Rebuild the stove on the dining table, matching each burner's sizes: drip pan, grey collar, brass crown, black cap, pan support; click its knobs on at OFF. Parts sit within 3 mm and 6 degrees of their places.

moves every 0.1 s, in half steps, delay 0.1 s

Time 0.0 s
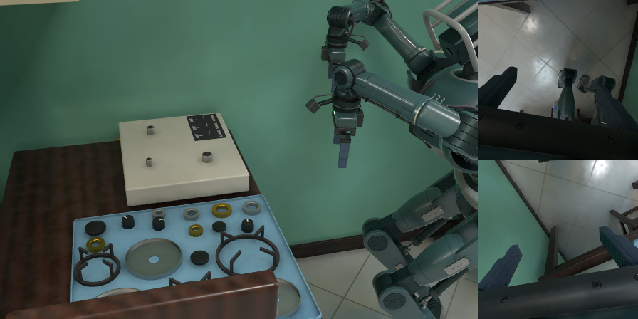C532 R578667645501600500494500400110e617623708 L566671543500600501507499600110e621628493

hold
R500494500 L500494500
R500480500e500482500 L500480500e500482500
R500462500e500464500 L500464500e500464500
R500452500e500454500 L500452500e500454500
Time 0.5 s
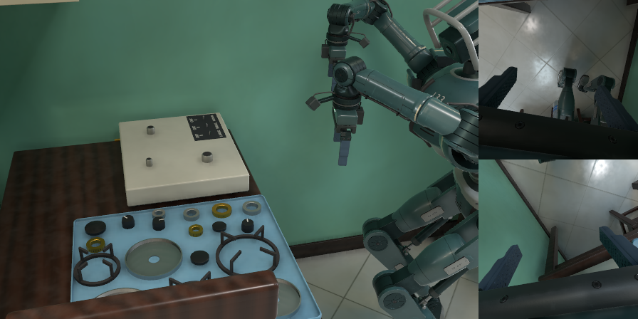C532 R578664645501600500494500400110e617622708 L566668543500600501507499600110e621627493

R500452500e501454498 L500452500e500454500
R500456500e500456500 L500456500e500456500
R500468500e499460502 L500468500e501462498
hold
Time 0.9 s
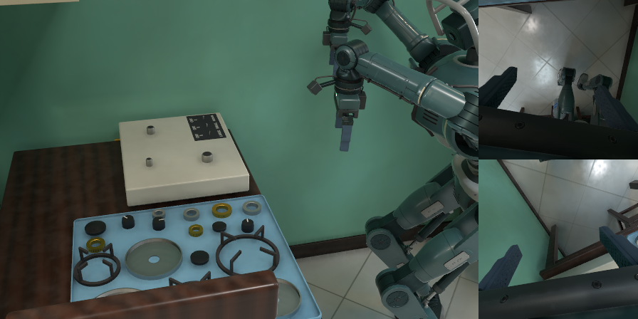C532 R578654645501600500494500400110e617612708 L566658543500600501507499600110e621617493

hold
hold
hold
hold
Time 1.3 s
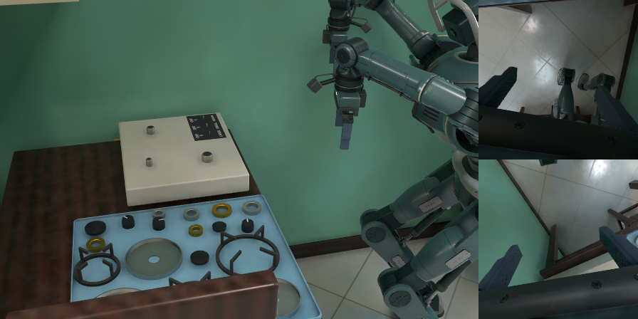C532 R578653645501600500494500400110e617610708 L566658543500600501507499600110e621615493

B501500501
B505502507
B513507517
B522512529
B531517540
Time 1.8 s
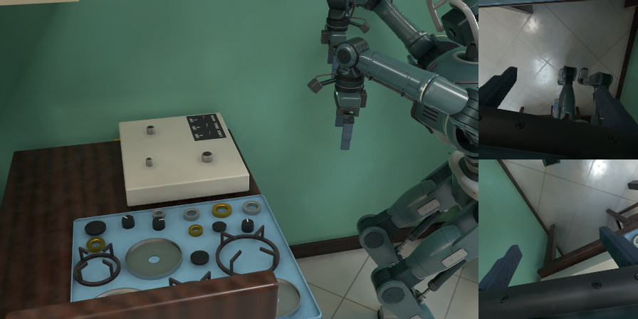C532 R576653643501600500496500400110e613610706 L565657540500600500505500600110e621615491

B539521550
B545525559
B550528567
B555531574
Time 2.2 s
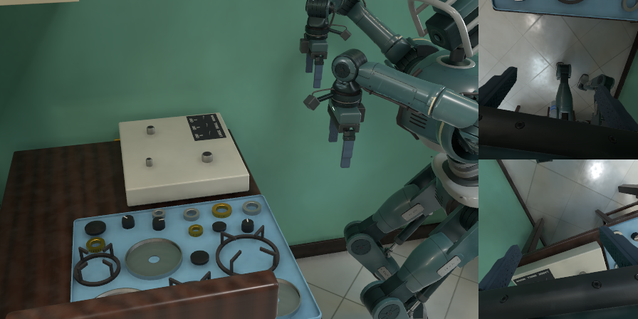C532 R556653621501600500510500400110e584610688 L560658518500600501491499600110e622615477

B559533578
B561535580
B561535581
B560535581
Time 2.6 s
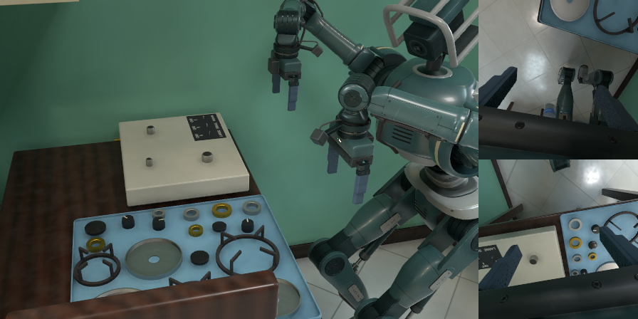C532 R531653581501600500532500405110e544610653 L558658481500600501469499595110e628615455

B558534578
B555532574
B550528567
B544525559
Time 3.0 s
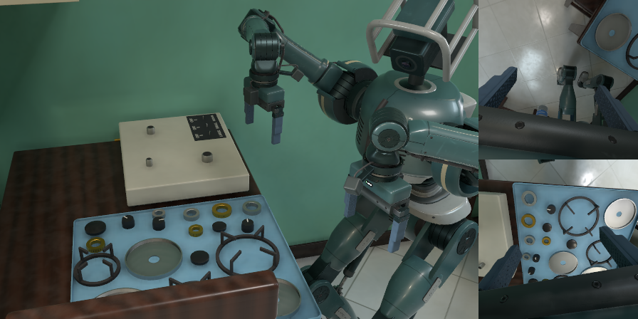C532 R515653535501600501553500415110e511610608 L564658444500600501448499585110e638615435

B538521551
B531516540
B523512530
B514507519
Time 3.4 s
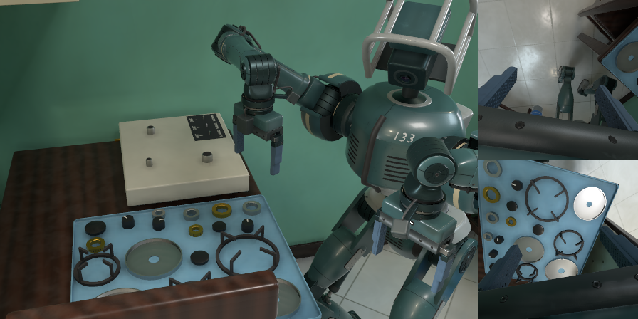C532 R512653503501600501565500424110e496610575 L574658420499600501435499576110e648615423

hold
hold
hold
hold
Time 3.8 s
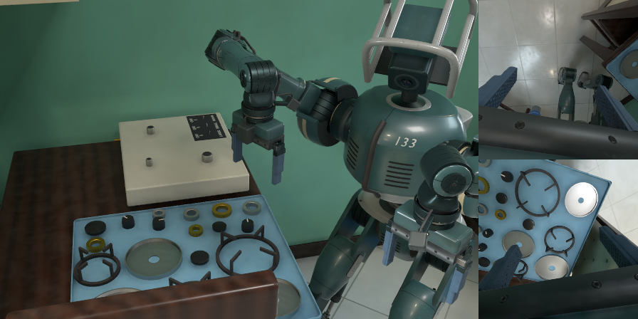C532 R511653496501600501567500426110e493610567 L576658416499600501433499574110e651615421

hold
hold
hold
R499500497
R492500490497506501500
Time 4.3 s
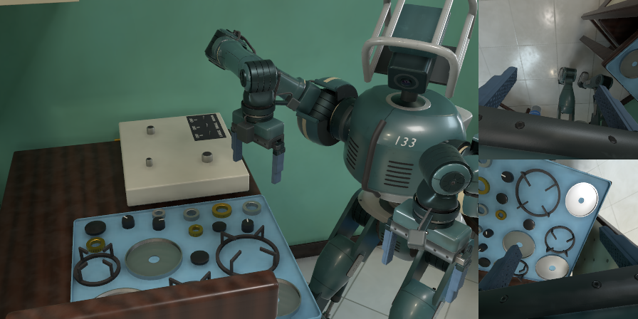C532 R511653496501600501567500426110e493610568 L576658416499600500433499574110e650615421

R479500475496514500500e493512486
R463502456491522500500e488522474
R450506442489530499500e486530467
R434510432487538500500e485538460
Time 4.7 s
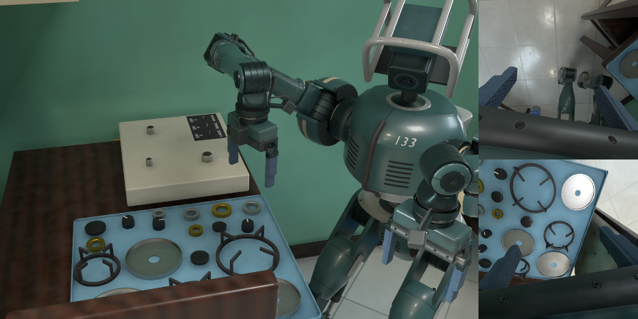C532 R507653491500600497560498420110e492612565 L576658416499600500433499574110e650615421

R421518428485548500500e483548455
R408530427486556498500e483556450
R397544433489562495500e486562449
R391560441492566494500e488572448
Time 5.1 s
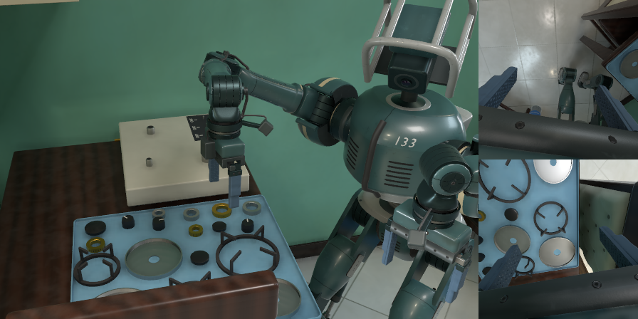C532 R491657476499599488531489406110e489621555 L576658416499600500433499574110e650615421

R390578456494570493500e490576454
R394596473499570493500e493582457
R403608491503568493500e497582463
R413616506508566493500e501578463
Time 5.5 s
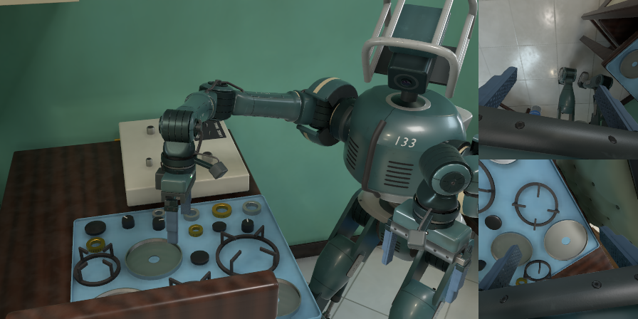C532 R469672467498599486482486403110e487637545 L576658416499600500433499574110e650615421

R430614518511560494500e505566474
R446606526513550495500e505558480
R461590528511540496500e506548487
R475570526510530498500e504540491
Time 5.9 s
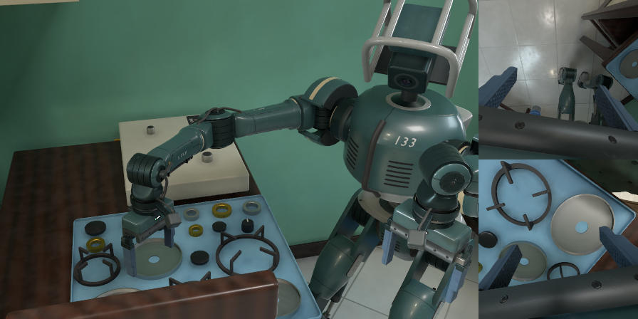C532 R454695469499600495442495419110e488651538 L576658416499600500433499574110e650615421

R486544516507518499500
R495520506503508499500
hold
hold
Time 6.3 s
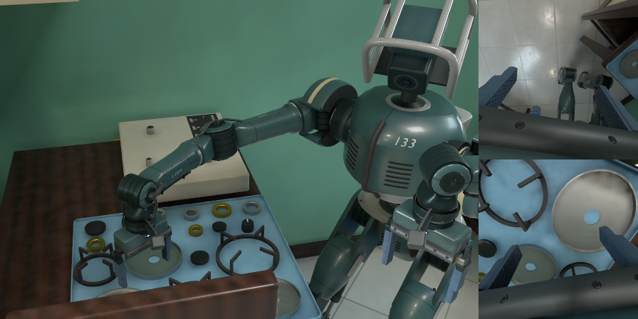C532 R450706473500600500430500428110e489657537 L576658416500600500433499574110e650615421

hold
R500512504500500500460
R500526509500500500460
R501534512500500500460
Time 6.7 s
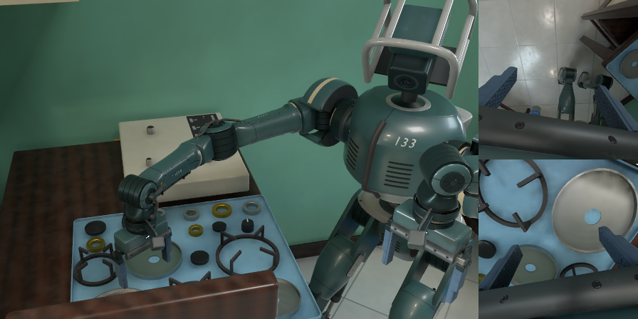C532 R450707474500600500430500429104e489657537 L576658416499600500433499574110e650615421

R502536510500500500460
R500534509500502500460
R500536509502502501460
R500534509500500500460
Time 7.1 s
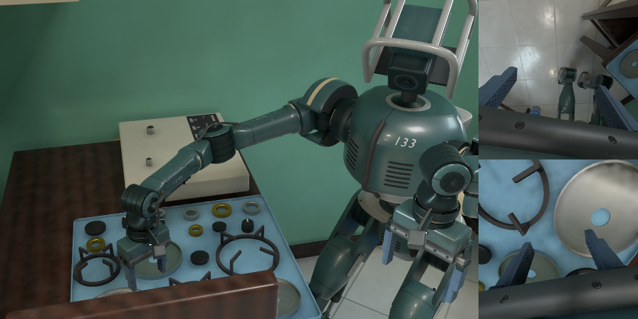C532 R450715476500600500429500429068e488661540 L576658416500600500433499574110e650615421

R501534507500500500460
R501536507500500500464
R501536503
R501536503
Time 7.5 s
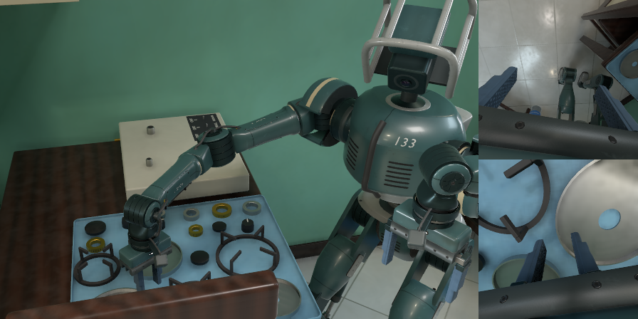C532 R450722477500600500430500429032e488665542 L576658416500600500433499574110e650615421

R500534500
R500534500
R500530500
R500518500
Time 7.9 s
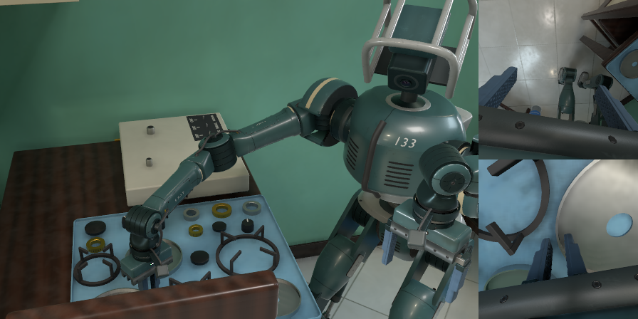C532 R450730478500600500429500429018e489668542 L576658416500600500433499574110e650615421

hold
hold
hold
R500500500500500500482
hold
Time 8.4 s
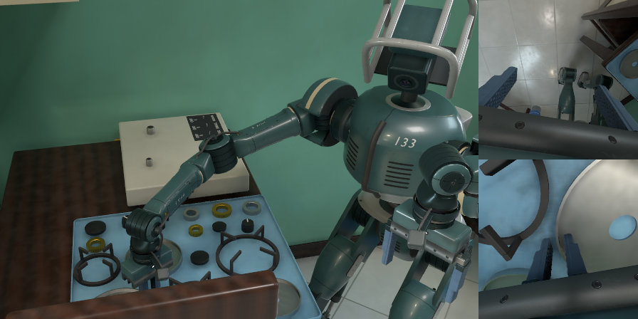C532 R450731477500600500430500429018e489669541 L576658416500600500433499574110e650615421

hold
hold
hold
hold
R500486500
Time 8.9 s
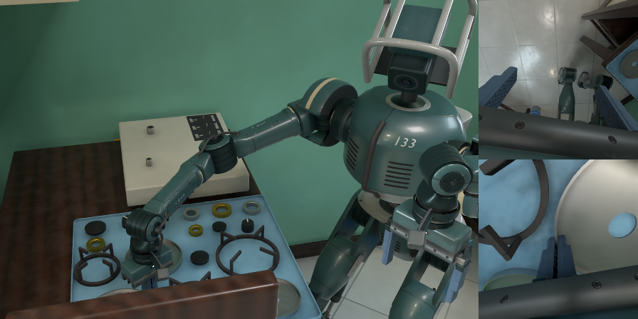C532 R450731478500600500429500429002e489669541 L576658416500600500433499574110e650615421

R500460500
R500428504500502500500
R502404510499504502500
R504402530497510501500
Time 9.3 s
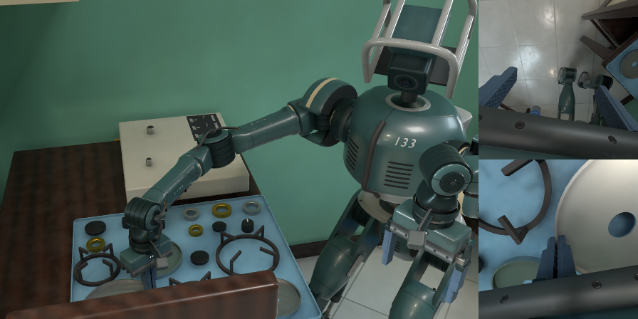C532 R451721478500600501429501430002e488666543 L576658416500600500433499574110e650615421

R507414556498520499500
R511438582501528498500
R515460597500532500500
R518478605500536500500
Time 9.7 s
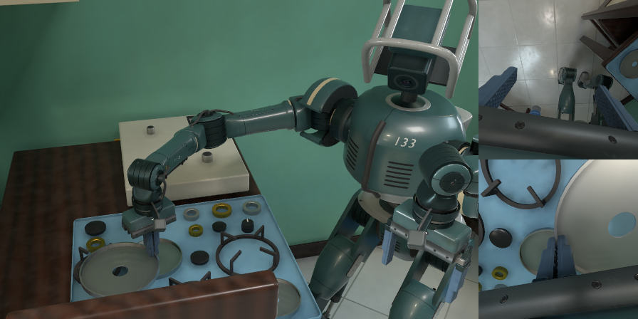C532 R452706488500600500421500439002e483660556 L576658416500600500433499574110e650615421

R521484609498536499500
R522486609498536499500
R525486608501536498500
R528486607501538498500
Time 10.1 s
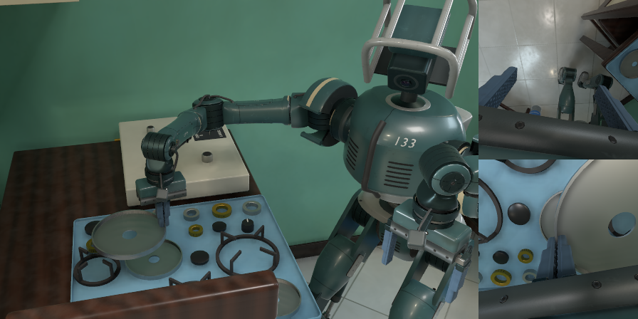C532 R457701514499600500407499464002e481660580 L576658416500600501433499574110e650615421

R530486606500538500500
R533486605500538500500
R536486604500536500500
R538486603500536500500
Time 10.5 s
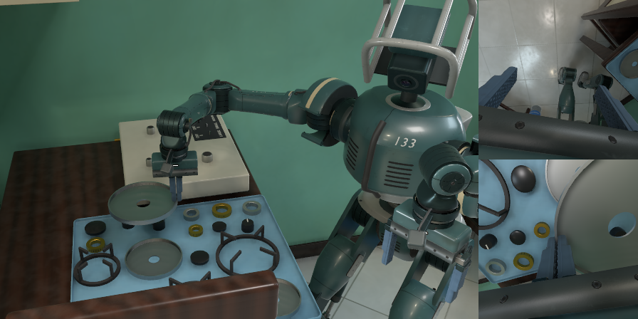C532 R463698536500600500400500490002e487658602 L576658416500600501433499574110e650615421

R542486601500538500500
R544486600501538498500
R547486599501536498500
R550484598500536500500
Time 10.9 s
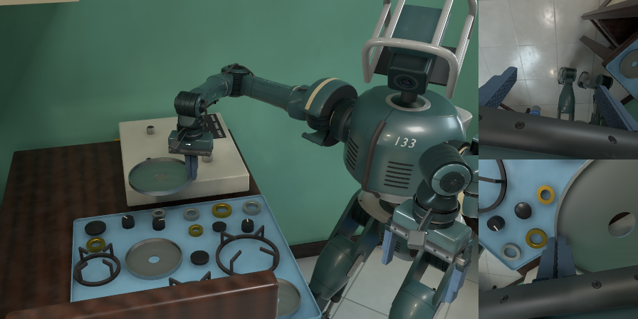C532 R472695557500600500401500517002e499653622 L576658416500600501433499574110e650615421

R552484597500536500500
R555488596500536500500
R557494597500536500500
R555508591500534500500
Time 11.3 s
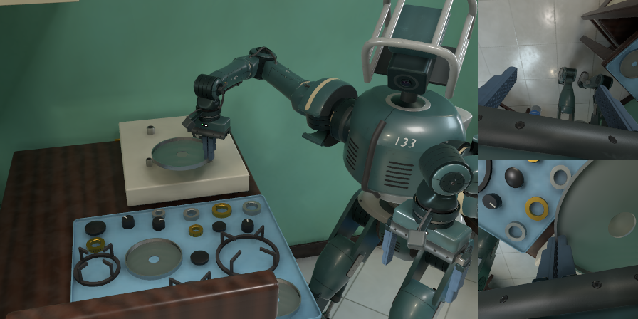C532 R482693575500600500408500539002e519646639 L576658416500600501433499574110e650615421

R553528586502532501500e614480535
R541546565502524501500e590490524
R523554537500514500500e547494508
R507544514e514496502
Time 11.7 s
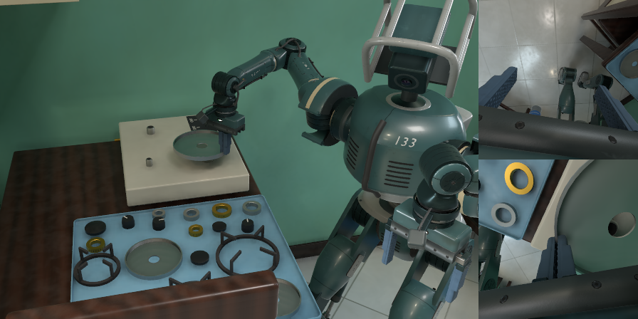C532 R494700592500600499420501560002e543641647 L576657416499600500433499574110e650615421

R501522503
R500504500
hold
R500498500502500501500
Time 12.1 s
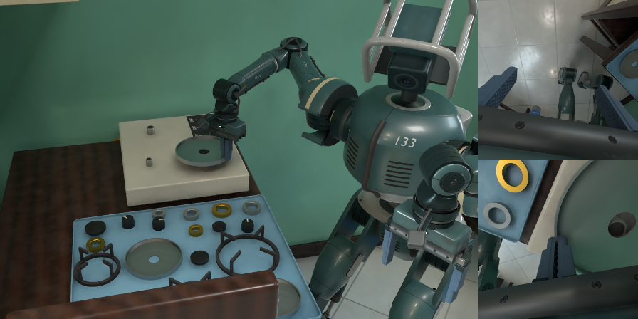C532 R494704593501600499421501561002e545640648 L576658416500600500433499574110e650615421

hold
hold
R499500502
R502502505
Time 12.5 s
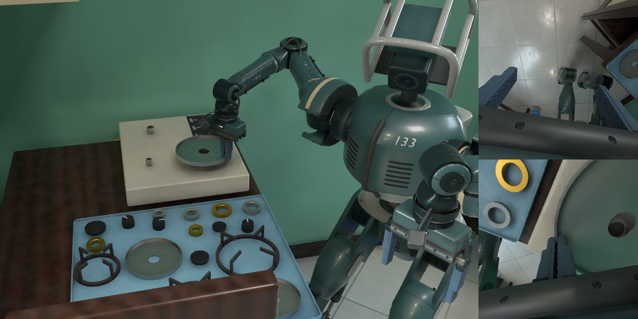C532 R494704593501600500420500561002e545640648 L576658416500600500433499574110e650615421

R504504506501500503500
R506504505
R506504505
R506504507
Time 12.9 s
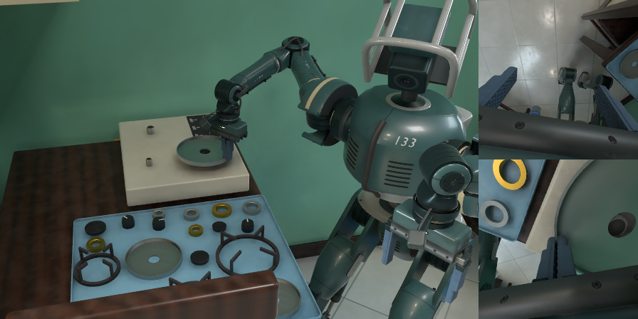C532 R495705594500600500421500561002e546640648 L576658416500600500433499574110e650615421

R506504507
R506504507
R505506504
R501508503
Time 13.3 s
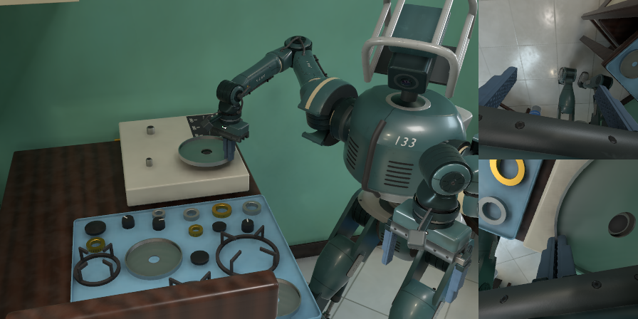C532 R496706596500600500420500561002e548640648 L576658416500600500433499574110e650615421

R500510500
R500510500
R500510500
R500510500
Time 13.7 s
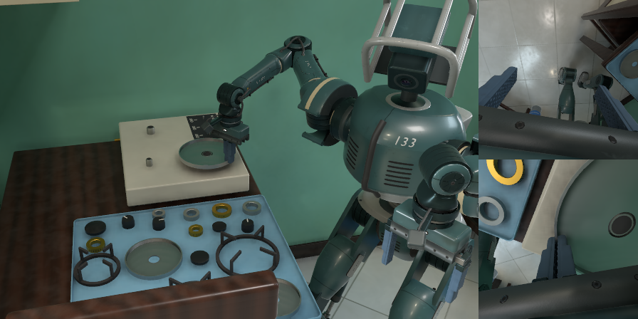C532 R496708596500600500420500561002e548639648 L576658416500600500433499574110e650615421

R500510500
R500510500
R500510500
R500510500
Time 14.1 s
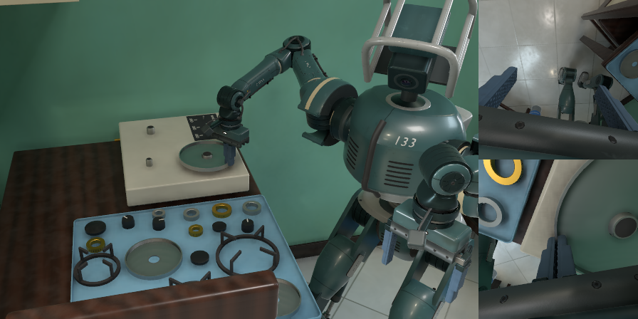C532 R496711596500600500420500561002e548639648 L576658416500600500433499574110e650615421

R500510500
R500510500
R500510500
R499510502e499510502
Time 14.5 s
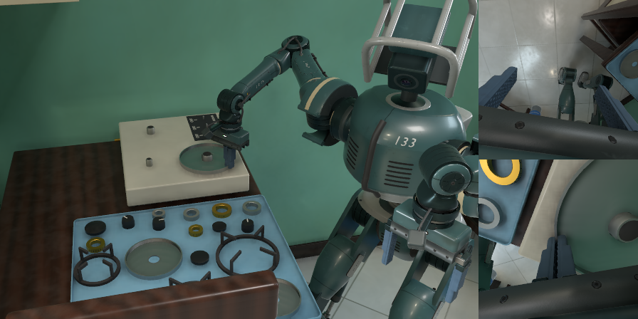C532 R496713596500600500421500561002e547639648 L576658416500600500433499574110e650615421

R500510500e501508503
R500500500e501494498
hold
hold
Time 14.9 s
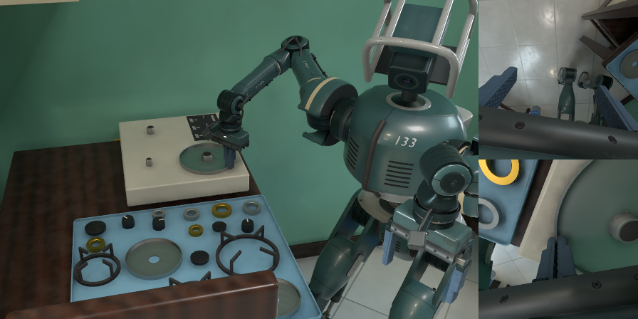C532 R496713596500600500420500561002e547639648 L576658416500600500433499574110e651615421

hold
hold
hold
R499500502500498500516
hold
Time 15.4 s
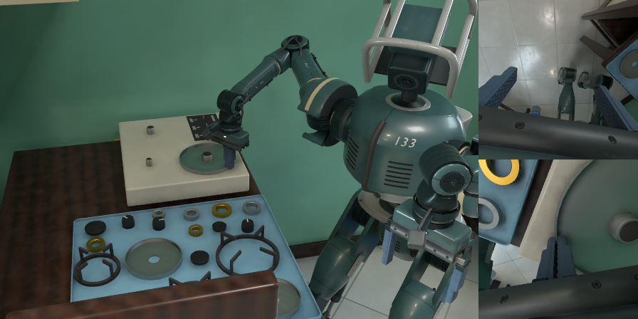C532 R496713596500600500420500561002e547639648 L576658416500600500433499574110e650615421

hold
hold
R496488494
R487468485500496500500
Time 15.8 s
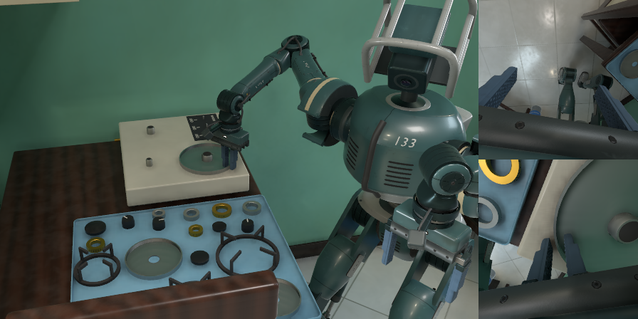C532 R496713596500600500420500560018e547639648 L576658416500600500433499574110e650615421

R470462464500486500500
R449472439500476500500
R435490422500470500500
R433500412498468499500
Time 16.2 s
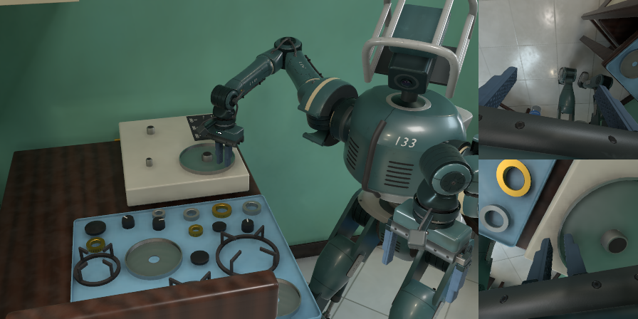C532 R490707589499600500415499552018e537641646 L576658416499600500433499574110e650615421

R438510410500468500500
R442520410500468500500
R450528409500468500500
R456530405500468500500
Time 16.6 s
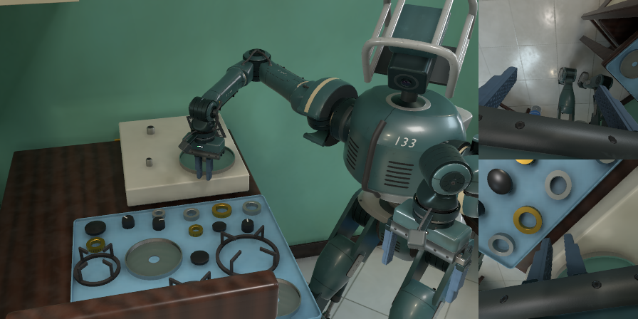C532 R477709570500600500405500531018e513647635 L576658416499600500433499574110e650615421

R464532402500468500500
R471532401499468502500e430532422
R477530397499468502500e441532418
R482528395499468502500e446532411
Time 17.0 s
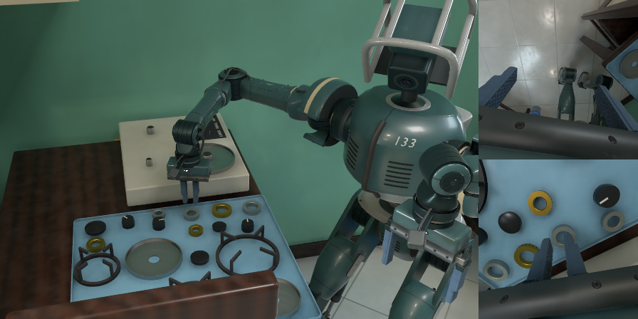C532 R469716550501600500400501508018e496656619 L576658416500600500433499574110e650615421

R490532397500468500500e454532408
R493528396500468500500
R497524406500472500500
R498522424499478502500
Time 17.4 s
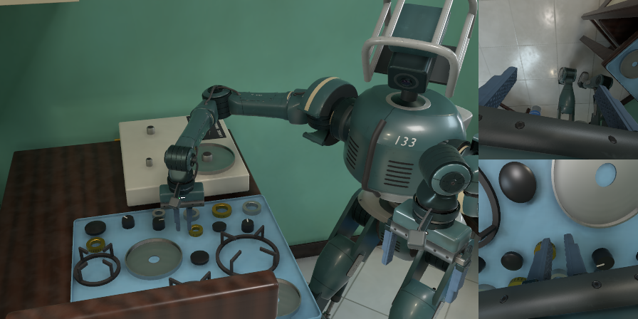C532 R466722528501600501401501484018e486662600 L576658416500600500433499574110e650615421

R498514451499486502500
hold
R500500496
hold
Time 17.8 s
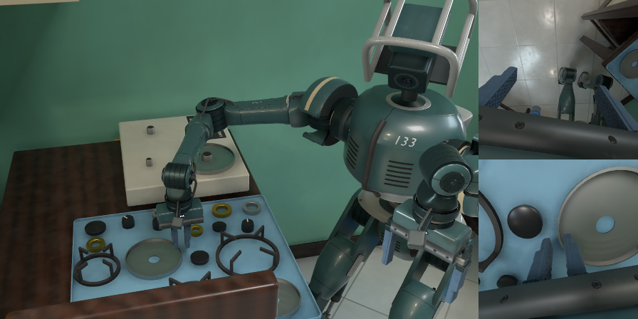C532 R466725517500600501404500473018e484665589 L576658416500600500433499574110e650615421

hold
R499514502
R497528503
R497534503499500497500
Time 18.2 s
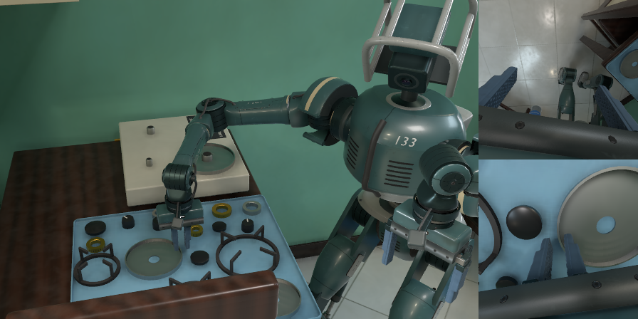C532 R466726517500600501404500473018e484666589 L576658416499600500433499574110e650615421

R499528502
R502516501
R500506500
hold
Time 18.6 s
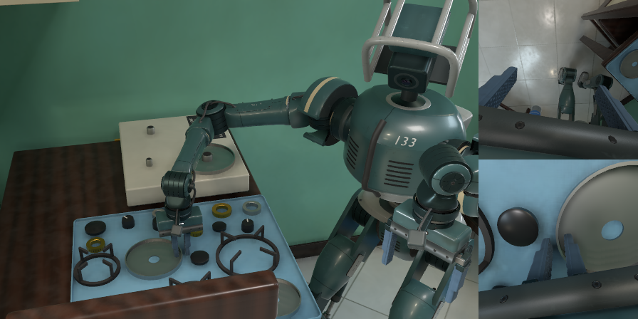C532 R466731517501600500404501473018e484668589 L576658416500600500433499574110e650615421

hold
R500500500500500500482
hold
hold
hold
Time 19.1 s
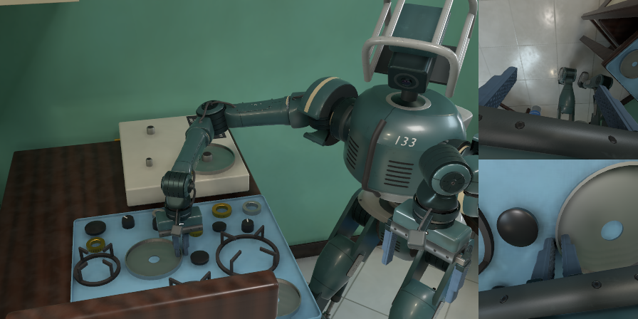C532 R465731517501600500404501473011e484668589 L576658416500600500433499574110e650615421

R499496502
R499474513500504500500
R495450526500506500500
R488438554499512502500
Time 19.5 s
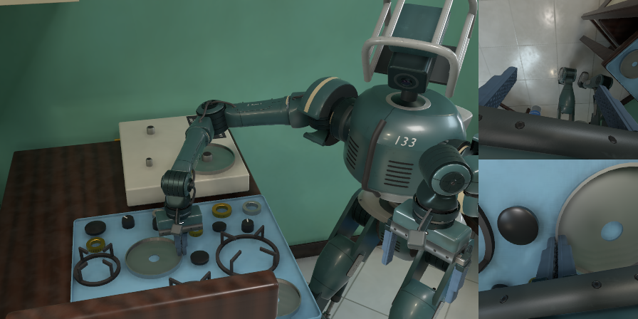C532 R465730518501600500403501474003e484667590 L576658416500600500433499574110e650615421

R484440583499518502500
R482442597500522500500
R482444602500522500500
R481448599500520500500
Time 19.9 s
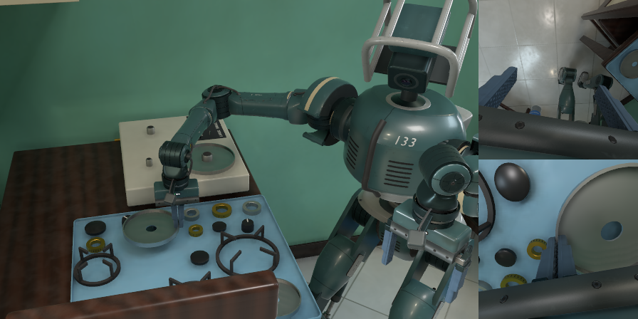C532 R463718531500600499401500484003e488661604 L576658416500600500433499574110e650615421

R482450602500520500500
R481456604500522500500
R479464607502524501500
R479472609502524501500
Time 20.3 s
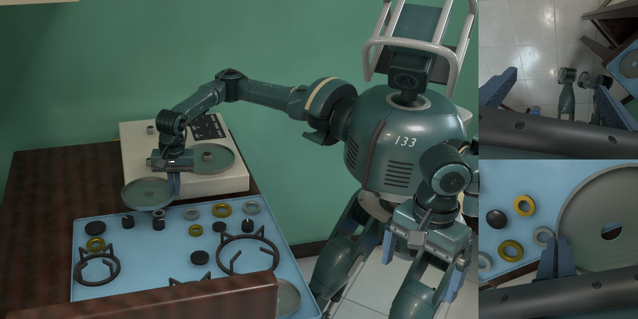C532 R459707555501600499400501501003e497654619 L576658416500600500433499574110e650615421

R480476612500524500500
R480484612500524500500
R479492613502524501500e543488540
R479498613502524501500
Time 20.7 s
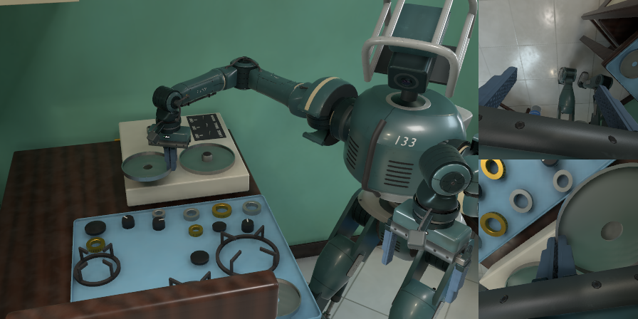C532 R454702578501600499402501519003e507650631 L576658416500600500433499574110e650615421

R479500613500524500500
R481500612502524501500
R480500614502524501500
R480498612502524501500
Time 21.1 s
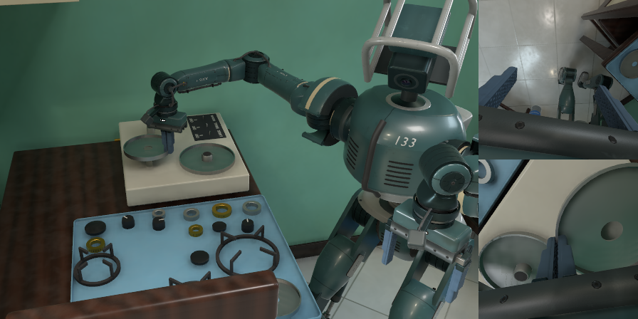C532 R450702602501600499407501536003e516647637 L576658416500600500433499574110e650615421

R479500613502524501500
R479506613502524501500e505506504
R481512608502522501500
R483516589502518501500
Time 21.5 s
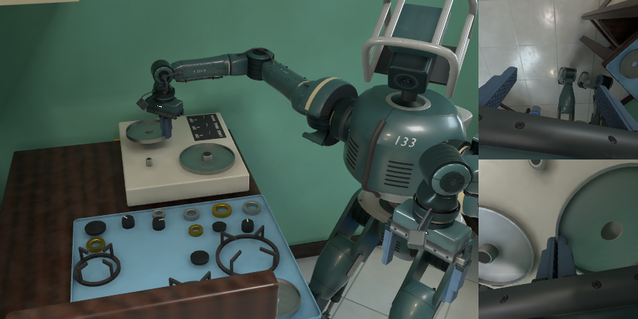C532 R445702625501600499414501552003e519647639 L576658416499600500433499574110e650615421

R489516567502514501500
R492510536
R497504512
hold
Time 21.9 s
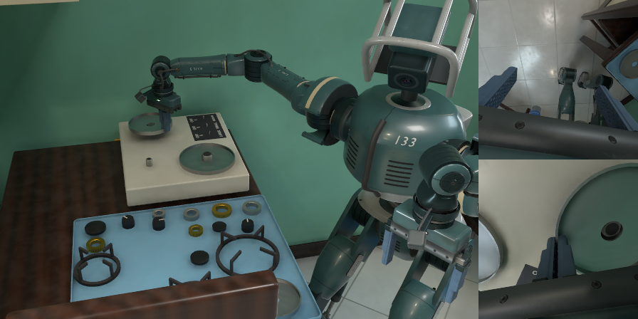C532 R443705640501600499420501560003e517647638 L576658416500600500433499574110e651615421

hold
R500500500499502502500
R499502502
R498504504
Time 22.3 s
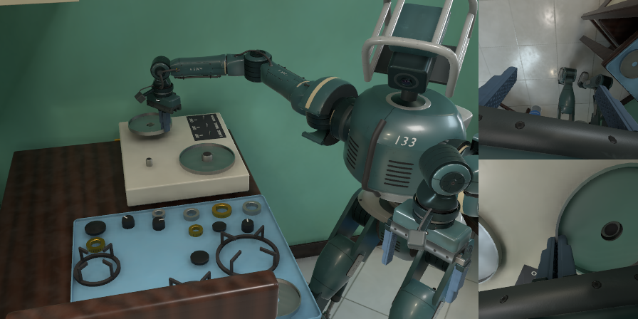C532 R443705640500600499420501560003e517647638 L576658416500600500433499574110e651615421

R497506505502500501500
R497506505
R499508502
R500510500
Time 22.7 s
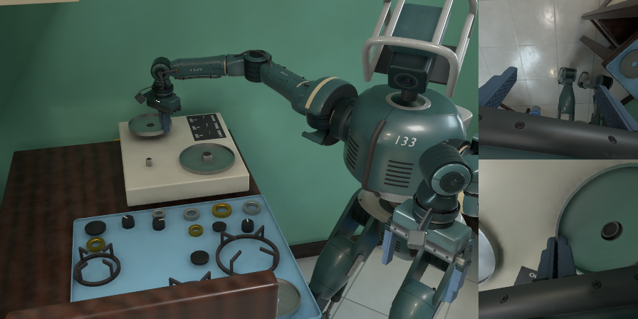C532 R442707641500600500421500561003e517647638 L576658416500600500433499574110e651615421

R500510500
R500510500
R500510500
R500510500
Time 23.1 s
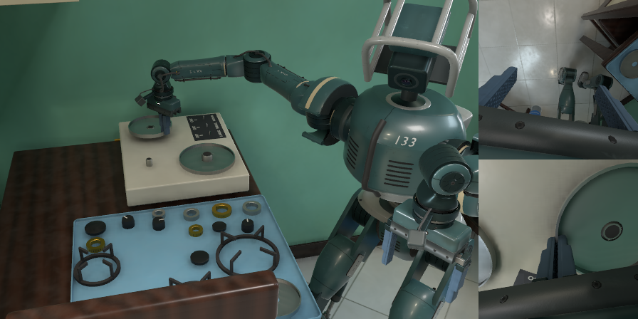C532 R442709641500600500421500561003e517648638 L576658416500600500433499574110e651615421

R500512500
R500512500
R500510500
R500510500
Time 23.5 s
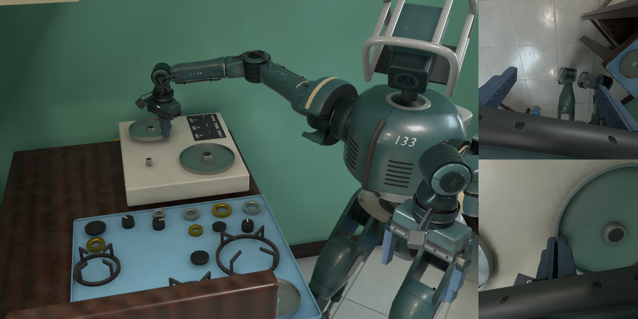C532 R442711641500600500421500561003e516648637 L576658416500600500433499574110e651615421

R500510500
R500510500
R499510502
R500512500
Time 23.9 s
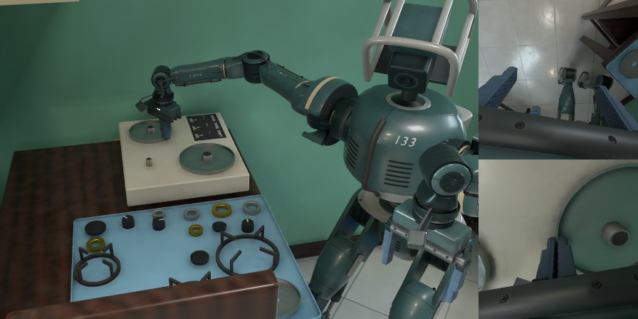C532 R442714641500600500421500561003e516648637 L576658416500600500433499574110e651615421

R500500500
hold
hold
hold
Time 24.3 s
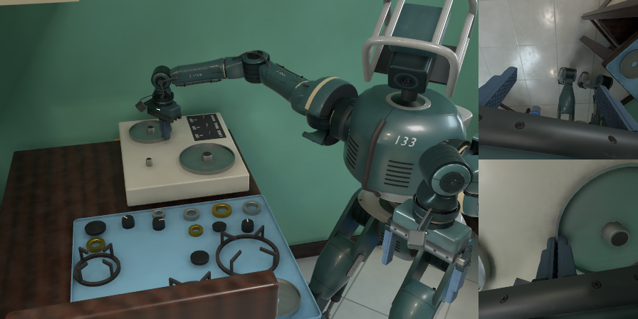C532 R442714641500600500421500561003e516648637 L576658416500600500433499574110e651615421

hold
hold
R500500500500500500515
hold
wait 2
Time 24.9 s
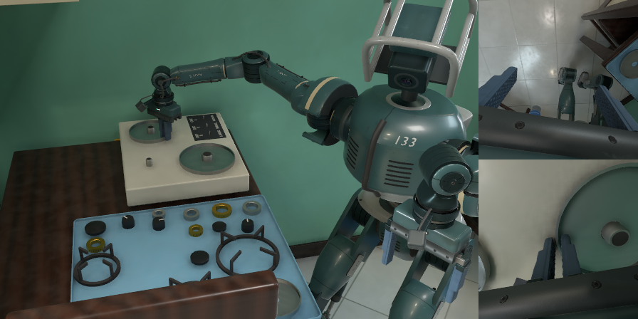C532 R442714641500600500421500561015e516648637 L576658416500600500433499574110e651615421

R501496498
R505476489
R513460471
R528466440
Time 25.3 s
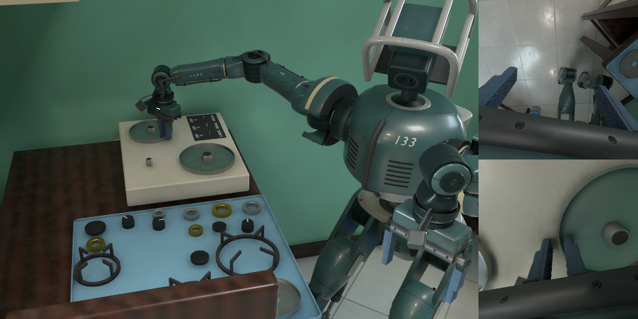C532 R442712640500600500421500561018e517647638 L576658416500600500433499574110e651615421

R538480412
R543490401
R544492399e522496510
R545494397e513500506
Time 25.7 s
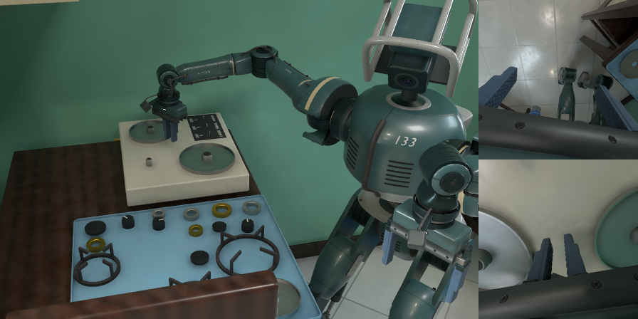C532 R450706624500600500421500561018e522645641 L576658416500600500433499574110e650615421

R545494397e502500501
R545498397e493500497
R545500397e485504493
R545500397e480508491
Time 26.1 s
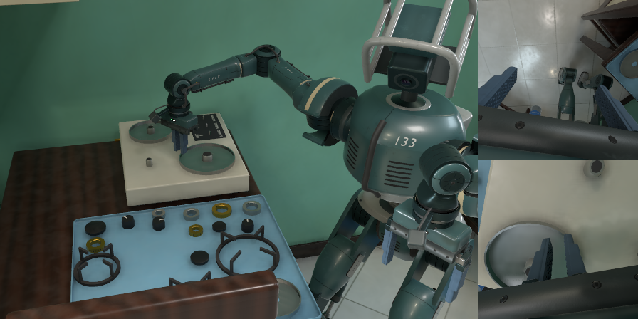C532 R459705603500600501421499561018e523644641 L576658416500600500433499574110e650615421

R546500396e475510488
R545504397
R545506397
R544508399
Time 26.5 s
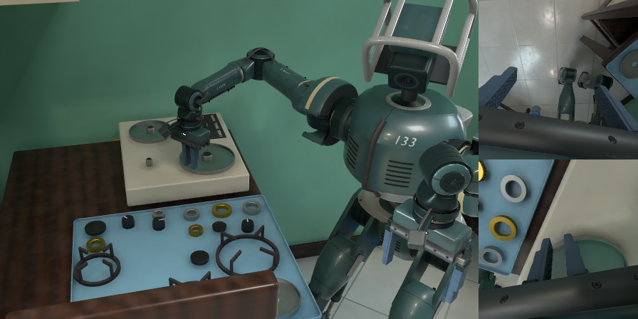C532 R469705582500600501421499561018e518646638 L576658416500600500433499574110e650615421

R544510399
R547512398
R547512398
R545510397
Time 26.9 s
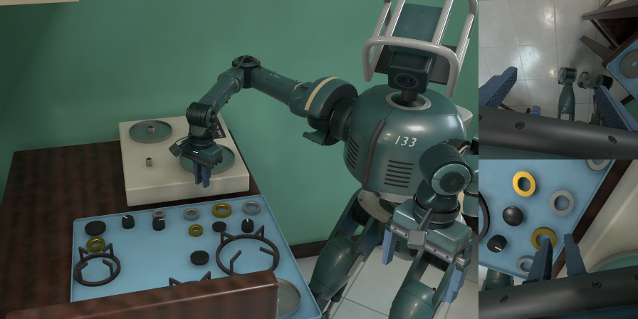C532 R479707560500600501421499561018e506650630 L576658416500600500433499574110e650615421

R545510397
R546510400e440526415
R547510398
R545510397
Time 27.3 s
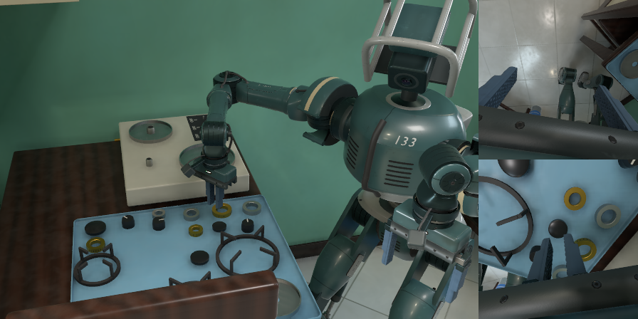C532 R488710539500600501421499561018e493657613 L576658416500600500433499574110e650615421

R546512400
R546512400
R547510398
R546510400
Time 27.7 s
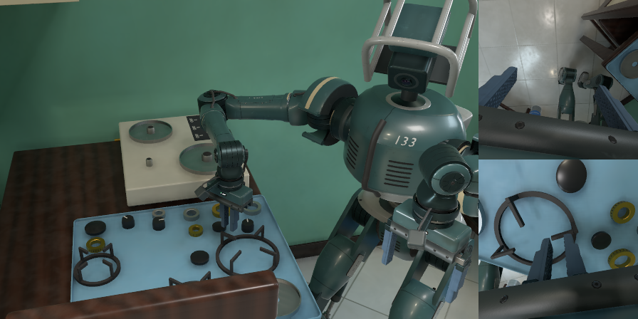C532 R498712518500600501421499561018e484663591 L576658416500600500433499574110e650615421

R545516402
R543534407e503518398
R538550418
R527550436
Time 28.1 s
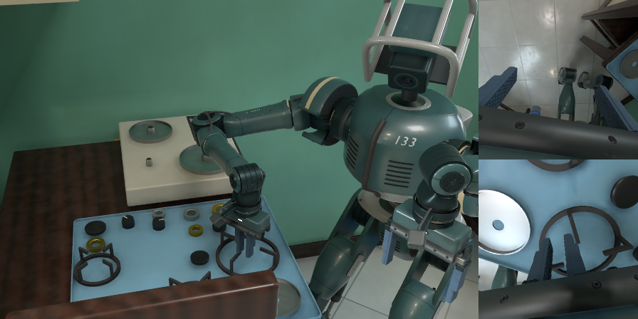C532 R507716498500600501421499561018e482667567 L576658416500600500433499574110e650615421

R521540455
R511524476
hold
hold
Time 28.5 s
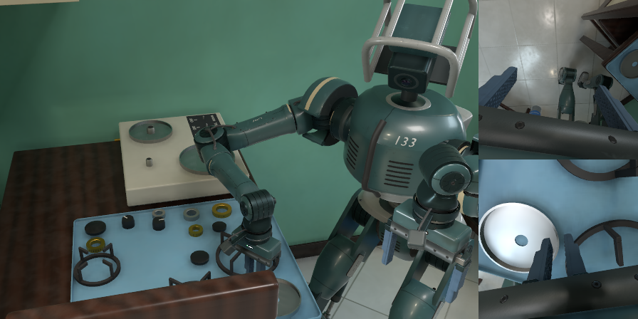C532 R512725487500600501421499561018e485671556 L576658416500600500433499574110e650615421

hold
hold
R501514498
R503528499499500497500
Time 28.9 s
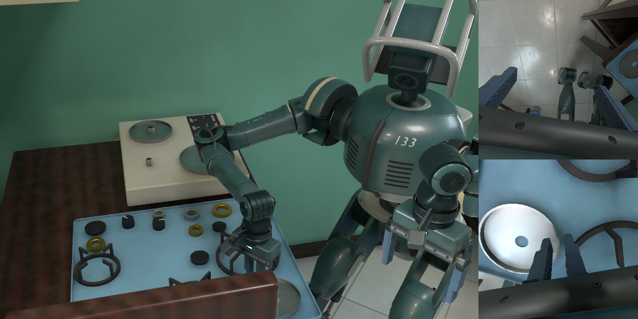C532 R512725487500600501421499561018e485671556 L576658416500600500433499574110e650615421

R503532499
R499528502
R500518500
hold
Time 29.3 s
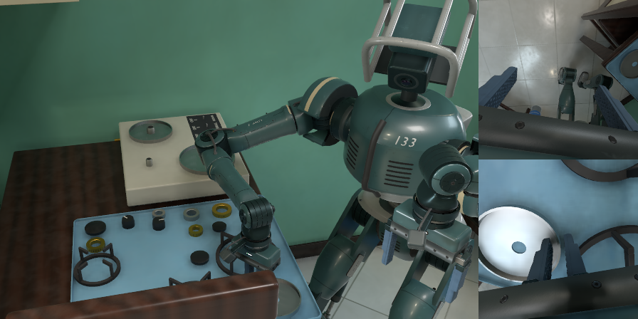C532 R512730487501600500421501561018e485674557 L576658416500600500433499574110e650615421

hold
hold
R500500500500498500482
hold
hold
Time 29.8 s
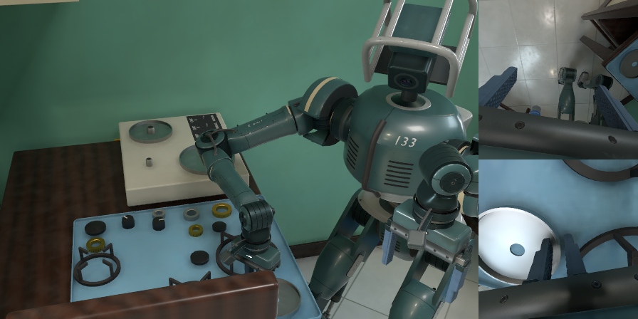C532 R512731487501600500420501560014e485675557 L576658416500600500433499574110e650615421

hold
hold
hold
R496486505
R491462511500502500500
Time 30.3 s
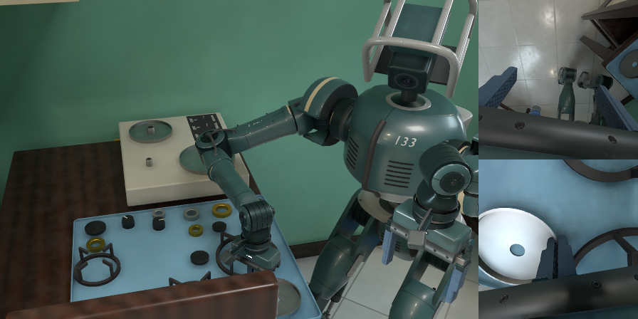C532 R512731487501600500420501560003e485675557 L576658416500600500433499574110e650615421

R481440527
R467432549500504500500
R452436566500504500500
R444450578500504500500
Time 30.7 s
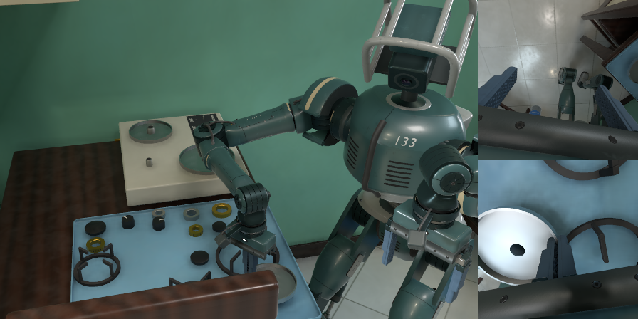C532 R508721493501600500421500561003e483669563 L576658416499600500433499574110e650615421

R442466583500504500500
R438478588500506500500
R437486590500506500500
R438488588500506500500
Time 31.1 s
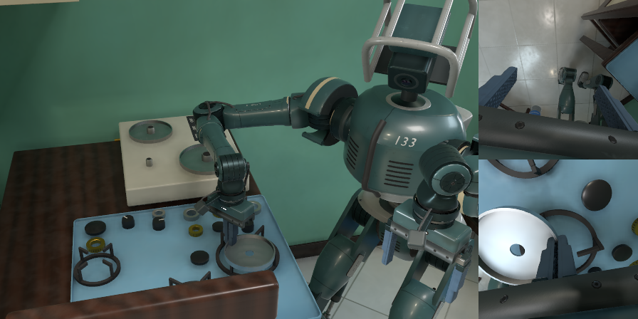C532 R496713510500600500423501564003e482664583 L576658416499600501433499574110e650615421

R438488588502506501500
R435488589502506501500
R437490590
R436488592500504500500
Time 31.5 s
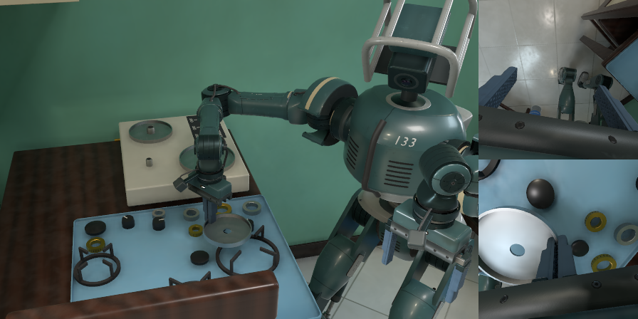C532 R484710526500600500426500567003e487660603 L576658416499600501433499574110e651615421

R438488588500506500500
R437488590500506500500
R435488589500506500500
R437488590500506500500
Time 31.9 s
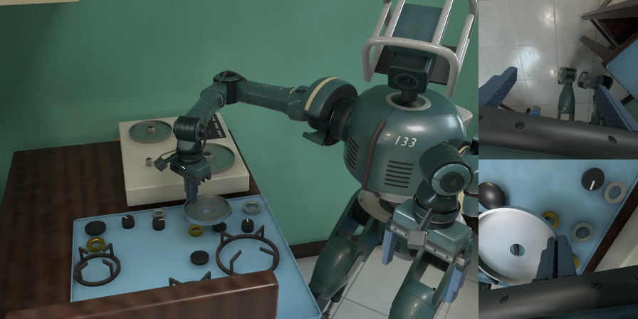C532 R469708547500600500428500570003e495656617 L576658416499600500433499574110e651615421

R438488588500506500500
R437486590502506501500
R437486590502506501500
R439488589500504500500
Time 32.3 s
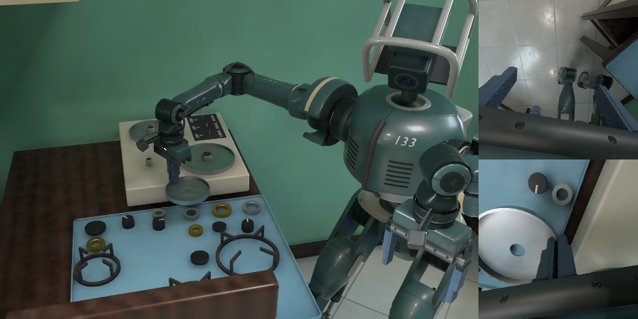C532 R456705566501600500431501573003e501652625 L576658416499600500433499574110e651615421

R439490591500504500500
R437488590500506500500
R438488588502506501500
R438492588502506501500
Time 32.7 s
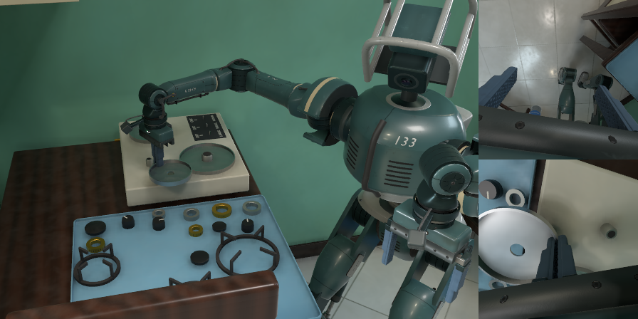C532 R443703585501600499434501575003e504651627 L576658416499600500433499574110e651615421

R438500588502506501500
R438508586500506500500
R444514578
R456518561
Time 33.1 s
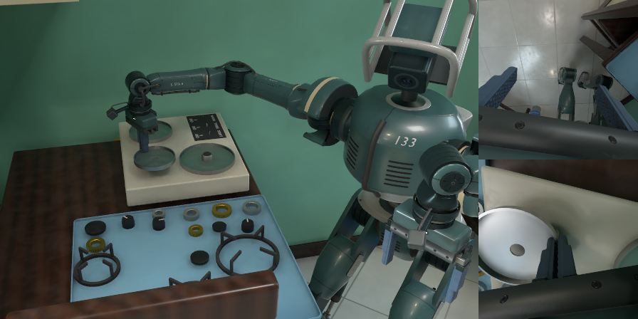C532 R429702603501600500437501578003e501653624 L576658416499600500433499574110e651615421

R471514539501502503500e482502481
R486506516e493498492
Re497496497
hold
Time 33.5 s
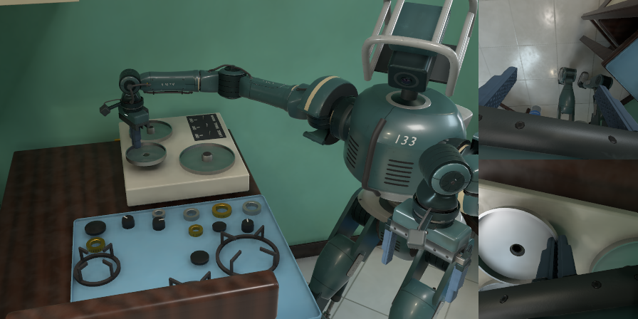C532 R423705613500600500438500579003e497654620 L576657416499600500433499574110e651614421

hold
hold
R502500501
R504502500
R505504498499502497500
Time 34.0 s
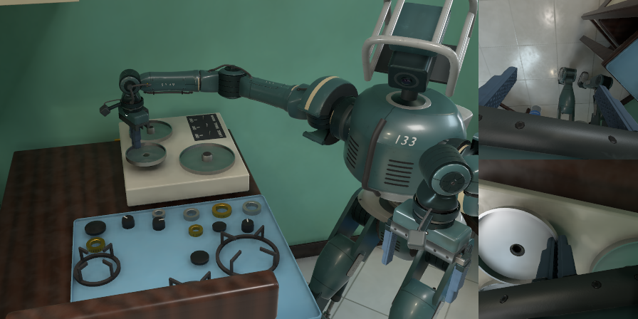C532 R423705613500600500438500579003e497654620 L576658416500600500433499574110e651615421

R506504496
R506504496
R507504499
R505506498
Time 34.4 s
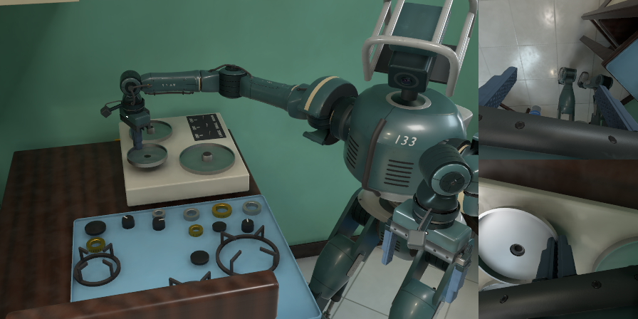C532 R424706612501600500439501579003e498653621 L576658416500600500433499574110e651615421

R503510499
R502510501
R500510500
R500510500
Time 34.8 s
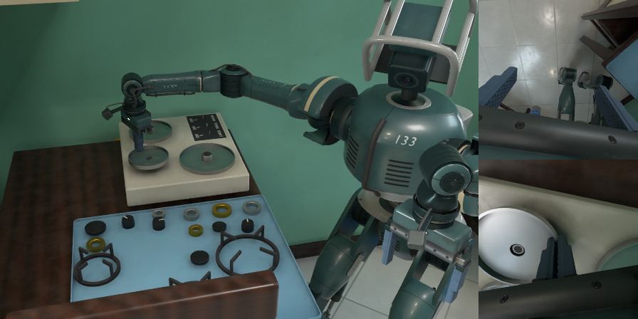C532 R425708612501600500439501579003e498653622 L576658416500600500433499574110e651615421

R500512500
R500512500
R500510500
R500510500
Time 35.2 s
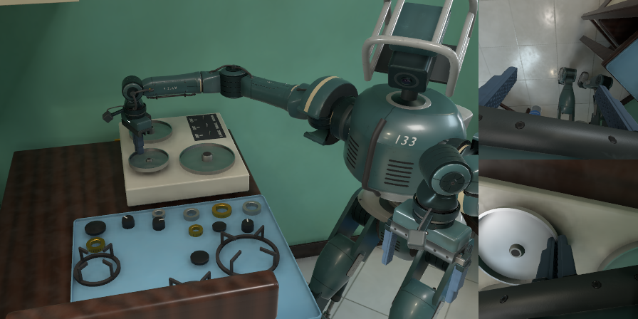C532 R425711612501600499439501579003e498654622 L576658416500600500433499574110e651615421

R500510500
R500512500
R500512500
R500512500
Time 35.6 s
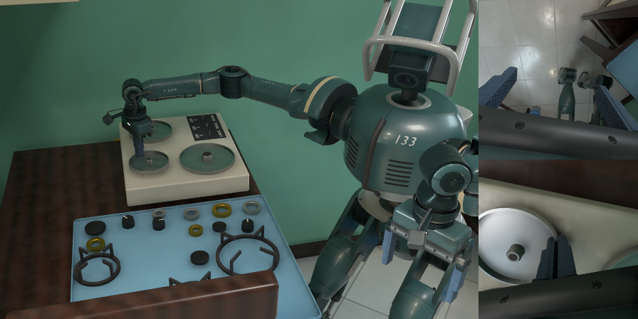C532 R425712612501600499439501579003e498654622 L576658416500600500433499574110e651615421

R500500500
hold
hold
hold
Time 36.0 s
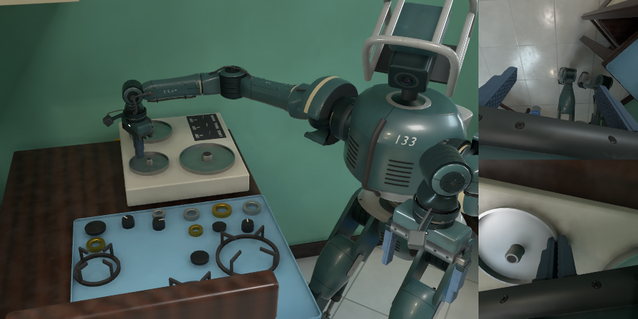C532 R425713612501600499439501579003e498654622 L576658416500600500433499574110e651615421

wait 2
R500500500500500500540
R501500498500500500540
R501500498500500500540
R500500500500500500540
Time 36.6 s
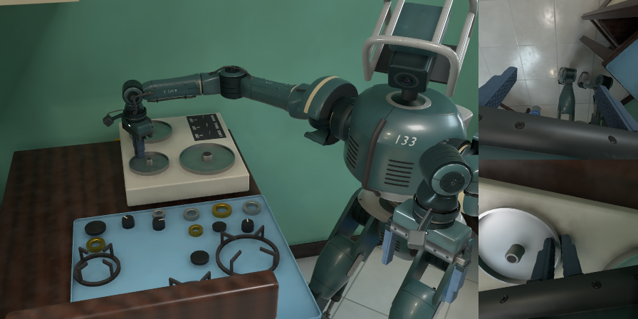C532 R425713612501600499439501579011e498654622 L576658416500600500433499574110e651615421

R500500500500500500540
R500500500500500500536
hold
hold
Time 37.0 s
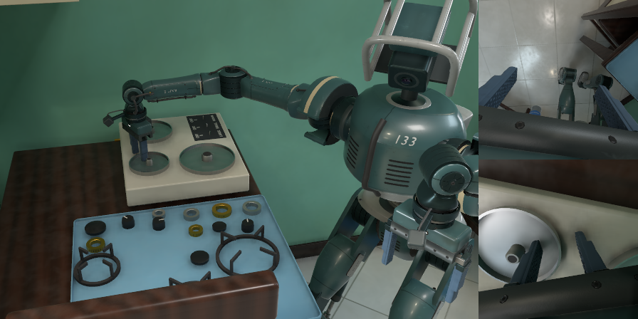C532 R425713612501600500439501579052e498654622 L576658416500600500433499574110e651615421

hold
hold
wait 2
R500498500
R503480497501502498500
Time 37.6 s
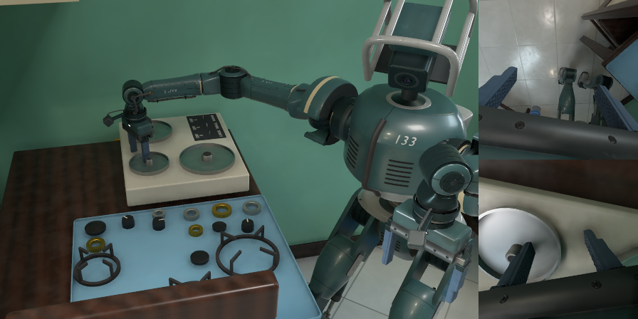C532 R425713612501600500439501579070e498654622 L576658416500600500433499574110e651615421

R510454493
R536448479503506495500
R569464459506510492500
R592484443507512490500
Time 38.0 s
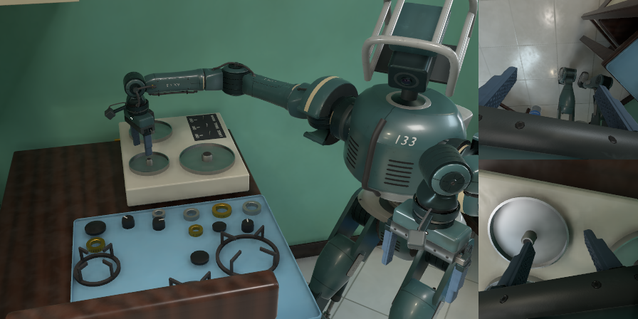C532 R430705609504600501442501581070e500653624 L576658416500600500433499574110e651615421

R602494441508514488500
R605500440508516486500
R605502440507516485500
R605502440506514487500
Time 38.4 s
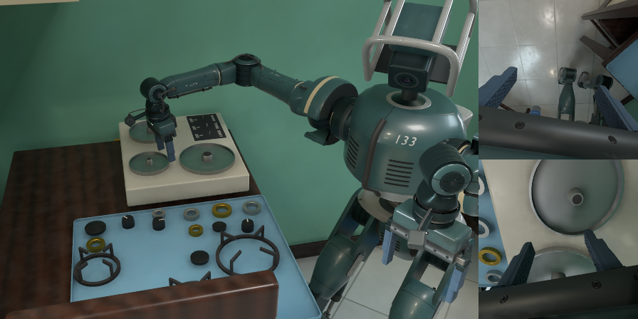C532 R451704597512599507450500587070e508648631 L576658416500600500433499574110e651615421

R607502444504514486500
R608502446504514486500
R608502446504514486500e510500507
R608502446504514486500
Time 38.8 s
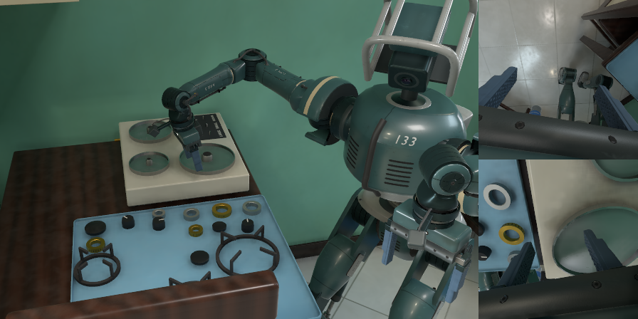C532 R473704585521597509459500591070e512645635 L576658416500600500433499574110e651615421

R608502446504514486500
R607512448504512486500
R604526451504512486500
R593550457503512488500
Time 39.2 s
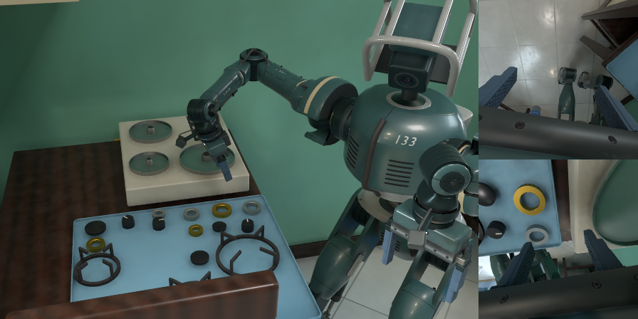C532 R496706575530595511467500595070e513645635 L576658416500600500433499574110e651615421

R581574462502510490500
R562576471502506492500
R545566479501504494500
R526540488499504497500
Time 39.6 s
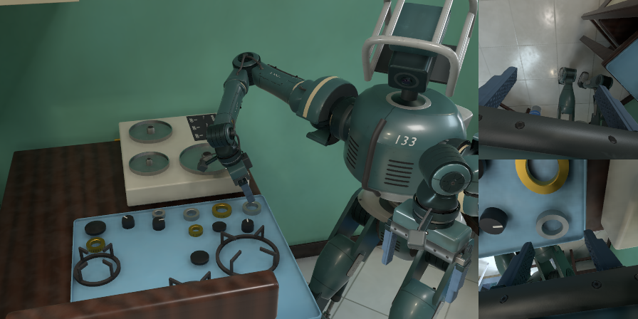C532 R511720568536593511473499596070e509648632 L576658416500600500433499574110e651615421

R511516496
hold
R500500500
hold
R500512500
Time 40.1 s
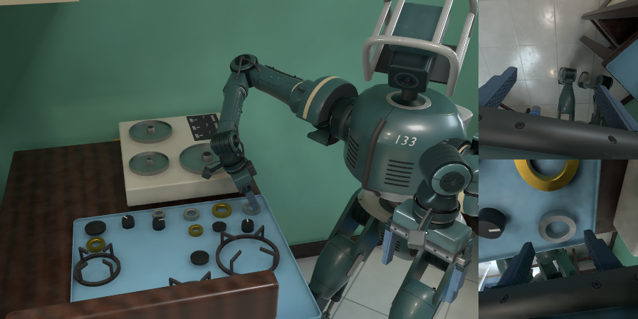C532 R513723567537592510475500597070e508649631 L576658416500600500433499574110e651615421

R497526501500498500500
R497534501
R497534501
R500522500
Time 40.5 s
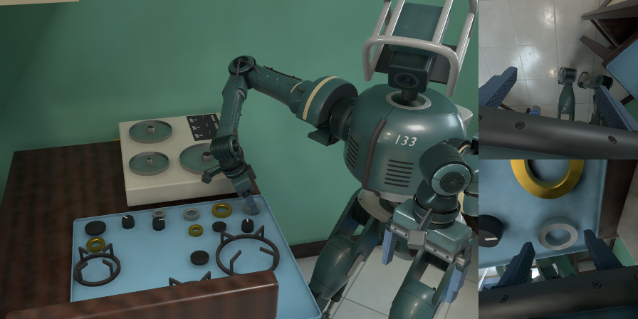C532 R513728567537592510474500597070e506650630 L576658416500600500433499574110e651615421

R500510500
R500502500
hold
R500498500500500500460
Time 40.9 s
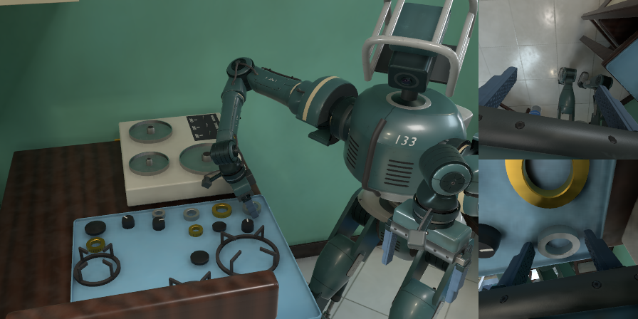C532 R513731567537592510474500597070e506651629 L576658416500600500433499574110e651615421

R500500500500500500460
R500500500500500500460
R500500500500500500460
R500500500500500500490
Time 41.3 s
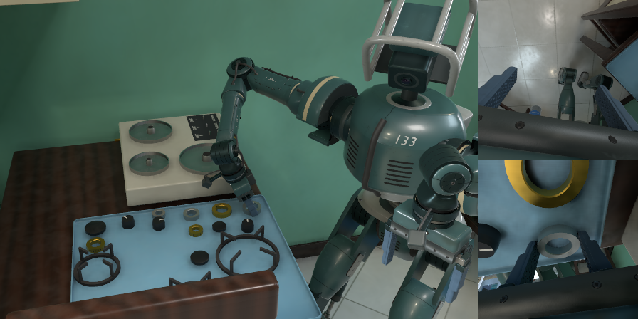C532 R513731567537592510474500597055e506651629 L576658416500600500433499574110e651615421

R500500500500500500490
R500498500500500500490
R497480503500504500500
R490452507500508500500
R476424520500520500500
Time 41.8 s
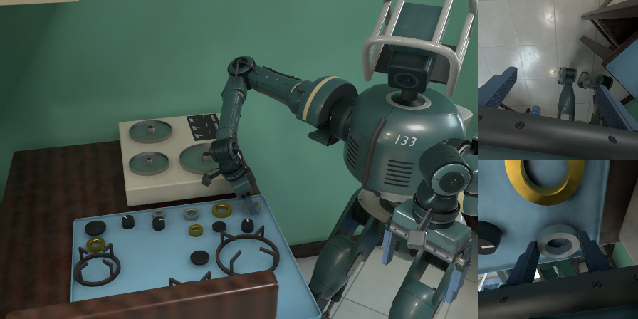C532 R513728567537592509476500597055e506650630 L576658416500600500433499574110e651615421

R461404533500534500500e560464543
R445406547500550500500
R434422558498562499500
R427444568500570500500
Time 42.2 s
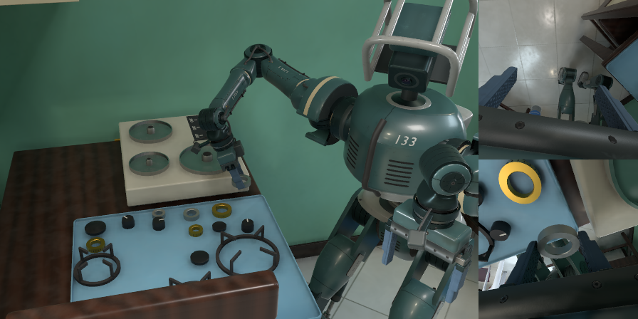C532 R503709575538593498504500600055e518643638 L576658416500600500433499574110e651615421

R429464573500574500500e559482525
R434478576500576500500
R440484578500576500500
R448496580502576501500
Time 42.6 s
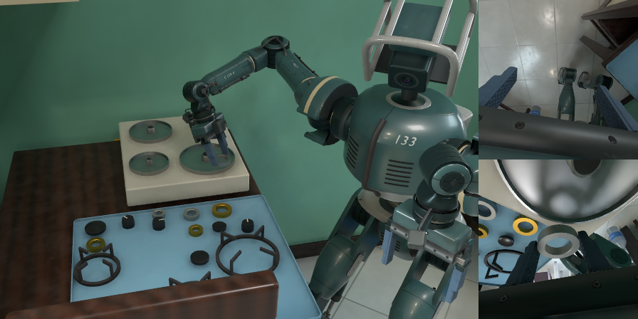C532 R489702590532592478555501584055e531638643 L576658416499600500433499574110e651615421

R454508580502576501500
R464518569500564500500e532494508
R472522555500550500500e523500506
R485518533500530500500
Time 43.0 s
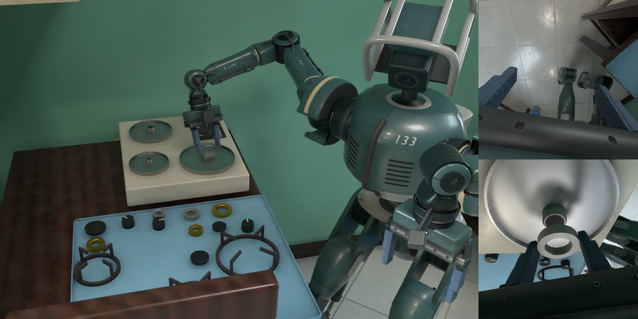C532 R480704605518592466589500546055e539635646 L576658416499600500433499574110e651615421

R494508513
hold
hold
hold
hold
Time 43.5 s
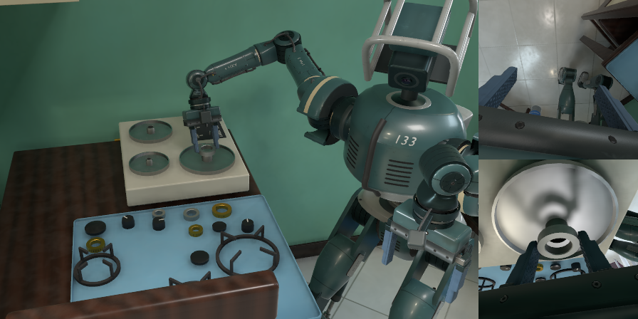C532 R479706608515592464592500538055e540635646 L576658416500600500433499574110e651615421

R500500500
R500504500
R501508498501500498500
R501510498
R500510500
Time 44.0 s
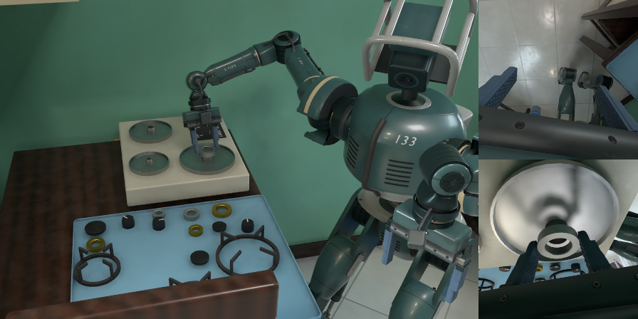C532 R479707608515592465592499539055e540635646 L576658416500600500433499574110e651615421

R500510500
R500510500
R500510500
R500510500
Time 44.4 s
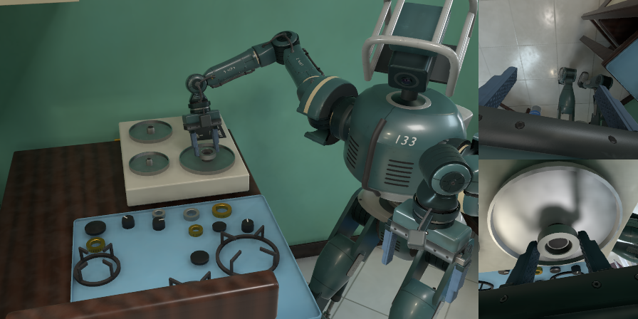C532 R479709608515592465592499539055e539635646 L576658416500600500433499574110e651615421

R500510500
R500510500
R500510500
R500510500
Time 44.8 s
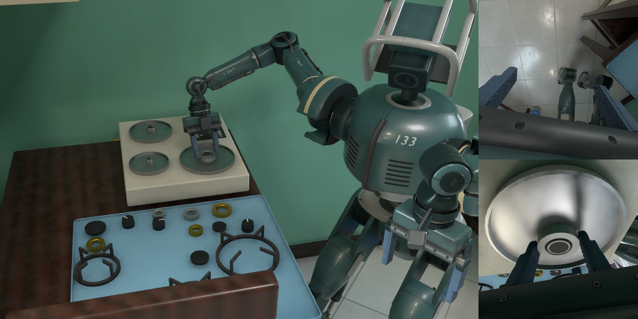C532 R479711608515592465592499539055e538636646 L576658416500600500433499574110e651615421

R500510500
R500510500
R500500500
hold
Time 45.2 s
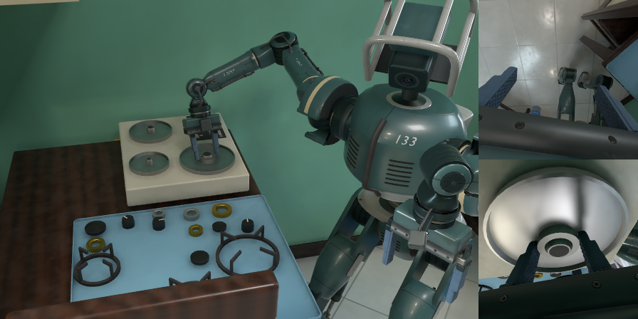C532 R479712608515592465592499539055e538636645 L576658416499600500433499574110e651615421

hold
hold
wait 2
R500500500500500500512
hold
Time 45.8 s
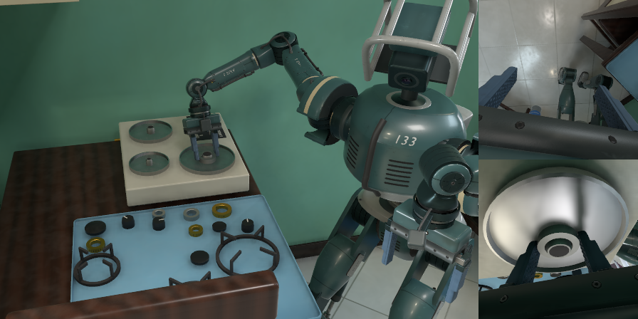C532 R479712608515592465592499539056e538636645 L576658416500600500433499574110e651615421

hold
hold
hold
R500482496502498501500
R499456488504496502500
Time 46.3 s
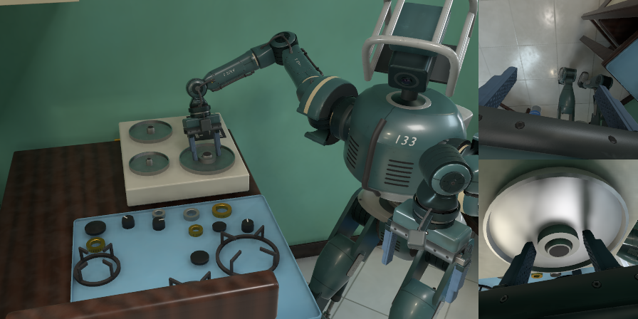C532 R479712608515592465592499539067e538636645 L576658416500600500433499574110e651615421

R495452469511488505500
R491468447520480509500
R488486431523474513500
R488496426522472514500
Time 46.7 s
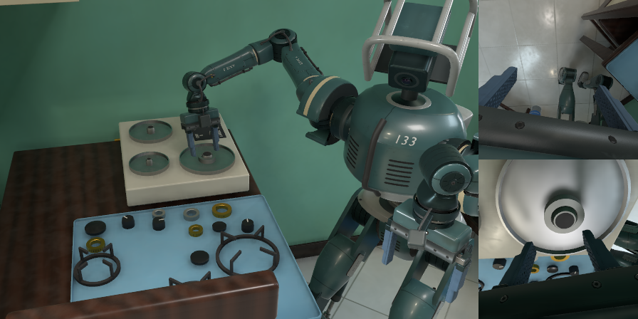C532 R477704600514596476588499548067e536633644 L576658416500600500433499574110e651615421

R488502426521472516500e448520485
R486504425523472517500e442526482
R483504426520472518500
R485508427520472518500
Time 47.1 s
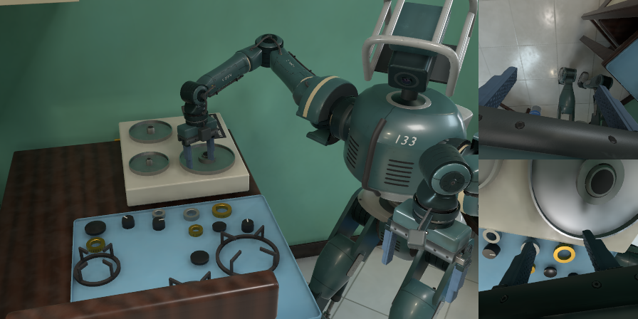C532 R475704584505600495576500565067e525636641 L576658416500600500433499574110e651614421

R485516427518474519500
R486526425518474519500
R486548430517474521500
R486570434515476520500
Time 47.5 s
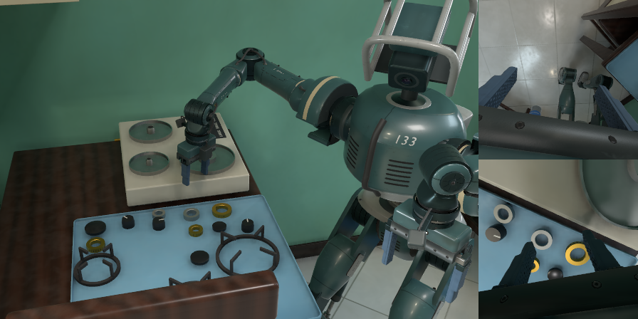C532 R471708569491599508562499579067e511644633 L576658416500600500433499574110e651615421

R487576446510480516500
R492566461508484512500
R495542478505490509500
R500518491
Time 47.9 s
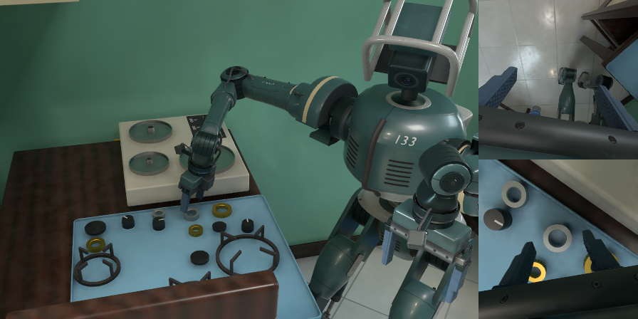C532 R469723559479597513550499586067e500655624 L576658416500600500433499574110e651615421

hold
hold
R499514502498500499494
R498528504
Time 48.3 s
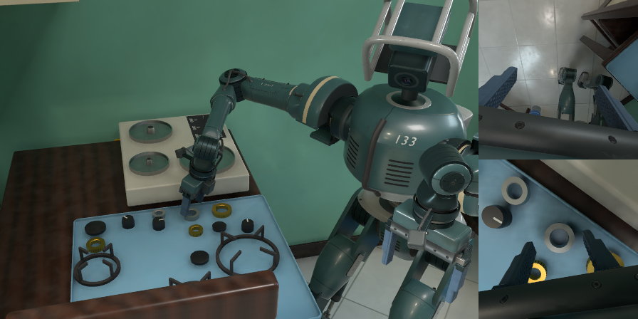C532 R469724558478597513550500587066e499657623 L576658416500600500433499574110e651615421

R498534504
R500530500
R500518500
hold
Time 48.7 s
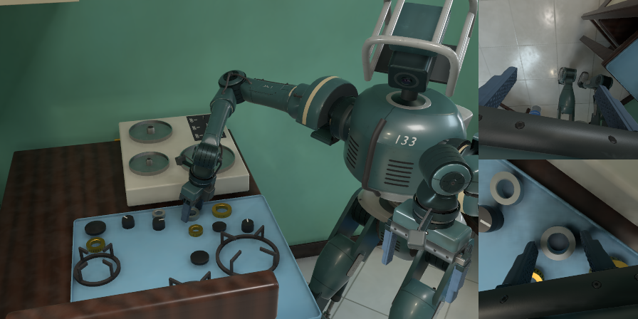C532 R469731559478597513550500587061e499658622 L576658416500600500433499574110e651615421

R500500500
hold
R500500500500500500460
R500500500500500500460
R500500500500500500460
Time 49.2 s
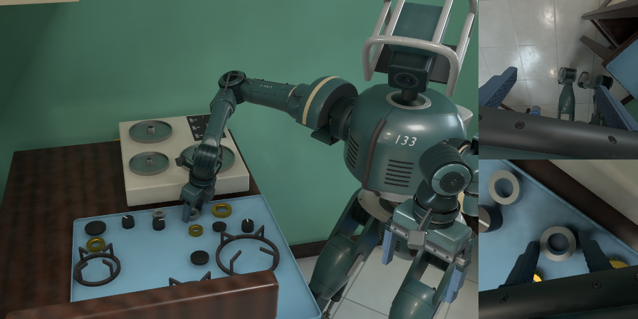C532 R469731559478597513550500587052e499658622 L576658416500600500433499574110e651615421

R500500500500500500460
R500500500500500500490
R500500500500500500490
R500496500500500500490
R497474505
R494446513
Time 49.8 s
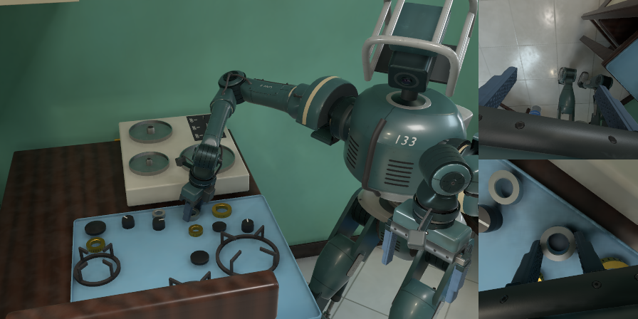C532 R469731559478597513550500587044e499658622 L576658416500600500433499574110e651615421

R487422527
R481412542
R472418560
R468434574
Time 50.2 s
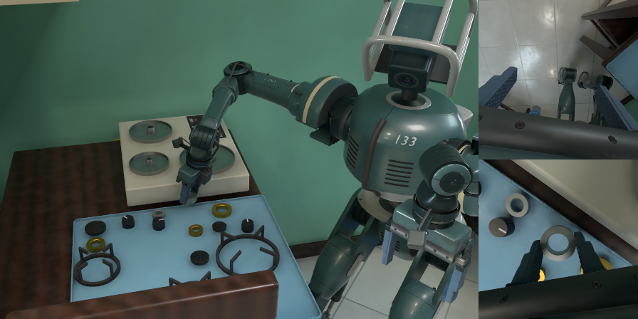C532 R467719563478597513550500587044e503651627 L576658416500600500433499574110e651615421

R462450588
R458466595e552464535
R456480601e548470529
R456488601
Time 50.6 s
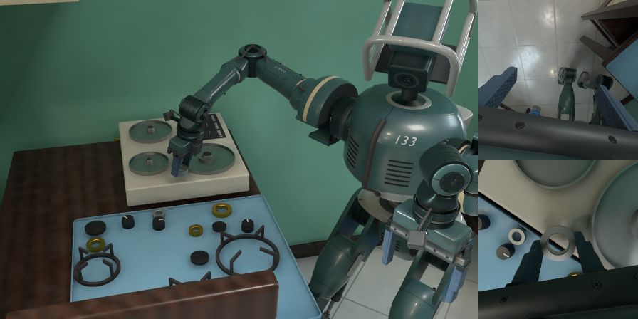C532 R459705582478597512550500587044e514641635 L576658416500600500433499574110e651615421

R458492602
R456494601
R456496601
R457496599
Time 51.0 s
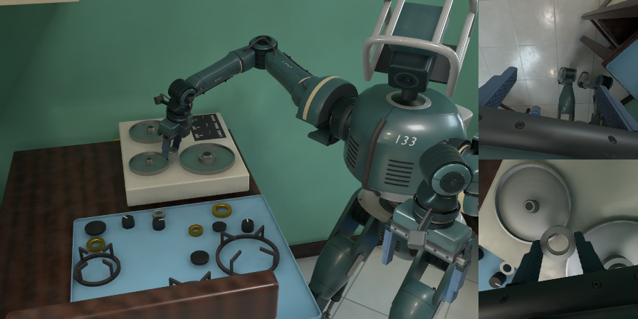C532 R450703603478597512550500587044e521636639 L576658416499600500433499574110e651615421

R459496600
R458496602e497510501
R456496601e490514498
R457496599e483516494
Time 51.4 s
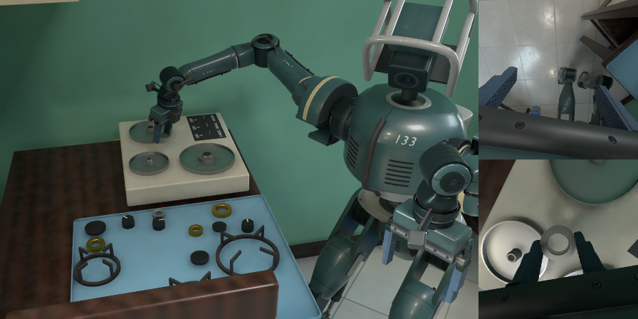C532 R440702624478597512550501587044e523636639 L576658416499600500433499574110e651615421

R459504600e474520490
R458512595e469528486
R466518579
R475520559
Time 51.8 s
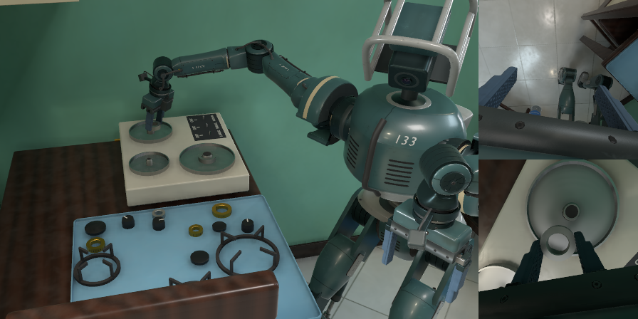C532 R431703644478597511550501587044e517641637 L576658416499600500433499574110e651615421

R486512531
hold
hold
hold
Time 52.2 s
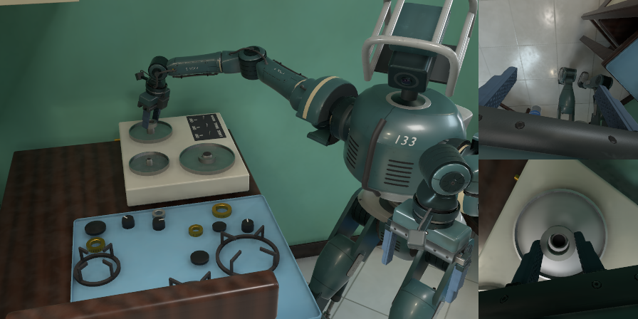C532 R428706652478597512550501587044e513644635 L576658416500600500433499574110e651615421

R500500500
R500504500
R500506500
R501510498
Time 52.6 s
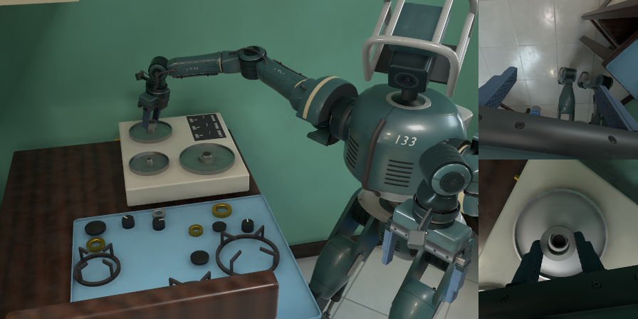C532 R428706652478597512550501587044e513644635 L576658416500600500433499574110e651615421

R500510500
R500510500
R500510500
R500510500
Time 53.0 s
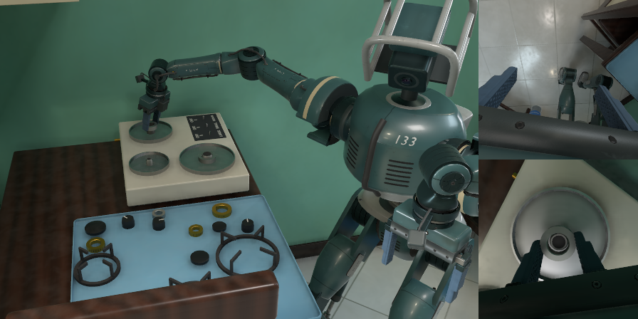C532 R428708652478597512550501587044e513644635 L576658416500600500433499574110e651615421

R500510500
R500510500
R500510500
R500510500
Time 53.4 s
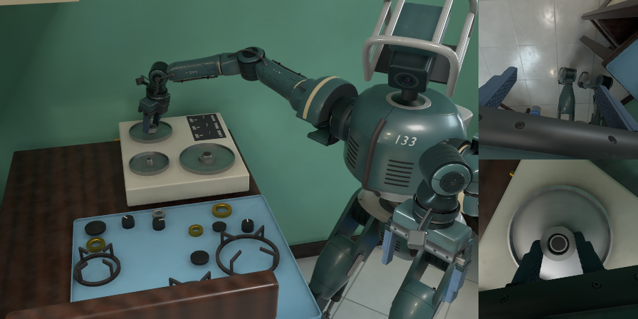C532 R428711652478597512550501587044e513644635 L576658416500600500433499574110e651615421

R500510500
R500510500
R500510500
hold
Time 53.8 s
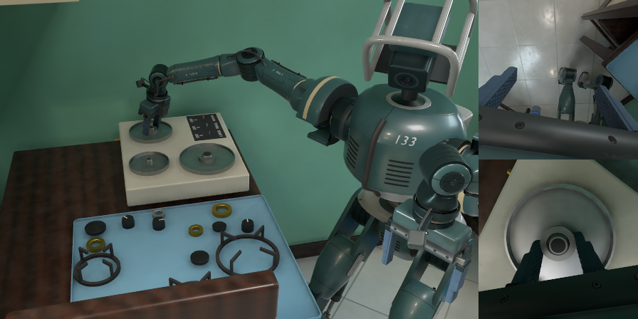C532 R428712652478597512550501587044e512645635 L576658416499600500433499574110e651615421

R500500500
hold
hold
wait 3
R500500500500500500513
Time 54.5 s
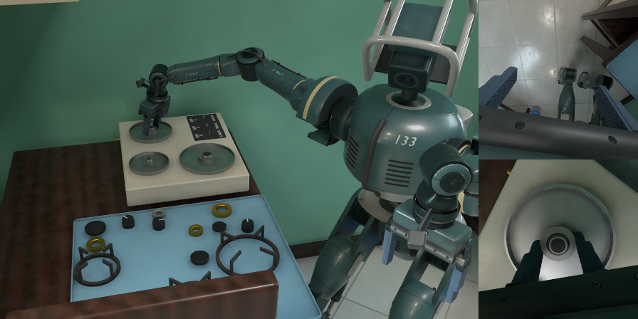C532 R428712652478597512550501587044e512645635 L576658416500600500433499574110e651615421

hold
hold
hold
hold
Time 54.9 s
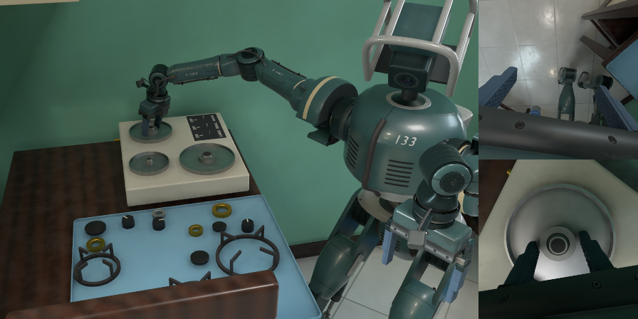C532 R428712652478597512550501587057e512645635 L576658416500600500433499574110e651615421

R501482494501502498500
R502458486501504498500
R509454456499510497500
R517466420495516496500
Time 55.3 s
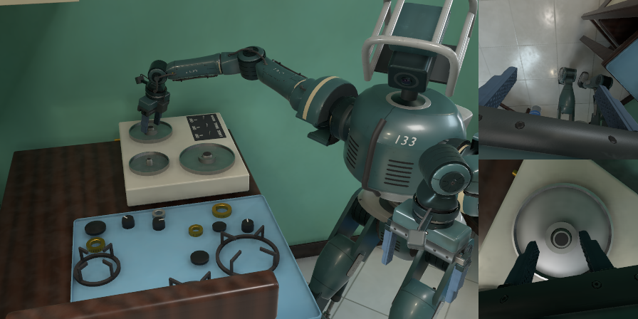C532 R428709651479597512551500586057e513644635 L576658416500600500433499574110e651615421

R520484395494520493500
R520492390495522491500
R520494386494522493500
R521494387493522492500
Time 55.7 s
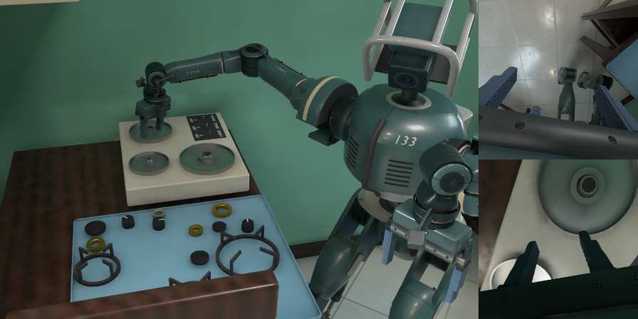C532 R432703629486598512564500577057e514642635 L576658416500600500433499574110e651615421

R521496387493524492500
R520500388493524492500
R521504387492522494500
R521508387492522494500
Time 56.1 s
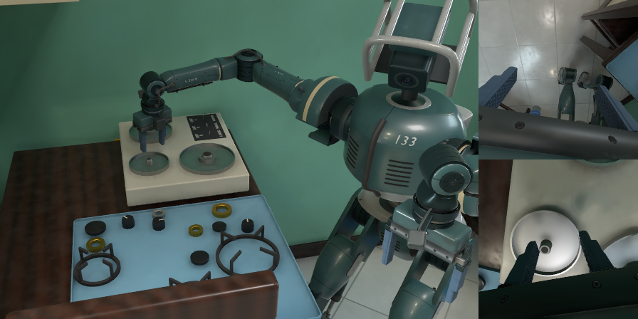C532 R437703605492599510576500566057e510645632 L576658416500600500433499574110e651615421

R520514386492522494500
R519518388494522495500
R520522390494522495500
R520528390492522494500
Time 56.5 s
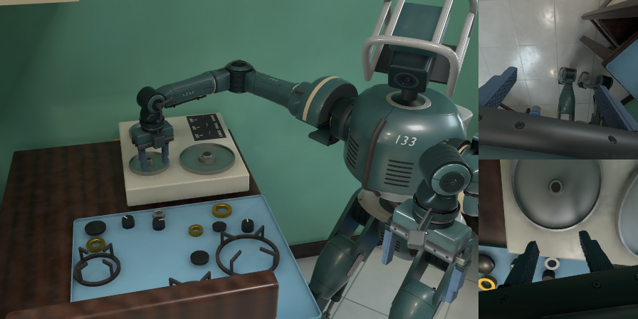C532 R441706581497600506585499553057e502651626 L576658416500600500433499574110e651615421

R516548402491520496500
R515570419493516497500e475528464
R512576441496512498500
R508564459496508498500
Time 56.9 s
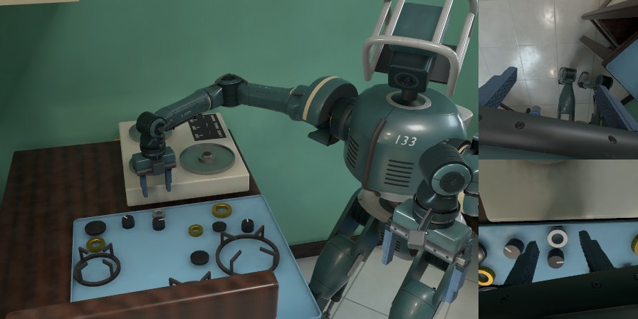C532 R445717562501600501591499541057e496659618 L576658416500600500433499574110e651615421

R506544478498504499500
hold
hold
hold
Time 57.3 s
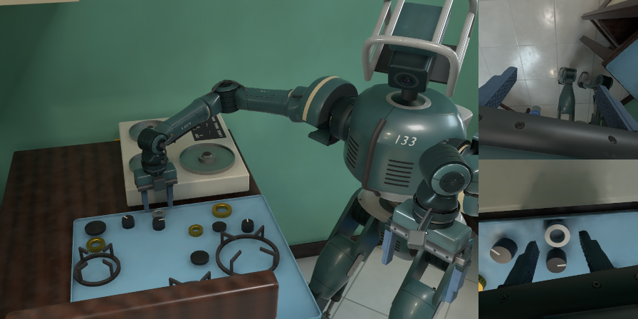C532 R446724558501600500592499539057e494663614 L576658416500600500433499574110e651615421

hold
R498500499
R498504499500500500494
R497518501
R499532502
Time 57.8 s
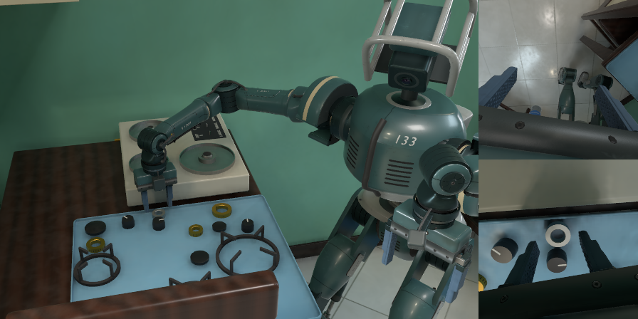C532 R445724558501600500592499539052e494663614 L576658416500600500433499574110e651615421

R500534500499500502500
R500528500
R500516500
hold
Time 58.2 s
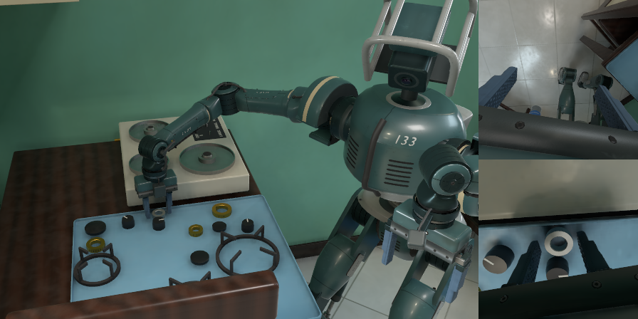C532 R445731558500600500592500539051e494664614 L576658416500600500433499574110e651615421

hold
R500500500500500500460
R500500500500500500460
R500500500500500500460
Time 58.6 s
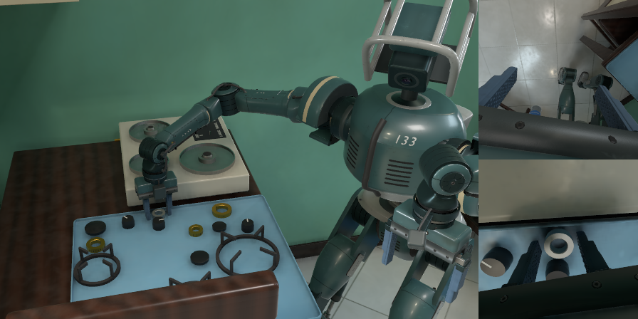C532 R445731558500600500592500539046e494664614 L576658416500600500433499574110e651615421

R500500500500500500490
R500498500500500500490
R500480500500500500490
R499452502
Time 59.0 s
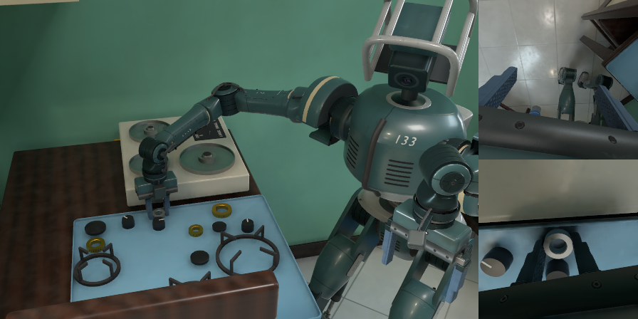C532 R445731558500600500592500539036e494664614 L576658416500600500433499574110e651615421

R497424512
R492406527
R486412551
R481428575
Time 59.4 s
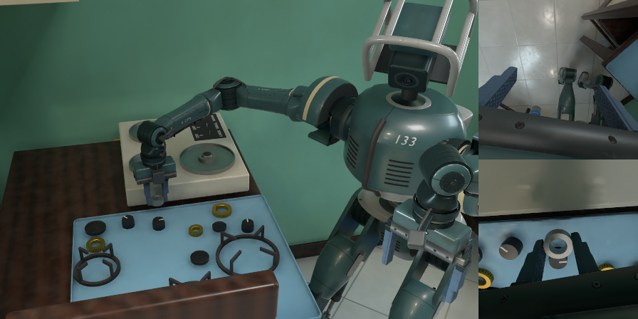C532 R445720560500600500592500539036e495660616 L576658416500600500433499574110e651615421

R475450592
R473464602
R471478606
R474490605
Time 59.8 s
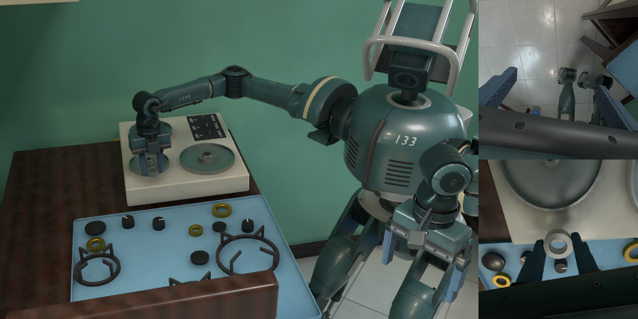C532 R440705579500600499592500539036e500654623 L576658416500600500433499574110e651615421

R475504592
R482514573
R489514543
R496506518
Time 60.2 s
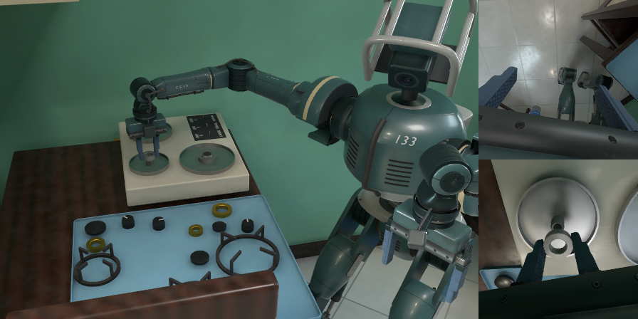C532 R434705598500600499592500539036e503650627 L576658416499600500433499574110e651615421

hold
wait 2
R500500500
R500504500
R498508499
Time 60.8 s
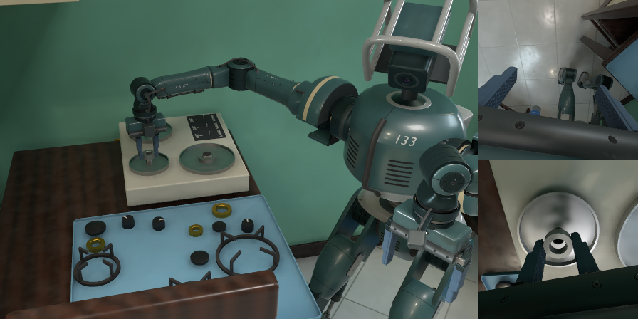C532 R434706600500600500592500539036e504650628 L576658416500600500433499574110e651615421

R498510499
R500510500
R502510501
R500510500
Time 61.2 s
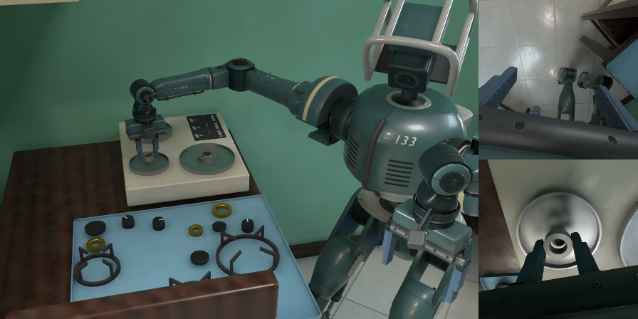C532 R434708600500600500592500539036e504650627 L576658416500600500433499574110e651615421

R500510500
R500510500
R500510500
R500510500
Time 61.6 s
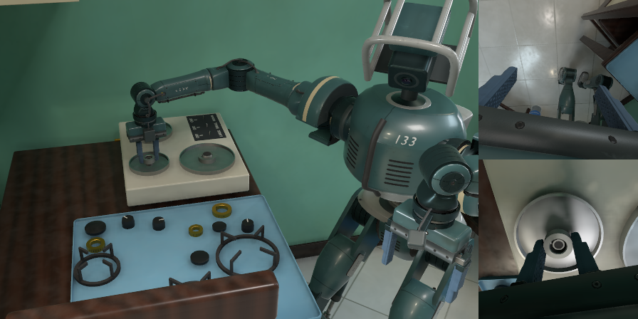C532 R434710600500600500592500539036e504651627 L576658416500600500433499574110e651615421

R500512500
R500510500
R500510500
R500510500
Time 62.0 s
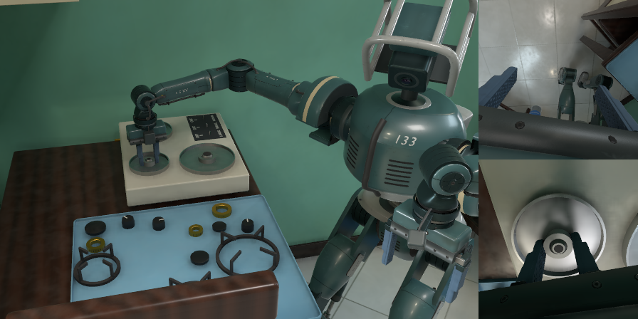C532 R434713600500600499592500539036e503651627 L576658416500600500433499574110e651615421

R500508500
R500500500
hold
hold
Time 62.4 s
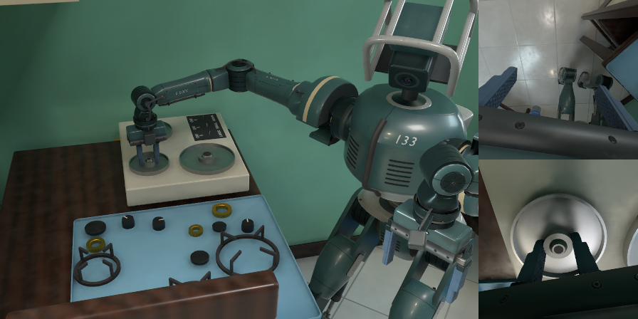C532 R434713600500600500592500539036e503651627 L576658416499600500433499574110e651615421

hold
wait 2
R500500500500500500536
hold
hold
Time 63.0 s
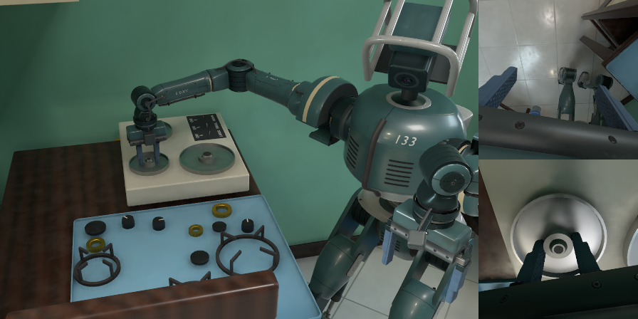C532 R434713600500600499592500539042e503651627 L576658416500600500433499574110e651615421

hold
hold
hold
hold
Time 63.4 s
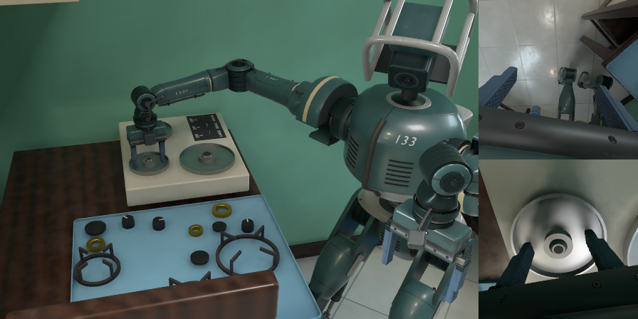C532 R434713600500600499592500539072e503651627 L576658416500600500433499574110e651615421

hold
R500498500
R507480494
R517462488
R541462468
R565476449
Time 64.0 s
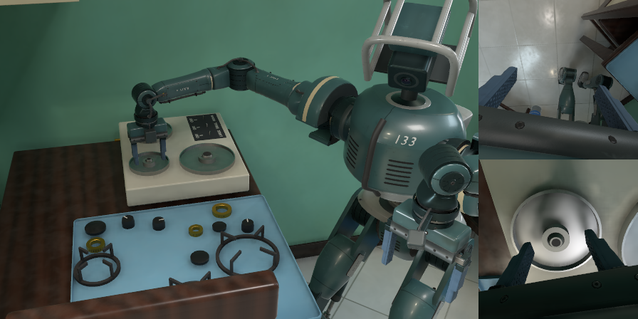C532 R435709599500600500592500539072e504650628 L576658416500600500433499574110e651615421

R579488437501500498500
R584494437
R586496438
R588498442
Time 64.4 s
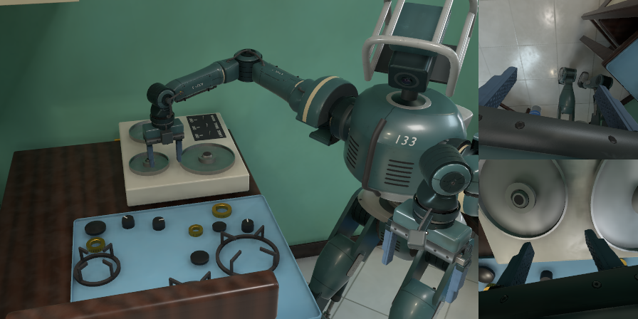C532 R451705587500600500592500539072e510644632 L576658416500600500433499574110e651615421

R589504444
R589514446
R584532451
R577550456
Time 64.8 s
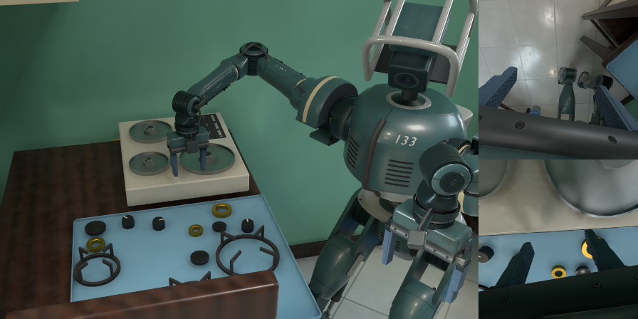C532 R469706576500600501592499539072e514640635 L576658416500600500433499574110e651615421

R574562459
R568566463
R558558469
R544544476
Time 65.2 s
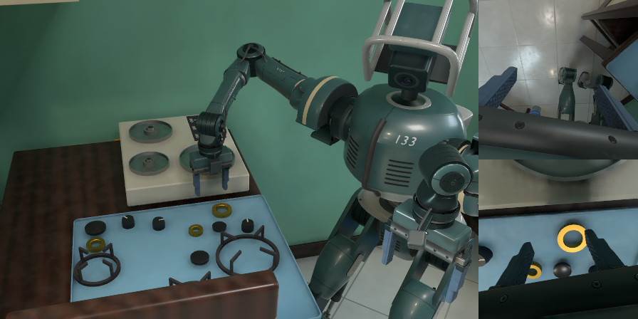C532 R485718567501600501592499538072e511641633 L576658416500600500433499574110e651615421

R524524487
R509510495
hold
hold
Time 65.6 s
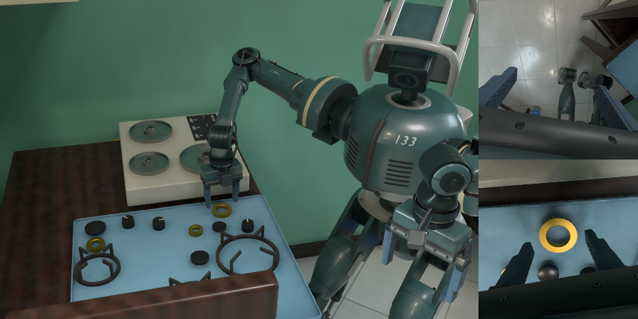C532 R491724564501600501592499538072e509644632 L576658416500600500433499574110e651615421

R498514499
R498528499
R500534500
R500530500
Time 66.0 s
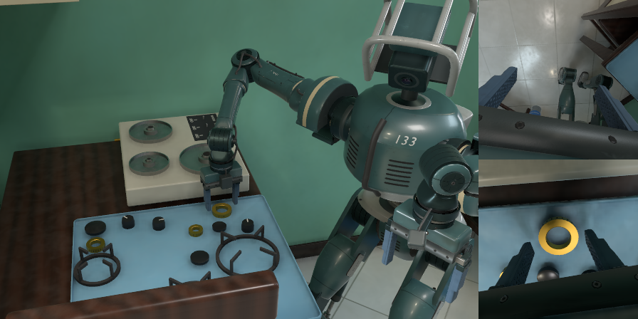C532 R491727564501600500592499538072e508645631 L576658416500600500433499574110e651615421

R498518499
hold
hold
hold
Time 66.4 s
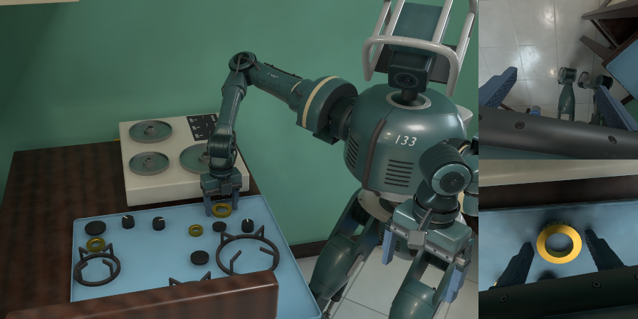C532 R491731564501600500592499538072e507647630 L576658416500600500433499574110e651615421

R500500500500500500460
R500500500500500500460
R500500500500500500460
R500500500500500500460
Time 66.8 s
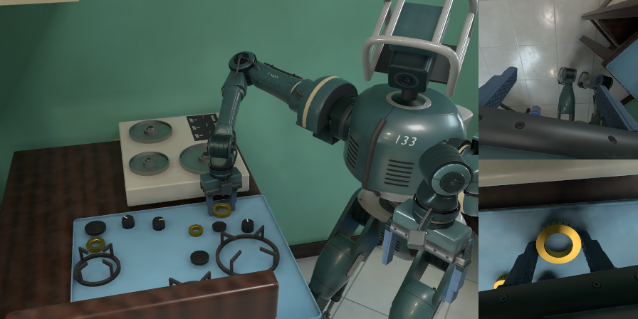C532 R491731564501600500592499538057e507647630 L576658416500600500433499574110e651615421

R500500500500500500490
R500500500500500500490
R499486502500500500490
R497464505
R490440513e526478521
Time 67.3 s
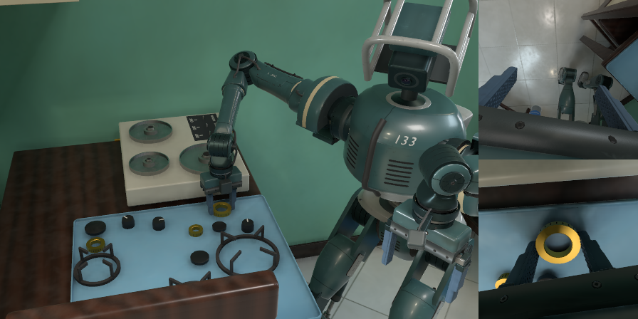C532 R491730564501600500592499538056e507646631 L576658416500600500433499574110e651615421

R480422524e537470526
R473416536
R470418546
R464428558
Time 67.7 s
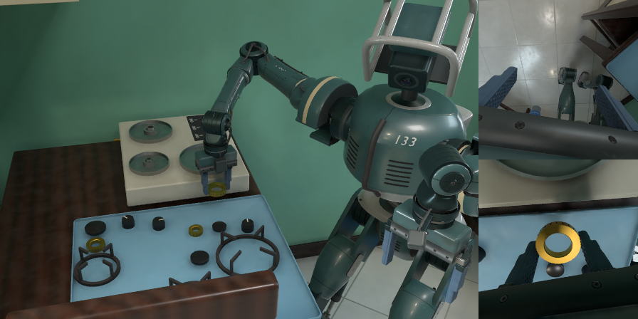C532 R487716569501600500592499539056e514640635 L576658416500600500433499574110e651615421

R462448573
R463466584
R473476593
R484488596e558476518
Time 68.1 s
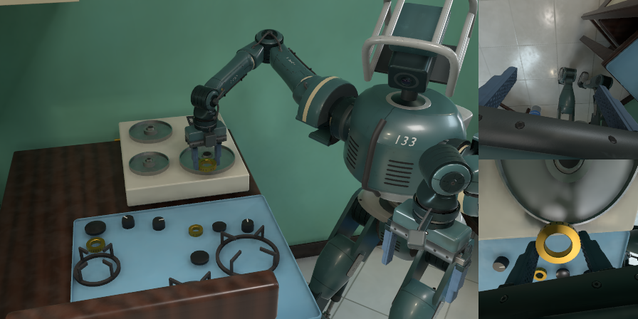C532 R479704585501600500592499538056e525632640 L576658416500600500433499574110e651615421

R495506597
R504516588
R507518567
R507514543
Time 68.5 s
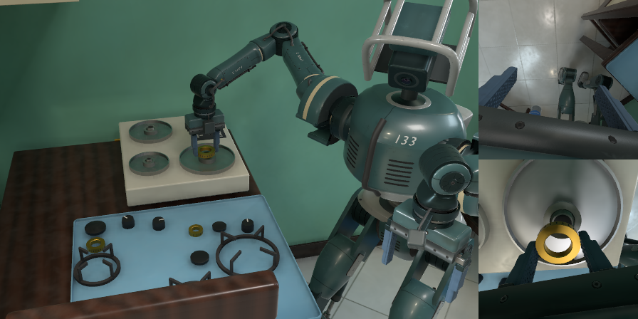C532 R478705604501600500592499538056e537627643 L576658416500600500433499574110e651615421

hold
hold
hold
R500500500
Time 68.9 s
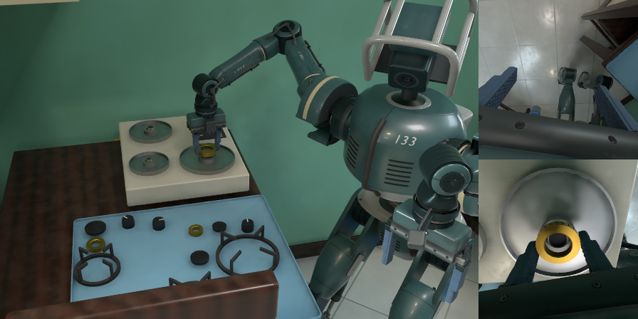C532 R479706608501600500592499538056e539626643 L576658416500600500433499574110e651615421

hold
R500502500
R500506500
R500510500
R498510499
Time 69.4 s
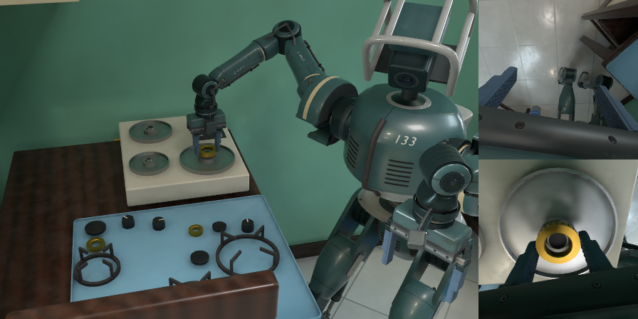C532 R479707608501600500592499538056e539626643 L576658416500600500433499574110e651615421

R498508499
R500508500
R500510500
R500510500
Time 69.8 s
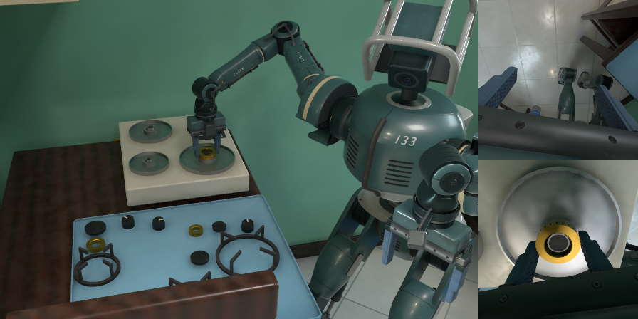C532 R479709608501600500592499538056e538627643 L576658416500600500433499574110e651615421

R500500500
hold
hold
hold
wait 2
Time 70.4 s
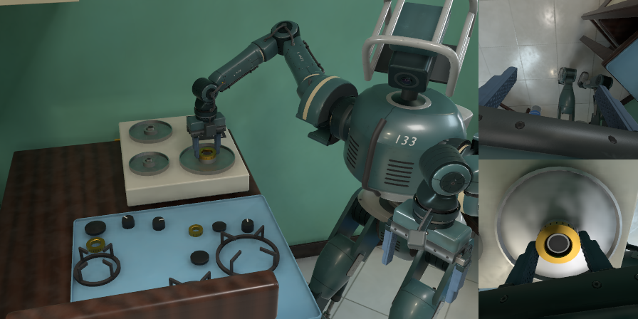C532 R479710608501600500592499538056e538627643 L576658416500600500433499574110e651615421

R500500500500500500513
hold
hold
hold
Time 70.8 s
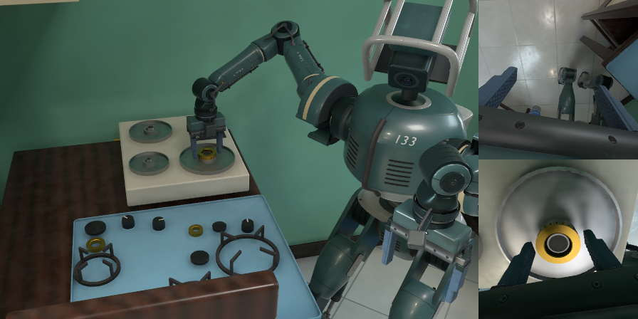C532 R479710608501600500592499538069e538627643 L576658416500600500433499574110e651615421

hold
R497482497
R492460490498502499500
R473454468495510497500
R451468440491518496500
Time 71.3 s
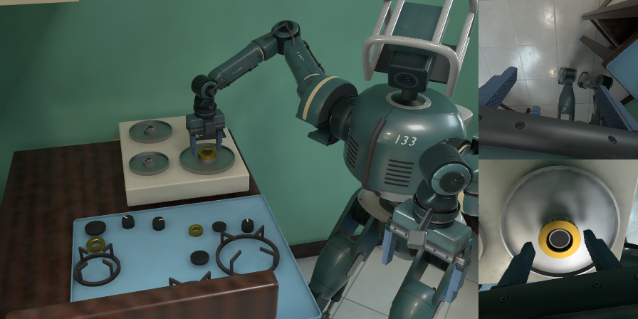C532 R478706607501600500593499538069e538626643 L576658416500600500433499574110e651615421

R434486419487522494500
R429498415486522496500
R429508415486522498500e419558474
R431514415486522498500
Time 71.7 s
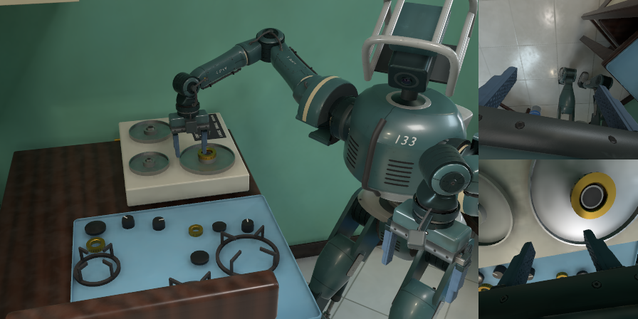C532 R466701592504600491597498524069e524633639 L576658416500600500433499574110e651615421

R429516415485524500500
R430518417487524500500
R430516417487522500500
R429518415487522500500
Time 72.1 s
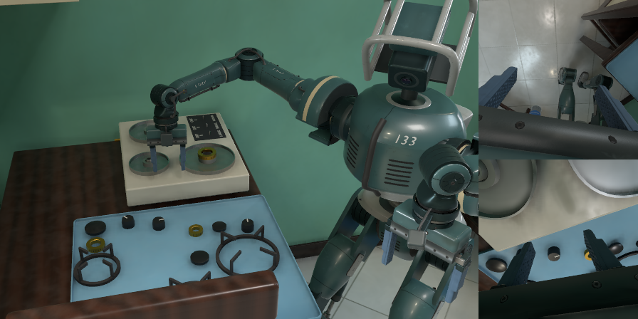C532 R451704575503598481600499508069e508645631 L576658416499600500433499574110e651614421

R428522416487522500500
R429528419486522502500
R430532422486522502500
R431532420487522505500
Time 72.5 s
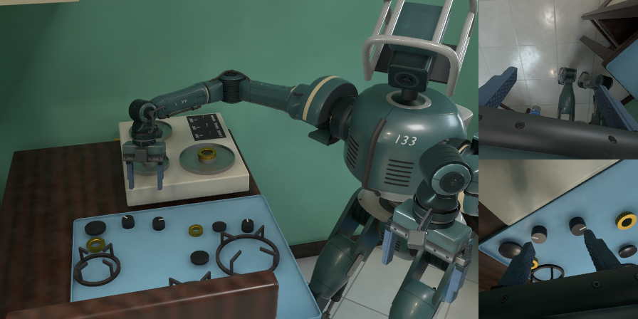C532 R436709557499596471600498492069e496659618 L576658416500600500433499574110e651614421

R429532419487522505500
R428532421487522505500
R430532422487522505500
R430532422489522506500
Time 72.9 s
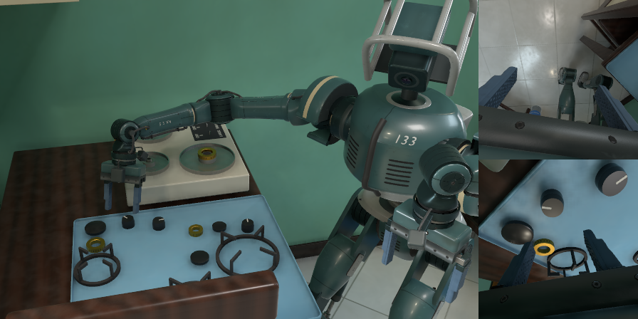C532 R421716540492592462597498476069e488668602 L576658416499600500433499574110e651614421

R438532434490518507500
R452530451493514506500
R470520473496508505500
R485506489498504504500
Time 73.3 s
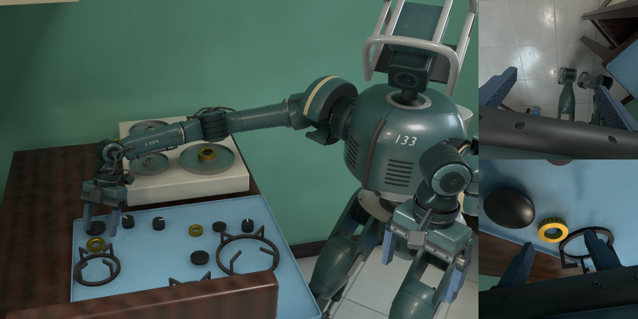C532 R409723526485589457593498464069e484672584 L576658416500600500433499574110e651614421

hold
hold
hold
hold
R499514502500500500494
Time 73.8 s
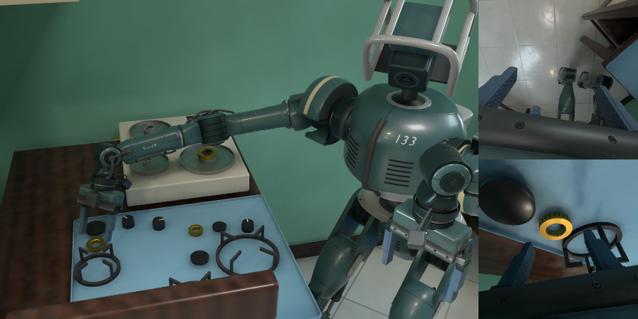C532 R407723524483588457593499462069e484672581 L576658416500600500433499574110e651614421

R499528502
R499534502
R500528500499500502500
R502518501
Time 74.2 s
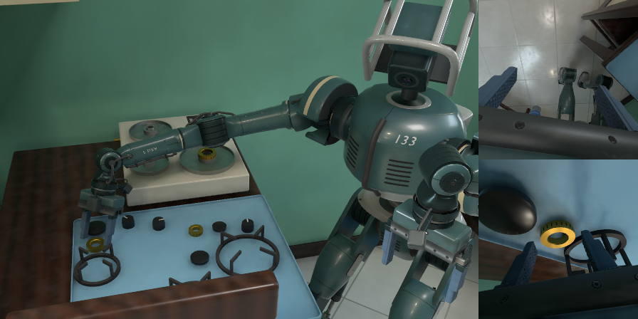C532 R407728525483588457593499462063e484674580 L576658416500600500433499574110e651614421

hold
hold
hold
R500500500500500500460
R500500500500500500460
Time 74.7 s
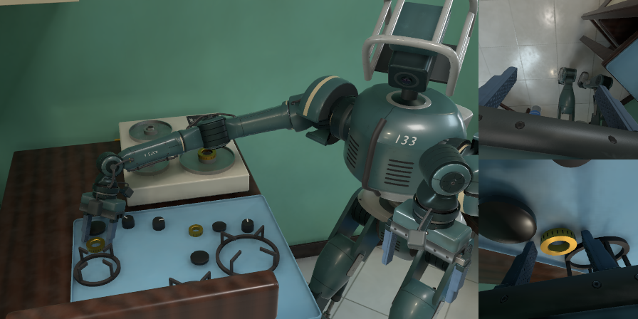C532 R407730525482588456593500462063e485675581 L576658416500600500433499574110e651614421

R500500500500500500460
R500500500500500500460
R500500500500500500490
R500500500500500500490
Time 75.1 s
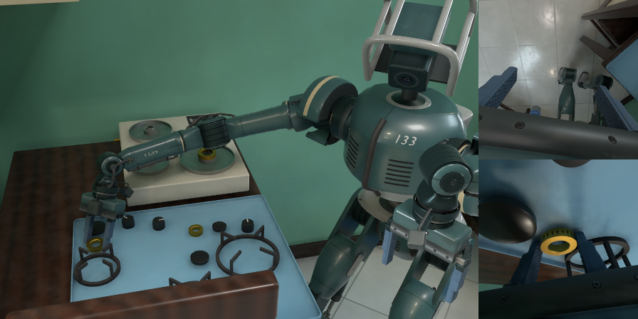C532 R407730525482588456593500462048e485675581 L576658416500600500433499574110e651614421

R500486504500500500490
R499464511500502500500
R503446532500506500500
R510442564500512500500
R515448588498516499500
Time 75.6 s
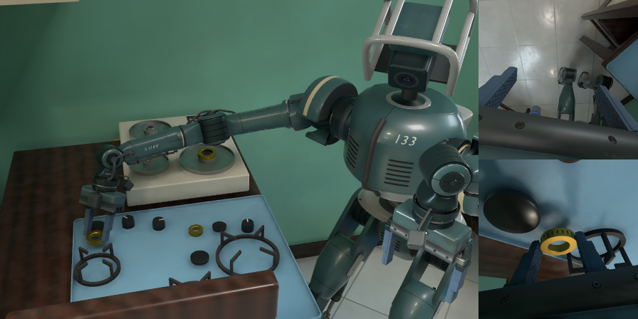C532 R407724528481588457592500460048e485672585 L576658416500600500433499574110e651614421

R515452597498516499500
R516456595498516499500
R515456597500516500500
R516458600500518500500
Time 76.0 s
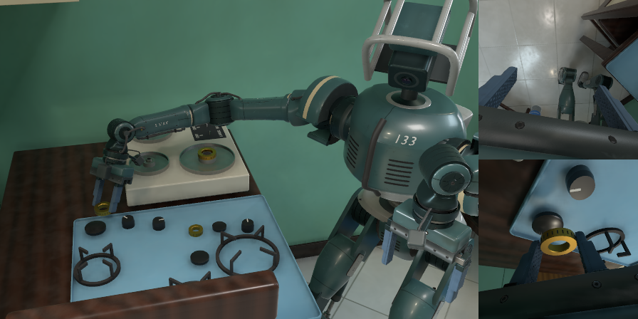C532 R411714547476588459586500450048e490667605 L576658416500600501433499574110e651614421

R516462600501518498500
R517470602501518498500
R517478602500518500500
R518484605500518500500
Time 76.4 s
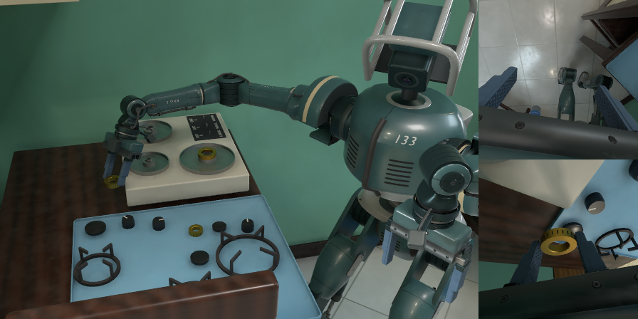C532 R414706568472588463579500439048e498658620 L576658416500600501433499574110e651614421

R519486608500518500500
R517490607500518500500e546446539
R518492609500520500500e542454533
R517494607500520500500
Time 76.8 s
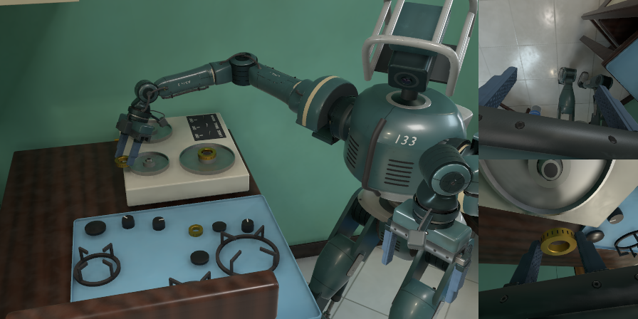C532 R418703590467588467570500429048e507645630 L576658416500600500433499574110e651615421

R518496609500518500500
R519498608501518498500
R519496608501520498500
R519494608500520500500
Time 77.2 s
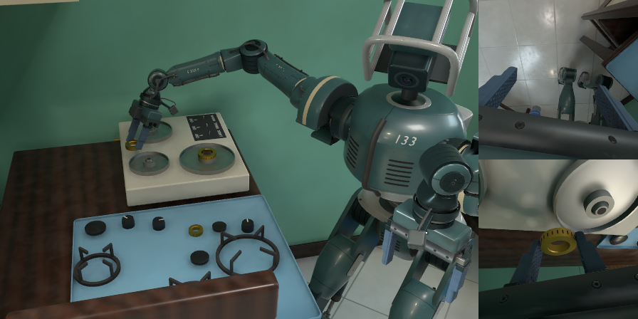C532 R421702613463588471560499420048e515638635 L576658416499600500433499574110e651614421

R519494608502518501500
R518500605502518501500e521500512
R518510605500518500500e511510509
R516516593500516500500e506514507
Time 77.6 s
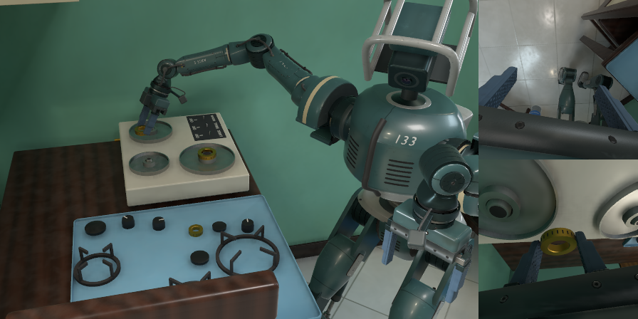C532 R425702636459588477548500412048e520636638 L576658416499600500433499574110e651614421

R513520577501514498500
R510516546501510498500
R502508519
hold
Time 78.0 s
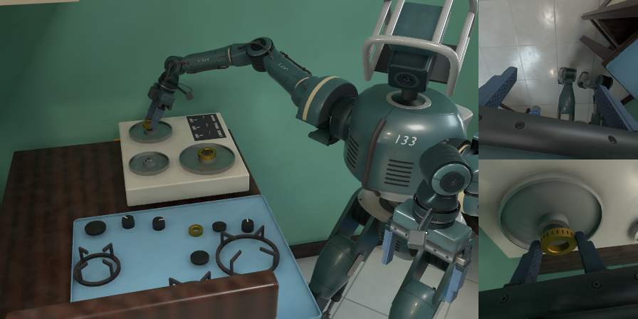C532 R428705651457588481539499408048e520638639 L576658416500600500433499574110e651615421

hold
hold
R502502501
R502504501501500503500
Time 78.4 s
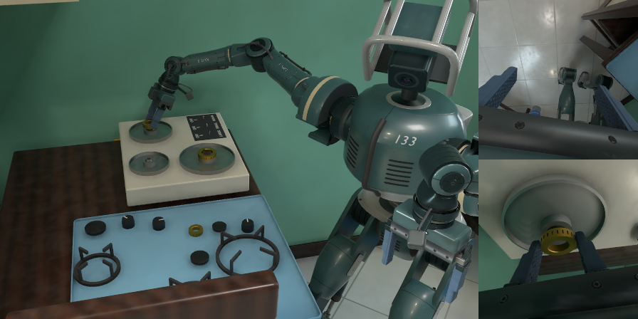C532 R428706652457588481538499408048e520639639 L576658416500600500433499574110e651614421

R500506500
R500508500
R500510500
R500510500
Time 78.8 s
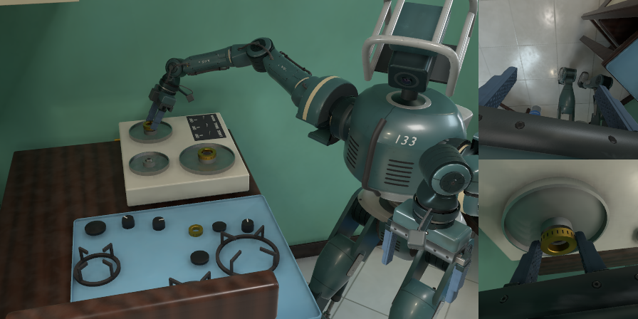C532 R428707652456588482538500408048e520639639 L576658416500600500433499574110e651614421

R500510500
R500510500
R500508500
R500500500500500500500
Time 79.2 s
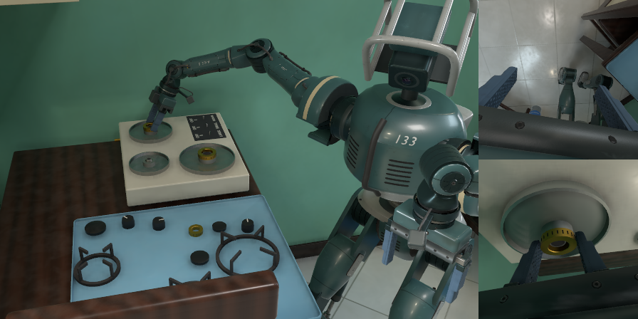C532 R428709652456588481538500408048e520639639 L576658416499600500433499574110e651614421

hold
hold
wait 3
R500500500500500500512
hold
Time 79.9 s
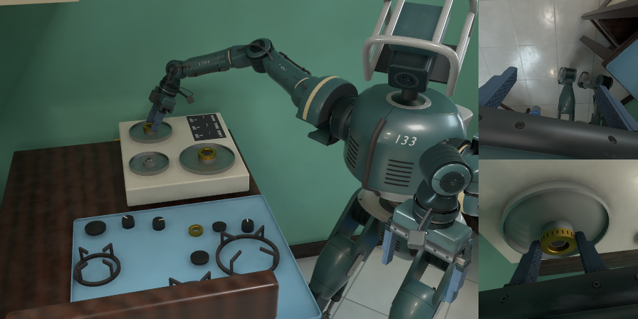C532 R428709652456588482538500408048e520639639 L576658416500600500433499574110e651614421

hold
hold
hold
R503486493501496498500
R508464484501492498500
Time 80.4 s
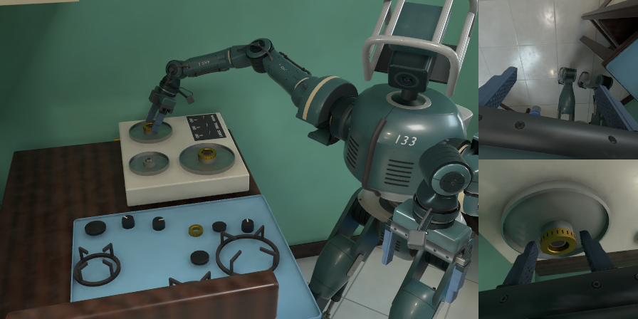C532 R428709652456588482538500408060e520639639 L576658416500600500433499574110e651614421

R516460461503484495500
R527472431503474493500
R535488410505466489500
R538496407507464490500
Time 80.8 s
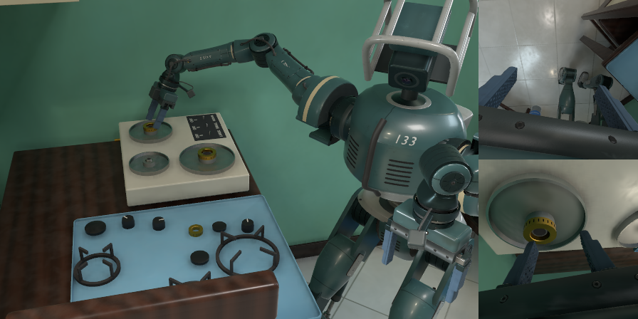C532 R431702644461590478549500413060e523634639 L576658416500600500433499574110e651614421

R538502407507464490500e511484501
R538504407506464492500
R536506407506462492500
R538506407509462491500
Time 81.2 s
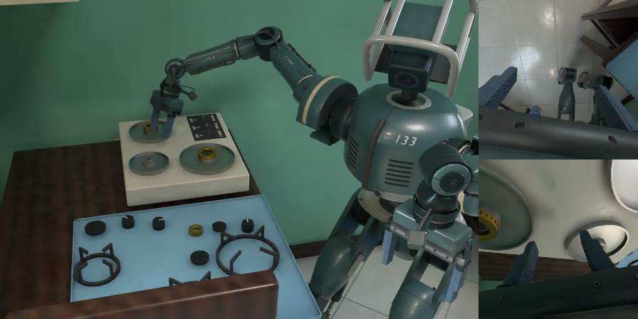C532 R439702625474593475569500428060e526630639 L576658416500600500433499574110e651614421

R537506409508464493500
R537506409508464493500e487500494
R535508410510464493500e483508494
R535508408509464495500
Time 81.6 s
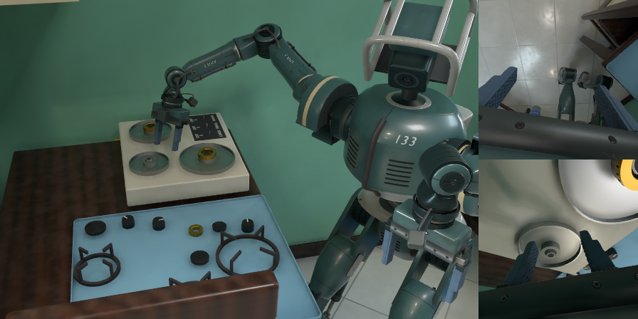C532 R448703605486596475586500449060e524628638 L576658416500600500433499574110e651614421

R536508411509464495500
R536506411511464496500
R535510410511464496500
R535516408511464496500
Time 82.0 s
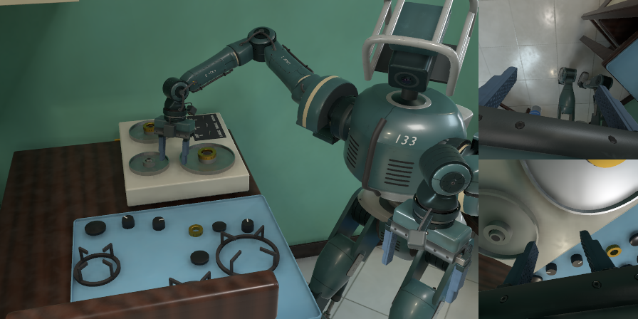C532 R455705587495598481596500474060e519630636 L576658416500600500433499574110e651614421

R535524410510464498500
R534532412511464501500
R535540410511464501500
R534546412512464499500
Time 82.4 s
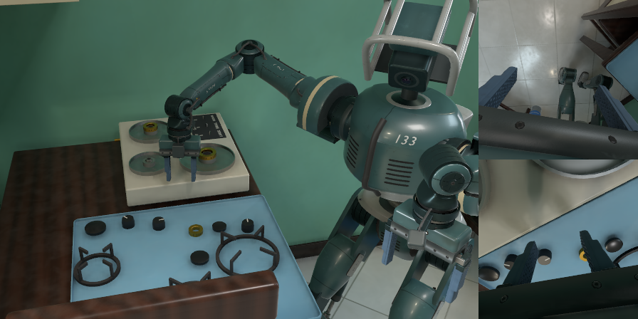C532 R463709568500599488600500500060e509640631 L576658416500600500433499574110e651614421

R534548412511464501500
R534550412510464502500
R530544421510468502500
R524536438508474502500
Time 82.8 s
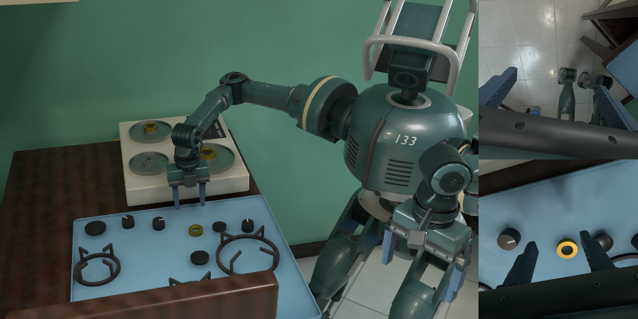C532 R470719550502600497596499527060e498662620 L576658416500600500433499574110e651614421

R516522461505484503500
R508510484
R502502496
hold
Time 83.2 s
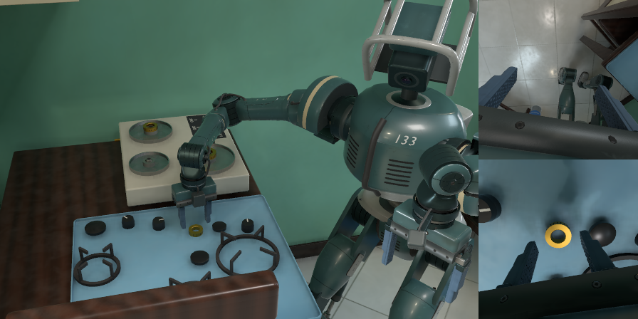C532 R473724541500600501592499539060e495672612 L576658416500600500433499574110e651614421

R500500500500500500494
R500508500498500499500
R500522500
R500532500e501500503
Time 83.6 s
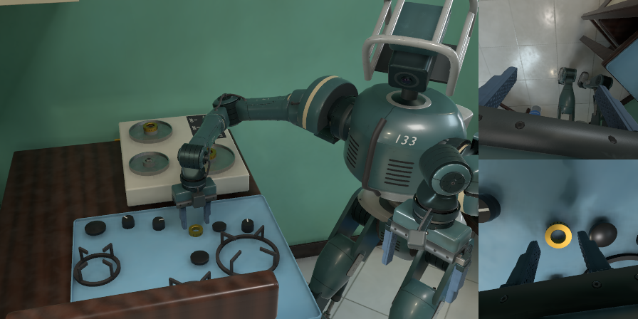C532 R473726540501600500592499539054e495672612 L576658416500600500433499574110e651614421

R500534500
R498522499
R500510500
R500502500
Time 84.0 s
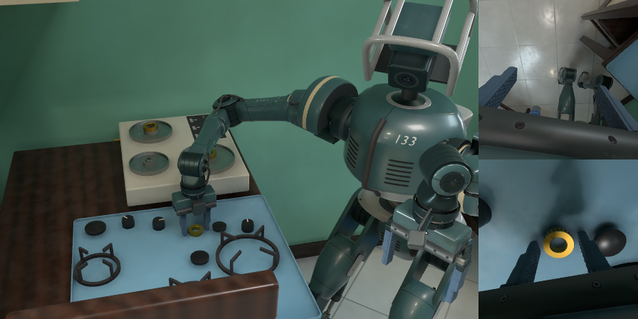C532 R473731540501600500592499539054e495673612 L576658416500600500433499574110e651614421

hold
R500500500500500500460
R500500500500500500460
R500500500500500500460
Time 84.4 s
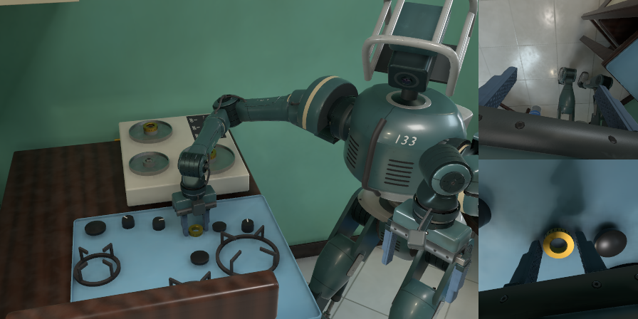C532 R473731540501600500592499539043e495673612 L576658416500600500433499574110e651614421

R500500500500500500461
hold
R497486505
R491464516
R475446535
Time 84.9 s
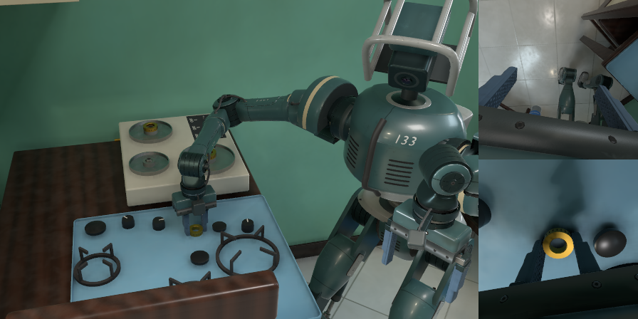C532 R473731541501600500592499539038e495673612 L576658416500600500433499574110e651614421

R463440558
R453440573
R449440578
R449444578
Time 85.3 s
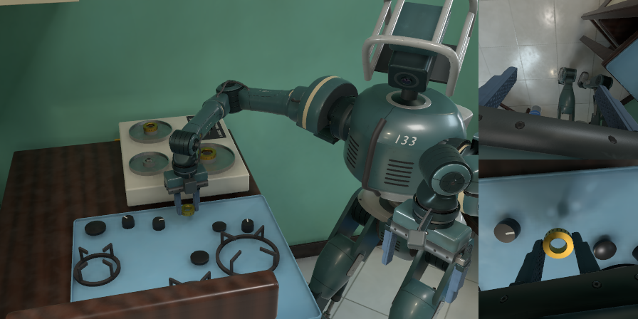C532 R466719552501600500592499539038e497663619 L576658416500600500433499574110e651614421

R448446580
R447454581
R443466586
R442476588
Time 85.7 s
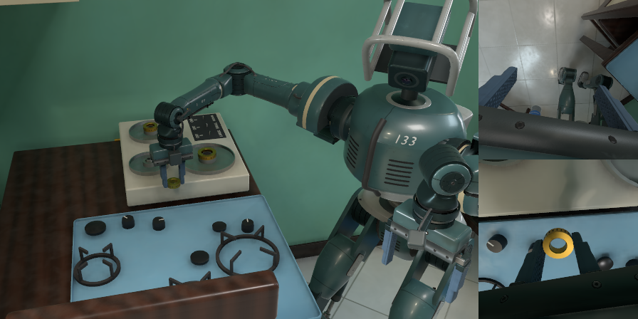C532 R455708568501600500592499539038e502652626 L576658416500600500433499574110e651614421

R444482589
R443490590
R443500590
R449510578
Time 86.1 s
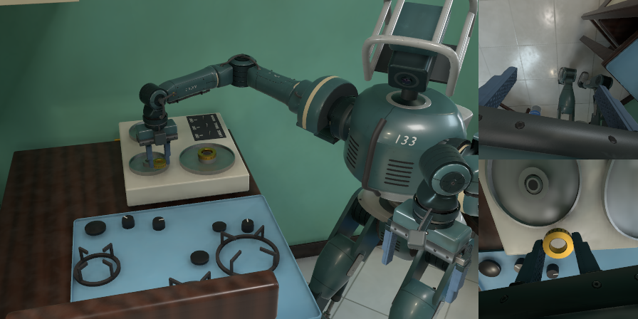C532 R443704587501600500592499539038e505647628 L576658416499600500433499574110e651614421

R461516561
R475514539
hold
hold
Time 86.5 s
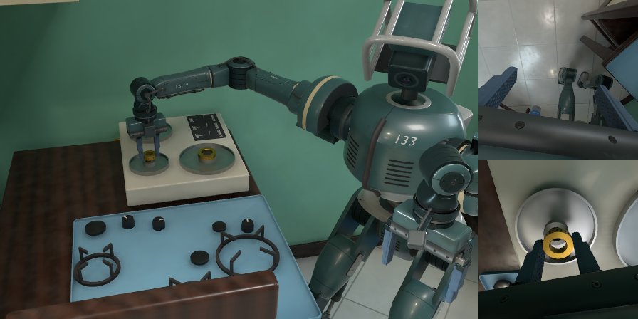C532 R434706600501600500592499539038e504649627 L576658416499600500433499574110e651614421

R501500498
hold
hold
R498504499
R498508499
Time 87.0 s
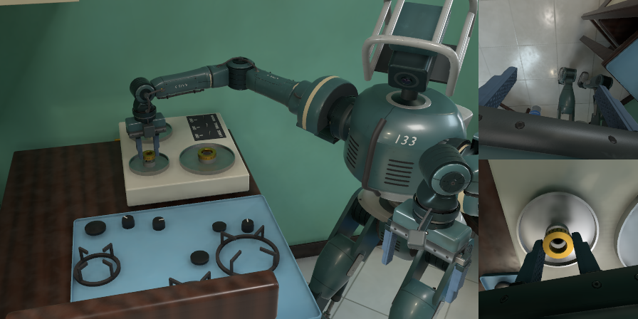C532 R434706600501600500592499539038e503649627 L576658416500600500433499574110e651614421

R500510500
R500508500
R500508500
R500510500
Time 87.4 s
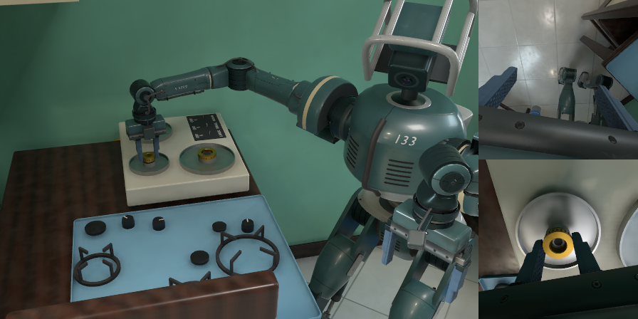C532 R434708600501600500592499539038e503650627 L576658416500600500433499574110e651614421

R500512500
R500508500
R500508500
R500500500
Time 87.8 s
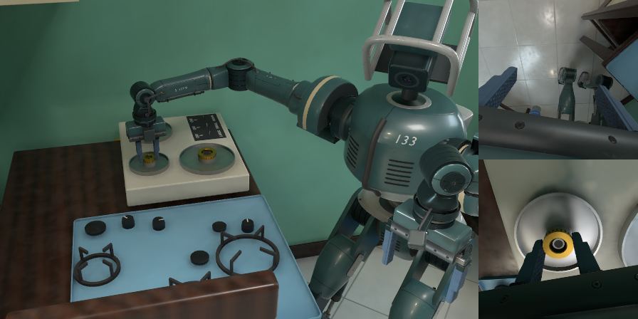C532 R434709600501600500592499539038e503650627 L576658416499600500433499574110e651614421

hold
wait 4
R500500500500500500534
hold
hold
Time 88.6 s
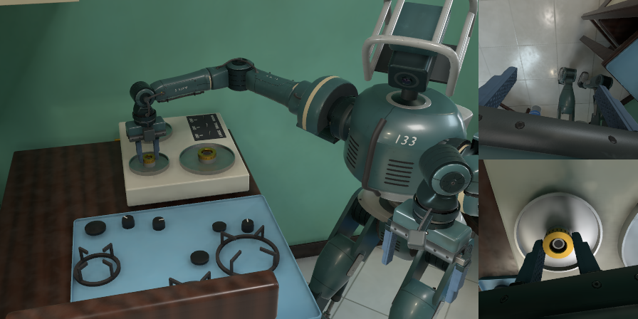C532 R434709600501600500592499539039e503650627 L576658416500600500433499574110e651614421

hold
hold
hold
hold
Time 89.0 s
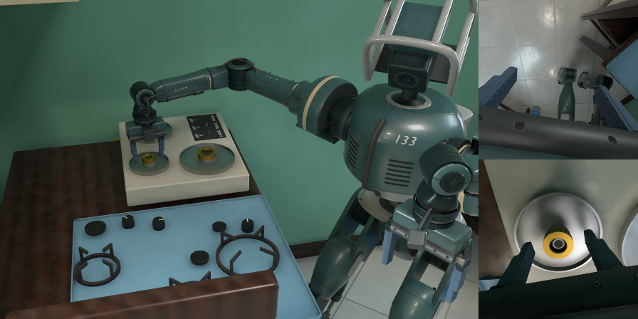C532 R434709600501600500592499539072e503650627 L576658416500600500433499574110e651614421

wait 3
R498490495500498500500
R493470486502494501500
R484460468505486503500
R469470442511478505500
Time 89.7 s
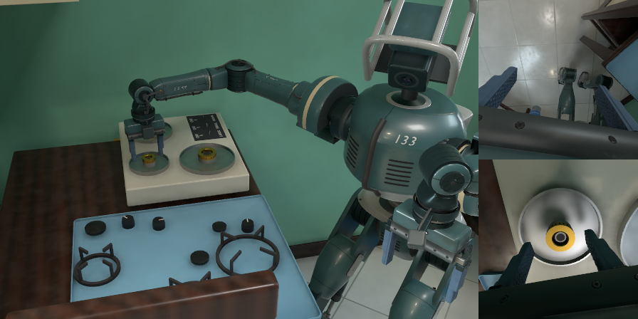C532 R433705598500600501591499541072e503651626 L576658416500600500433499574110e651614421

R459486422513470506500
R456498414514466508500
R456504414513466510500
R456512414512468512500
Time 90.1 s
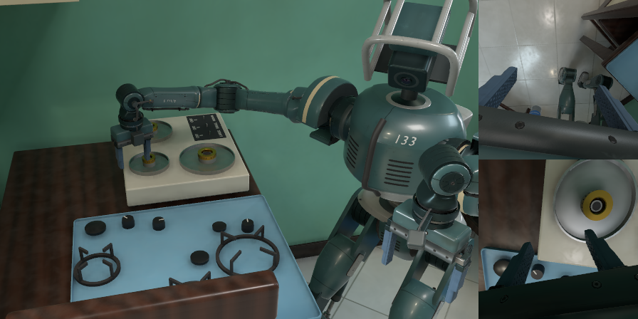C532 R425703582494599509580499560072e494663614 L576658416500600500433499574110e651614421

R454516413512468512500
R454518413512466512500
R453524415511466514500
R455534416509468515500
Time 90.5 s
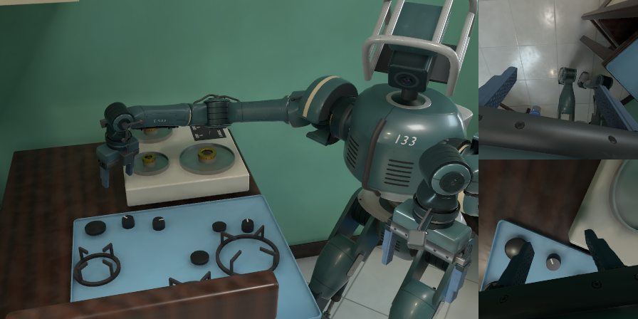C532 R415706564483597515563499577072e487668597 L576658416500600500433499574110e651614421

R458548419508470512500
R461562427508472512500
R466566436506476511500
R473558448504480511500
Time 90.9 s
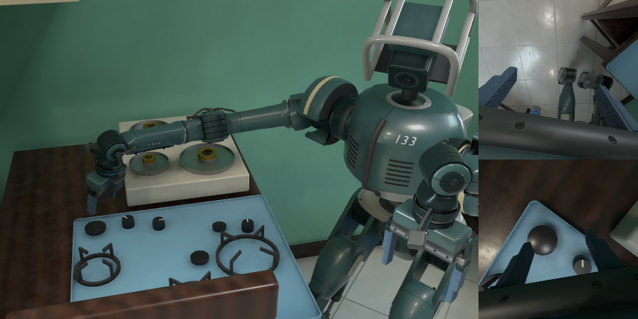C532 R406717548471594516545499589072e484671583 L576658416500600500433499574110e651614421

R483540466501486507500
R491520485
hold
hold
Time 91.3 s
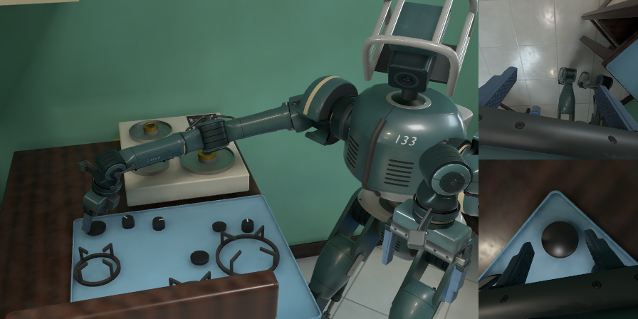C532 R403723542466593514538500593072e484674576 L576658416500600500433499574110e651614421

hold
R501516503
R501530503501500503500
R502534501
R501528498500500500500
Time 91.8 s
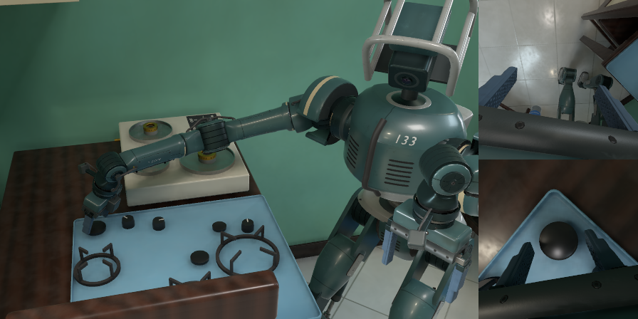C532 R403727542465593514538500592072e484675576 L576658416500600500433499574110e651614421

R500518500
hold
hold
hold
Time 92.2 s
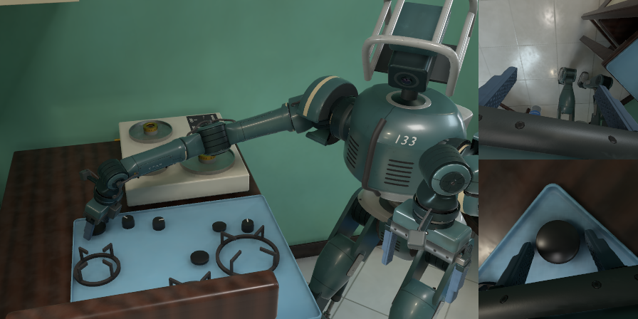C532 R403730542465593514538500592072e485677575 L576658416500600500433499574110e651614421

R500500500500500500460
R500500500500500500460
R500500500500500500460
R500500500500500500460
R500500500500500500490
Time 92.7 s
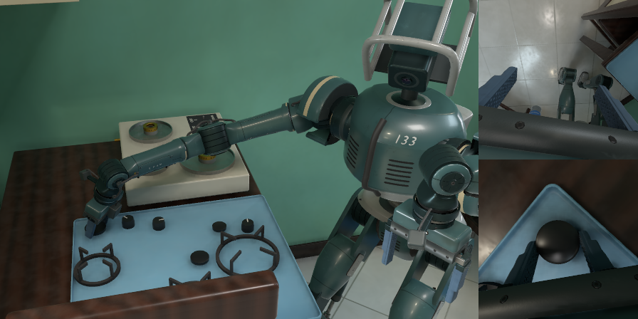C532 R403730542465593514538500592057e485677575 L576658416500600500433499574110e651614421

R500500500500500500490
R503486503500502500490
R510460511
R523434526500502500500
R540422547500504500500
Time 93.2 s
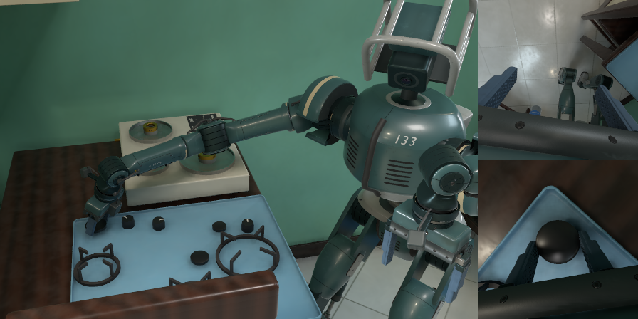C532 R404727543465593515539500592056e485676578 L576658416500600500433499574110e651614421

R553422562500508500500
R559428567500508500500
R567440570498508499500
R575458576499508497500
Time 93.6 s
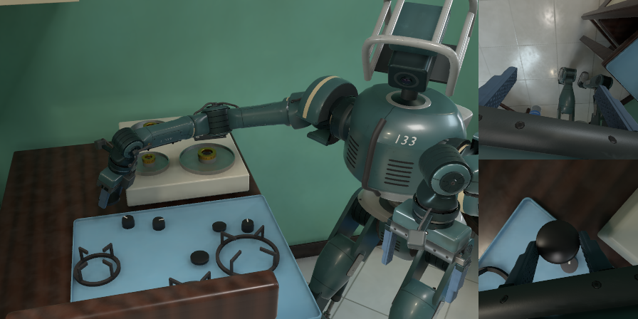C532 R413713552465592516542500591056e487671596 L576658416500600500433499574110e651614421

R580472581501510498500
R581478581500510500500
R584480580500510500500
R588482578499508497500
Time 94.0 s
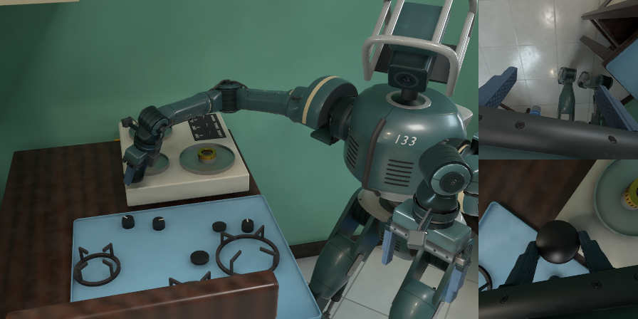C532 R430704570466592518548500588056e496661618 L576658416500600501433499574110e651614421

R590486577499508497500
R591486575501510498500
R593486571501510498500e589398541
R595486570500508500500e599412534
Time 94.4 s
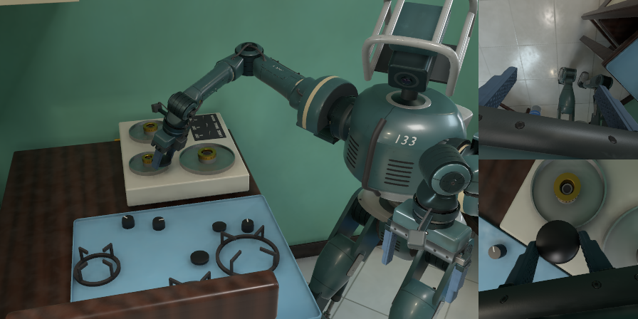C532 R449701586468593520553500585056e512637633 L576658416500600500433499574110e651614421

R594494569498508499500
R594506569499508497500
R584516561501508498500
R568520549500506500500
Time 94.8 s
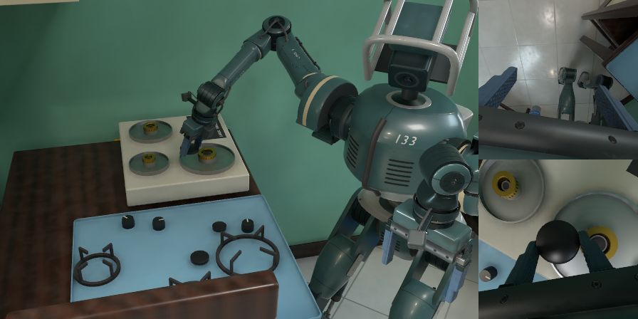C532 R469701601470593522558500581056e533620639 L576658416500600500433499574110e651614421

R543516531500504500500
R520508514
hold
hold
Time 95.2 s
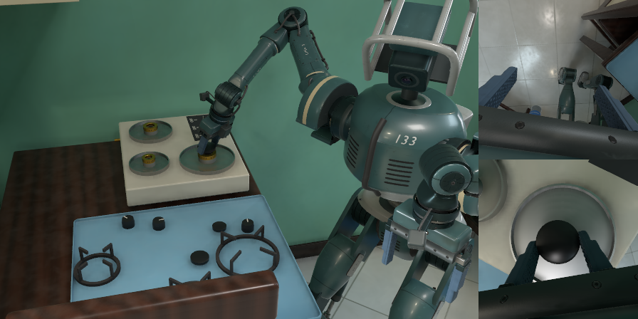C532 R479704608470593523561500579056e543615639 L576658416500600500433499574110e651614421

hold
R500500500
R499504502503500499500
R499506502
R500508500
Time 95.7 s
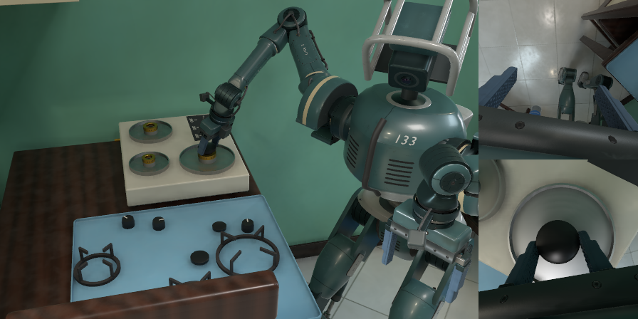C532 R479705608471593524561499579056e542615639 L576658416500600500433499574110e651614421

R500508500
R500510500
R500510500
R500510500
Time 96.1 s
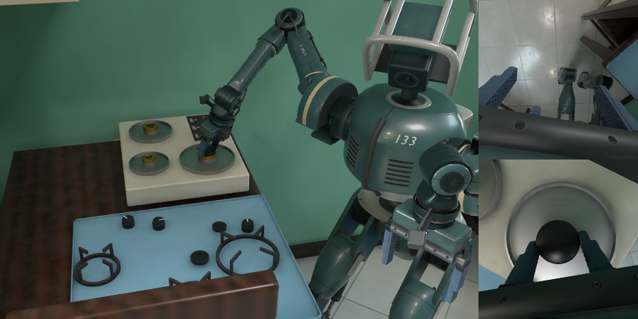C532 R479707608471593524561499579056e541616639 L576658416500600500433499574110e651614421

R500500500
hold
hold
hold
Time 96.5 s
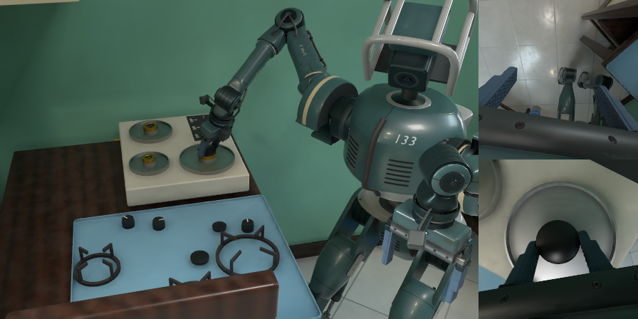C532 R479707608471593524561499579056e541616639 L576658416500600500433499574110e651614421

hold
hold
R500500500500500500513
hold
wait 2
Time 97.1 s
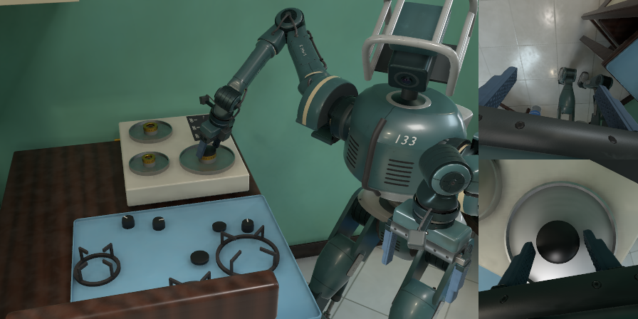C532 R479707608471593524561499579069e541616639 L576658416500600500433499574110e651614421

R497492497
R492472488498498499500
R486458469498494499500
R470466436498488499500
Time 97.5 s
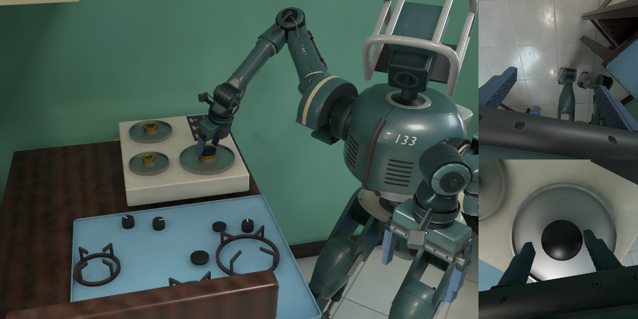C532 R478703606471593523560499580069e541616639 L576658416500600500433499574110e651614421

R458484410499482497500
R455502398497480497500
R460514396497480497500
R467526395497480497500
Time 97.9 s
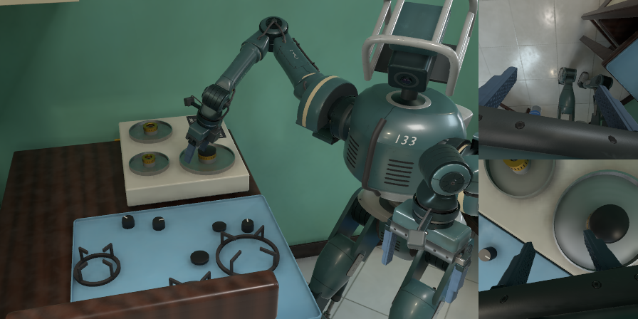C532 R470700588470594518549499587069e528622637 L576658416500600500433499574110e651614421

R471532394497480497500
R479534393497480497500
R488534393497478497500
R496536393499478497500
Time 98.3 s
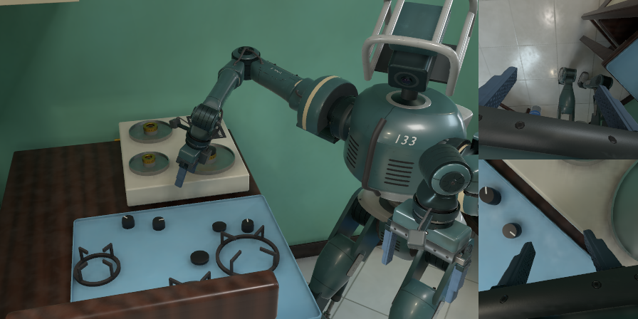C532 R464706568471595513538499593069e507642630 L576658416500600500433499574110e651614421

R506536391499478497500
R515536390497480497500e456606418
R521534391497480497500e464582415
R530534393499478497500
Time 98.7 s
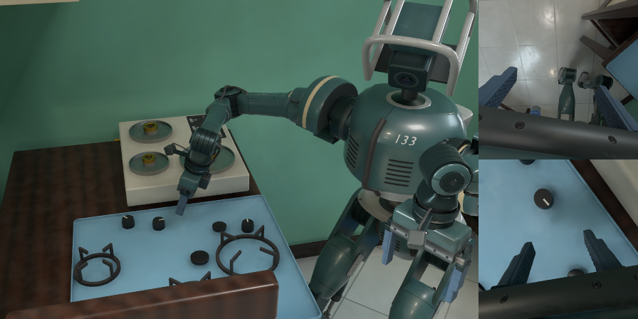C532 R466714543472596507521499598069e496668615 L576658416500600500433499574110e651614421

R535532395499478497500
R540532398499480497500
R539530406499482497500
R533526423499484497500
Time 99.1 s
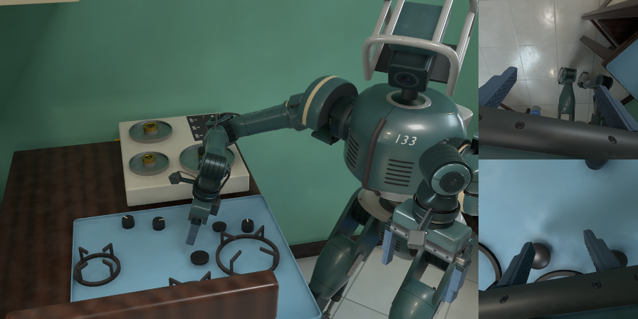C532 R473721522473596502506499600069e491681596 L576658416500600500433499574110e651614421

R526518444499488497500
R515510472
R504502491
hold
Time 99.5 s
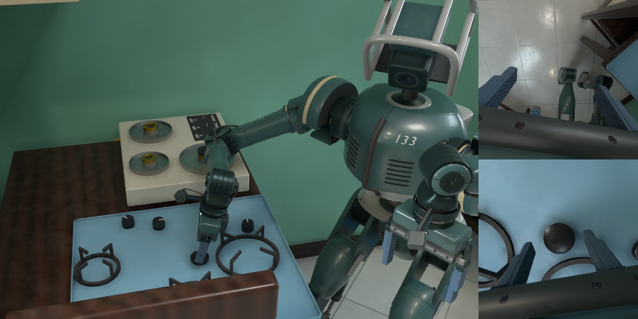C532 R477724512475597500500500600069e490686585 L576658416500600500433499574110e651614421

hold
R499514502500500500494
R501528503
R501534503
R500530500
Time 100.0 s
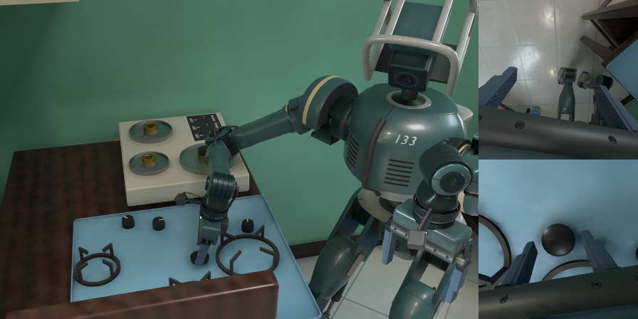C532 R478727512475597500500500600063e491687585 L576658416500600500433499574110e651614421

R500518500
hold
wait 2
R500500500500500500460
R500500500500500500460
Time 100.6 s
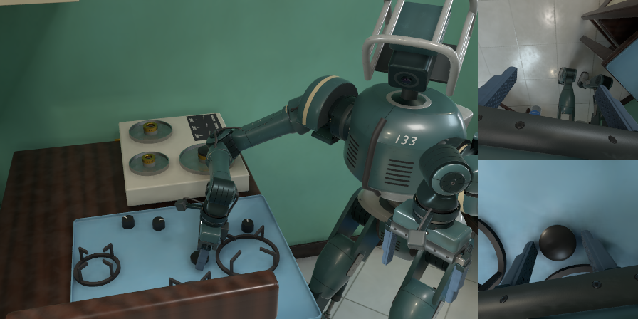C532 R478731512475597500500500600063e492689586 L576658416500600500433499574110e651614421

R500500500500500500460
R500500500500500500460
R500500500500500500490
R500500500500500500490
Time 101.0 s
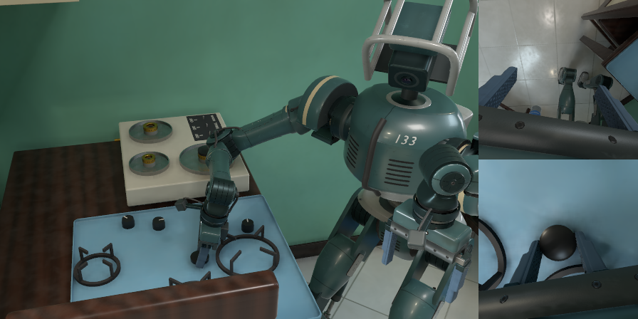C532 R478731512475597500500500600047e492689586 L576658416500600500433499574110e651614421

R497488507500500500490
R493468521
R484454545499502502500
R473454573499506502500
R466460594498506499500
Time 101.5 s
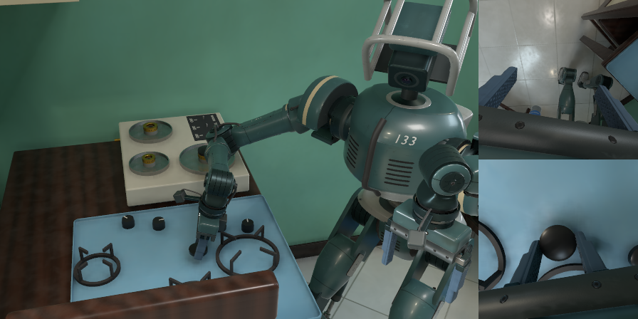C532 R476725517474597500500500600047e491685590 L576658416500600500433499574110e651614421

R464464602499506497500
R464464602500506500500
R464464602502506501500
R465464600
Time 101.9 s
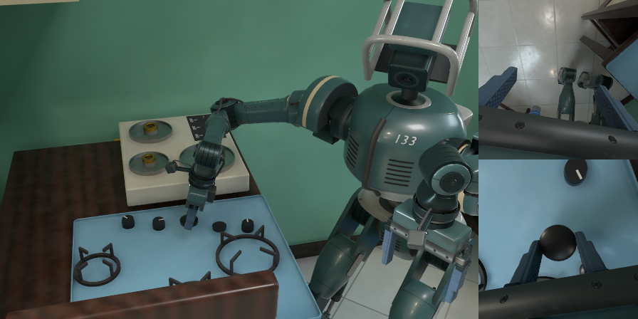C532 R469717537475597501505501600047e494672611 L576658416500600500433499574110e651614421

R465464600500504500500
R462462601500506500500
R462464601500506500500
R462466606500506500500e559398540
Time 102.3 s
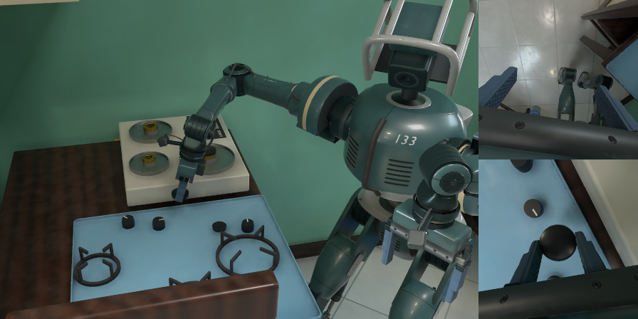C532 R462711556475597502507500600047e503651627 L576658416500600500433499574110e651614421

R464470607502506501500
R462472606502506501500
R463474604500506500500
R463476604500506500500
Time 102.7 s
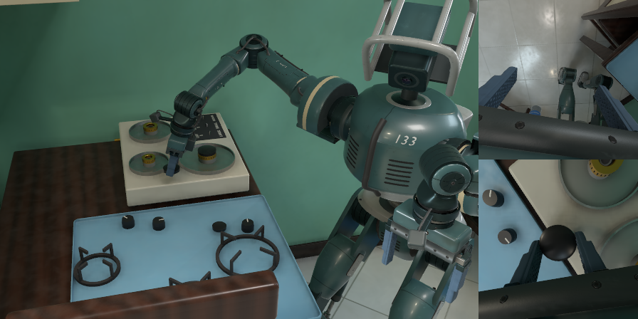C532 R453704580475597503512500599047e514632633 L576658416500600500433499574110e651614421

R465480605502506501500
R465486605502506501500
R463494609502506501500
R462498606500506500500
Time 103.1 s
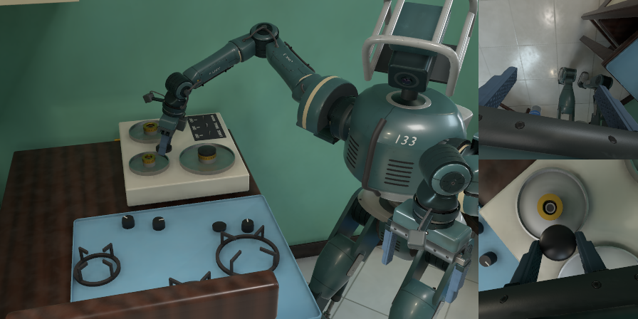C532 R446700602475597504517500599047e522626636 L576658416499600500433499574110e651614421

R464500607500506500500e501516507
R464500607502506501500
R464500607502506501500
R463504604
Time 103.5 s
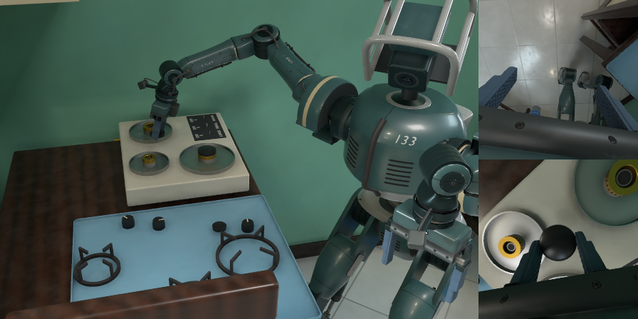C532 R438699625475597505521501598047e522628637 L576658416499600500433499574110e651614421

R463512604502506501500
R467520595
R475522574500504500500
R485516548
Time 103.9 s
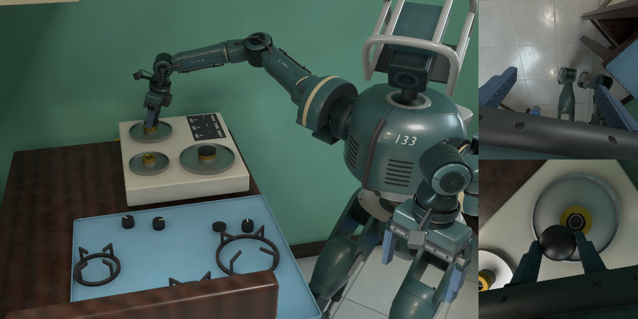C532 R430702646475597506524501597047e517635636 L576658416499600500433499574110e651614421

R493508521502502501500
hold
hold
hold
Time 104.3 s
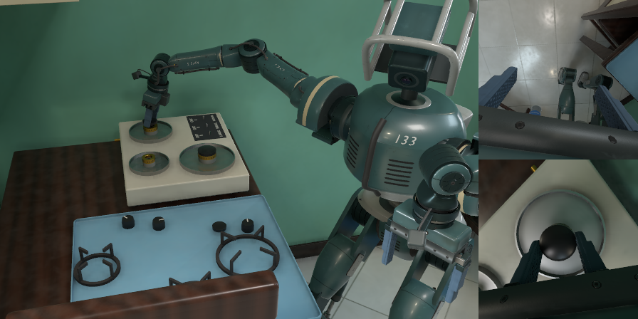C532 R428704652475597506525500597047e514638635 L576658416499600500433499574110e651614421

hold
R500500500499500497500
R500504500
R501508498
R503510499
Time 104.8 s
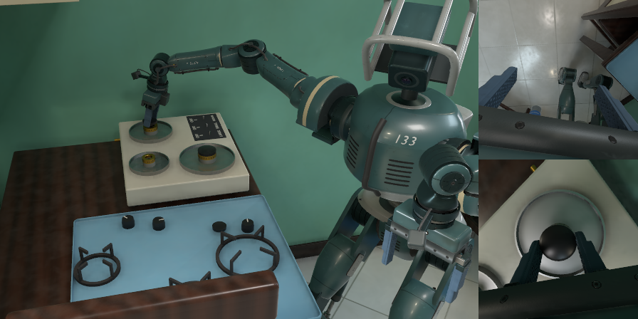C532 R428704652476597506526500597047e513639634 L576658416500600500433499574110e651614421

R500510500
R500510500
R500510500
R500508500
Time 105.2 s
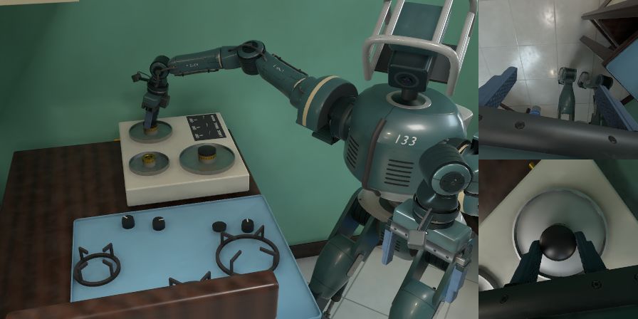C532 R428706652476597506526500597047e513639634 L576658416500600500433499574110e651614421

hold
R500500500
hold
hold
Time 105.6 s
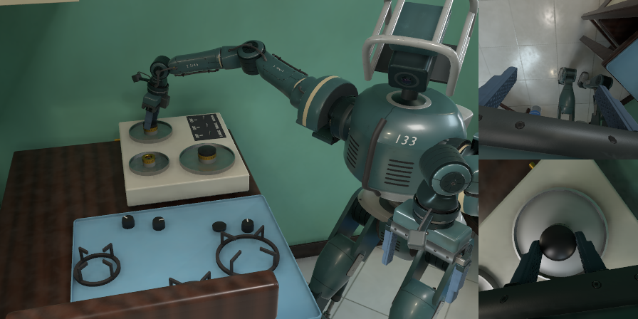C532 R428706652476597506525501597047e513639634 L576658416500600500433499574110e651614421

hold
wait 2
R500502500500500500513
hold
hold
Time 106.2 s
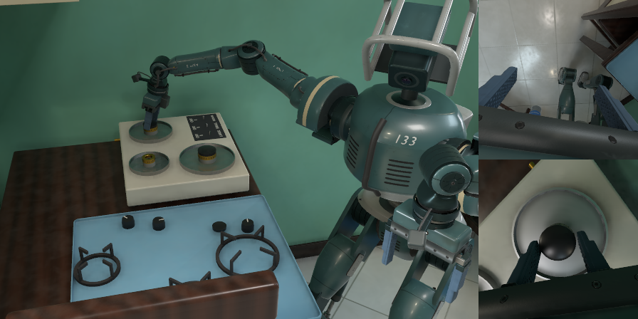C532 R428707652476597506526500597057e513639634 L576658416500600500433499574110e651614421

hold
R505488494
R509466484
R522460462499500497500
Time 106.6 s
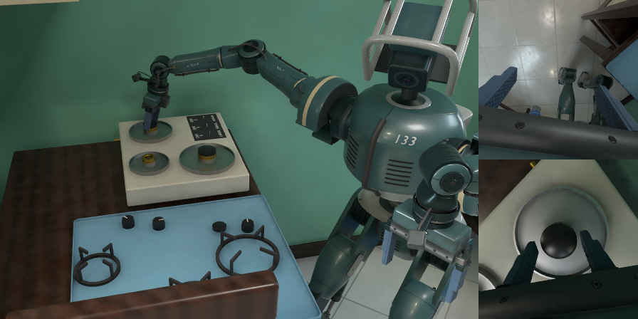C532 R428705651476597506525500597060e514639634 L576658416500600500433499574110e651614421

R539474430498500495500
R552494407499500493500
R554502402499500493500
R555506400498500495500
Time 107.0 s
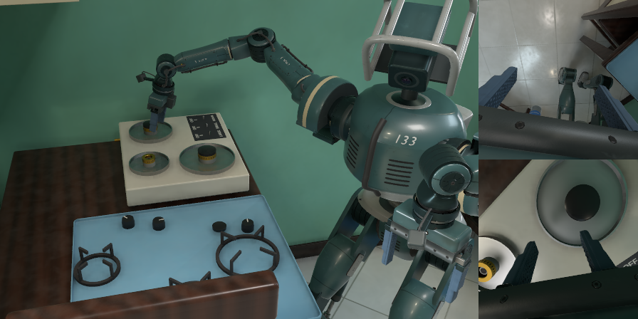C532 R437701636480598506525500597060e520630636 L576658416500600500433499574110e651614421

R557508401496500494500e521476503
R556508402496500494500e513486501
R554508402497500492500
R555508400497500492500
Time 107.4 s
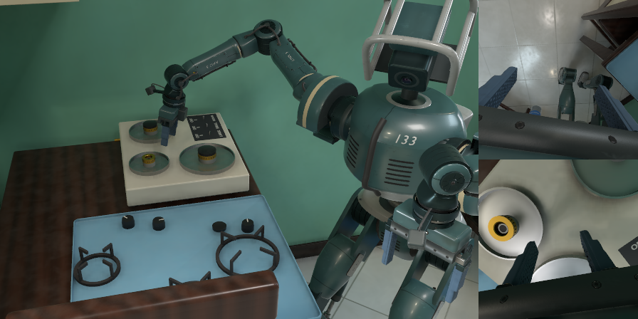C532 R447702618483598505526500597060e524624637 L576658416500600500433499574110e651614421

R555508400497500492500
R555508400497500492500
R555508400
R555508400498500495500
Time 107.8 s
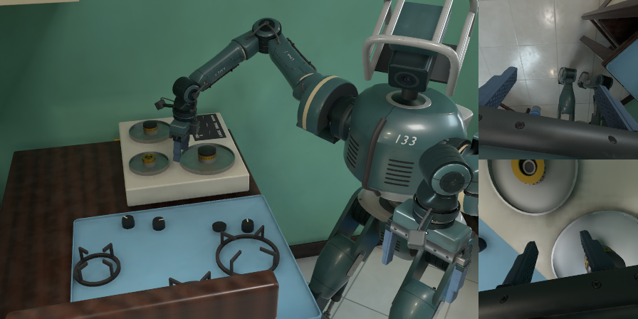C532 R461704595489599503526500597060e523623635 L576658416500600500433499574110e651614421

R557508401497500492500
R556514402497500492500
R553526403497500492500
R552538407497500492500
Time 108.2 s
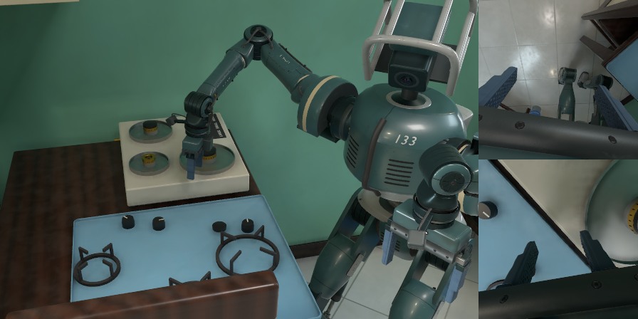C532 R473706574493600503525499597060e516627633 L576658416500600500433499574110e651614421

R550550411
R549554412498500495500
R551556413498500495500
R545550422498500495500
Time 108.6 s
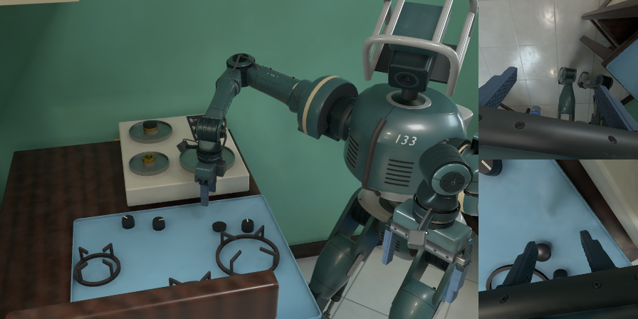C532 R483716556498600502525499597060e504647628 L576658416500600500433499574110e651614421

R536542435498500495500e474598451
R524528458
R511512481
hold
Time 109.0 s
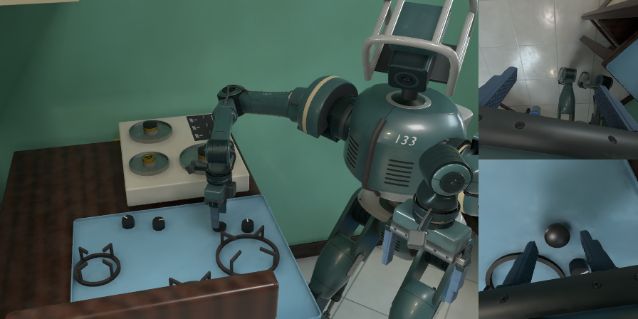C532 R490724544500600501525499597060e498668619 L576658416500600500433499574110e651614421

hold
hold
R500514500500500500494
R497528501
R500534500
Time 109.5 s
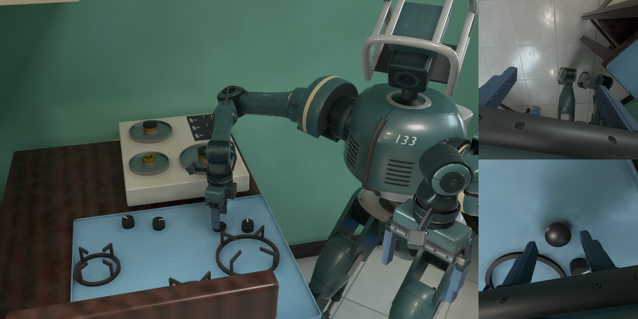C532 R490725544500600501525499597057e498669618 L576658416499600500433499574110e651614421

R500528500
R500516500
hold
R500500500
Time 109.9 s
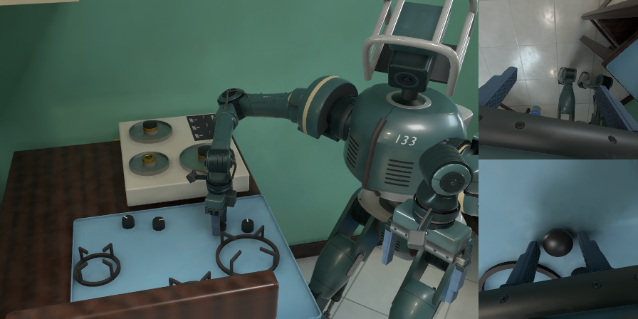C532 R490730544500600501525499597054e499671618 L576658416500600500433499574110e651614421

hold
R500500500500500500460
R500500500500500500460
R500500500500500500460
R500500500500500500460
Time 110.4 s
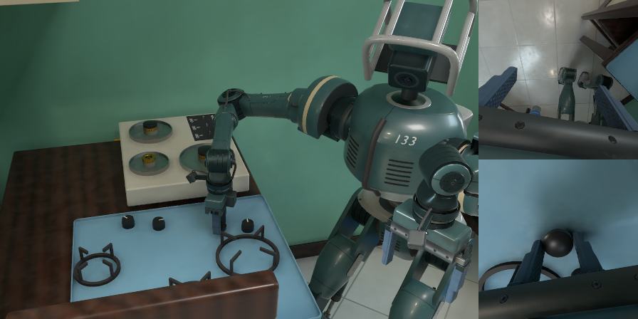C532 R490730544500600501525499597039e499671618 L576658416500600500433499574110e651614421

R500500500500500500490
R500500500500500500490
R499496502500500500490
R492478507
R482458516
R464446536
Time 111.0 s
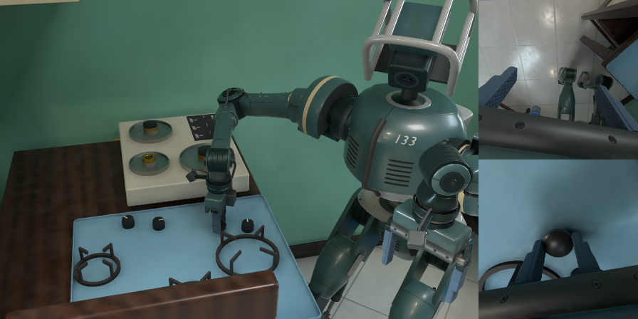C532 R489729545500600501525499597038e499670618 L576658416500600500433499574110e651614421

R446446555
R438448564
R436450567
R434450567
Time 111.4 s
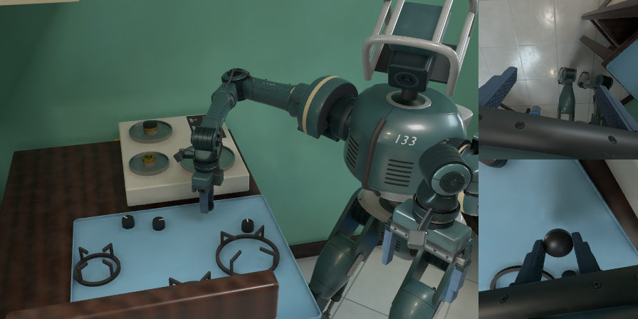C532 R479718554500600501525499597038e502655625 L576658416500600500433499574110e651614421

R434450567
R434456567
R433462570
R433468570
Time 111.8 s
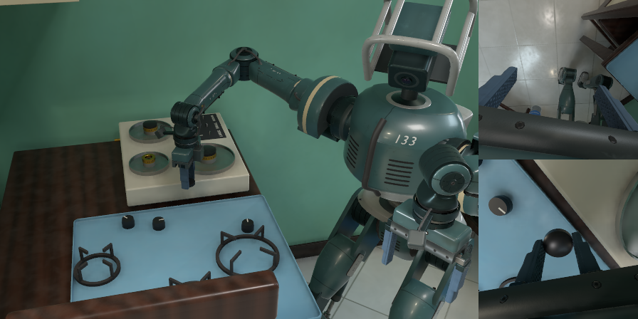C532 R467709566501600500525500597038e507641629 L576658416500600500433499574110e651614421

R430472571
R429476573
R430480571
R432494572
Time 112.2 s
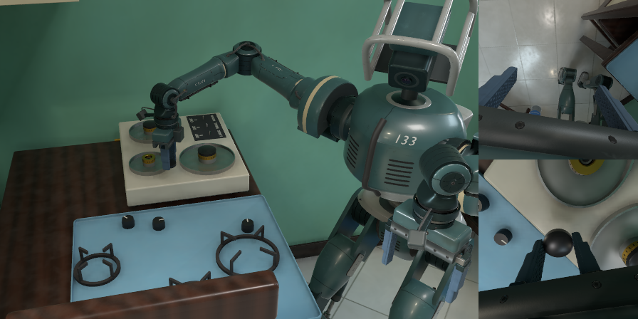C532 R451702583501600500525500597038e508638630 L576658416499600500433499574110e651614421

R433508570
R443516557
R458518543
R478514523
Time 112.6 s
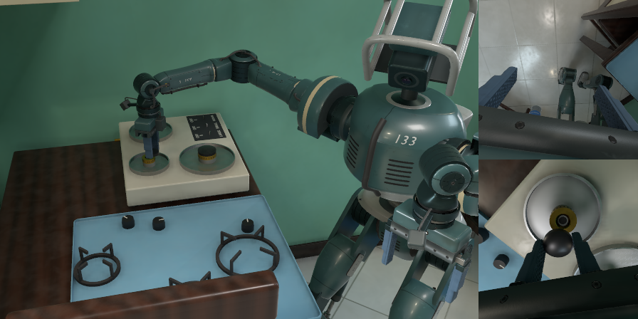C532 R437702597501600500525500597038e505645628 L576658416499600500433499574110e651614421

hold
hold
hold
R500500500
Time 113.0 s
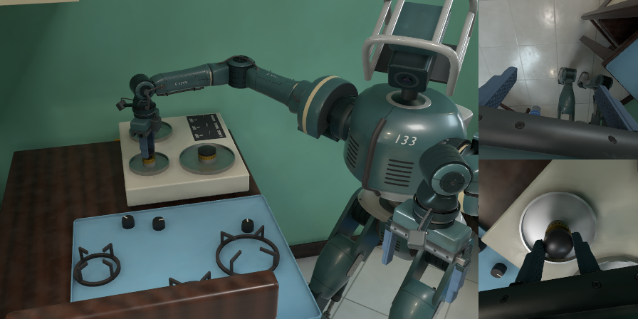C532 R434704600500600500525500597038e504648627 L576658416499600500433499574110e651614421

R500502500
R500504500
R500508500
R500510500
R500510500
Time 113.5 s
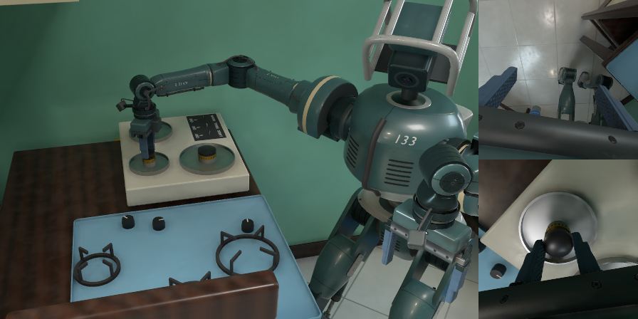C532 R434704600500600500525500597038e504648627 L576658416500600500433499574110e651614421

R502510501
R500510500
R500508500
hold
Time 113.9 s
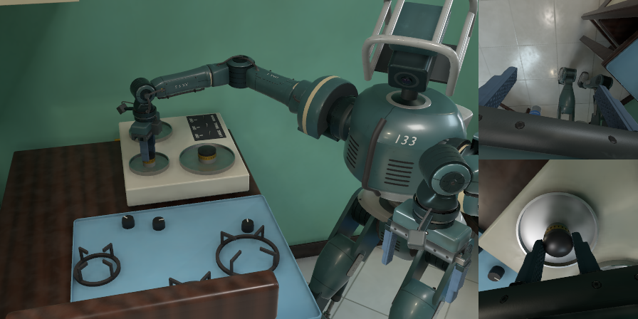C532 R434707600500600500525500597038e504648627 L576658416500600500433499574110e651614421

R500500500
hold
hold
hold
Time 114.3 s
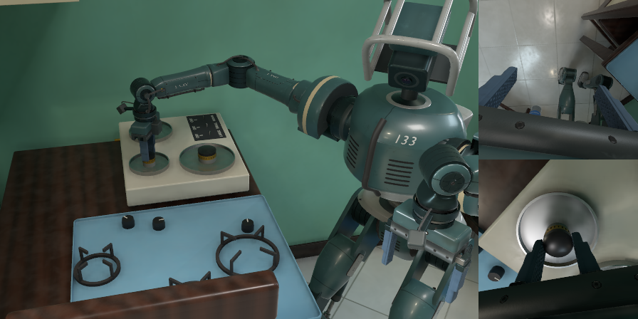C532 R434707600500600500525500597038e504648627 L576658416500600500433499574110e651614421

hold
hold
R500502500500500500513
hold
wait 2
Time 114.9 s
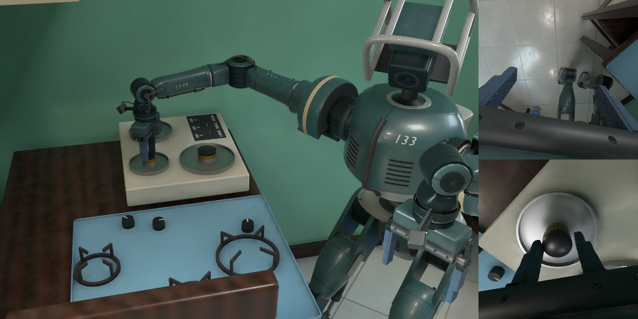C532 R434707600500600500525500597049e504648627 L576658416499600500433499574110e651614421

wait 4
R501498498
hold
Re496512498
R498500499e498516499 Le501500498
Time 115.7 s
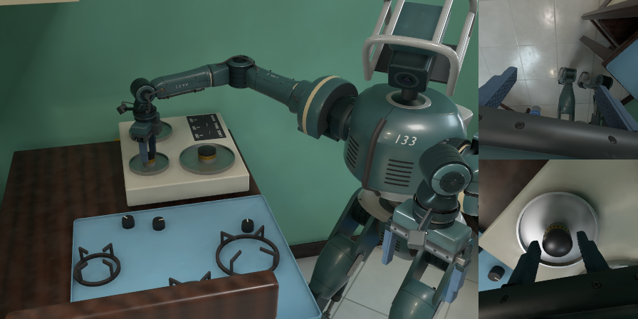C532 R434707600500600500525500597051e504648627 L576658416500600500433499574110e651614421

hold
hold
hold
R502500501501500498500
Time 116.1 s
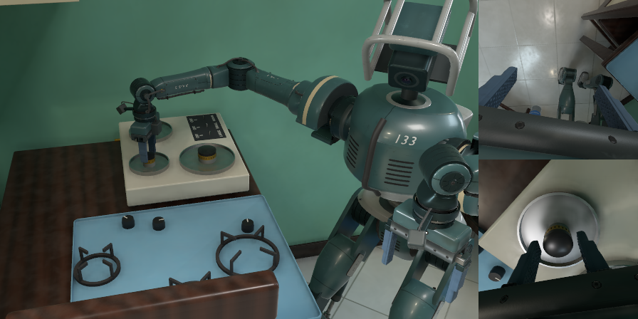C532 R434707600500600500525500597051e503650627 L576658416500600500433499574110e651614421

hold
hold
hold
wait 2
R507478490
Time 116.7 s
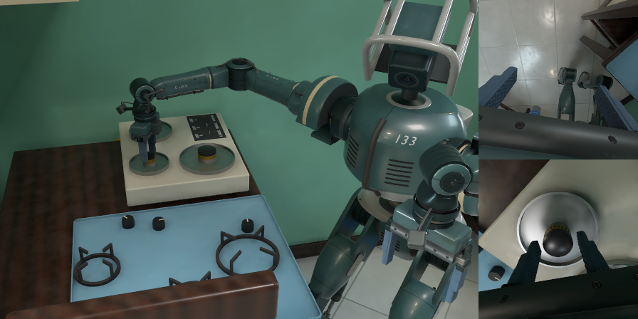C532 R434707600501600500525499597051e503650627 L576658416500600500433499574110e651614421

R517460477500502500500
R538466451500506500500
R558486427500508500500
R567504416500508500500
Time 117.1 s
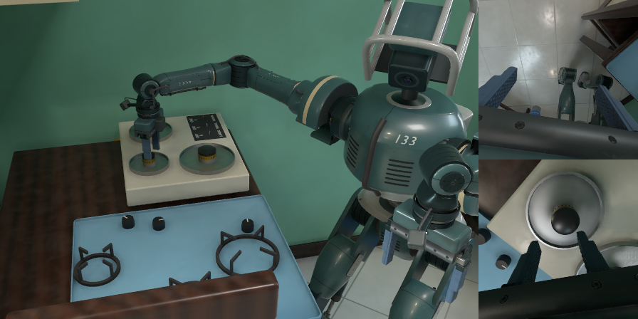C532 R440701593501600501528499596051e504648628 L576658416500600500433499574110e651614421

R570514415500508500500
R570518415500508500500
R570518415498508499500
R568518415498508499500
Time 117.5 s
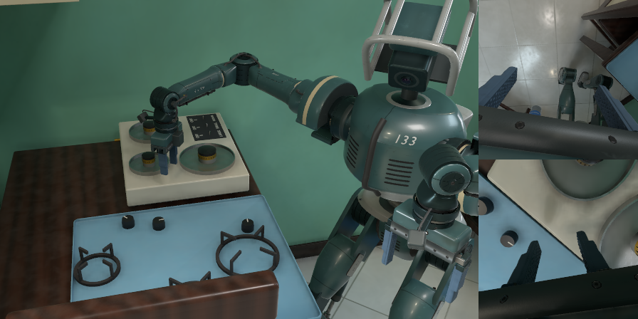C532 R454703575500600501533499594051e506647629 L576658416500600500433499574110e651614421

R568518415498510499500
R568518415498510499500
R569518413500508500500
R567518416500508500500
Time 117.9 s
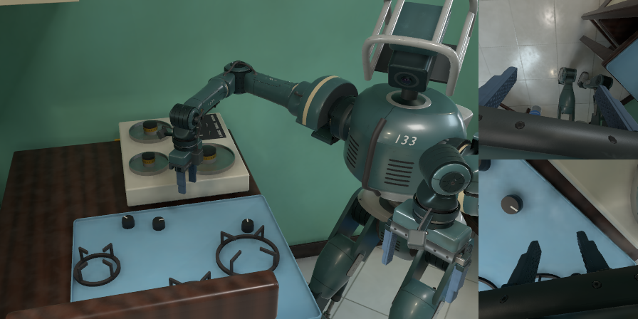C532 R469707558500600501540499592051e502652626 L576658416500600500433499574110e651614421

R567520416498508499500
R570520415498508499500e465554438
R570518415500508500500
R570516415500510500500
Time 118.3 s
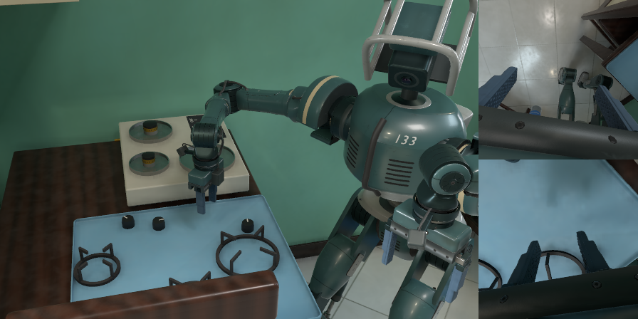C532 R483711540500600501545500590051e495664615 L576658416500600500433499574110e651614421

R566518418500510500500
R556516431500508500500
R543512449
R524506471498502499500
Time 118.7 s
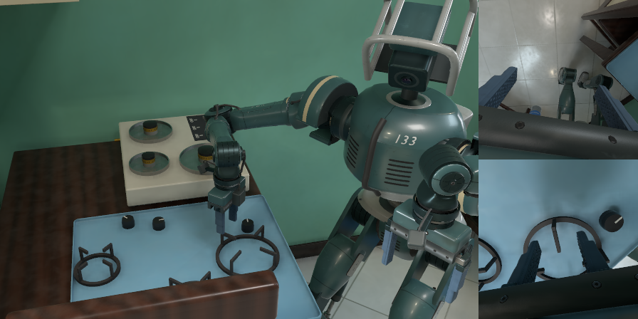C532 R496715524499600501550499587051e489675598 L576658416500600500433499574110e651614421

hold
hold
hold
R503514499501502498471
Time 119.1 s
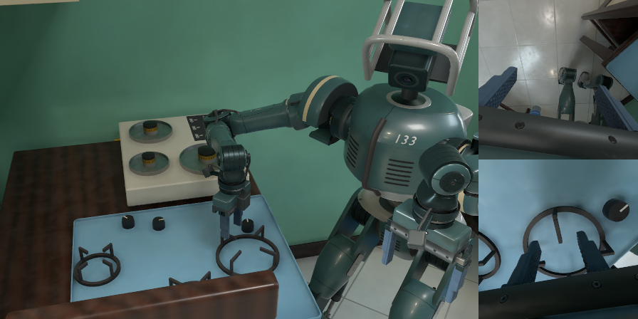C532 R498715522500600500551500586051e489678594 L576658416500600500433499574110e651614421

R504530500501504498500
R504536500
R502532501
R500518500
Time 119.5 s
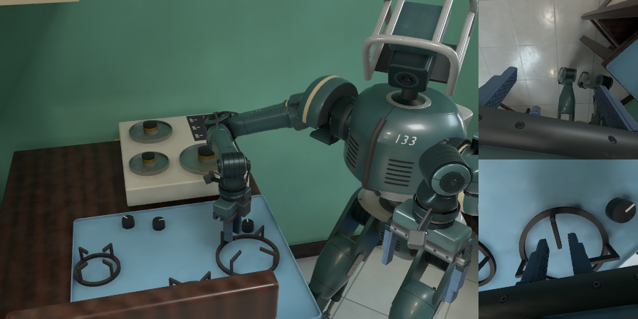C532 R499721522500600501552499585024e489679595 L576658416500600500433499574110e651614421

R500506500
hold
hold
R500500500500500500478
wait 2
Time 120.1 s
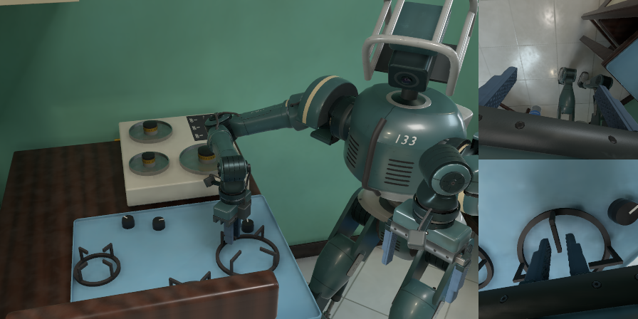C532 R499722522501600501552499585019e490680595 L576658416500600500433499574110e651614421

hold
hold
hold
R499486502
R497462505
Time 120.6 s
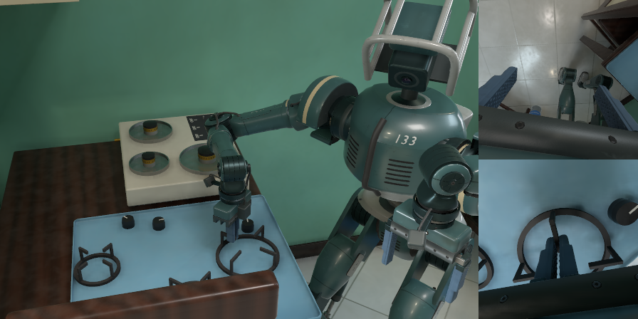C532 R499722522501600501552499585005e490680595 L576658416500600500433499574110e651614421

R490442522
R480436548
R469442572
R464452587
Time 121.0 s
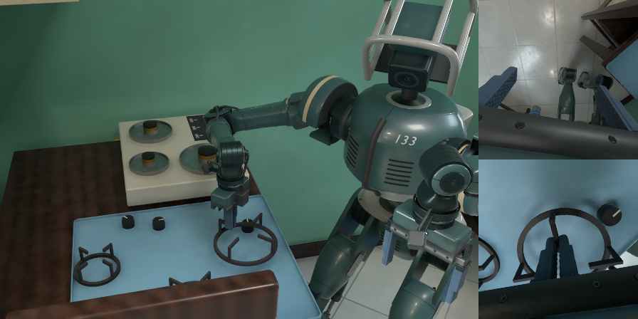C532 R497713527500600501552499586005e489675599 L576658416500600500433499574110e651614421

R463460591
R464462593
R465462592
R466462592
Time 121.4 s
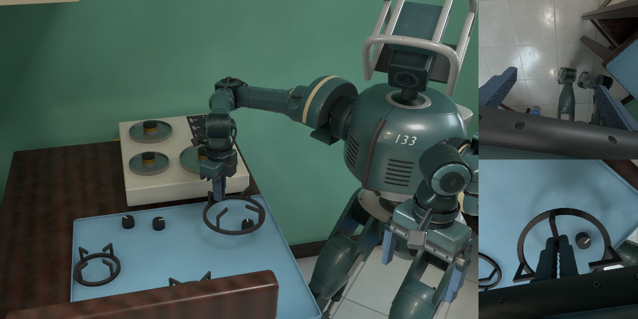C532 R489704546500600501552499586005e497659619 L576658416500600500433499574110e651614421

R466460594
R467460595500500500500e579418558
R468460593
R470460594
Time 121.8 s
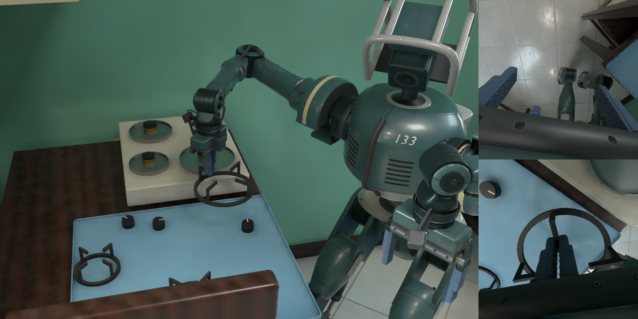C532 R482696565501600501552499586005e512640633 L576658416500600501433499574110e651614421

R471466597
R473474598
R474484600
R473494602e546486515
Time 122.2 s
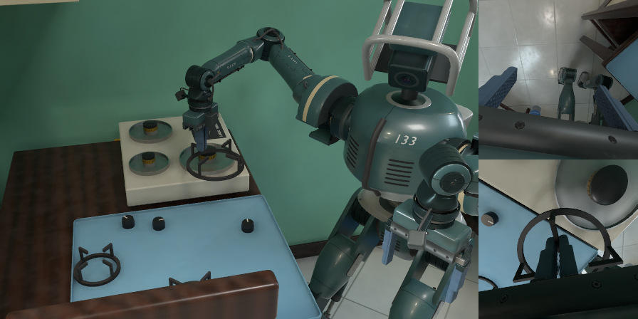C532 R476689585501600500552499586005e526629640 L576658416500600500433499574110e651614421

R475510598500498500500e536496512
R477530593
R482542578
R488542559501500498500
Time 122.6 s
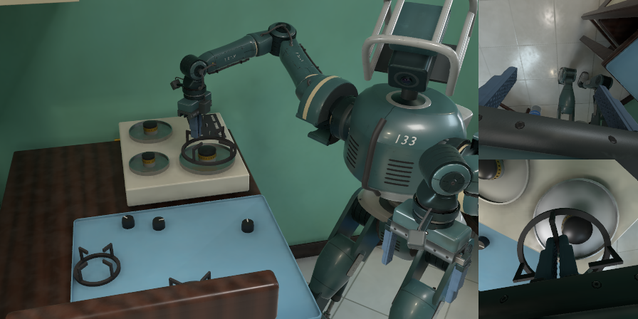C532 R470692606501600500551500586005e535627642 L576658416500600500433499574110e651615421

R492530536
R498512514
hold
hold
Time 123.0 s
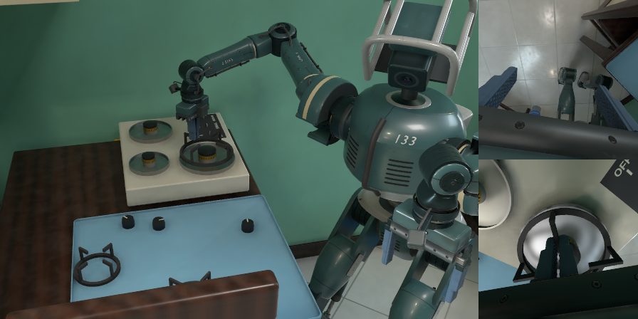C532 R468698614501600500551500586005e535628643 L576658416500600500433499574110e651614421

hold
hold
R501502498
R501504498
R501506498
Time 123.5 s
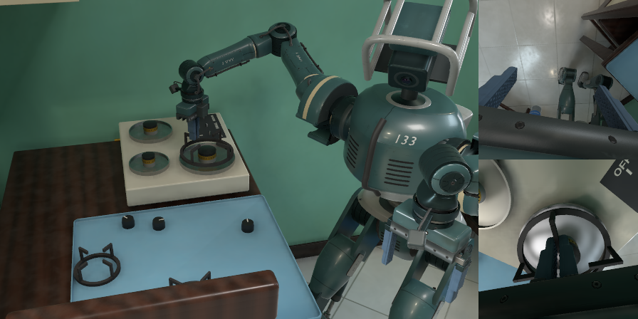C532 R468698614501600500551499586005e535628643 L576658416500600500433499574110e651614421

R500506500
R500506500
R501506498499498497500
R501506498
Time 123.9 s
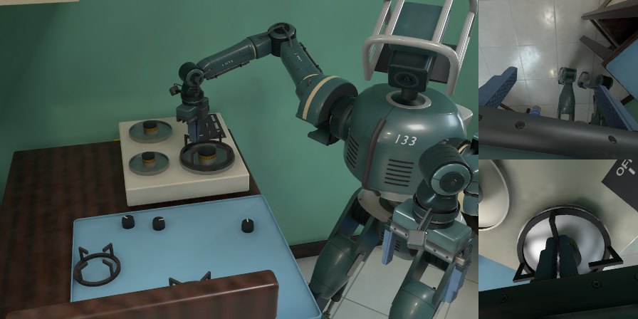C532 R468700614501600500551499586005e535628642 L576658416500600500433499574110e651614421

R501508498
R500508500
R502508501
R502508501
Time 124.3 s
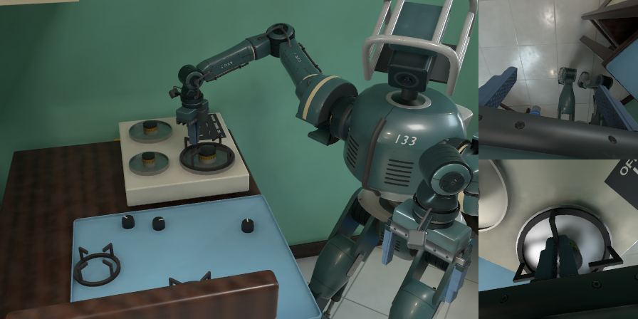C532 R468702614502600500550499586005e534628642 L576658416500600500433499574110e651614421

R501508498
R501508498
R500506500
R500498500
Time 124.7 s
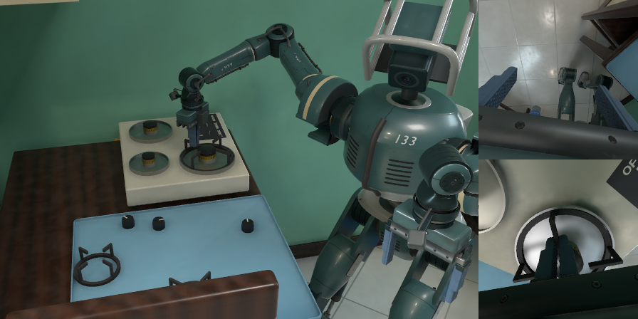C532 R469704614501600500551499586005e534628642 L576658416499600500433499574110e651614421

hold
hold
hold
hold
hold
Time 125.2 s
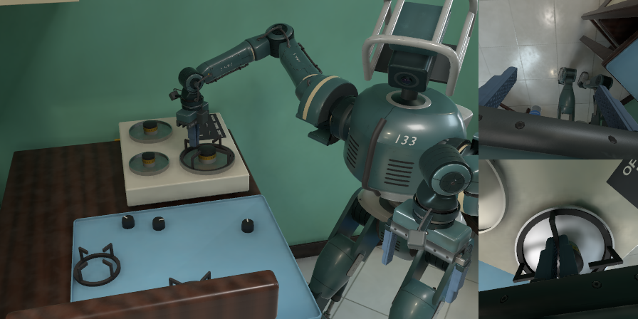C532 R468704614502600500550499586005e534628642 L576658416500600500433499574110e651615421

R502500501500500500516
hold
hold
hold
hold
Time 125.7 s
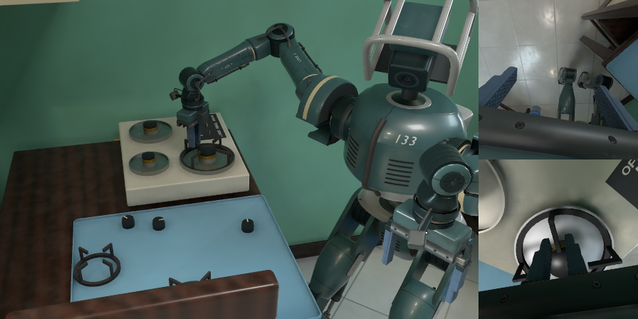C532 R469704614501600500551499586021e534628642 L576658416500600500433499574110e651614421

hold
R501488494
R499466482
R500460458
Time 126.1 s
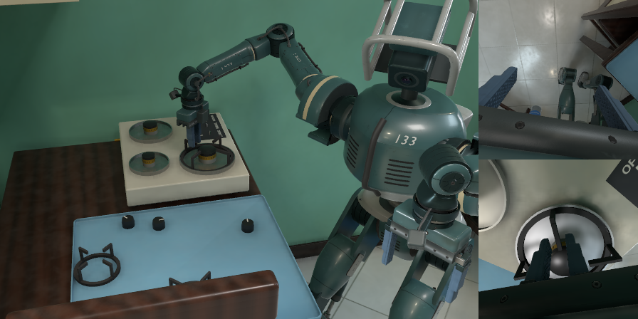C532 R469702613502600500551499586021e534628642 L576658416500600500433499574110e651614421

R498472422498500499500
R499484396497500497500
R498490389
R498494389497502497500
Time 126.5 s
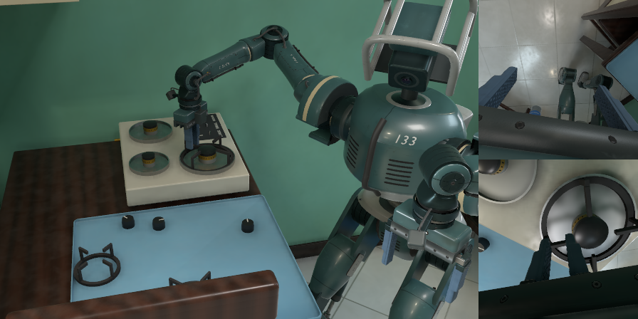C532 R468696596503600499551499586021e529629640 L576658416500600500433499574110e651614421

R498500389
R498506389497500497500
R499514392
R499520392497500497500
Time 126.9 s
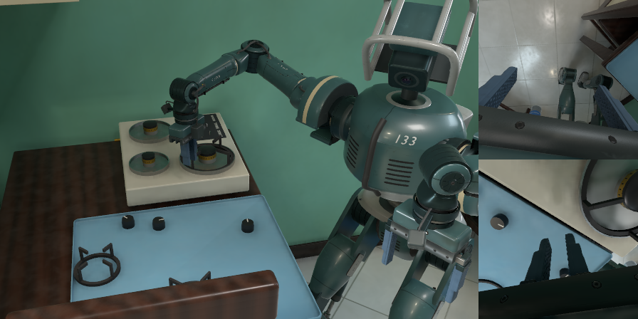C532 R468697573505600498551499586021e514638634 L576658416500600500433499574110e651614421

R500522390
R499522392497502497500
R499522392e440576415
R499522392498500499500e447560410
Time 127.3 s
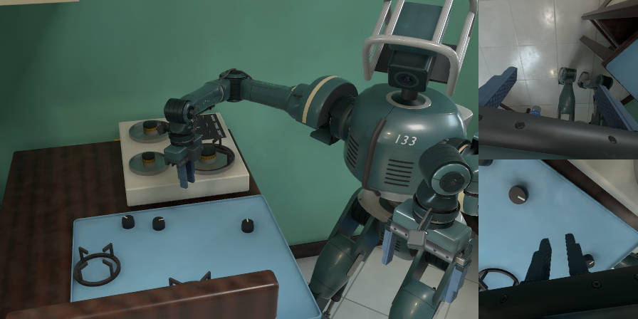C532 R468701551507600497552499586021e498657621 L576658416500600500433499574110e651614421

R500522390498500499500e454554404
R500522390497500497500
R498522394
R498522394498500499500
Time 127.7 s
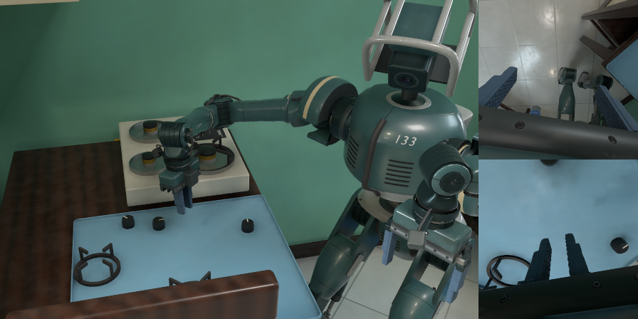C532 R468706528509600496552499586021e488669601 L576658416500600500433499574110e651615421

R500522394498500499500
R501520393496500498500
R500520394
R499522392499500497500
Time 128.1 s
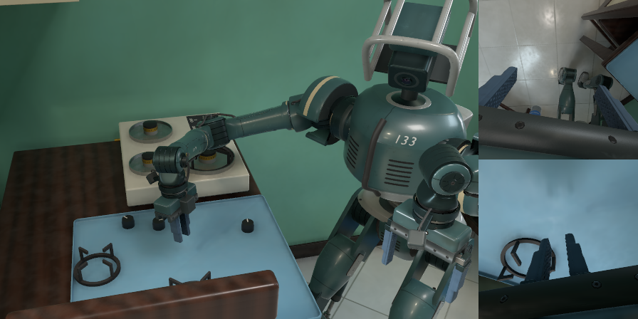C532 R468710505510599494552500586021e484675580 L576658416500600500433499574110e651615421

R498522394499500497500
R499520403
R498516422
R499508449497500501500
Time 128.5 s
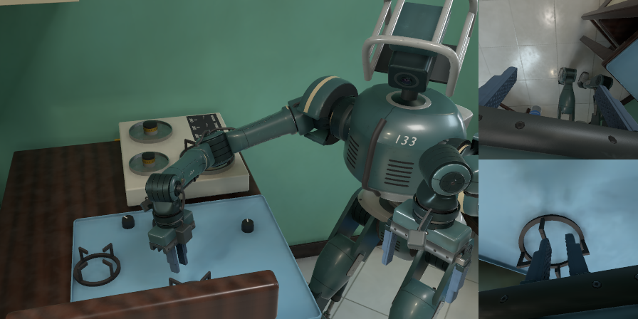C532 R467714484512599494552499586021e486675558 L576658416500600500433499574110e651615421

R499504478
R500502496498502499500
hold
R499500502
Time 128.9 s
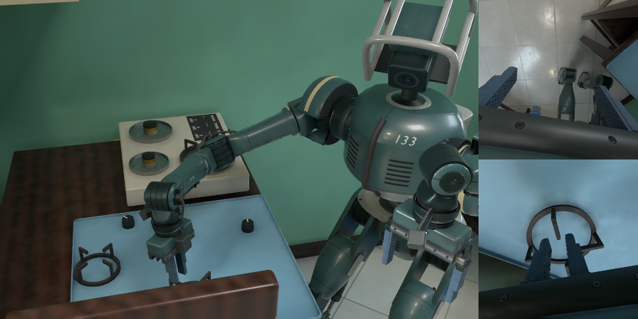C532 R467715479512599493552499585021e487675552 L576658416500600500433499574110e651615421

R499508502
R497522501
R497532501
R498532499
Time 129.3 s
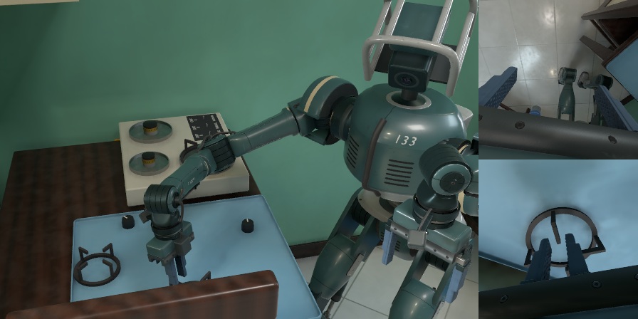C532 R467718480512599493552499585021e487676552 L576658416500600500433499574110e651615421

R500524500
hold
R500502500
hold
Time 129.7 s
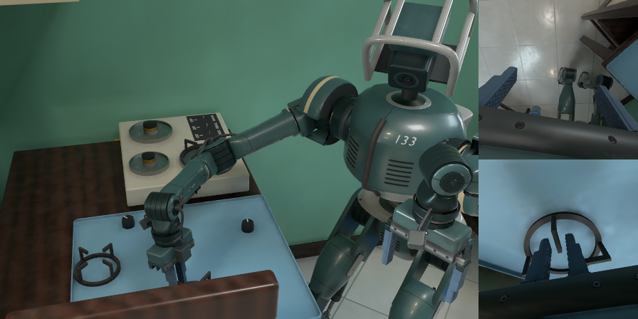C532 R467722480512599493552499585021e488677552 L576658416500600500433499574110e651615421

hold
R500500500498500499478
hold
hold
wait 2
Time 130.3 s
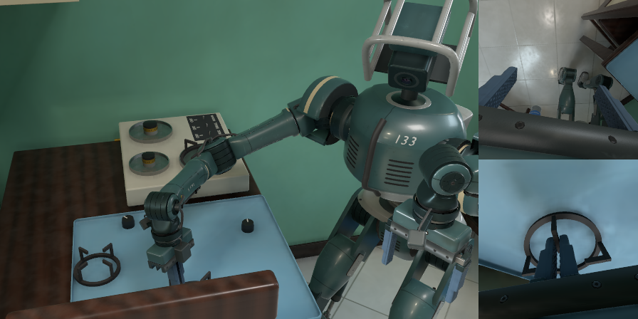C532 R467722480513599492552500585006e488678553 L576658416500600500433499574110e651615421

hold
R498488508500496500500
R497466521500488500500
R492450547500474500500
R487444582500456500500
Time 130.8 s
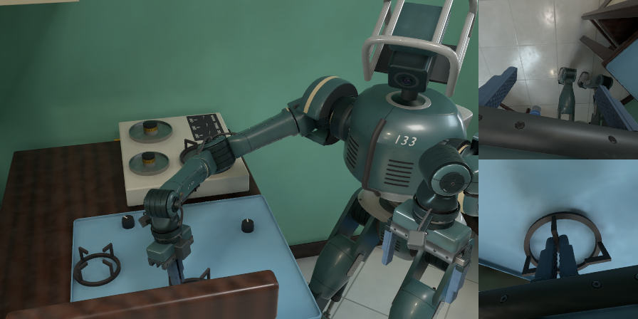C532 R467720482513599493549500587005e487677554 L576658416500600500433499574110e651615421

R482450606500444500500e480470587
R480452614498440499500e483462595
R482452615500438500500e488450598
R481452617501438498500e496452595
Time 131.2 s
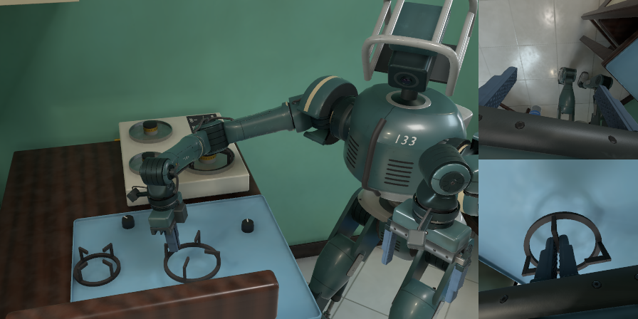C532 R464710498513599497520500598005e483671571 L576658416500600500433499574110e651614421

R480452616501438498500e503452589
R480454616501438498500e509456586
R480454616500440500500e515464582
R480454614500440500500
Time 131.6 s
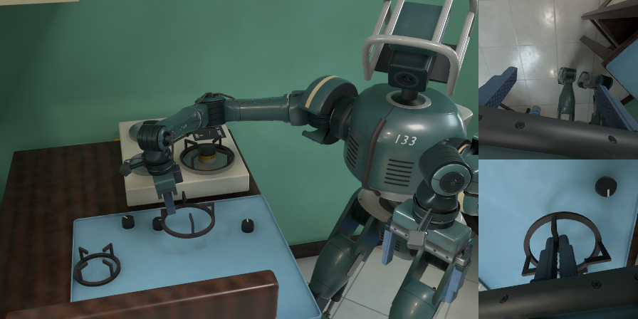C532 R459700526513599504469500595005e483660590 L576658416500600501433499574110e651615421

R480452616501438498500
R480452616501438498500
R480458616500438500500
R479466618502436501500
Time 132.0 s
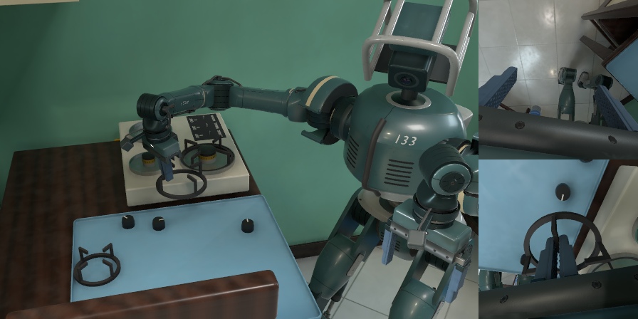C532 R455690550510599509431500572005e488655606 L576658416500600500433499574110e651615421

R478476620503434499500
R478488620501434498500
R478496624500434500500
R479498622502434501500
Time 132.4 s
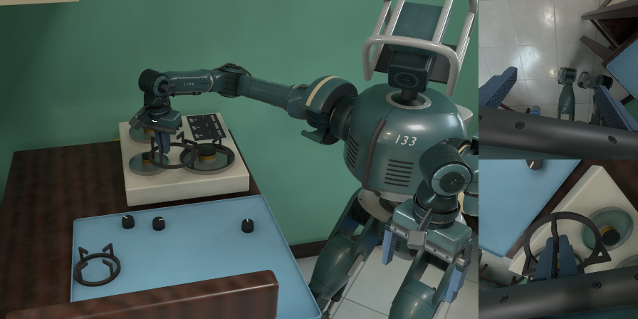C532 R450685575505599513406500533005e497652620 L576658416500600501433499574110e651615421

R478498620503434499500
R478498620503432499500
R477500622503432499500
R479504622502434501500
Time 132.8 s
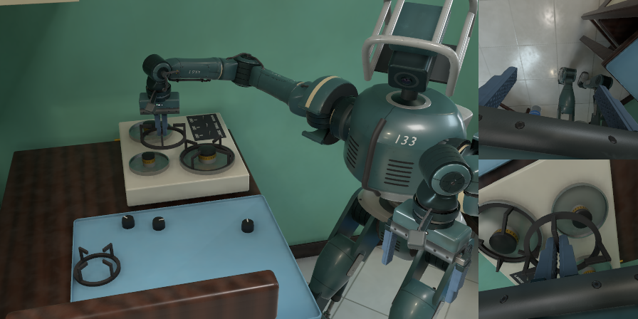C532 R446685601498599513401500485005e509648632 L576658416500600501433499574110e651615421

R478508620502434501500
R479510618502434501500
R480520616503436499500
R480536610503440499500e510506507
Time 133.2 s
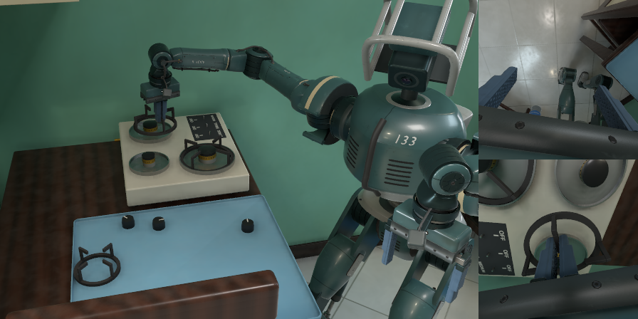C532 R441687626492599510419499441005e517645638 L576658416499600500433499574110e651615421

R482546591502448501500
R487548562502462501500
R493536534502478501500
R497516512
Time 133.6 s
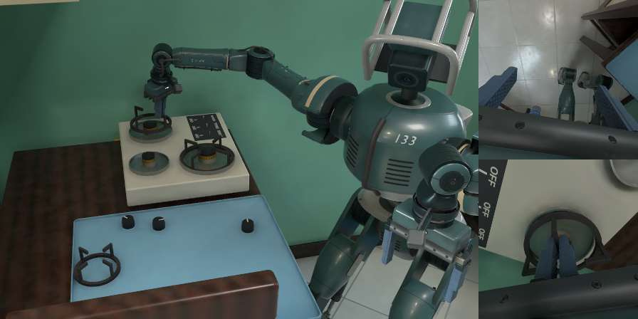C532 R438696645489599507446500416005e519646639 L576658416499600500433499574110e651614421

hold
hold
R501498498502500501500
hold
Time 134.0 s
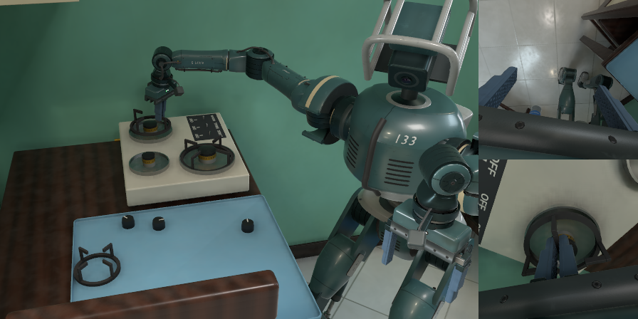C532 R437698647488599507449500414005e518646639 L576658416500600500433499574110e651614421

R500500500
R498504499
R498510499
R498510499
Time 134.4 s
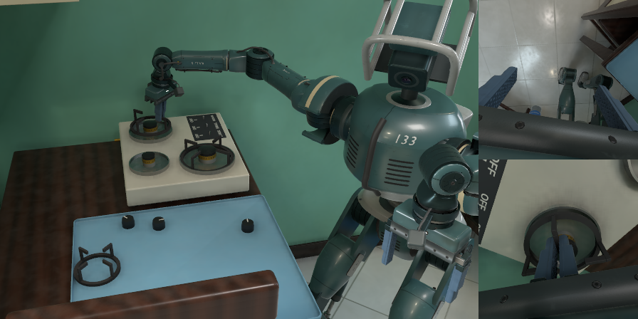C532 R437699647488599507449500414005e518646639 L576658416500600500433499574110e651614421

R498508499501500503500
R501508498
R500508500
R500508500
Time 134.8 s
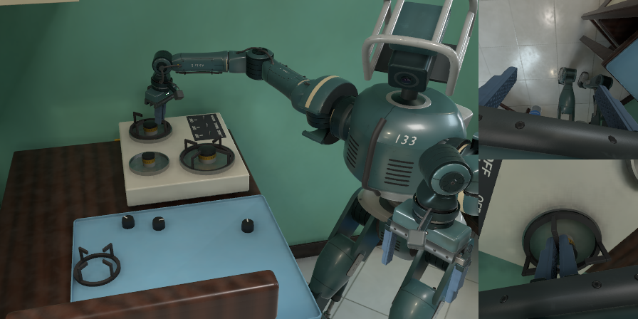C532 R437701647488599507449500414005e519646639 L576658416500600500433499574110e651614421

R500508500
R500508500
R500508500
R500508500
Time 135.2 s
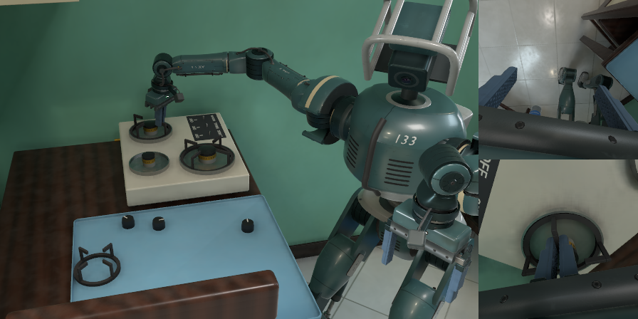C532 R437704647488599507449500414005e518646639 L576658416500600500433499574110e651614421

R500498500
hold
hold
hold
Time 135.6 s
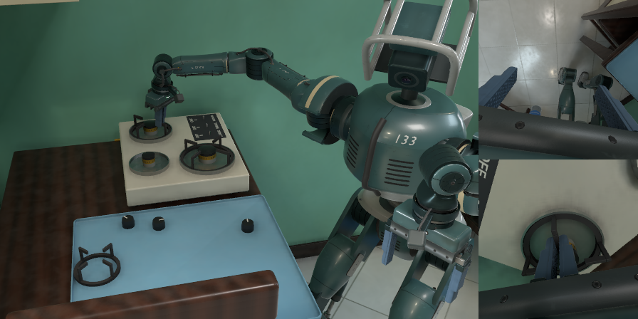C532 R437704647488599507449500414005e518646639 L576658416500600500433499574110e651614421

hold
hold
R500500500500500500517
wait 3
R500498500
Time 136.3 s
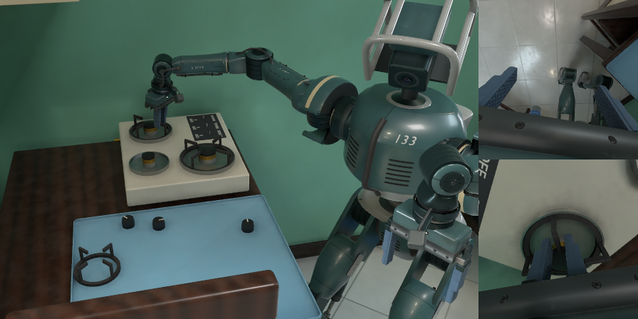C532 R437704647488599507449500414022e518646639 L576658416500600500433499574110e651614421

R500480491500504500500
R498460479498508499500
R495462449497518497500
R489480414496528494500
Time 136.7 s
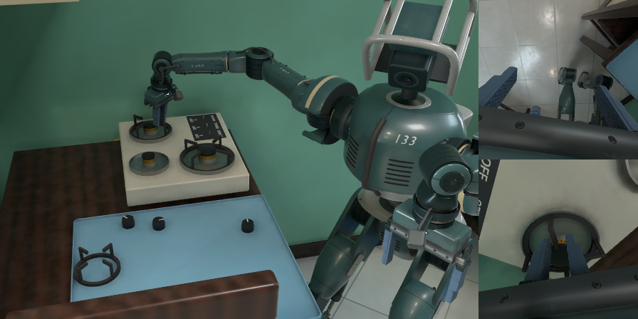C532 R437700645488599507447500415022e518645638 L576658416500600500433499574110e651614421

R486496392494534493500
R487502389493538492500
R488504393493538492500
R487504390492538494500
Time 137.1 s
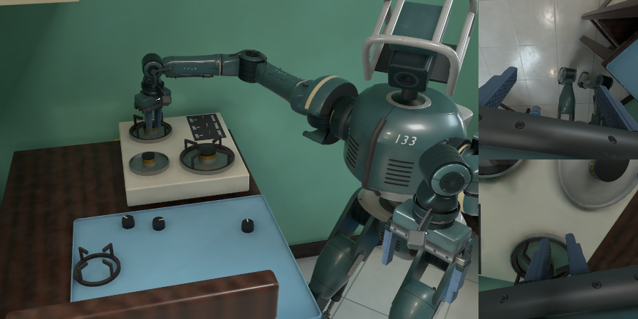C532 R434697625494600506429500430022e511647634 L576658416500600500433499574110e651614421

R486504388492538494500
R487504389491538496500
R486506388491538496500
R487508390491536496500
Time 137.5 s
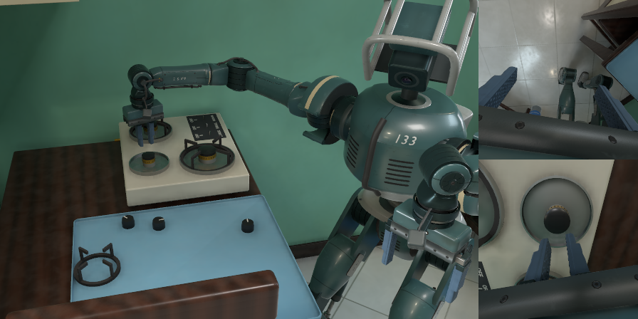C532 R432698602500600501412500452022e502651626 L576658416500600500433499574110e651614421

R485514390491536496500
R484520391490538498500
R484522391489538499500e467510452
R487524390489538499500
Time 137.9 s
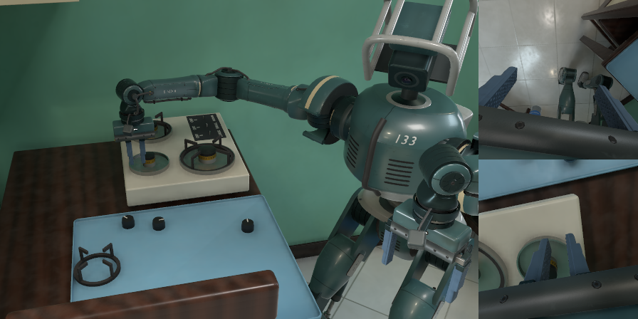C532 R429701578502600494403501477022e494655615 L576658416500600500433499574110e651614421

R485522390491536500500
R483524389491536500500
R483522389490538502500
R484522391490538502500
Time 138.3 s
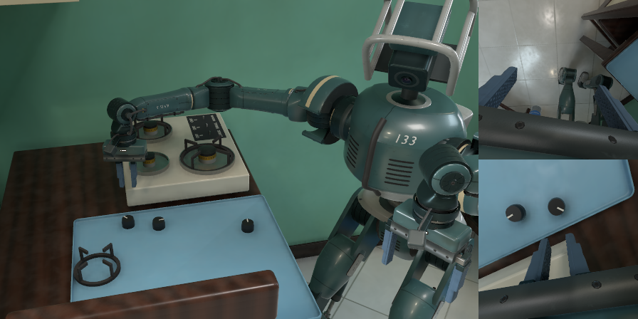C532 R425706555500599488400500503022e487657603 L576658416500600500433499574110e651614421

R483524389490538502500
R482524391490538502500
R484522391489536504500
R484522391491536505500
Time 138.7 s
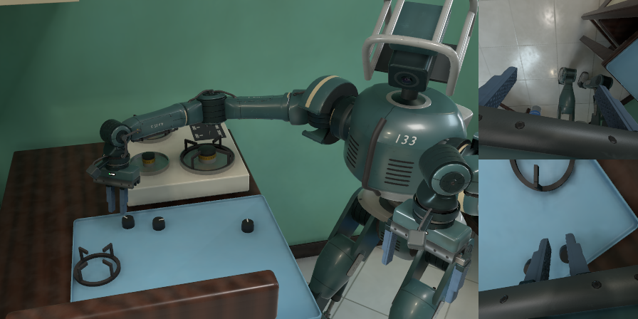C532 R422711532495598482405501531022e483661589 L576658416500600500433499574110e651614421

R485520407492532503500
R487514428494526504500
R491508458
R497504483499506502500
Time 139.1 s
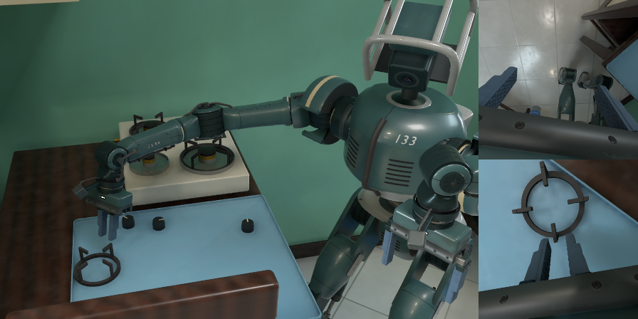C532 R419715512488597478414501552022e482663574 L576658416500600500433499574110e651614421

hold
hold
hold
hold
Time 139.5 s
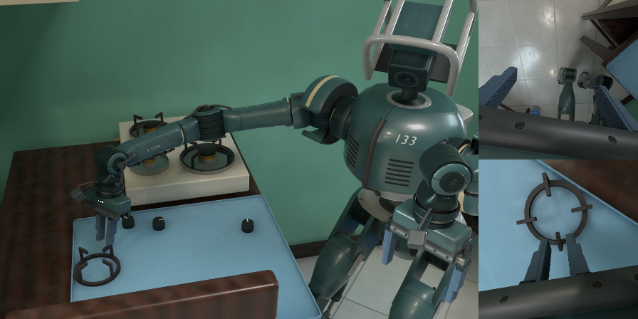C532 R418715510487597478416500554022e482664572 L576658416500600500433499574110e651614421

R502514501
R502528501
R502536501
R501530498499502502500
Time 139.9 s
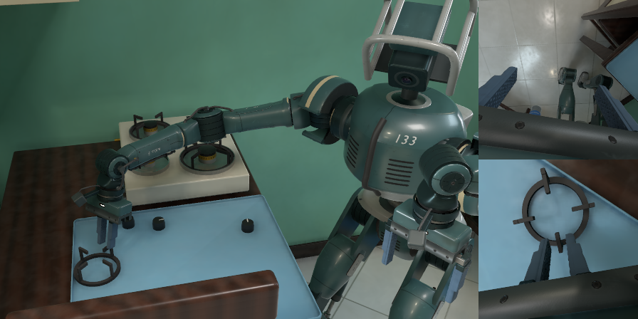C532 R419719510487597478416500554022e482665572 L576658416500600500433499574110e651614421

R500518500
hold
R500500500
hold
R500500500500500500478
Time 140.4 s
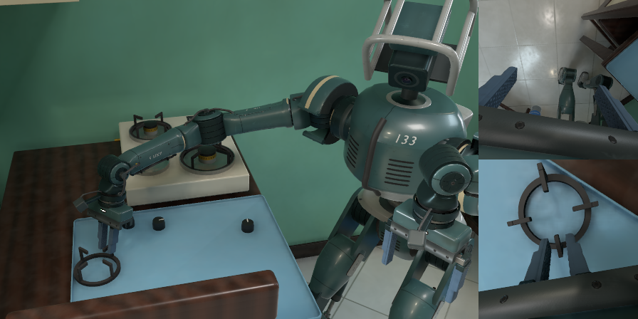C532 R419722510486597478416500555022e482666572 L576658416500600500433499574110e651614421

hold
hold
hold
hold
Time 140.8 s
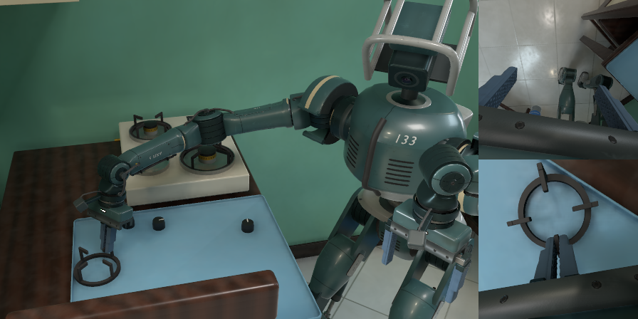C532 R419722510486597478416500555006e482667572 L576658416500600500433499574110e651614421

hold
R500496500
R501474503
R502448510
R508436539498498499500
R514442575
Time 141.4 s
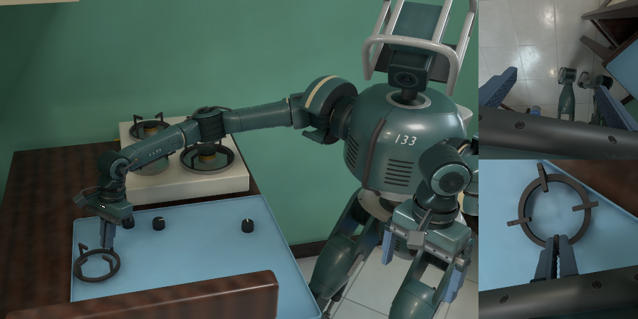C532 R419717511486597479416500555005e482665574 L576658416500600500433499574110e651614421

R517448596
R520456600
R521460602500498500500
R521460602
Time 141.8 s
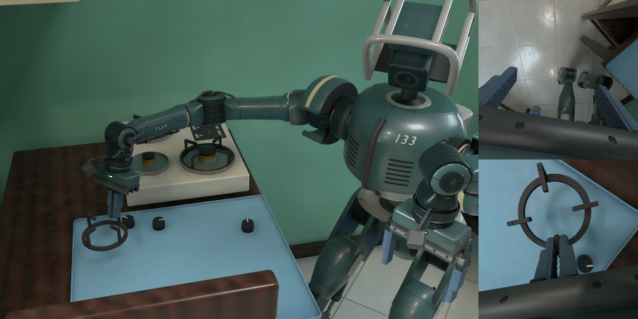C532 R422707529486597478416500554005e484661592 L576658416500600500433499574110e651614421

R522460600
R521460602
R521460602499498502500
R522462600
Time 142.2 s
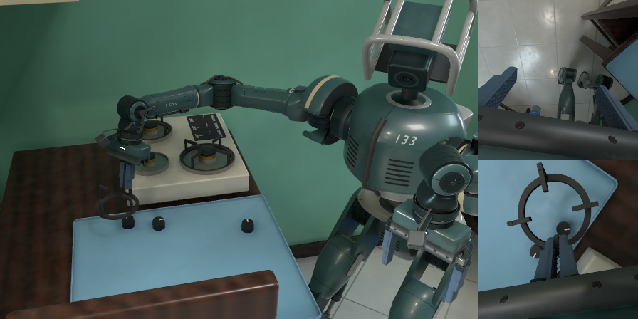C532 R427699550487597478415500553005e491656610 L576658416500600501433499574110e651614421

R521464602
R520464604498498499500
R521464602
R521468602
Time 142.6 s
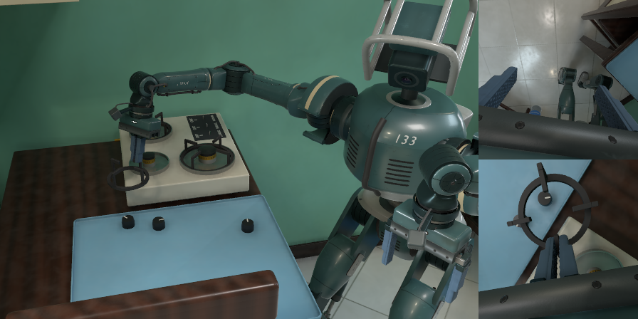C532 R431691572487596477414500552005e501651624 L576658416500600500433499574110e651614421

R521478602
R522492605500498500500e550484540
R520520600e550488536
R518542590e546490530
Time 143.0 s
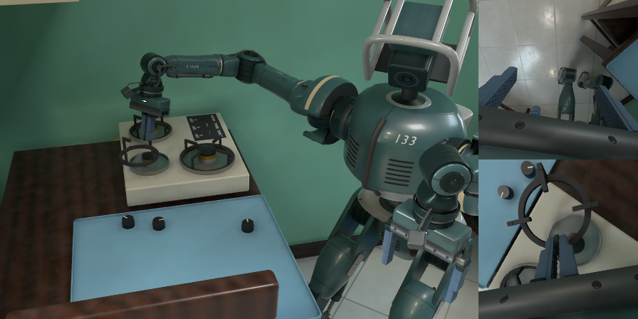C532 R436687593487596477414501551005e511646634 L576658416500600500433499574110e651614421

R514554566502500501500e530492520
R509550537
R502530514
R502512505
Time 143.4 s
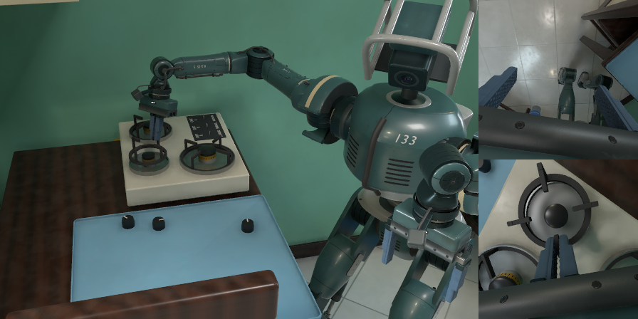C532 R439697608487596477414500551005e519645639 L576657416499600500433499574110e651614421

hold
hold
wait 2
R498502499
R498506499
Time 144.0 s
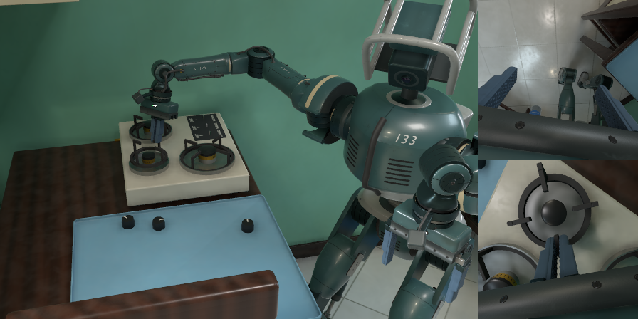C532 R439698608487597478414500551005e519645639 L576658416500600500433499574110e651614421

R500510500
R500510500
R500510500
R501508498
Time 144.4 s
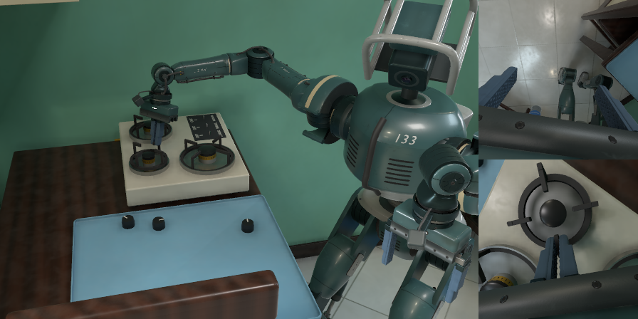C532 R439701608487597477414500551005e519645639 L576658416500600500433499574110e651614421

R500508500
R500508500
R500508500
R500508500
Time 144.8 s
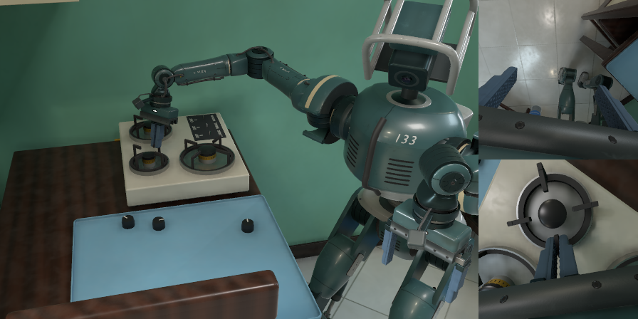C532 R439703608487597477414500551005e518645639 L576658416500600500433499574110e651614421

R500508500
R500508500
R500498500
hold
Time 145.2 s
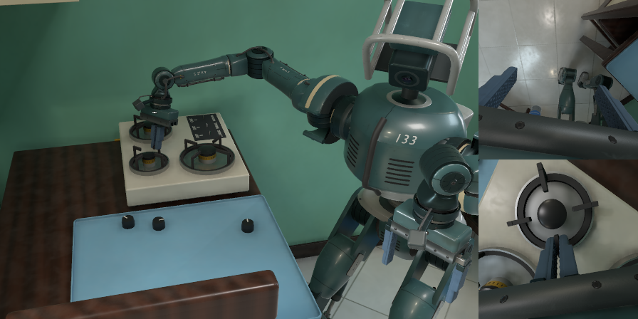C532 R439704608487596477414500551005e518645639 L576658416499600500433499574110e651614421

hold
hold
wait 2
R500500500500500500540
R500500500500500500540
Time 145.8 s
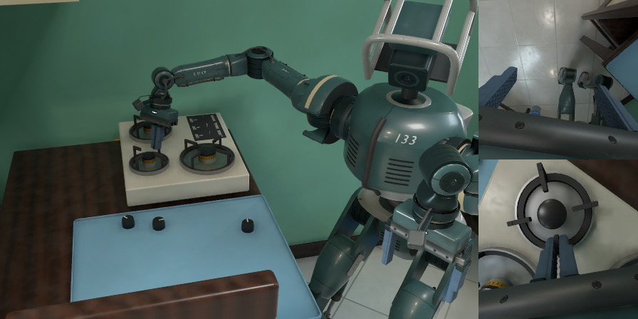C532 R439704608487597477414500551005e518645639 L576658416500600500433499574110e651614421

R502500501500500500540
R502500501500500500533
hold
hold
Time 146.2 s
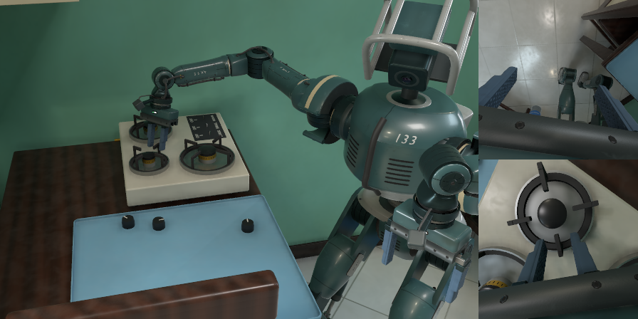C532 R439704608487597477414500551034e518645639 L576658416500600500433499574110e651614421

hold
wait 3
R498498499
R498484490
R495466478501500498500
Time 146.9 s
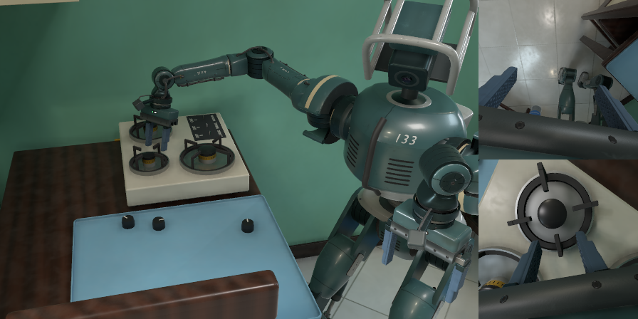C532 R439703608487597477414500551049e518645639 L576658416500600500433499574110e651614421

R489462451504500495500
R482470424509500495500
R479482407511500494500
R479490402510500493500
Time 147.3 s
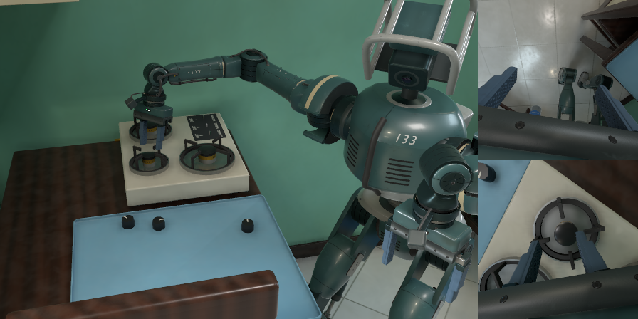C532 R436696596490598482414500551049e513646635 L576658416500600500433499574110e651614421

R478500404510500493500
R478512404510500493500
R478528409510500493500
R480544414509500495500
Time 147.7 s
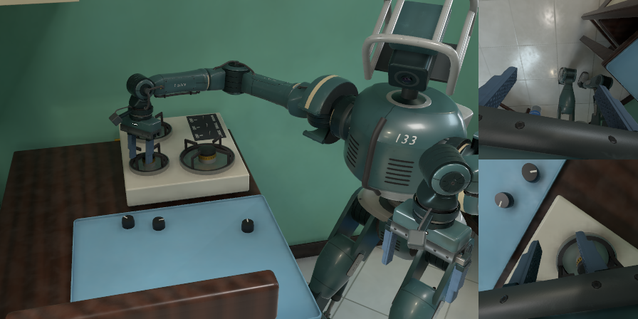C532 R432697579494599488414501551049e499651623 L576658416500600500433499574110e651614421

R481554416509500495500
R482558419509500495500
R484564424509500495500
R484572433508500497500e471522429
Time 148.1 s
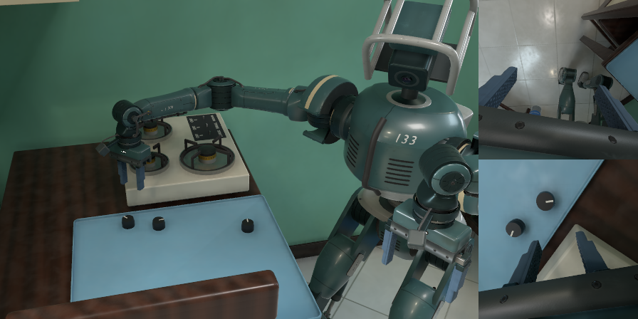C532 R428709559499600495414501551049e489658608 L576658416500600500433499574110e651614421

R488564448505500498500
R492550461503500499500
R495532478503500499500
hold
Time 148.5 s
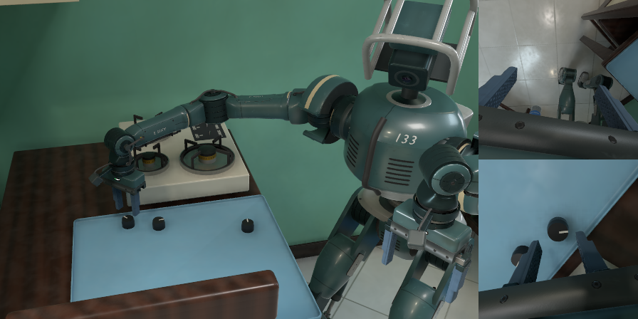C532 R425721548501600499414501551049e485662595 L576658416500600500433499574110e651614421

hold
hold
hold
hold
R500514500e500512500 Le499508502
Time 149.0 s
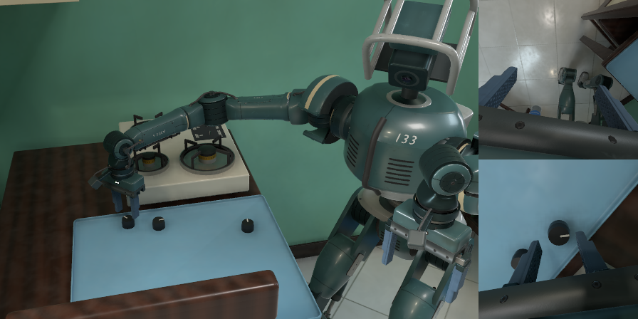C532 R425722548501600500414501551049e484663593 L576658416500600500433499574110e651614421

R497528501
R497534501
R500526500
R502518501
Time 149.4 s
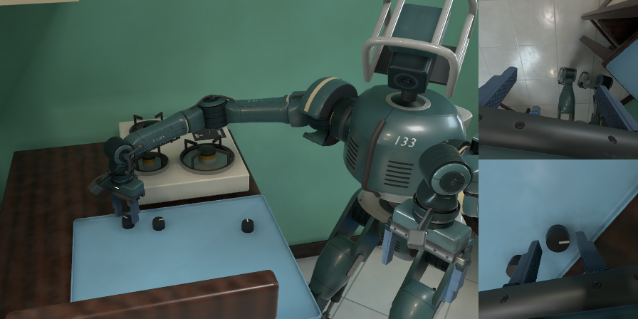C532 R425727548501600500414501551049e484665593 L576657416499600500433499574110e650615421

hold
hold
hold
R500500500500498500460
R500500500500498500460
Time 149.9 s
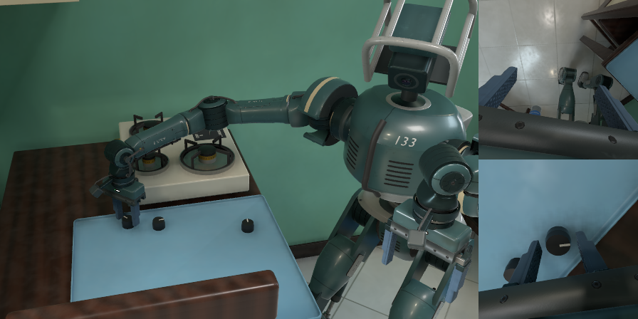C532 R425728548501600500414501551048e485666593 L576658416500600500433499574110e650615421

R500500500500500500460
R500500500500500500465
hold
hold
R503486503
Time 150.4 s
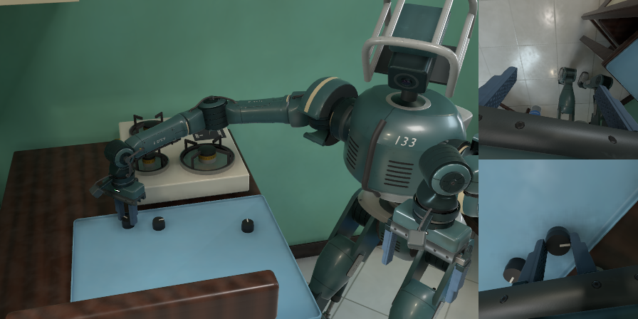C532 R425728548501600500413501550033e485666593 L576658416500600500433499574110e650615421

R506460511500498500500
R513434528499494502500
R525418547500488500500
R533416562500484500500
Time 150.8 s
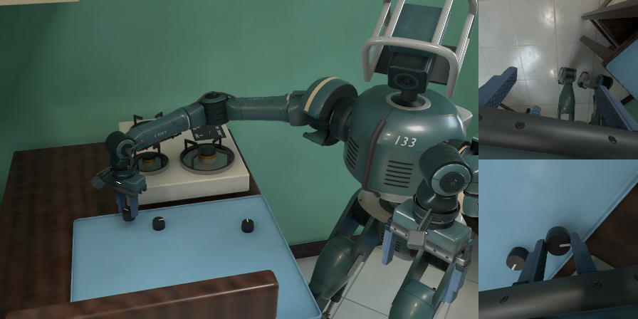C532 R426723550500600500413501549033e485663597 L576658416500600500433499574110e650615421

R538418570500482500500
R542428576501482498500
R543436584501480498500
R546442587499478497500
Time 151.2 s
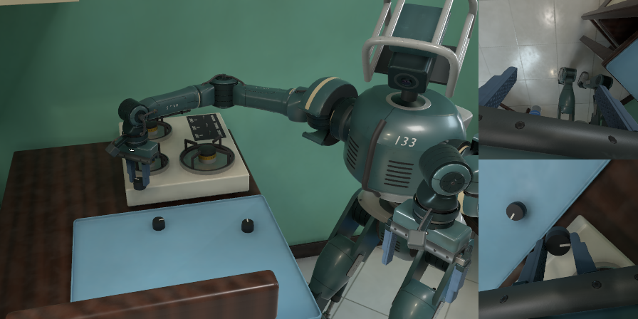C532 R434704565500600500407500537033e492656613 L576658416500600500433499574110e650615421

R547446590500478500500
R548456592500478500500
R551472596501476498500
R553488599501476498500
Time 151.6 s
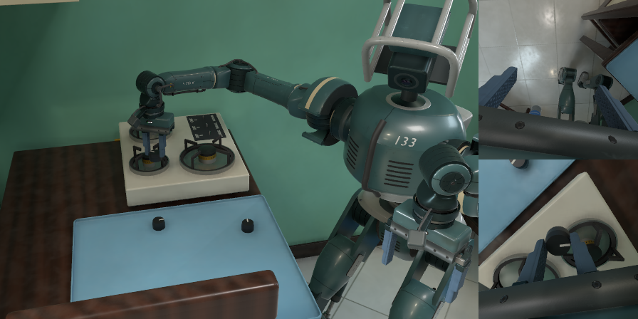C532 R444693584499600499402499522033e504651628 L576658416500600501433499574110e650615421

R553496601501476498500e580478556
R553498601500476500500e584486552
R553500601500474500500
R554504602501474498500
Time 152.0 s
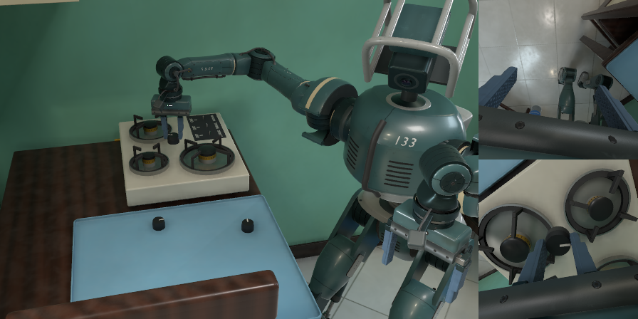C532 R455691605500600499400500504033e521646640 L576658416500600500433499574110e650615421

R553508601501476498500
R552518597500476500500
R551534596500476500500e575500519
R550544593500476500500e564508514
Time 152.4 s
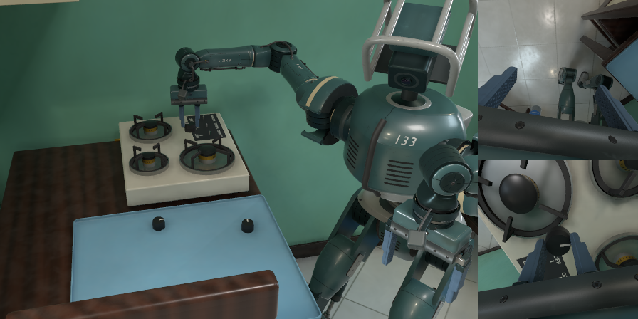C532 R466693626500600499401500486033e538643647 L576658416500600501433499574110e651615421

R548548592503478499500e557512511
R543542584503480499500
R537536568500482500500
R524524544500488500500
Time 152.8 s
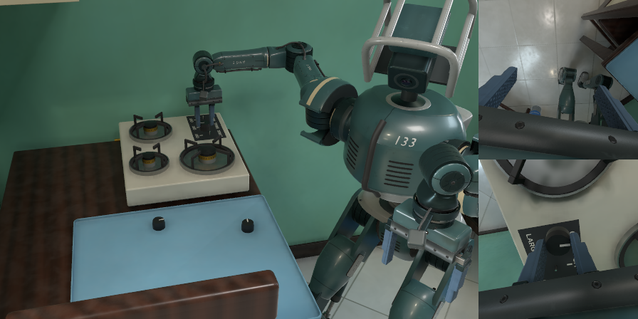C532 R476703645501600500405500470033e550645649 L576657416499600500433499574110e650615421

R511510520
hold
hold
hold
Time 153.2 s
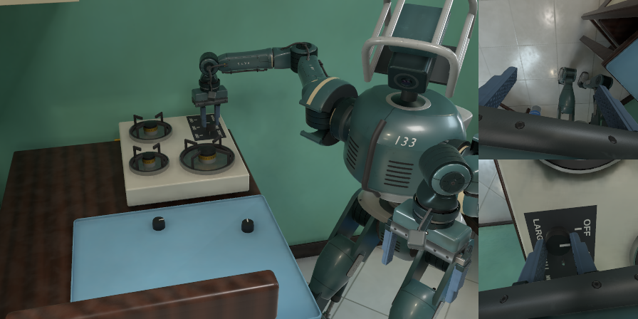C532 R479706651500600499406500465033e554645649 L576658416500600500433499574110e650615421

R499502497
R497504497500502500500
R497504497
R497504497500504500500
R497506497
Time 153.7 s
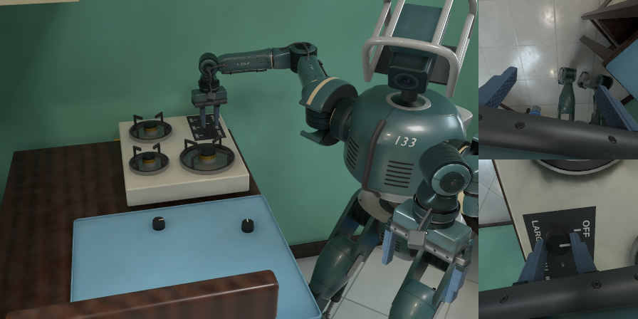C532 R479706650501600499406500466033e553645649 L576658416500600500433499574110e650615421

R499508497
R500510500
R500512500
R500512500
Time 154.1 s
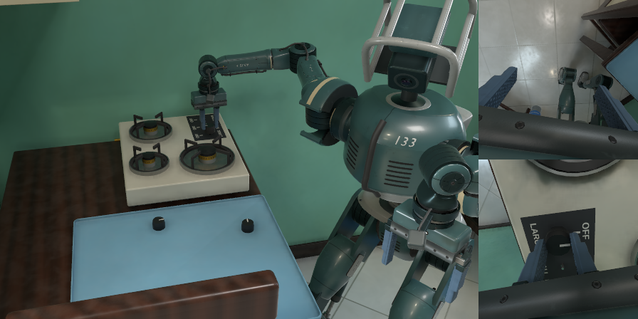C532 R479708650501600499405500467033e553645649 L576658416500600500433499574110e650615421

R500512500
R498510499
R498510499
R500512500
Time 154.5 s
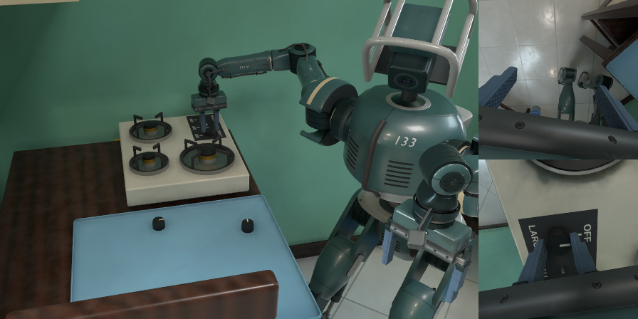C532 R479710650501600500405500467033e552646649 L576658416500600500433499574110e650615421

R500516500
R500522500
R500526500
R500530500e497516501
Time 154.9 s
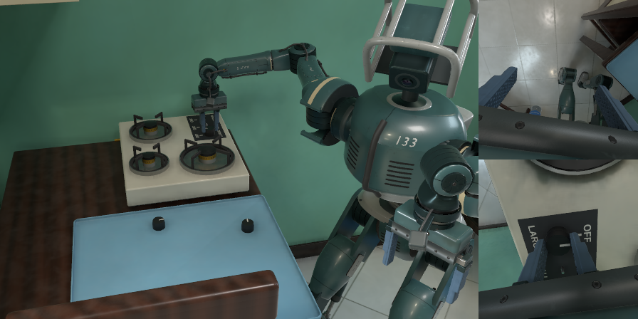C532 R479711650500600500405500468033e552646649 L577658416499600501433499574110e650615421

R499534497
R499538497
R499544497
R497506501
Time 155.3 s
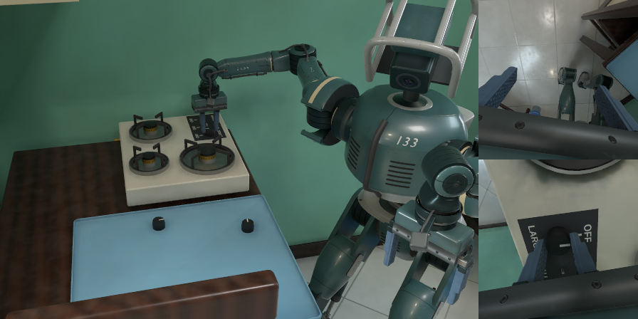C532 R479711650500600500405500468033e552647649 L577658415499600501433499574110e651615421

hold
hold
hold
hold
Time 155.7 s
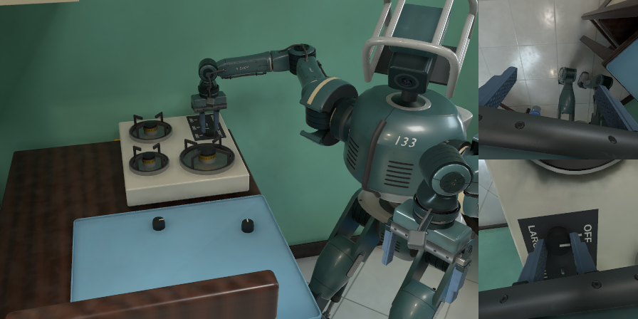C532 R479711650501600499405500467033e552646649 L576658416499600500433499574110e650615421

hold
R499502497
R499498497
R499496497
hold
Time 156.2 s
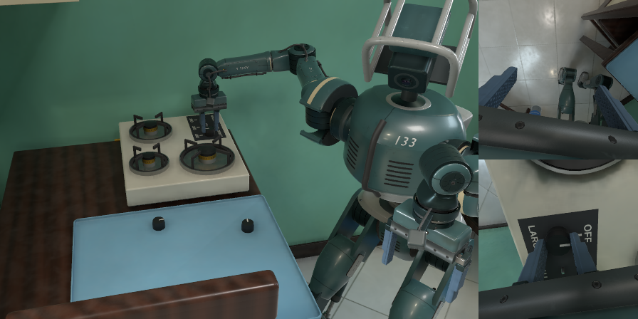C532 R479711650501600500405501467033e552646649 L576658416500600500433499574110e650615421

hold
R500500500
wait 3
R501500498500500500515
hold
hold
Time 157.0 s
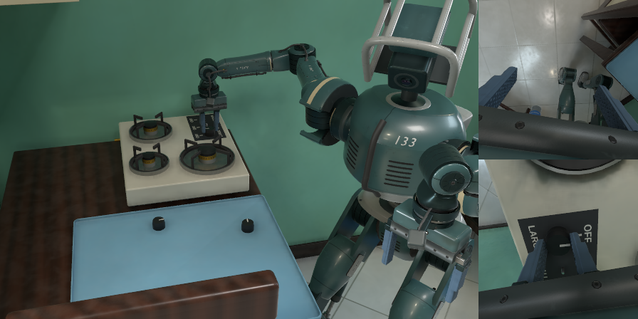C532 R479711650501600499405500467039e552646649 L576658416500600500433499574110e650615421

hold
R499490497
R495466487
R488448464500498500500
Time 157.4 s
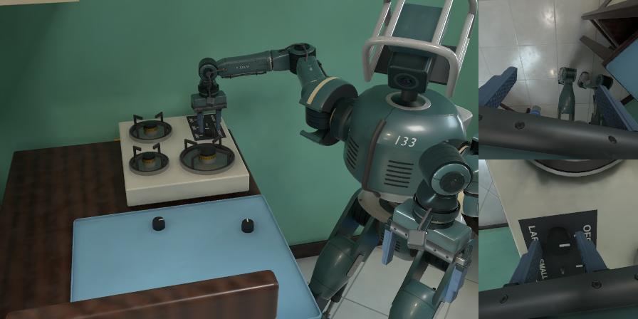C532 R479709649501600500405501468048e552646649 L576658416500600500433499574110e650615421

R479448431500494500500
R470456407500492500500e460496495
R467462399500492500500e452502494
R466470396500494500500e445500490
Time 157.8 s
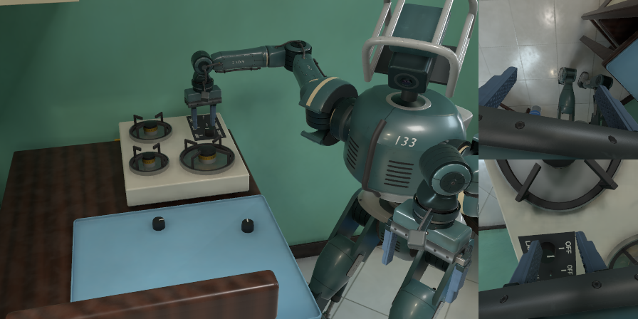C532 R474699634501600500407501464048e548643649 L576658416500600500433499574110e650615421

R468480393498494499500e436502486
R467490390498492499500e431504482
R467496390500492500500e423508476
R466500392500492500500e424516474
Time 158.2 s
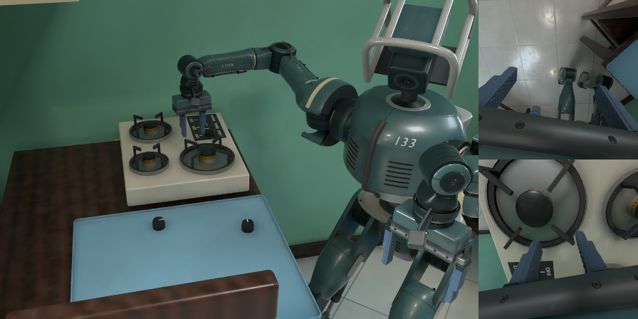C532 R467695612501600500409501459048e535644646 L576658416500600500433499574110e650615421

R466500392497492501500
R465504389498492499500
R467512390500492500500
R468524397500492500500
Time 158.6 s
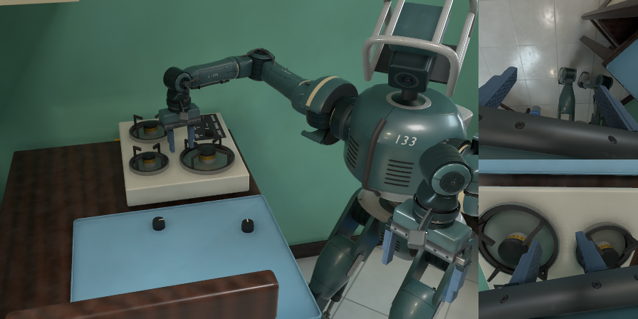C532 R460695589501600500411501454048e518647639 L576658416500600500433499574110e651615421

R471542405499492502500
R472558408499494502500
R471566410500494500500
R471566410500494500500
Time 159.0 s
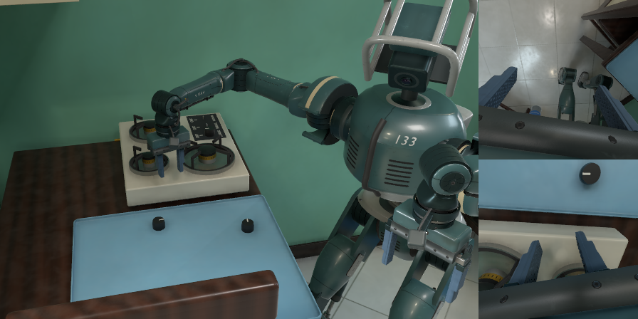C532 R454705569501600500414501449048e503651627 L576658416500600500433499574110e651615421

R474566413499494502500
R476560418499494502500
R479550431500494500500
R485536451500496500500
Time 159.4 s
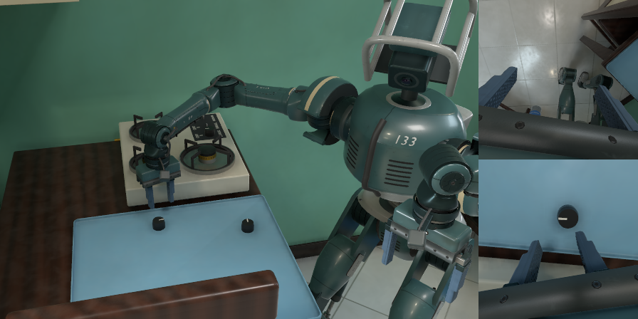C532 R449717553501600500416501446048e492658613 L576658416500600500433499574110e651615421

R493518477
hold
R500498500
hold
R500504500
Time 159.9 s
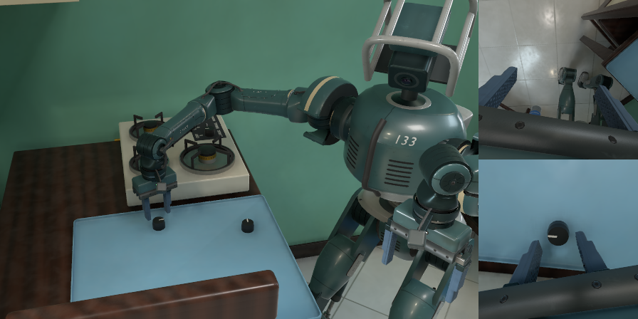C532 R447722546501600500417501444048e489660607 L576658416499600500433499574110e651615421

R499518502499498502500
R499530502
R499534502
R500528500
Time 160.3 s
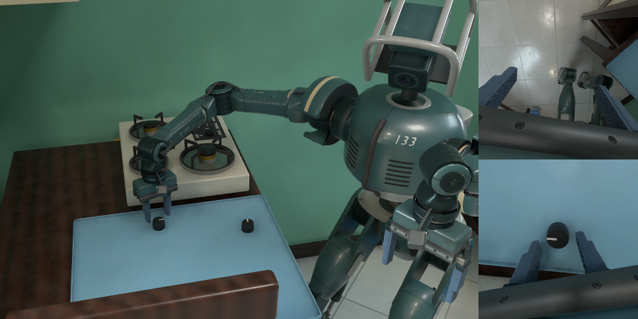C532 R447725547500600500417500444048e490661607 L576658416500600500433499574110e651615421

hold
hold
hold
R500500500500500500460
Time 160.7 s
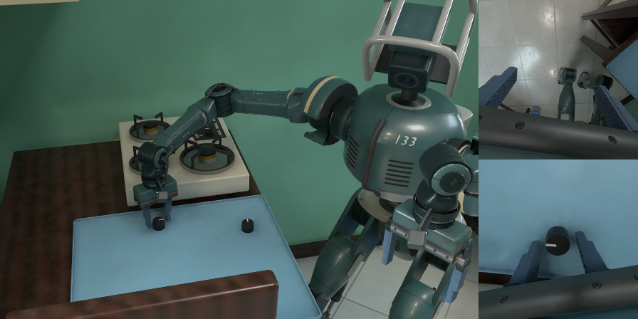C532 R447728547500600500417500444048e489662607 L576658416500600500433499574110e651615421

R500500500500500500460
R500500500500500500460
R500500500500500500490
R500500500500500500490
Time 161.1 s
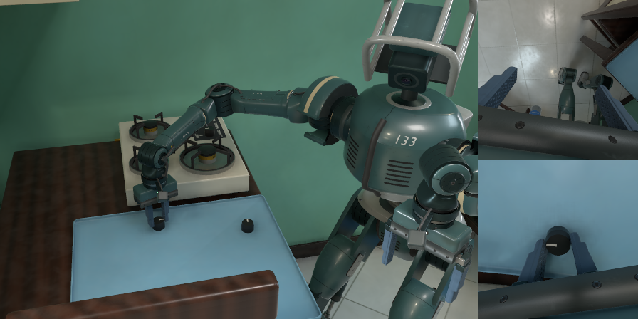C532 R447728547500600500417500444033e489662607 L576658416500600500433499574110e651615421

R500500500500500500490
R502490505500504500490
R503466512500510500500
R506440529500524500500
R513424557500544500500
R519416579500560500500
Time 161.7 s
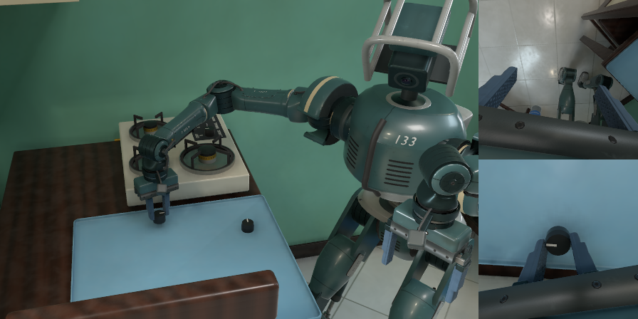C532 R447722550500600500413500451033e491660610 L576658416500600500433499574110e651615421

R522418591498568499500
R523428594498572499500
R523444594500574500500
R523456594501574498500e556480556
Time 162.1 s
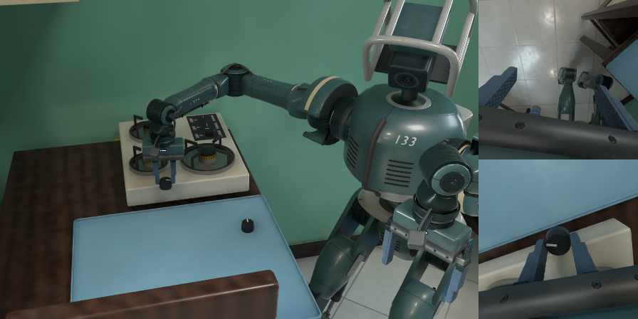C532 R452705568500600499400500496033e501652625 L576658416500600500433499574110e651615421

R523460599501576498500e562484553
R523466599500574500500
R523470599500574500500
R524474597501574498500
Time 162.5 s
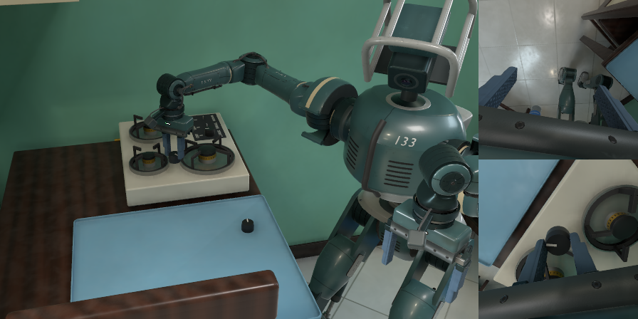C532 R457697588500600500413500549033e514648636 L576658416500600500433499574110e650615421

R524478597501576498500
R524484597500576500500e560490528
R523490599502574501500
R524498597502574501500
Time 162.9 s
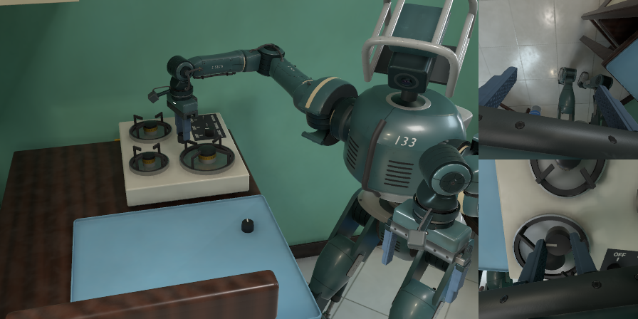C532 R462692608500600500452500588033e528644643 L576658416500600500433499574110e650615421

R524504597501574498500
R524510597500574500500e547494513
R523516599500576500500e543500511
R524520597500576500500
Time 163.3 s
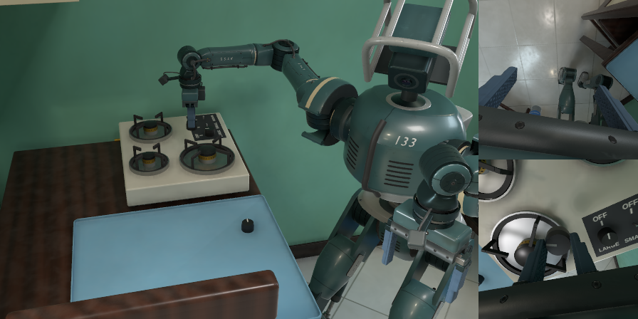C532 R467692629500600500504500600033e539642647 L576658416500600500433499574110e650615421

R523522599500576500500
R524526597503574499500
R524530597503574499500e521502503
R522536587500566500500e512510503
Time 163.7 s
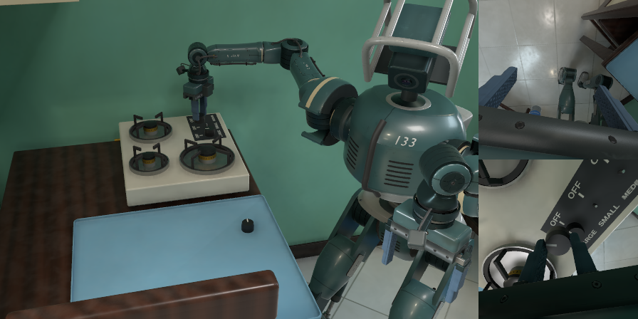C532 R471697649501600500557500582033e546641648 L576658416499600500433499574110e650615421

R517540569500552500500e505514503
R511536547502536501500
R505520522
hold
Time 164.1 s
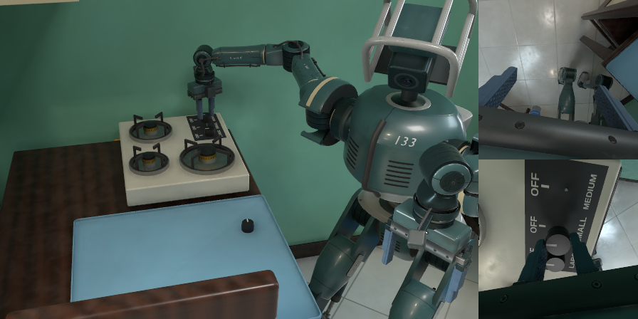C532 R475705664501600500584500554033e547644649 L576658416499600500433499574110e650615421

R501498498500500500500
hold
R500500500
R498502499
R499506497
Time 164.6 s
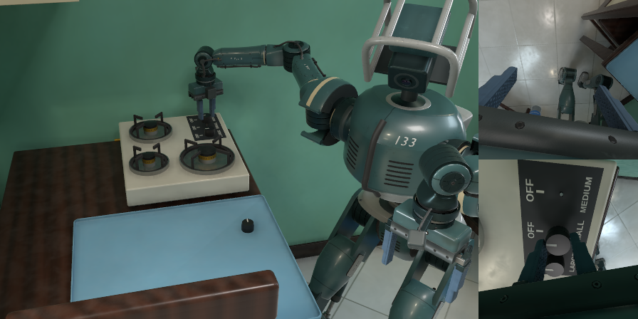C532 R475706665500600500585500552033e548644649 L576658416500600500433499574110e650615421

R499508497
R499510497
R498512499
R500512500
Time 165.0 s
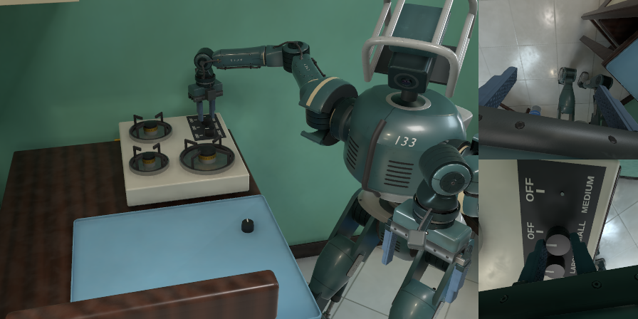C532 R475707665500600500585500552033e547644649 L576658416500600500433499574110e650615421

R500512500
R500510500
R500510500
R500512500
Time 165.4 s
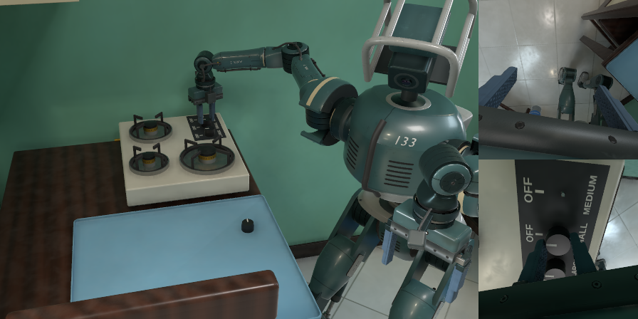C532 R475710665500600500585500552033e547645649 L576658416500600500433499574110e650615421

R500512500
R500516500
R500520500
R500526500
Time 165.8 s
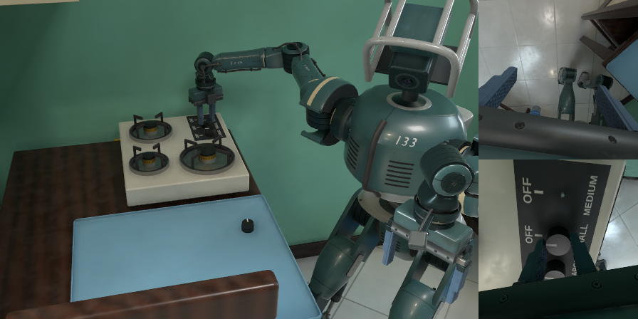C532 R475710665500600500585500552033e547645649 L577658416499600501433499574110e650615421

R500530500
R500536500499500497500
R500540500
R500544500
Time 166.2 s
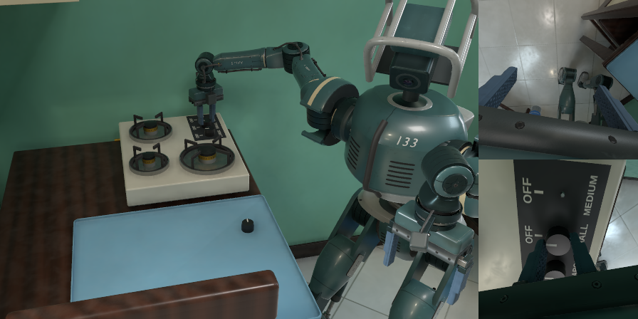C532 R475711665499600500585500552033e547645649 L577658415499600501433499574110e651615421

R497506503498500499500
R497506501
hold
hold
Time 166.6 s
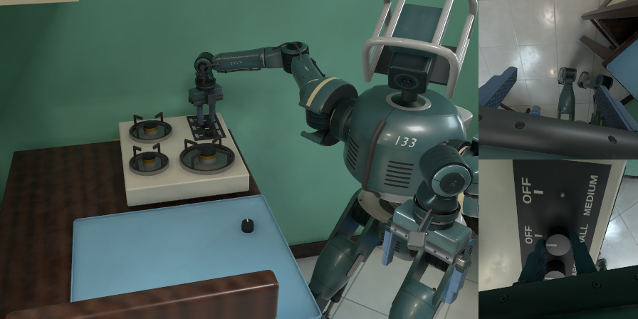C532 R475711665500600499585500552033e547644649 L576658416500600500433499574110e650615421

hold
hold
R500502500500500500500
R500498500
hold
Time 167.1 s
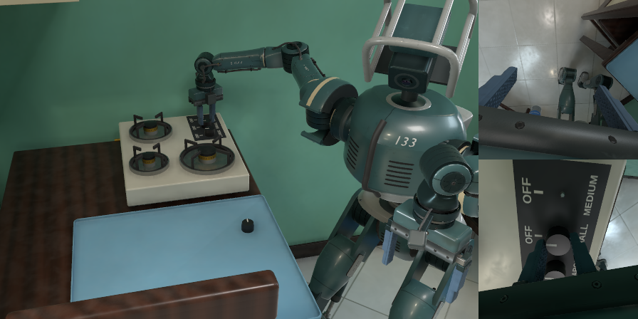C532 R475711665500600500585500552033e547644649 L576658416499600500433499574110e650615421

hold
R498498499500500500516
hold
L500502500
hold
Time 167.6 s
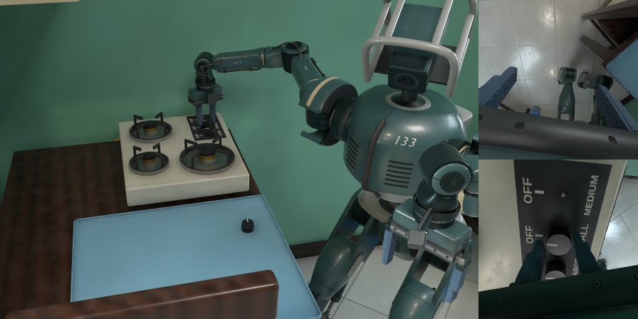C532 R475710664500600500585500552043e547644649 L576658416500600500433499574110e650615421

R501496498
R501478489499498497500
R501460474499494497500
R498458442496490498500
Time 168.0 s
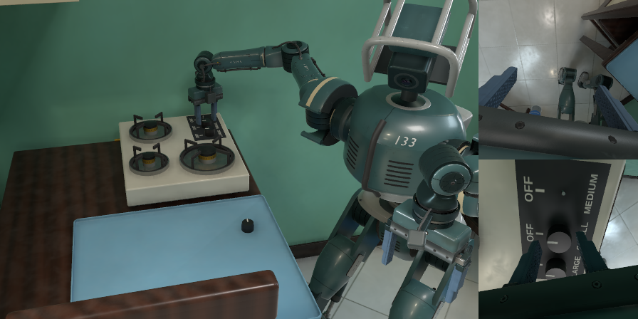C532 R475709664501600499585500552049e547643649 L576658416500600500433499574110e650615421

R501466412495484497500e504490500
R501472397495482496500e504496500
R500474394495482496500e494500499
R503474393494482495500
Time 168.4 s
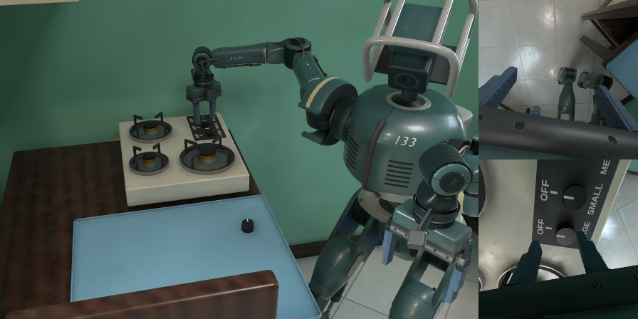C532 R475701648503600497579499561049e548641648 L576658416500600500433499574110e650615421

R505476392494480495500
R510480392494480495500
R513486391495480496500
R517492391494480495500e471508496
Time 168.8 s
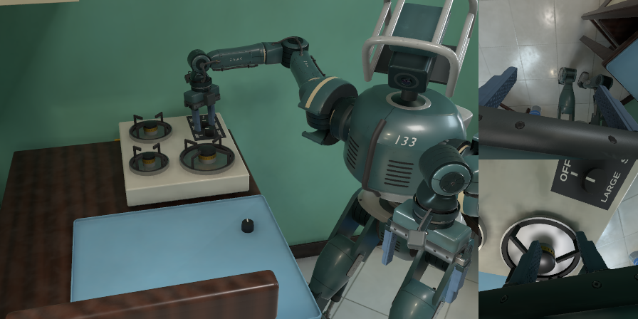C532 R476696625507600495570499571049e545640648 L576658416500600500433499574110e651615421

R521498393494480495500e468510494
R524500394494480495500e464510492
R529502394496480494500e457506489
R533510399496482494500e455512488
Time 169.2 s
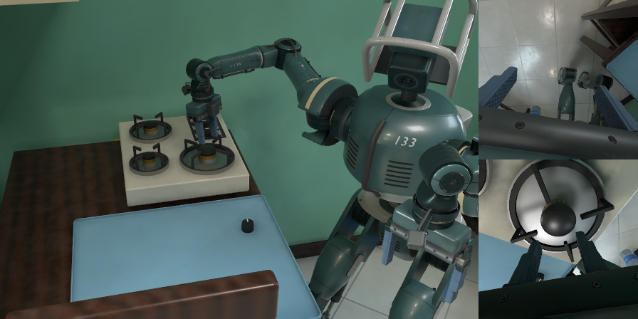C532 R481695603512599493559499581049e538641646 L576658416500600500433499574110e650615421

R537522400496482494500
R539536406495482496500
R539546410495482496500
R541550415496484494500
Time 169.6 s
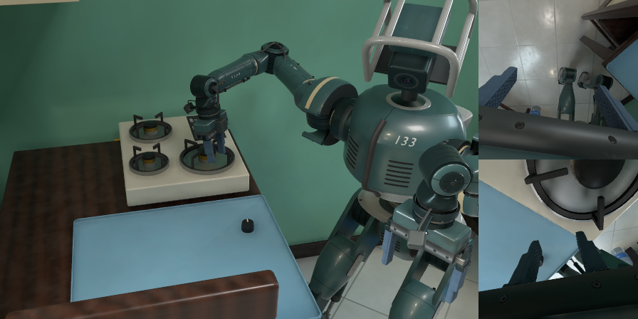C532 R489699582516598493547499588049e528643643 L576658416500600500433499574110e651615421

R544552414496484494500
R546552415498484495500
R547550416498484495500
R549548417498484495500
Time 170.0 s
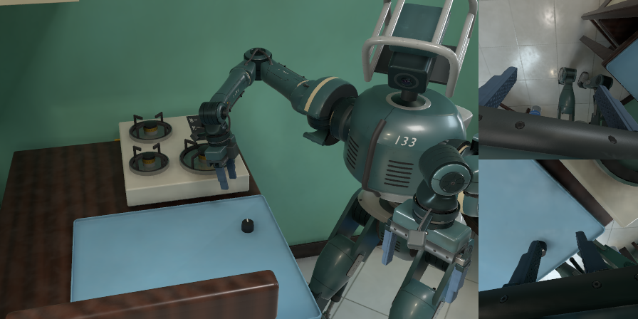C532 R498710564521597493536499593049e515646636 L576658416500600500433499574110e651615421

R548548419497484497500
R540540432497486497500
R530530450497490497500
R517516473
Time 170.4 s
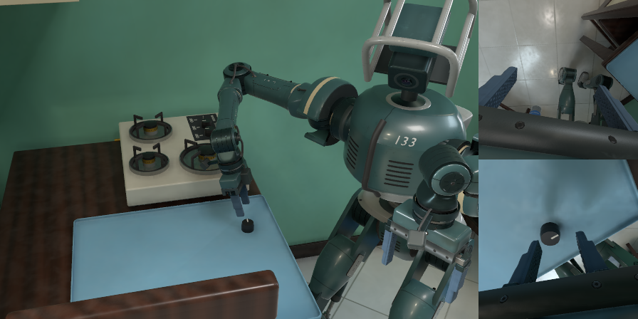C532 R507719548525597495525499597049e501654625 L576658416500600500433499574110e651615421

hold
hold
hold
hold
R500514500
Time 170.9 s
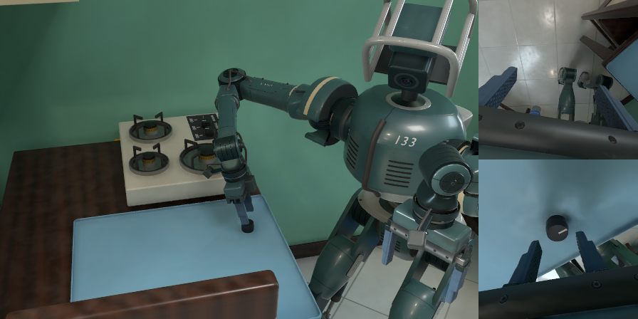C532 R510721545526596495523499597049e498656622 L576658416500600500433499574110e651615421

R500528500
R500534500
R500530500
R499518502
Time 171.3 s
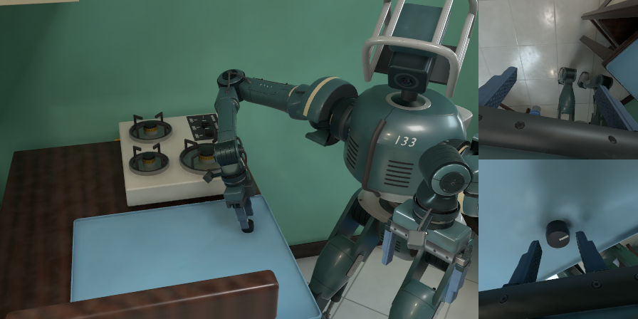C532 R510726545526596494524499597049e498657621 L576658416500600500433499574110e651615421

hold
R500500500
hold
R500500500500500500460
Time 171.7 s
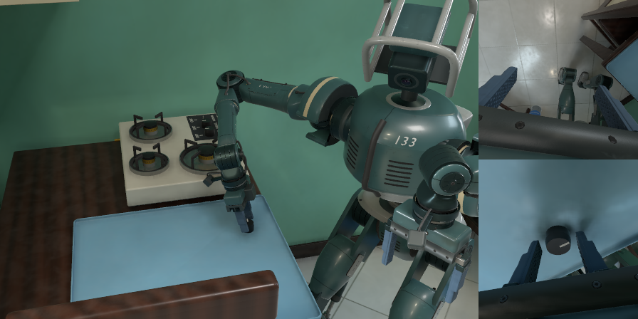C532 R510728545526596494524499597049e498658621 L576658416500600500433499574110e651615421

R500500500500500500460
R500500500500500500460
R500500500500500500465
R499496502
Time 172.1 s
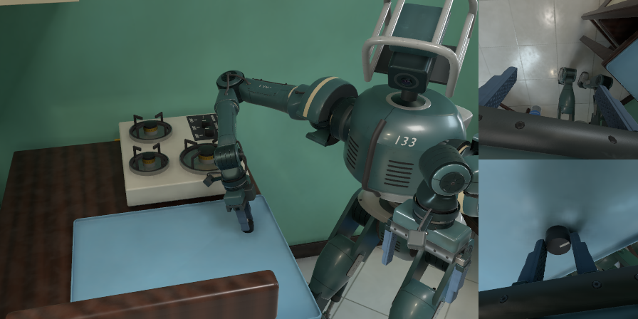C532 R510728545526596494524499597034e498658621 L576658416500600500433499574110e651615421

R495476511500496500500
R486452525500490500500
R477440551500480500500
R466440575500470500500
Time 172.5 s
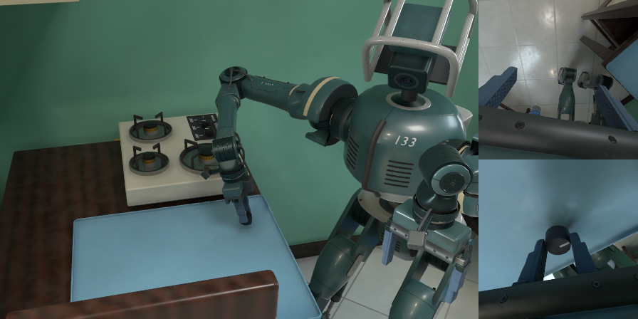C532 R508722548526596496519500598033e500655623 L576658416500600500433499574110e651615421

R460440587500466500500
R458440591500466500500e556474546
R460440592502466501500e556482541
R461440590502464501500
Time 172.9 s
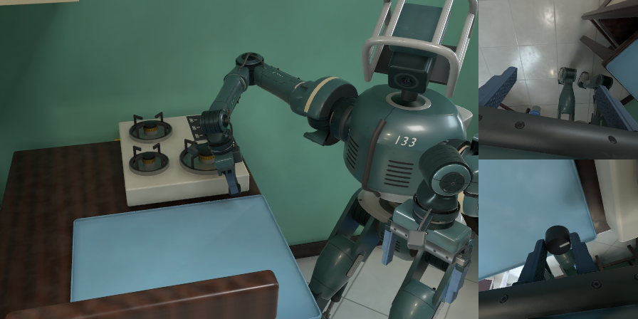C532 R499709566526597501495500600033e511648634 L576658416500600500433499574110e651615421

R464442589503464499500
R465442592501464498500
R464446593500464500500
R465452596500464500500e541478517
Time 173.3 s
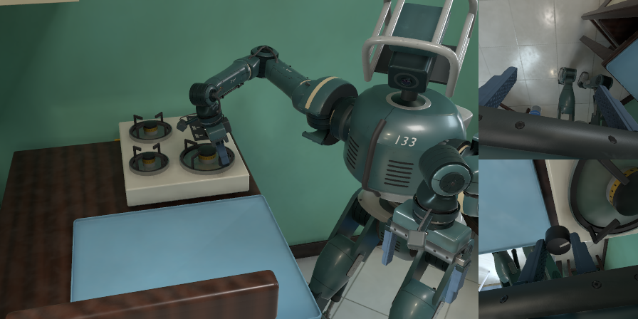C532 R492697585525596508470500595033e521645640 L576658416500600500433499574110e651615421

R466470599502462501500e544458514
R468488604502462501500e545440507
R469498605502460501500e543436502
R471500606502460501500
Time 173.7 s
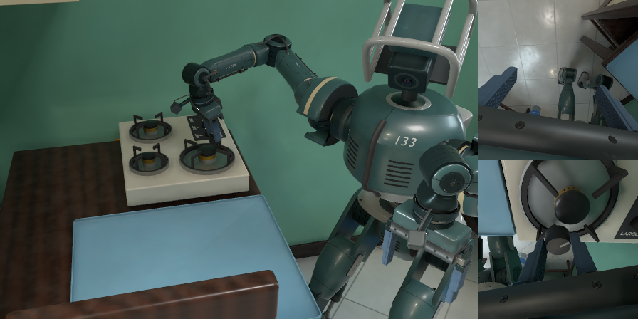C532 R485691606522596514446500584033e531637643 L576658416499600500433499574110e651615421

R472502608500460500500
R475506607500460500500
R478510606500460500500
R479514607502460501500
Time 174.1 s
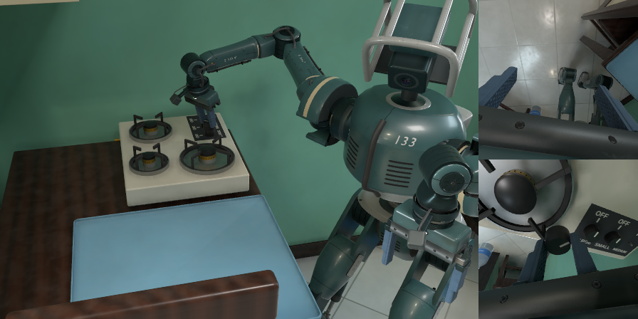C532 R479692629517596520424500565033e538631644 L576658416500600500433499574110e651615421

R481518608502460501500e521508507
R483520609500460500500
R485520610500460500500
R487520609500462500500
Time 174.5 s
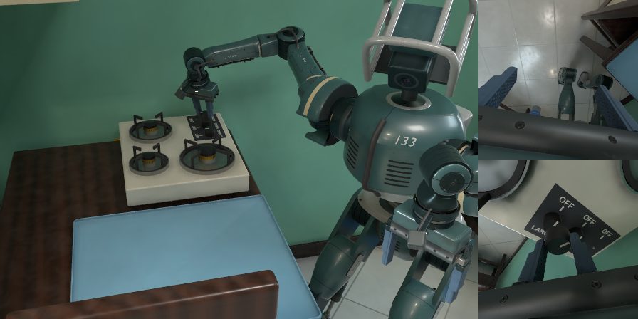C532 R475696652511597523409501541033e542632645 L576658416499600500433499574110e651615421

R488524607502462501500
R489532601502462501500e497524505
R491538582500470500500e496528505
R494538557500478500500
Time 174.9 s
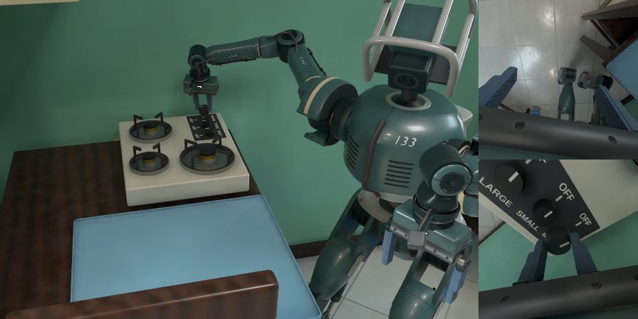C532 R473702674504597525401500516033e543634646 L576658416499600501433499574110e651615421

R494524528
hold
hold
R501500498
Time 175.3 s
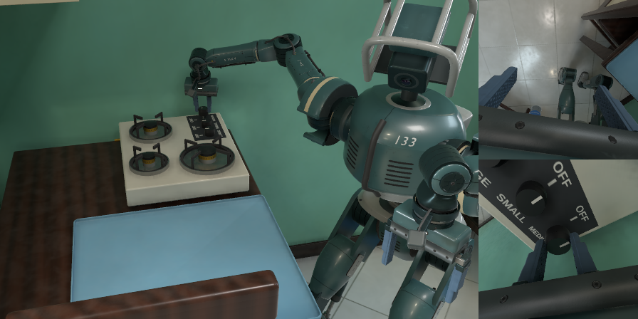C532 R472706679503597526400500509033e541637647 L576658416499600500433499574110e651615421

hold
R500506500
R497510501
R497512501
R500510500
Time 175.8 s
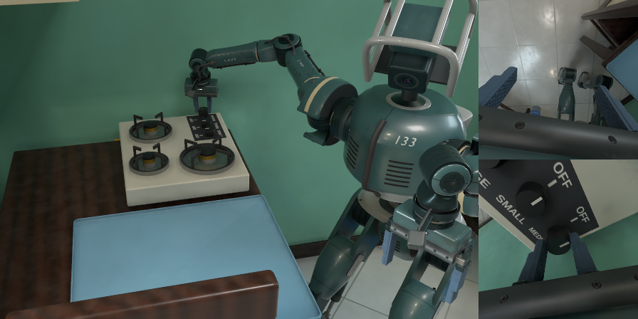C532 R472707679502597526400500509033e541638647 L576658416500600500433499574110e651615421

R501510498
R500512500
R500512500
R500512500
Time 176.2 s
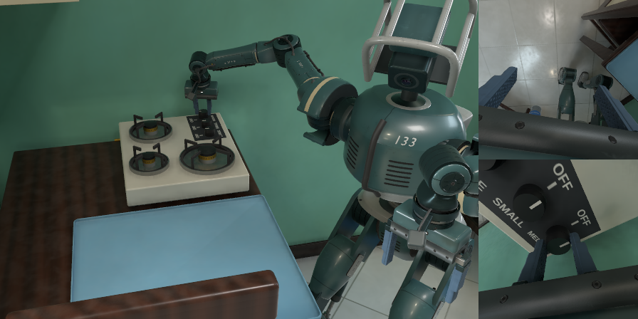C532 R472709679503597526400500509033e541638647 L576658416500600500433499574110e651615421

R500512500
R500512500
R500514500
R500520500
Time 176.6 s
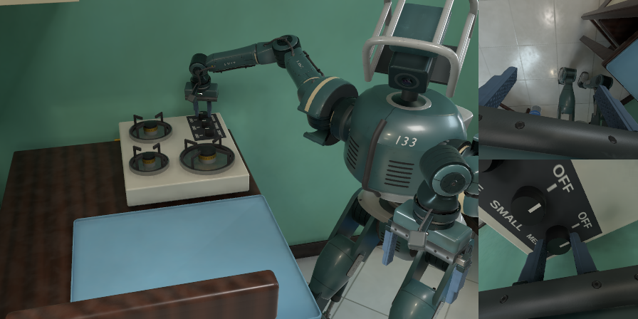C532 R472711679502597526400500509033e540639647 L576658416499600501433499574110e651615421

R500524500
R500530500
R500534500
R500538500
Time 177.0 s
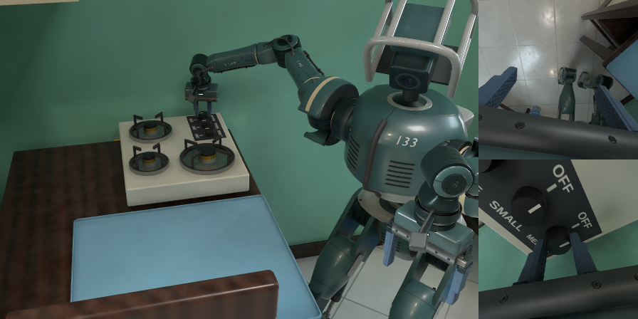C532 R472711679502596527400499509033e540639647 L577658415499600501433499574110e651615421

R500542500
R496508505498500499500
R499506502497500497500
R499506502
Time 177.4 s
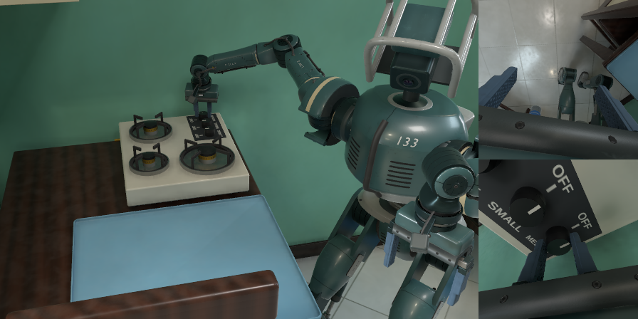C532 R472711679501596527400499509034e540639646 L577658415499600501433499574110e651615421

hold
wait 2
R500506500499500497500
R501502498497498497500
R501500498
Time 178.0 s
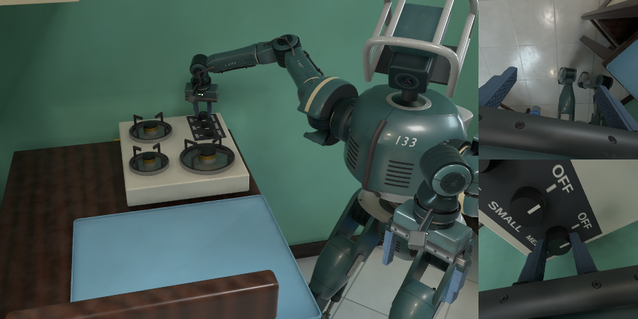C532 R472711679501596526400499509034e540638647 L576658416499600500433499574110e651615421

R501498498
R501498498499500497500
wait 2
R501498498499500497512
hold
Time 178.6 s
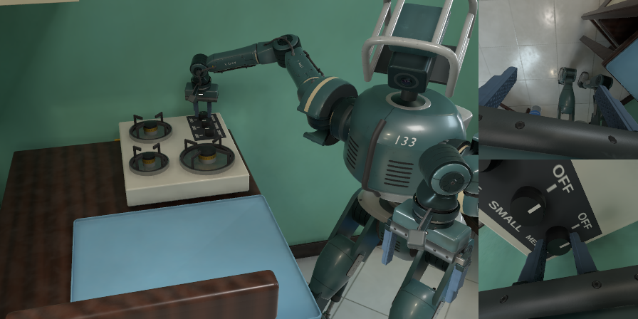C532 R472711679501597526400499509034e541638647 L576658416500600500433499574110e650615421

hold
L500502500
R499490502
R500468500
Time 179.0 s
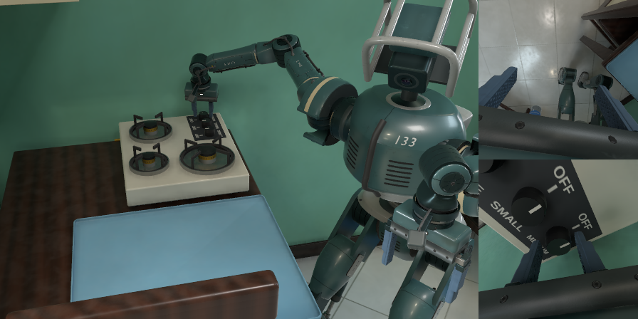C532 R472711679502597525400500509046e540638646 L576658416500600500433499574110e651615421

R503442497
R509422489496500500500
R520416476489500499500e532480502
R530422459482500501500
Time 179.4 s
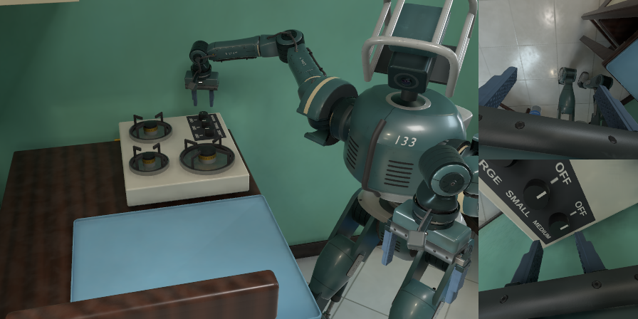C532 R473697678502597523400500509046e543634646 L576658416500600500433499574110e651615421

R539432448478500501500
R545436441474500499500
R541446444476500500500
R532456453480500500500
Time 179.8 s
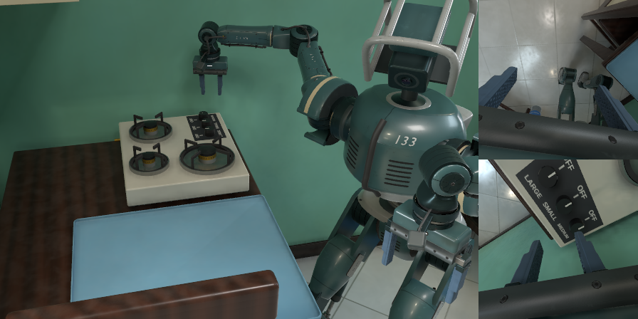C532 R481683667502600508400501508046e552631647 L576658416500600500433499574110e651615421

R520472470487500500500
R508488486
hold
hold
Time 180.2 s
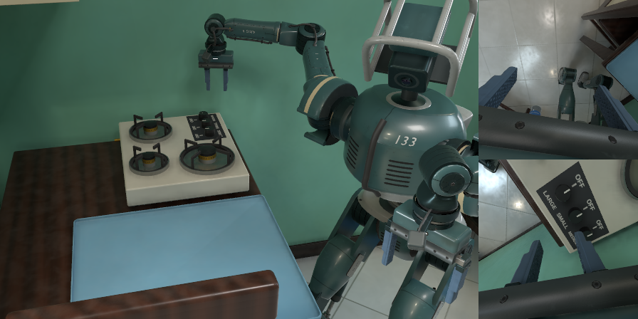C532 R485678661501600500400501508046e557629646 L576658416500600500433499574110e651615421

hold
hold
hold
hold
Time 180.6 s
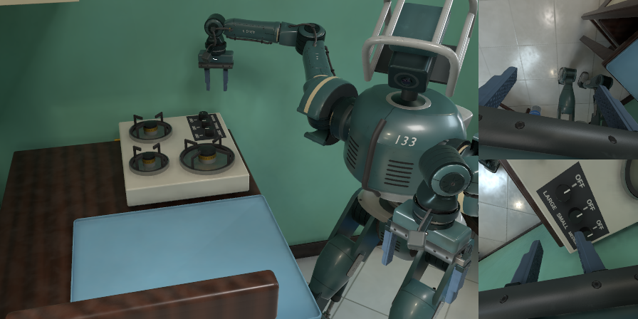C532 R485678661501600500400501508046e557629646 L576658416500600500433499574110e651615421

hold
hold
hold
hold
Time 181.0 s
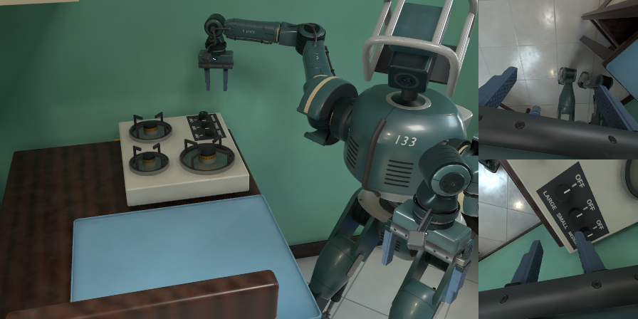C532 R485678661501600500400501508046e557629646 L576658416500600500433499574110e651615421

done
